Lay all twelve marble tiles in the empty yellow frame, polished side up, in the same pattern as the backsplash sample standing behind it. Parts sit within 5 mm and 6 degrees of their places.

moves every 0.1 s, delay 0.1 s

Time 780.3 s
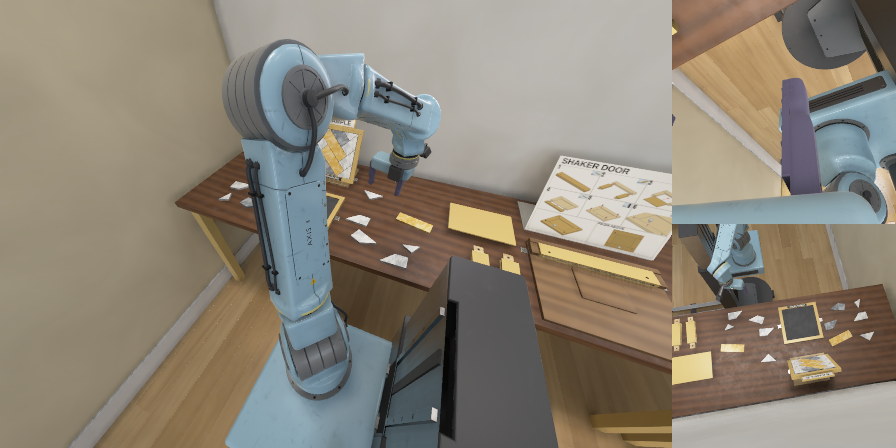C547 R546600372501600503579501439072e488523319

hold
B500500496
B501500486
B503500473
B505500461
B506500450
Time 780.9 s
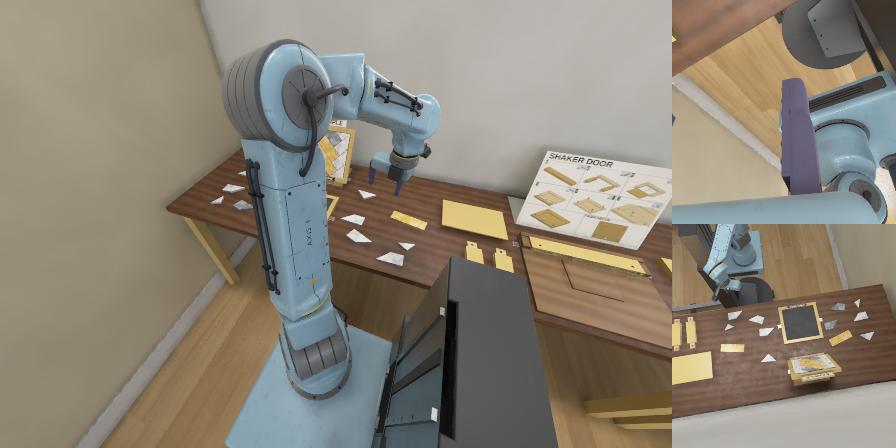C547 R546600372500600503579501439072e488523318

B506501439
B507501431
B508501427
B508502426
B508502426
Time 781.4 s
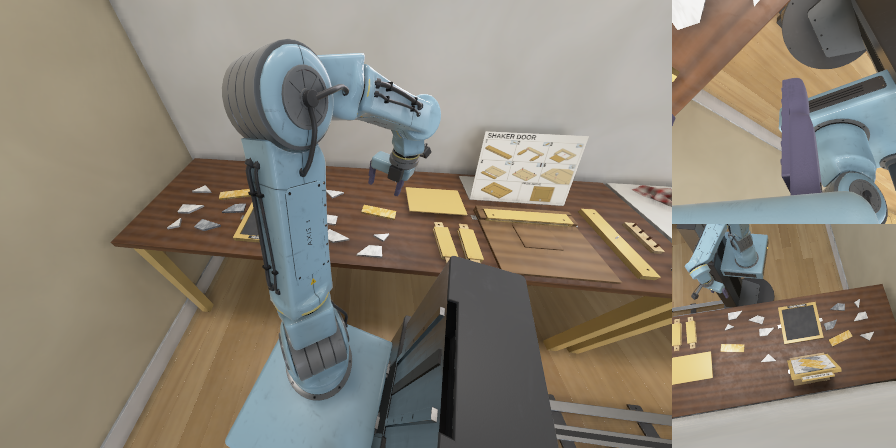C547 R546600372500600503580501439072e488523318

B506502429
B503501434
B500500443
B499500453
B500500464
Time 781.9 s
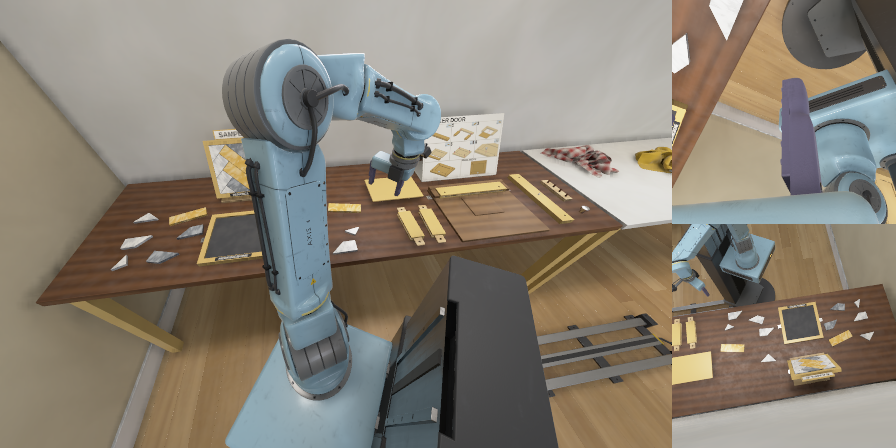C547 R546600372500600503579501439072e488523318

B500500476
hold
hold
hold
hold
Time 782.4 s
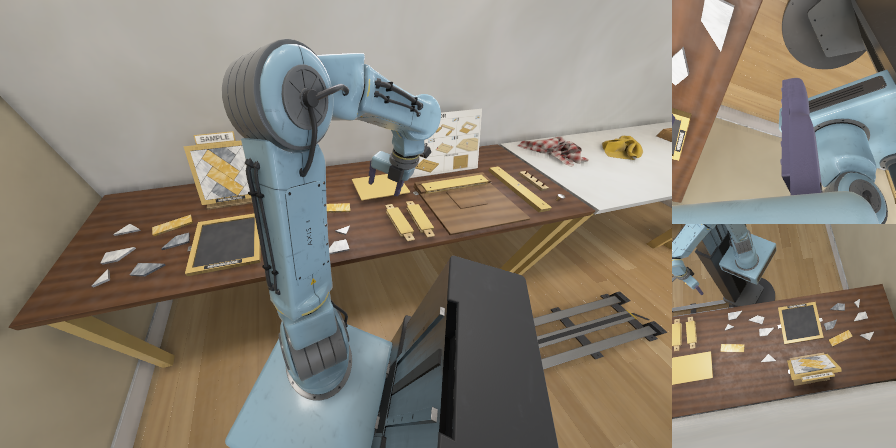C547 R546600372500600503579501439072e488523319

hold
R500502500
R500507500e500507500
R500514500e500515499
R500520500e500520500
R500525500e500522503
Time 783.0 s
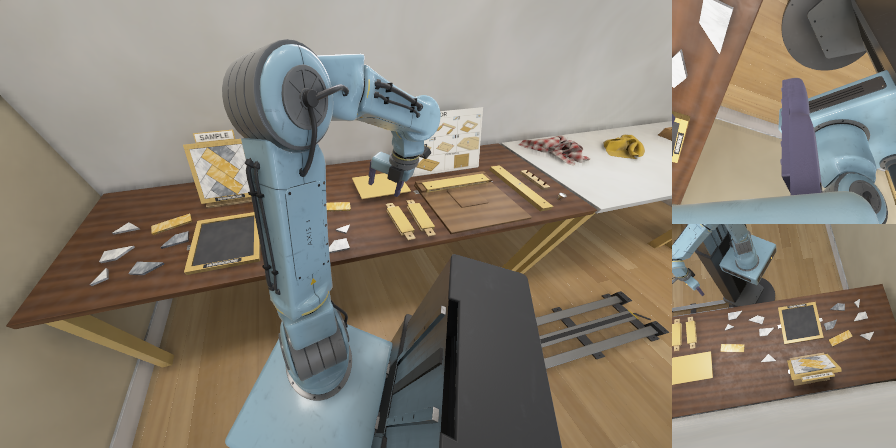C547 R546601372501600503580501439072e488523319

R500525500e500521502
R500522500e500520500
R500519500e500520499
R500519500e500520499
R500520500e500520500
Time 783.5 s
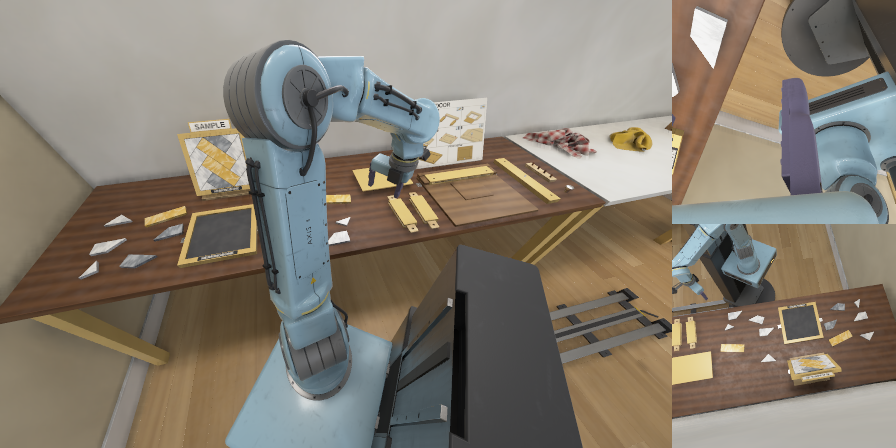C547 R546602372500600503579501439072e488523319

R500520500e500520500
R500518500e500520499
R500513500e500519497
R500506500e500511497
hold
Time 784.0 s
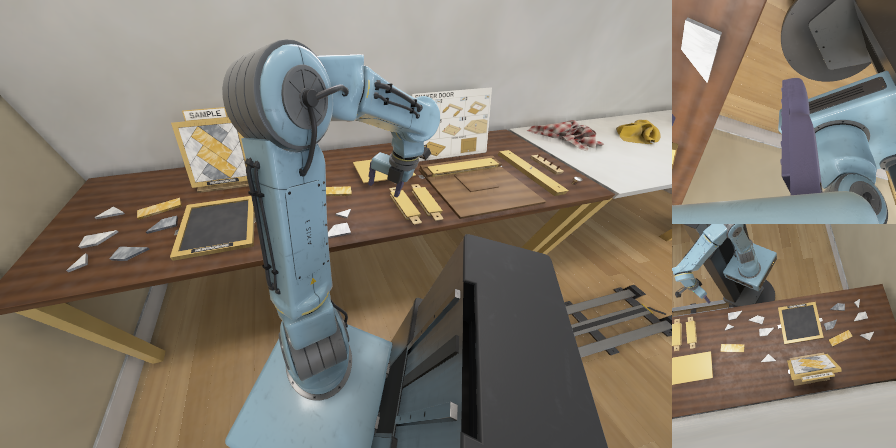C547 R546601372501600503580501439072e488523319

hold
hold
hold
hold
R500501501
R499502502501499500500
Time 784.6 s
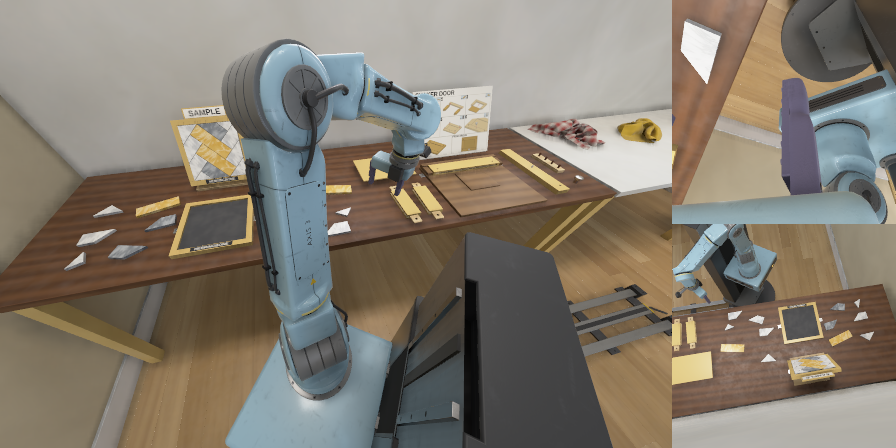C547 R546600372501600503579501439072e488523319

R499503504502499500500
R498504506503499500500
R498505509503498499500
R497506512504497499500e502500501
R496508514506497499500e503499500
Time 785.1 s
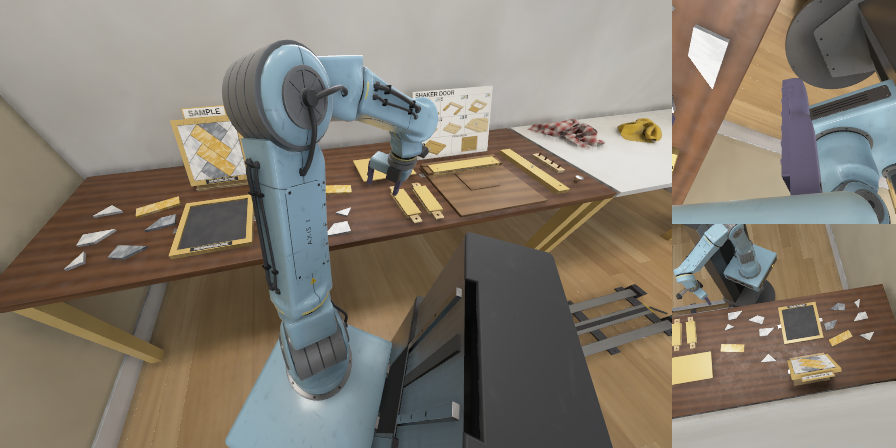C547 R545602375501600506581503441072e488523319

R496508515507497499500e502500500
R495509517507497498500e502500501
R494510519508497498500
R494510520509497498500
R493510521510497498500e502501502
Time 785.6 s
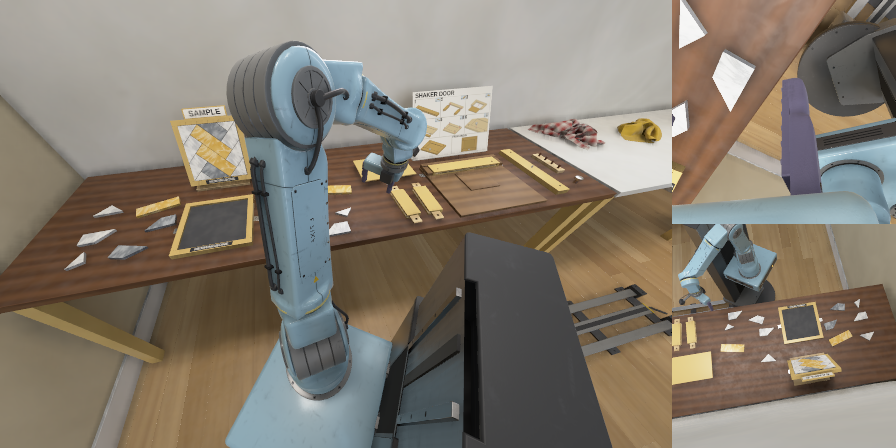C547 R543607384503598519584508447072e489524320

R493510522510498497500e504500500
R493509522510499497500e504500501
R493509522511499497500e503501502
R494509521511500496500e502501502
R494508520511501495500e503501502
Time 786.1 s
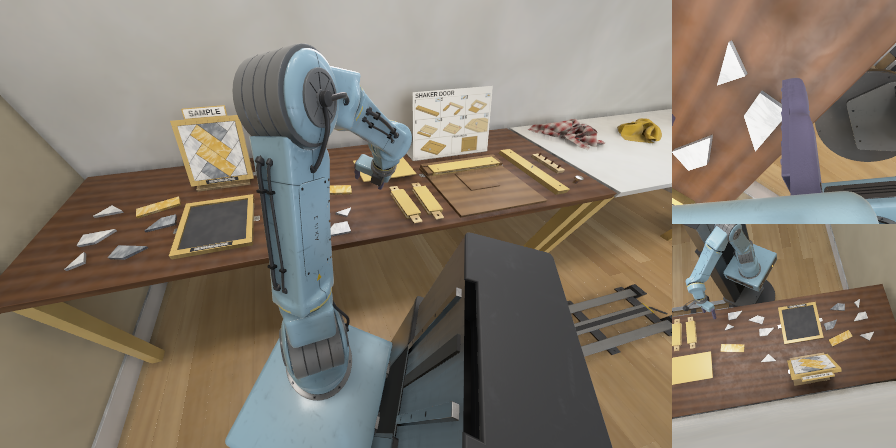C547 R539612396507593537587513451072e490524322

R494508519511502495500e503500502
R495508516510503495500e503501502
R496508514509505494500e504501502
R497507511508506494500
R498506508507506494500
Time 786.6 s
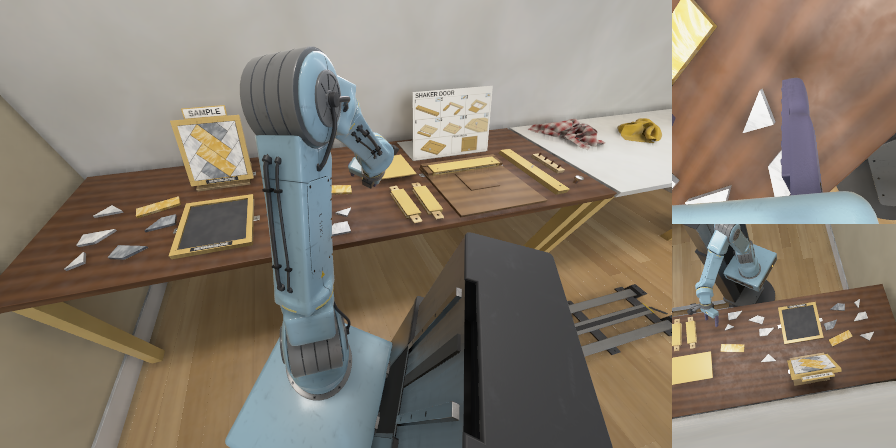C547 R536617406518583553585514449072e492525324

R498506505506506493500
R498507503506508494500
R497507502505509495500e505502503
R497507500503510496500e502502504
R495507498501510496500e503502505
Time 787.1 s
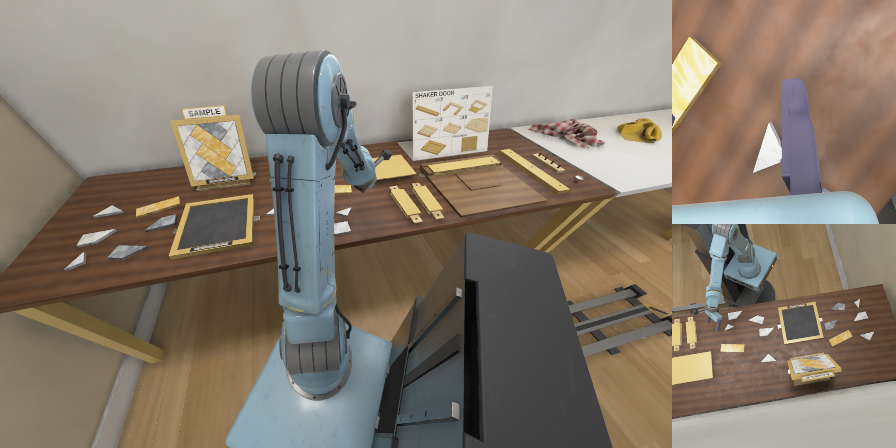C547 R535620408535574558578511439072e494526325

R496508494500510496500e504502504
R495509493499510498500e503502504
R493509494499510500500e503502505
R491509495498509501500e503502505
R490509495497508503500e503502505
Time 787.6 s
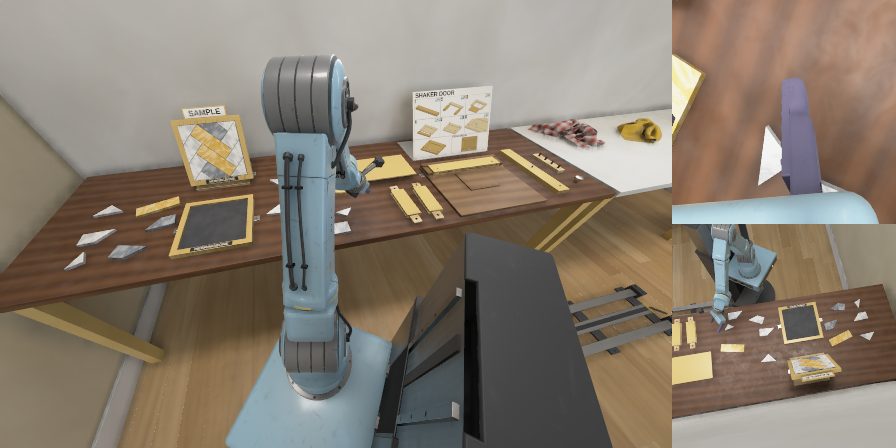C547 R532625406549572550566507425072e495527328

R490509495497508503500e503502505
R489509494497508503500e503502504
R489509493496507503500e503502503
R489507492496506503500e503502503
R489507492496506503500e503501503
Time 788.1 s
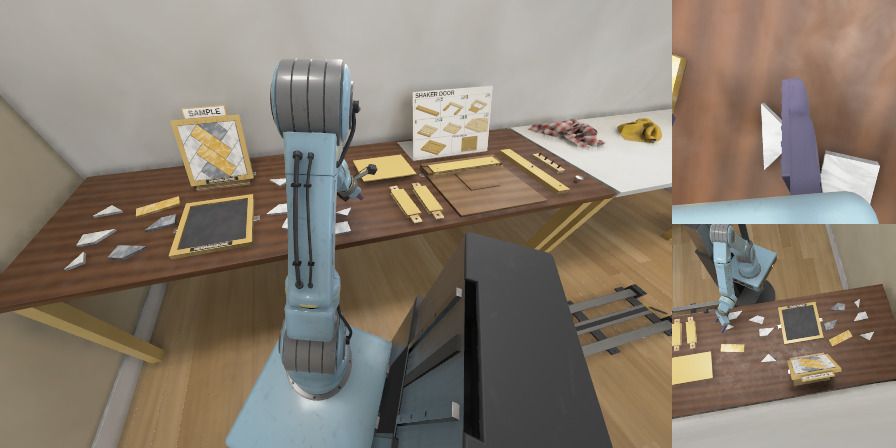C547 R527630402551577538553506416072e497528330

R490507492496505503500e503501503
R490507493496504503500e502502503
R491506493496504503500e502502502
R492505494497504503500e502501502
R493504495497503502500e502501502
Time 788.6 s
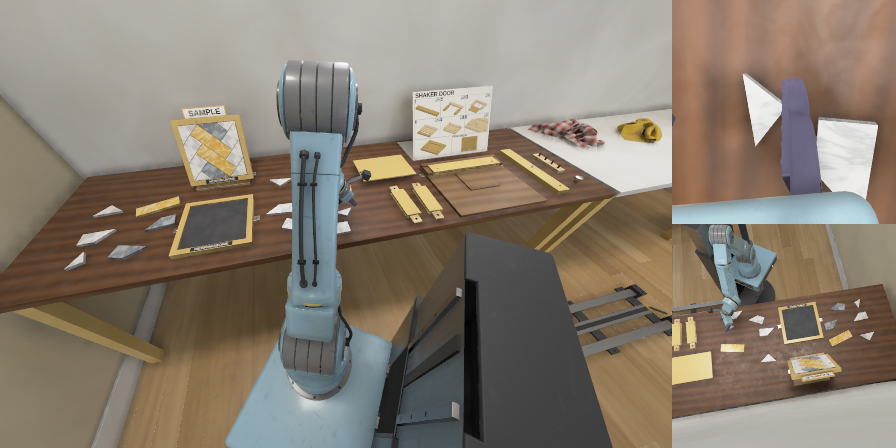C547 R521633398550582527545502411072e498529332

R495503496498502501500
R496502497499501501500
R497501498499501501500
R499500499
hold
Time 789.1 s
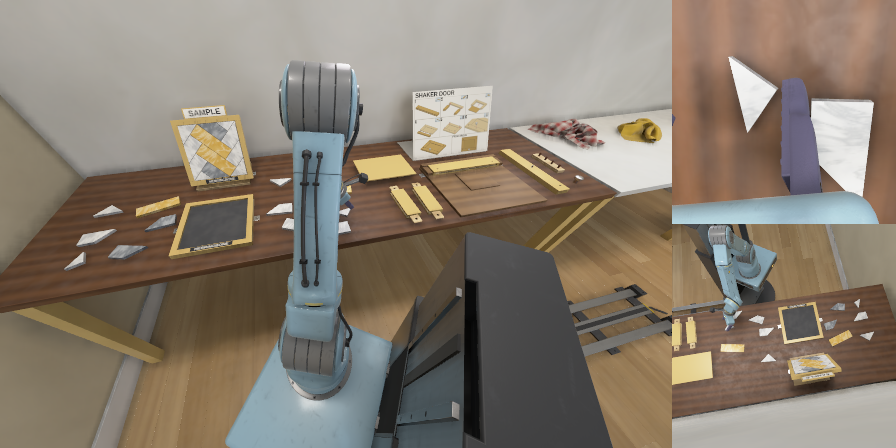C547 R518635396548585522542500409072e499529332

hold
hold
R500507501500500500481
R499514502
R499515502
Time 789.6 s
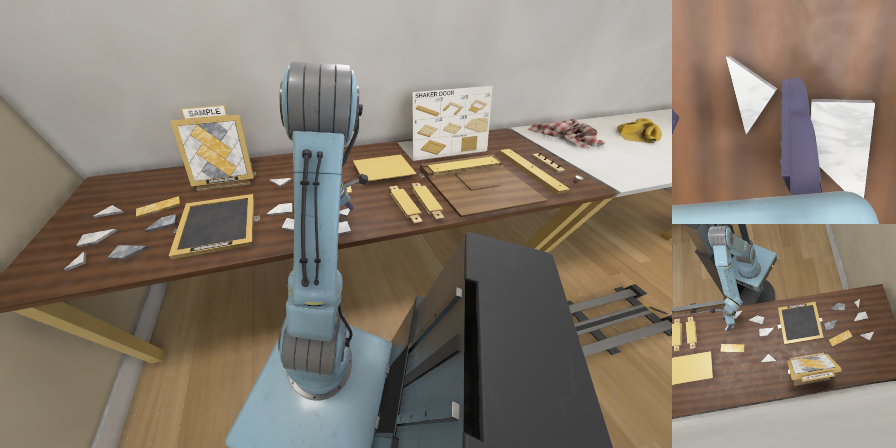C547 R518637396548585522541500409064e499530333

R499512501
R499507500
R500504500
hold
hold
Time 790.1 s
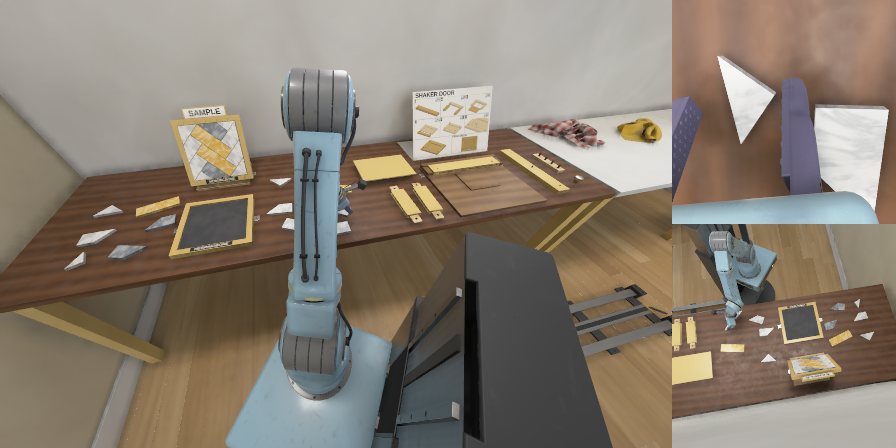C547 R518642397548585522542500409053e498532337

hold
R497507504500499500492
R495514508
R497514507
R499510502500500501500e503505508
R500505500e504502504
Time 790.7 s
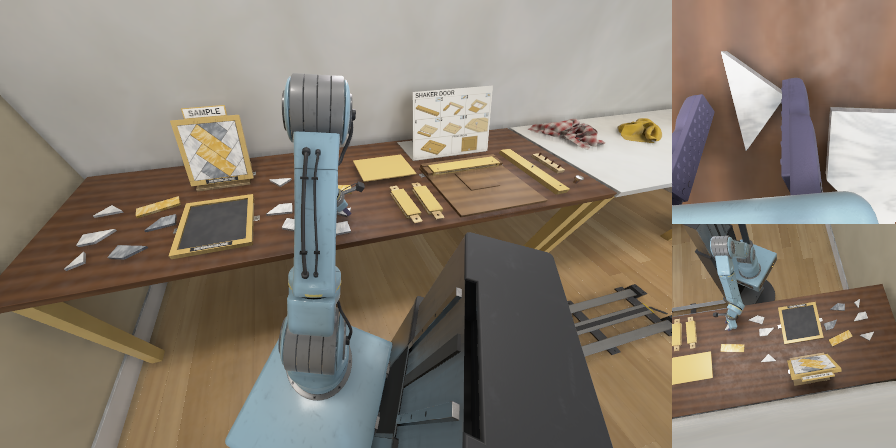C547 R517646399548585522542500409045e497535342

R500503500e502501502
hold
hold
R500500500500500500460
R500500500500500500460
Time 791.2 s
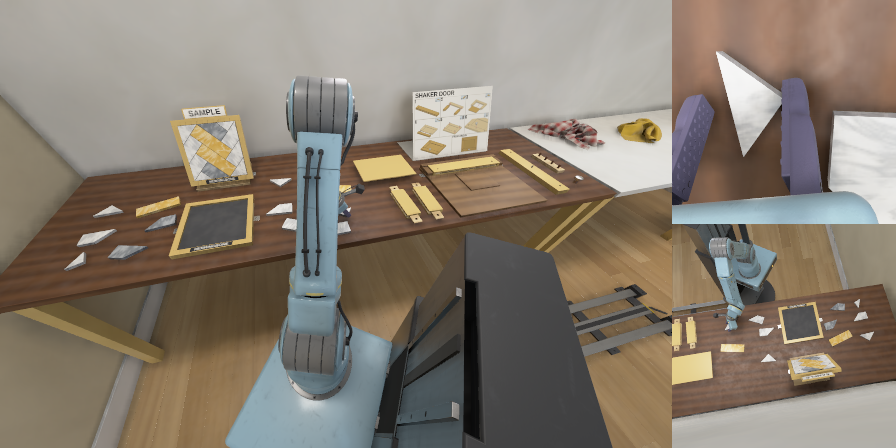C547 R517648399547585522542500409045e498536343

R500500500500500500460
R500500500500500500463
hold
hold
hold
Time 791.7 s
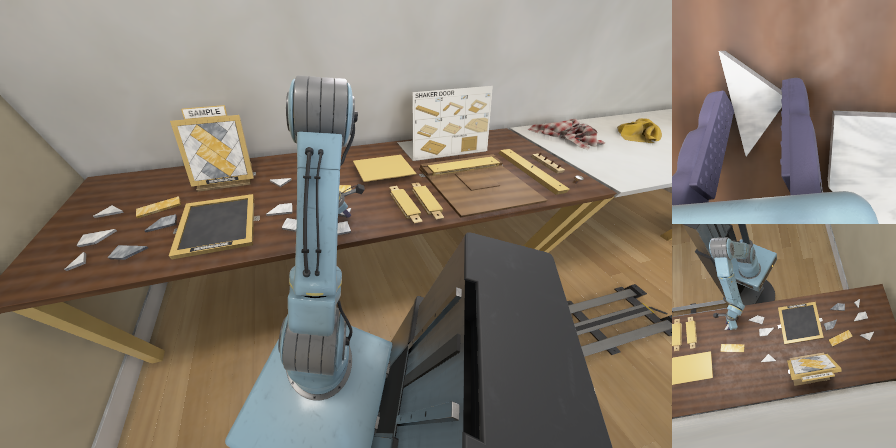C547 R517648399547585522542500409032e498536343

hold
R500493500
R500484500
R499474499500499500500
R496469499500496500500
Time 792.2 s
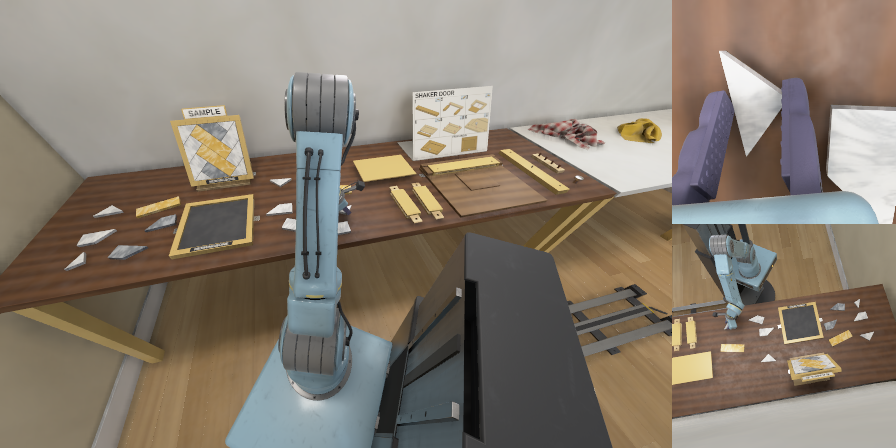C547 R517643399547585522543500410031e498534341

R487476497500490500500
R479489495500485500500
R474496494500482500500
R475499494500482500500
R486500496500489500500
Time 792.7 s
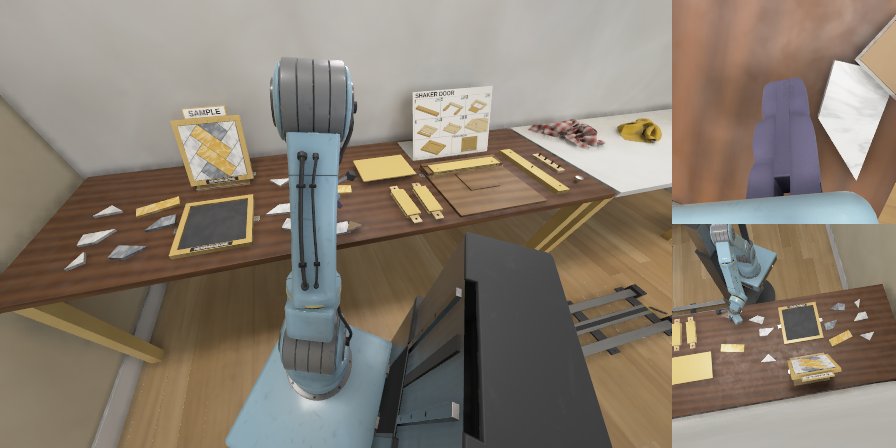C547 R507634397541585533563500423000e496528330

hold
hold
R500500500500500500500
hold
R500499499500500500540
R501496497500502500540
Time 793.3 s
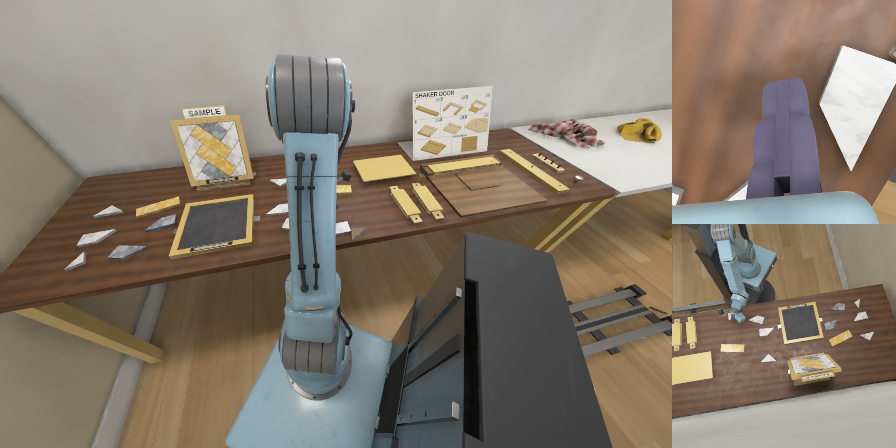C547 R505634396538585536568500427000e496527328

R502494493500505500540
R504495486500510500540
R507499480499514501540
R508504476499516501532
R508506475499518501500
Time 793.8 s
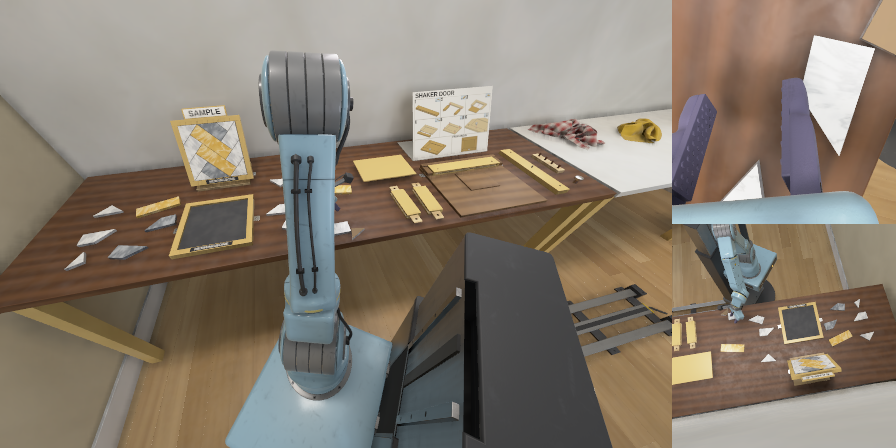C547 R507633390542585530558500418050e495525324

R507505474499518501500
R508504475499517501500
R506508479499514500500
R504513486500511500500
R502515493
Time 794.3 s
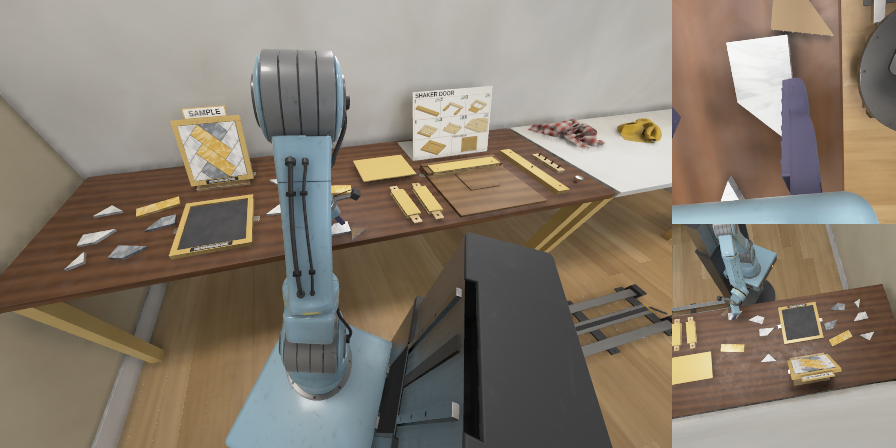C547 R511636377548586515529500404068e493525323

R501513497
R500508500499500500500
hold
R500501500
hold
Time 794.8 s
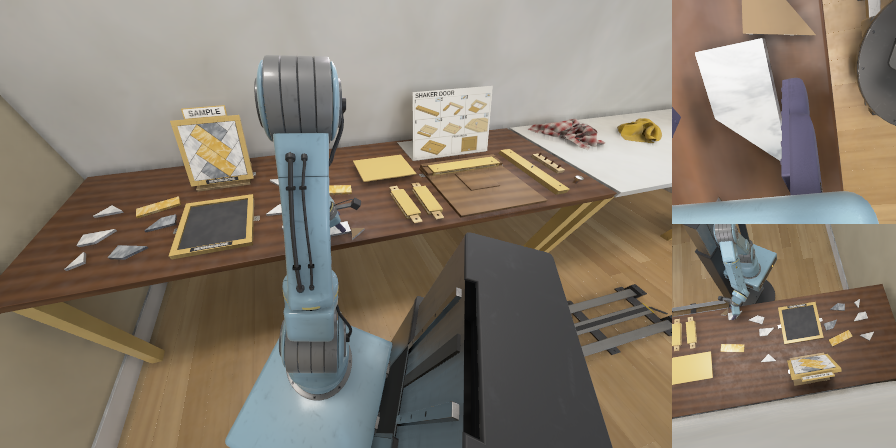C547 R511641375549587512524499403068e493527328

hold
R499501501500500500492
R498508505
R497514509501500501500e502509517
R498514507
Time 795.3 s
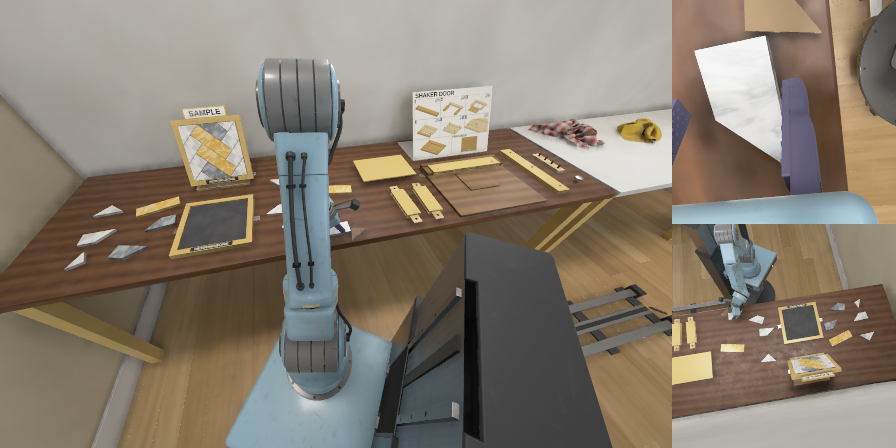C547 R511644376549587512524500403060e492528330

R500510502
R499506500
hold
R500501500
R501500500500500500484
hold
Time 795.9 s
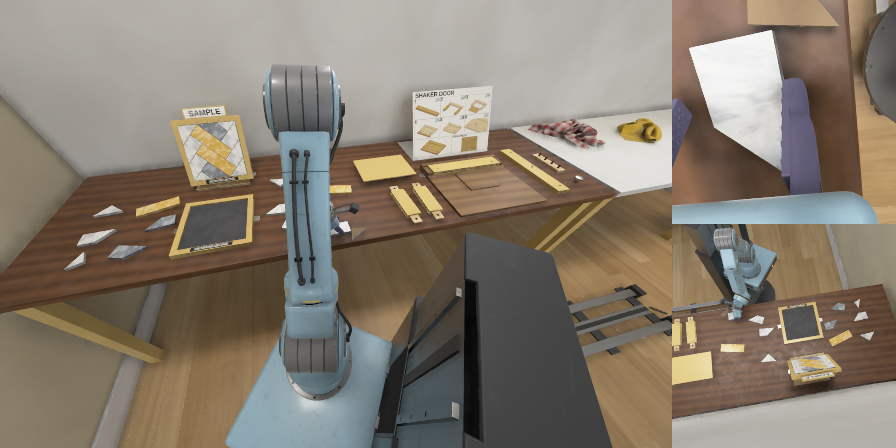C547 R510648377548587513524501403060e492530335

R500500500
hold
hold
hold
R500500500500500500495
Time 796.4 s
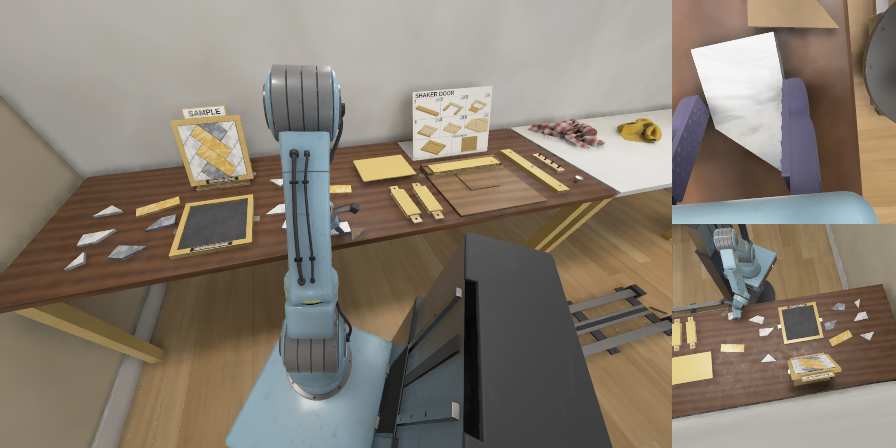C547 R510648377548587513524501403048e493530335

hold
hold
R500494500
R499485500
R498474500500499500500
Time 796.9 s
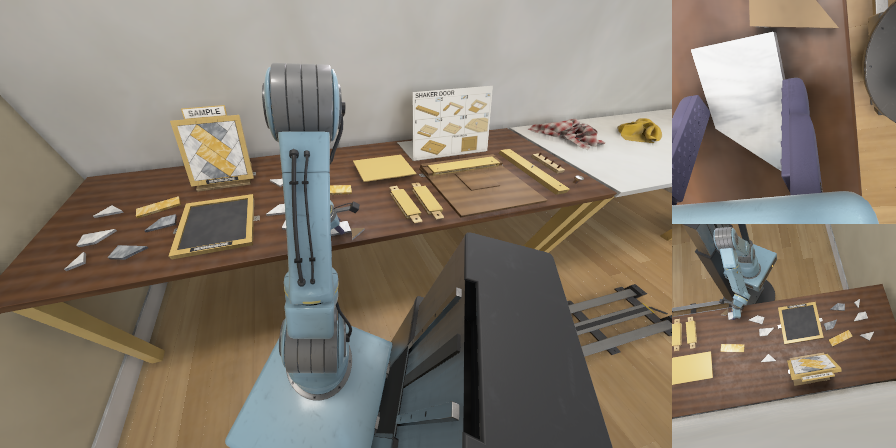C547 R510646377548587512524500403048e493530334

R494469501
R477476502500496500500
R458487504500492499500
R448494505500491499500
R447497505500491500500e486503505
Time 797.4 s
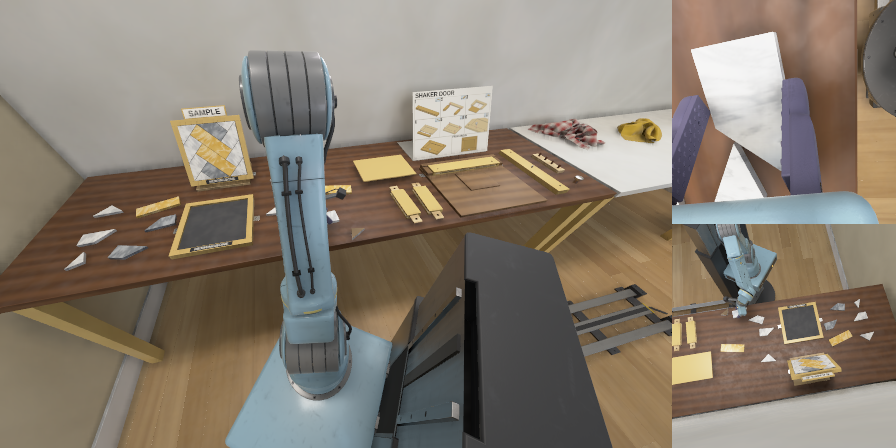C547 R497634379547587517532500405048e490525323

R448498505500491501500
R448498505500491501500
R447498505500491500500
R447498505500491500500
R447498505500491500500
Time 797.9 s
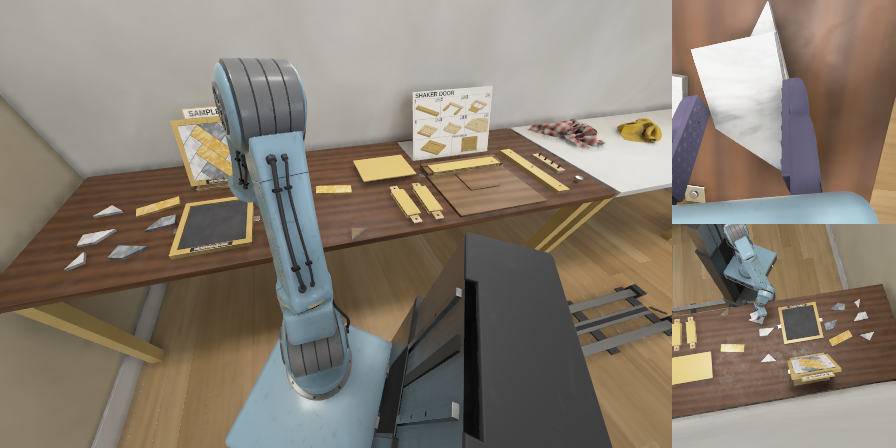C547 R468633381543587524548500412048e480527326

R448497505500491500500e482509510
R447497505500491500500e482510511
R448498505501491501500e480511511
R448498505501491501500
R447497506500491500500
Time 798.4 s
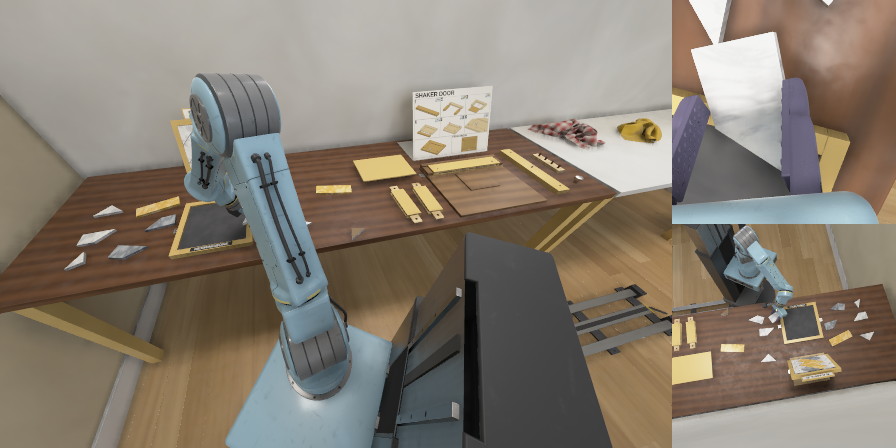C547 R439632384538587532563501422048e469532332

R447497506500491500500
R447498505500491501500
R447498505500491501500e476517510
R448497506500491500500e476519511
R448497506501491500500e474521509
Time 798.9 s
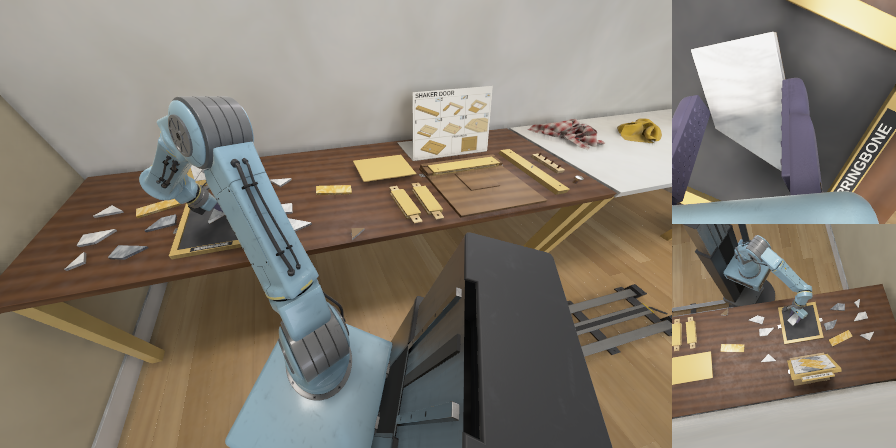C547 R409631387532587537575500434048e455541337

R449498505501491500500
R453499505500492500500
R461500504500493501500
R473501503501495501500
R484501502
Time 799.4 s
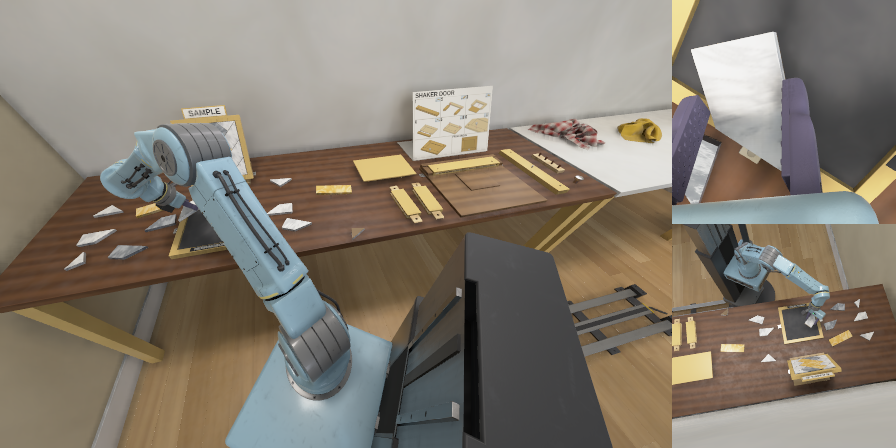C547 R385630390526587542584501445048e441552340

R493502501500499500500
hold
hold
hold
R500505500
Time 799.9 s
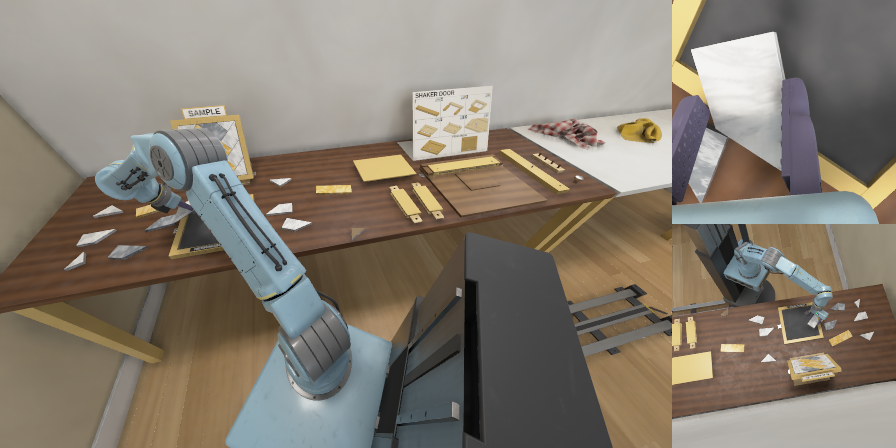C547 R382631390526587542585501447048e438554340

R500512500
R500518499
R501519499
R501516499e498506505
R500512499e499506505
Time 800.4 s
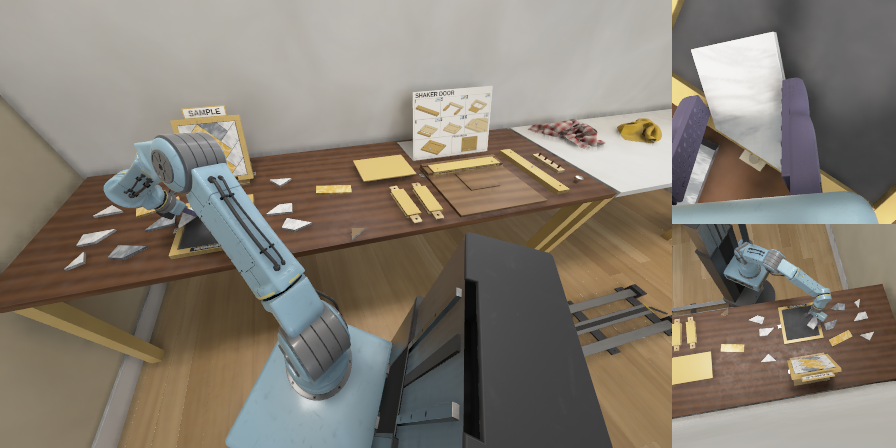C547 R382638390526587542585501447048e437557341

R500505500
hold
hold
R499500499501499499500
R499501499
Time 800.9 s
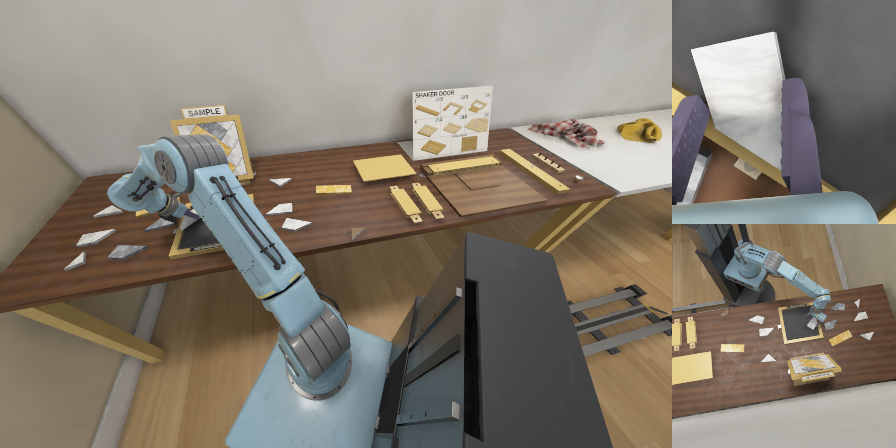C547 R382641390526587543585501447048e437558343

R500503500
R501505501
R500505500
R499505499
R499504499
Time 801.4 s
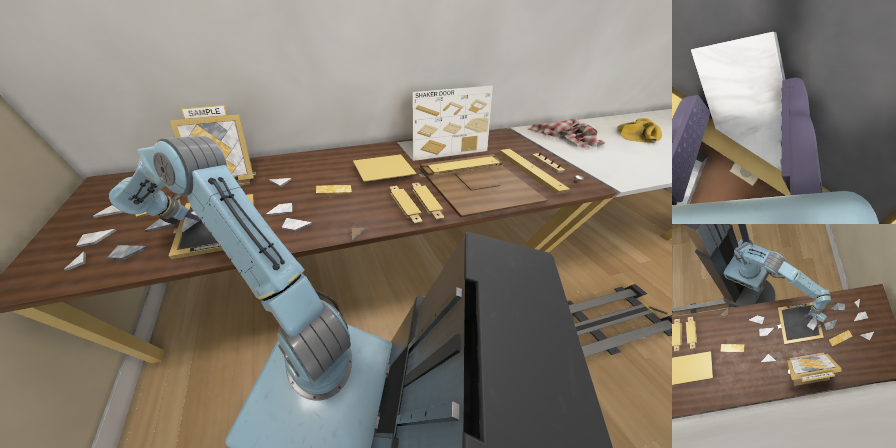C547 R382643389526586543585500447048e436559343

R500504500
R500503500
R500502500
hold
hold
R500500500500501500510
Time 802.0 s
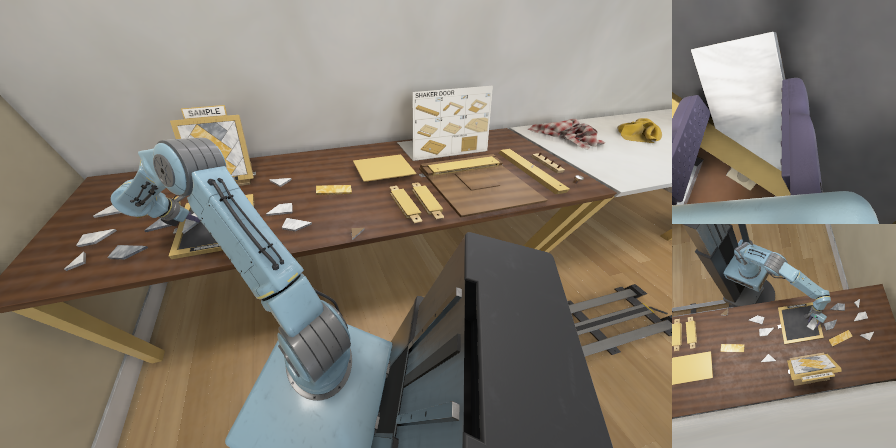C547 R382644389526586543585500448048e435560343

R500500500500500500505
hold
R500500500500500500500
R500495500
R501486500
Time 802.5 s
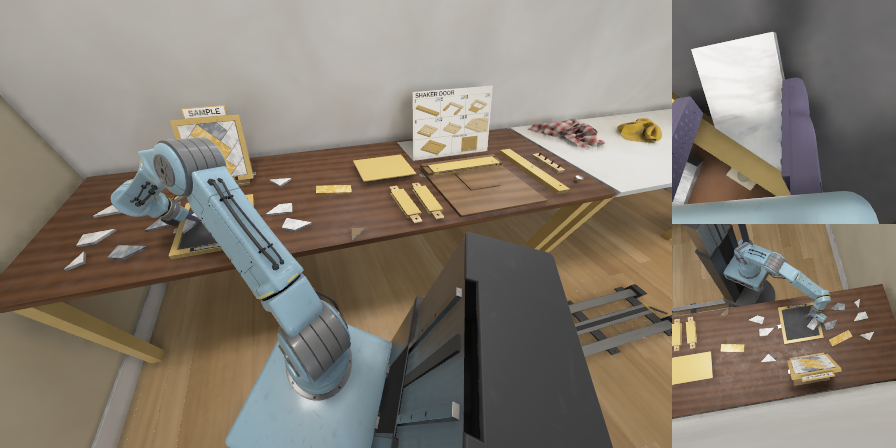C547 R382644389526586543585500447053e435560343

R507479499
R518478498500501500500
R532482497e526475497
R546491496500502500500
R554498496499503500500
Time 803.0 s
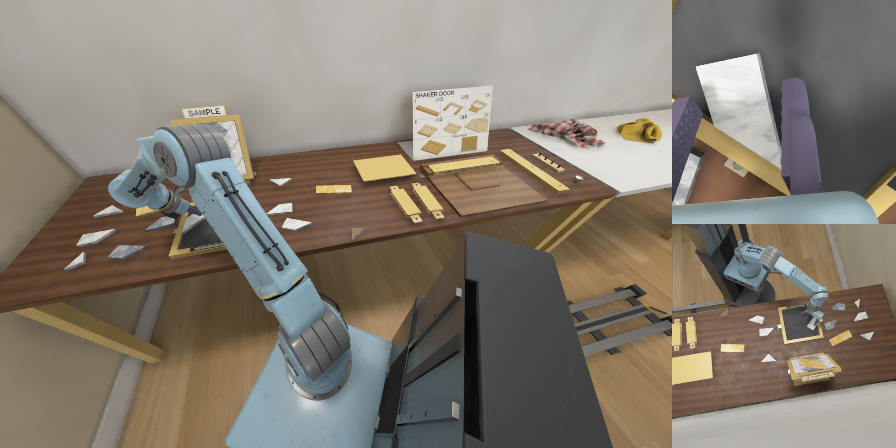C547 R390635389527586543585500447053e442551341

R555500495
R555500495500502500500e533477492
R555500495500503500500e533480492
R554500495499503500500e531481490
R554500495e529482488
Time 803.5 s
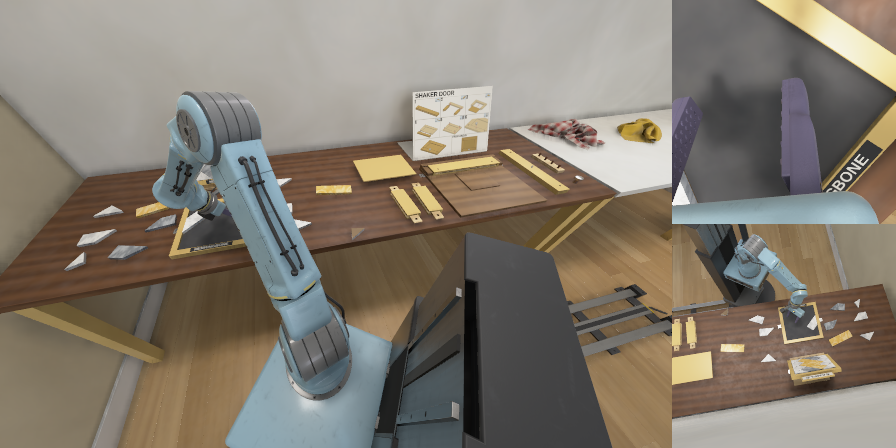C547 R420635386528586542582501443053e461538336

R554500495500502500500e527484486
R555500495500503499500e527485485
R554500495e526487485
R555500495499502500500e525488485
R554500495499503500500e523489485
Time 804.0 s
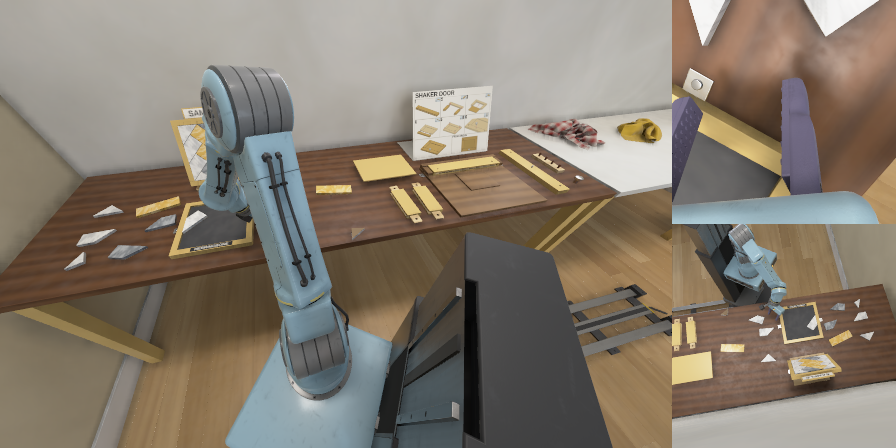C547 R450635383530587540580500440053e476529329

R555500495500503500500e522490484
R555500495500502500500
R554500495500502500500
R555500496500502500500
R554500496500502500500
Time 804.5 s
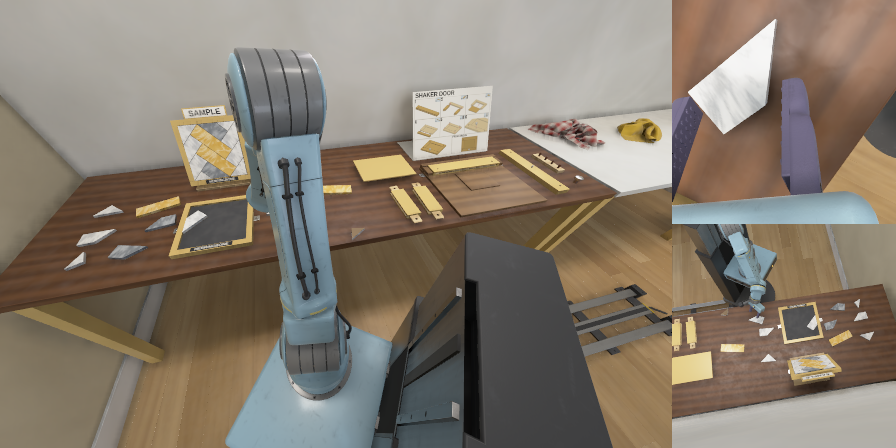C547 R480635380531587538577500436053e488524320

R554500495500502500500
R555500495500503500500
R555500495e519498494
R554500496499502500500e519499495
R550503495499502500500e517501500
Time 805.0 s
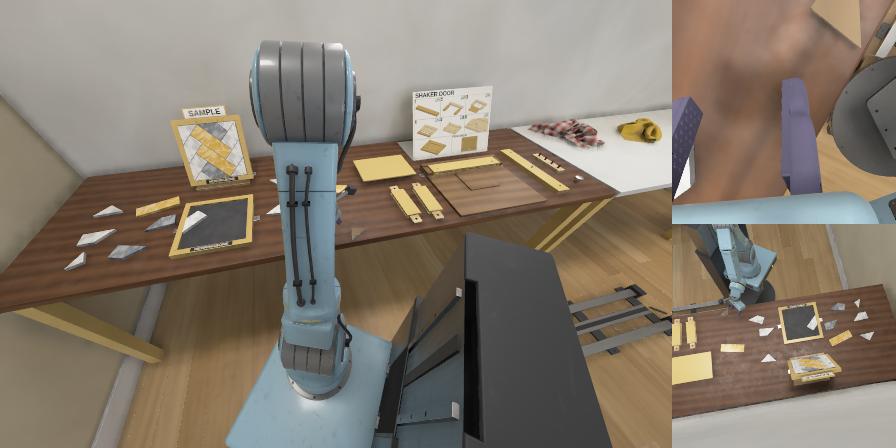C547 R510635378533587537575500433053e497522315

R539508497500502500500e515503507
R524512498
R510515499
R502512500
R500506500
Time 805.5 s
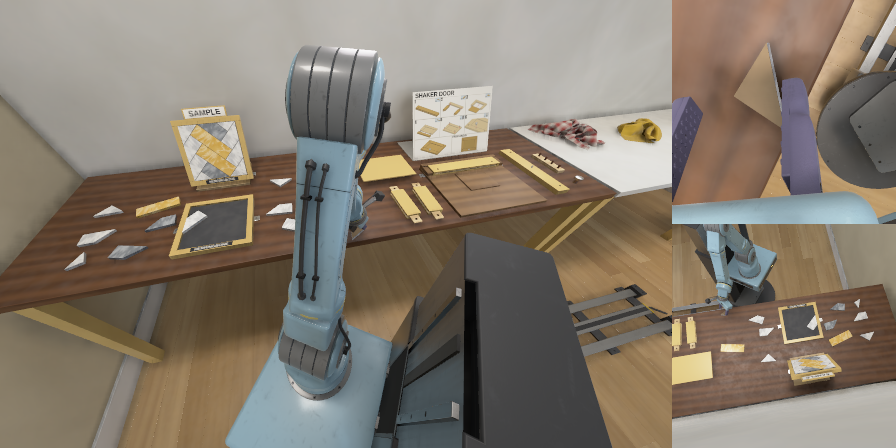C547 R528640376533587535573500432053e505524319

hold
hold
hold
R496508503500500499493
R493515505500501499500
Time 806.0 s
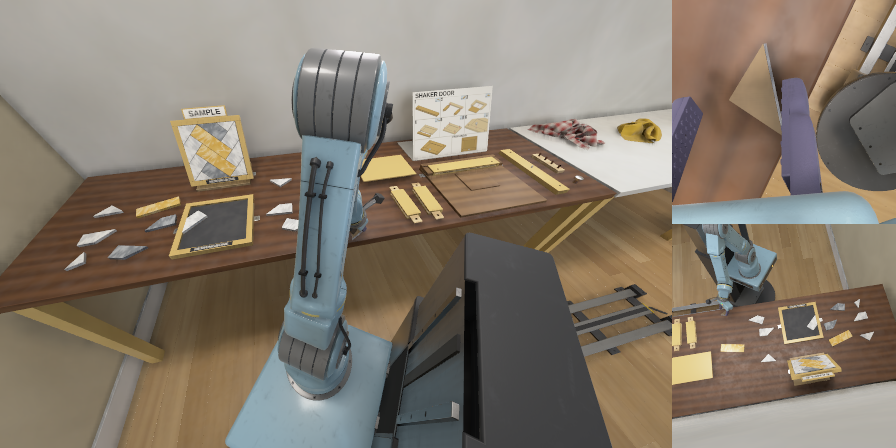C547 R528642376534587536573500431052e506524321

R494515504
R498511501
R500507500
R500505500
hold
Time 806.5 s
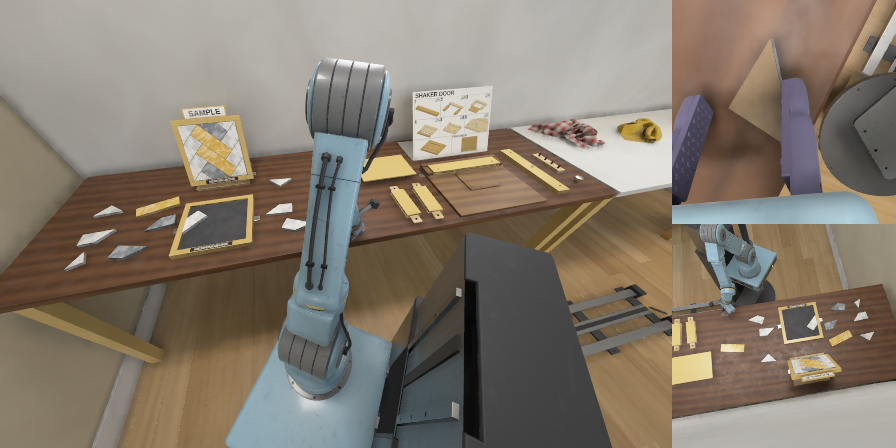C547 R526648378534587535572499431046e508528328

hold
hold
R500500500500500500483
hold
hold
hold
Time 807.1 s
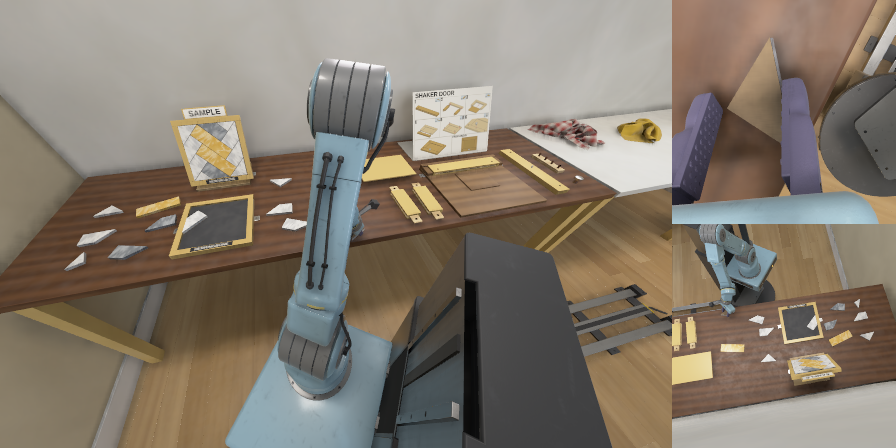C547 R526649378534587535572499431034e509528329

hold
R500500500500500500495
hold
hold
R500493500
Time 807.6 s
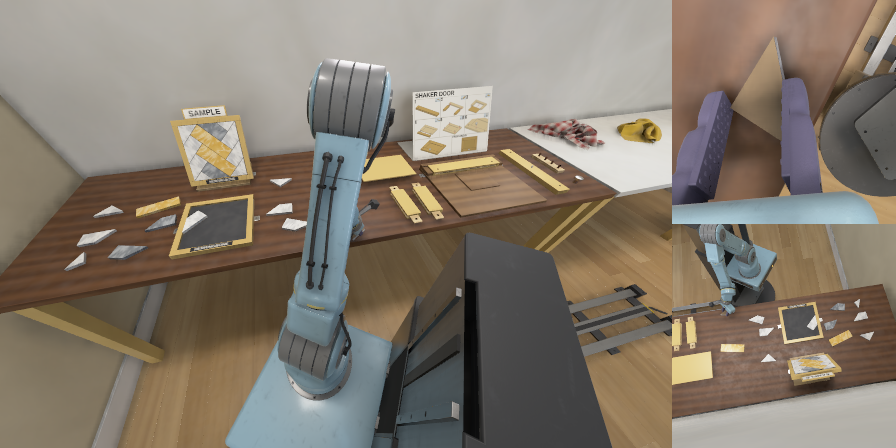C547 R526649378534587535572499431032e509528329

R500485500
R500476500
R498471500
R483475500499498500500
R463483500497495500500
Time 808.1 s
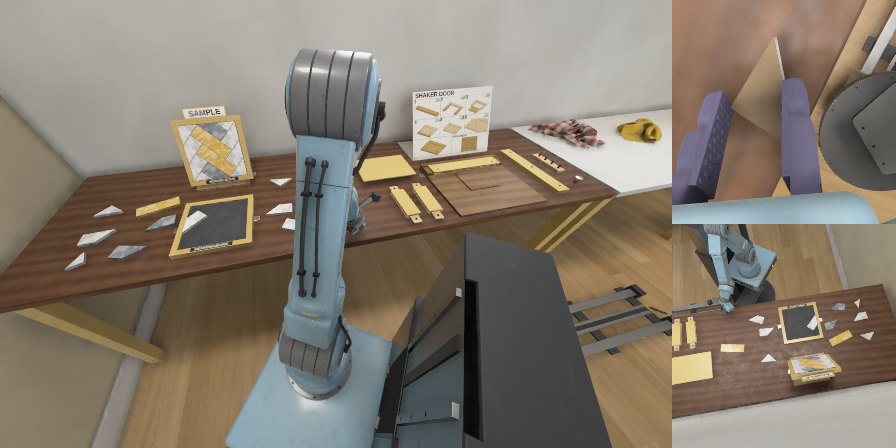C547 R526639377534587535572499431032e503524319

R450491501495494500500
R447496502494494501500e490500499
R447498503494495500500e491502505
R449498503495495499500e489503508
R447499502495495499500e487503511
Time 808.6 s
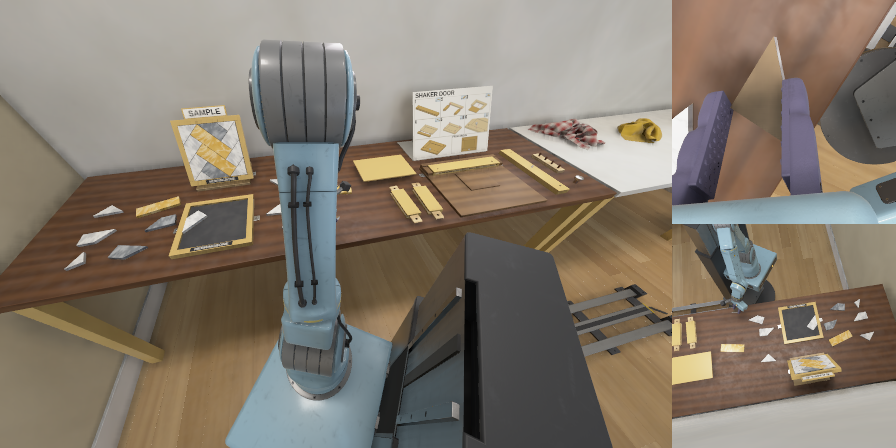C547 R500634378531590531579494439032e495522315

R448499501495495499500e486504513
R448499500496495498500e484505513
R448499498497495498500e483506513
R449499497498495498500
R448498495498495497500
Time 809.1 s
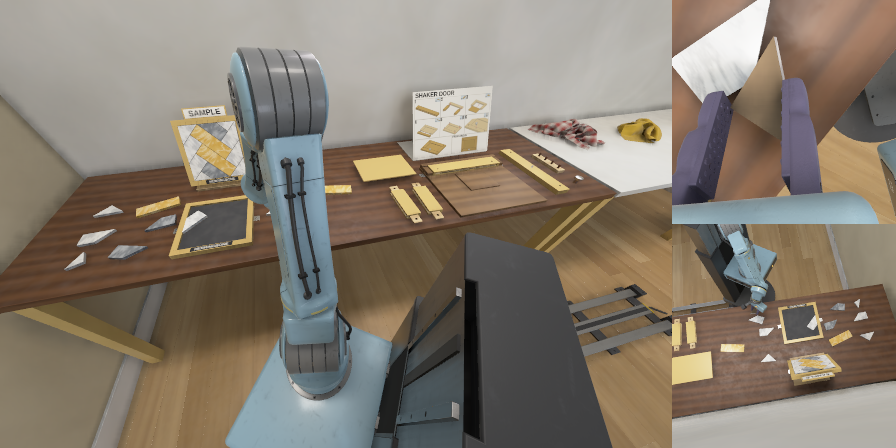C547 R471633378531591527584487448032e487524322

R448499492499495497500
R449500490499496498500
R450499489500496498500
R450499487500495499500e476509508
R449500483501494499500e476509506
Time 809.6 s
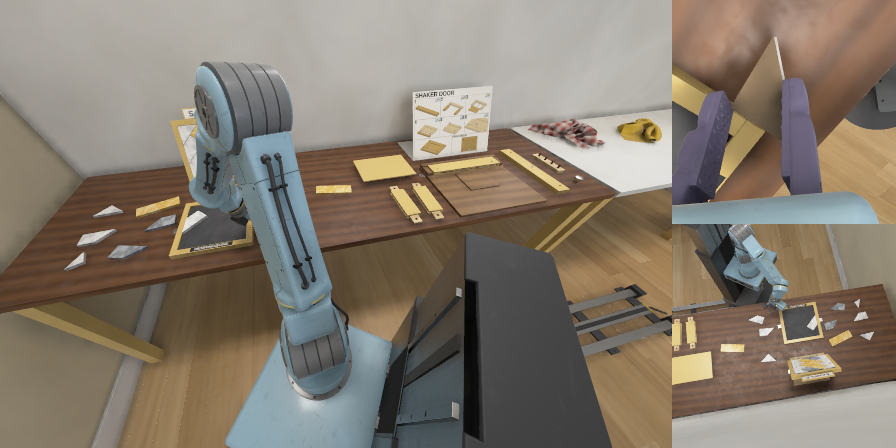C547 R443632374533590528588481455032e473529327

R452500483502495499500
R452501480502495500500
R453501479502495501500
R453501477503494502500
R454501475504494502500e474509495
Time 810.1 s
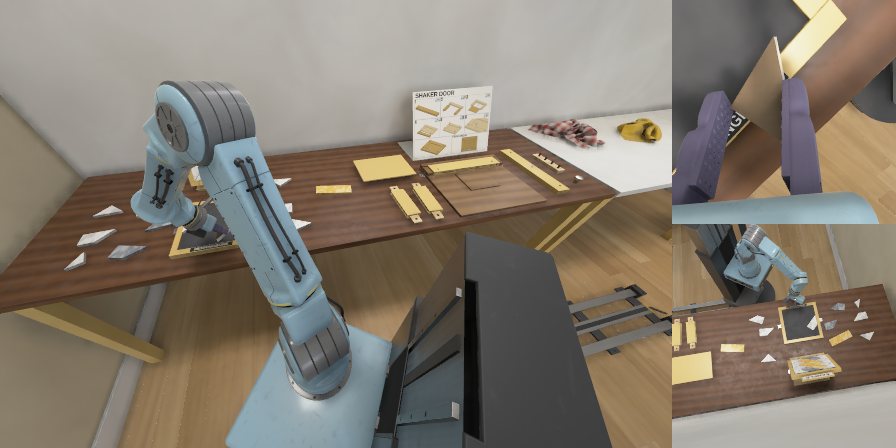C547 R416632364531589534591482464032e459534328

R454501474504494503500e475510495
R454502474504494504500
R455503473503493505500
R454503472503493506500
R454504474503493506500
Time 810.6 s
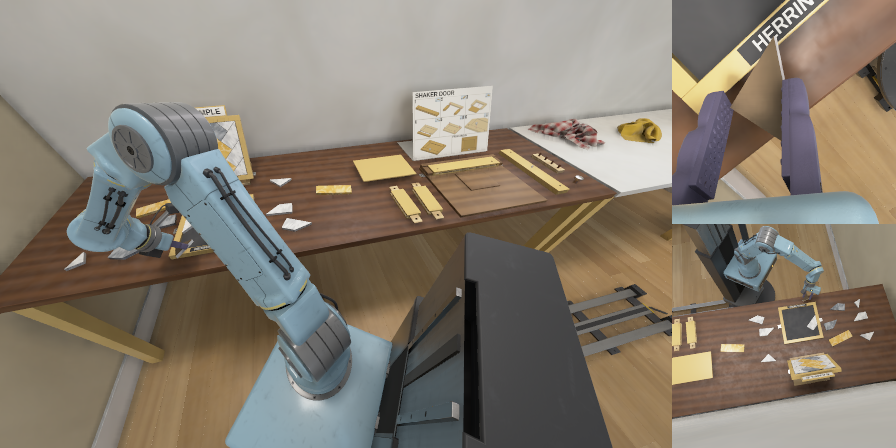C547 R390633349521588543596490474032e444539323

R453504475503493506500e474515492
R463512482502495504500
R478523490501497502500
R491525497
R497519499500499501500
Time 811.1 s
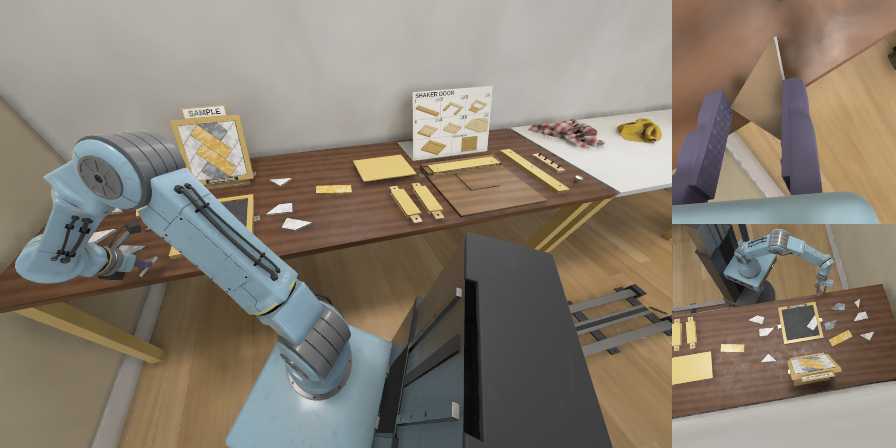C547 R370639338509587548599499484032e431547319

R500511500
R500505501
hold
R500500500
hold
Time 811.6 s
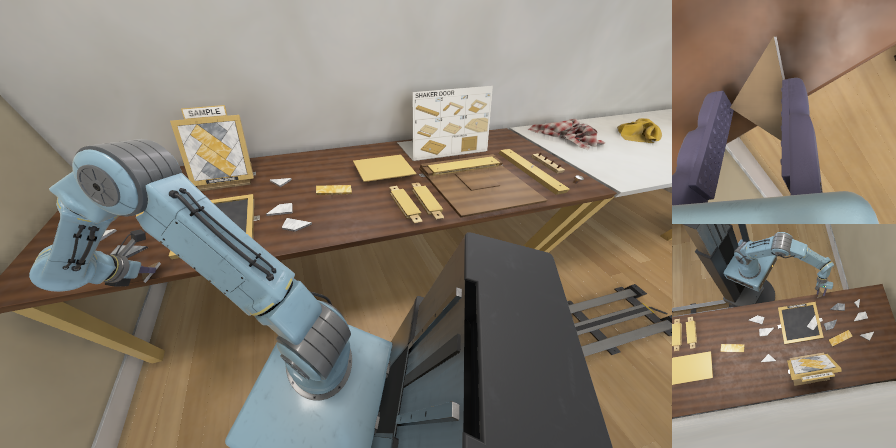C547 R368645338508587548599499484032e428550320

hold
R501504500500501500500
R501507500
R501508500500501500500
R500506500
R500504500
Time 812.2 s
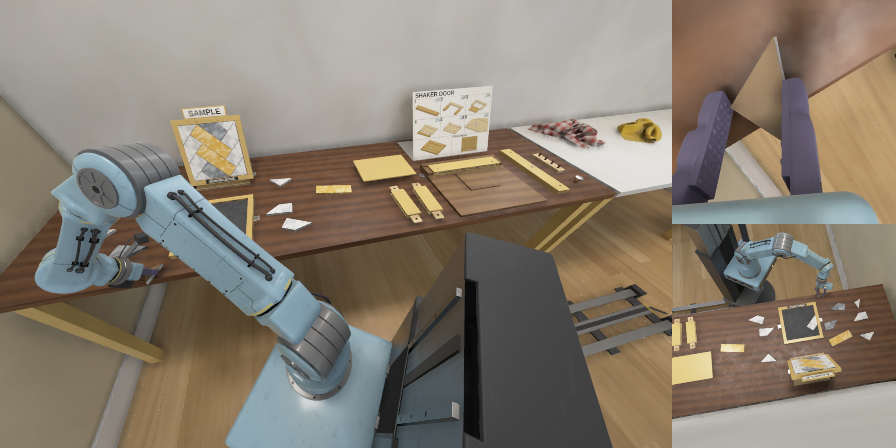C547 R369648338509587548599499483032e427551320

R500503500
hold
hold
R500502500500500500510
R500502500500500500508
hold
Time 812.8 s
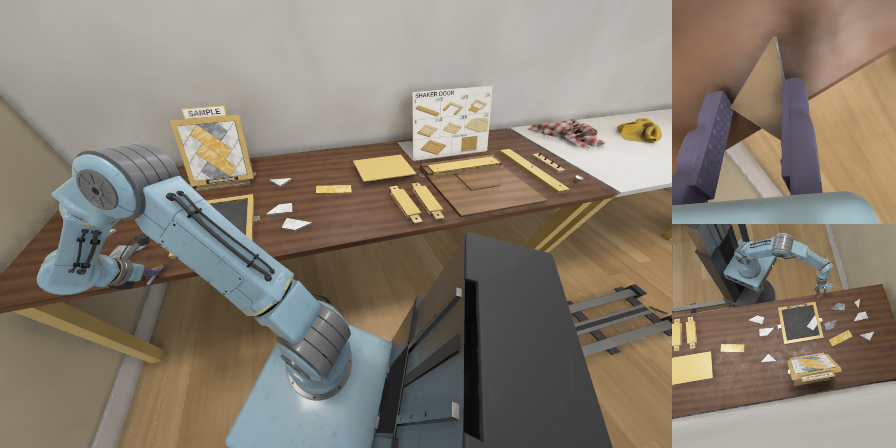C547 R369649338509587549599500483033e426552320

hold
R501495499500500499500e502499502
R502487498501499498500e505495499
R502483497503496496500e503493494
R502485495505493492500e498496490
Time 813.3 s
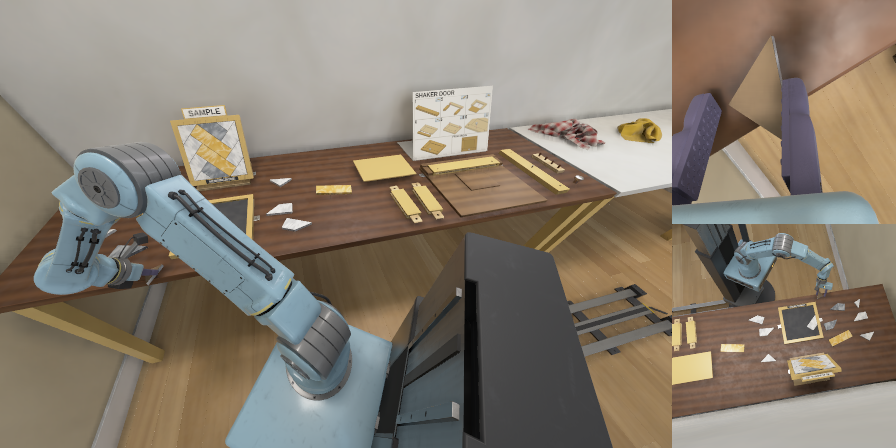C547 R369646338510587549599498484040e427551320

R502489494507492489500e494500488
R502493494508491487500
R501495494508489486500
R501495494509489486500
R501496495509490487500
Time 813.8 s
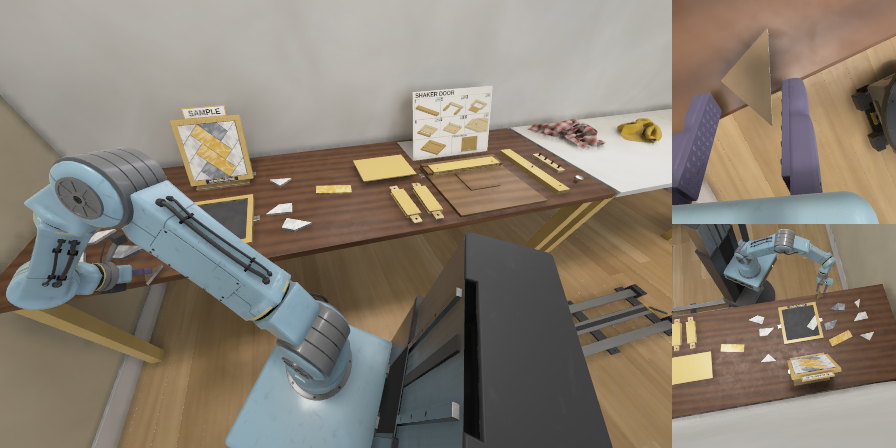C547 R370641335517577562598479499040e424551314

R501497495508490487500
R501498495508489487500
R501499495509489486500
R501499495509490487500e490508491
R501499495509490487500
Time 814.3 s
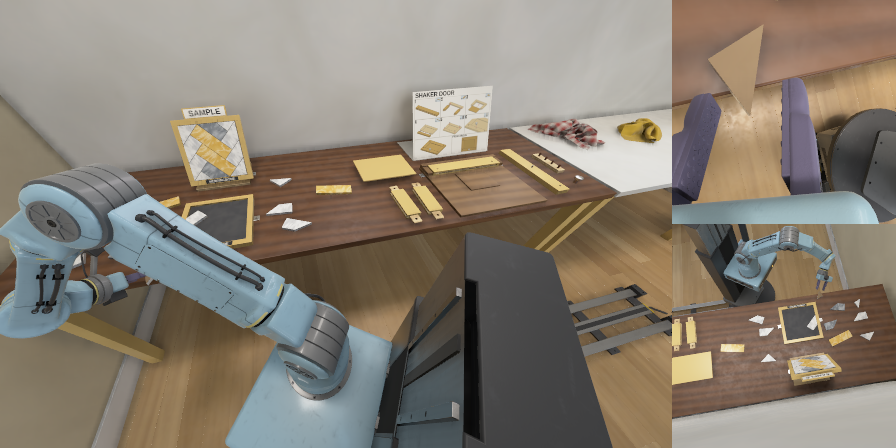C547 R371639332521560577588454512040e419554307

R500500496508489487500
R500500495508489486500
R500500495509490486500
R500500495509490487500
R500501496508489487500
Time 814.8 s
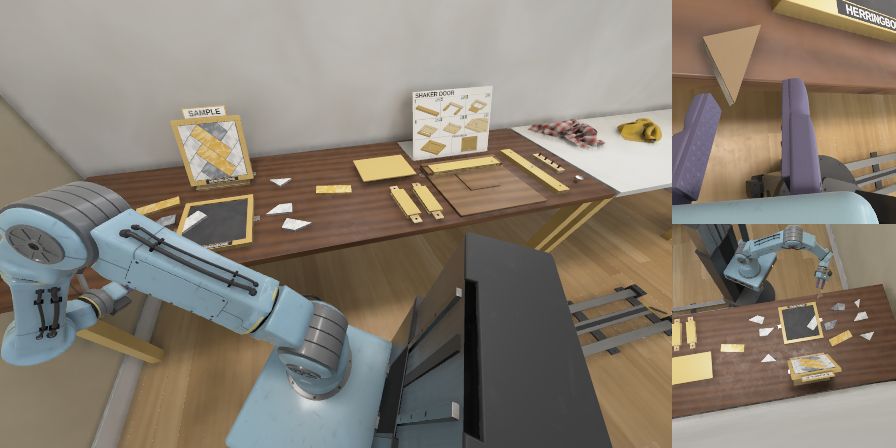C547 R371639329518542589570431518040e414557301

R499501496508489487500e494507495
R499502496508489486500
R499502496508490486500
R499502496509490487500
R499503496509489487500
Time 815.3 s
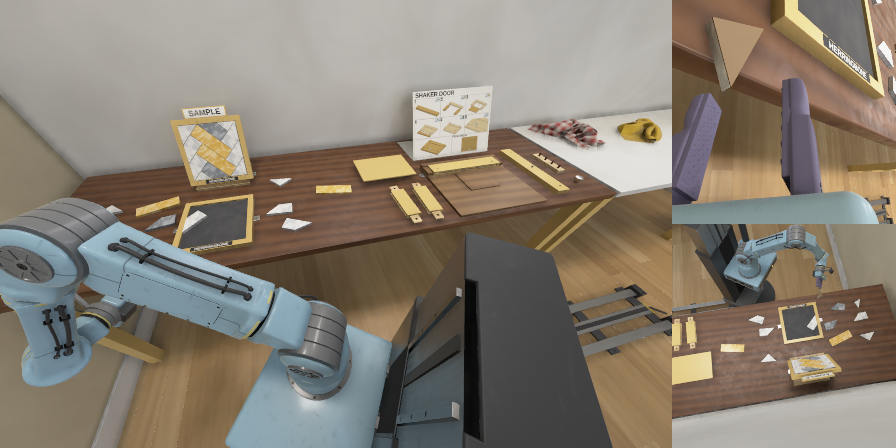C547 R370639327507524597546413518040e411561297

R498503496508489487500
R498503497508490487500e494508499
R498504498509490487500
R498506498509489486500
R498507499508490487500
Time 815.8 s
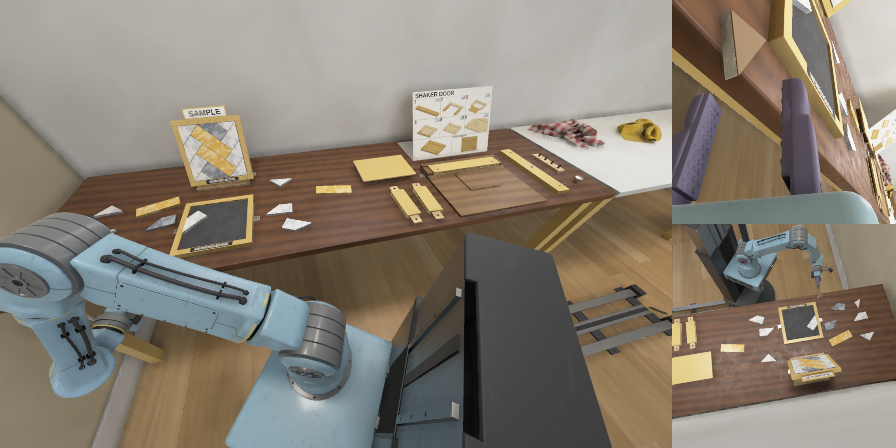C547 R369642325491508599519402509040e407566294

R497507501506491490500
R497508504505493492500
R498507507503496495500e497509509
R498506507502498497500
hold
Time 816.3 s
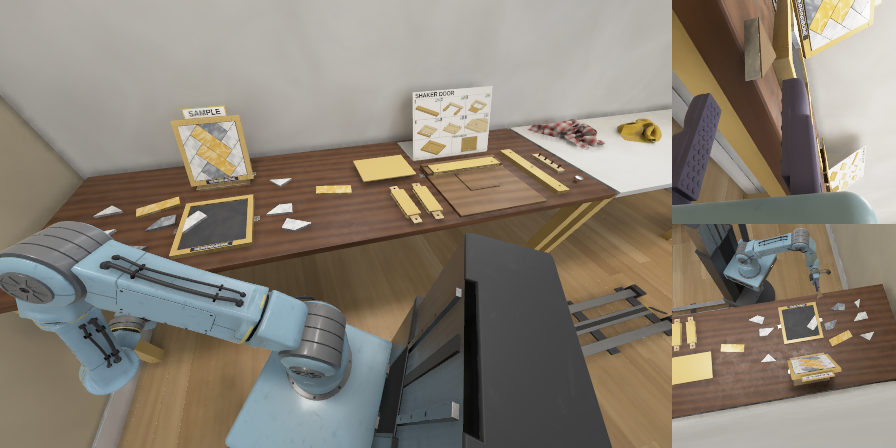C547 R368645326477500597501400500040e405570296

R500501500500500500500
hold
hold
R498502505500500500484
R496503510
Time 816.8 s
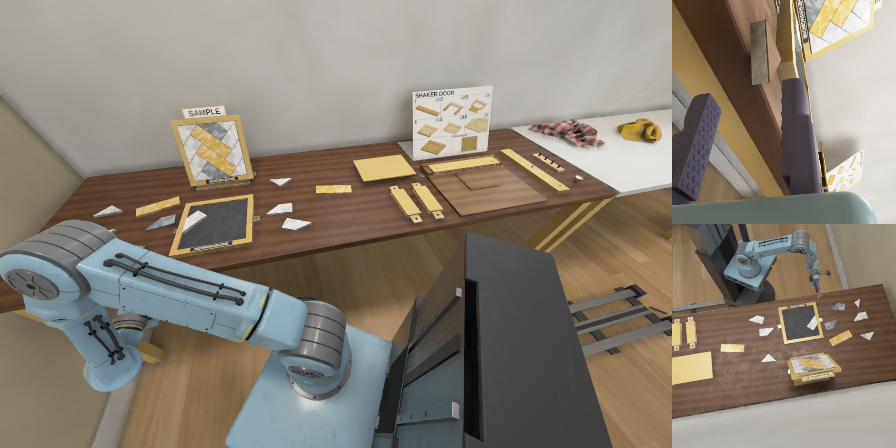C547 R368646327477499597500400499040e405571296

R495503512
R497502510
R498503507
R499502504
R500501501
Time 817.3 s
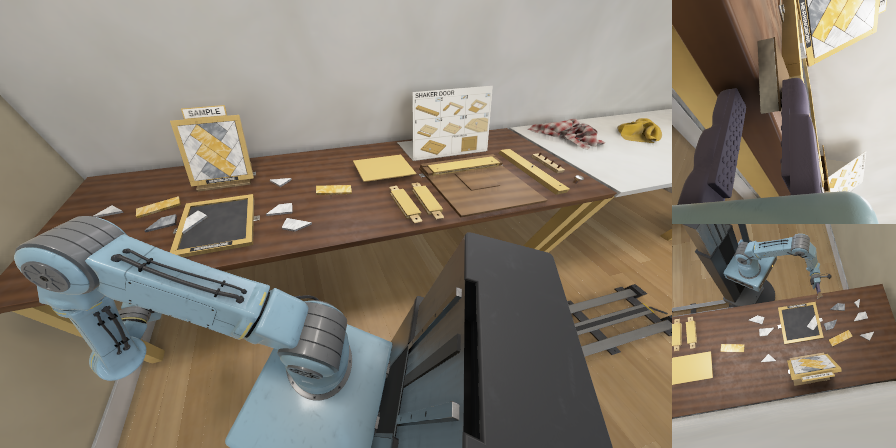C547 R366648333477499597500400499024e404573300

hold
R500500500499500500476
hold
R500500500500500500500
hold
hold
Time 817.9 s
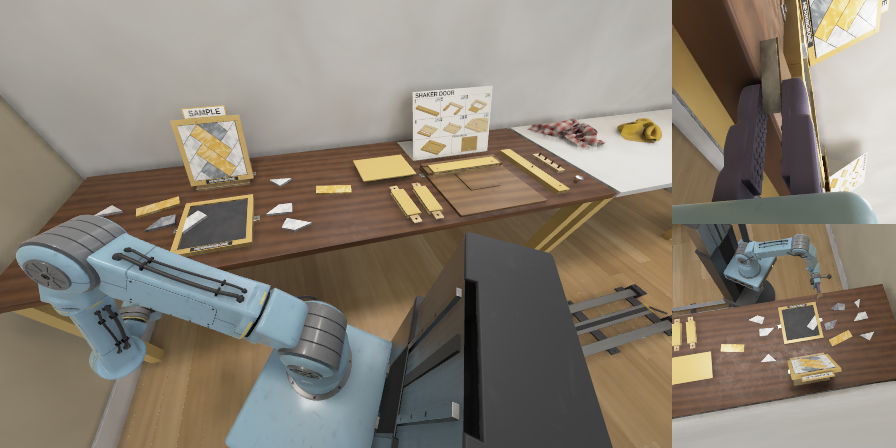C547 R366648333477500597500400500010e404573301

hold
hold
hold
R500498500
R500494501
R499489506e505493509
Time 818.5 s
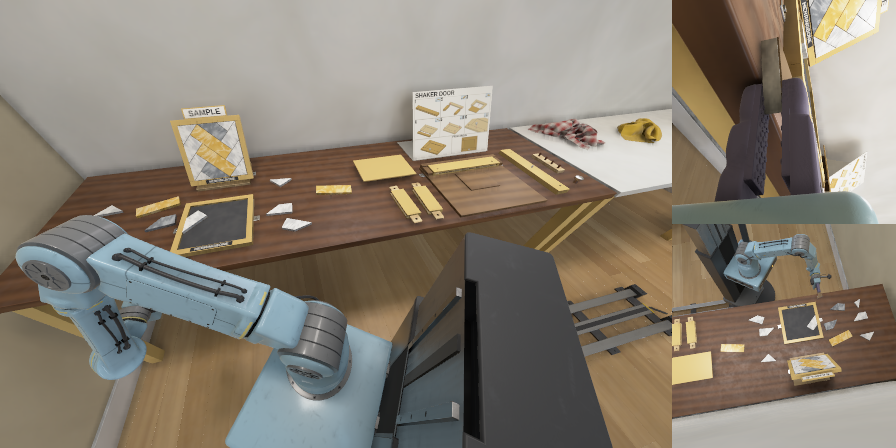C547 R366648333477500597500400500009e405573301

R497485511e508490514
R496484516e509490515
R496487516501500498500e509492514
R498492511503500489500e506496512
R499497503506500477500e503500509
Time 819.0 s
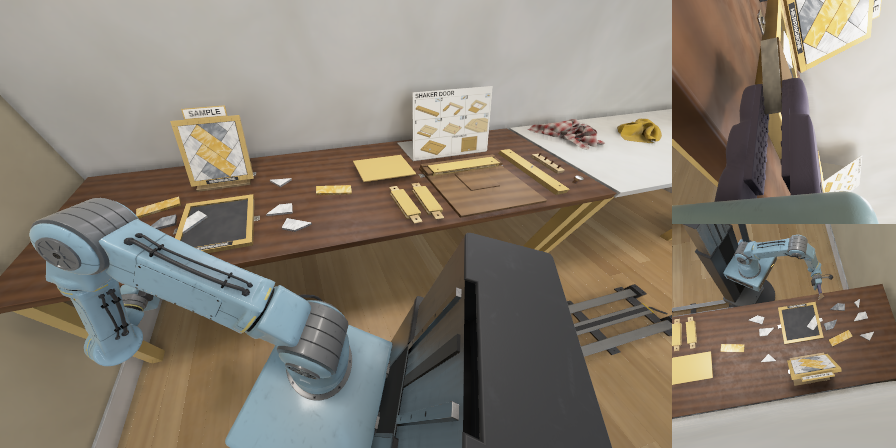C547 R364641339477500597499400499009e409568307

R500500500509500464500
R500501500510500455500e501504511
R500500500511500452500e502505515
R500500500512500451500
R500500500512500451500e501506513
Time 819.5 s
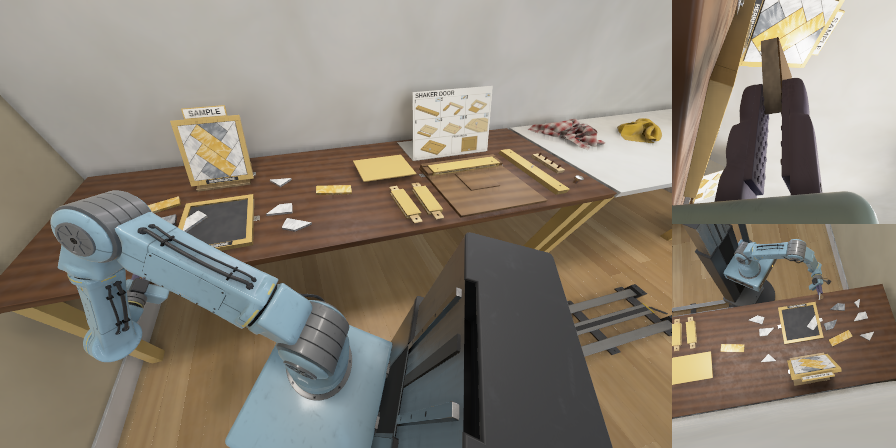C547 R364640340477500597435425485009e410569313

R500500500512500450500
R500500501512500450500e502507515
R499500500512500451500
R500500501512500451500e502509515
R500500499512499451500
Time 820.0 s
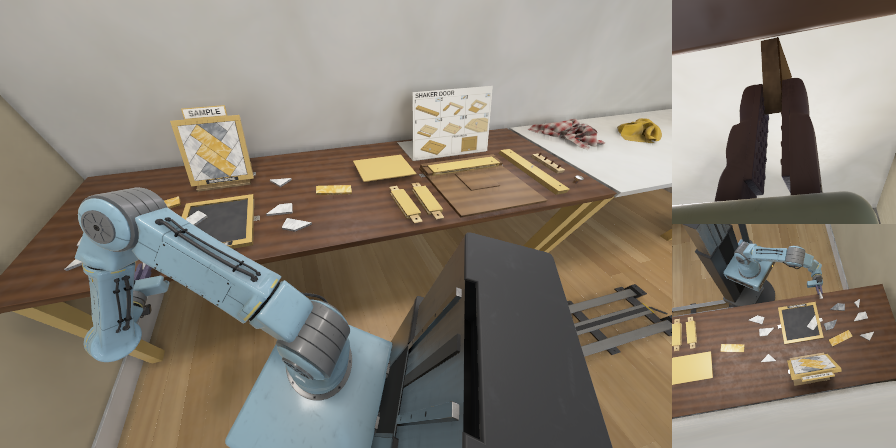C547 R364640340477500597403512477009e410573320

R500500500512499451500e503509516
R500500500512500451500
R500500501512500451500e502510513
R500499500512500452500
R500501501510500461500e501503505
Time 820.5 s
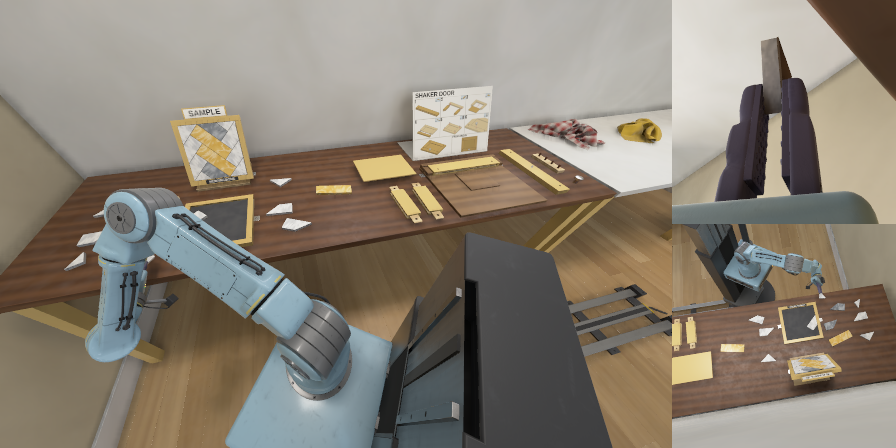C547 R364640340477500597456589490009e412578329

R500501499507500471500e499497496
R502509492503500483500e492498483
R503516485e487500474
R504520485500501499500e486503473
R503518488e488504477
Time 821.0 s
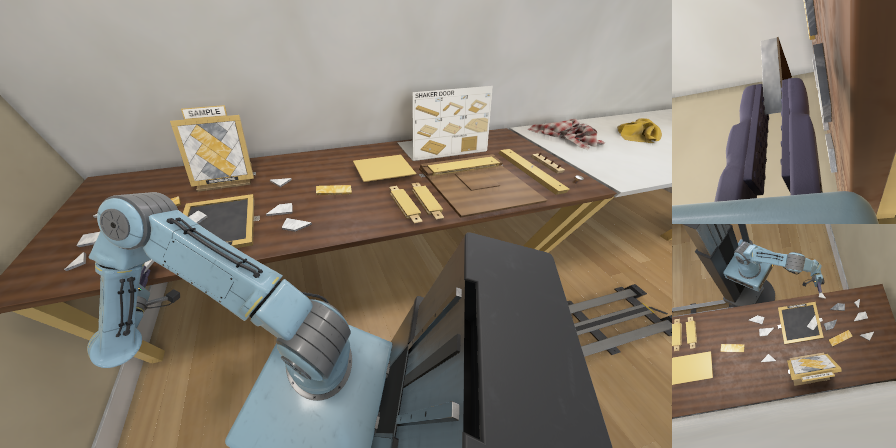C547 R365644336477500597500600500009e409579324

R502511493e493503486
Re498500495
hold
hold
R500504498
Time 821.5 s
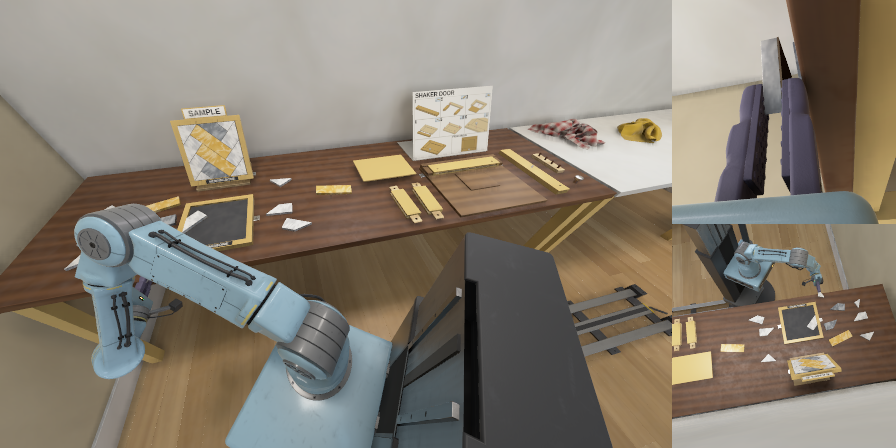C547 R366648333478500597500600501009e406580317

R501507498e497502495
R501509498e497501493
R501510498e497502495
Re499498495
R499500500499500500516
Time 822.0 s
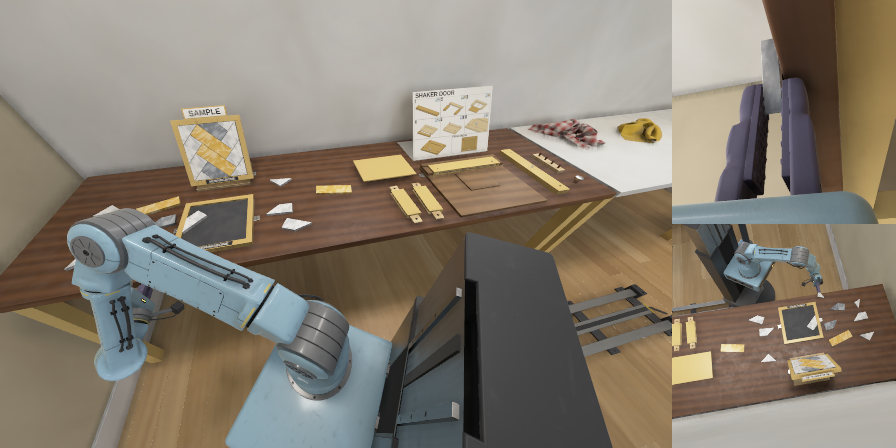C547 R366651333478500598500600500009e404581314

hold
hold
hold
R500501500
R500502500e498499494
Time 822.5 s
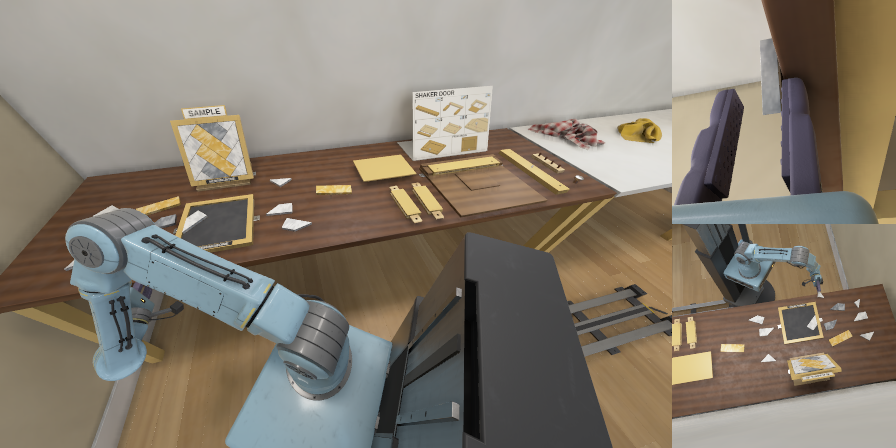C547 R366651333478501598500600499026e404580313

R501503499e497499489
R502502492e496497483
R503502486
R504500482
R504499483499500502500
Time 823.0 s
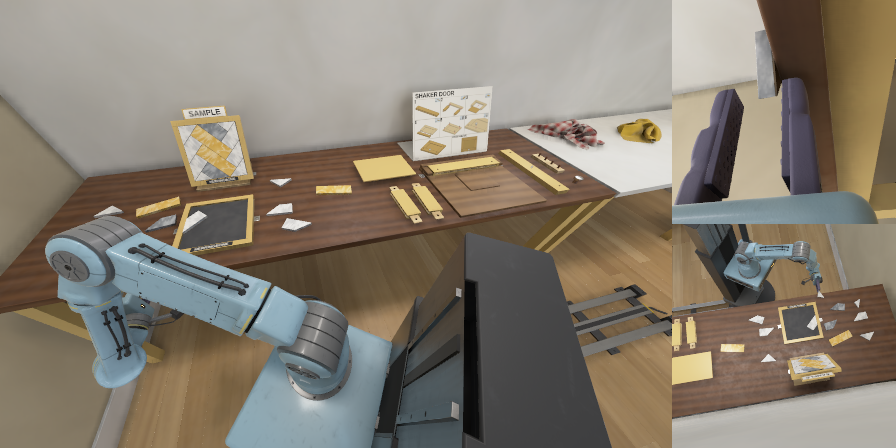C547 R367652329478501598500600499026e403579307

R502499489497500511500
R501500497495501523500
R500500500492501536500e500496487
R500500500490501545500
R500500501489501549500e500495484
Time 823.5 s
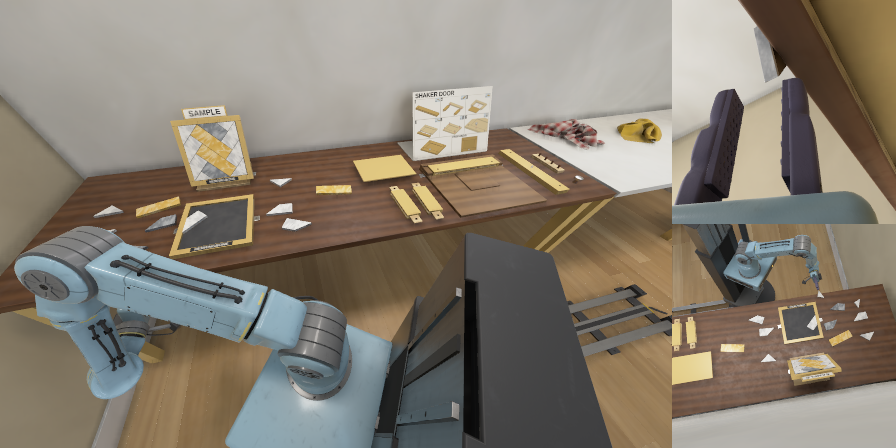C547 R368652325478501598459591490026e402577299

R500500499489500550500
R500500500489501549500e500496484
R500500499489501550500
R500500500489501550500e501497485
R500500499489500549500
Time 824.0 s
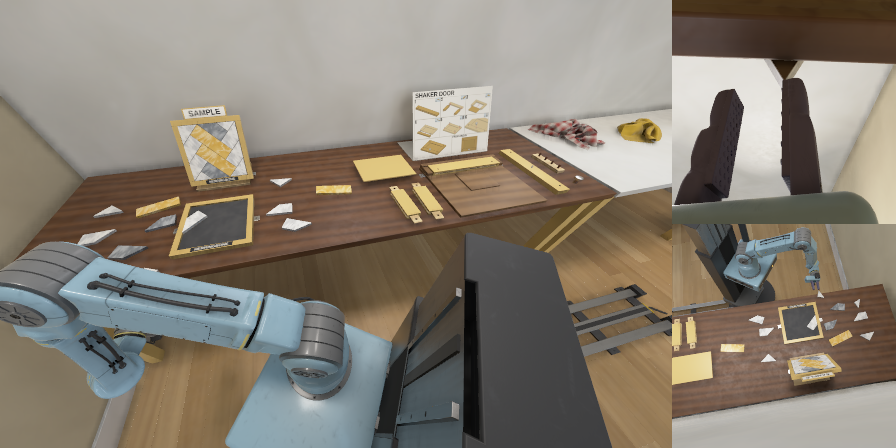C547 R368652325478500598404517478026e402575289

R500500501488500550500e501497486
R500500500488501550500
R501500500488501550500e501498486
R500500499489500549500
R500500500489501549500e501499486
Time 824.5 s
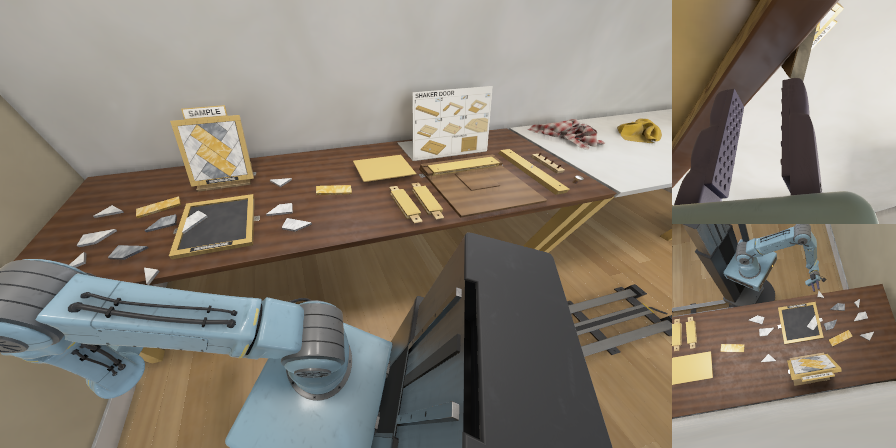C547 R368652325478500598433428485026e403573280

R500500499489501547500
R500500500490500541500
R500498500493500531528e502498493
R502492499495501517500
R502485497496501507500
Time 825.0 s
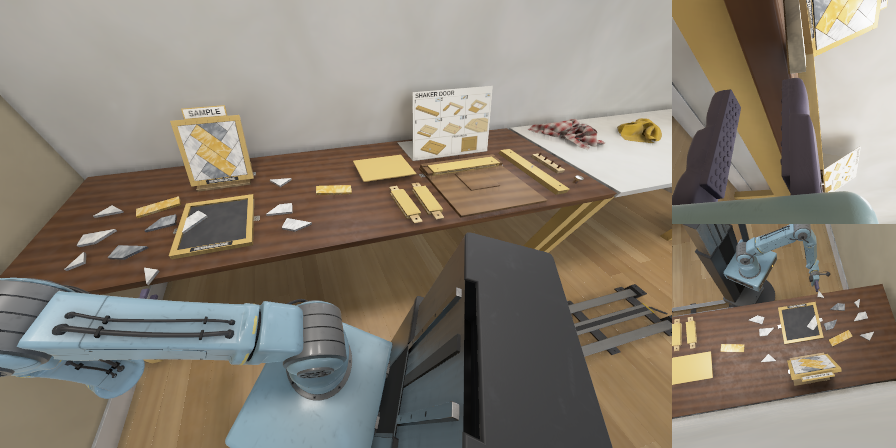C547 R368651325478501598498400500032e404573273

R502482498494502505500
R502484502491503507500
R503487505488504509500
R503490505487505510500e514478518
R502491505487505510500
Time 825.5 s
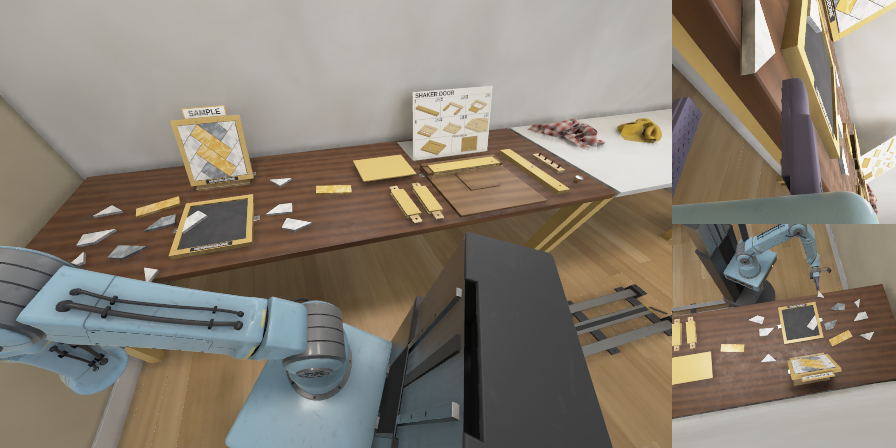C547 R369643326482514597513402517054e410562277

R502492506486505511500
R502494506486505511500
R501495507487505510500
R501495506487505510500
R501496506486505511500
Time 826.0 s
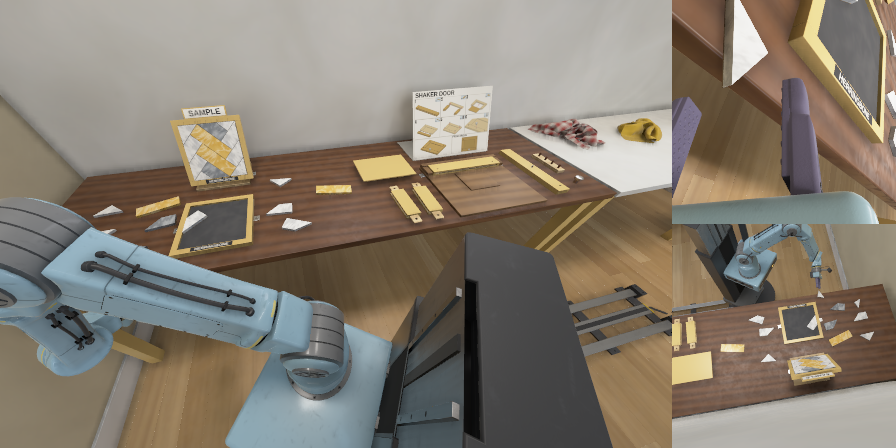C547 R370639329487536593534414538054e418551286

R501496507486505511500
R501497507486505510500e515487519
R501498506486505510500
R501498507486505511500
R500497507487505511500
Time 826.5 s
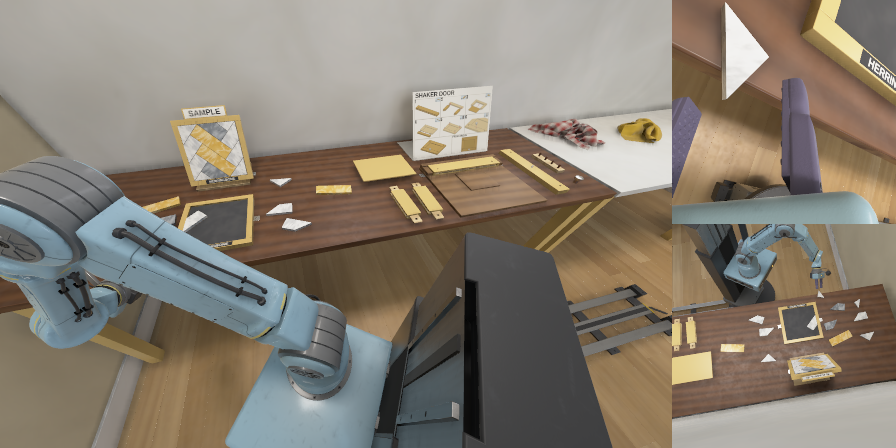C547 R371638332486556581555436554054e426544295

R500498507487505511500
R500499507486505511500
R500499507486505510500
R500500507486505510500
R500501507487505511500
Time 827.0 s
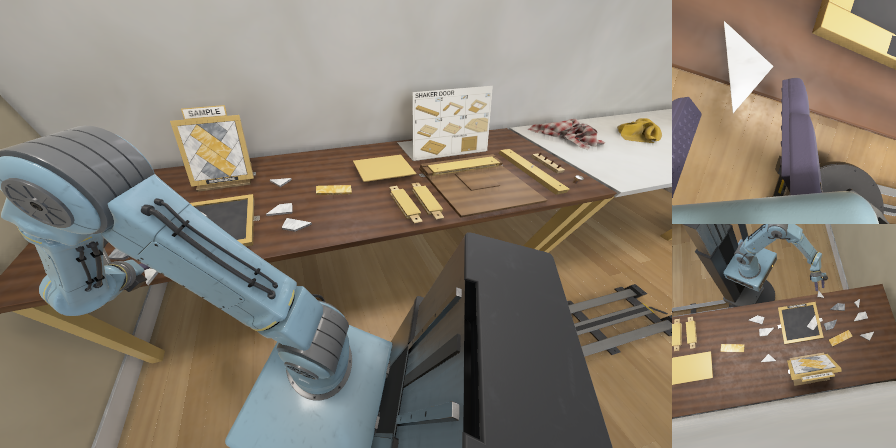C547 R371637336480572566571463561054e434538302

R500501509487505511500
R499503508487504510500e512497518
R499505509487504509500e510498518
R500506509489504508500e507500513
R499507508493502506500
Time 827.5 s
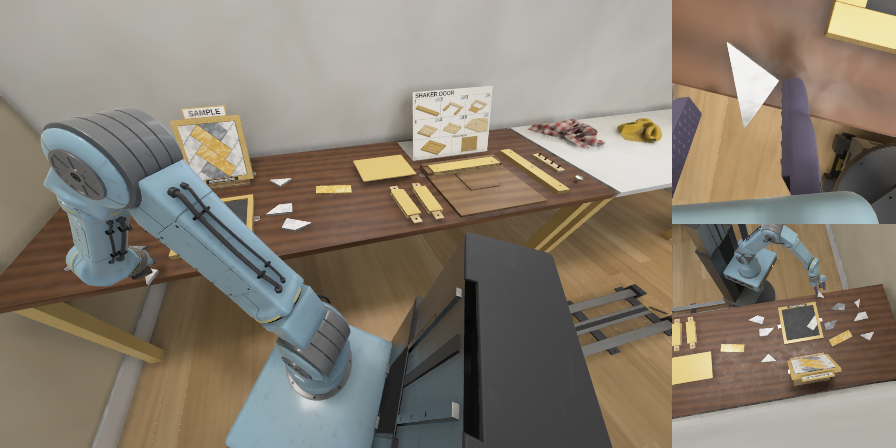C547 R371639341470582550580493559054e440536310

R499508507496501503500
R499506504
hold
R500501500
hold
hold
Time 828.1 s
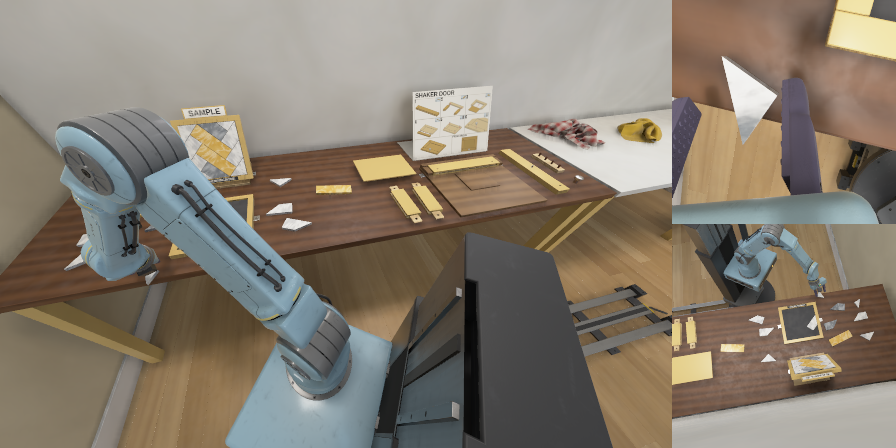C547 R370641343468583546581499558054e440537313

hold
R497508498500500501492
R495515496
R496515496
R499509499
R500505500
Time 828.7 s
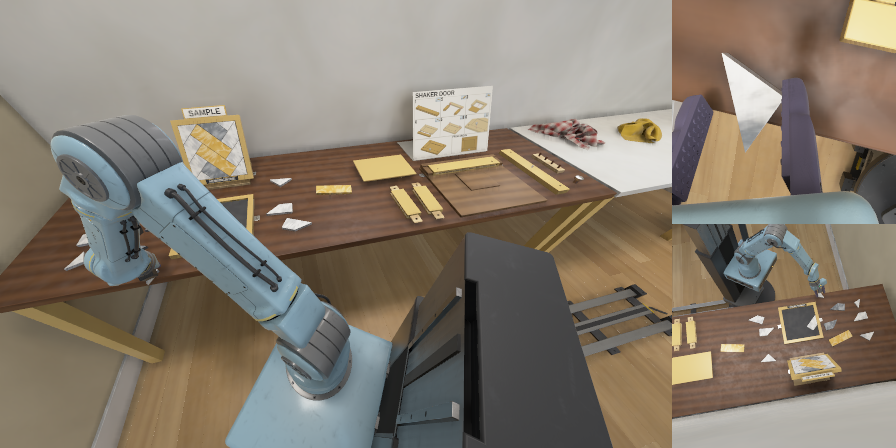C547 R369646342467583546581500558046e436540313

R500503500
hold
hold
R500500500500500500483
hold
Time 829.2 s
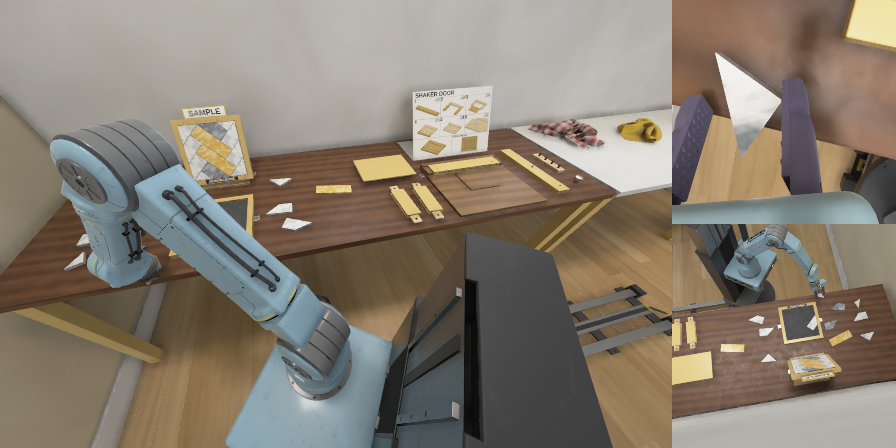C547 R369648342467582546581500558046e435541313

hold
hold
hold
hold
R500500500500500500496
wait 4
R500493500
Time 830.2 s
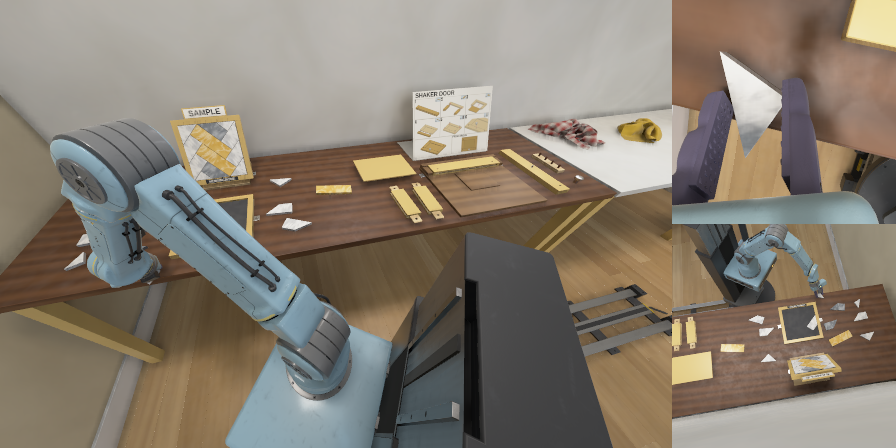C547 R369648342467582546581500558032e435541313

R500485500
R501475500
R503470502500498500500
R513477504500491500500
R523487506500485500500
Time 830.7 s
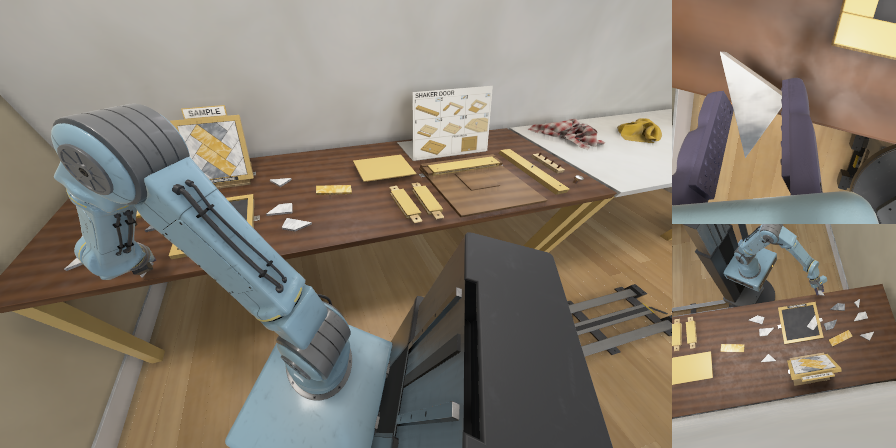C547 R370636343465582545579500561032e442536312

R528495506500483500500e529486505
R529499504500483500500e527489507
R528500503500483500500
R526501504500482500500
R521501506499482500500
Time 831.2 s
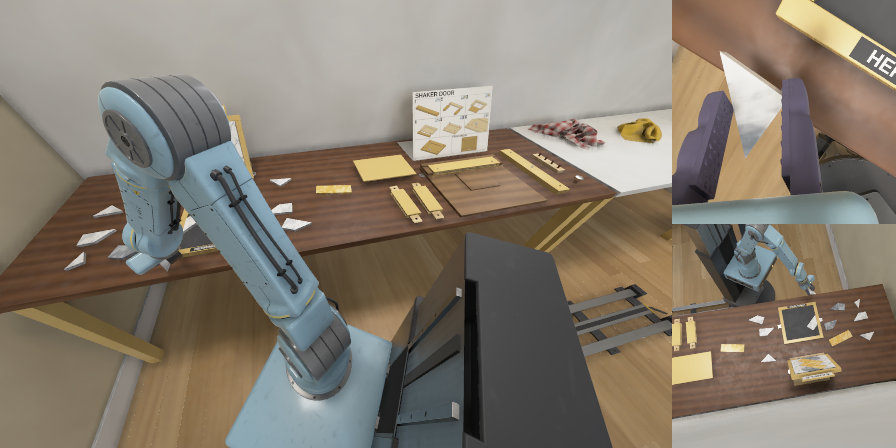C547 R385634345453582532556499583032e457529314

R516501508499482500500
R509500509500483500500
R504500512500483500500
R498500516500482500500
R494500519500482500500
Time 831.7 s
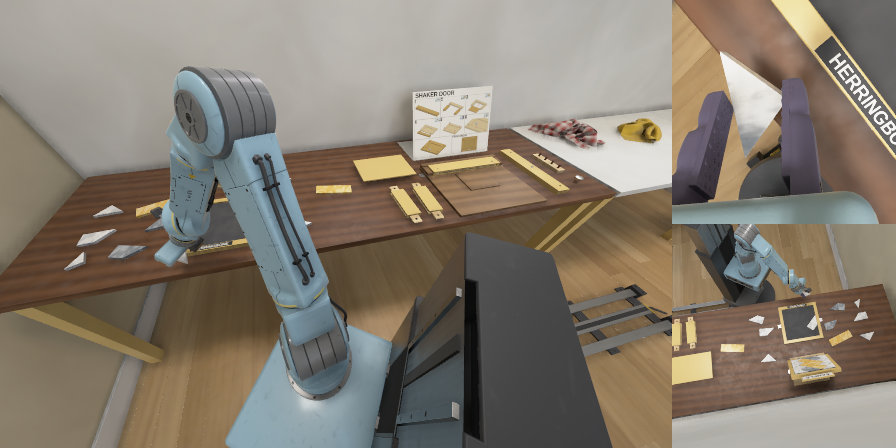C547 R391634350445582514525500597032e469529326

R490500522500482500500
R487500523499483500500
R485500525499483500500
R485501524500483500500
R490505521500485500500
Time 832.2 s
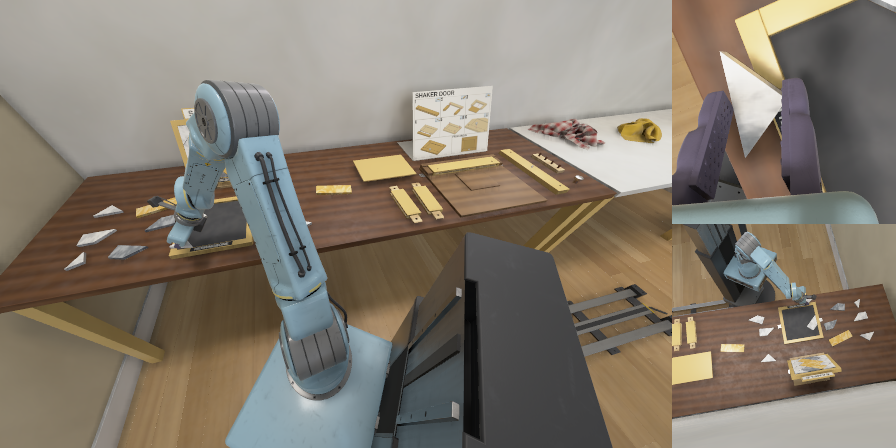C547 R385635363444583495491500600032e467536337

R494509515500488501500
R497511508
R499512502500498500500
R500508500
R500504500
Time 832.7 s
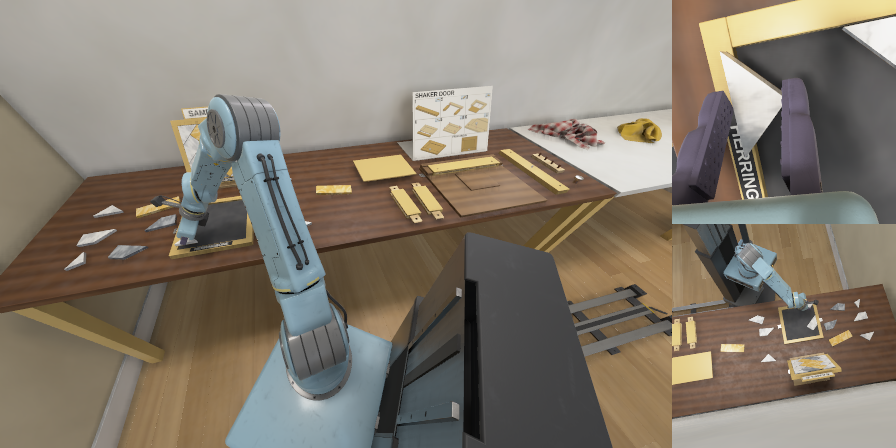C547 R382640368445582487477500597032e465543346

hold
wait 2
R499501501
R498501501500501500500
R499502500
R500502500
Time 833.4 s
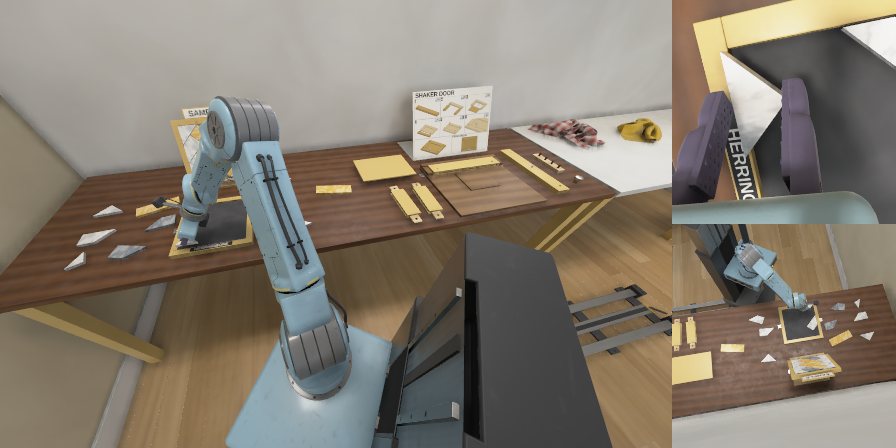C547 R382641368445582487477500597032e464544346

R500503500
R500504500
R500505500
R500505500
R500505500
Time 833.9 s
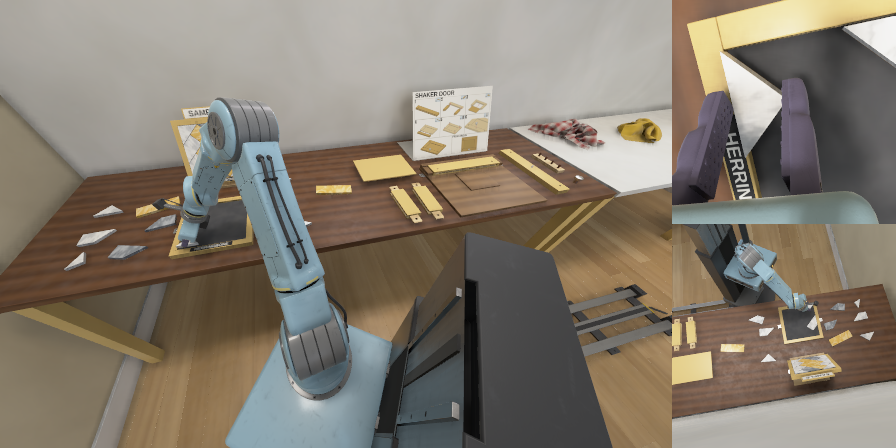C547 R382643368445582487478500597032e463545347

R500504500
R500503500
R500502499
hold
hold
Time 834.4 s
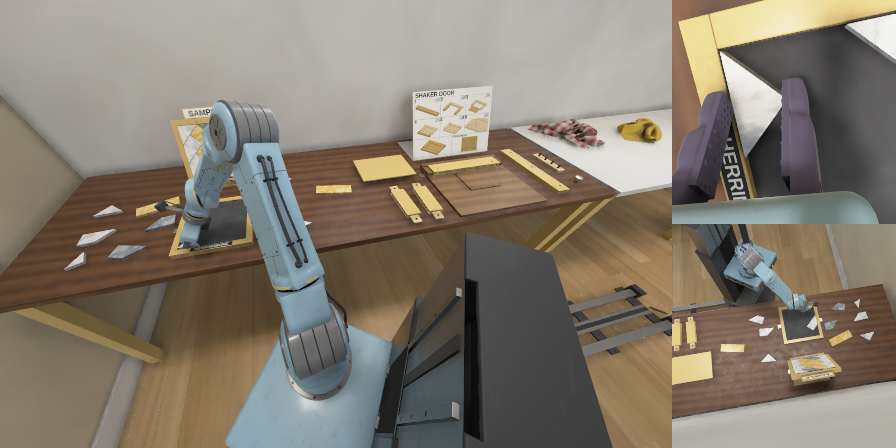C547 R382645368445582487478500597032e463546349

hold
R500500500500500500510
R500500500500500500506
hold
hold
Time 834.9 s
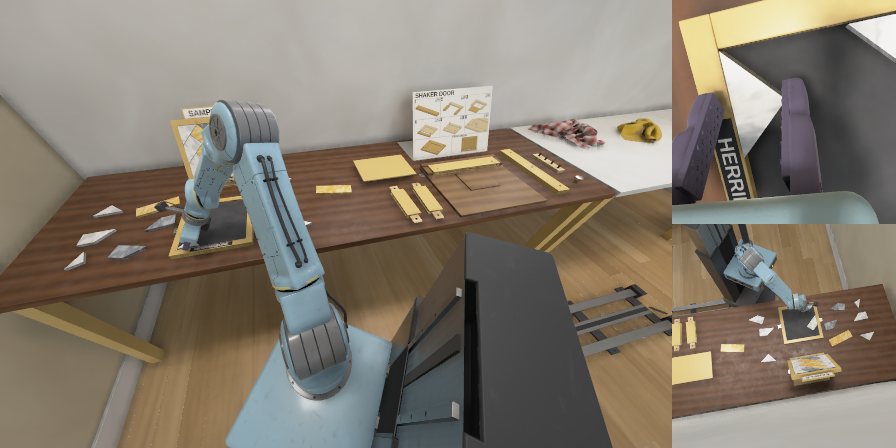C547 R382645368445582487478500597038e463546349

R500496500
R500488501e505494496
R496481501
R489476500500502501500
R477480498500504501530
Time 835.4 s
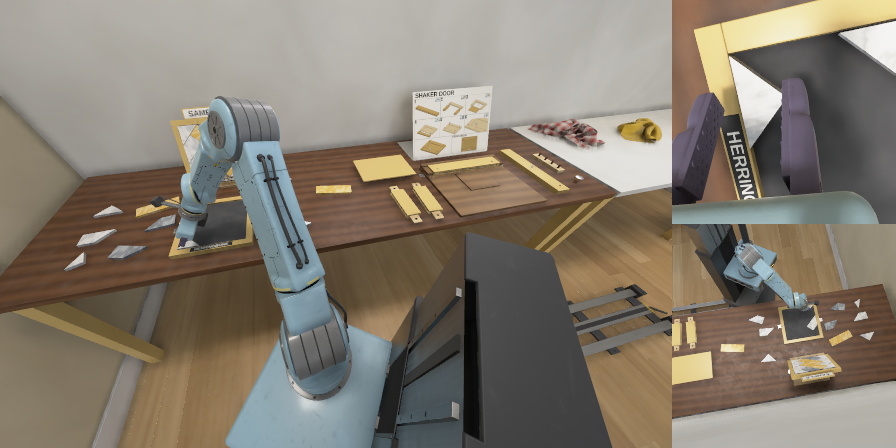C547 R380639368445582487478500598038e464544347

R464490499500505501500
R455498499500506502500
R453500498500507502500
R453499498500507502500
R452501498500507502500
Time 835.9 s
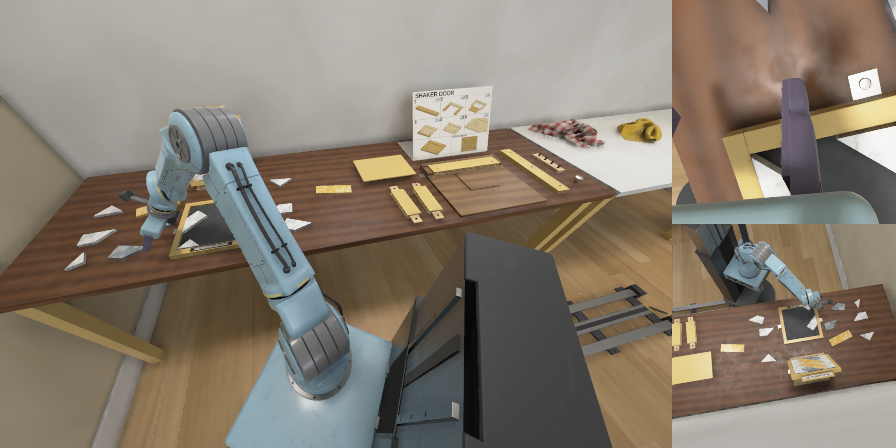C547 R359634367441581493489500599068e451546340

R453500499501507502500
R453500499501507502500
R459505499500507502500
R470512499500505502500
R482515500
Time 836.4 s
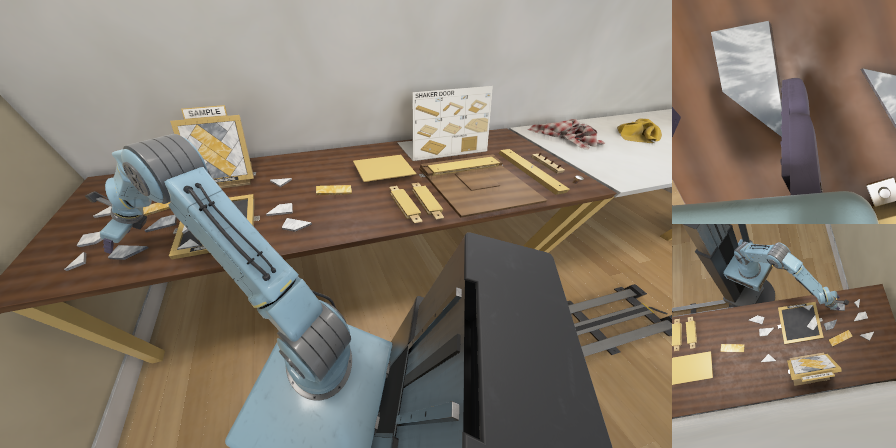C547 R335636366438579501501500600068e431555333

R492515500501501501500
R498511500
R501505500
R501502501
hold
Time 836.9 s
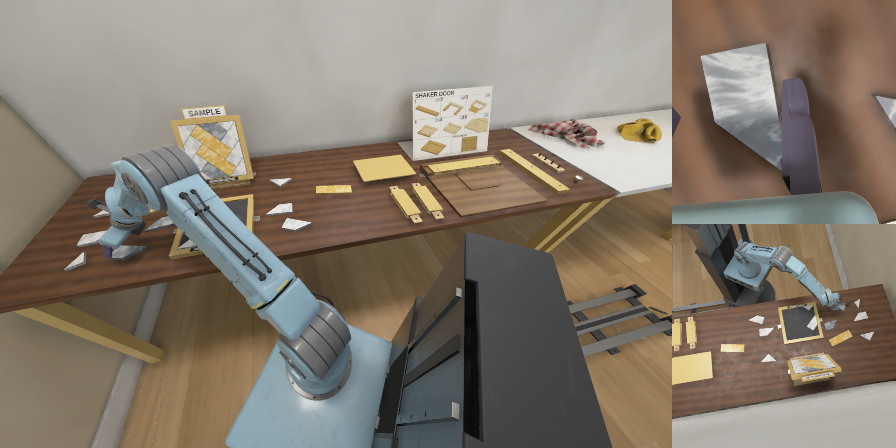C547 R332641366437578503503499600068e427560333

hold
hold
R499508495499501500492
R499515491
R499515494
R500510498
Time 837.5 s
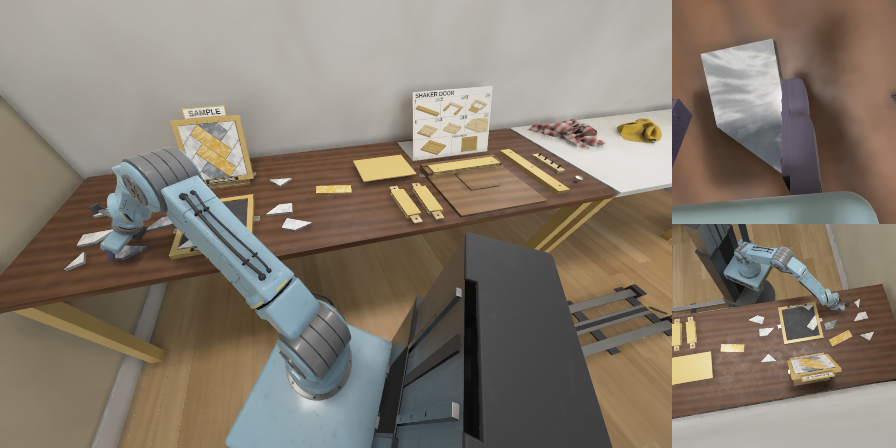C547 R332646364438578502503500600060e426561334

R500506500
R500503500
hold
hold
R500500500500500500484
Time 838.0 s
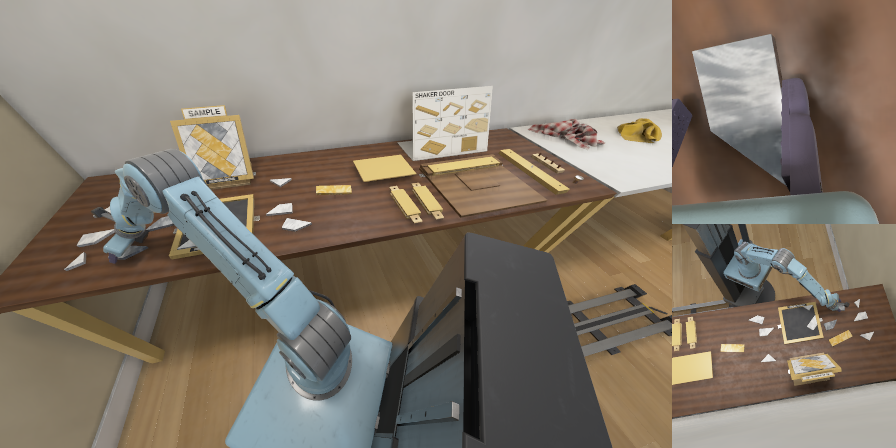C547 R332648364437578502504500600060e426563335

hold
hold
hold
hold
R500500500500500500495
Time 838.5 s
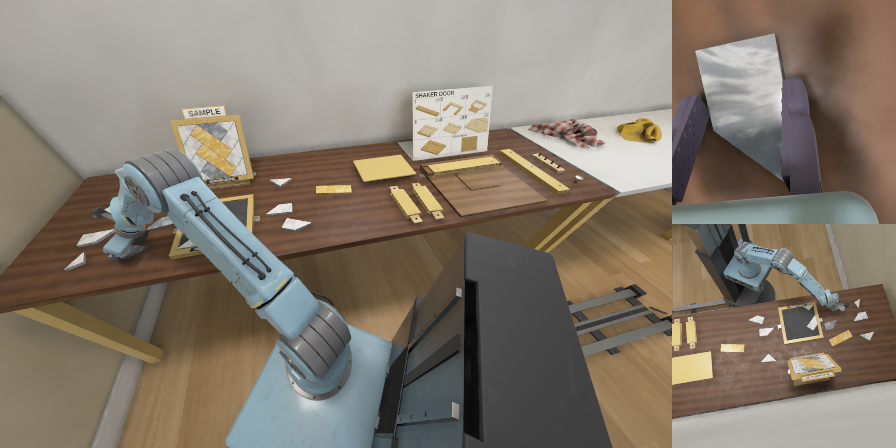C547 R332648364437578502504500600048e426563335

hold
hold
R500493500
R500485500e504493497
R501474500e507487494
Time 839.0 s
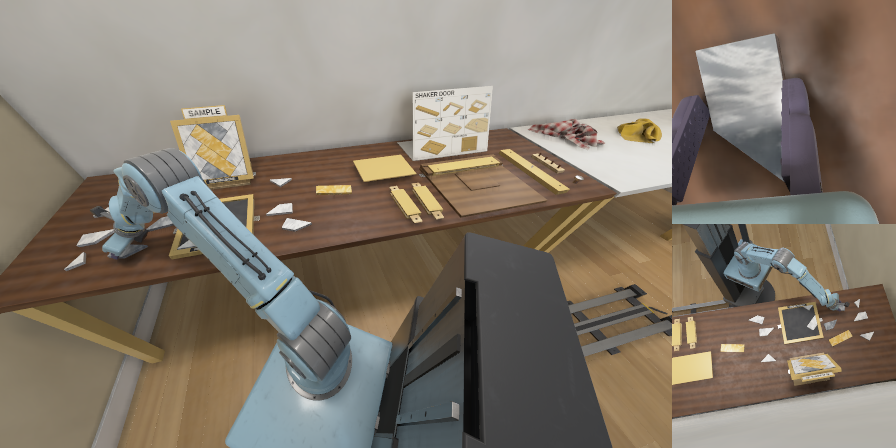C547 R332646364437578502504500600048e426562334

R506468501500501500500
R523475503500505500500
R541487507500510500500
R550495510500512500500
R553499509500512500500
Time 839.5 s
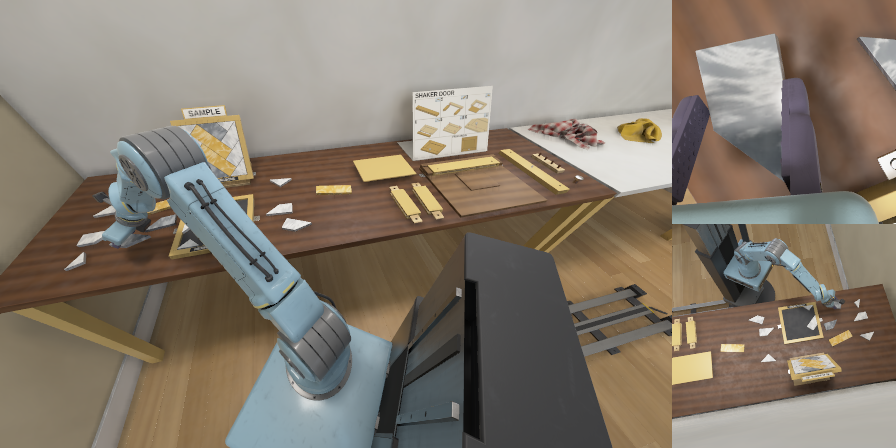C547 R344635366438578509514500599048e434551331

R553500509500512499500
R553500509500512499500
R552500508500512500500
R552500509499512500500
R552500508499512500500
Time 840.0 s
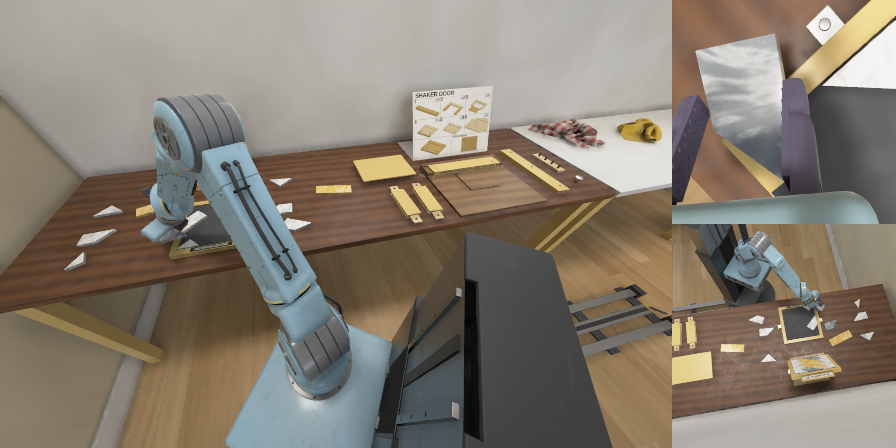C547 R373634371442578523536500593048e454539332

R551501508500512500500
R543505507500510500500
R532509505500508500500e519499507
R518513503
R506513500
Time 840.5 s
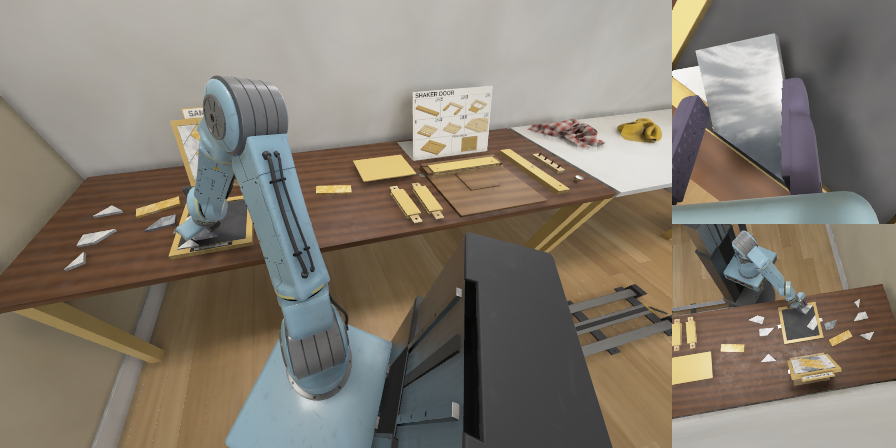C547 R396637375447578533553500585048e471534336

R501509500
R499503500
hold
hold
hold
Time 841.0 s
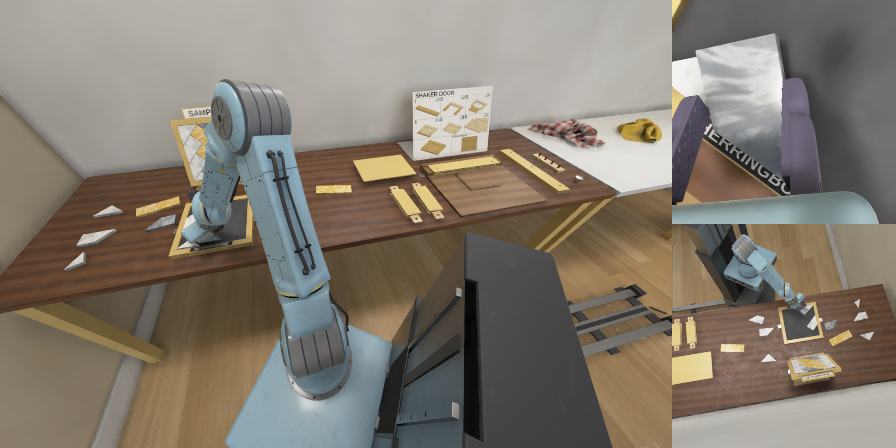C547 R397640375447578533553500585048e471537340

R501502500
R501503500
R500504500
R500504500
R501505499
R501505499
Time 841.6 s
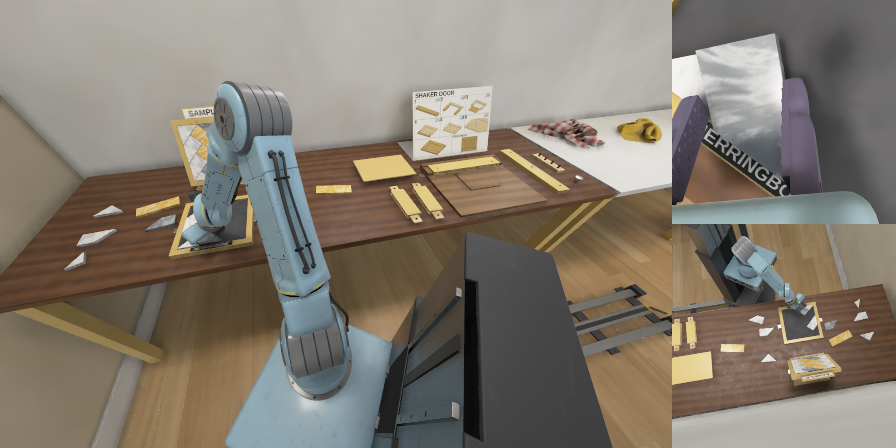C547 R397642375447578533553500585048e471538342

R500504500
hold
hold
hold
R500499500500501500510
R500500500500501500505
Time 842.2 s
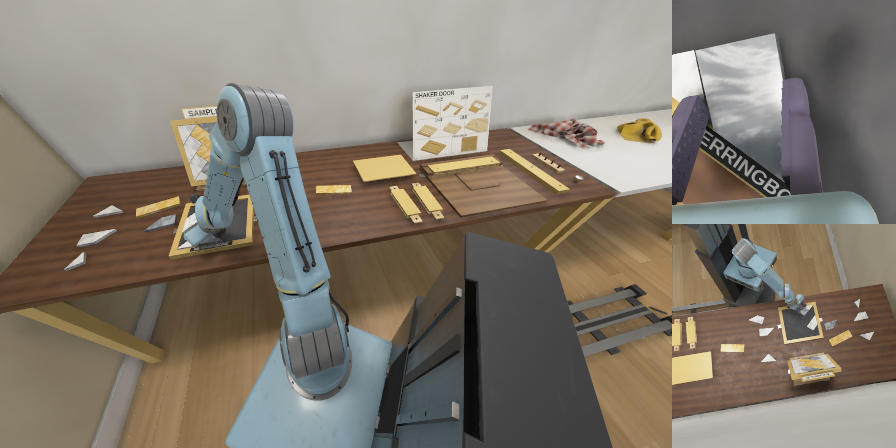C547 R397644375447578533553500585048e471539343

hold
hold
hold
hold
R500495500
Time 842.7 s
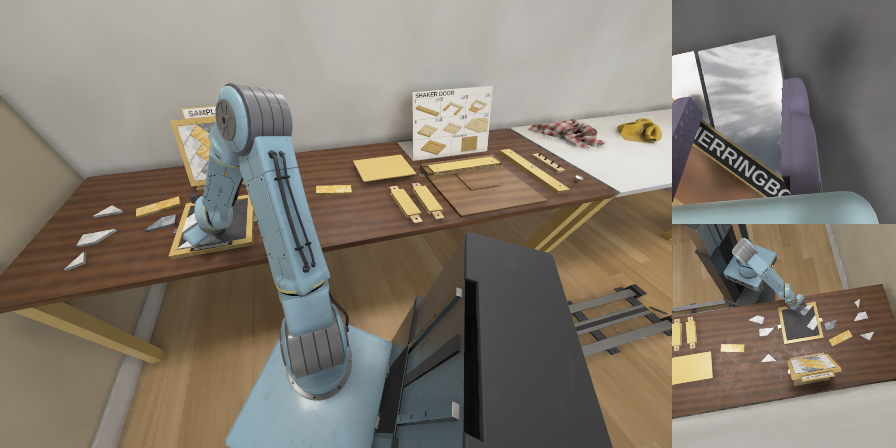C547 R397644375447578534554500584053e471539343

R501486500
R505480504500498499500
R513479511500495499500
R523484519499491499516
R532493526499488499500
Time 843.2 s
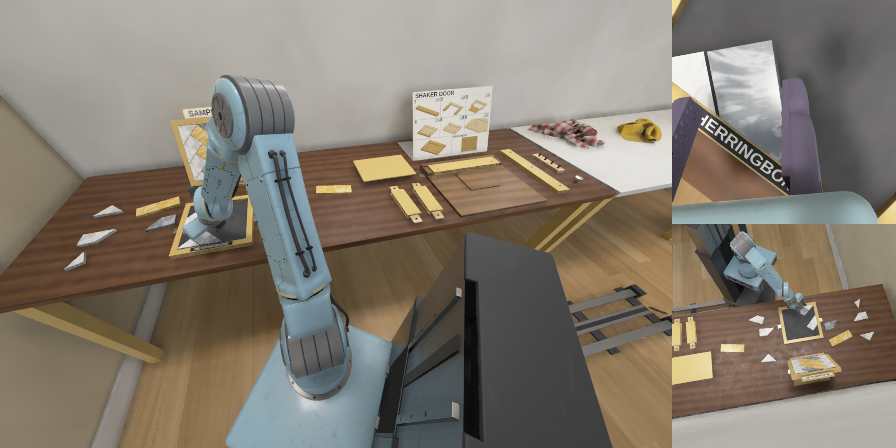C547 R400636377446578532550499586053e475534337

R536499530499486498500
R538501532499485498500
R538500532499485499500e541515521
R539500533499485499500e539517519
R540500533500485498500e534517517
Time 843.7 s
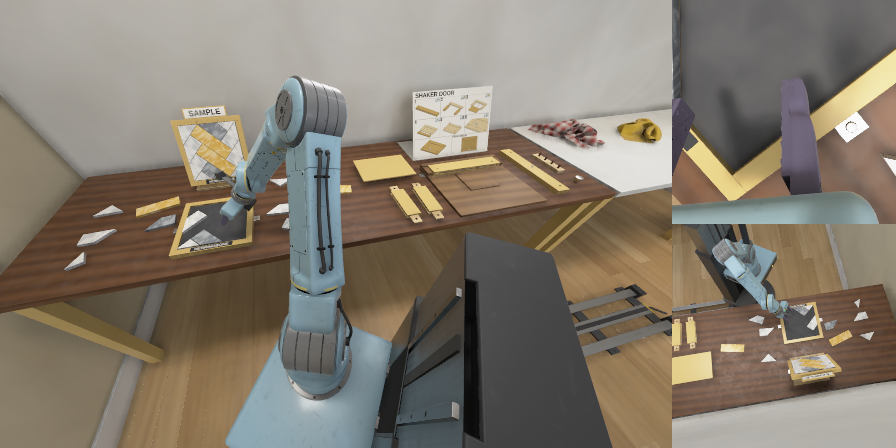C547 R419634393443580516526500596064e496539347

R539500531500485498500
R539500531500485498500
R540501531500485498500
R536504528500486498500
R528510522500489498500
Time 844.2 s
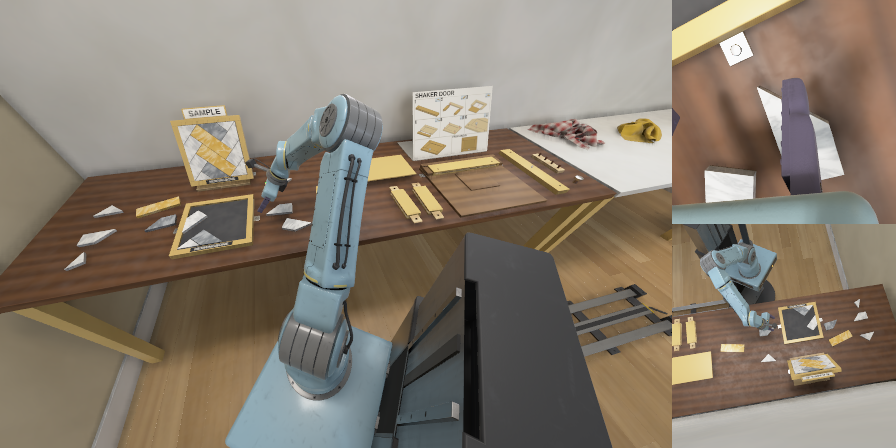C547 R441634410444583499497499600069e512549356

R517514514500493499500
R507515506
R502512502e504509506
R499507500
hold
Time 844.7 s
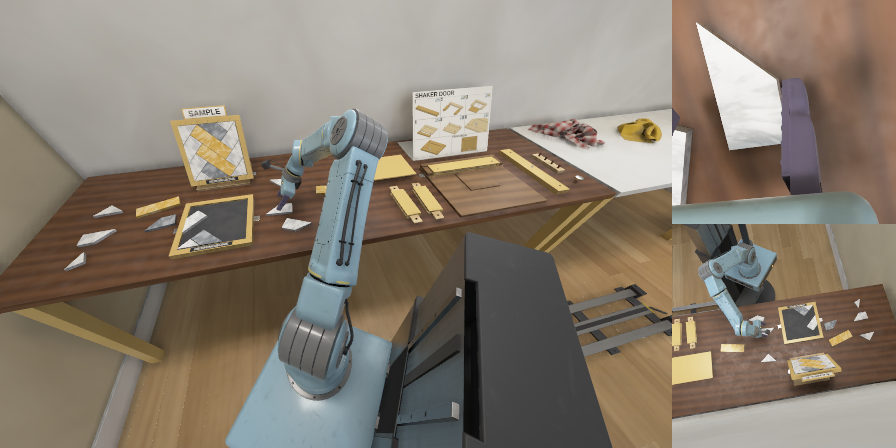C547 R450641417445583493486499599069e516557362

hold
hold
R502509497500500500492
R503516494
R502515495
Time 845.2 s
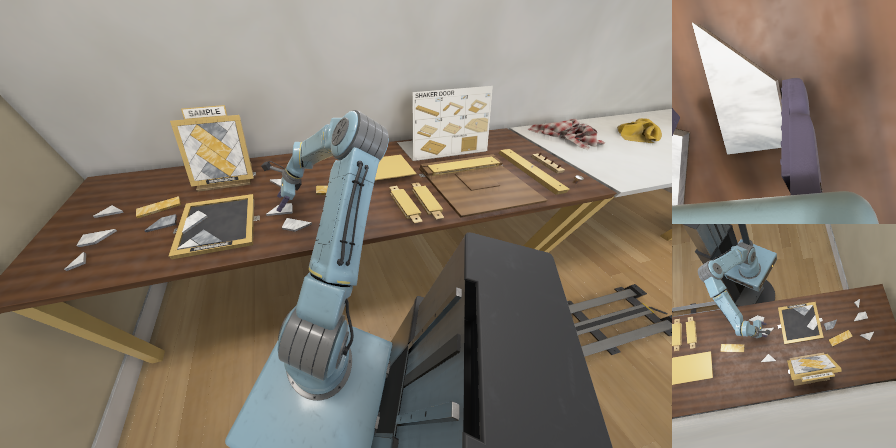C547 R450643416445583493486499599068e516558362

R500510498
R500506500
hold
hold
R500500500500500500483
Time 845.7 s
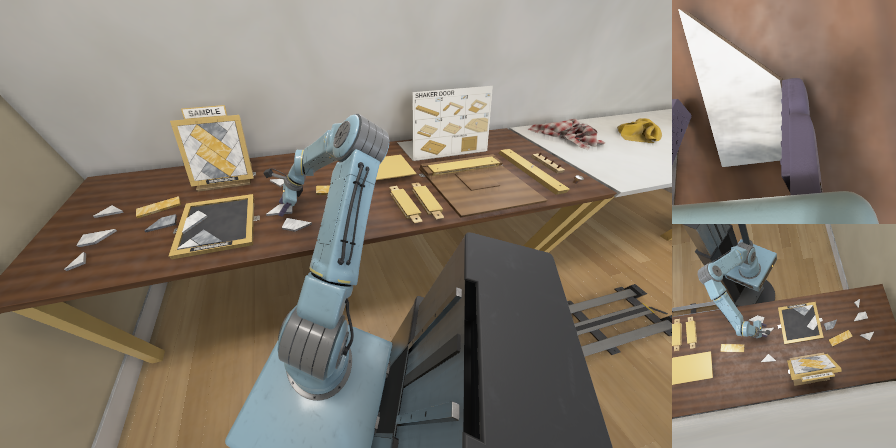C547 R450648415445583493486499599061e517560364

hold
hold
hold
hold
hold
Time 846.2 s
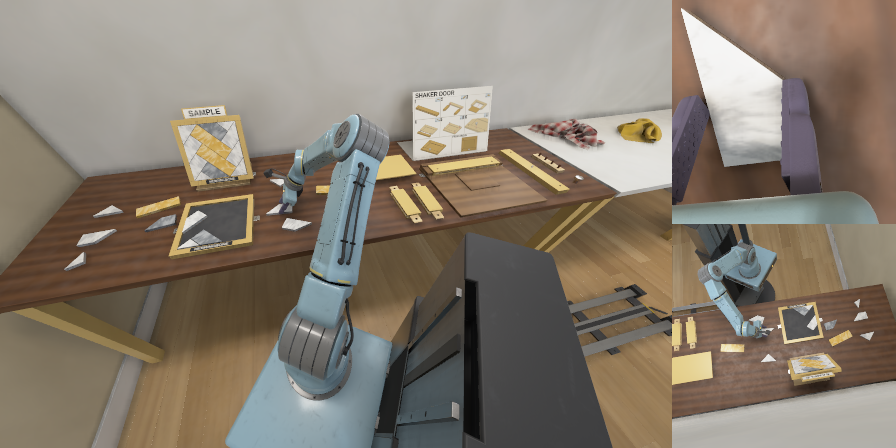C547 R450648415445583493486499599048e517560364

R500500500500500500495
hold
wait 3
R500494500
R500486500
R499474500
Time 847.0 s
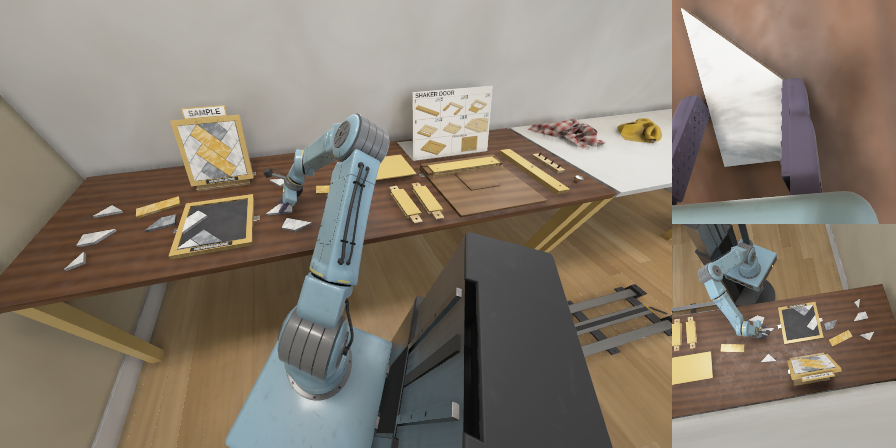C547 R450647415445583493486499599048e517559363

R496469498500499500500
R480475491500494500500e489489494
R463486483499488500500e482497502
R454495478499485500500e476502507
R454498477500485500500e474503508
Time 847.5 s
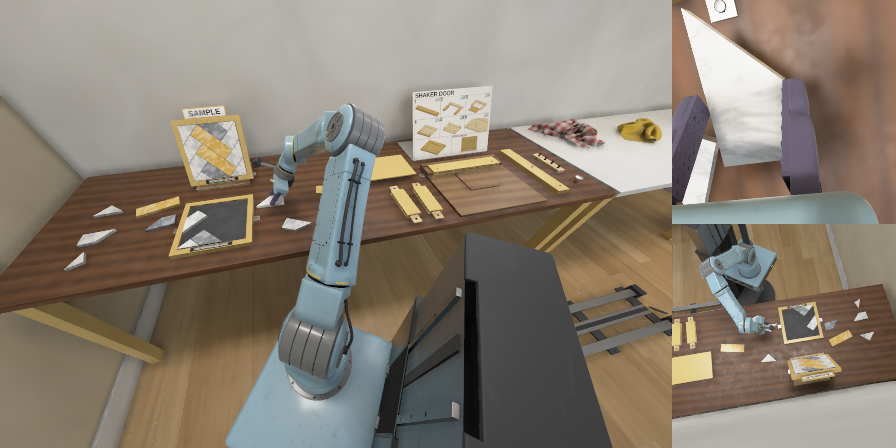C547 R442635411446583487477500597048e512553360

R454499477500485500500e472505509
R453500477500485500500e471506509
R454500478500486500500e470507508
R455500478500486500500e468508507
R455500477500485500500e467509506
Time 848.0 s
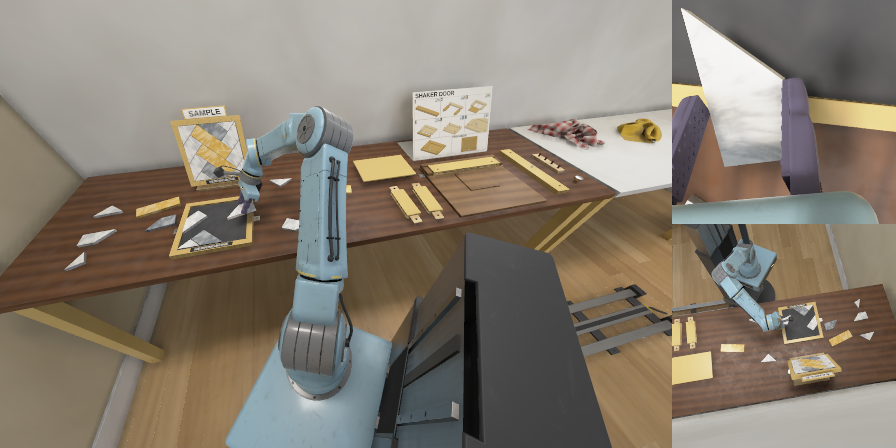C547 R416635399452583473450500587048e496556364

R455499477500485500500e465510505
R455500477500486500500e464512504
R455500476500486501500
R455500476500485501500
R457500477500486500500
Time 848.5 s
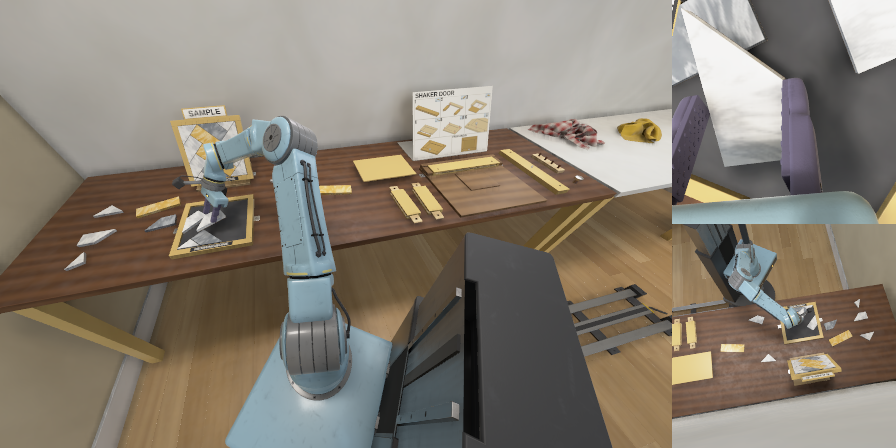C547 R391635386461583461428499570048e476562367

R463505481500488500500
R473509486500491500500
R485512492
R495512497500499500500
R500508500
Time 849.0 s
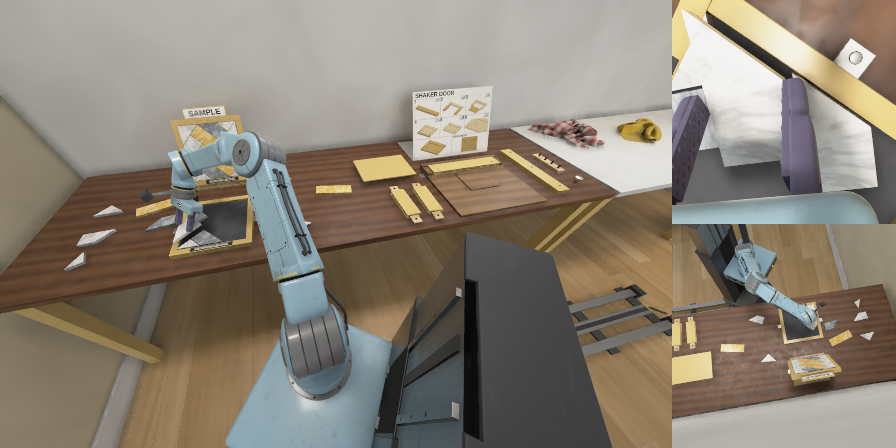C547 R374638377470584454416500554048e459570366

R501503500
R501501500
hold
hold
R500500502
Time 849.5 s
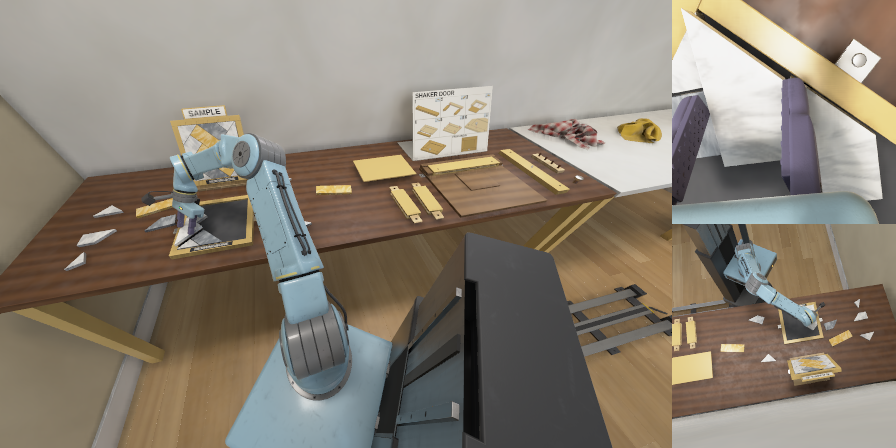C547 R374641377470583454416499554048e459571367

R500501503
R500502502
R500503500
R500504500
R500505500
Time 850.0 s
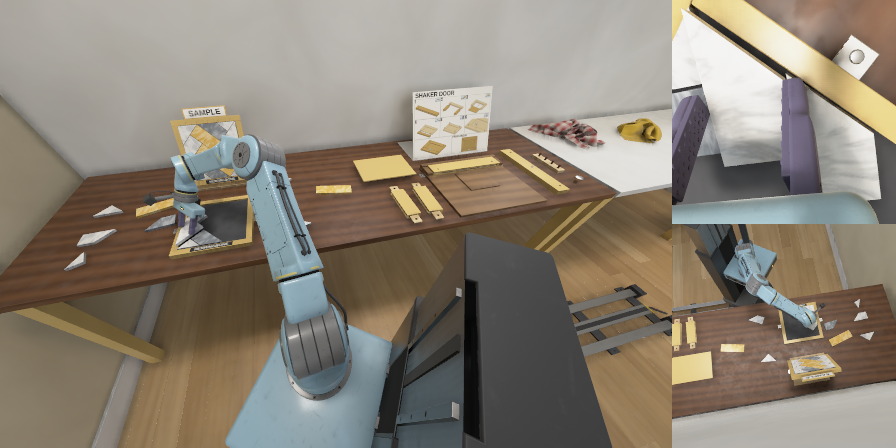C547 R374642377470583454416499554048e459572367

R499505499501499500500
R498505498501498500500
R499503498
hold
hold
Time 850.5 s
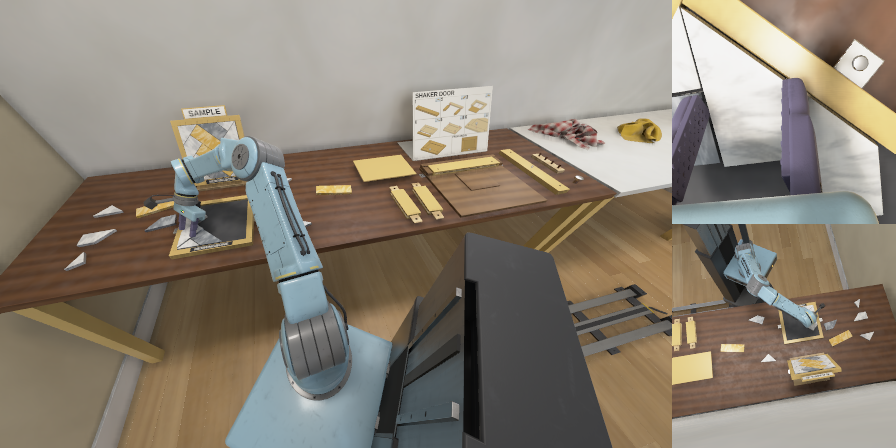C547 R374644377470584454415499553048e458573367

hold
R500500500499500499500
Re500504502
R499500500
hold
hold
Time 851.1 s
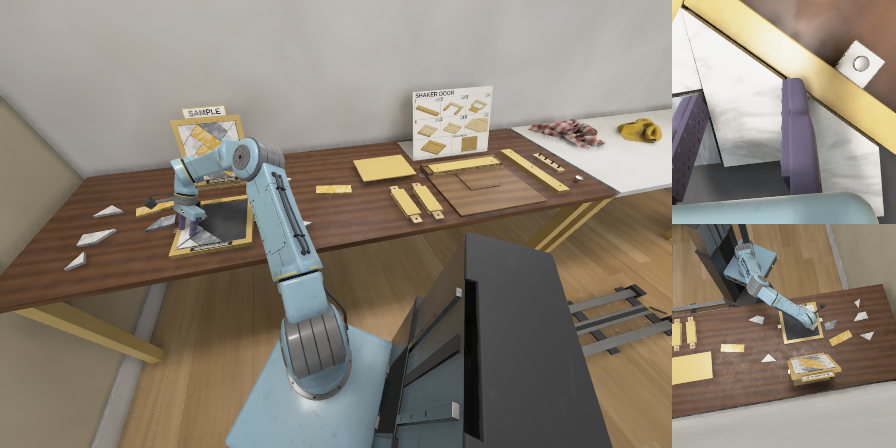C547 R373644377471584454415500553048e458574368

hold
R500500500500500500510
R500500500500500500505
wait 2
R500499500
R500491500
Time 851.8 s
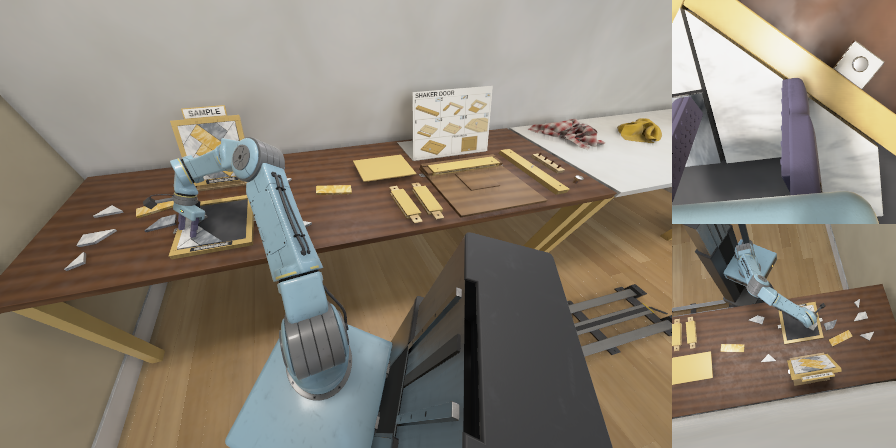C547 R373644377471584454415500553053e457574368

R498483499
R489479496500503500500
R478480493499507501481
R466488487499510501500
R456496484499514501500
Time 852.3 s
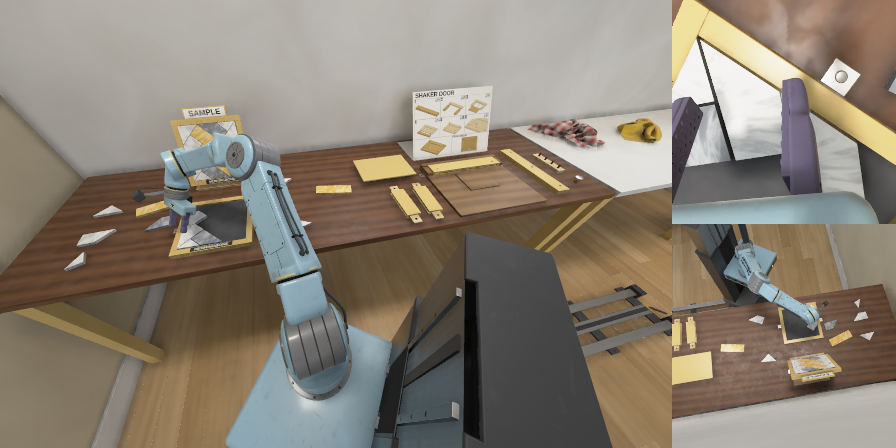C547 R369636375468583455418500557050e455570365

R452500482498515501500e473506489
R451500483498516502500e473508488
R451500482499516502500e471507485
R451500481499516502500
R452500482499516502500
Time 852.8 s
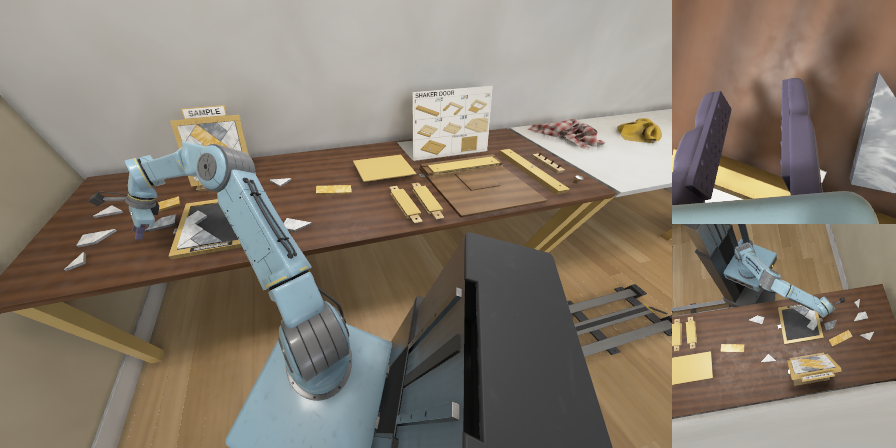C547 R343635366455581463436500577034e440573357

R452501482500515502500
R452501481500515502500
R453501481499516502500
R453500482499516503500
R454501482500515502500
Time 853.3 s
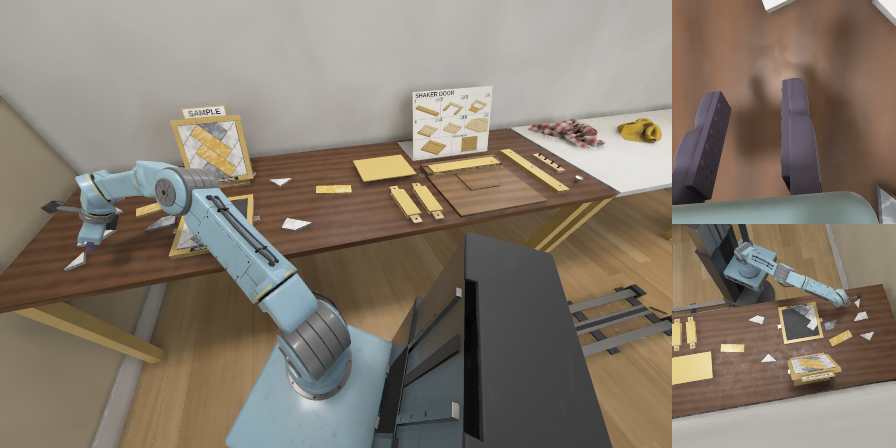C547 R317635356444579477462500592034e422578344

R462507485500512502500
R473514488500509502500
R487516496
R495514499501502500500
R500509501
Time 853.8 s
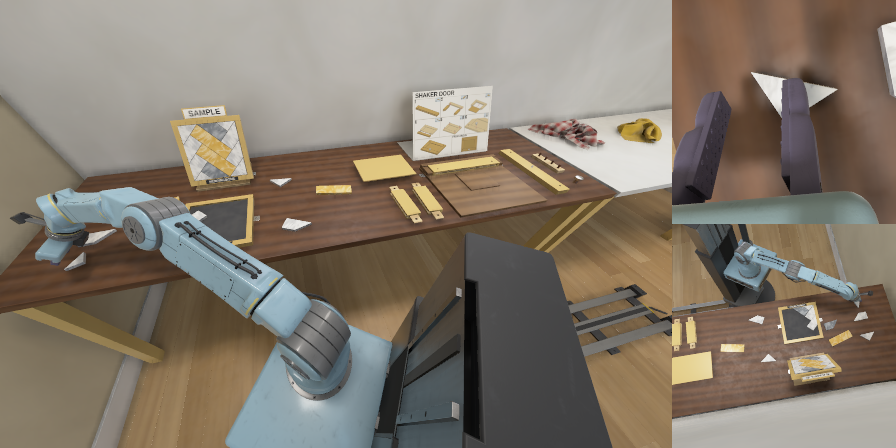C547 R300639349438577487480500598034e409588332

R500504500
hold
hold
hold
R501507499500500500466
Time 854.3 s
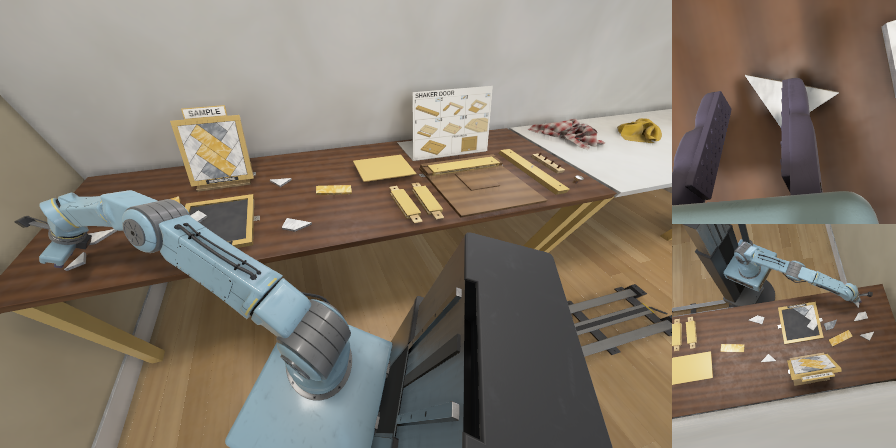C547 R300641349438578488481499598034e408589331

R502513499
R501513499
R500510499
R500507499
R501505500
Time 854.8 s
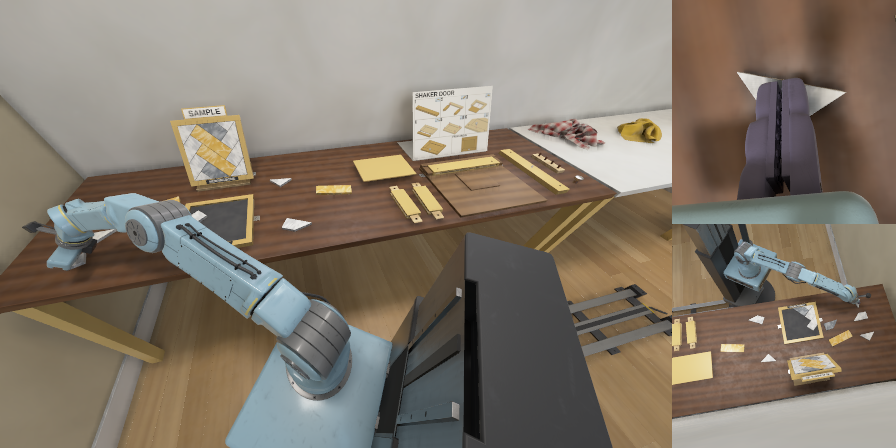C547 R300647348438578488480499598000e409591332

R505502501
R511502501
R519502501e517481515
R526502502
R530502502
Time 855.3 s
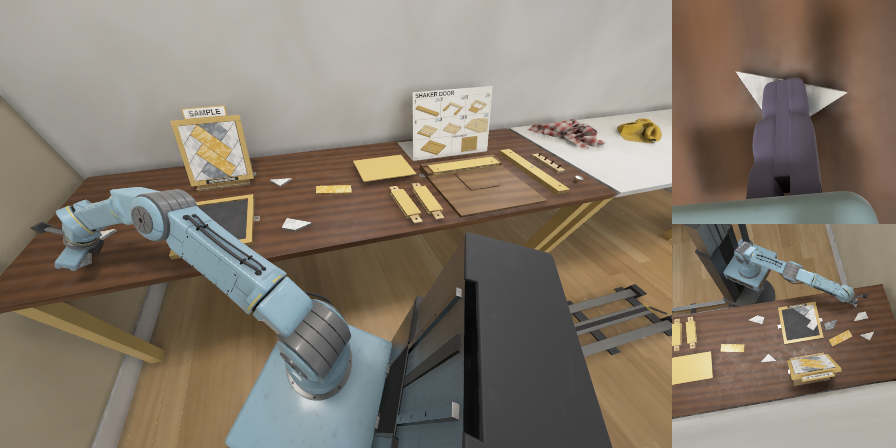C547 R306647349437577488481499598000e412586336

R530502501
R530502502
R530502502
R529502502
R530502502
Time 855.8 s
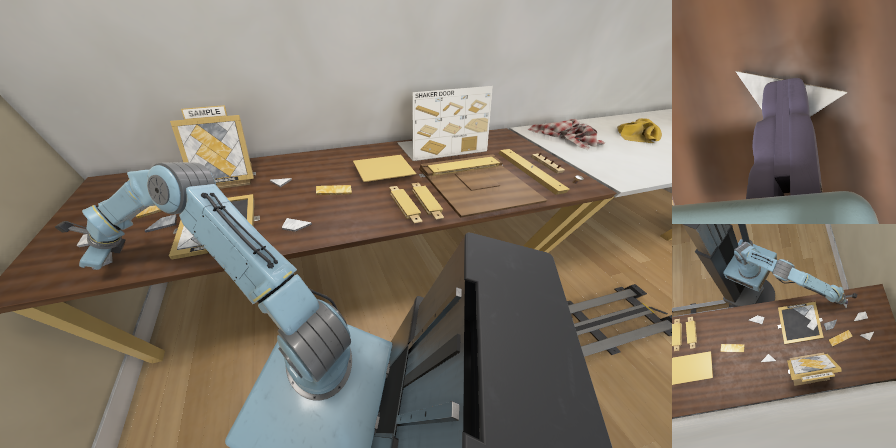C547 R322647350437577488481499598000e424573343

R530502502
R529502502
R529502502
R530502503
R530502503
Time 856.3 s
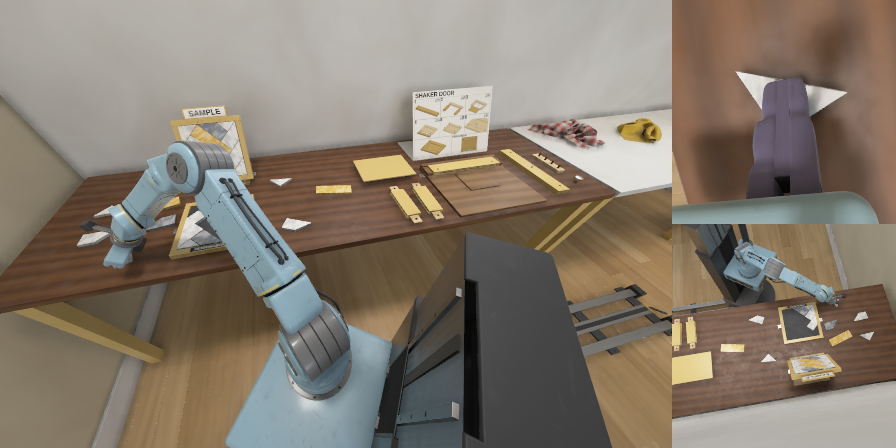C547 R337647351437577488481499598000e436564347

R529502502
R523502501
R516502501
R509502501
hold
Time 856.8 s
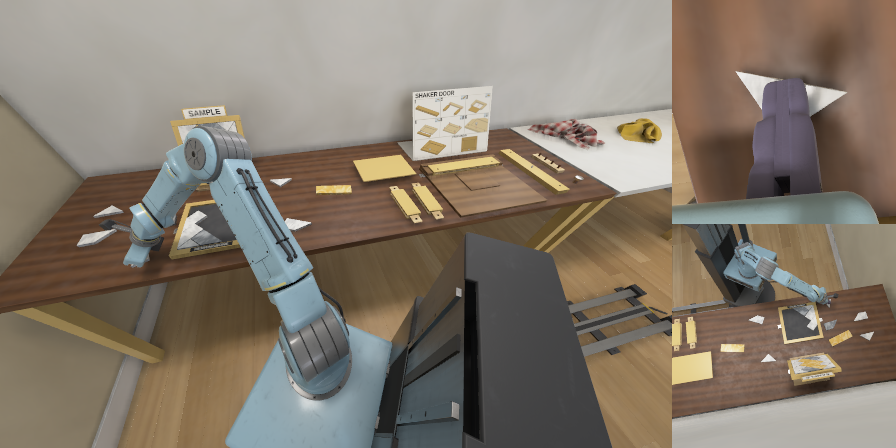C547 R349647351438577488481499598000e445559351

hold
R501493500
R501485500500499500500
R499484501500493500500e509502507
R497490502500488500540e508512516
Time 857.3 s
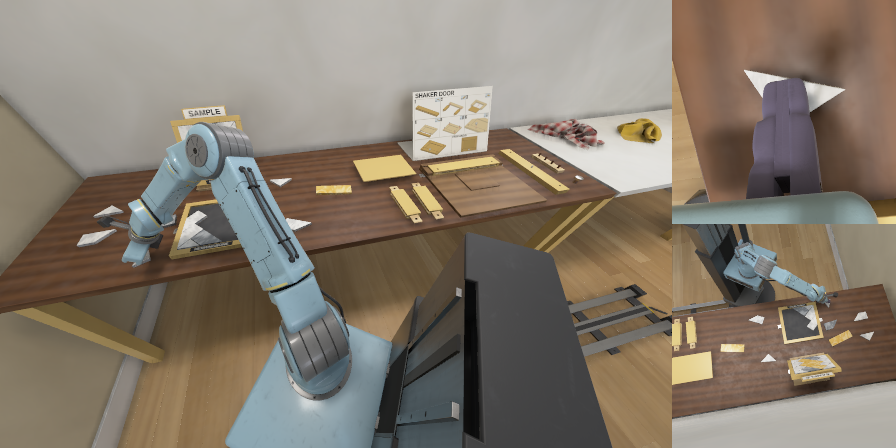C547 R350643351438577487478499598000e447557350

R496496502500485500540
R496498500500482500540
R496500501500482500540
R497499501500482500531
R497499500499482500500
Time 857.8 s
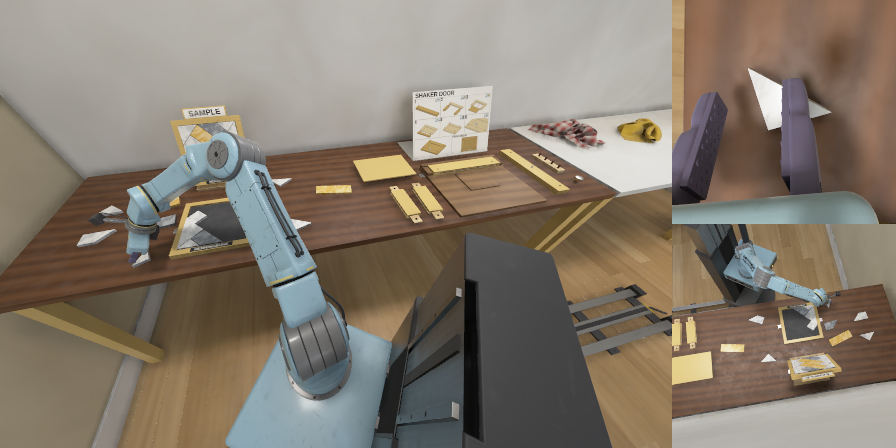C547 R348641352445578469450499587043e449566359

R497500501499482500500
R497500500500482500500
R497499499500481501500e489521505
R497500499500482500500
R498500500500482500500
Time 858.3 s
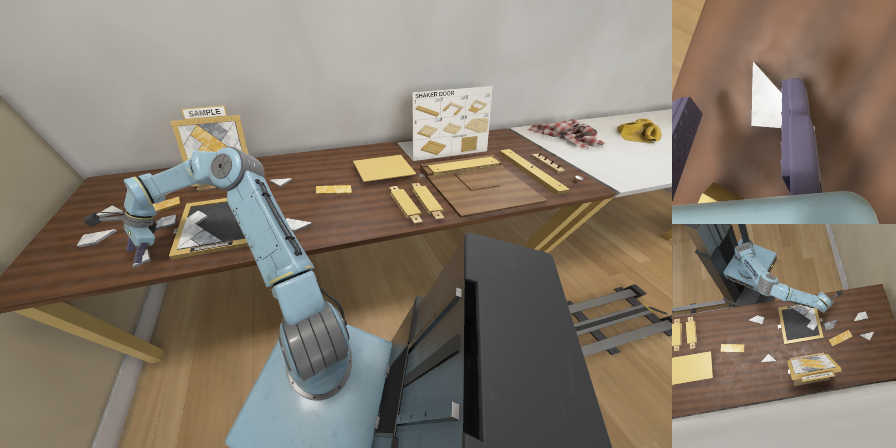C547 R347641352459577451423499564053e445578363

R498499498500482500500
R498500500500483500500
R498500499500482500500
R499500499500482500500
R499501499500484500500
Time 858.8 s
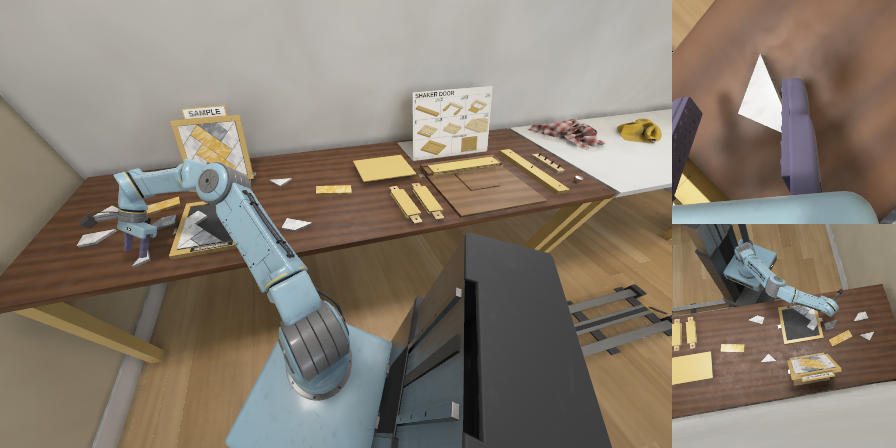C547 R346641352478577441406499534053e435586360

R499501498500487500500
R500502499500491500500
R500502500500494500500
hold
R499502499
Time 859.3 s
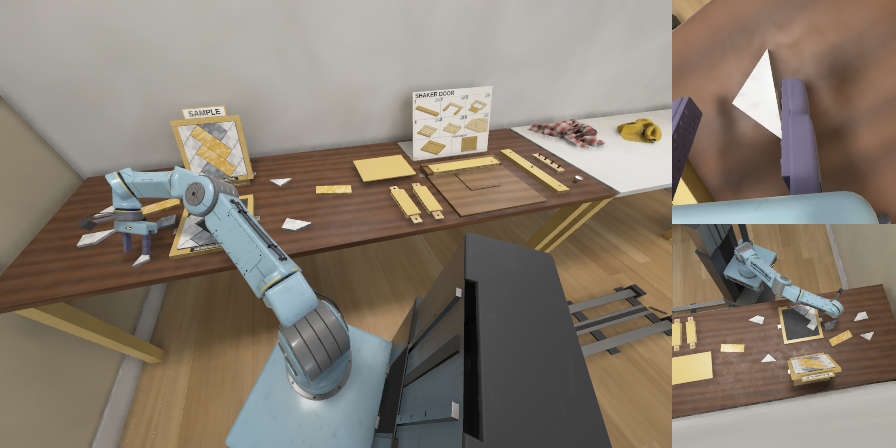C547 R345641351490577437401499515053e427592356

R500501500
hold
hold
R505508499500500500492
R509515498e512503511
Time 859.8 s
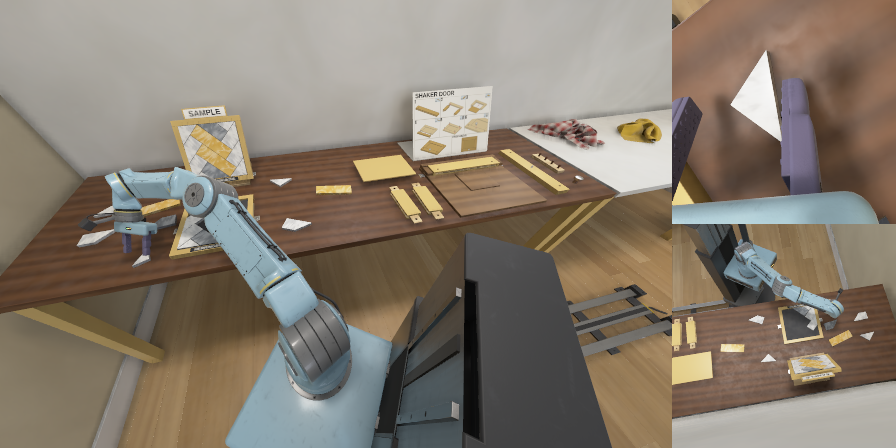C547 R346642351490577437401499515053e427592356

R507514499
R503510499
R500506499
R500503500
hold
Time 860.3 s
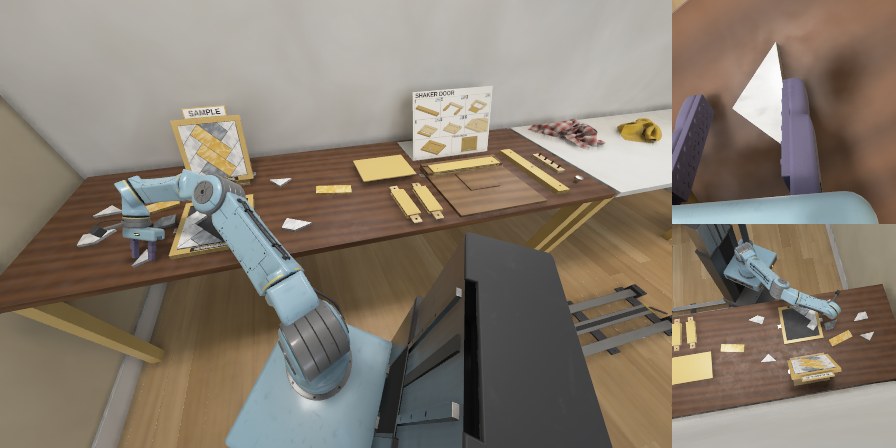C547 R348648351490577437401499515045e430593359

hold
R500500500500500500484
hold
hold
hold
hold
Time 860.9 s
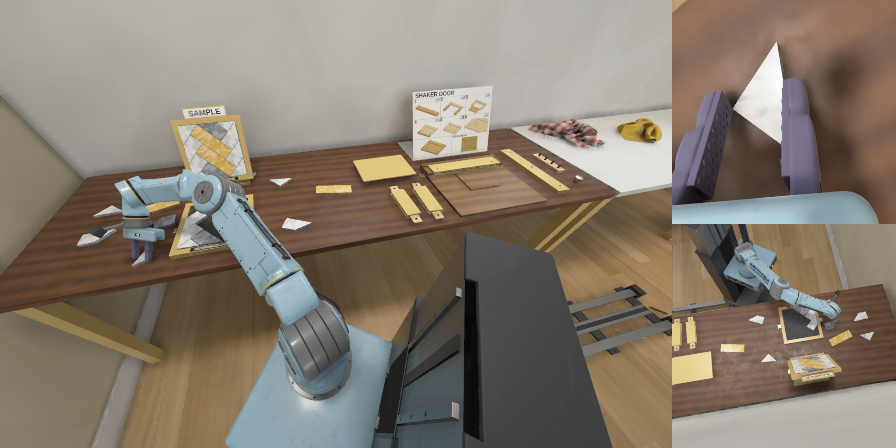C547 R348648351490577437401499515032e430594359

hold
R500500500500500500495
hold
hold
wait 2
R500494500
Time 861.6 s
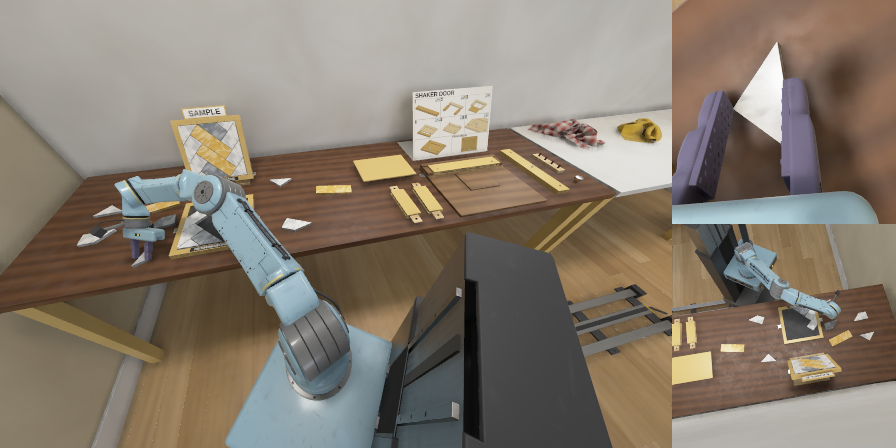C547 R348648351490577437401499515032e430594359

R500485500
R500474501
R503469504500502500500
R513475516500508499500
R523486529500514500500
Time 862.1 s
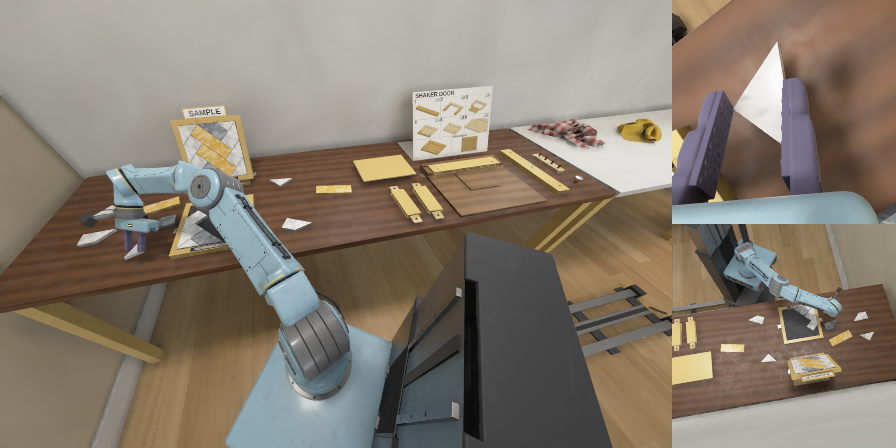C547 R349637352488577438402499518032e431588358

R528495536500517500500e543487524
R530498537500518500500
R530500537500518500500
R530500536500518500500
R530500536500518500500
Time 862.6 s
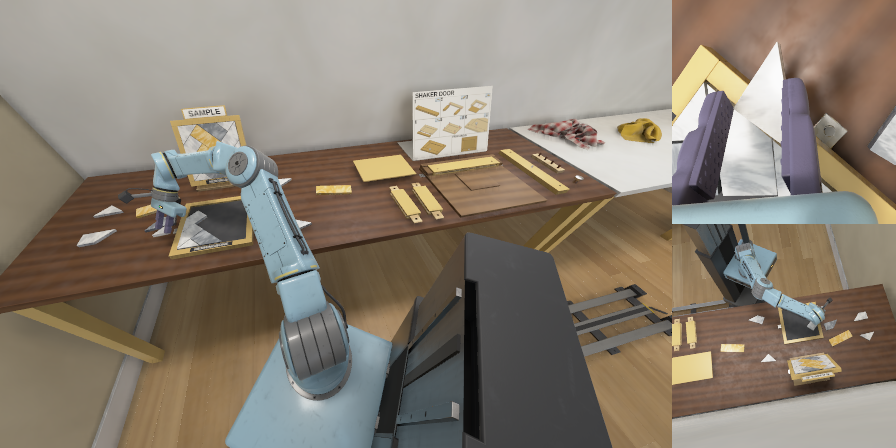C547 R365635371469577445413499549032e452580368

R531500537500518500500e538492510
R530500536500517500500e536494508
R531500536500517500500e535493506
R531499536500518500500e533492504
R531500536500518500500e531492502
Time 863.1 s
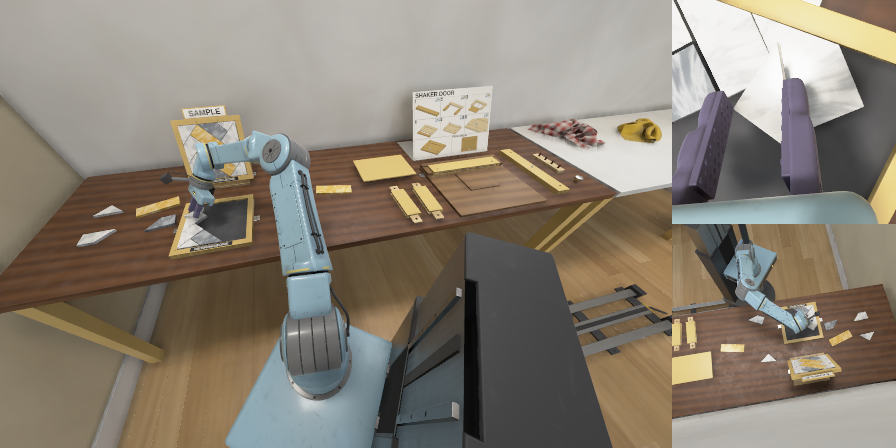C547 R382635392452577459434499575032e472575373

R532500536500518500500e530493501
R532500535500518500500e528494500
R532500535500518500500e526495499
R531501534500517500500e524496499
R527505528500515500500
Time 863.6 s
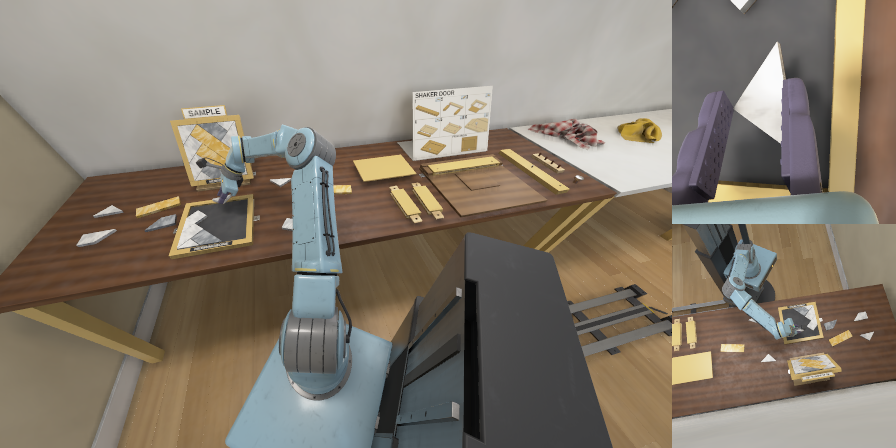C547 R399634411441577477464499593032e488571374

R521509522500512500500
R511512512
R503513504500502500500
R499509500
hold
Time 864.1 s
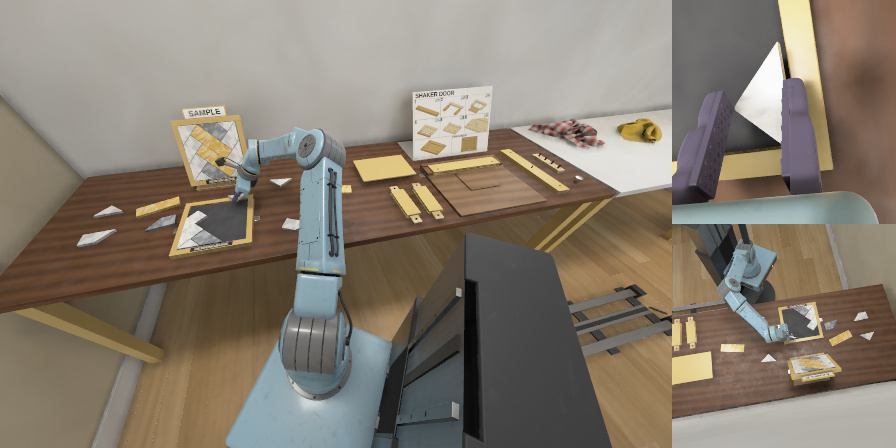C547 R407640419438577486477500597032e495572375

R500501500
hold
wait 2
R500501499
R500502498
R500503499
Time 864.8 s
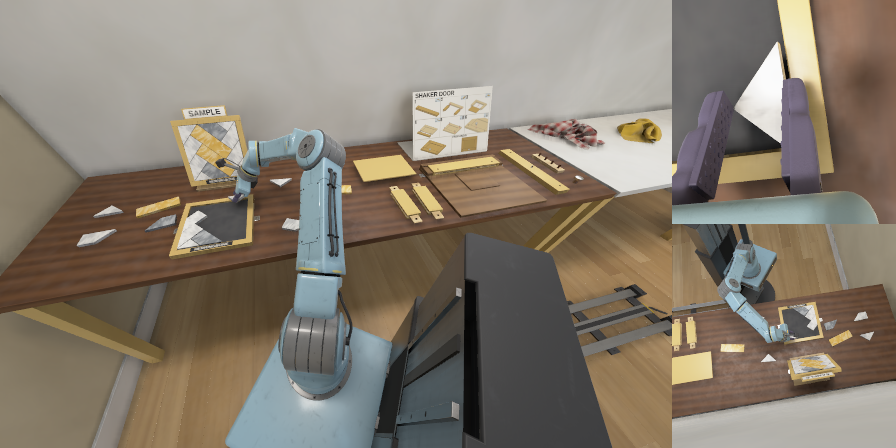C547 R406641419438577486477499597032e495573375

R500504500
R500505500
R500506500
R500505501
R500504501
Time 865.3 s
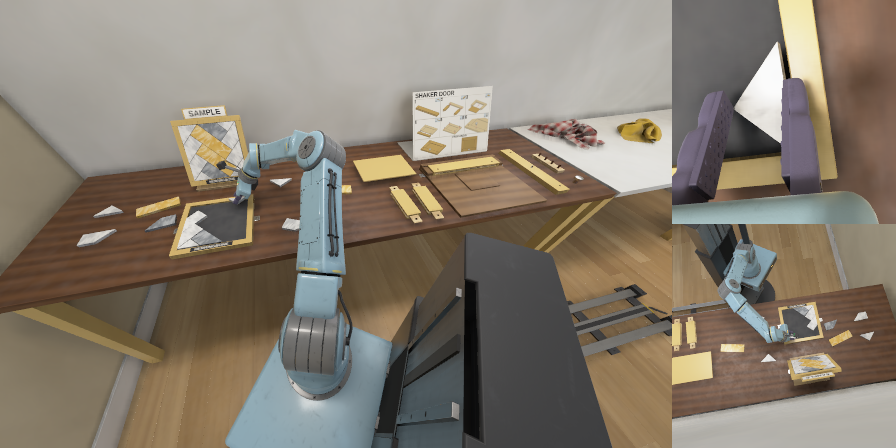C547 R406643419438577486477499597032e495574375

R500503501
R500502500
R500501500
hold
hold
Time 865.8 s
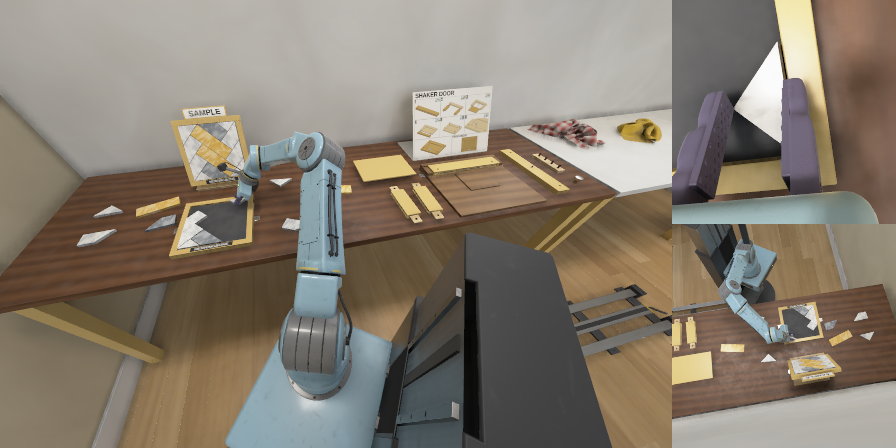C547 R406645419438577486477499597032e494575376

R500500500501500500510
R500500500501500500506
hold
hold
R500495500
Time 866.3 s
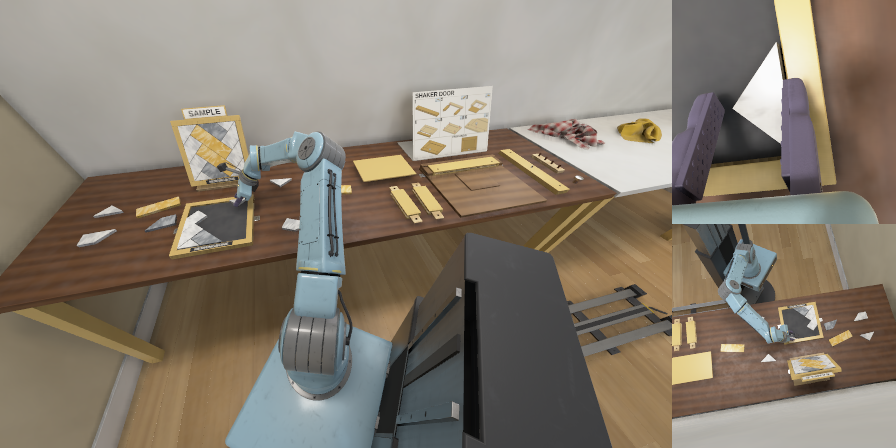C547 R406645419438577487477499597038e494575376

R500487500
R505480502e504492496
R514477504e510490494
R526481508500501499530e517489493
R538490511500503499500e525493495
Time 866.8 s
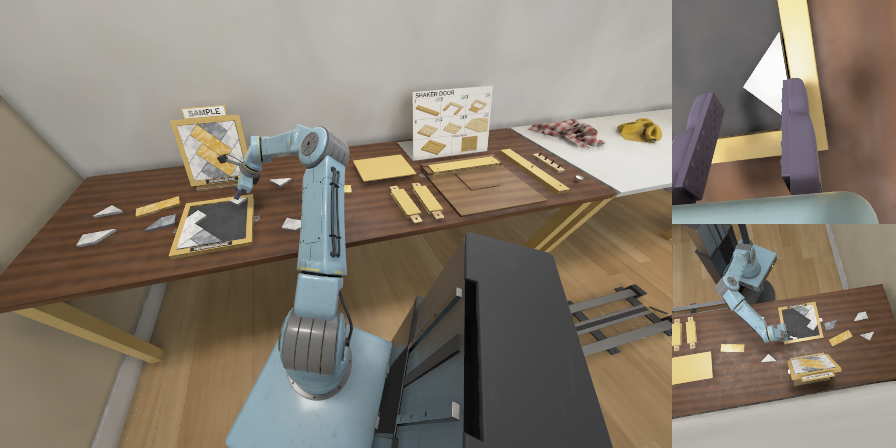C547 R411636420438577487478499597038e497571374

R547498514500503499500
R549500514500503499500
R549500515500503499500
R549500515500503500500
R549501515500503500500e527504496
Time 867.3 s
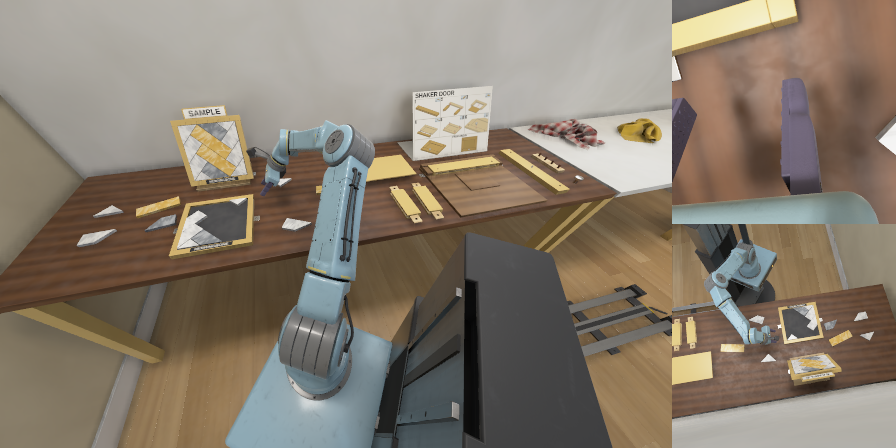C547 R436634428439579491483499599064e511568371

R549501514500503499500e526505496
R548500514500502499500
R548499514500503499500
R548501514500503499500
R549501514500503499500
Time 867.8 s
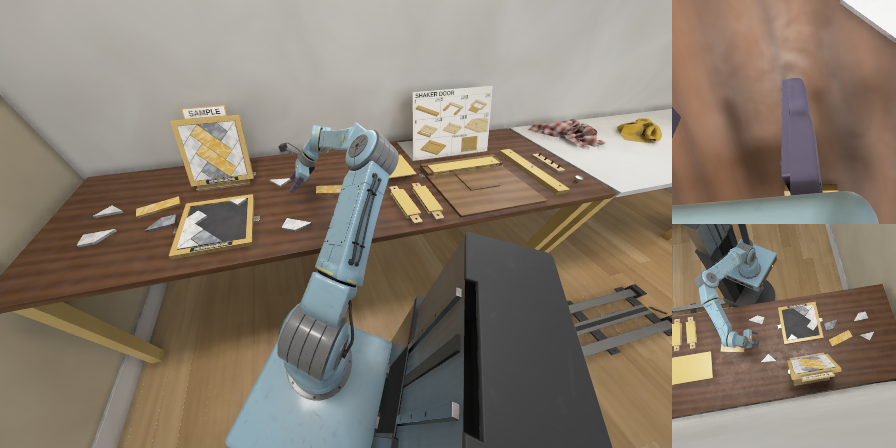C547 R463634436439579494489499599068e525570368

R549500515500503499500e518510498
R548500514500503499500e517512499
R548501514500503499500
R548501514500503499500
R543504513500503499500
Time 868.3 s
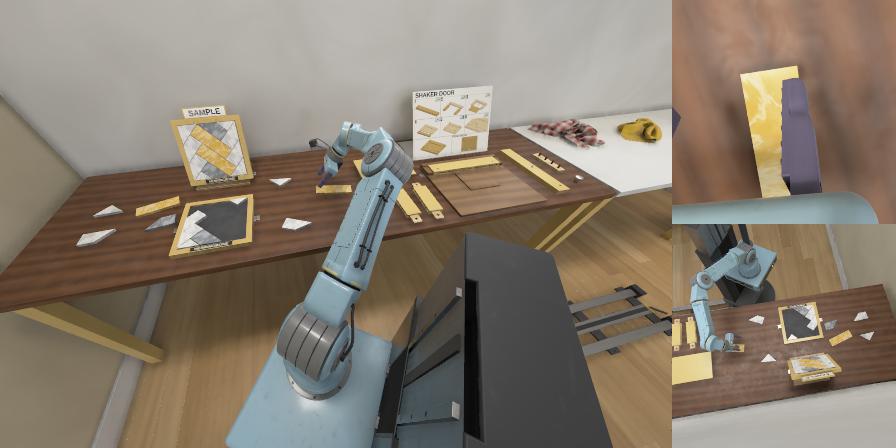C547 R490634443441580497494499600068e534575367

R533510510
R520515506500501500500
R509515503
R502511501
R499506500
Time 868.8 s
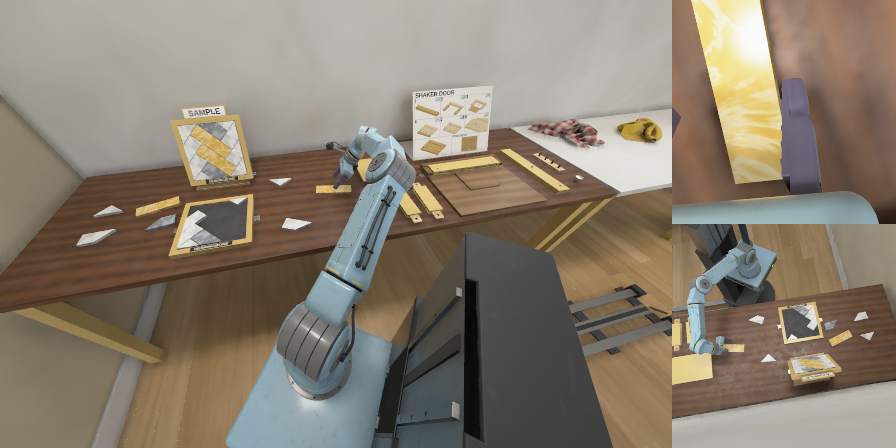C547 R503640447441581499497499600068e537582368

hold
hold
hold
R497509495500500500492
R494516492e508502497
R496515494
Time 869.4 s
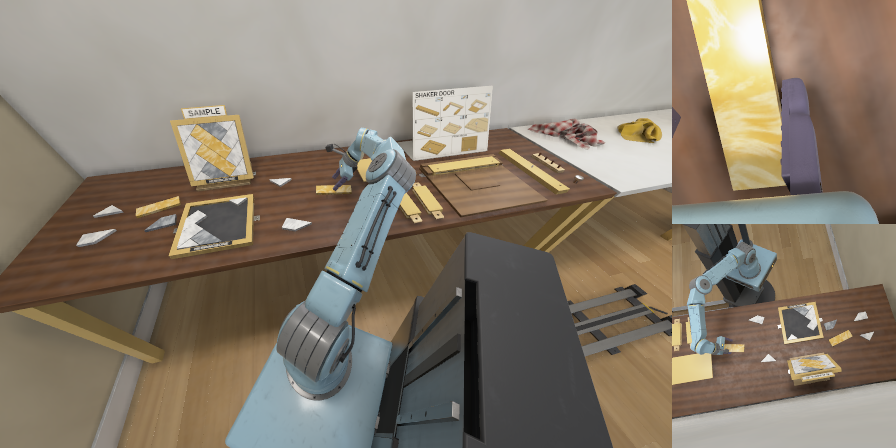C547 R502643446441581499496499600067e538582368

R499510498
R500506500
R500503500
R500501500500500499500
hold
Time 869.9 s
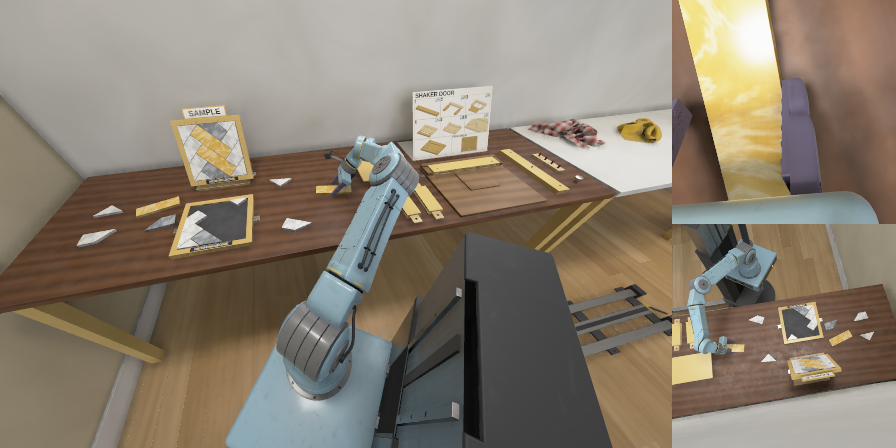C547 R501648445441581499497499600060e540584368

hold
R500500500500500500484
hold
hold
hold
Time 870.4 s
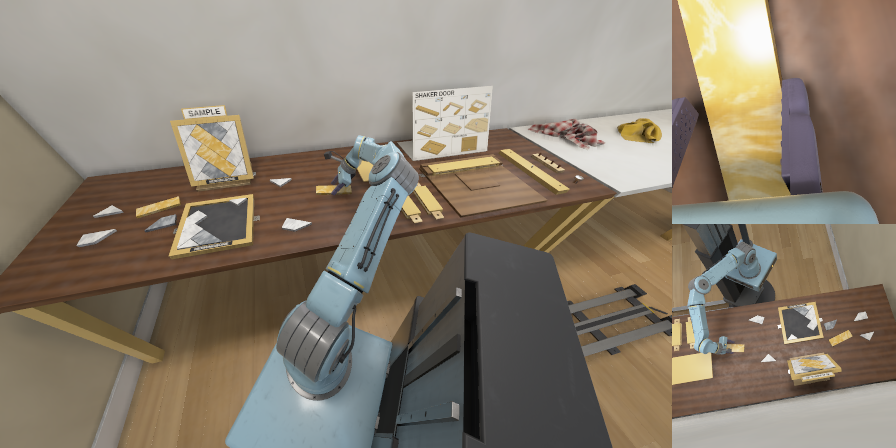C547 R501648445442581499497499600050e540584368

hold
hold
R500500500500500500494
hold
hold
hold
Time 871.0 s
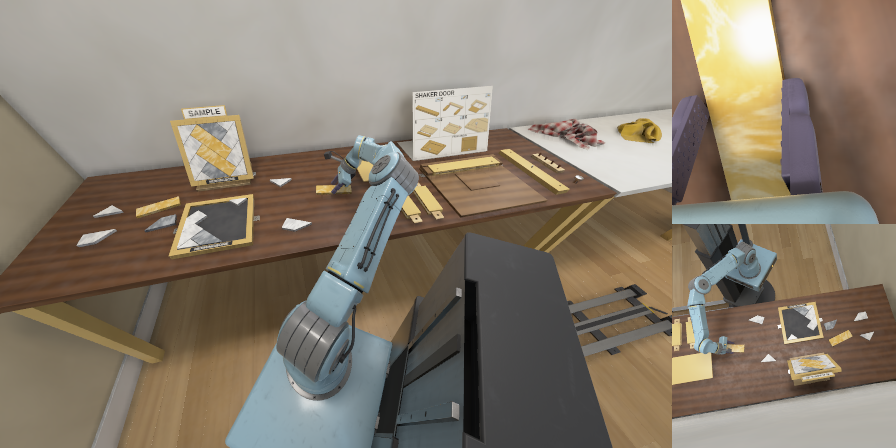C547 R501648445442581499497499600048e540584368

hold
R500493500
R500485500
R499473499
R495467498499501500500
R478474492499504500500e496478491
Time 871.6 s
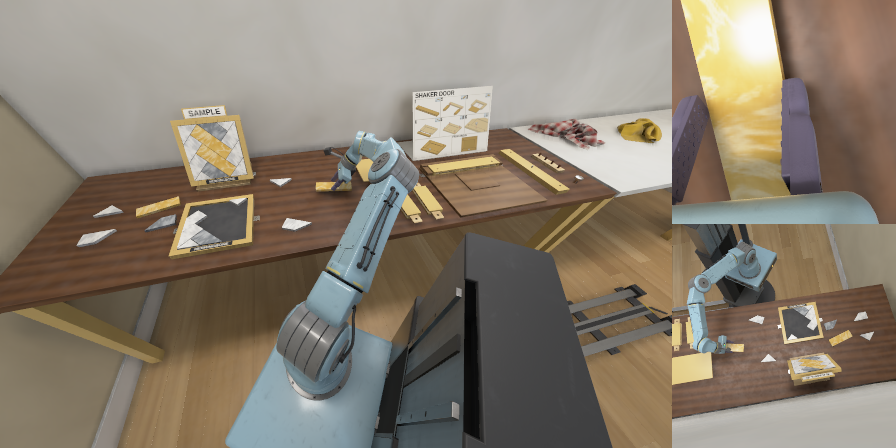C547 R501642444442581499497499600048e539580367

R460487485500506500500
R452495481500507500500
R452497481500508500500
R452499481500508500500
R450499480500508501500
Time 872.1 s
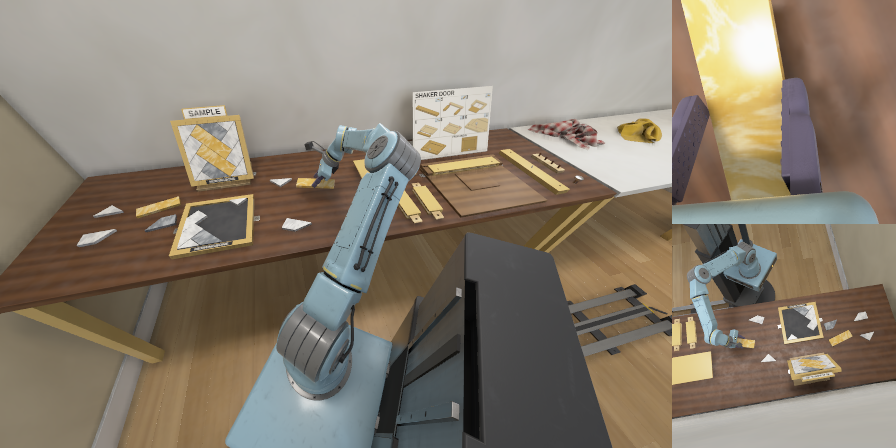C547 R481635437442581505508499600048e534567361

R450500480500508500500e480482496
R451500480500508500500
R451499481500508500500
R450499480500508500500
R452500481500507500500
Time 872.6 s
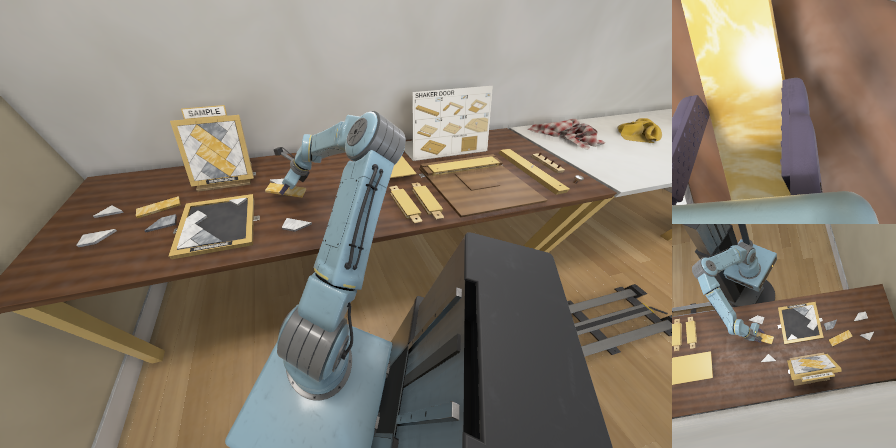C547 R453635427443581515524499597048e522555359

R452499481500508500500
R452499480500508500500
R452499480500508500500
R453500481500508500500
R451499480500507500500
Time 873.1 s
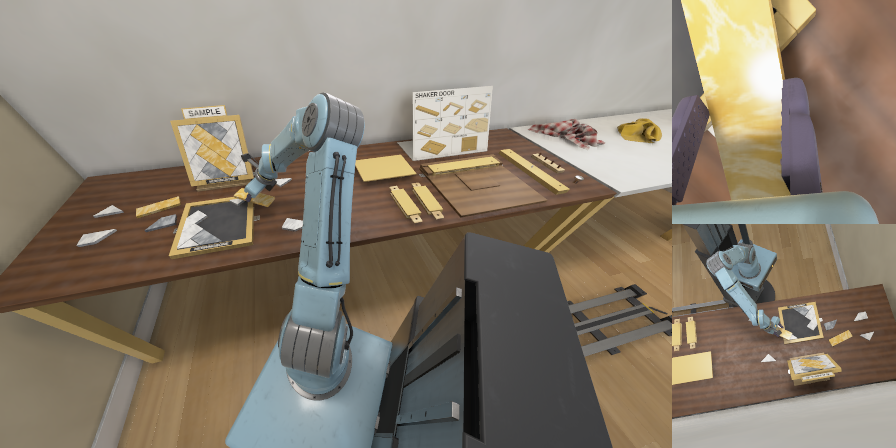C547 R427635416446581523538499592048e500546355

R451499480500507500500
R452500481500508500500
R460504484500507500500
R470508487500505500500
R484512493
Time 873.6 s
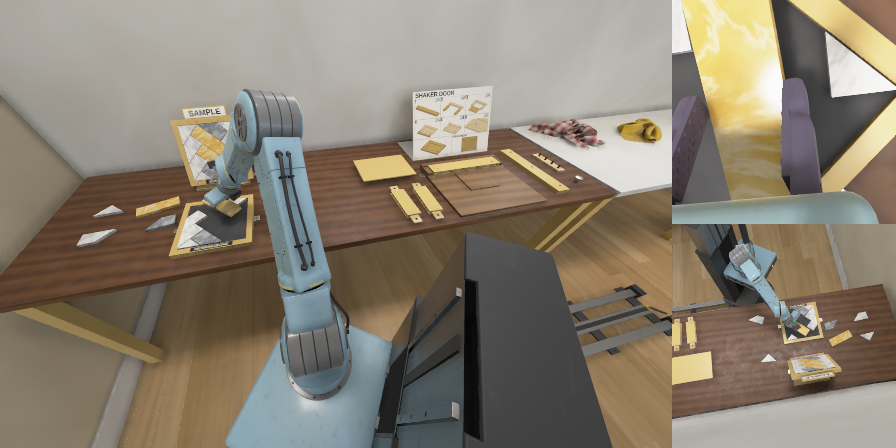C547 R401635406450581531551499586048e473542348

R494512497
R500508500
R501503500
R501500500
hold
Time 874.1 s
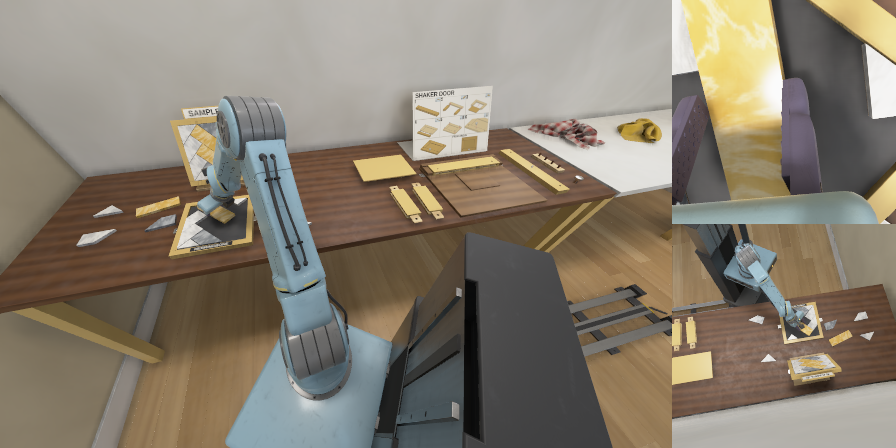C547 R397640404451581532553499585048e467544348

hold
R499501499500501500500
R499502499
R500503499
R501504500
R500505500
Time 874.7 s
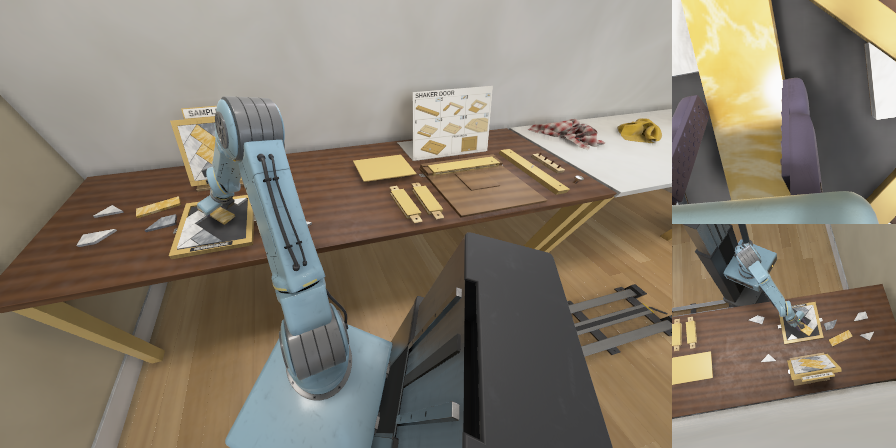C547 R397641404451581532553499585048e467544348

R500505500
R500504501
R499503501
R499503500
hold
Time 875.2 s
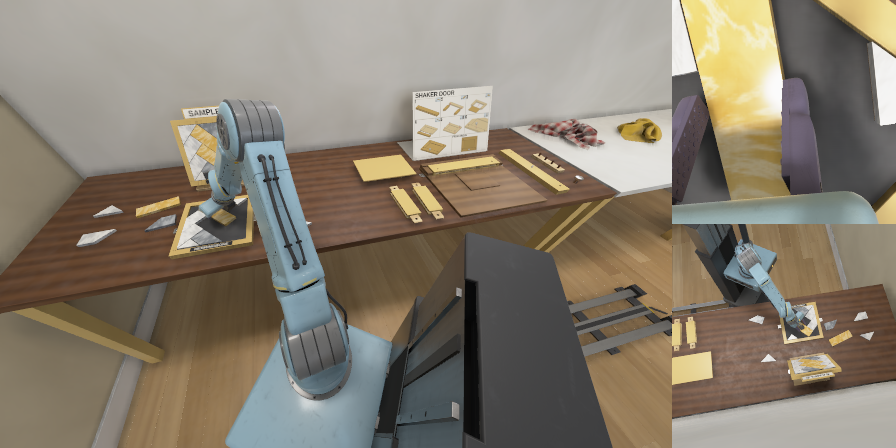C547 R396644404451581532553499585048e466546349

R501500500
R501500500
hold
hold
R500500500499500500510
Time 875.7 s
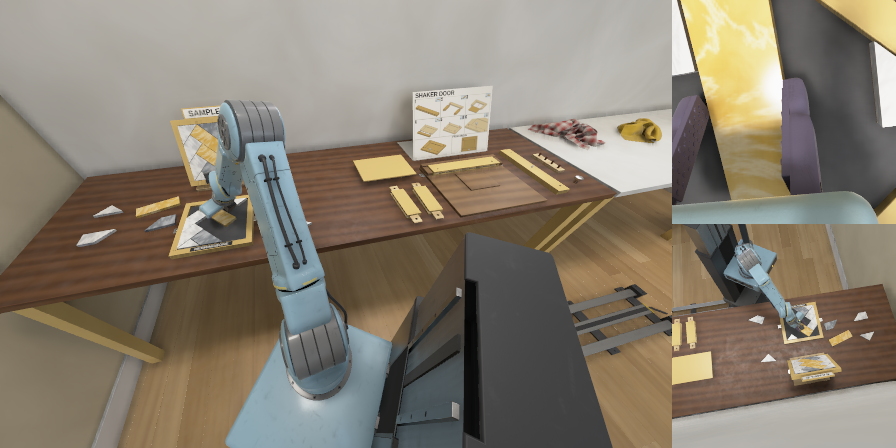C547 R397645404451581532553499585048e466546350

R500500500499500500505
hold
hold
R500495500
R500487500
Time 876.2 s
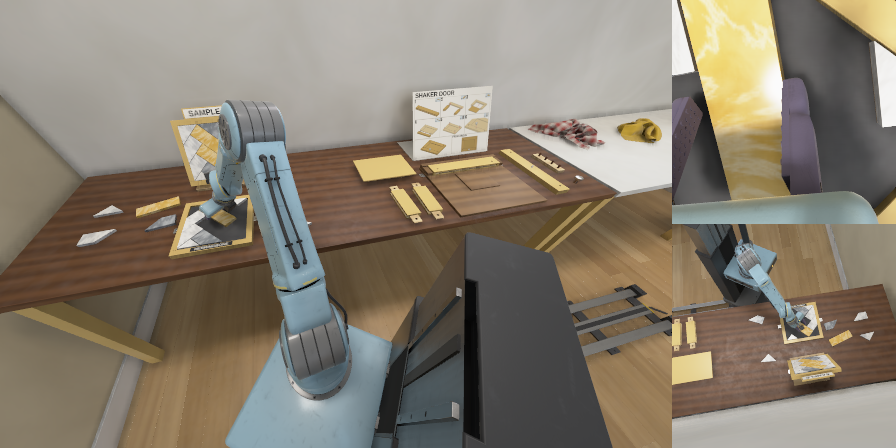C547 R397645404451581531553500585053e466546350

R506479499500499499500
R516477498500498499500e522486492
R530481497500496499516e536487497
R545491496499494499500e545491501
R551498494499493499500e550494502
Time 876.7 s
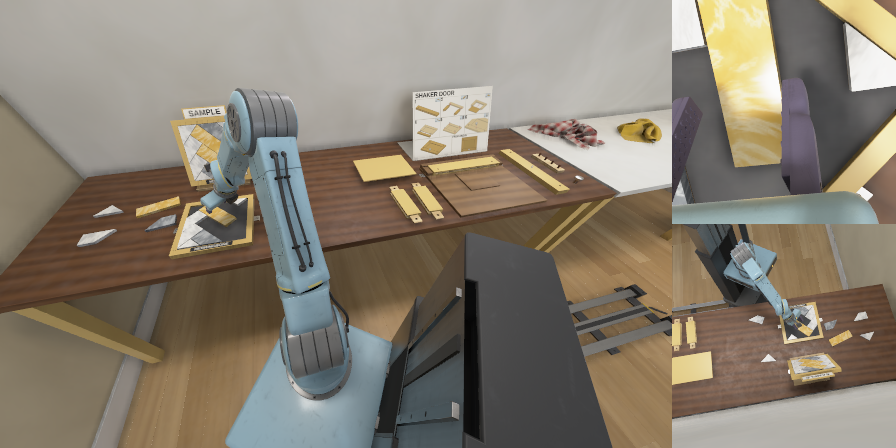C547 R404635404451582530551499586053e475541347

R554500494499493498500e552497501
R554501493499493498500
R554501494499493498500
R553501494499493498500
R554501493499493499500
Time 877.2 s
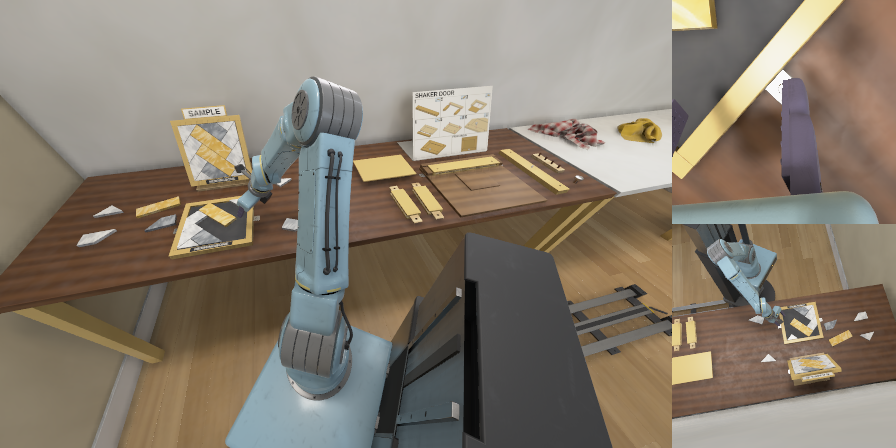C547 R433635400450584522539499592069e502538346

R555501493498493499500
R555500494499493498500
R547504494499494498500e537506489
R537510495499496499500
R525515498499497499500
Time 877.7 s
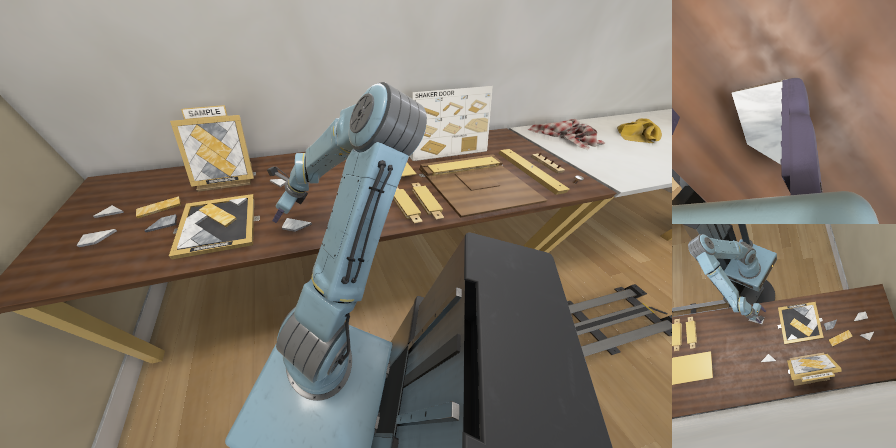C547 R461635396450586515527499596069e526540340

R510515499
R502512500
R500507500
hold
hold
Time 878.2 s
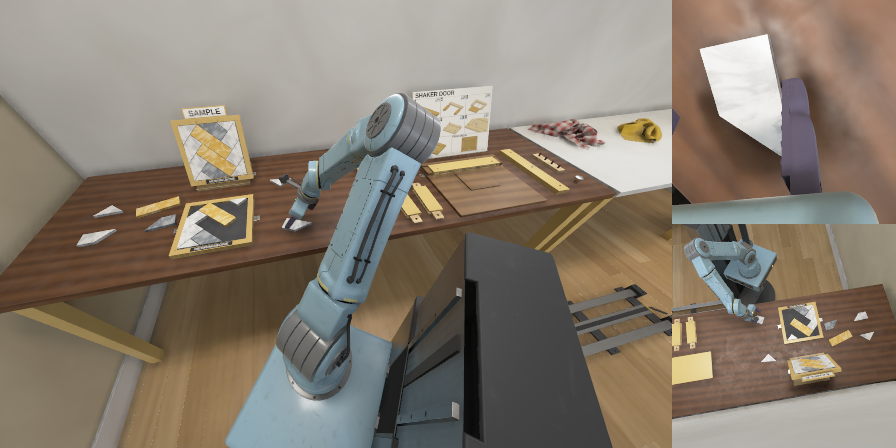C547 R468641396451586513524499597069e531543342

hold
R499508497500500500492
R498515495501499500500
R499514496
R500509498500500500500
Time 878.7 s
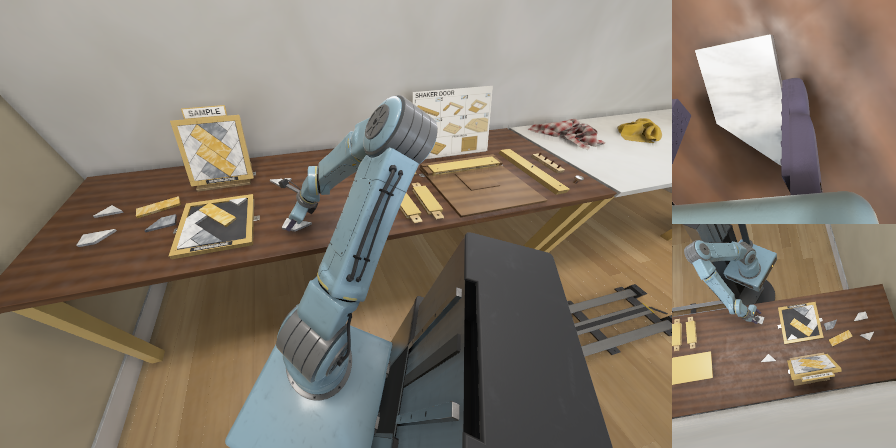C547 R467646394451586513523499597061e531545343

R500505500
R500503500
hold
hold
R500500500500500500483
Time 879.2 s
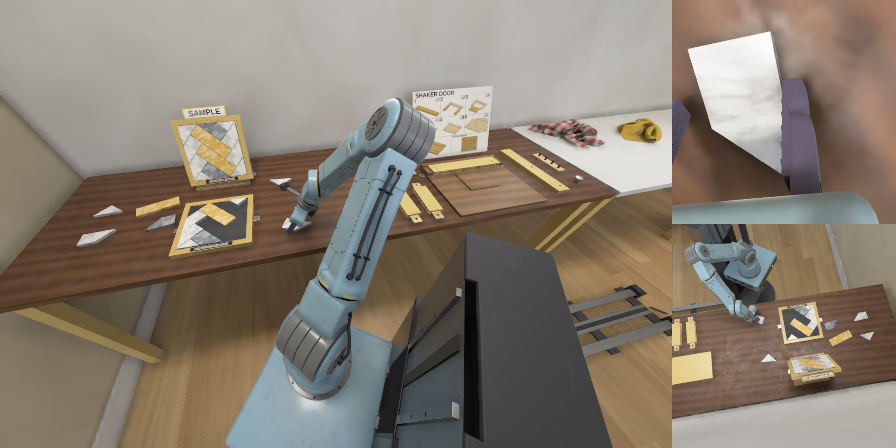C547 R467648394451586513524499597061e531546345

hold
hold
hold
hold
hold
R500500500500500500495
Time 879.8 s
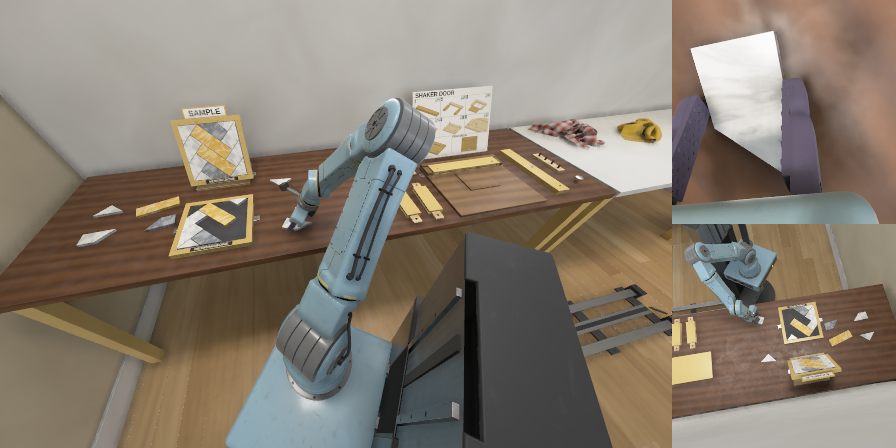C547 R467648394451586513524499597048e531546345

hold
hold
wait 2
R500493500
R500485500
R498474500500499500500
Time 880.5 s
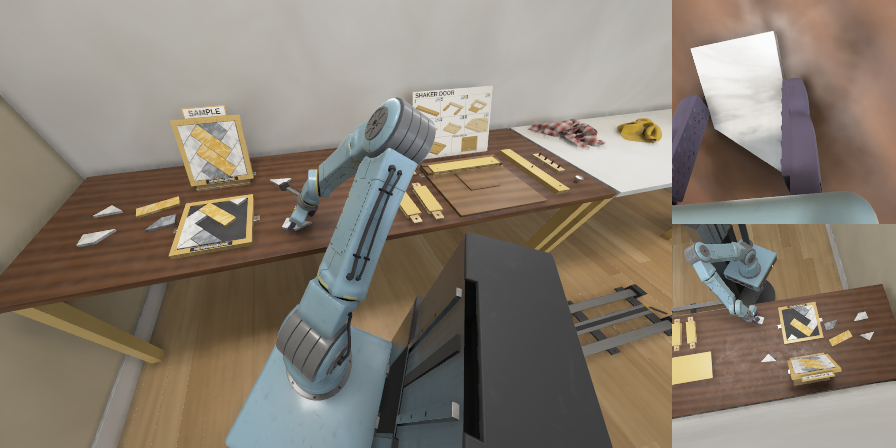C547 R467647394451586513524499597048e531545344

R494469502500497500500e499488486
R484476505500491500500
R474488508500484500500
R468496508500481500500
R468498508500482501500
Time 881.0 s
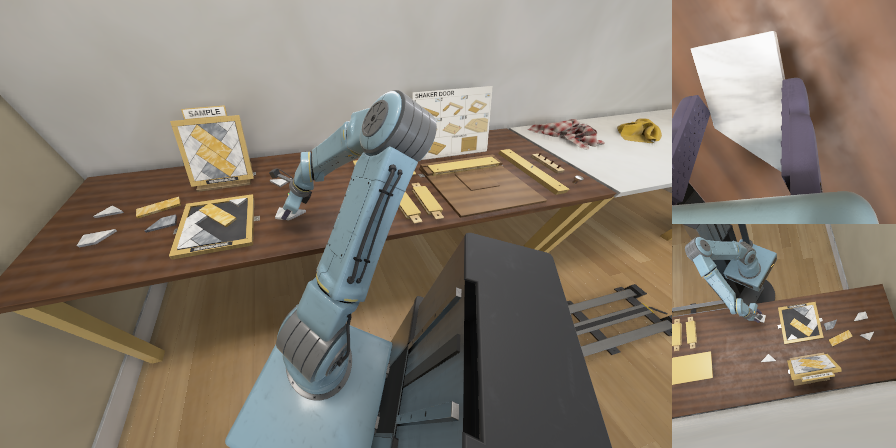C547 R460635396450586506510499599048e529543343

R469500508500482501500
R469500508500482500500e485520526
R469500507500482500500
R469500507500481500500
R469500507500481500500
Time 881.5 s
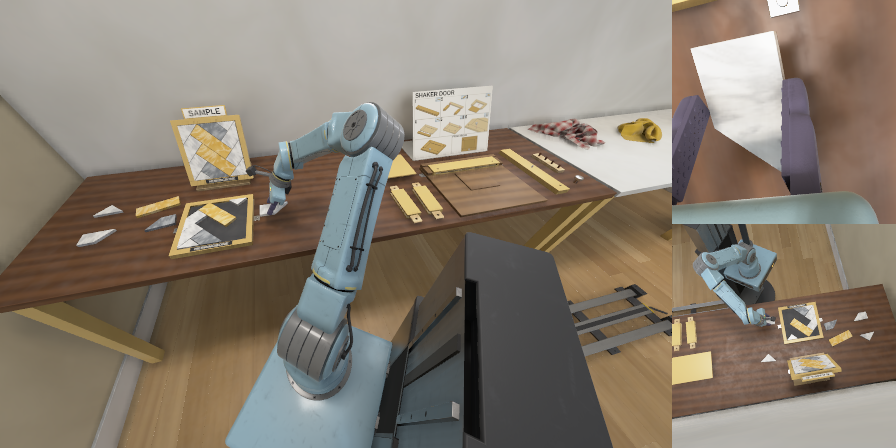C547 R443634400450586488475499597048e520552357

R470500506500482500500
R470499506500482500500
R470499506500482500500e472521521
R469500506500482500500
R470500506500482500500
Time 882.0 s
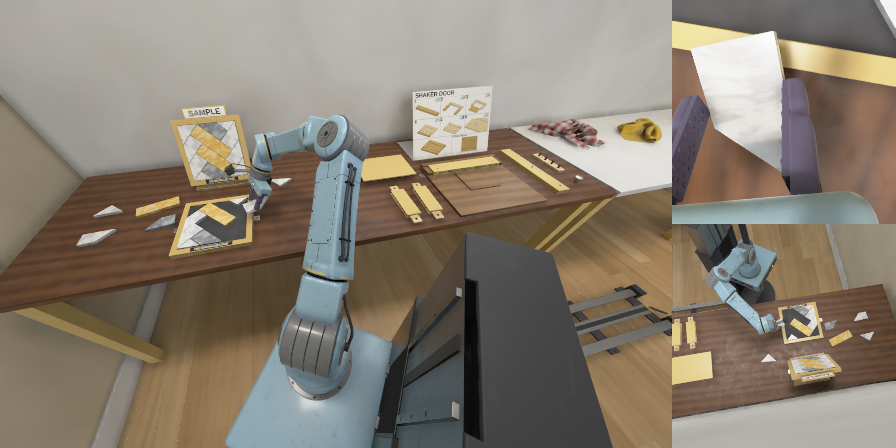C547 R426634404458586471443499582048e506563368

R470501505500482500500
R472501505500482500500
R475504504500484500500
R481508503500488500500
R489512502500493501500
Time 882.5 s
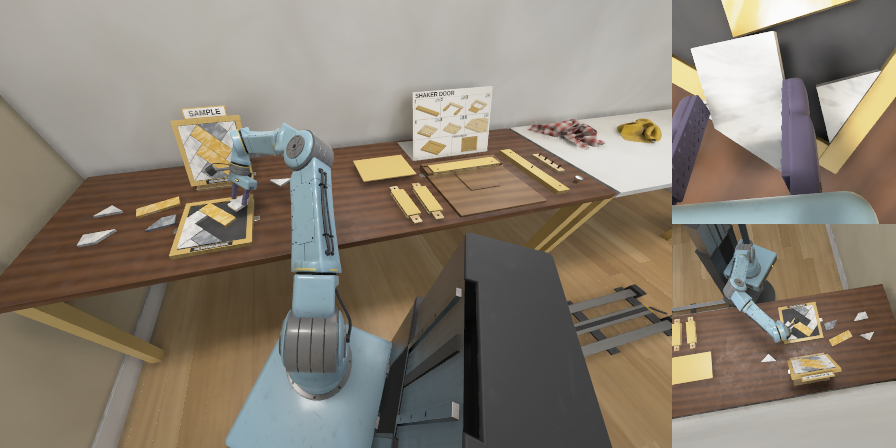C547 R411636407470586459418499558048e485574375

R496513501
R501508500
R501503500
hold
R500500500500500499500
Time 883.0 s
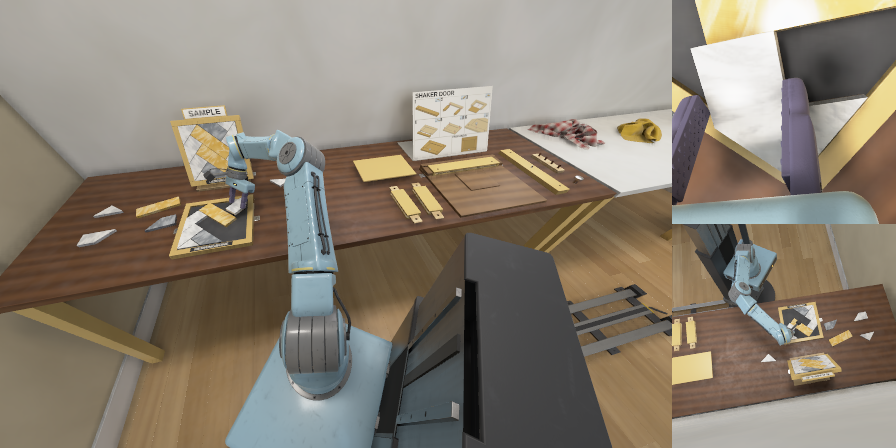C547 R408640407472586457415499553048e482578377

R500500500
hold
hold
R500502500e503504502
R499504499
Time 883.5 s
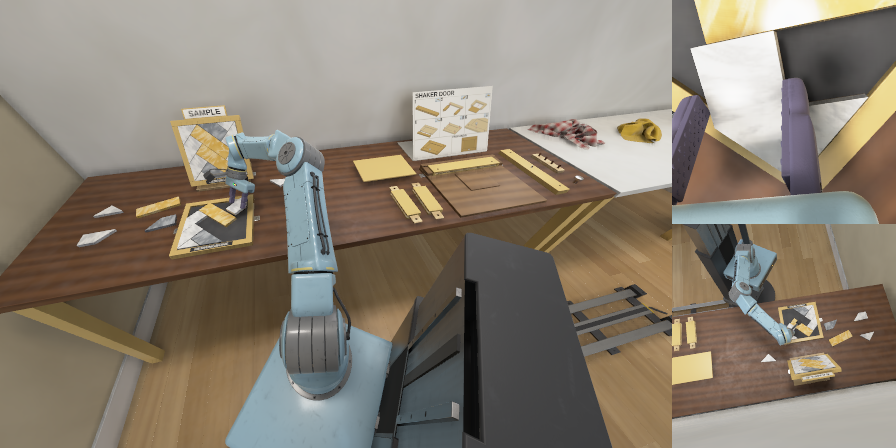C547 R408641407473586457415499553048e481578377

R500505500
R500504500
R500505500
R500505499
R500504500
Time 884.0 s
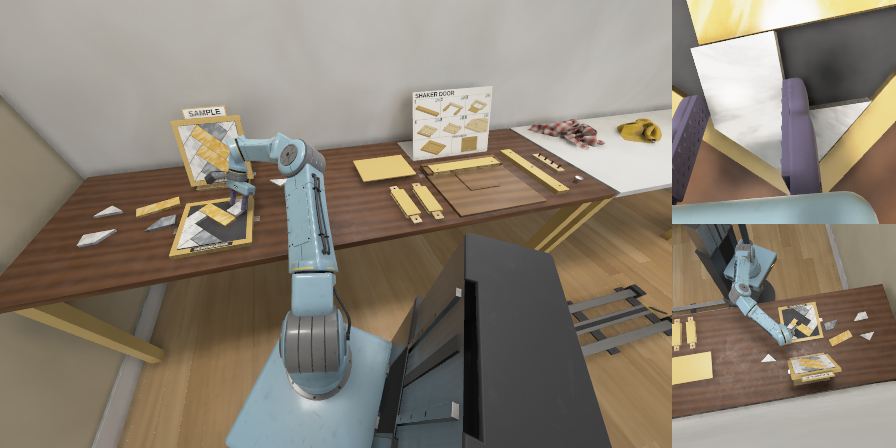C547 R408643407473586457415499553048e482580378

R500503501
R500503501
R500502500
hold
hold
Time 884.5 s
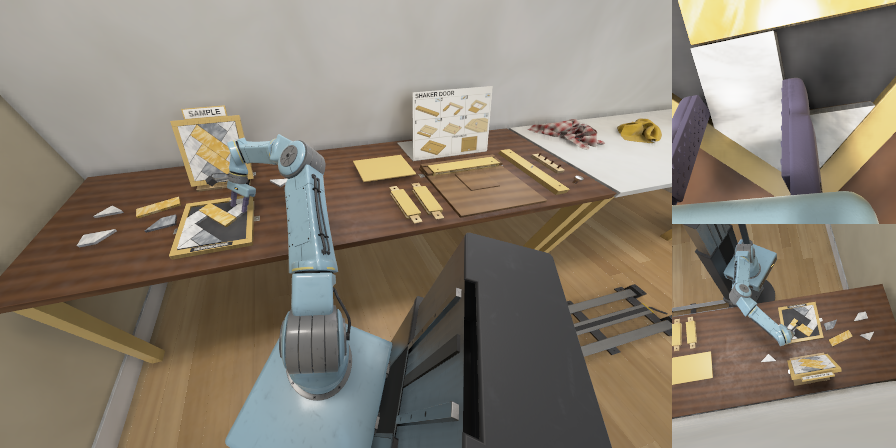C547 R408645407473586457415499553048e482581378

R500500500500500500510
R500500500500500500505
hold
hold
R500499500
R500492500
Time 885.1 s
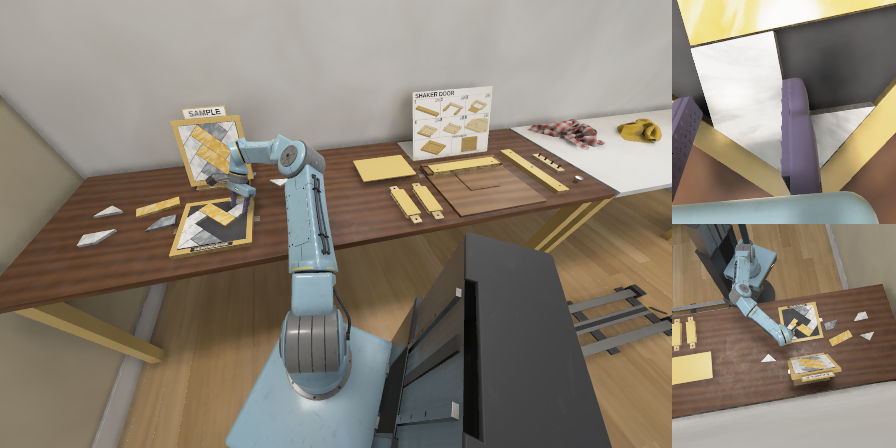C547 R408645407473586457415499553053e482581378

R498484500500501500500
R491477499500503501500
R481476498499505501516
R467485496498508501500
R455495495498512501500e475508498
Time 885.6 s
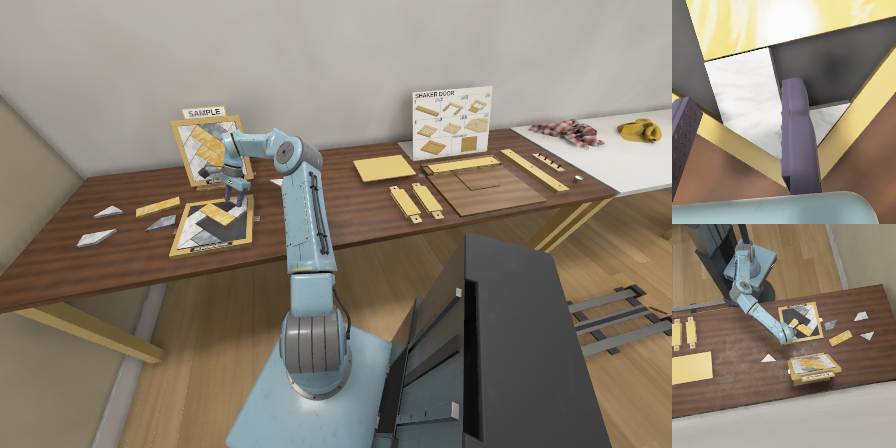C547 R403636407470586458417499556055e479577376

R450500494498514502500
R450500494498513503500
R450500494498514503500
R450500494498514503500
R450500494498514503500
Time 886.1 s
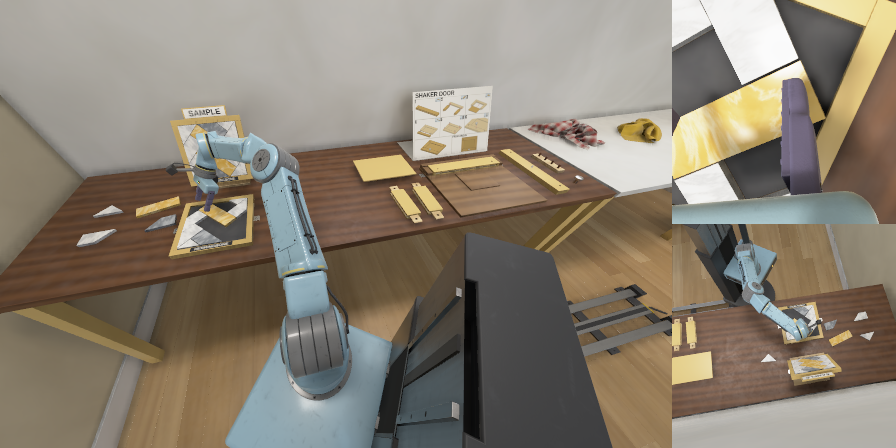C547 R377635404457583463434499575069e463582374

R449501494498514503500e468514492
R450500494498514503500e467514490
R452501494499514503500e467513489
R461507495500511503500
R472513497500508502500
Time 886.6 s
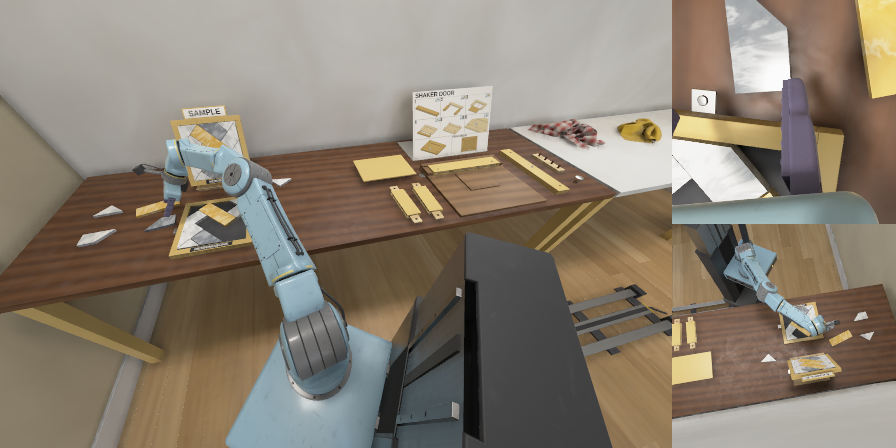C547 R350635400445579473455500589069e445588368

R485515499500504501500
R496513500500501501500
R501509501
R500504500
hold
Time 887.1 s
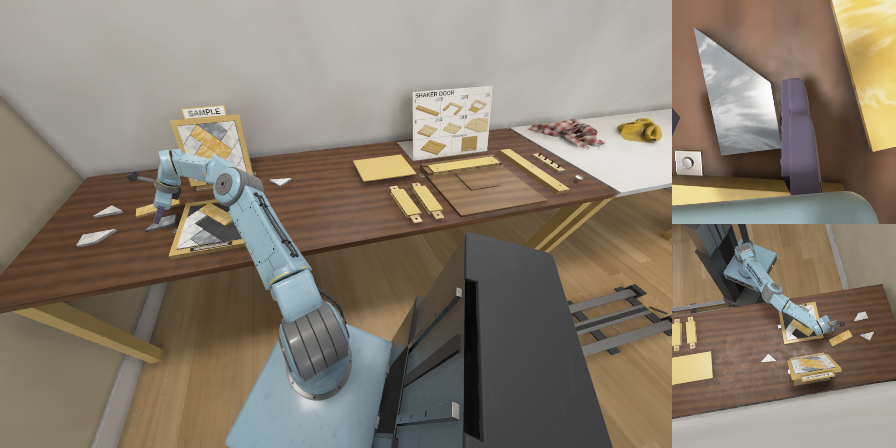C547 R343641399442578476462499592069e440593367

hold
hold
R503508495500501500492
R504516491
R503514494
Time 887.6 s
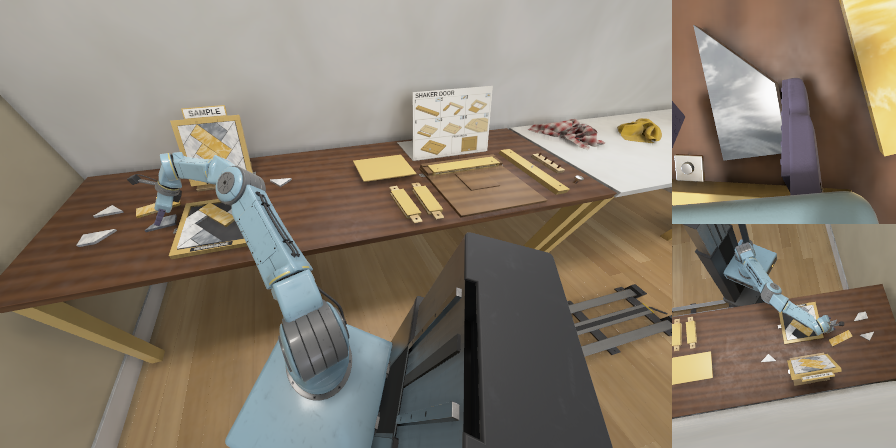C547 R343644398441578477462499593061e441593367

R501510498
R501506500
R500504500
R500501500
hold
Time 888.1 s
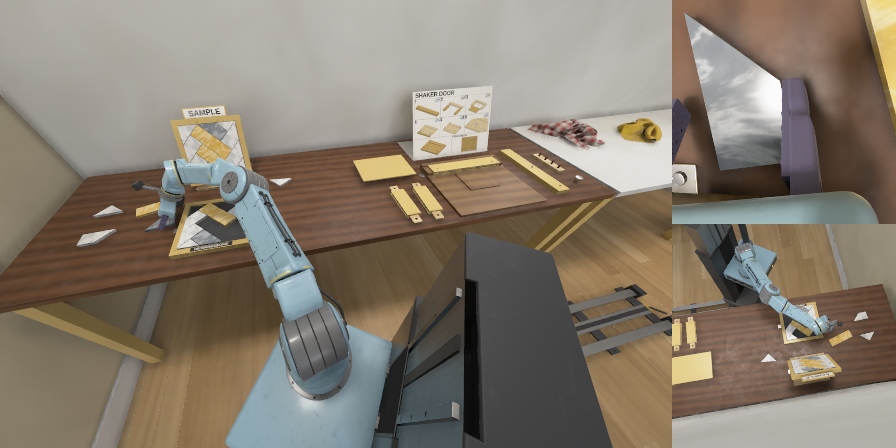C547 R344648397441578477462499593061e443594369

R500500500500500500483
hold
R500500500
hold
hold
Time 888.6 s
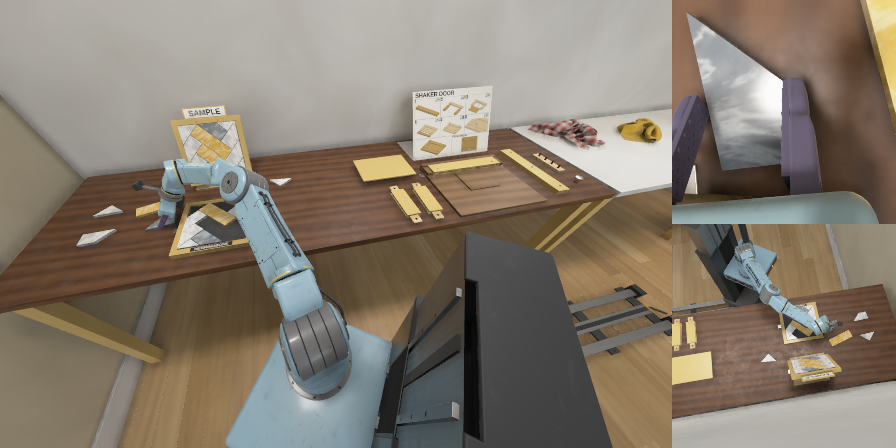C547 R344648397441578477462499593048e443594369

R500500500500500500495
hold
hold
R500493500
R500485500
R501474500
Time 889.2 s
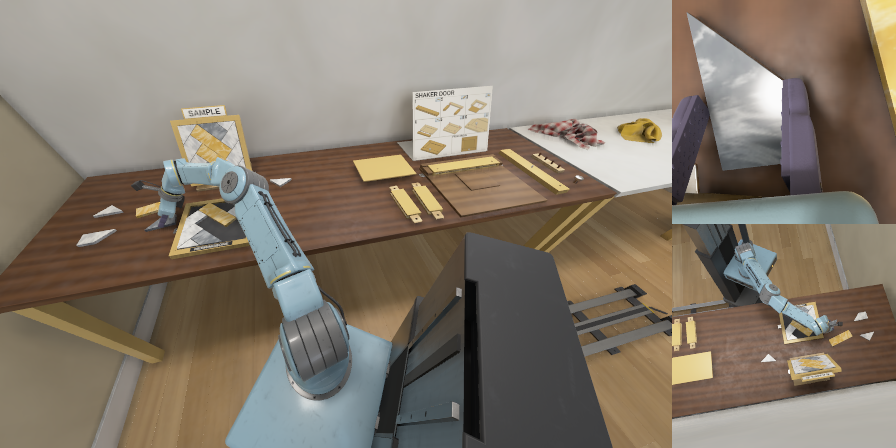C547 R344647397441578477462499593048e443593368

R504468502500502501500
R514472506502507503500
R524482510504511505500e540470509
R530489511504514506500e547471509
R532493511504515507500
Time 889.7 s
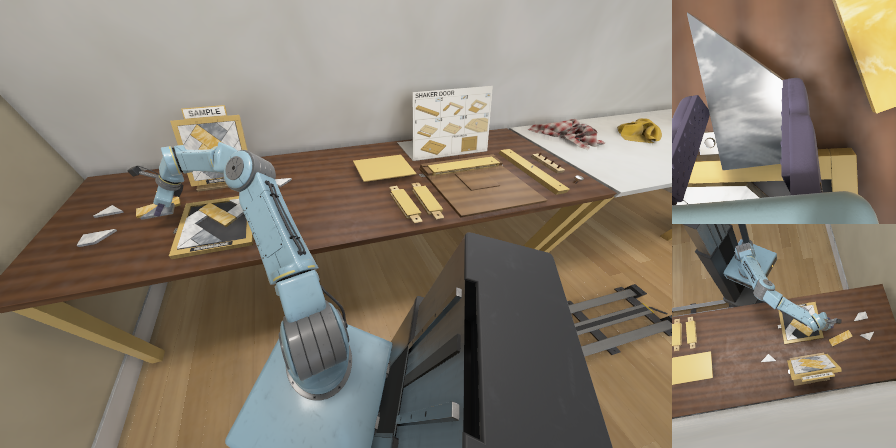C547 R349634399436576485472495596048e452581369

R534495511504515508500
R534497511503516507500
R535498512502517505500
R536498512501517503500
R536500513498517501500
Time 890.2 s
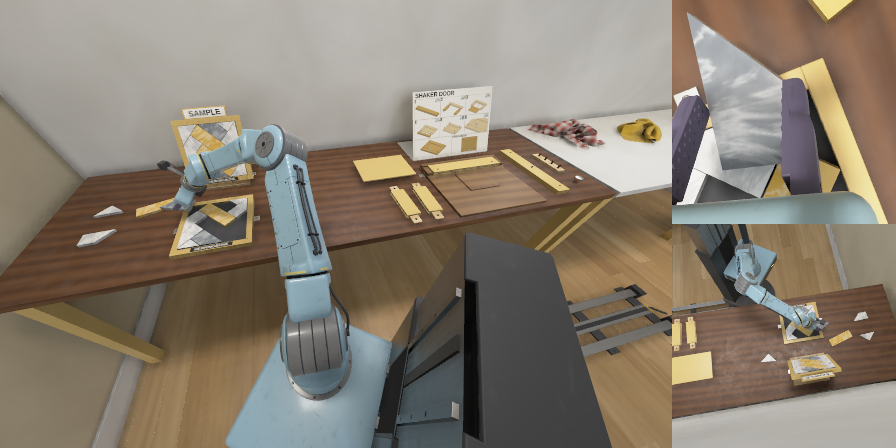C547 R368632405427567511503487599048e473566368

R536502513496517499500
R534503512495517497500
R533503511494516496500
R531504511493515495500
R531506510492515494500
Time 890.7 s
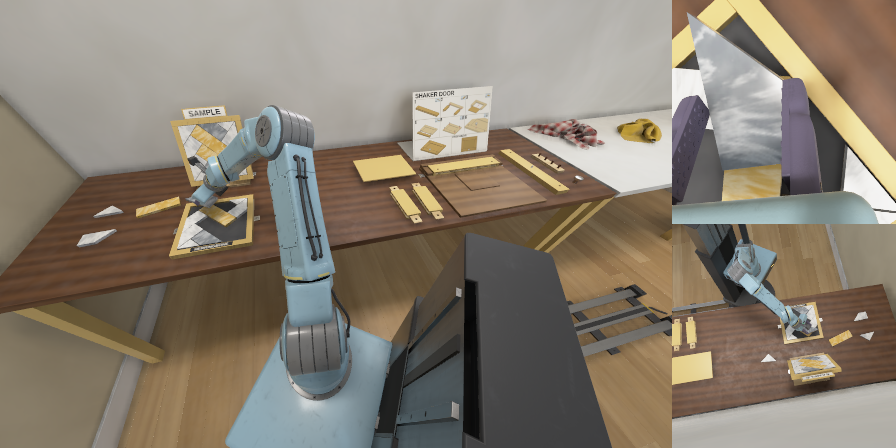C547 R387633412435570529534493594048e478553360

R527508508493513495500
R523511507495511497500
R514514505498507498500
R504514501
R500510500
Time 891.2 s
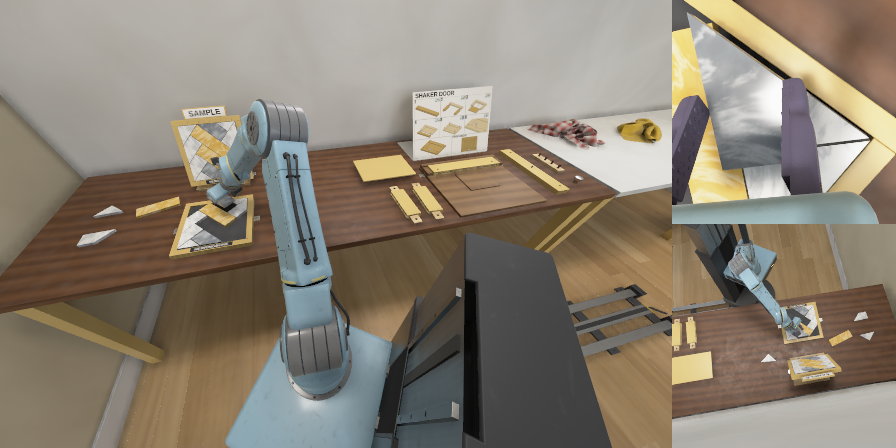C547 R400638416447578534553499585048e476549356

R500504500
R500501500
hold
hold
hold
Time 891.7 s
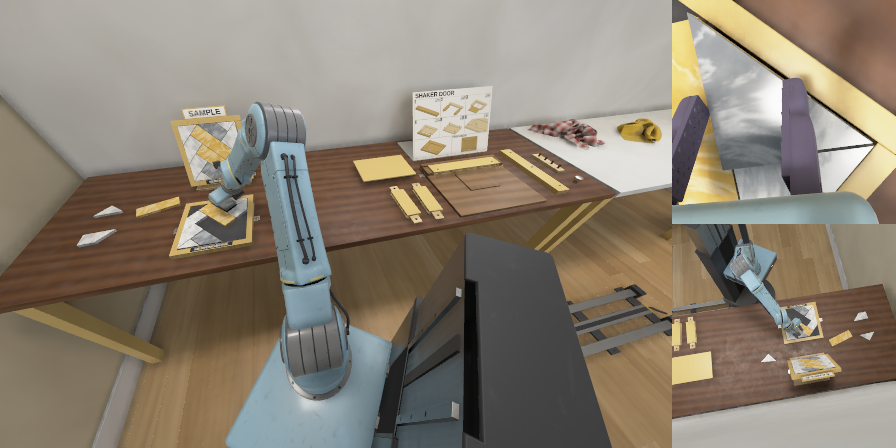C547 R400641417447578534553499585048e475550357

R500500499499501500500
R500502499
R500503500
R501505500
R501505500
R501506501
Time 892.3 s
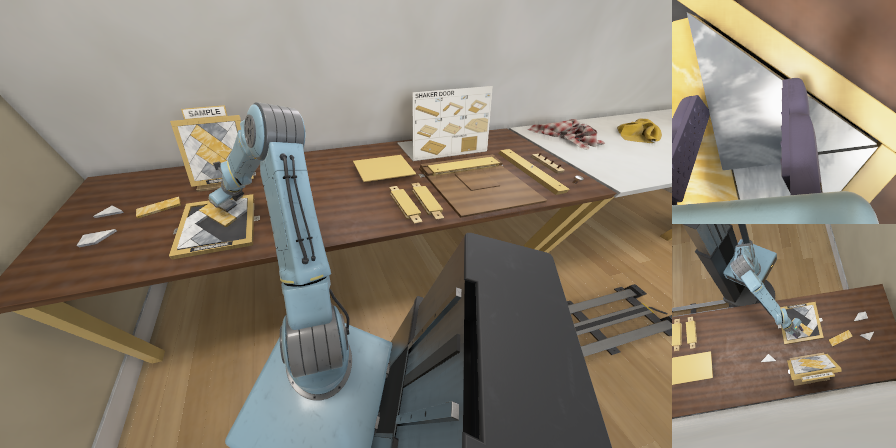C547 R400642416448578534554499584048e474551357

hold
hold
hold
hold
R500500500500499500510
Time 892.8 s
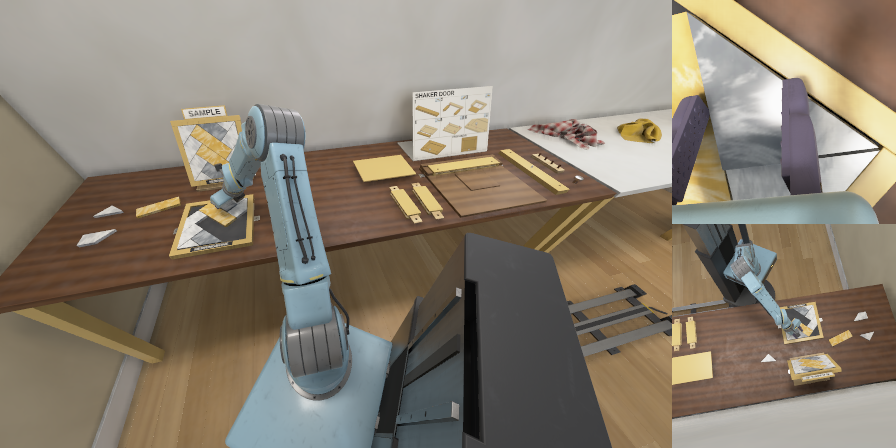C547 R400644417448578534554499584048e474551358

R500500500500499500505
hold
hold
R500499500
R500491500
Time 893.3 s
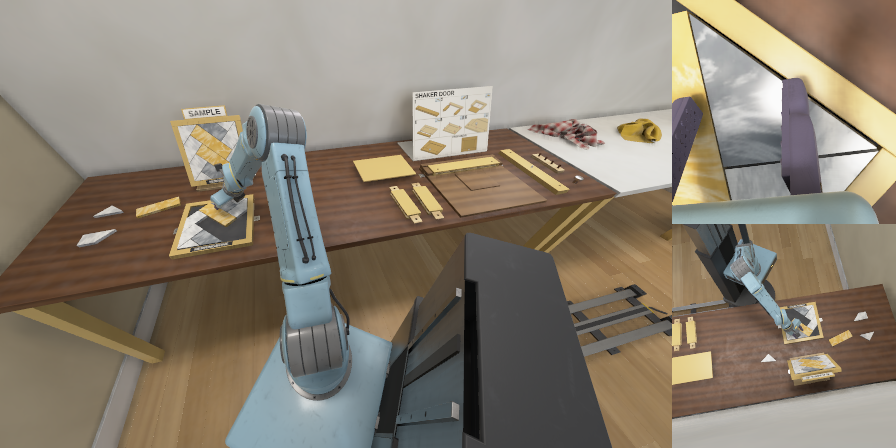C547 R400644417447578534553499585053e475552358

R498483500
R487479499
R474481499500499500481
R461489498500498500500
R452496498500497500500
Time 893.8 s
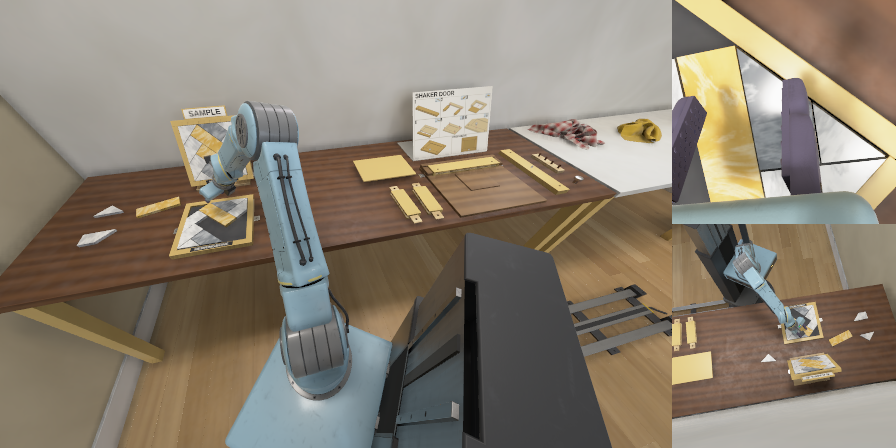C547 R393635416447578533552499585045e471549355

R447500497500497500500
R447500497501497501500
R448500497501497501500
R448500497500497500500
R447500497500497500500
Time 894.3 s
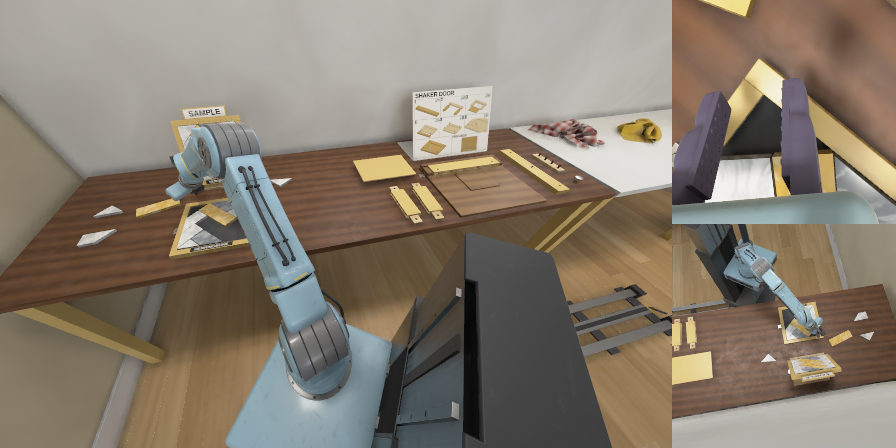C547 R364635415445578530547499588034e451558353

R448500498500497500500
R450500498501497500500
R453501498501498501500
R460505498500498501500
R468511498500498500500
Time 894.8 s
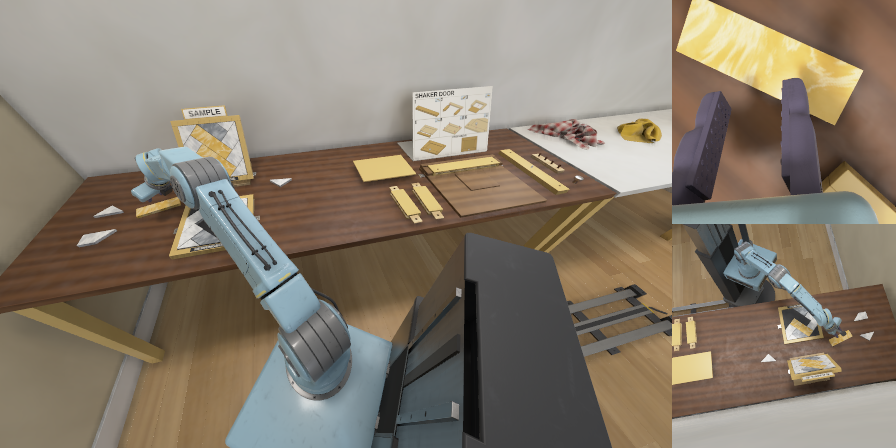C547 R336635413443578527543499590034e430575350

R481514499
R492514500
R499509501
R500505501
hold
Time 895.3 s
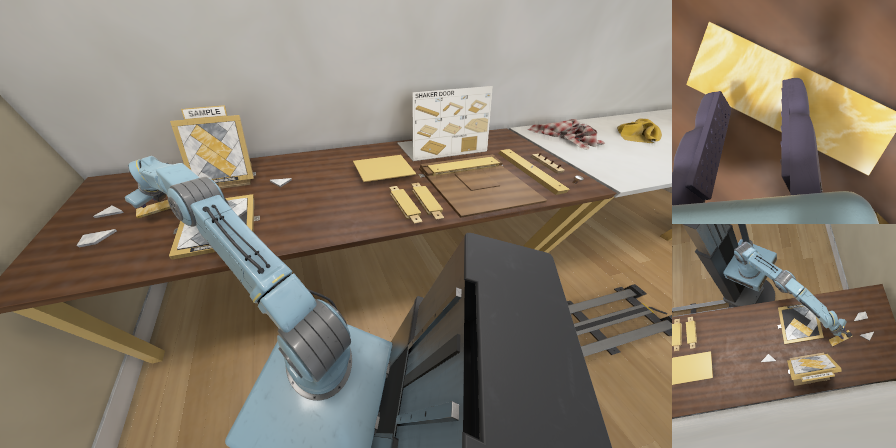C547 R329641413443578527541499591034e422588350

hold
hold
R501507499500500500466
R501513498
R501514499
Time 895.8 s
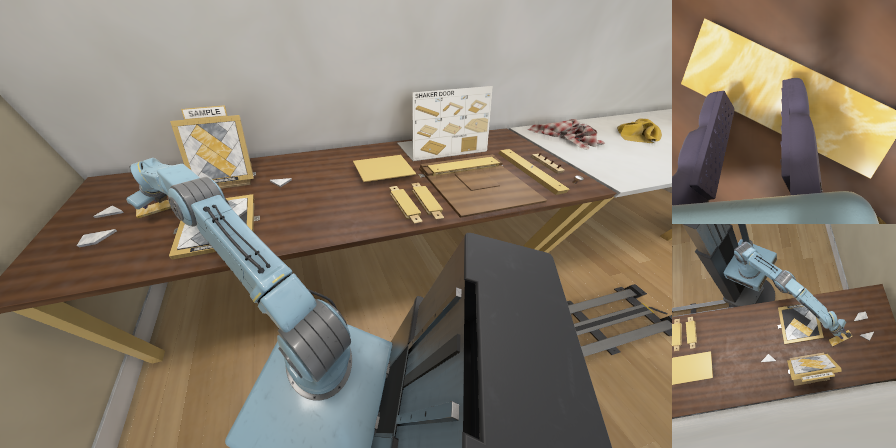C547 R330644413443578527541499591027e422589350

R500510500
R500507500
R500504499
R500503495
R501503489
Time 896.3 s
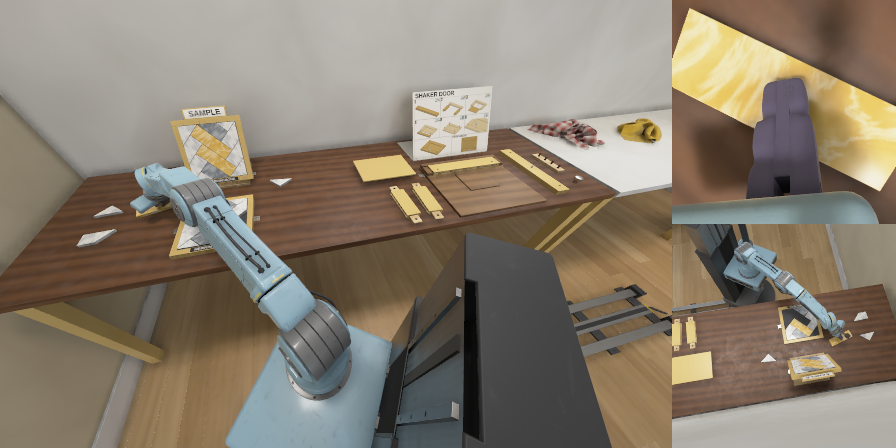C547 R330647413443577527542499591000e422590350

R501503480
R501503473
R501503470
R501503470
R501503470
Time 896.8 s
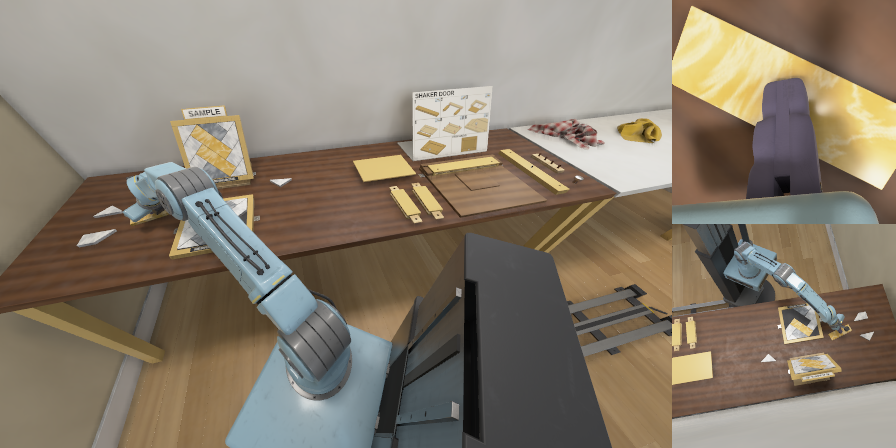C547 R330647401443577527542499591000e423579346

R501503470e496482480
R501503470e494483478
R501503470e495484479
R501503470e495485479
R501503471e495487479
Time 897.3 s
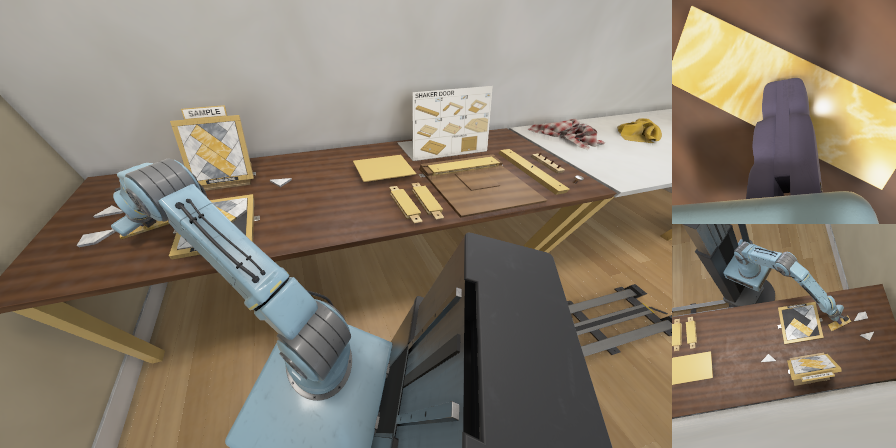C547 R331647386442577527542499591000e421569335

R501503470e495488478
R501503471e495489479
R501503476e496492483
R501503482e497495487
R501503490e498498493
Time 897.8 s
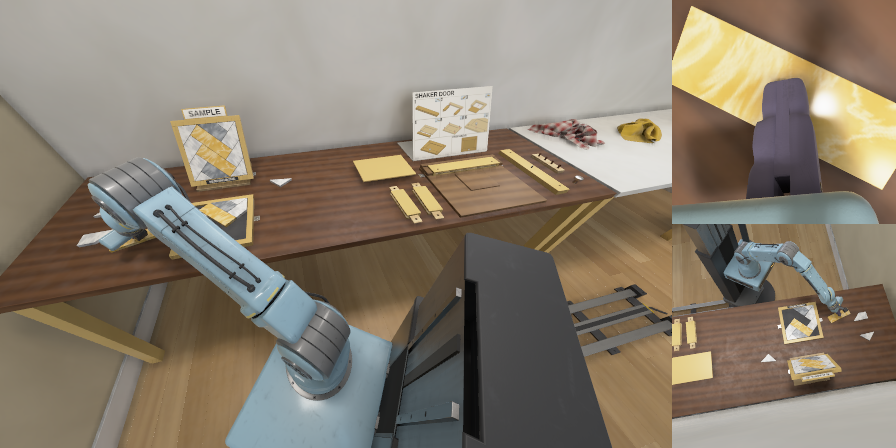C547 R332647372442577527542499591000e420562325

Re499500498
hold
hold
R499494499
R499486499500498500500e502494494
R499483502500494500500e507494505
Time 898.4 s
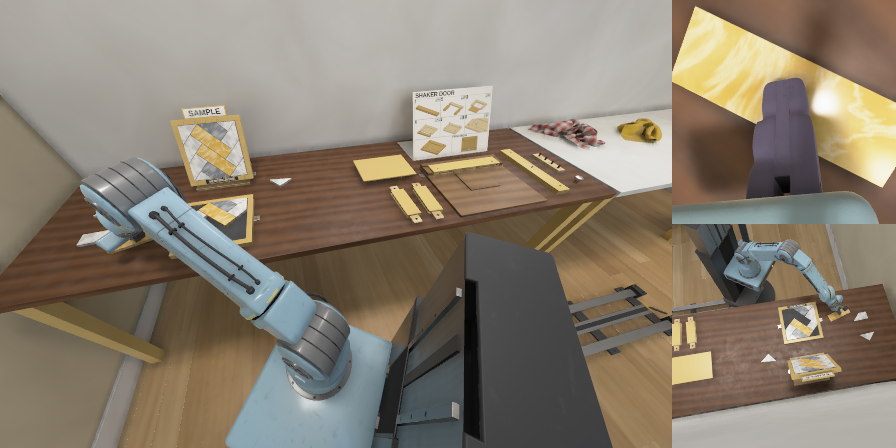C547 R332645371443577527541499591000e420561322

R499489504500488500540e512498520
R498494507500484500540e515504530
R498497506500482500540
R498499507500482500540
R498499507499482501540
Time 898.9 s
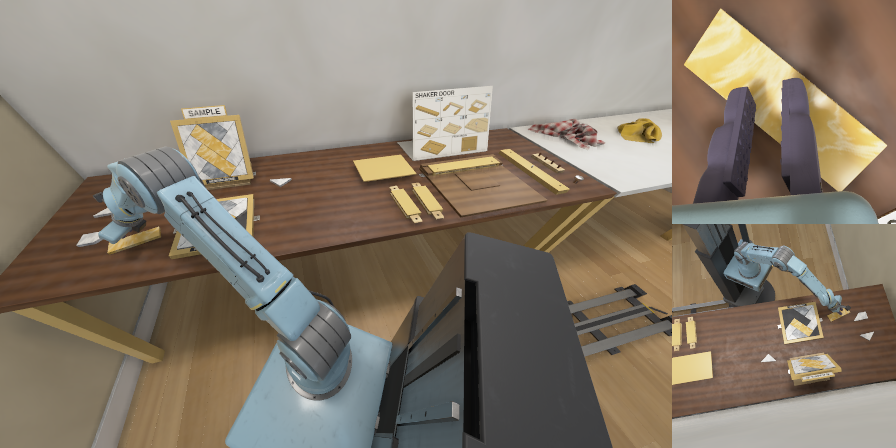C547 R331641373438578512516499599025e426561333

R498499506499481501537
R499499506500481500500
R498499505500482500500
R498499505500482500500
R499500505500481500500
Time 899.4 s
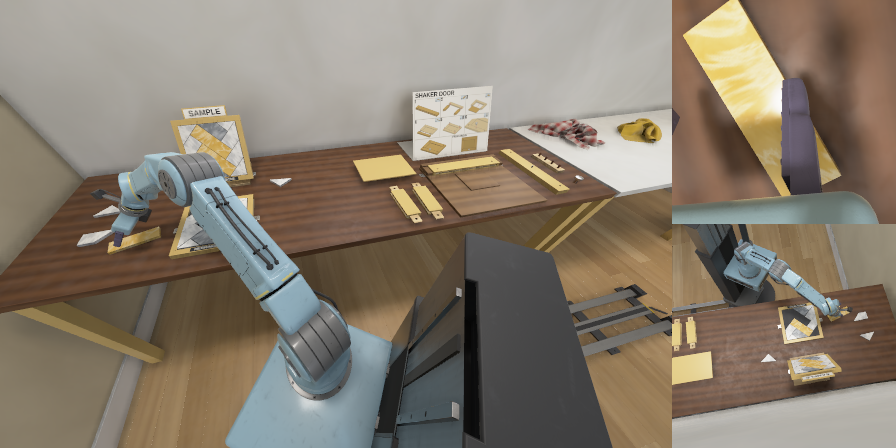C547 R330640376438578489481499598069e430570346

R498500504500482500500
R499501504499484500500
R499501503499486500500
R499502502500491500500
R499503501500495500500
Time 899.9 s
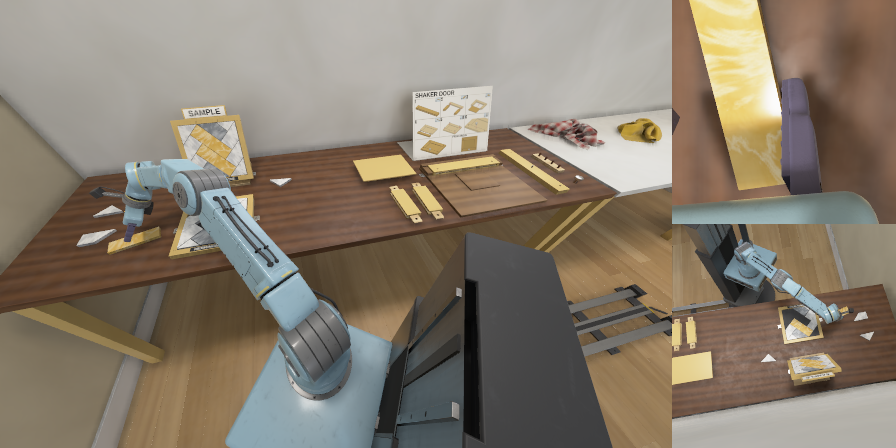C547 R330640378444578471453499588069e427583352

R500502500
R500502500500499500500
hold
hold
hold
R499509494500501501492
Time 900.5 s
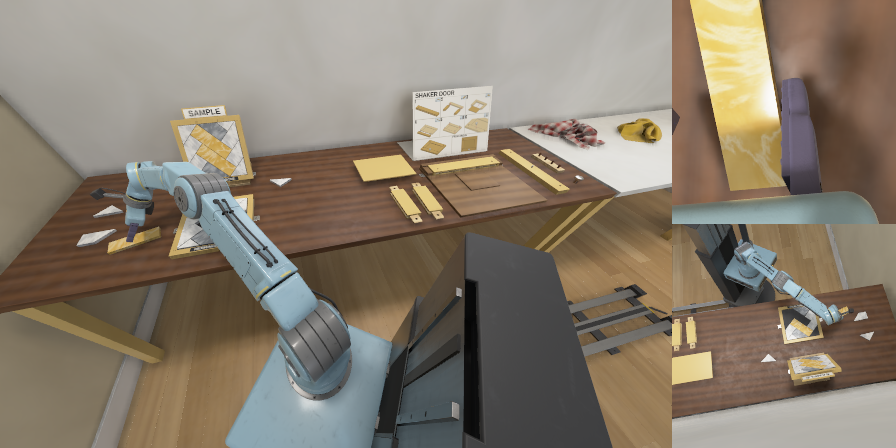C547 R330641378445578469450499586069e425586352

R498517489
R499515492500501500500
R500509498
R500505500
R500504500
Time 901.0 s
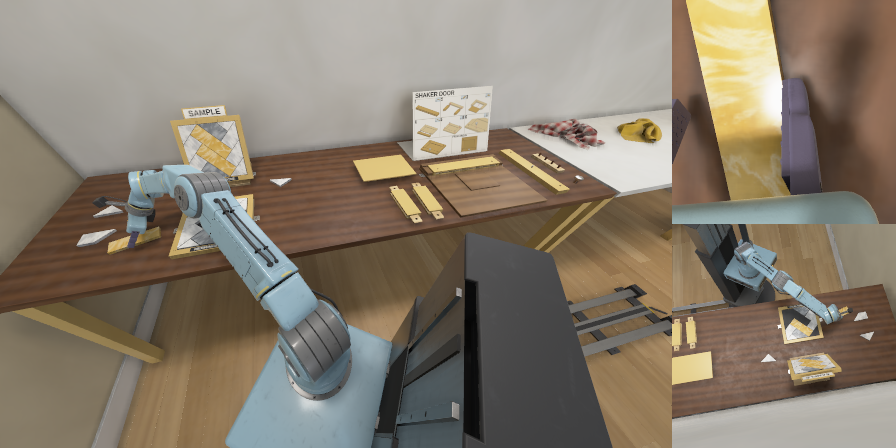C547 R329647375444577470451499587061e426585352

hold
hold
R500500500500500500483
hold
hold
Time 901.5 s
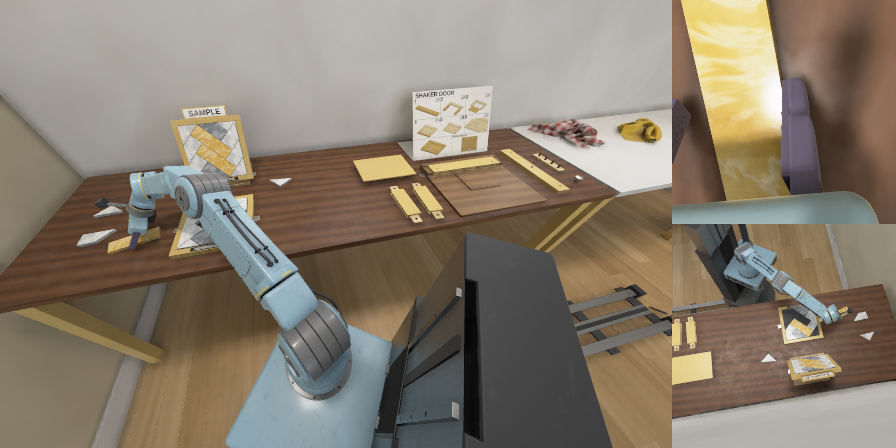C547 R329648375444577470451499587060e426586352

hold
hold
hold
R500500500500500500494
hold
hold
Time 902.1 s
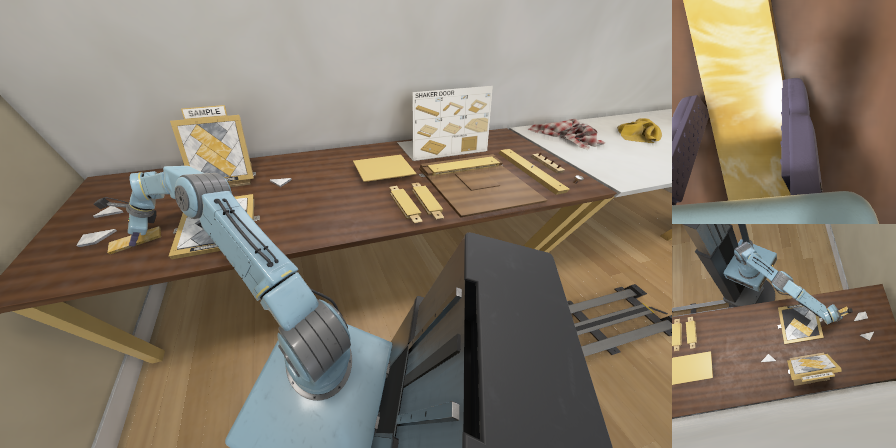C547 R329648375444577470451499587048e426586352

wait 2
R500493500
R500485500
R501473500
R505468501500502500500
R516474504500507500500e520469501
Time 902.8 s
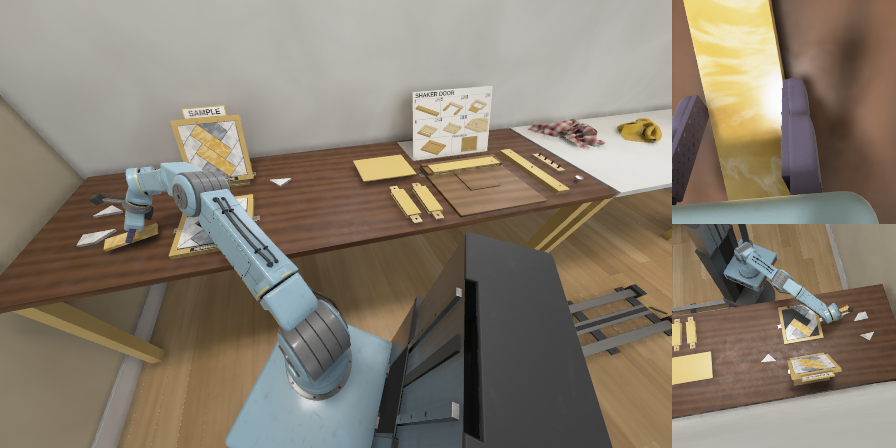C547 R329642375444577470451499587048e426583351

R528486506500512500500e531462504
R535494507499515500500
R540497506499517500500
R542499508500518499500
R543499508500518499500
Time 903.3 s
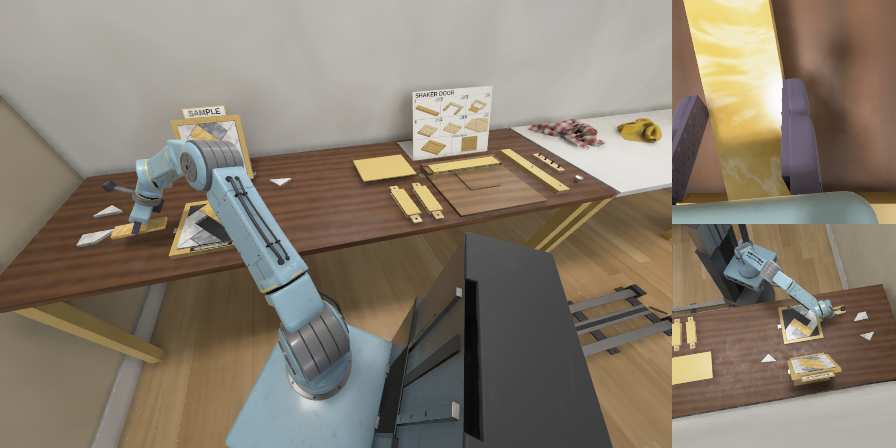C547 R344634378438577483472499596048e442563352

R542499507500518500500
R542500507500518500500
R542500506500518499500
R542500506499518499500
R542500506499518500500
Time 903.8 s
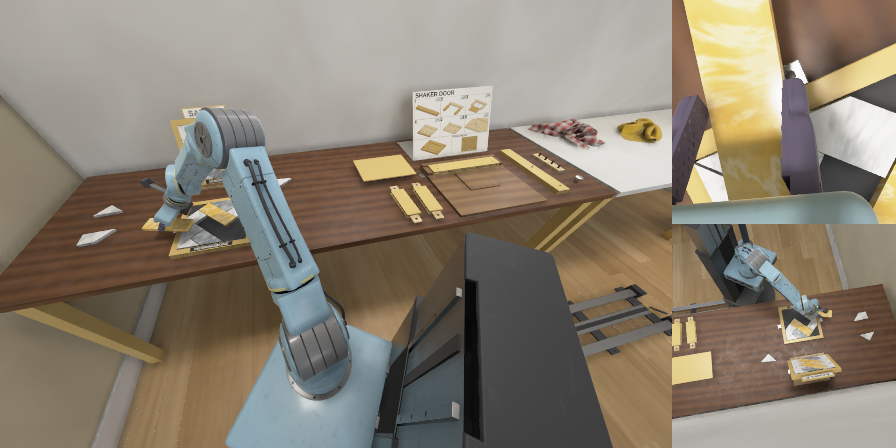C547 R368634382437577506507498600048e458547347

R542500506500518500500
R543499506500518500500
R543499505500518500500
R539503505500517499500
R532507503500514499500
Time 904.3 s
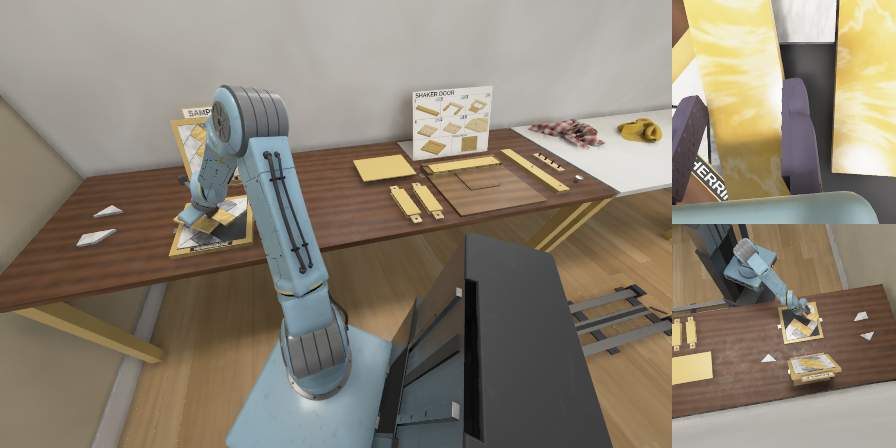C547 R391634386442577527541499591048e471538342

R521511502500509500500
R510513501
R501511500500501500500
R499506500
hold
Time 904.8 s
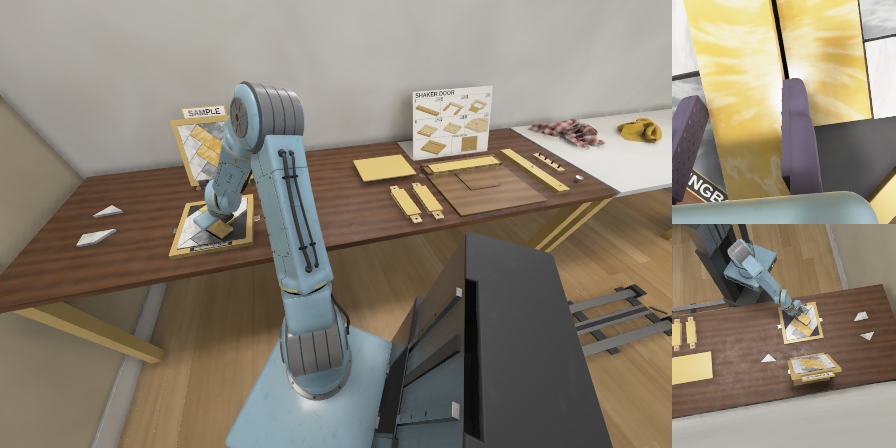C547 R401640387447577535554498584048e476539345

hold
hold
R500500501
R500501501499500500500
hold
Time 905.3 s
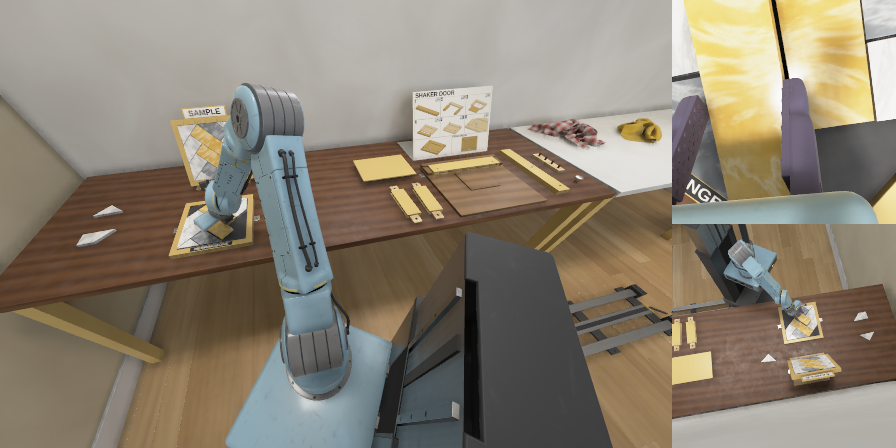C547 R401641387447578535554498584048e476540345

R500500500
R500502500
R500504500
R500505500
R500505501e498503504
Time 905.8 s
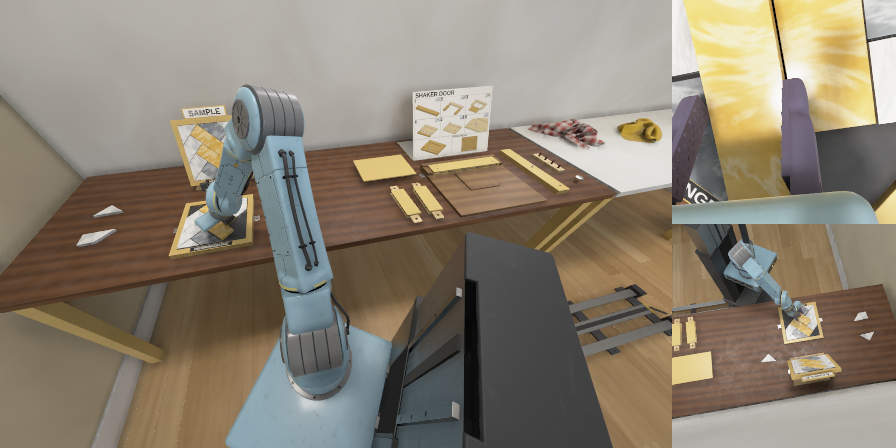C547 R401642387447578534554499584048e475540346

Re498502502
hold
hold
hold
R500500500500500500510
R500500500500500500505
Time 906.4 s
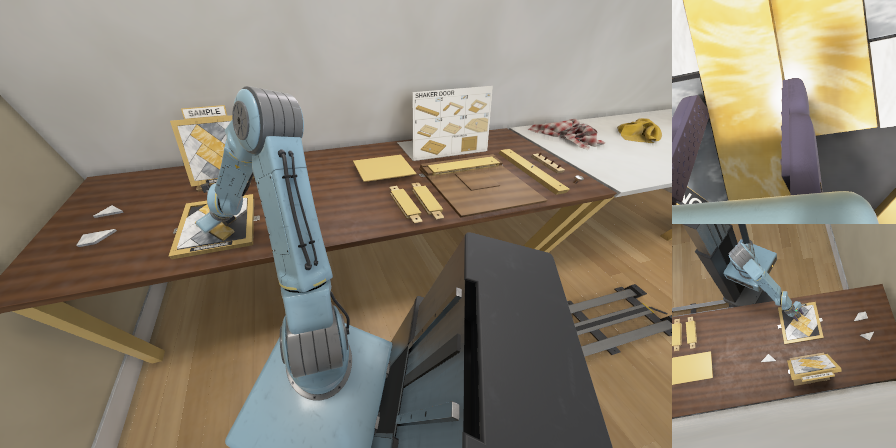C547 R401644387447578534554499584048e475541347

R500499500
R500491500
R498483500
R488479498501499501500
R475482497501499501481
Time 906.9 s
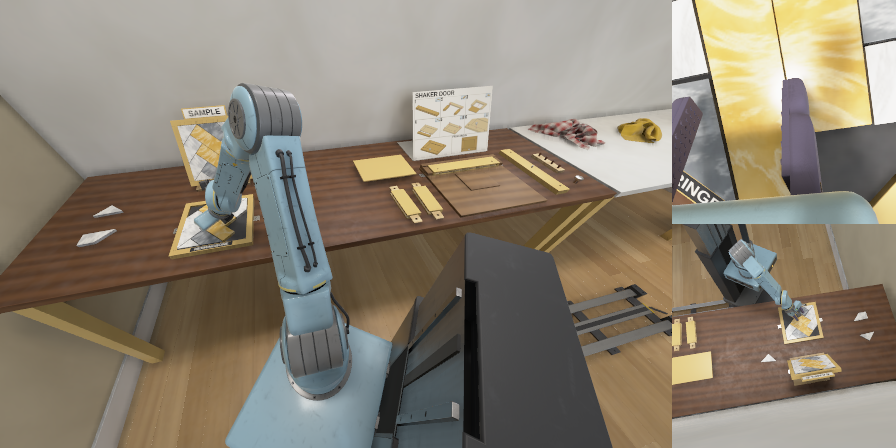C547 R400640388447578534554499584053e474539344

R461489495501499502500
R450496493501498502500
R448500493501498502500
R447499492502498503500
R448500493502498503500
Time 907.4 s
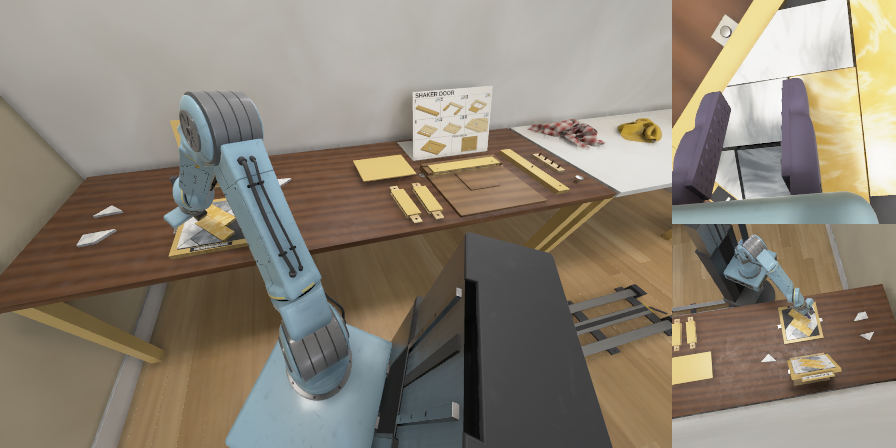C547 R378634385444575534551499586034e458539337

R448500494501498502500
R446500493501498502500
R448500493502498503500
R448500493502498503500
R448500494501498503500
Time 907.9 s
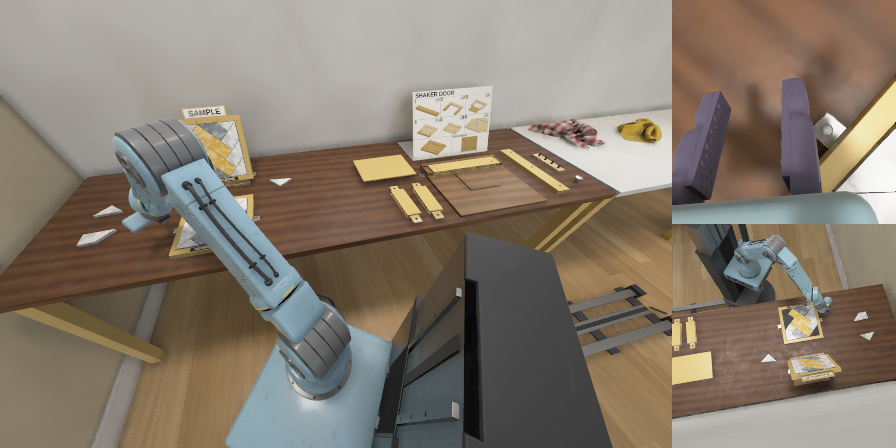C547 R350634381439572534548499588034e435548328

R446500493501498503500e462528482
R448501495502498502500e464532483
R447501494502498502500e464537483
R448501494501498503500e466541485
R452500495501498503500e470543489
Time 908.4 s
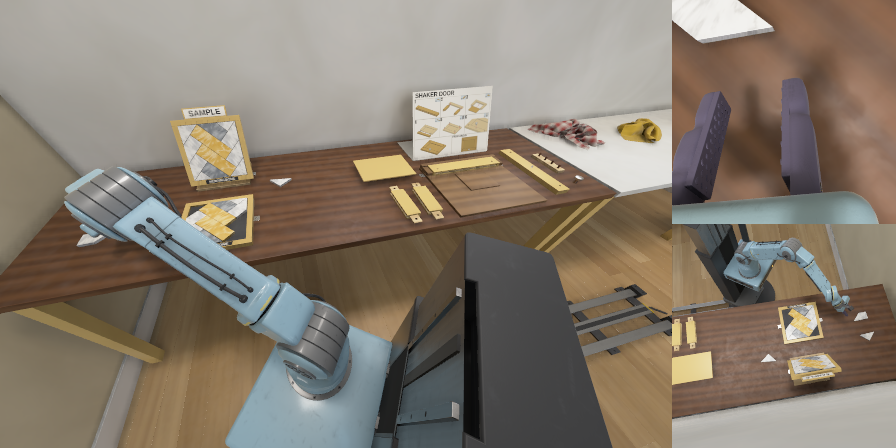C547 R320634377434568533544499590034e414565317

R455500496502498503500e474546495
R460505497e479549500
R467511498501499502500
R479515499
R493516501
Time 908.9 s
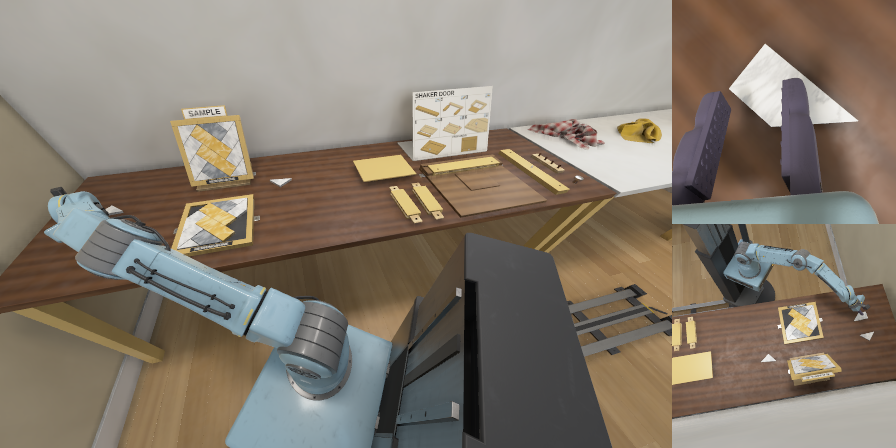C547 R297636374431565532541499591034e401590314

R499511502
R500506502
hold
hold
hold
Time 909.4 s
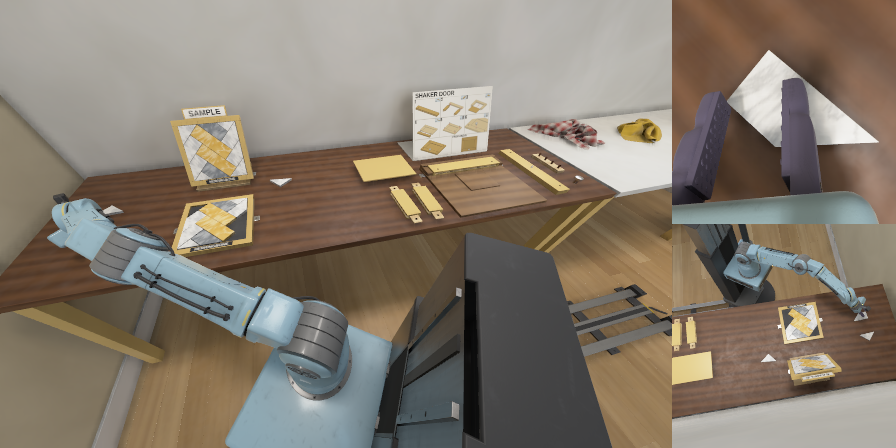C547 R295641374430564532541499591034e400596315

R501507498500500500466
R502513497
R501514498
R500510500
R500507500
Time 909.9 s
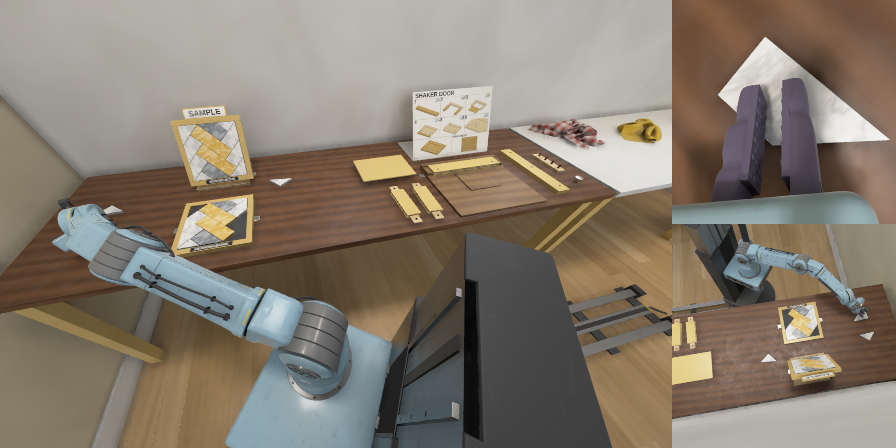C547 R295646373430564532541499591004e399596315

R501504500
R505502500
R511503499
R519503499
R525503498
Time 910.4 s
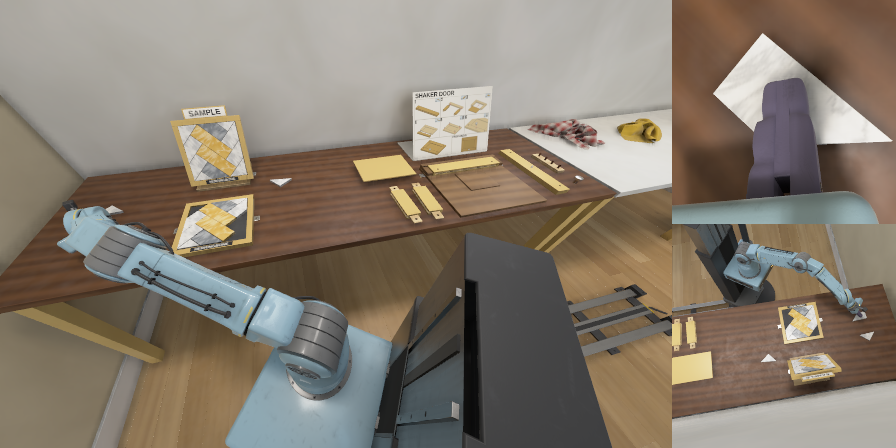C547 R298647373430563532541499591000e400593315

R528503497
R529503496
R528503496
R529503497
R529503497
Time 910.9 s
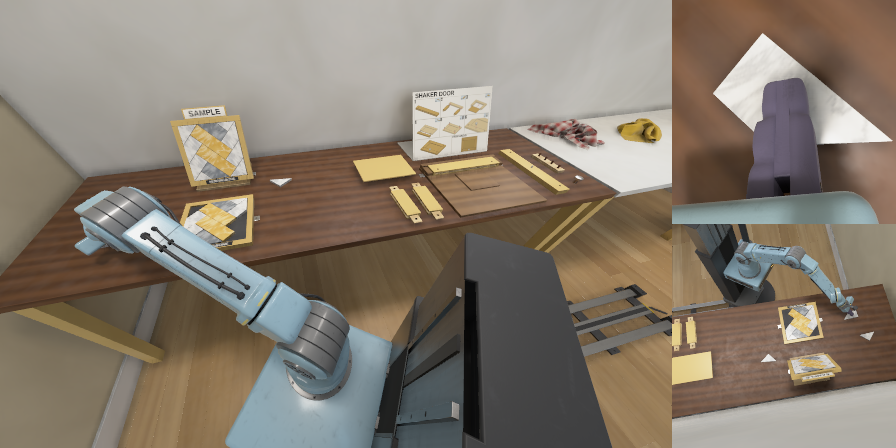C547 R313647371430563533541499591000e410574321

R528502497
R522502497
R516502498
R509502498
hold
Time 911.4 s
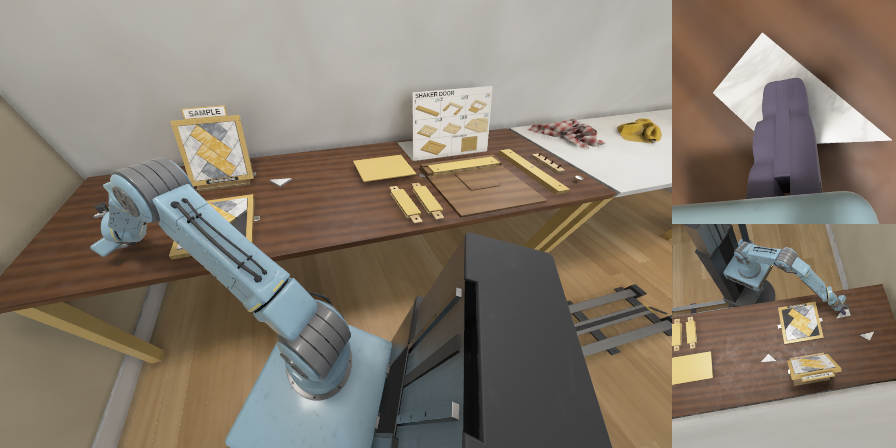C547 R324647370430564533541499591000e421565331

R500502500500499500500
hold
hold
R500494500
R500486501499499499500
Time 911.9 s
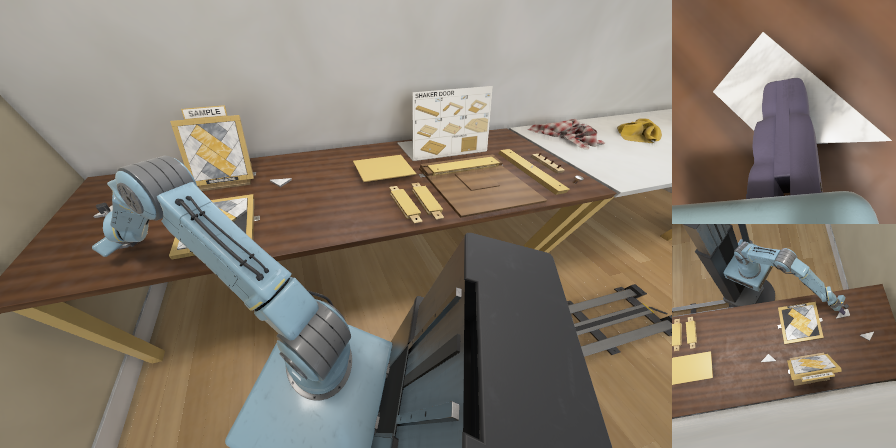C547 R325647370430564532541499591000e422565333

R500483502499495498500
R499488504499491498540
R498494506499487497540
R497498507499484496540
R497500506499484496540
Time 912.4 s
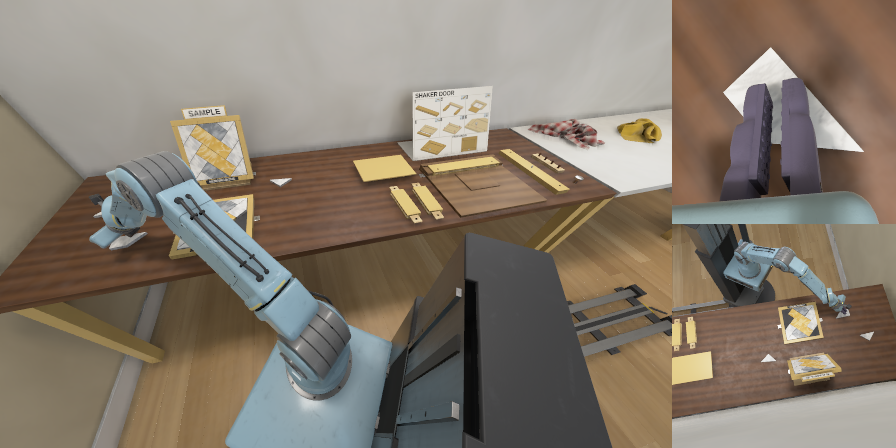C547 R324640372429567520526499597014e424563332

R498500506499484496540
R498499506499484496534
R497499506500484495500
R498499506500484495500
R498500505500484496500
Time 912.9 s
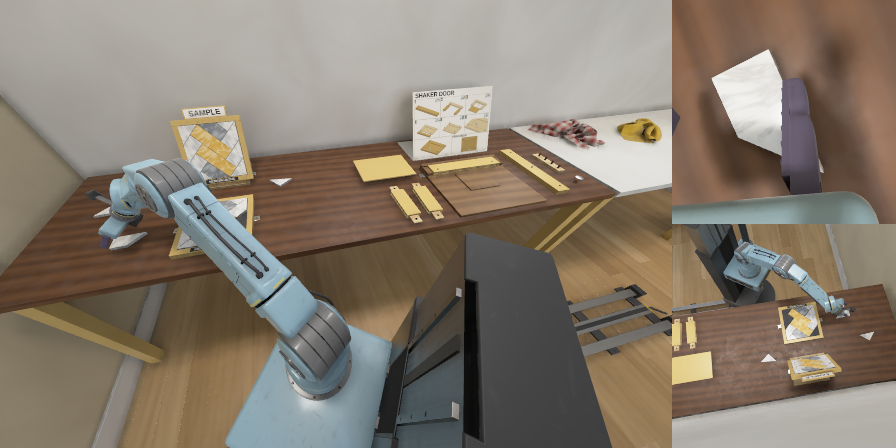C547 R323640375432573497495499600069e423570339

R499501505500486497500
R498501503501488497500
R499501502501492498500
R499502500500495499500
R499502500
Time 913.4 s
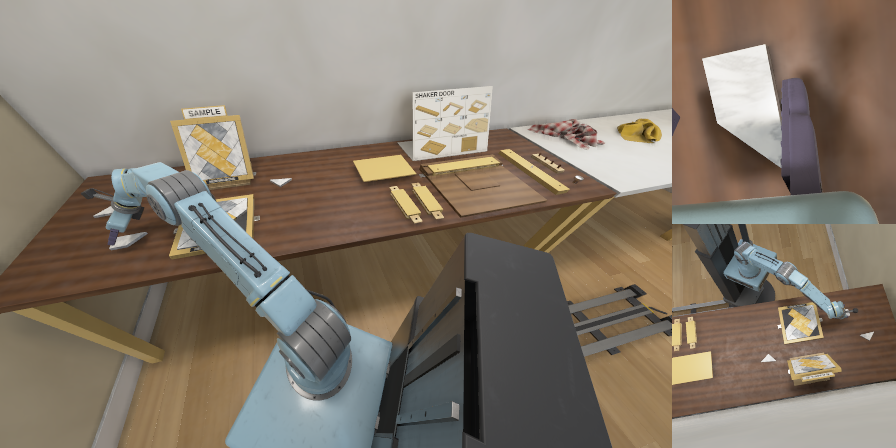C547 R322641377438577484474499596069e420580342

hold
R500500500500500500500
hold
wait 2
R501509495500500499492
R501517491
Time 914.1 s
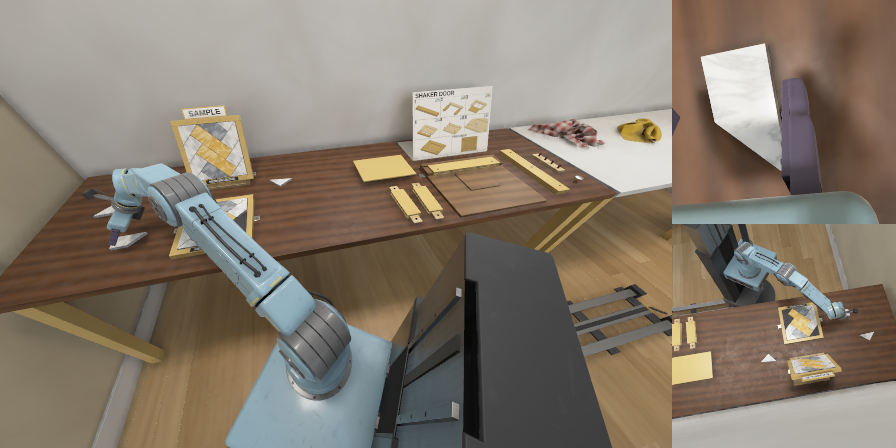C547 R322641377439577483472499596069e420581343

R500516493
R501510498
R501505500
R500503500
hold
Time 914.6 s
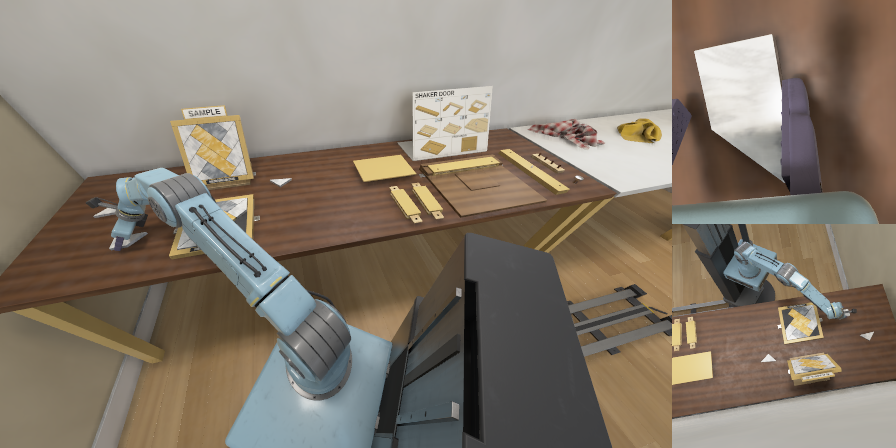C547 R323648375439578483472499596061e419582343

hold
R500500500500500500483
hold
hold
hold
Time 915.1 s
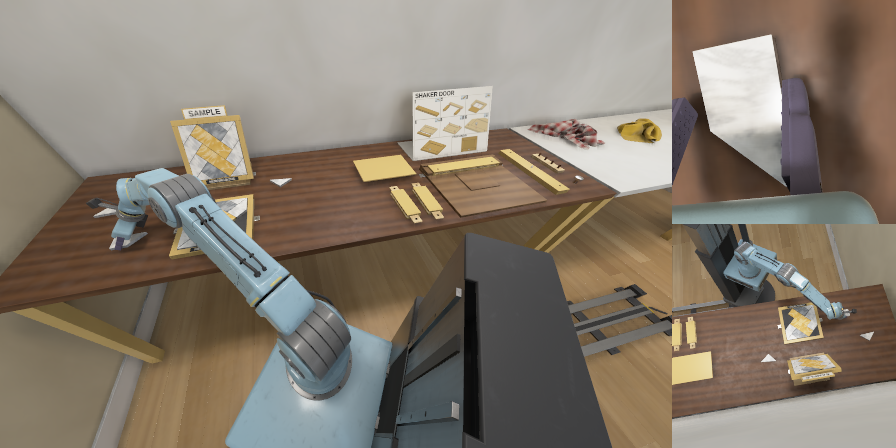C547 R322648375439578483472499596051e419582343

hold
hold
R500500500500500500495
hold
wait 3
R500493500
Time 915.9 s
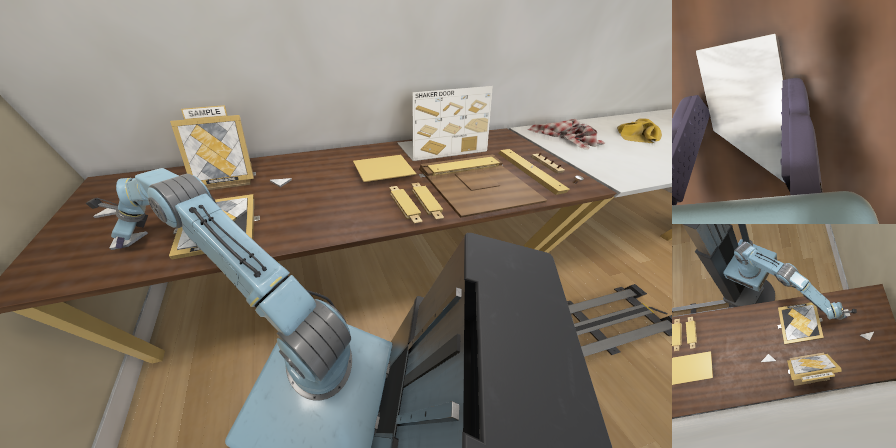C547 R322648375439578483472499596048e419582343

R500485500
R501474500
R506468501500499500500
R524475504500494500500e522477509
R543487508500490500500
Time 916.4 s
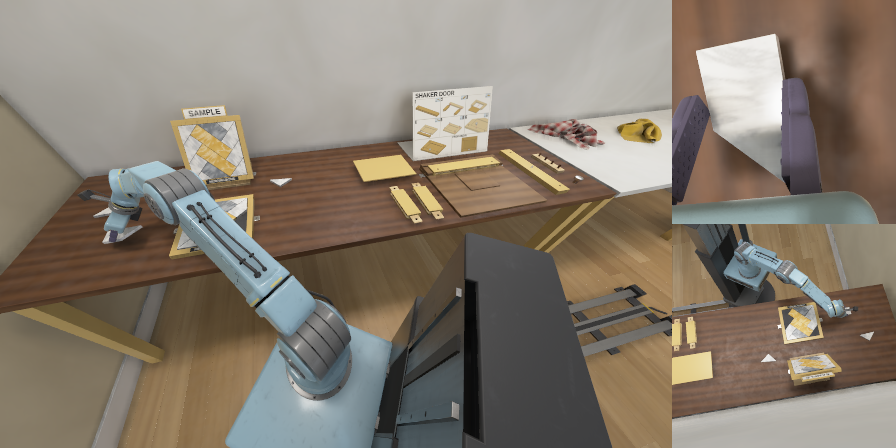C547 R323638375439578483472499596048e421577341

R552495511500488500500
R553498509499487500500
R553500509499487500500
R553500509500487500500
R553500509500487500500
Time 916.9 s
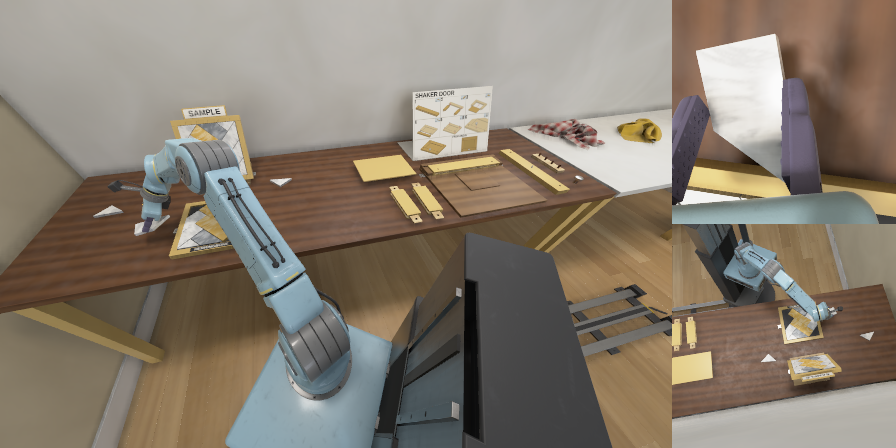C547 R350635380444578470452499588048e440564351

R554501510499487500500
R554500509499487500500
R555500509500487499500
R554501509500487499500e531496511
R554501509499487500500
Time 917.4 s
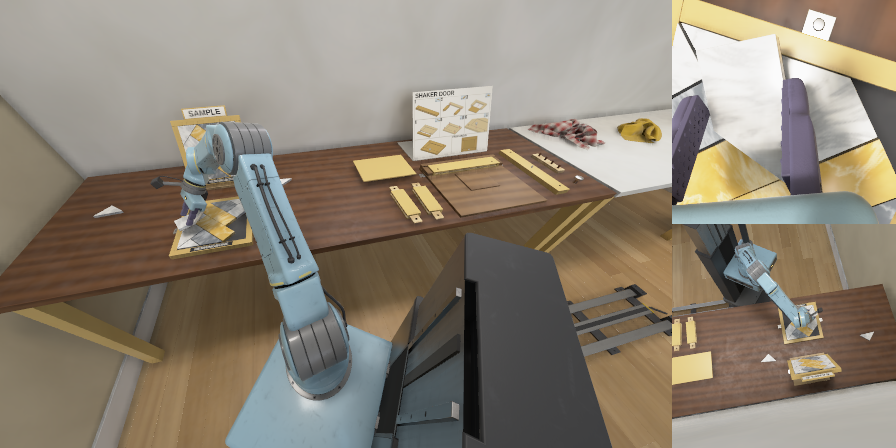C547 R379635384453578458433499574048e457558357

R554500509499487500500
R553501509500487500500
R546505507500489500500
R535509505500491500500
R519513503
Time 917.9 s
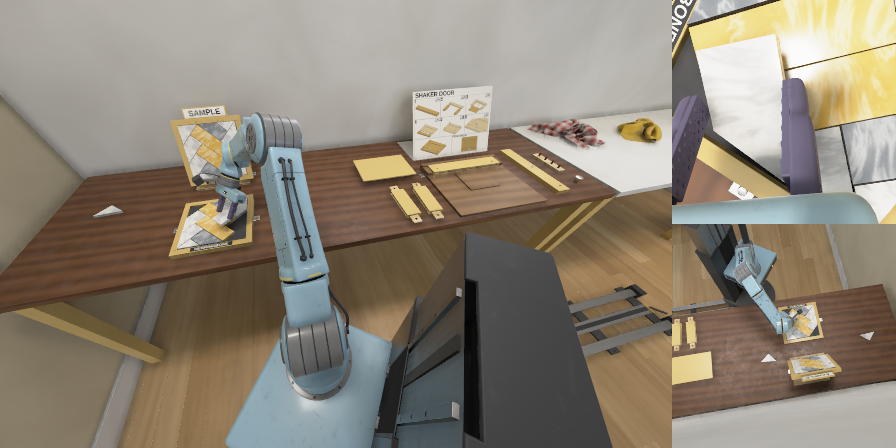C547 R407635389463578449418499557048e473556362

R506514502
R500509500
R500504500
R500501500
hold
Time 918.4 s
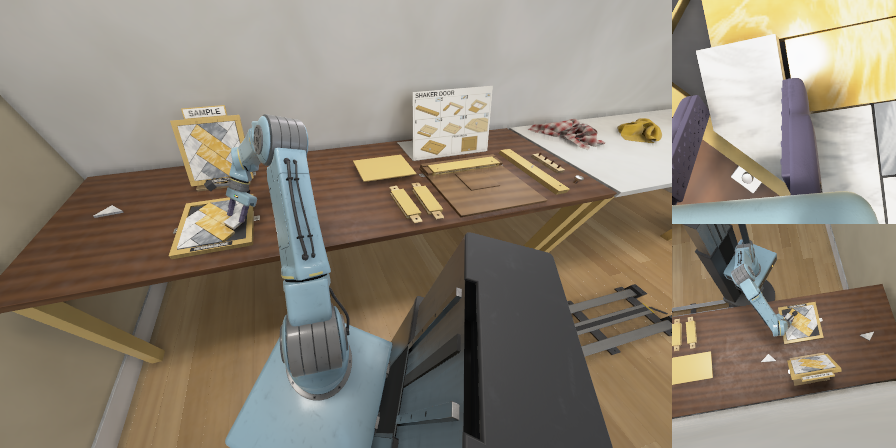C547 R412640390466578447415499553048e474558364

hold
hold
R500501500499500499500
R501503500
R500504501
R500505501
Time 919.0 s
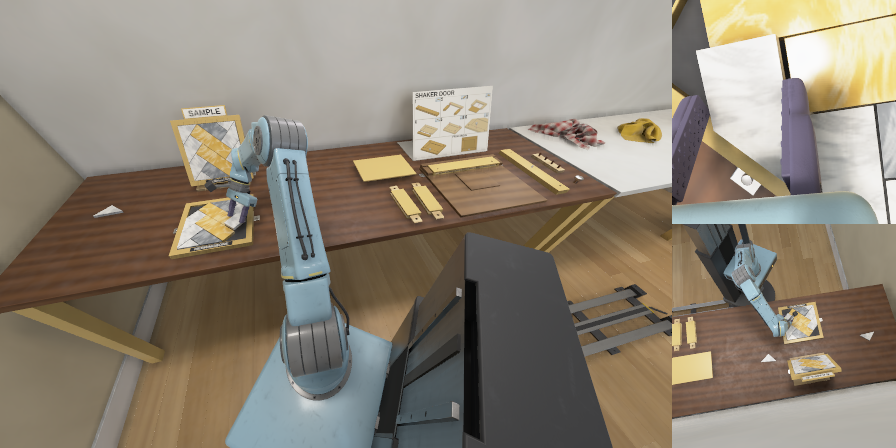C547 R412641390467577446415500553048e474559364

R500506500
R500506500
hold
hold
hold
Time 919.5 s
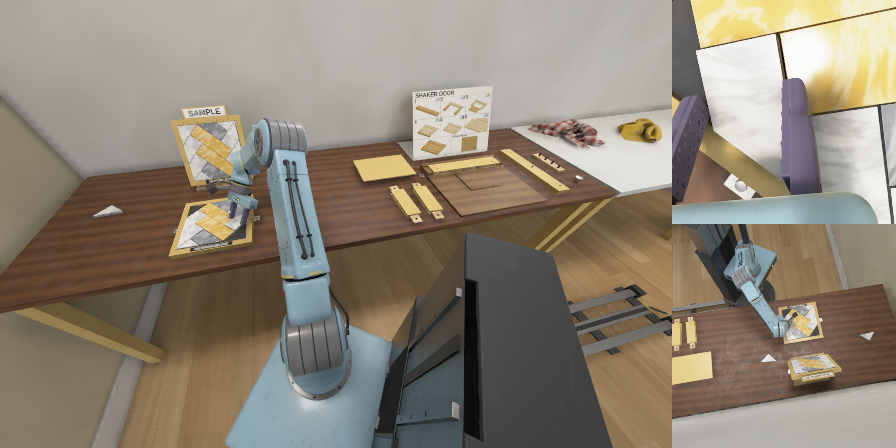C547 R412644390467577446415500553048e474561365

R500500500500500500510
R500500500500500500505
hold
hold
R499495500
R499487500
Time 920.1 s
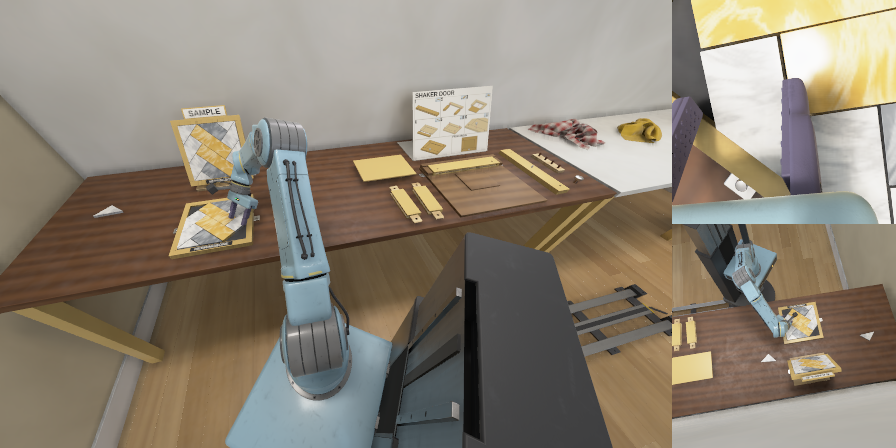C547 R412644390467577446415500553053e474561365

R502481505500502500500
R506479515500505500500e508495499
R511484528500509500515e511501503
R515493539500514500500e512508508
R518499545500517500500e512512511
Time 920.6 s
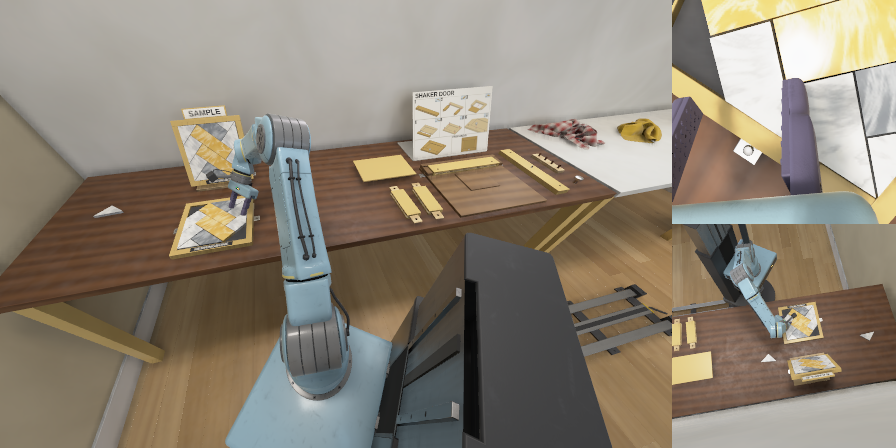C547 R414635397463578449419500559053e476558364

R519500546500517500500e511514512
R519500546500517500500e510516512
R519501546500517500500e509517512
R519501546501517500500e509518512
R519500546501517500500
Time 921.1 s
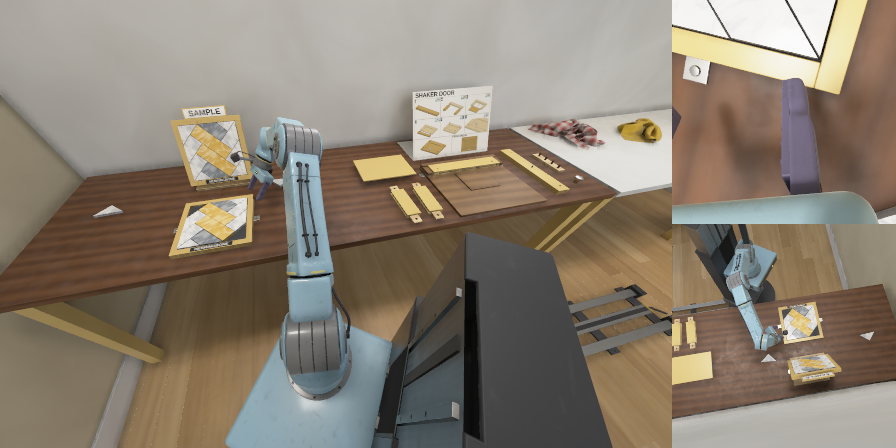C547 R424635422449578463442501582068e482567371

R520500546501518500500
R520500546500518501500
R520501545500517501500
R520501546501517500500
R517504541501516500500
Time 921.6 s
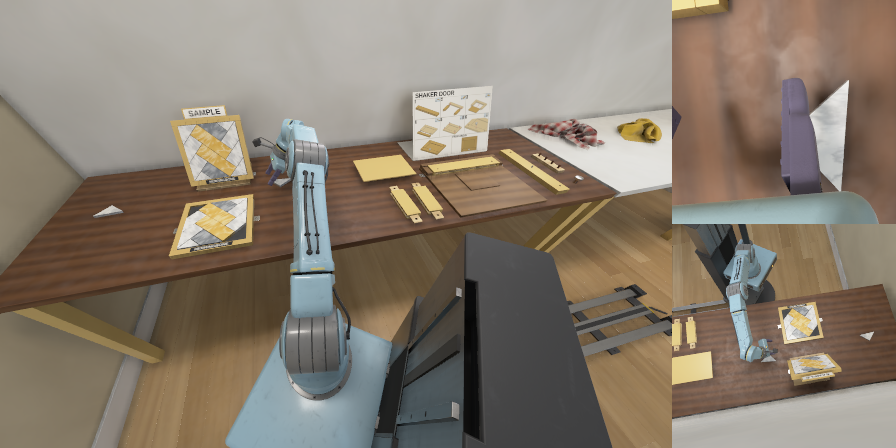C547 R435635447440578482472500596068e485580378

R513511531501512500500
R508515519501507500500
R503515509
R500511502500501500500
R499506500
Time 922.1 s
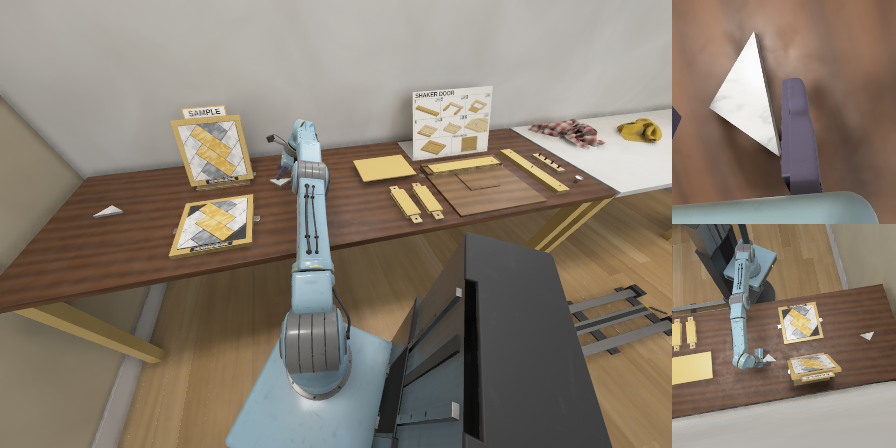C547 R442640461438578494490499599068e485597383

hold
hold
hold
R500507492500499500492
R500514484500498500500
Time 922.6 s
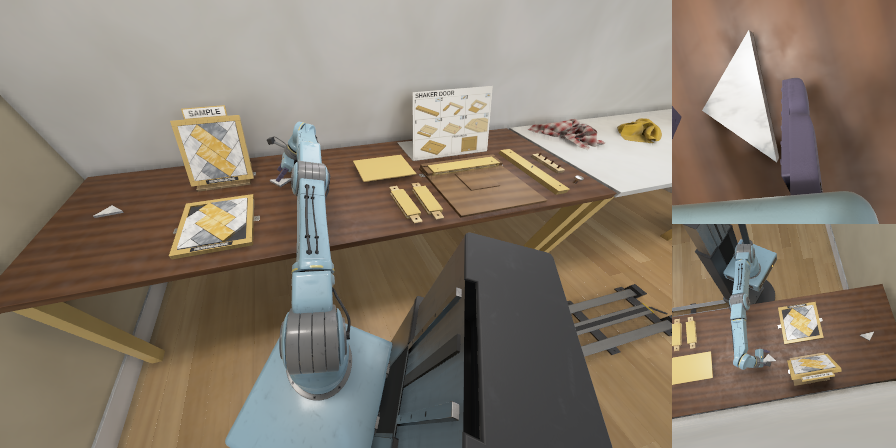C547 R442642461438578494490499600068e485597383

R501513486500498500500
R501510495
R500506500
R500504500
hold
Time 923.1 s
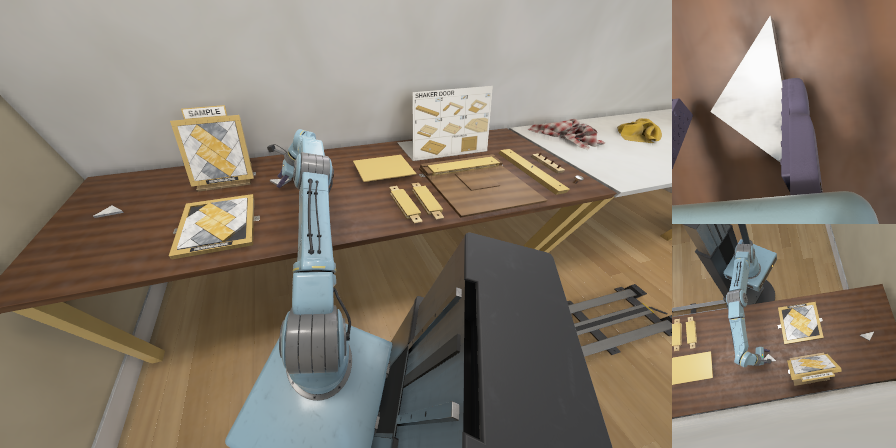C547 R442647456438578493488499599060e488590382

hold
R500500500500500500484
hold
hold
hold
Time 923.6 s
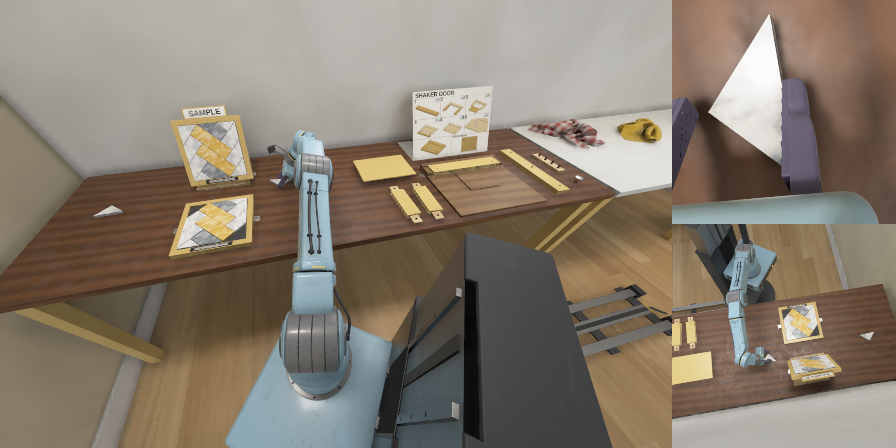C547 R442648456438578493488499599050e488590382

hold
hold
R500493500501500500495
R499484500
R499473499500501500500
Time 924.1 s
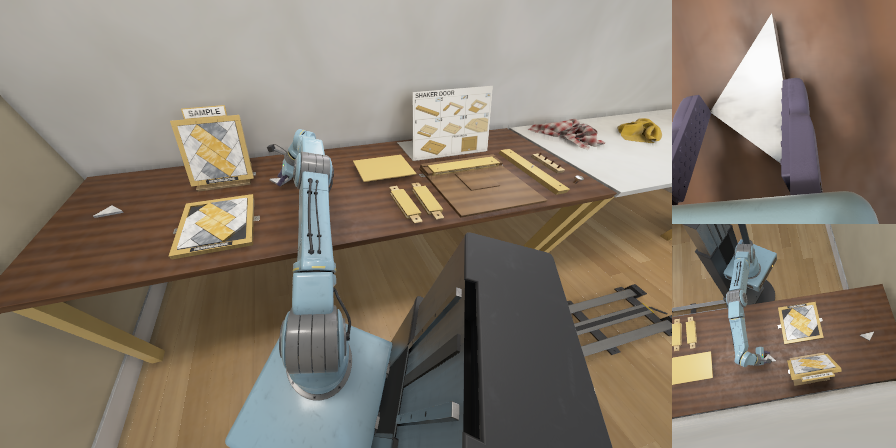C547 R442646456438578494488499599047e488589381

R497469498500503500500
R492474495501508501500
R487486491502513501500
R484493489503517502500e504458480
R484495488504518502500e503462479
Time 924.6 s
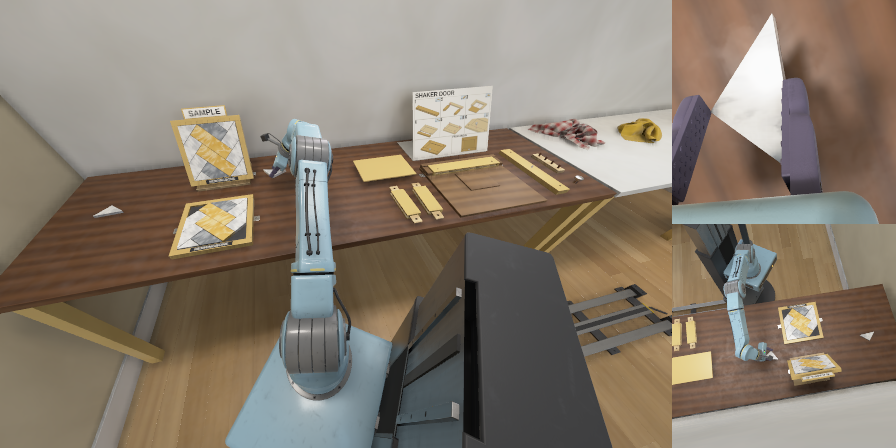C547 R437634454436577505503496600047e487575376

R484496488504518502500
R483496487504518503500
R483497486503518504500
R484498486503518504500
R484498487503518504500
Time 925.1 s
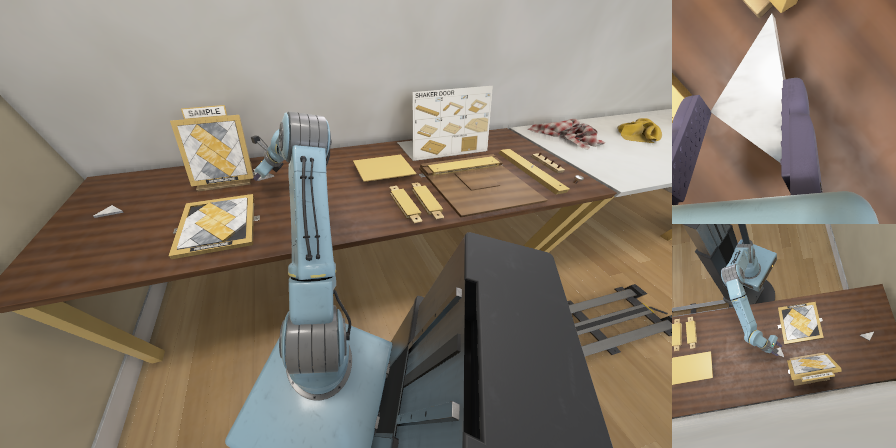C547 R428632447438572532538491592047e487557365

R483498486503519505500
R483499486502518505500
R483499486501518505500
R483499486500518504500
R483500485500518504500e506503504
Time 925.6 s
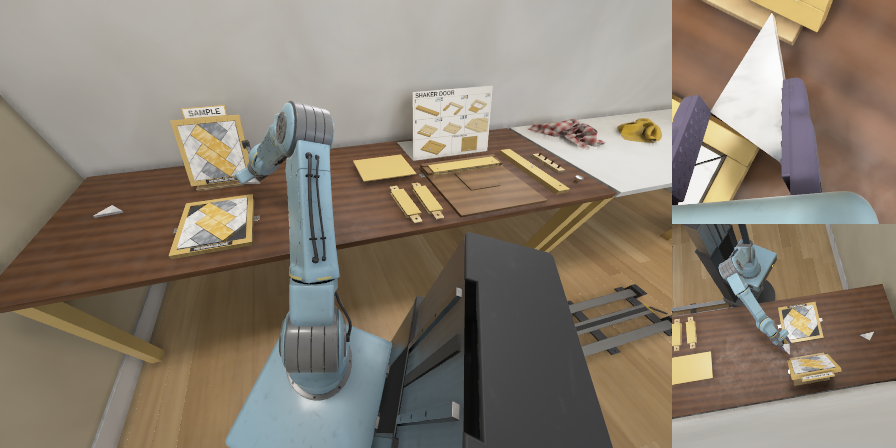C547 R419632439448565555568493573047e488551360

R482500484499518505500e499504504
R483500485499518505500
R481501484498518503500
R480501484497519503500
R481501484496518503500
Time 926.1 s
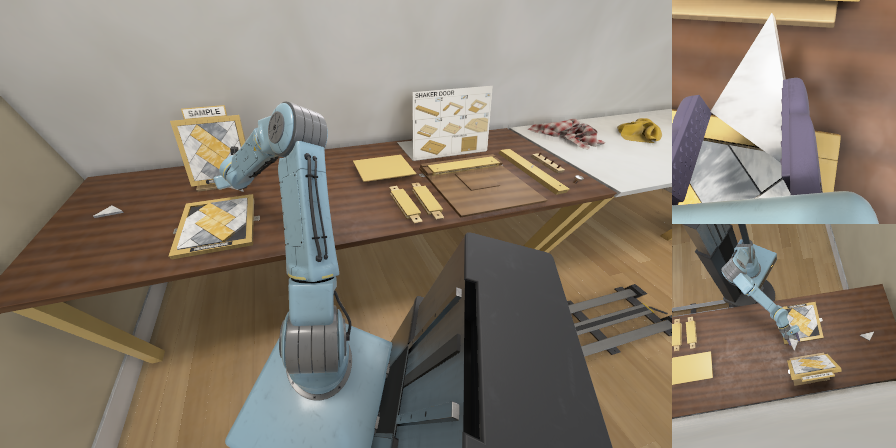C547 R409632430464564568589501545047e485552361

R481501484496518502500
R481502484496518501500
R480502484495518501500e469503493
R480501484495519501500e469506494
R480501484495519500500
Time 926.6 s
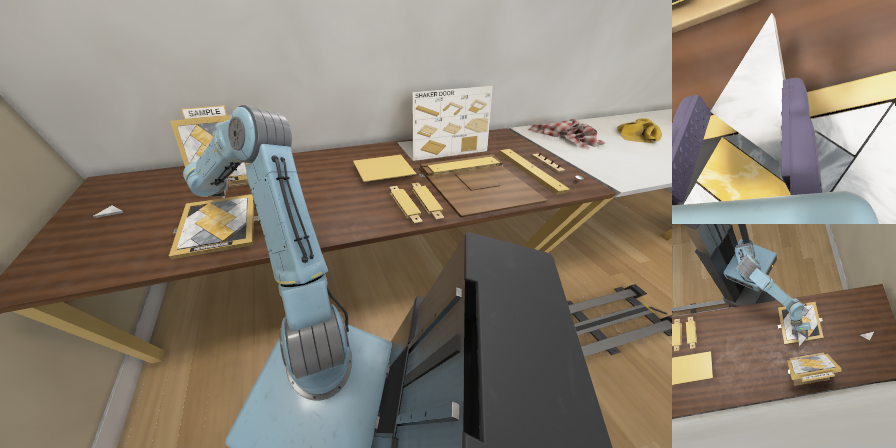C547 R398633422486569572599508512047e467552356

R479501484495518499500
R479501484495518499500
R479502484495518498500
R478501483495518498500
R478502483495518498500
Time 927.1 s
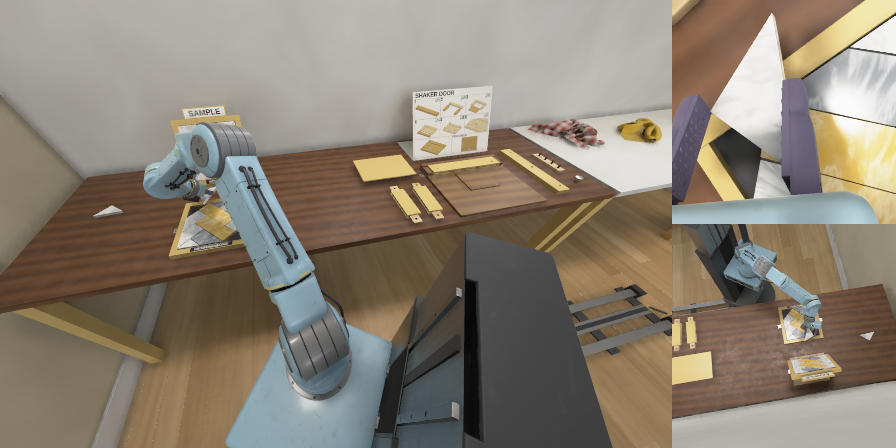C547 R387634413512575565597505476047e449557351

R478502484496518498500
R480505485497517498500
R483509487498514498500
R489512492499509499500
R496513497e493512503
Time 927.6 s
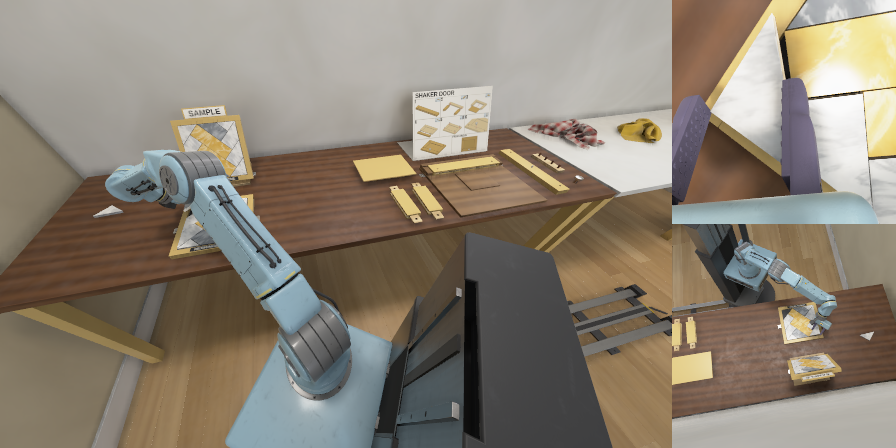C547 R376637404533578553586500448047e431569346

R500510500
hold
R500501500
hold
hold
R500501499
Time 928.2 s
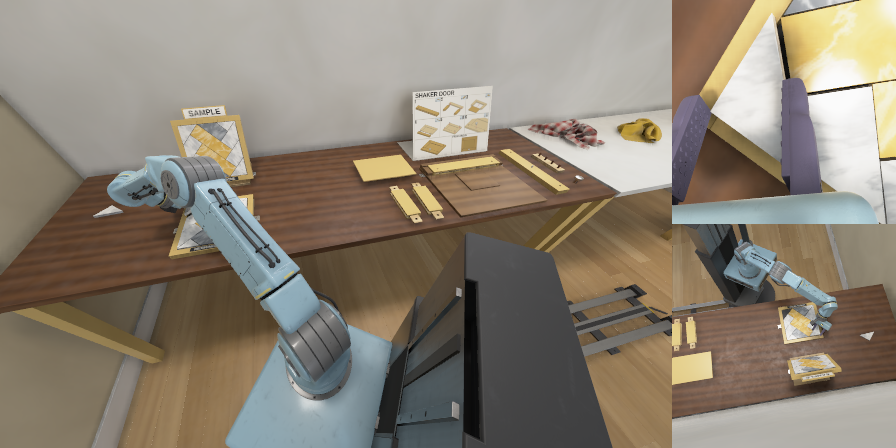C547 R376640404533578553585500447047e429572347

hold
R500501499500500499500
R500502500
R500504500
R500505500
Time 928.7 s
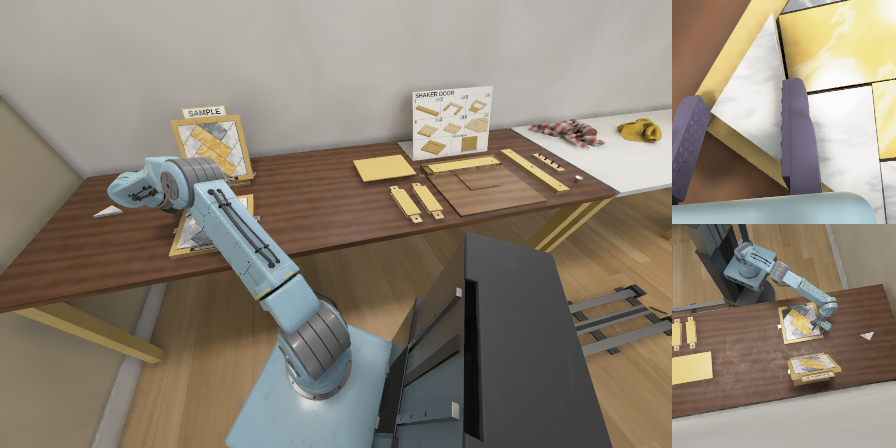C547 R376641404534578553585499447047e429572347

R500505499
R500506499
R501504500
hold
hold
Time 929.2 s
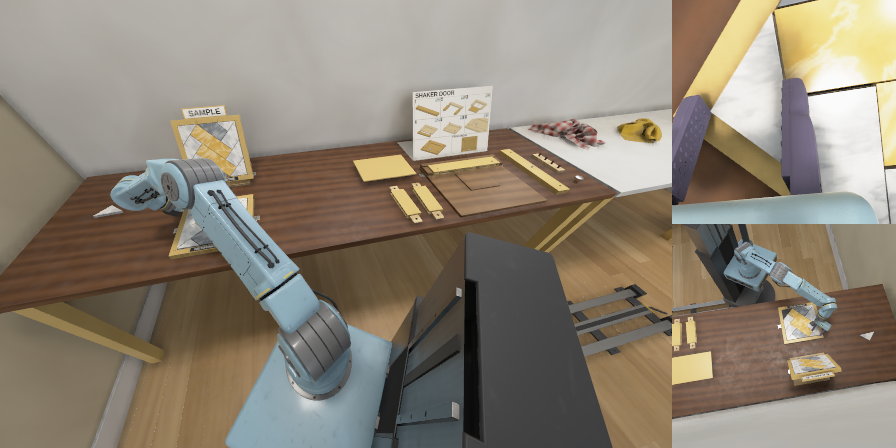C547 R376644404534578553585499447047e428573347

hold
R500500500500500500510
R500500500500500500506
hold
hold
R500498500
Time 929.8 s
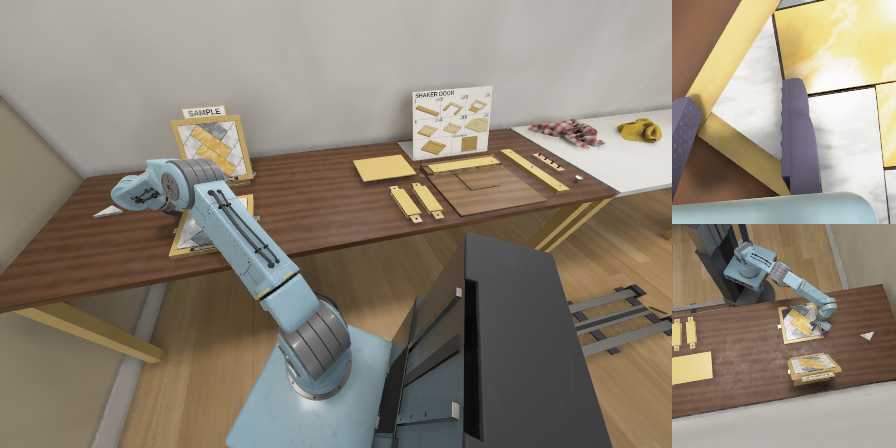C547 R376644404534578553585499447053e428573347

R500491500
R500482500
R496473500501498500500
R491470502502494498519
R484479504503489496500
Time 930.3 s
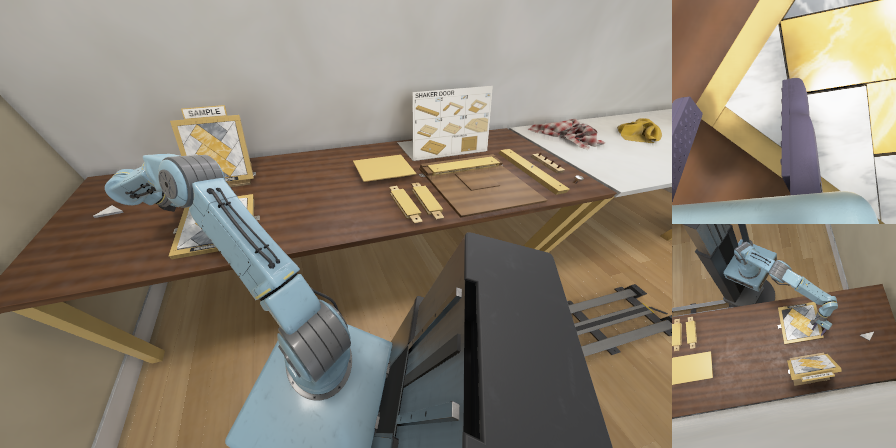C547 R375637404533577554586499448053e429570346

R478491506505485495500
R475497507506484495500
R474499507506483495500e492512500
R474500507506483496500e493511501
R474499507506483496500e493510500
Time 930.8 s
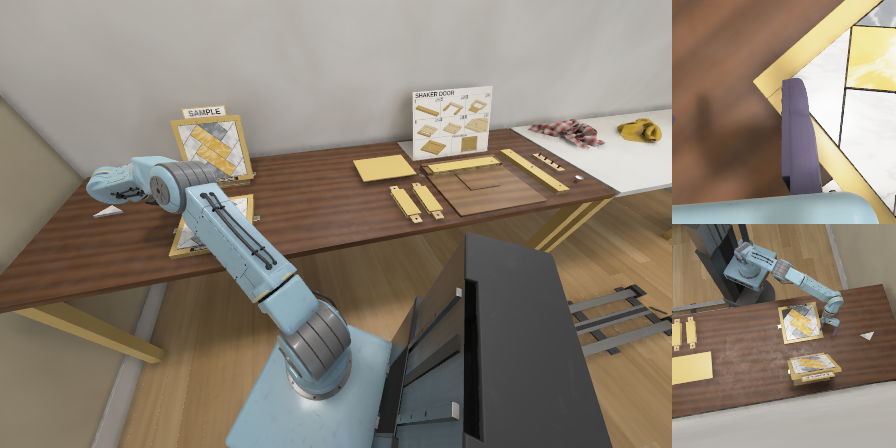C547 R364630407523570568596494473072e425573344

R473498507507483496500
R473499507507483496500
R472500507507483497500
R472499507508483498500
R472500506508483497500
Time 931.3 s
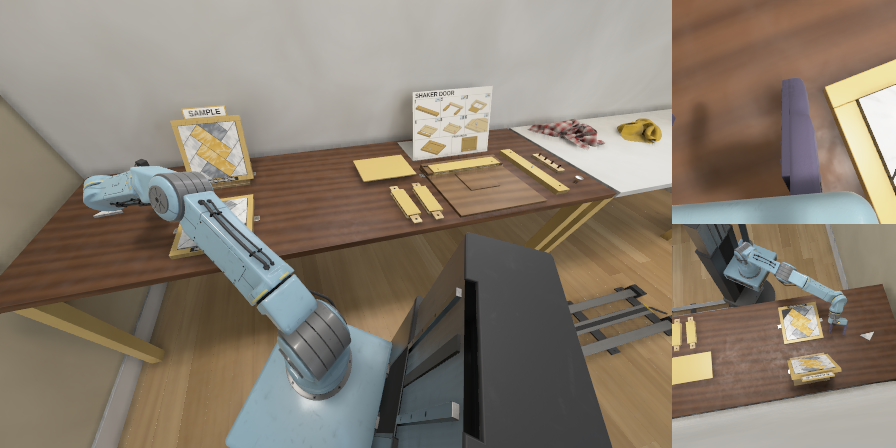C547 R349630411505560580599488502072e421579343

R471499506508483497500
R471499506508482498500
R471499506508482499500
R471499506508483499500
R470500506508483499500
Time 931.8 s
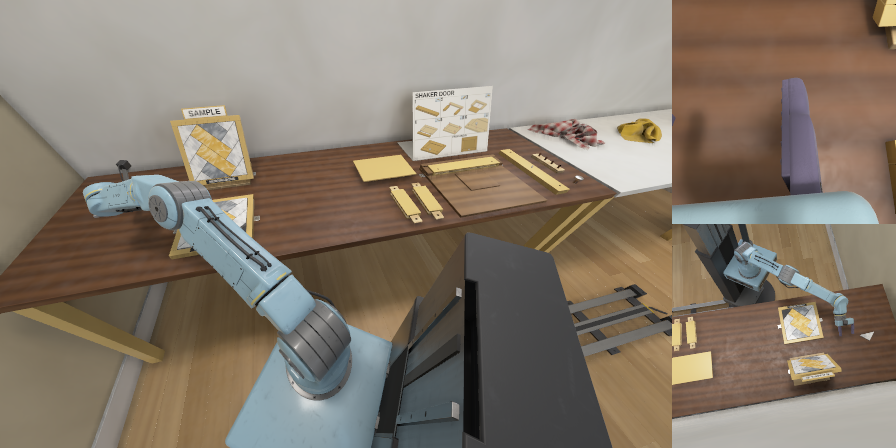C547 R333629414481548586593481531072e417585343

R471499506508483500500
R471499506509483501500
R470499506509483501500
R471500505508484501500
R475505504507486501500
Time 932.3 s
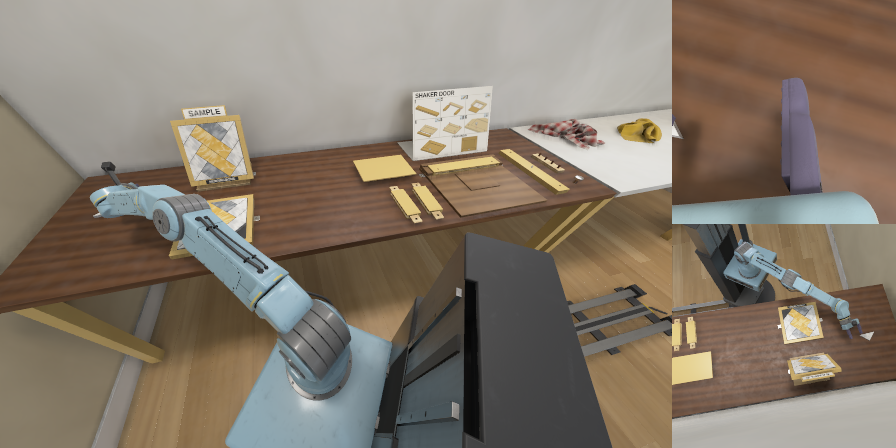C547 R317629417455534582579474555072e414596342

R480510503506489501500
R489513502503493501500
R496514501
R500508501
R499504500
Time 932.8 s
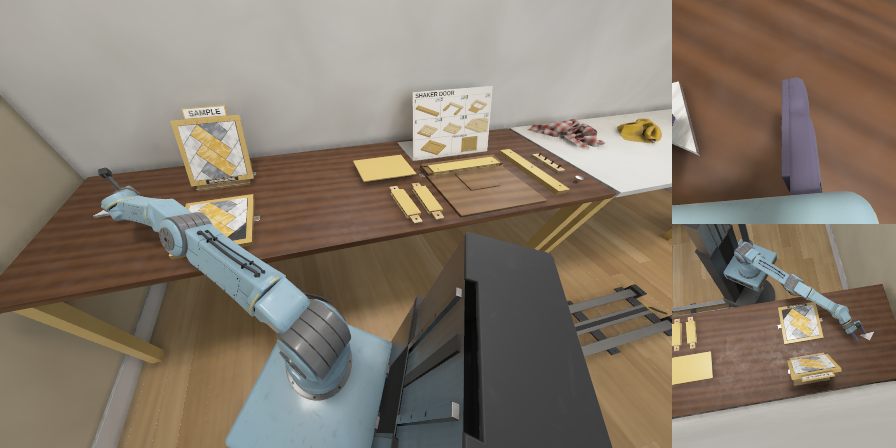C547 R309634419441528576570470565072e410609341

hold
hold
hold
hold
R499506497
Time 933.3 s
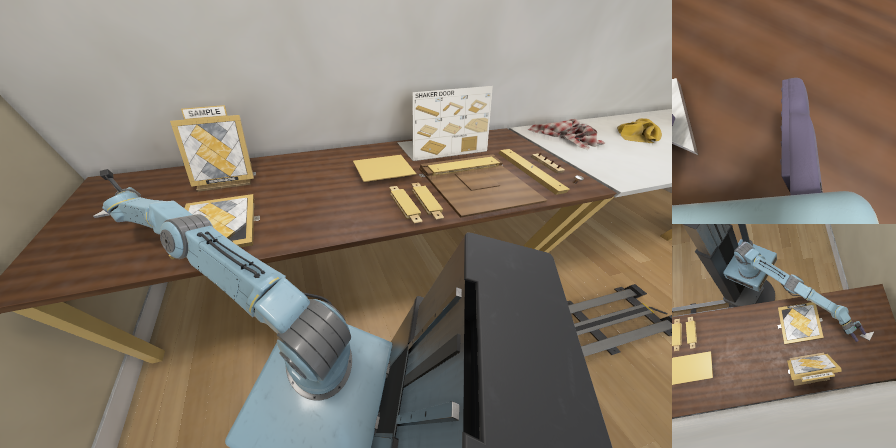C547 R309635419441528576570470565072e410610341

R497512495
R497514496
R499511499
R500506500
R500504499
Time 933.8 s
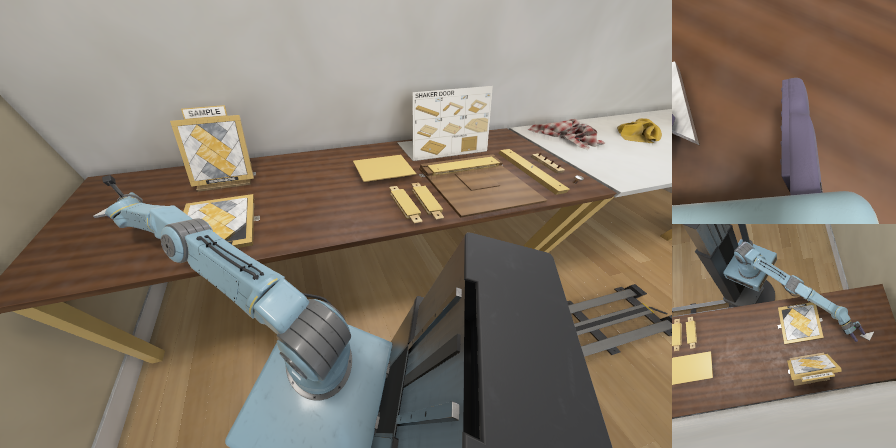C547 R308640417441527576570470565072e409613340

R502502495
R507501492
R513501488
R517501484
R518501481
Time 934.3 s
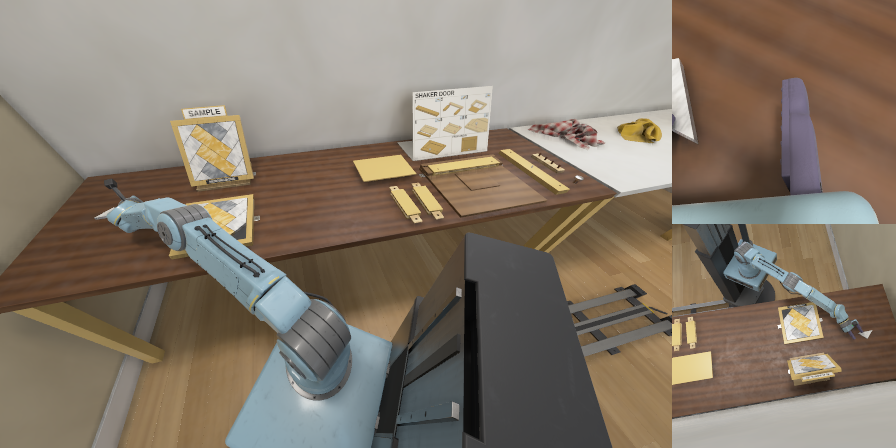C547 R312641413441527576570470565072e412603342

R519501480
R519501480
R519501479
R519501479
R519501481
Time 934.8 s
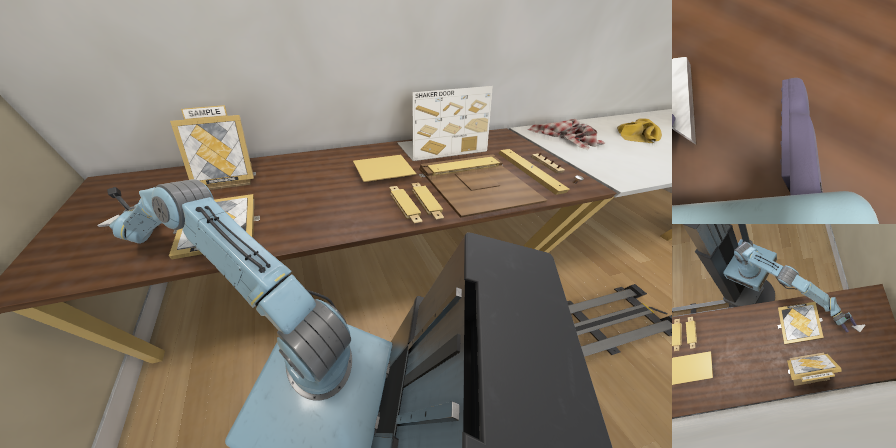C547 R322641402440527576570470565072e418585344

R517501480
R518501480
R518500481
R518499481
R518500480
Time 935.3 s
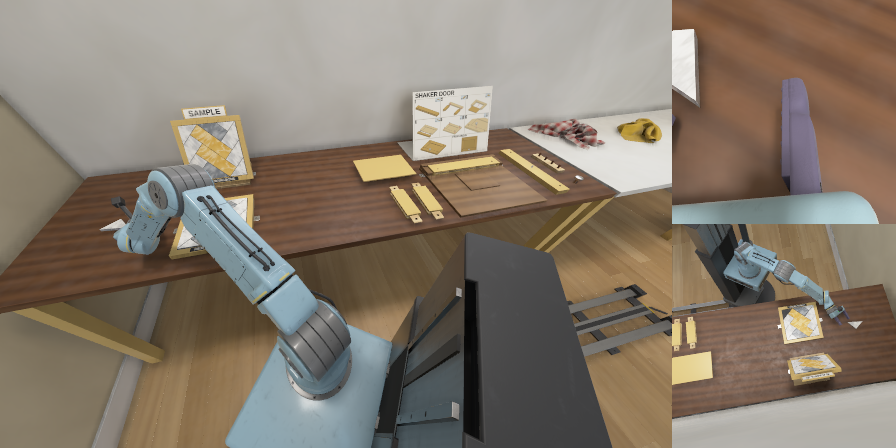C547 R332641391440527576569470566072e423575343

R518501480
R518500480
R518500481
R515500485
R511501488
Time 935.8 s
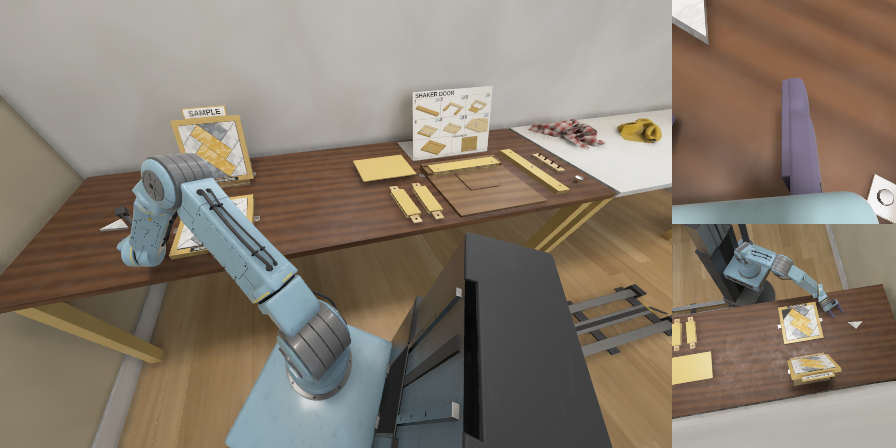C547 R342641380440527576569470565072e427567341

R505500493
hold
hold
hold
hold
R500492500
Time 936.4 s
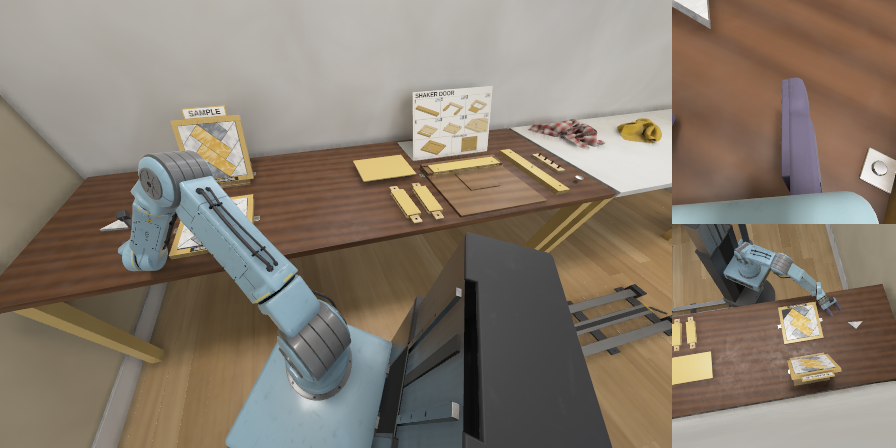C547 R344641378441527576570470565072e428565339

R498483501
R489479503499500500500
R477482506496498499462
R465490510493496499500e496508504
R458497513489495498500e491517507
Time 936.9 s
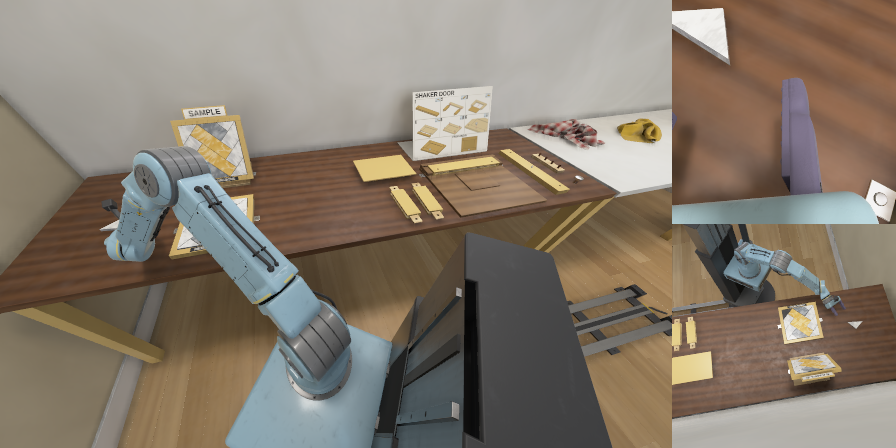C547 R337633380439531573568472568066e429562338

R458503514486493497500
R463502510486492496500
R473502508488494496500
R480501505490495497500e489510494
R484501505491495497500e492512499
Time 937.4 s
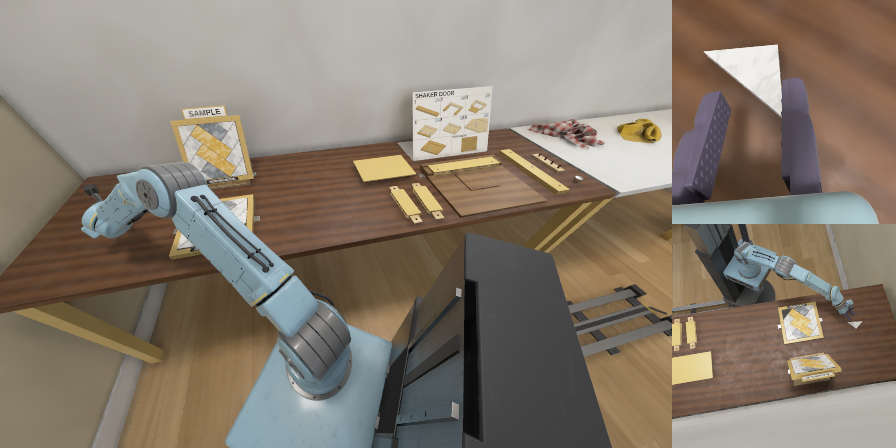C547 R318634385435550557559485579034e423571339

R484499504492496497500e496518509
R484500505492496497500
R484501504492496496500
R485503505492496495500
R486508504492496495500
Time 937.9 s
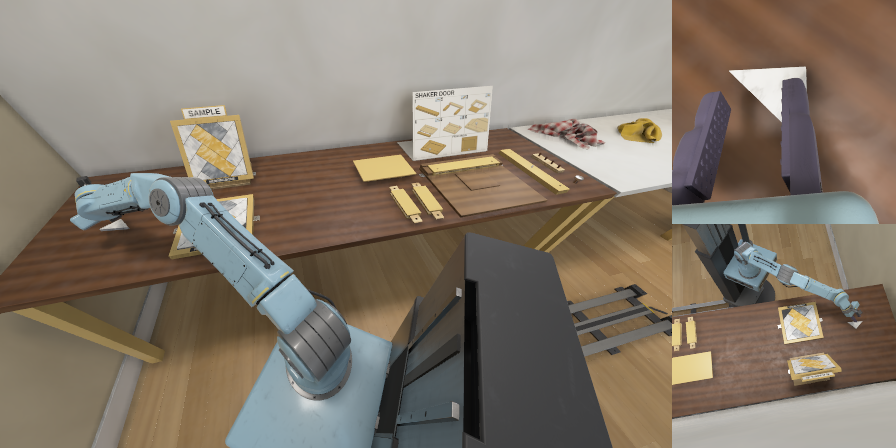C547 R309634387435563544552495585034e419582343

R488514505493497496500
R493516503496498498500
R498514501499499499500
R500508500
hold
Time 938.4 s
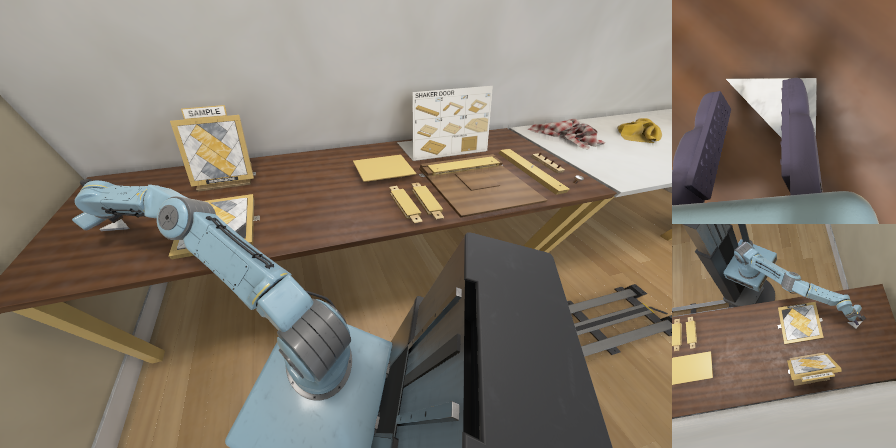C547 R306641389437569535549499587034e414598344

R500501500
hold
hold
R501508496500500500466
R502515493
R501514495500499500500
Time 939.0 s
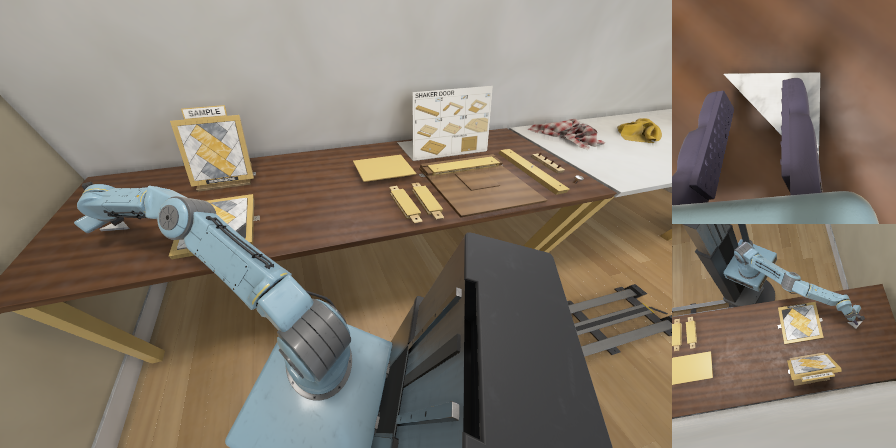C547 R306644388437569536549499587027e414598344

R500510499
R500507500
R501504499
R504502497
R508502494
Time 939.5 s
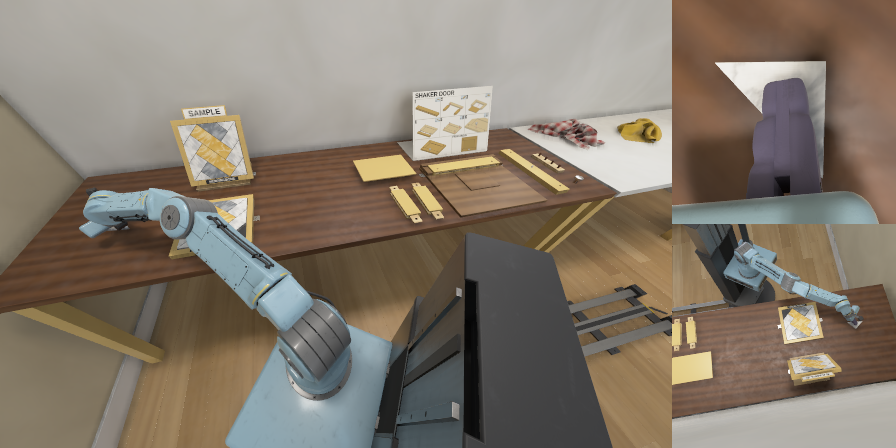C547 R306647387437569535548499588000e415598345

R515502490
R520503486
R524503484
R524503483
R524503484
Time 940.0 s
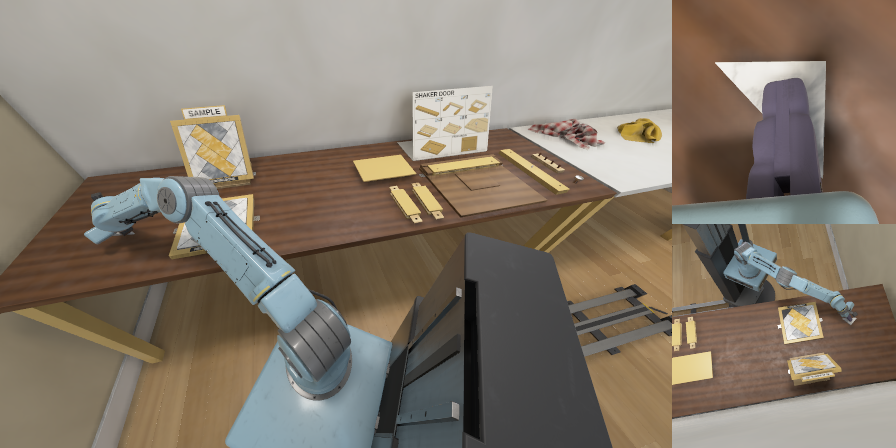C547 R315647381436568535548499588000e421584346

R523503484e509472491
R520503487
R514503491
R508503494
hold
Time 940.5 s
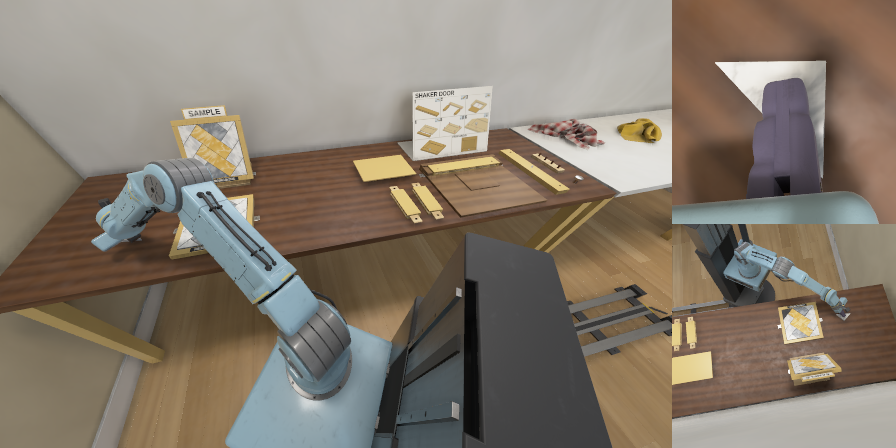C547 R325647374436569535548499588000e425570341

hold
hold
R500495500
R500487500
R500482503501495502500
R500486505503491505540
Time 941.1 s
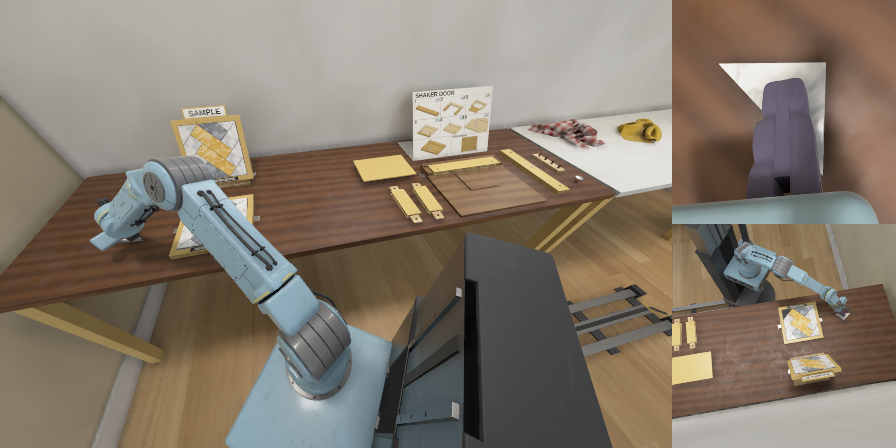C547 R325645374437569535548499588000e426568341

R500492508504489506540e511500512
R499496506505488506540e515509522
R500498509505488505540e512509519
R499497508504486503540
R498499507503486500531
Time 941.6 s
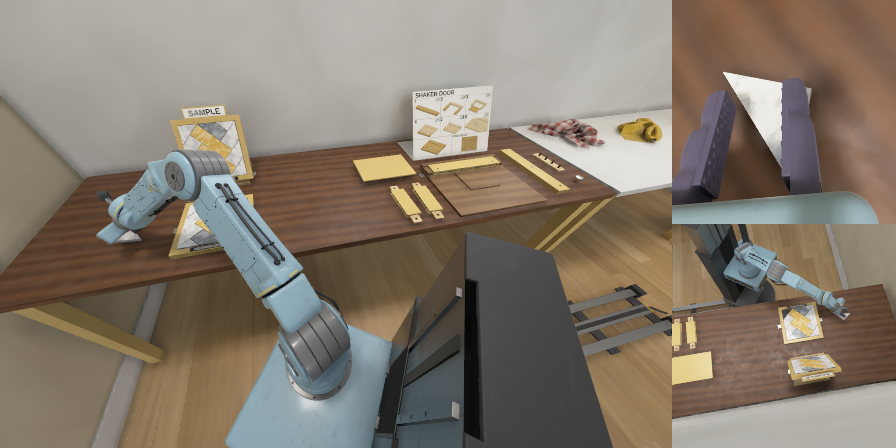C547 R325640377424560526529496595037e433569348

R498503505501490498500
R499499503500494497500e478494471
R500497505500495496500
R499497504500495496500
R499501505499494495500
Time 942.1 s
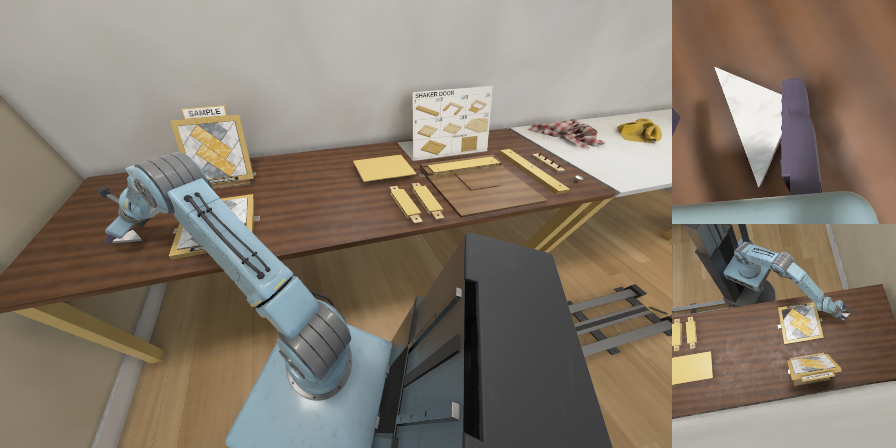C547 R325639380423562513511493599068e424566337

R498502505497491492500
R498503505497490489500
R499504505497491489500
R500503504497492491500
R500504503498494494500
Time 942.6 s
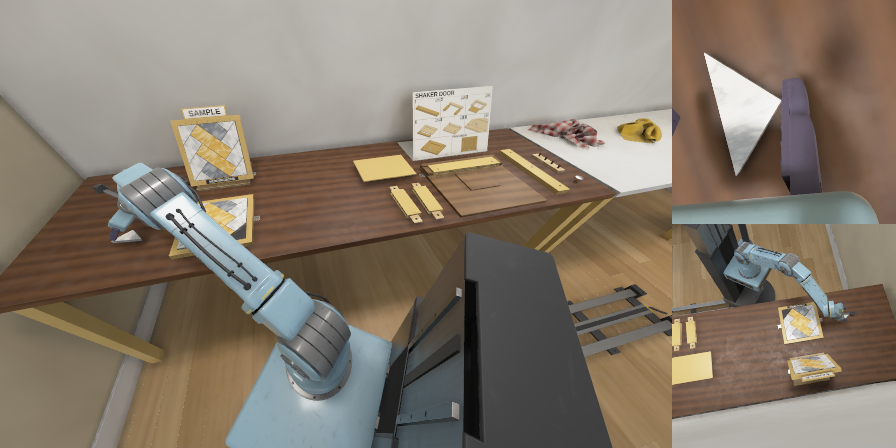C547 R324640383433574499495497600068e417574334

R499504502499497498500
hold
R500502500
hold
hold
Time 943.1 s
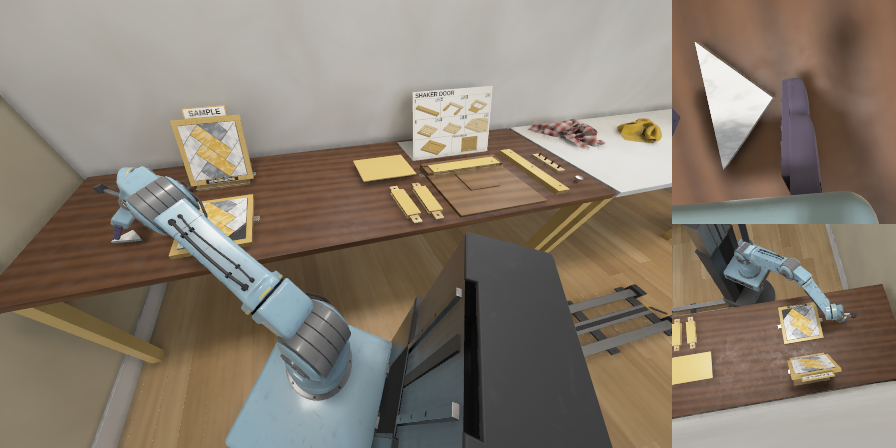C547 R324642384437577494489499599068e415579336

hold
R500506495500499499492
R500513491
R499513493
R500509498
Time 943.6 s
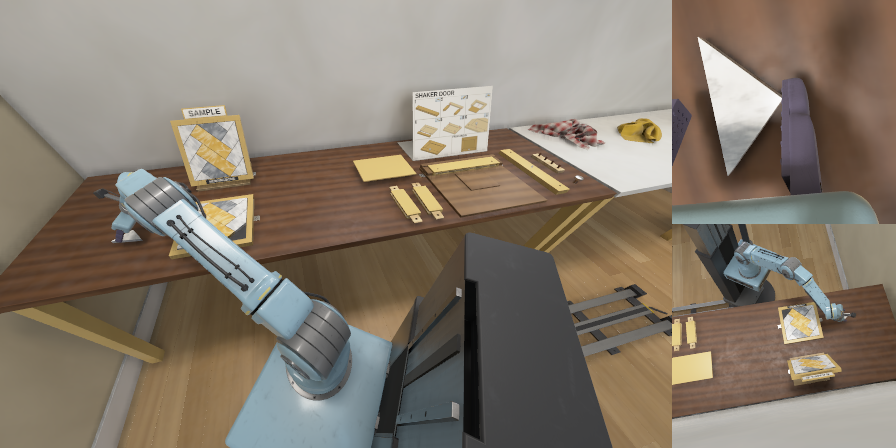C547 R324645381438578493488499599060e415579335

R500506500
R500504501
hold
hold
R500499500500500500483
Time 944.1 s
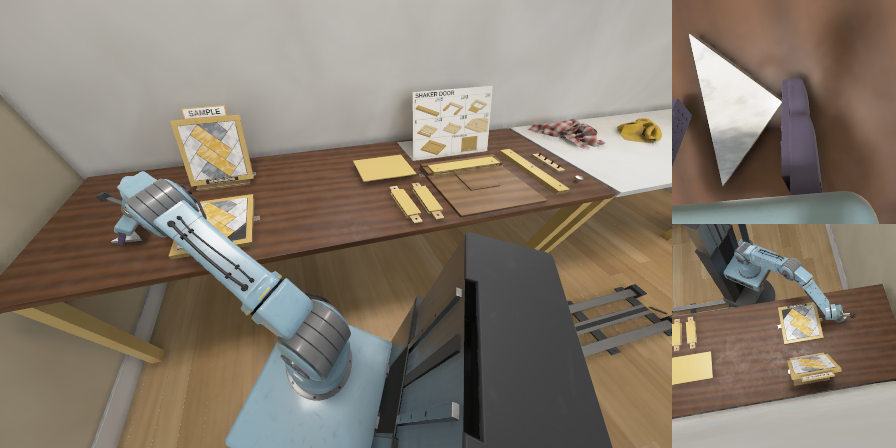C547 R324648381438578493488499599060e414581335

hold
hold
hold
hold
hold
R500493500500500500495
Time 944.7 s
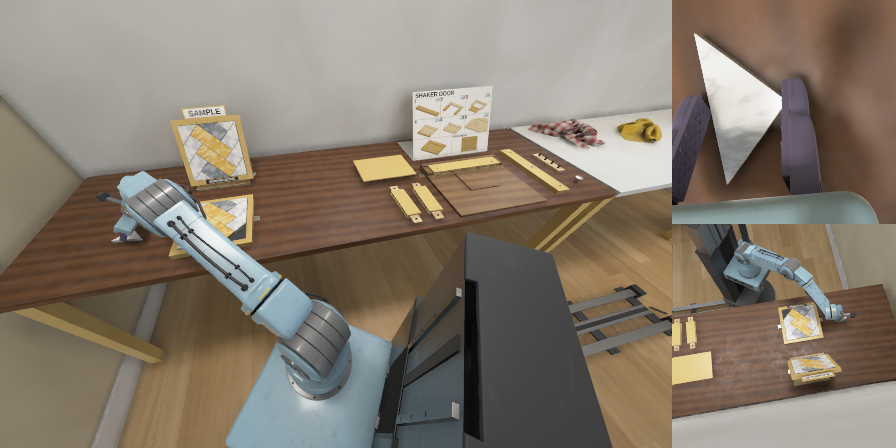C547 R324648381438578493488499599047e415580335

R501485500
R503474500500501500500
R506470499500503500500
R517476498500508500500
R528488497500513500500
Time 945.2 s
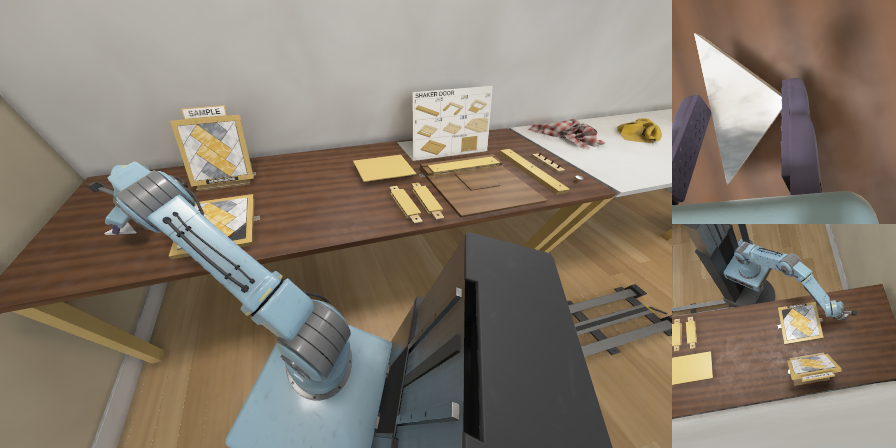C547 R326636381437578496492499600047e416574333

R536495495500516500500
R541498493499517499500
R543500492499518499500
R544500492500519500500
R544500491500519500500
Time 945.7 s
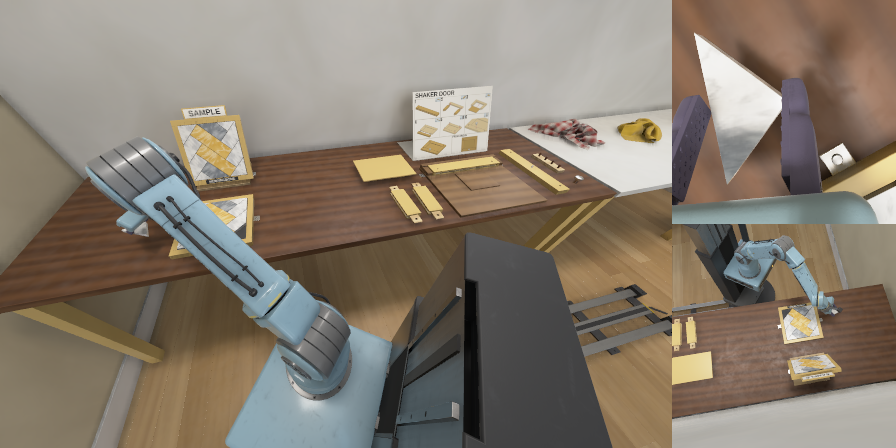C547 R347634378439578515524500597047e427553324

R544500492500518499500
R537500492500516499500
R528500494500513500500
R523501495500511500500
R523501495500510500500e525490514
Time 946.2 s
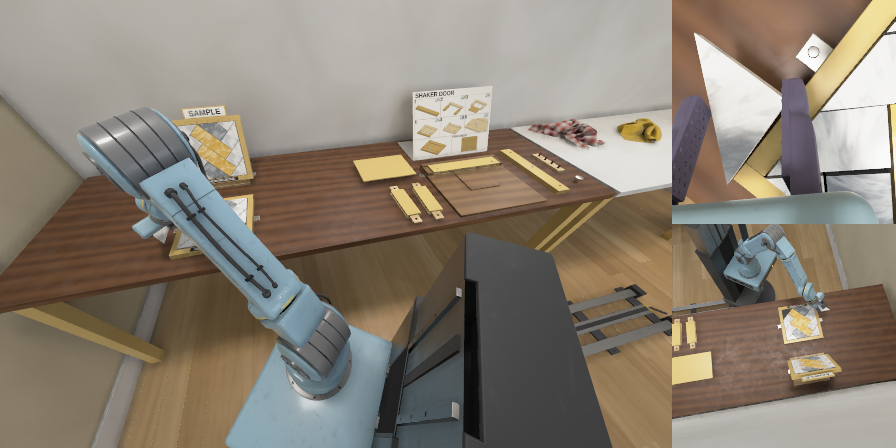C547 R367634374446578533551499586047e440540318

R527501493500512499500e531491519
R531499494500515500500
R532499492499516500500
R533500492500517500500
R533501493500518500500
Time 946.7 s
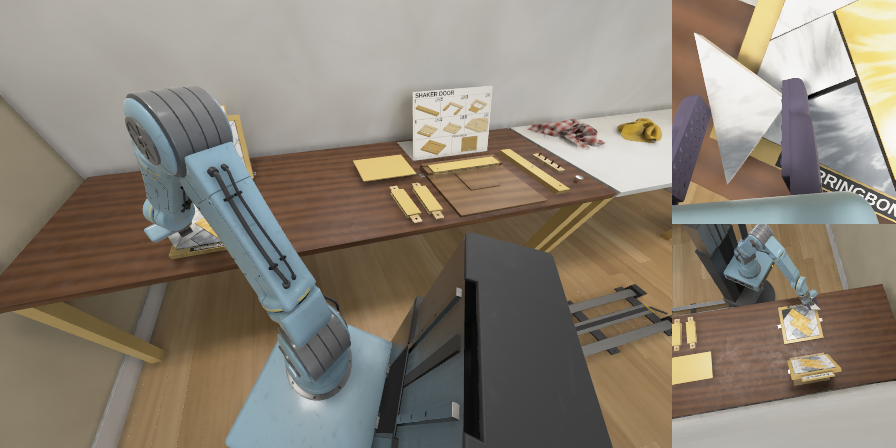C547 R383634371457578545572500569047e453534323

R532501494500519500500
R530501495500519499500
R528500496500519499500
R526500497500519500500
R524501498500519500500
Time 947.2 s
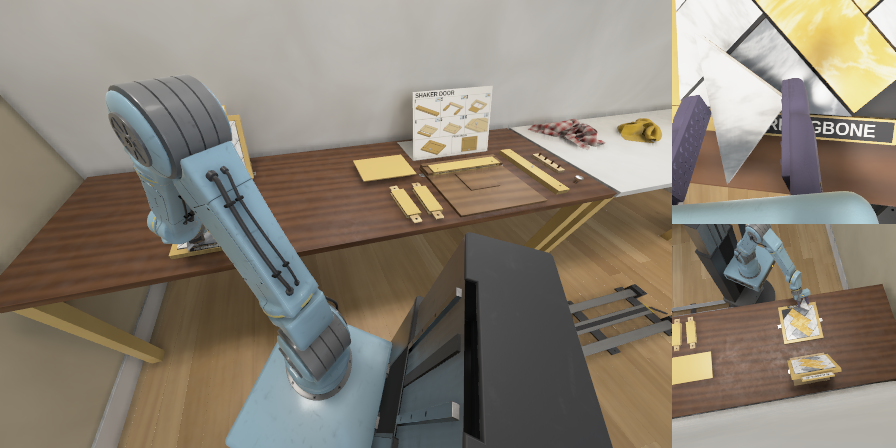C547 R400634368475578558592499540047e456530316

R523500499500519499500
R521500500500518499500
R520500502500518500500
R519500503500519500500
R518500503500519500500
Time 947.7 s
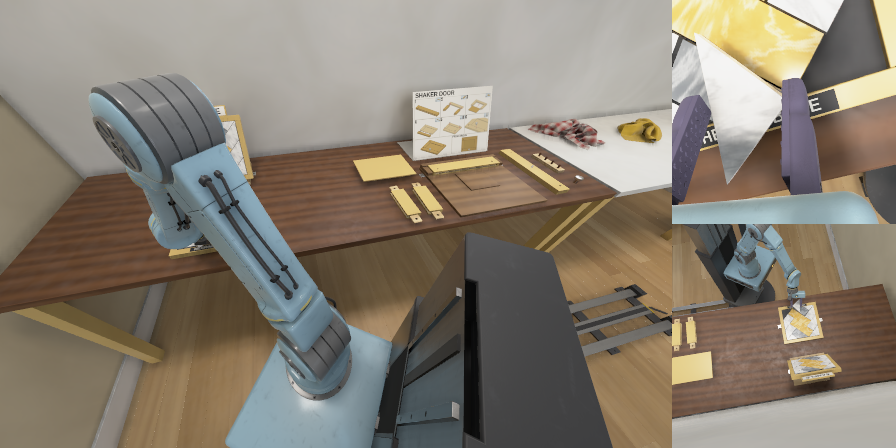C547 R412634368497578563600499505047e456529313

R517501503500518500500e498502504
R516500504500518500500
R517500505500519500500
R516500505500518500500
R518500505500518499500
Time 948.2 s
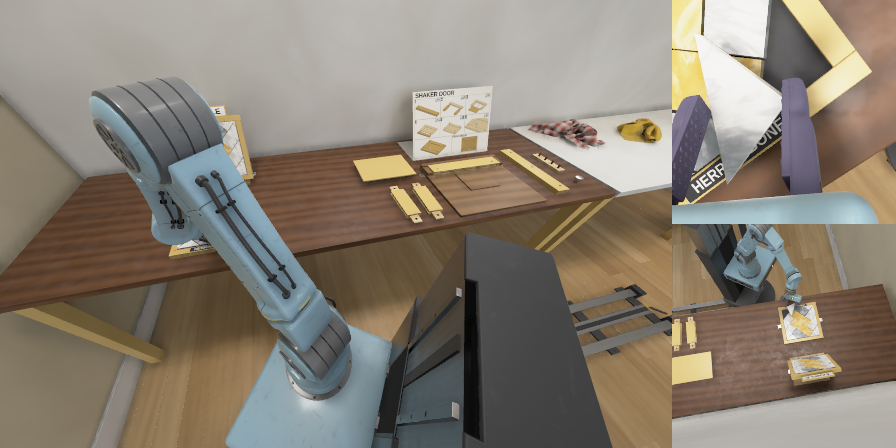C547 R421635370519578560595500470047e454530314

R517502504500517499500
R515506502500514500500
R510510501500509500500
R504513500500504500500
R500511500
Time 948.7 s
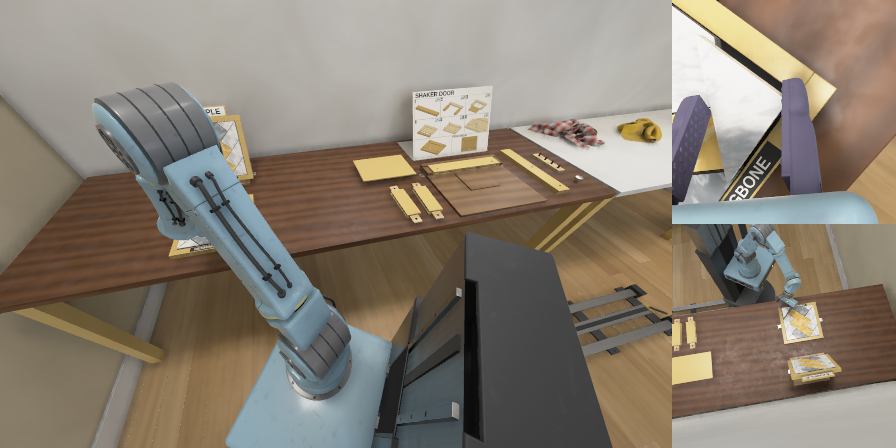C547 R429638371534578553585499447047e452532316

R500505500
R500501500
R500501500
hold
hold
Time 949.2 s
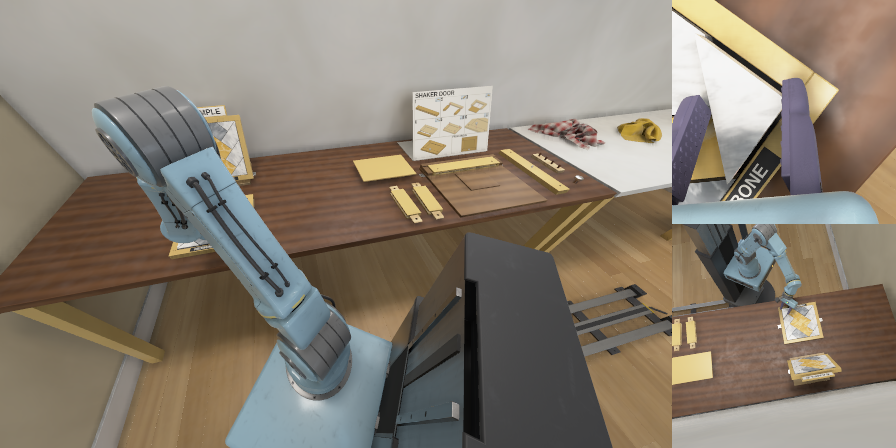C547 R429640371534578553585499447047e450533317

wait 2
R501502500
R501504500
R500505500
R500505500500499501500
R501506500
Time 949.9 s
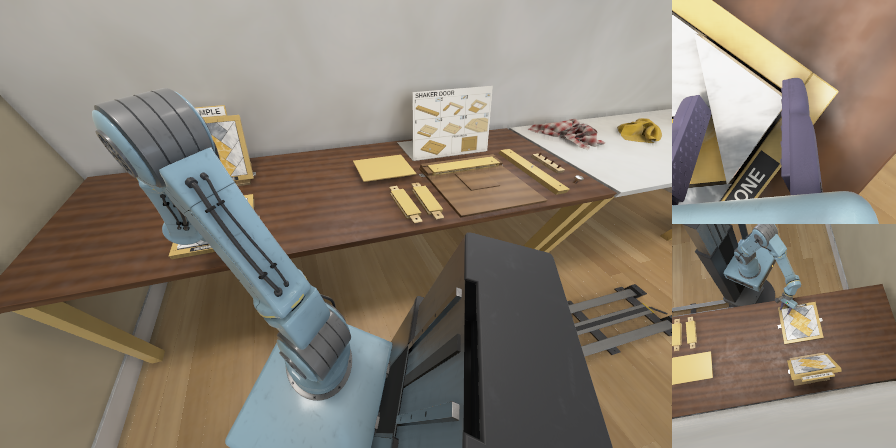C547 R429642371534578553585499447047e449534318

hold
hold
hold
R499500500500500500510
R499500500500500500506
R500500500
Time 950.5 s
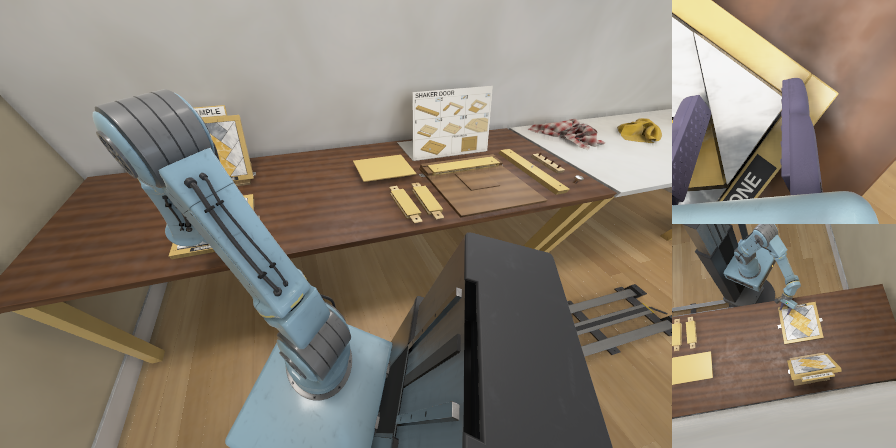C547 R429643371533578553585500448047e448535318

hold
R500498500
R500491500
R499481501501499500500
R494471505501496500500
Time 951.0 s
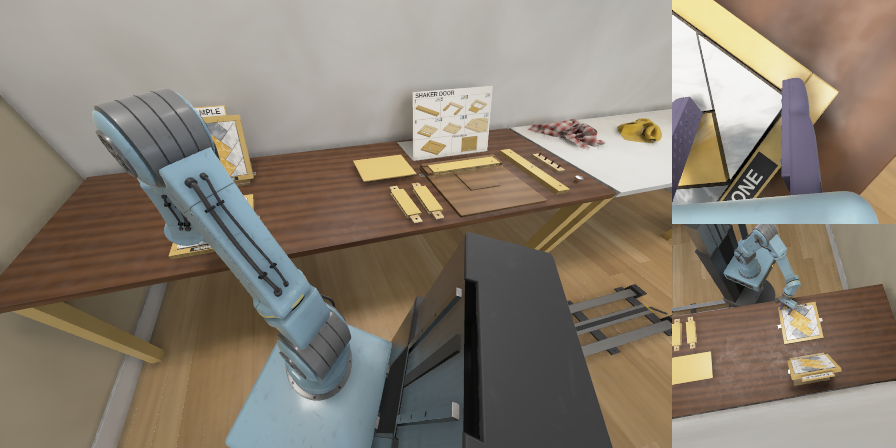C547 R429642371533578553585500448053e449534318

R487463511500492500519
R480459517500487499500e522489495
R475459521500484499500
R473463524500483500500
R470467524500482500500
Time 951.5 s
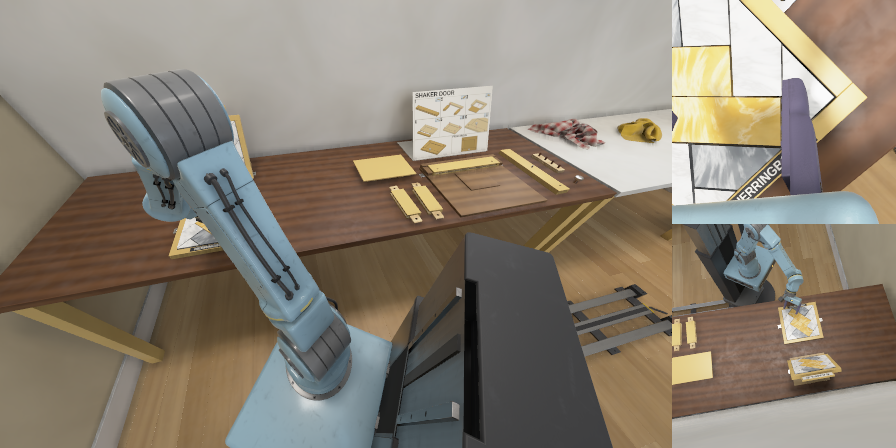C547 R421622378523578559594499465072e459528314

R469471525500481500500
R469474526500481500500
R469476525500481500500
R469478524501481501500
R473481522501483501500
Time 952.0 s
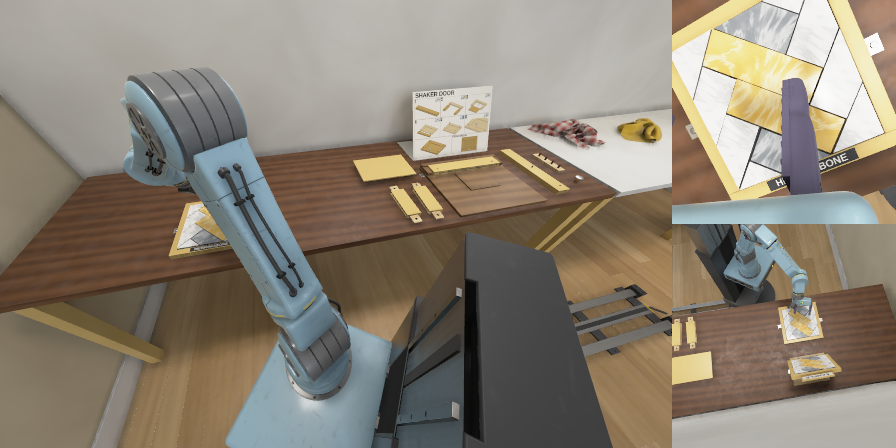C547 R404606392502578563600499499072e462528318

R477484519500486500500
R482487514500489500500
R488490508500493500500
R494496504
hold
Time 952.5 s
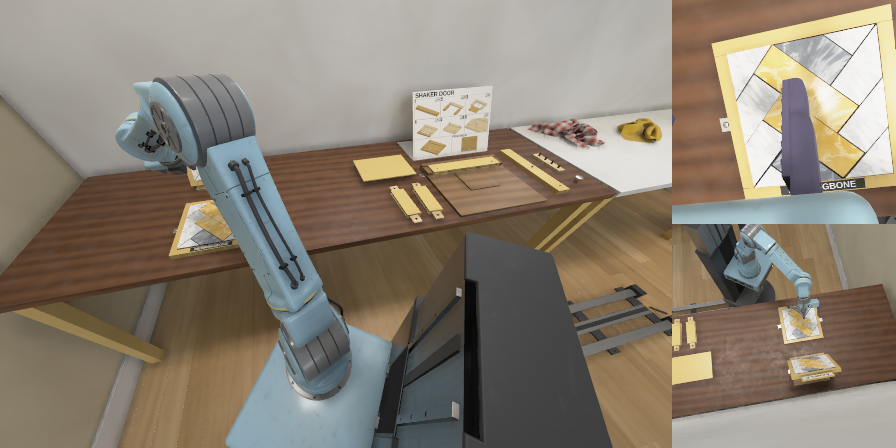C547 R393598401487578561597499523072e462531324

hold
hold
hold
hold
hold
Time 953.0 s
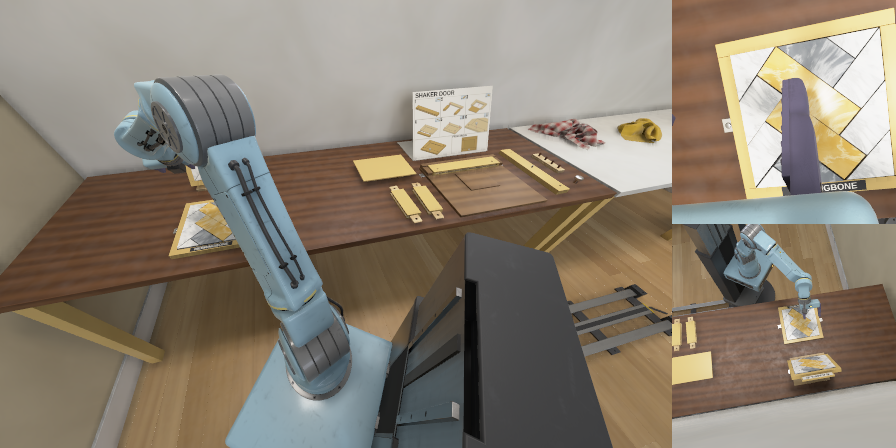C547 R392598401486578561597499523072e462531325

hold
hold
hold
hold
hold
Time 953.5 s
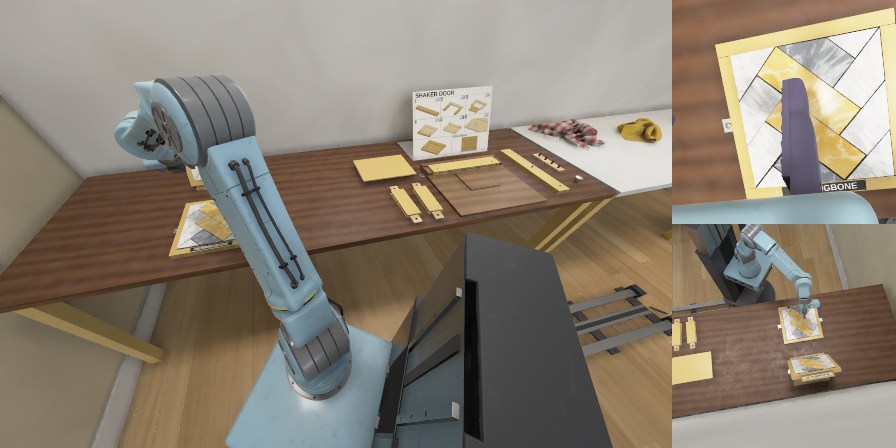C547 R392598401486578561597499523072e462531325

done
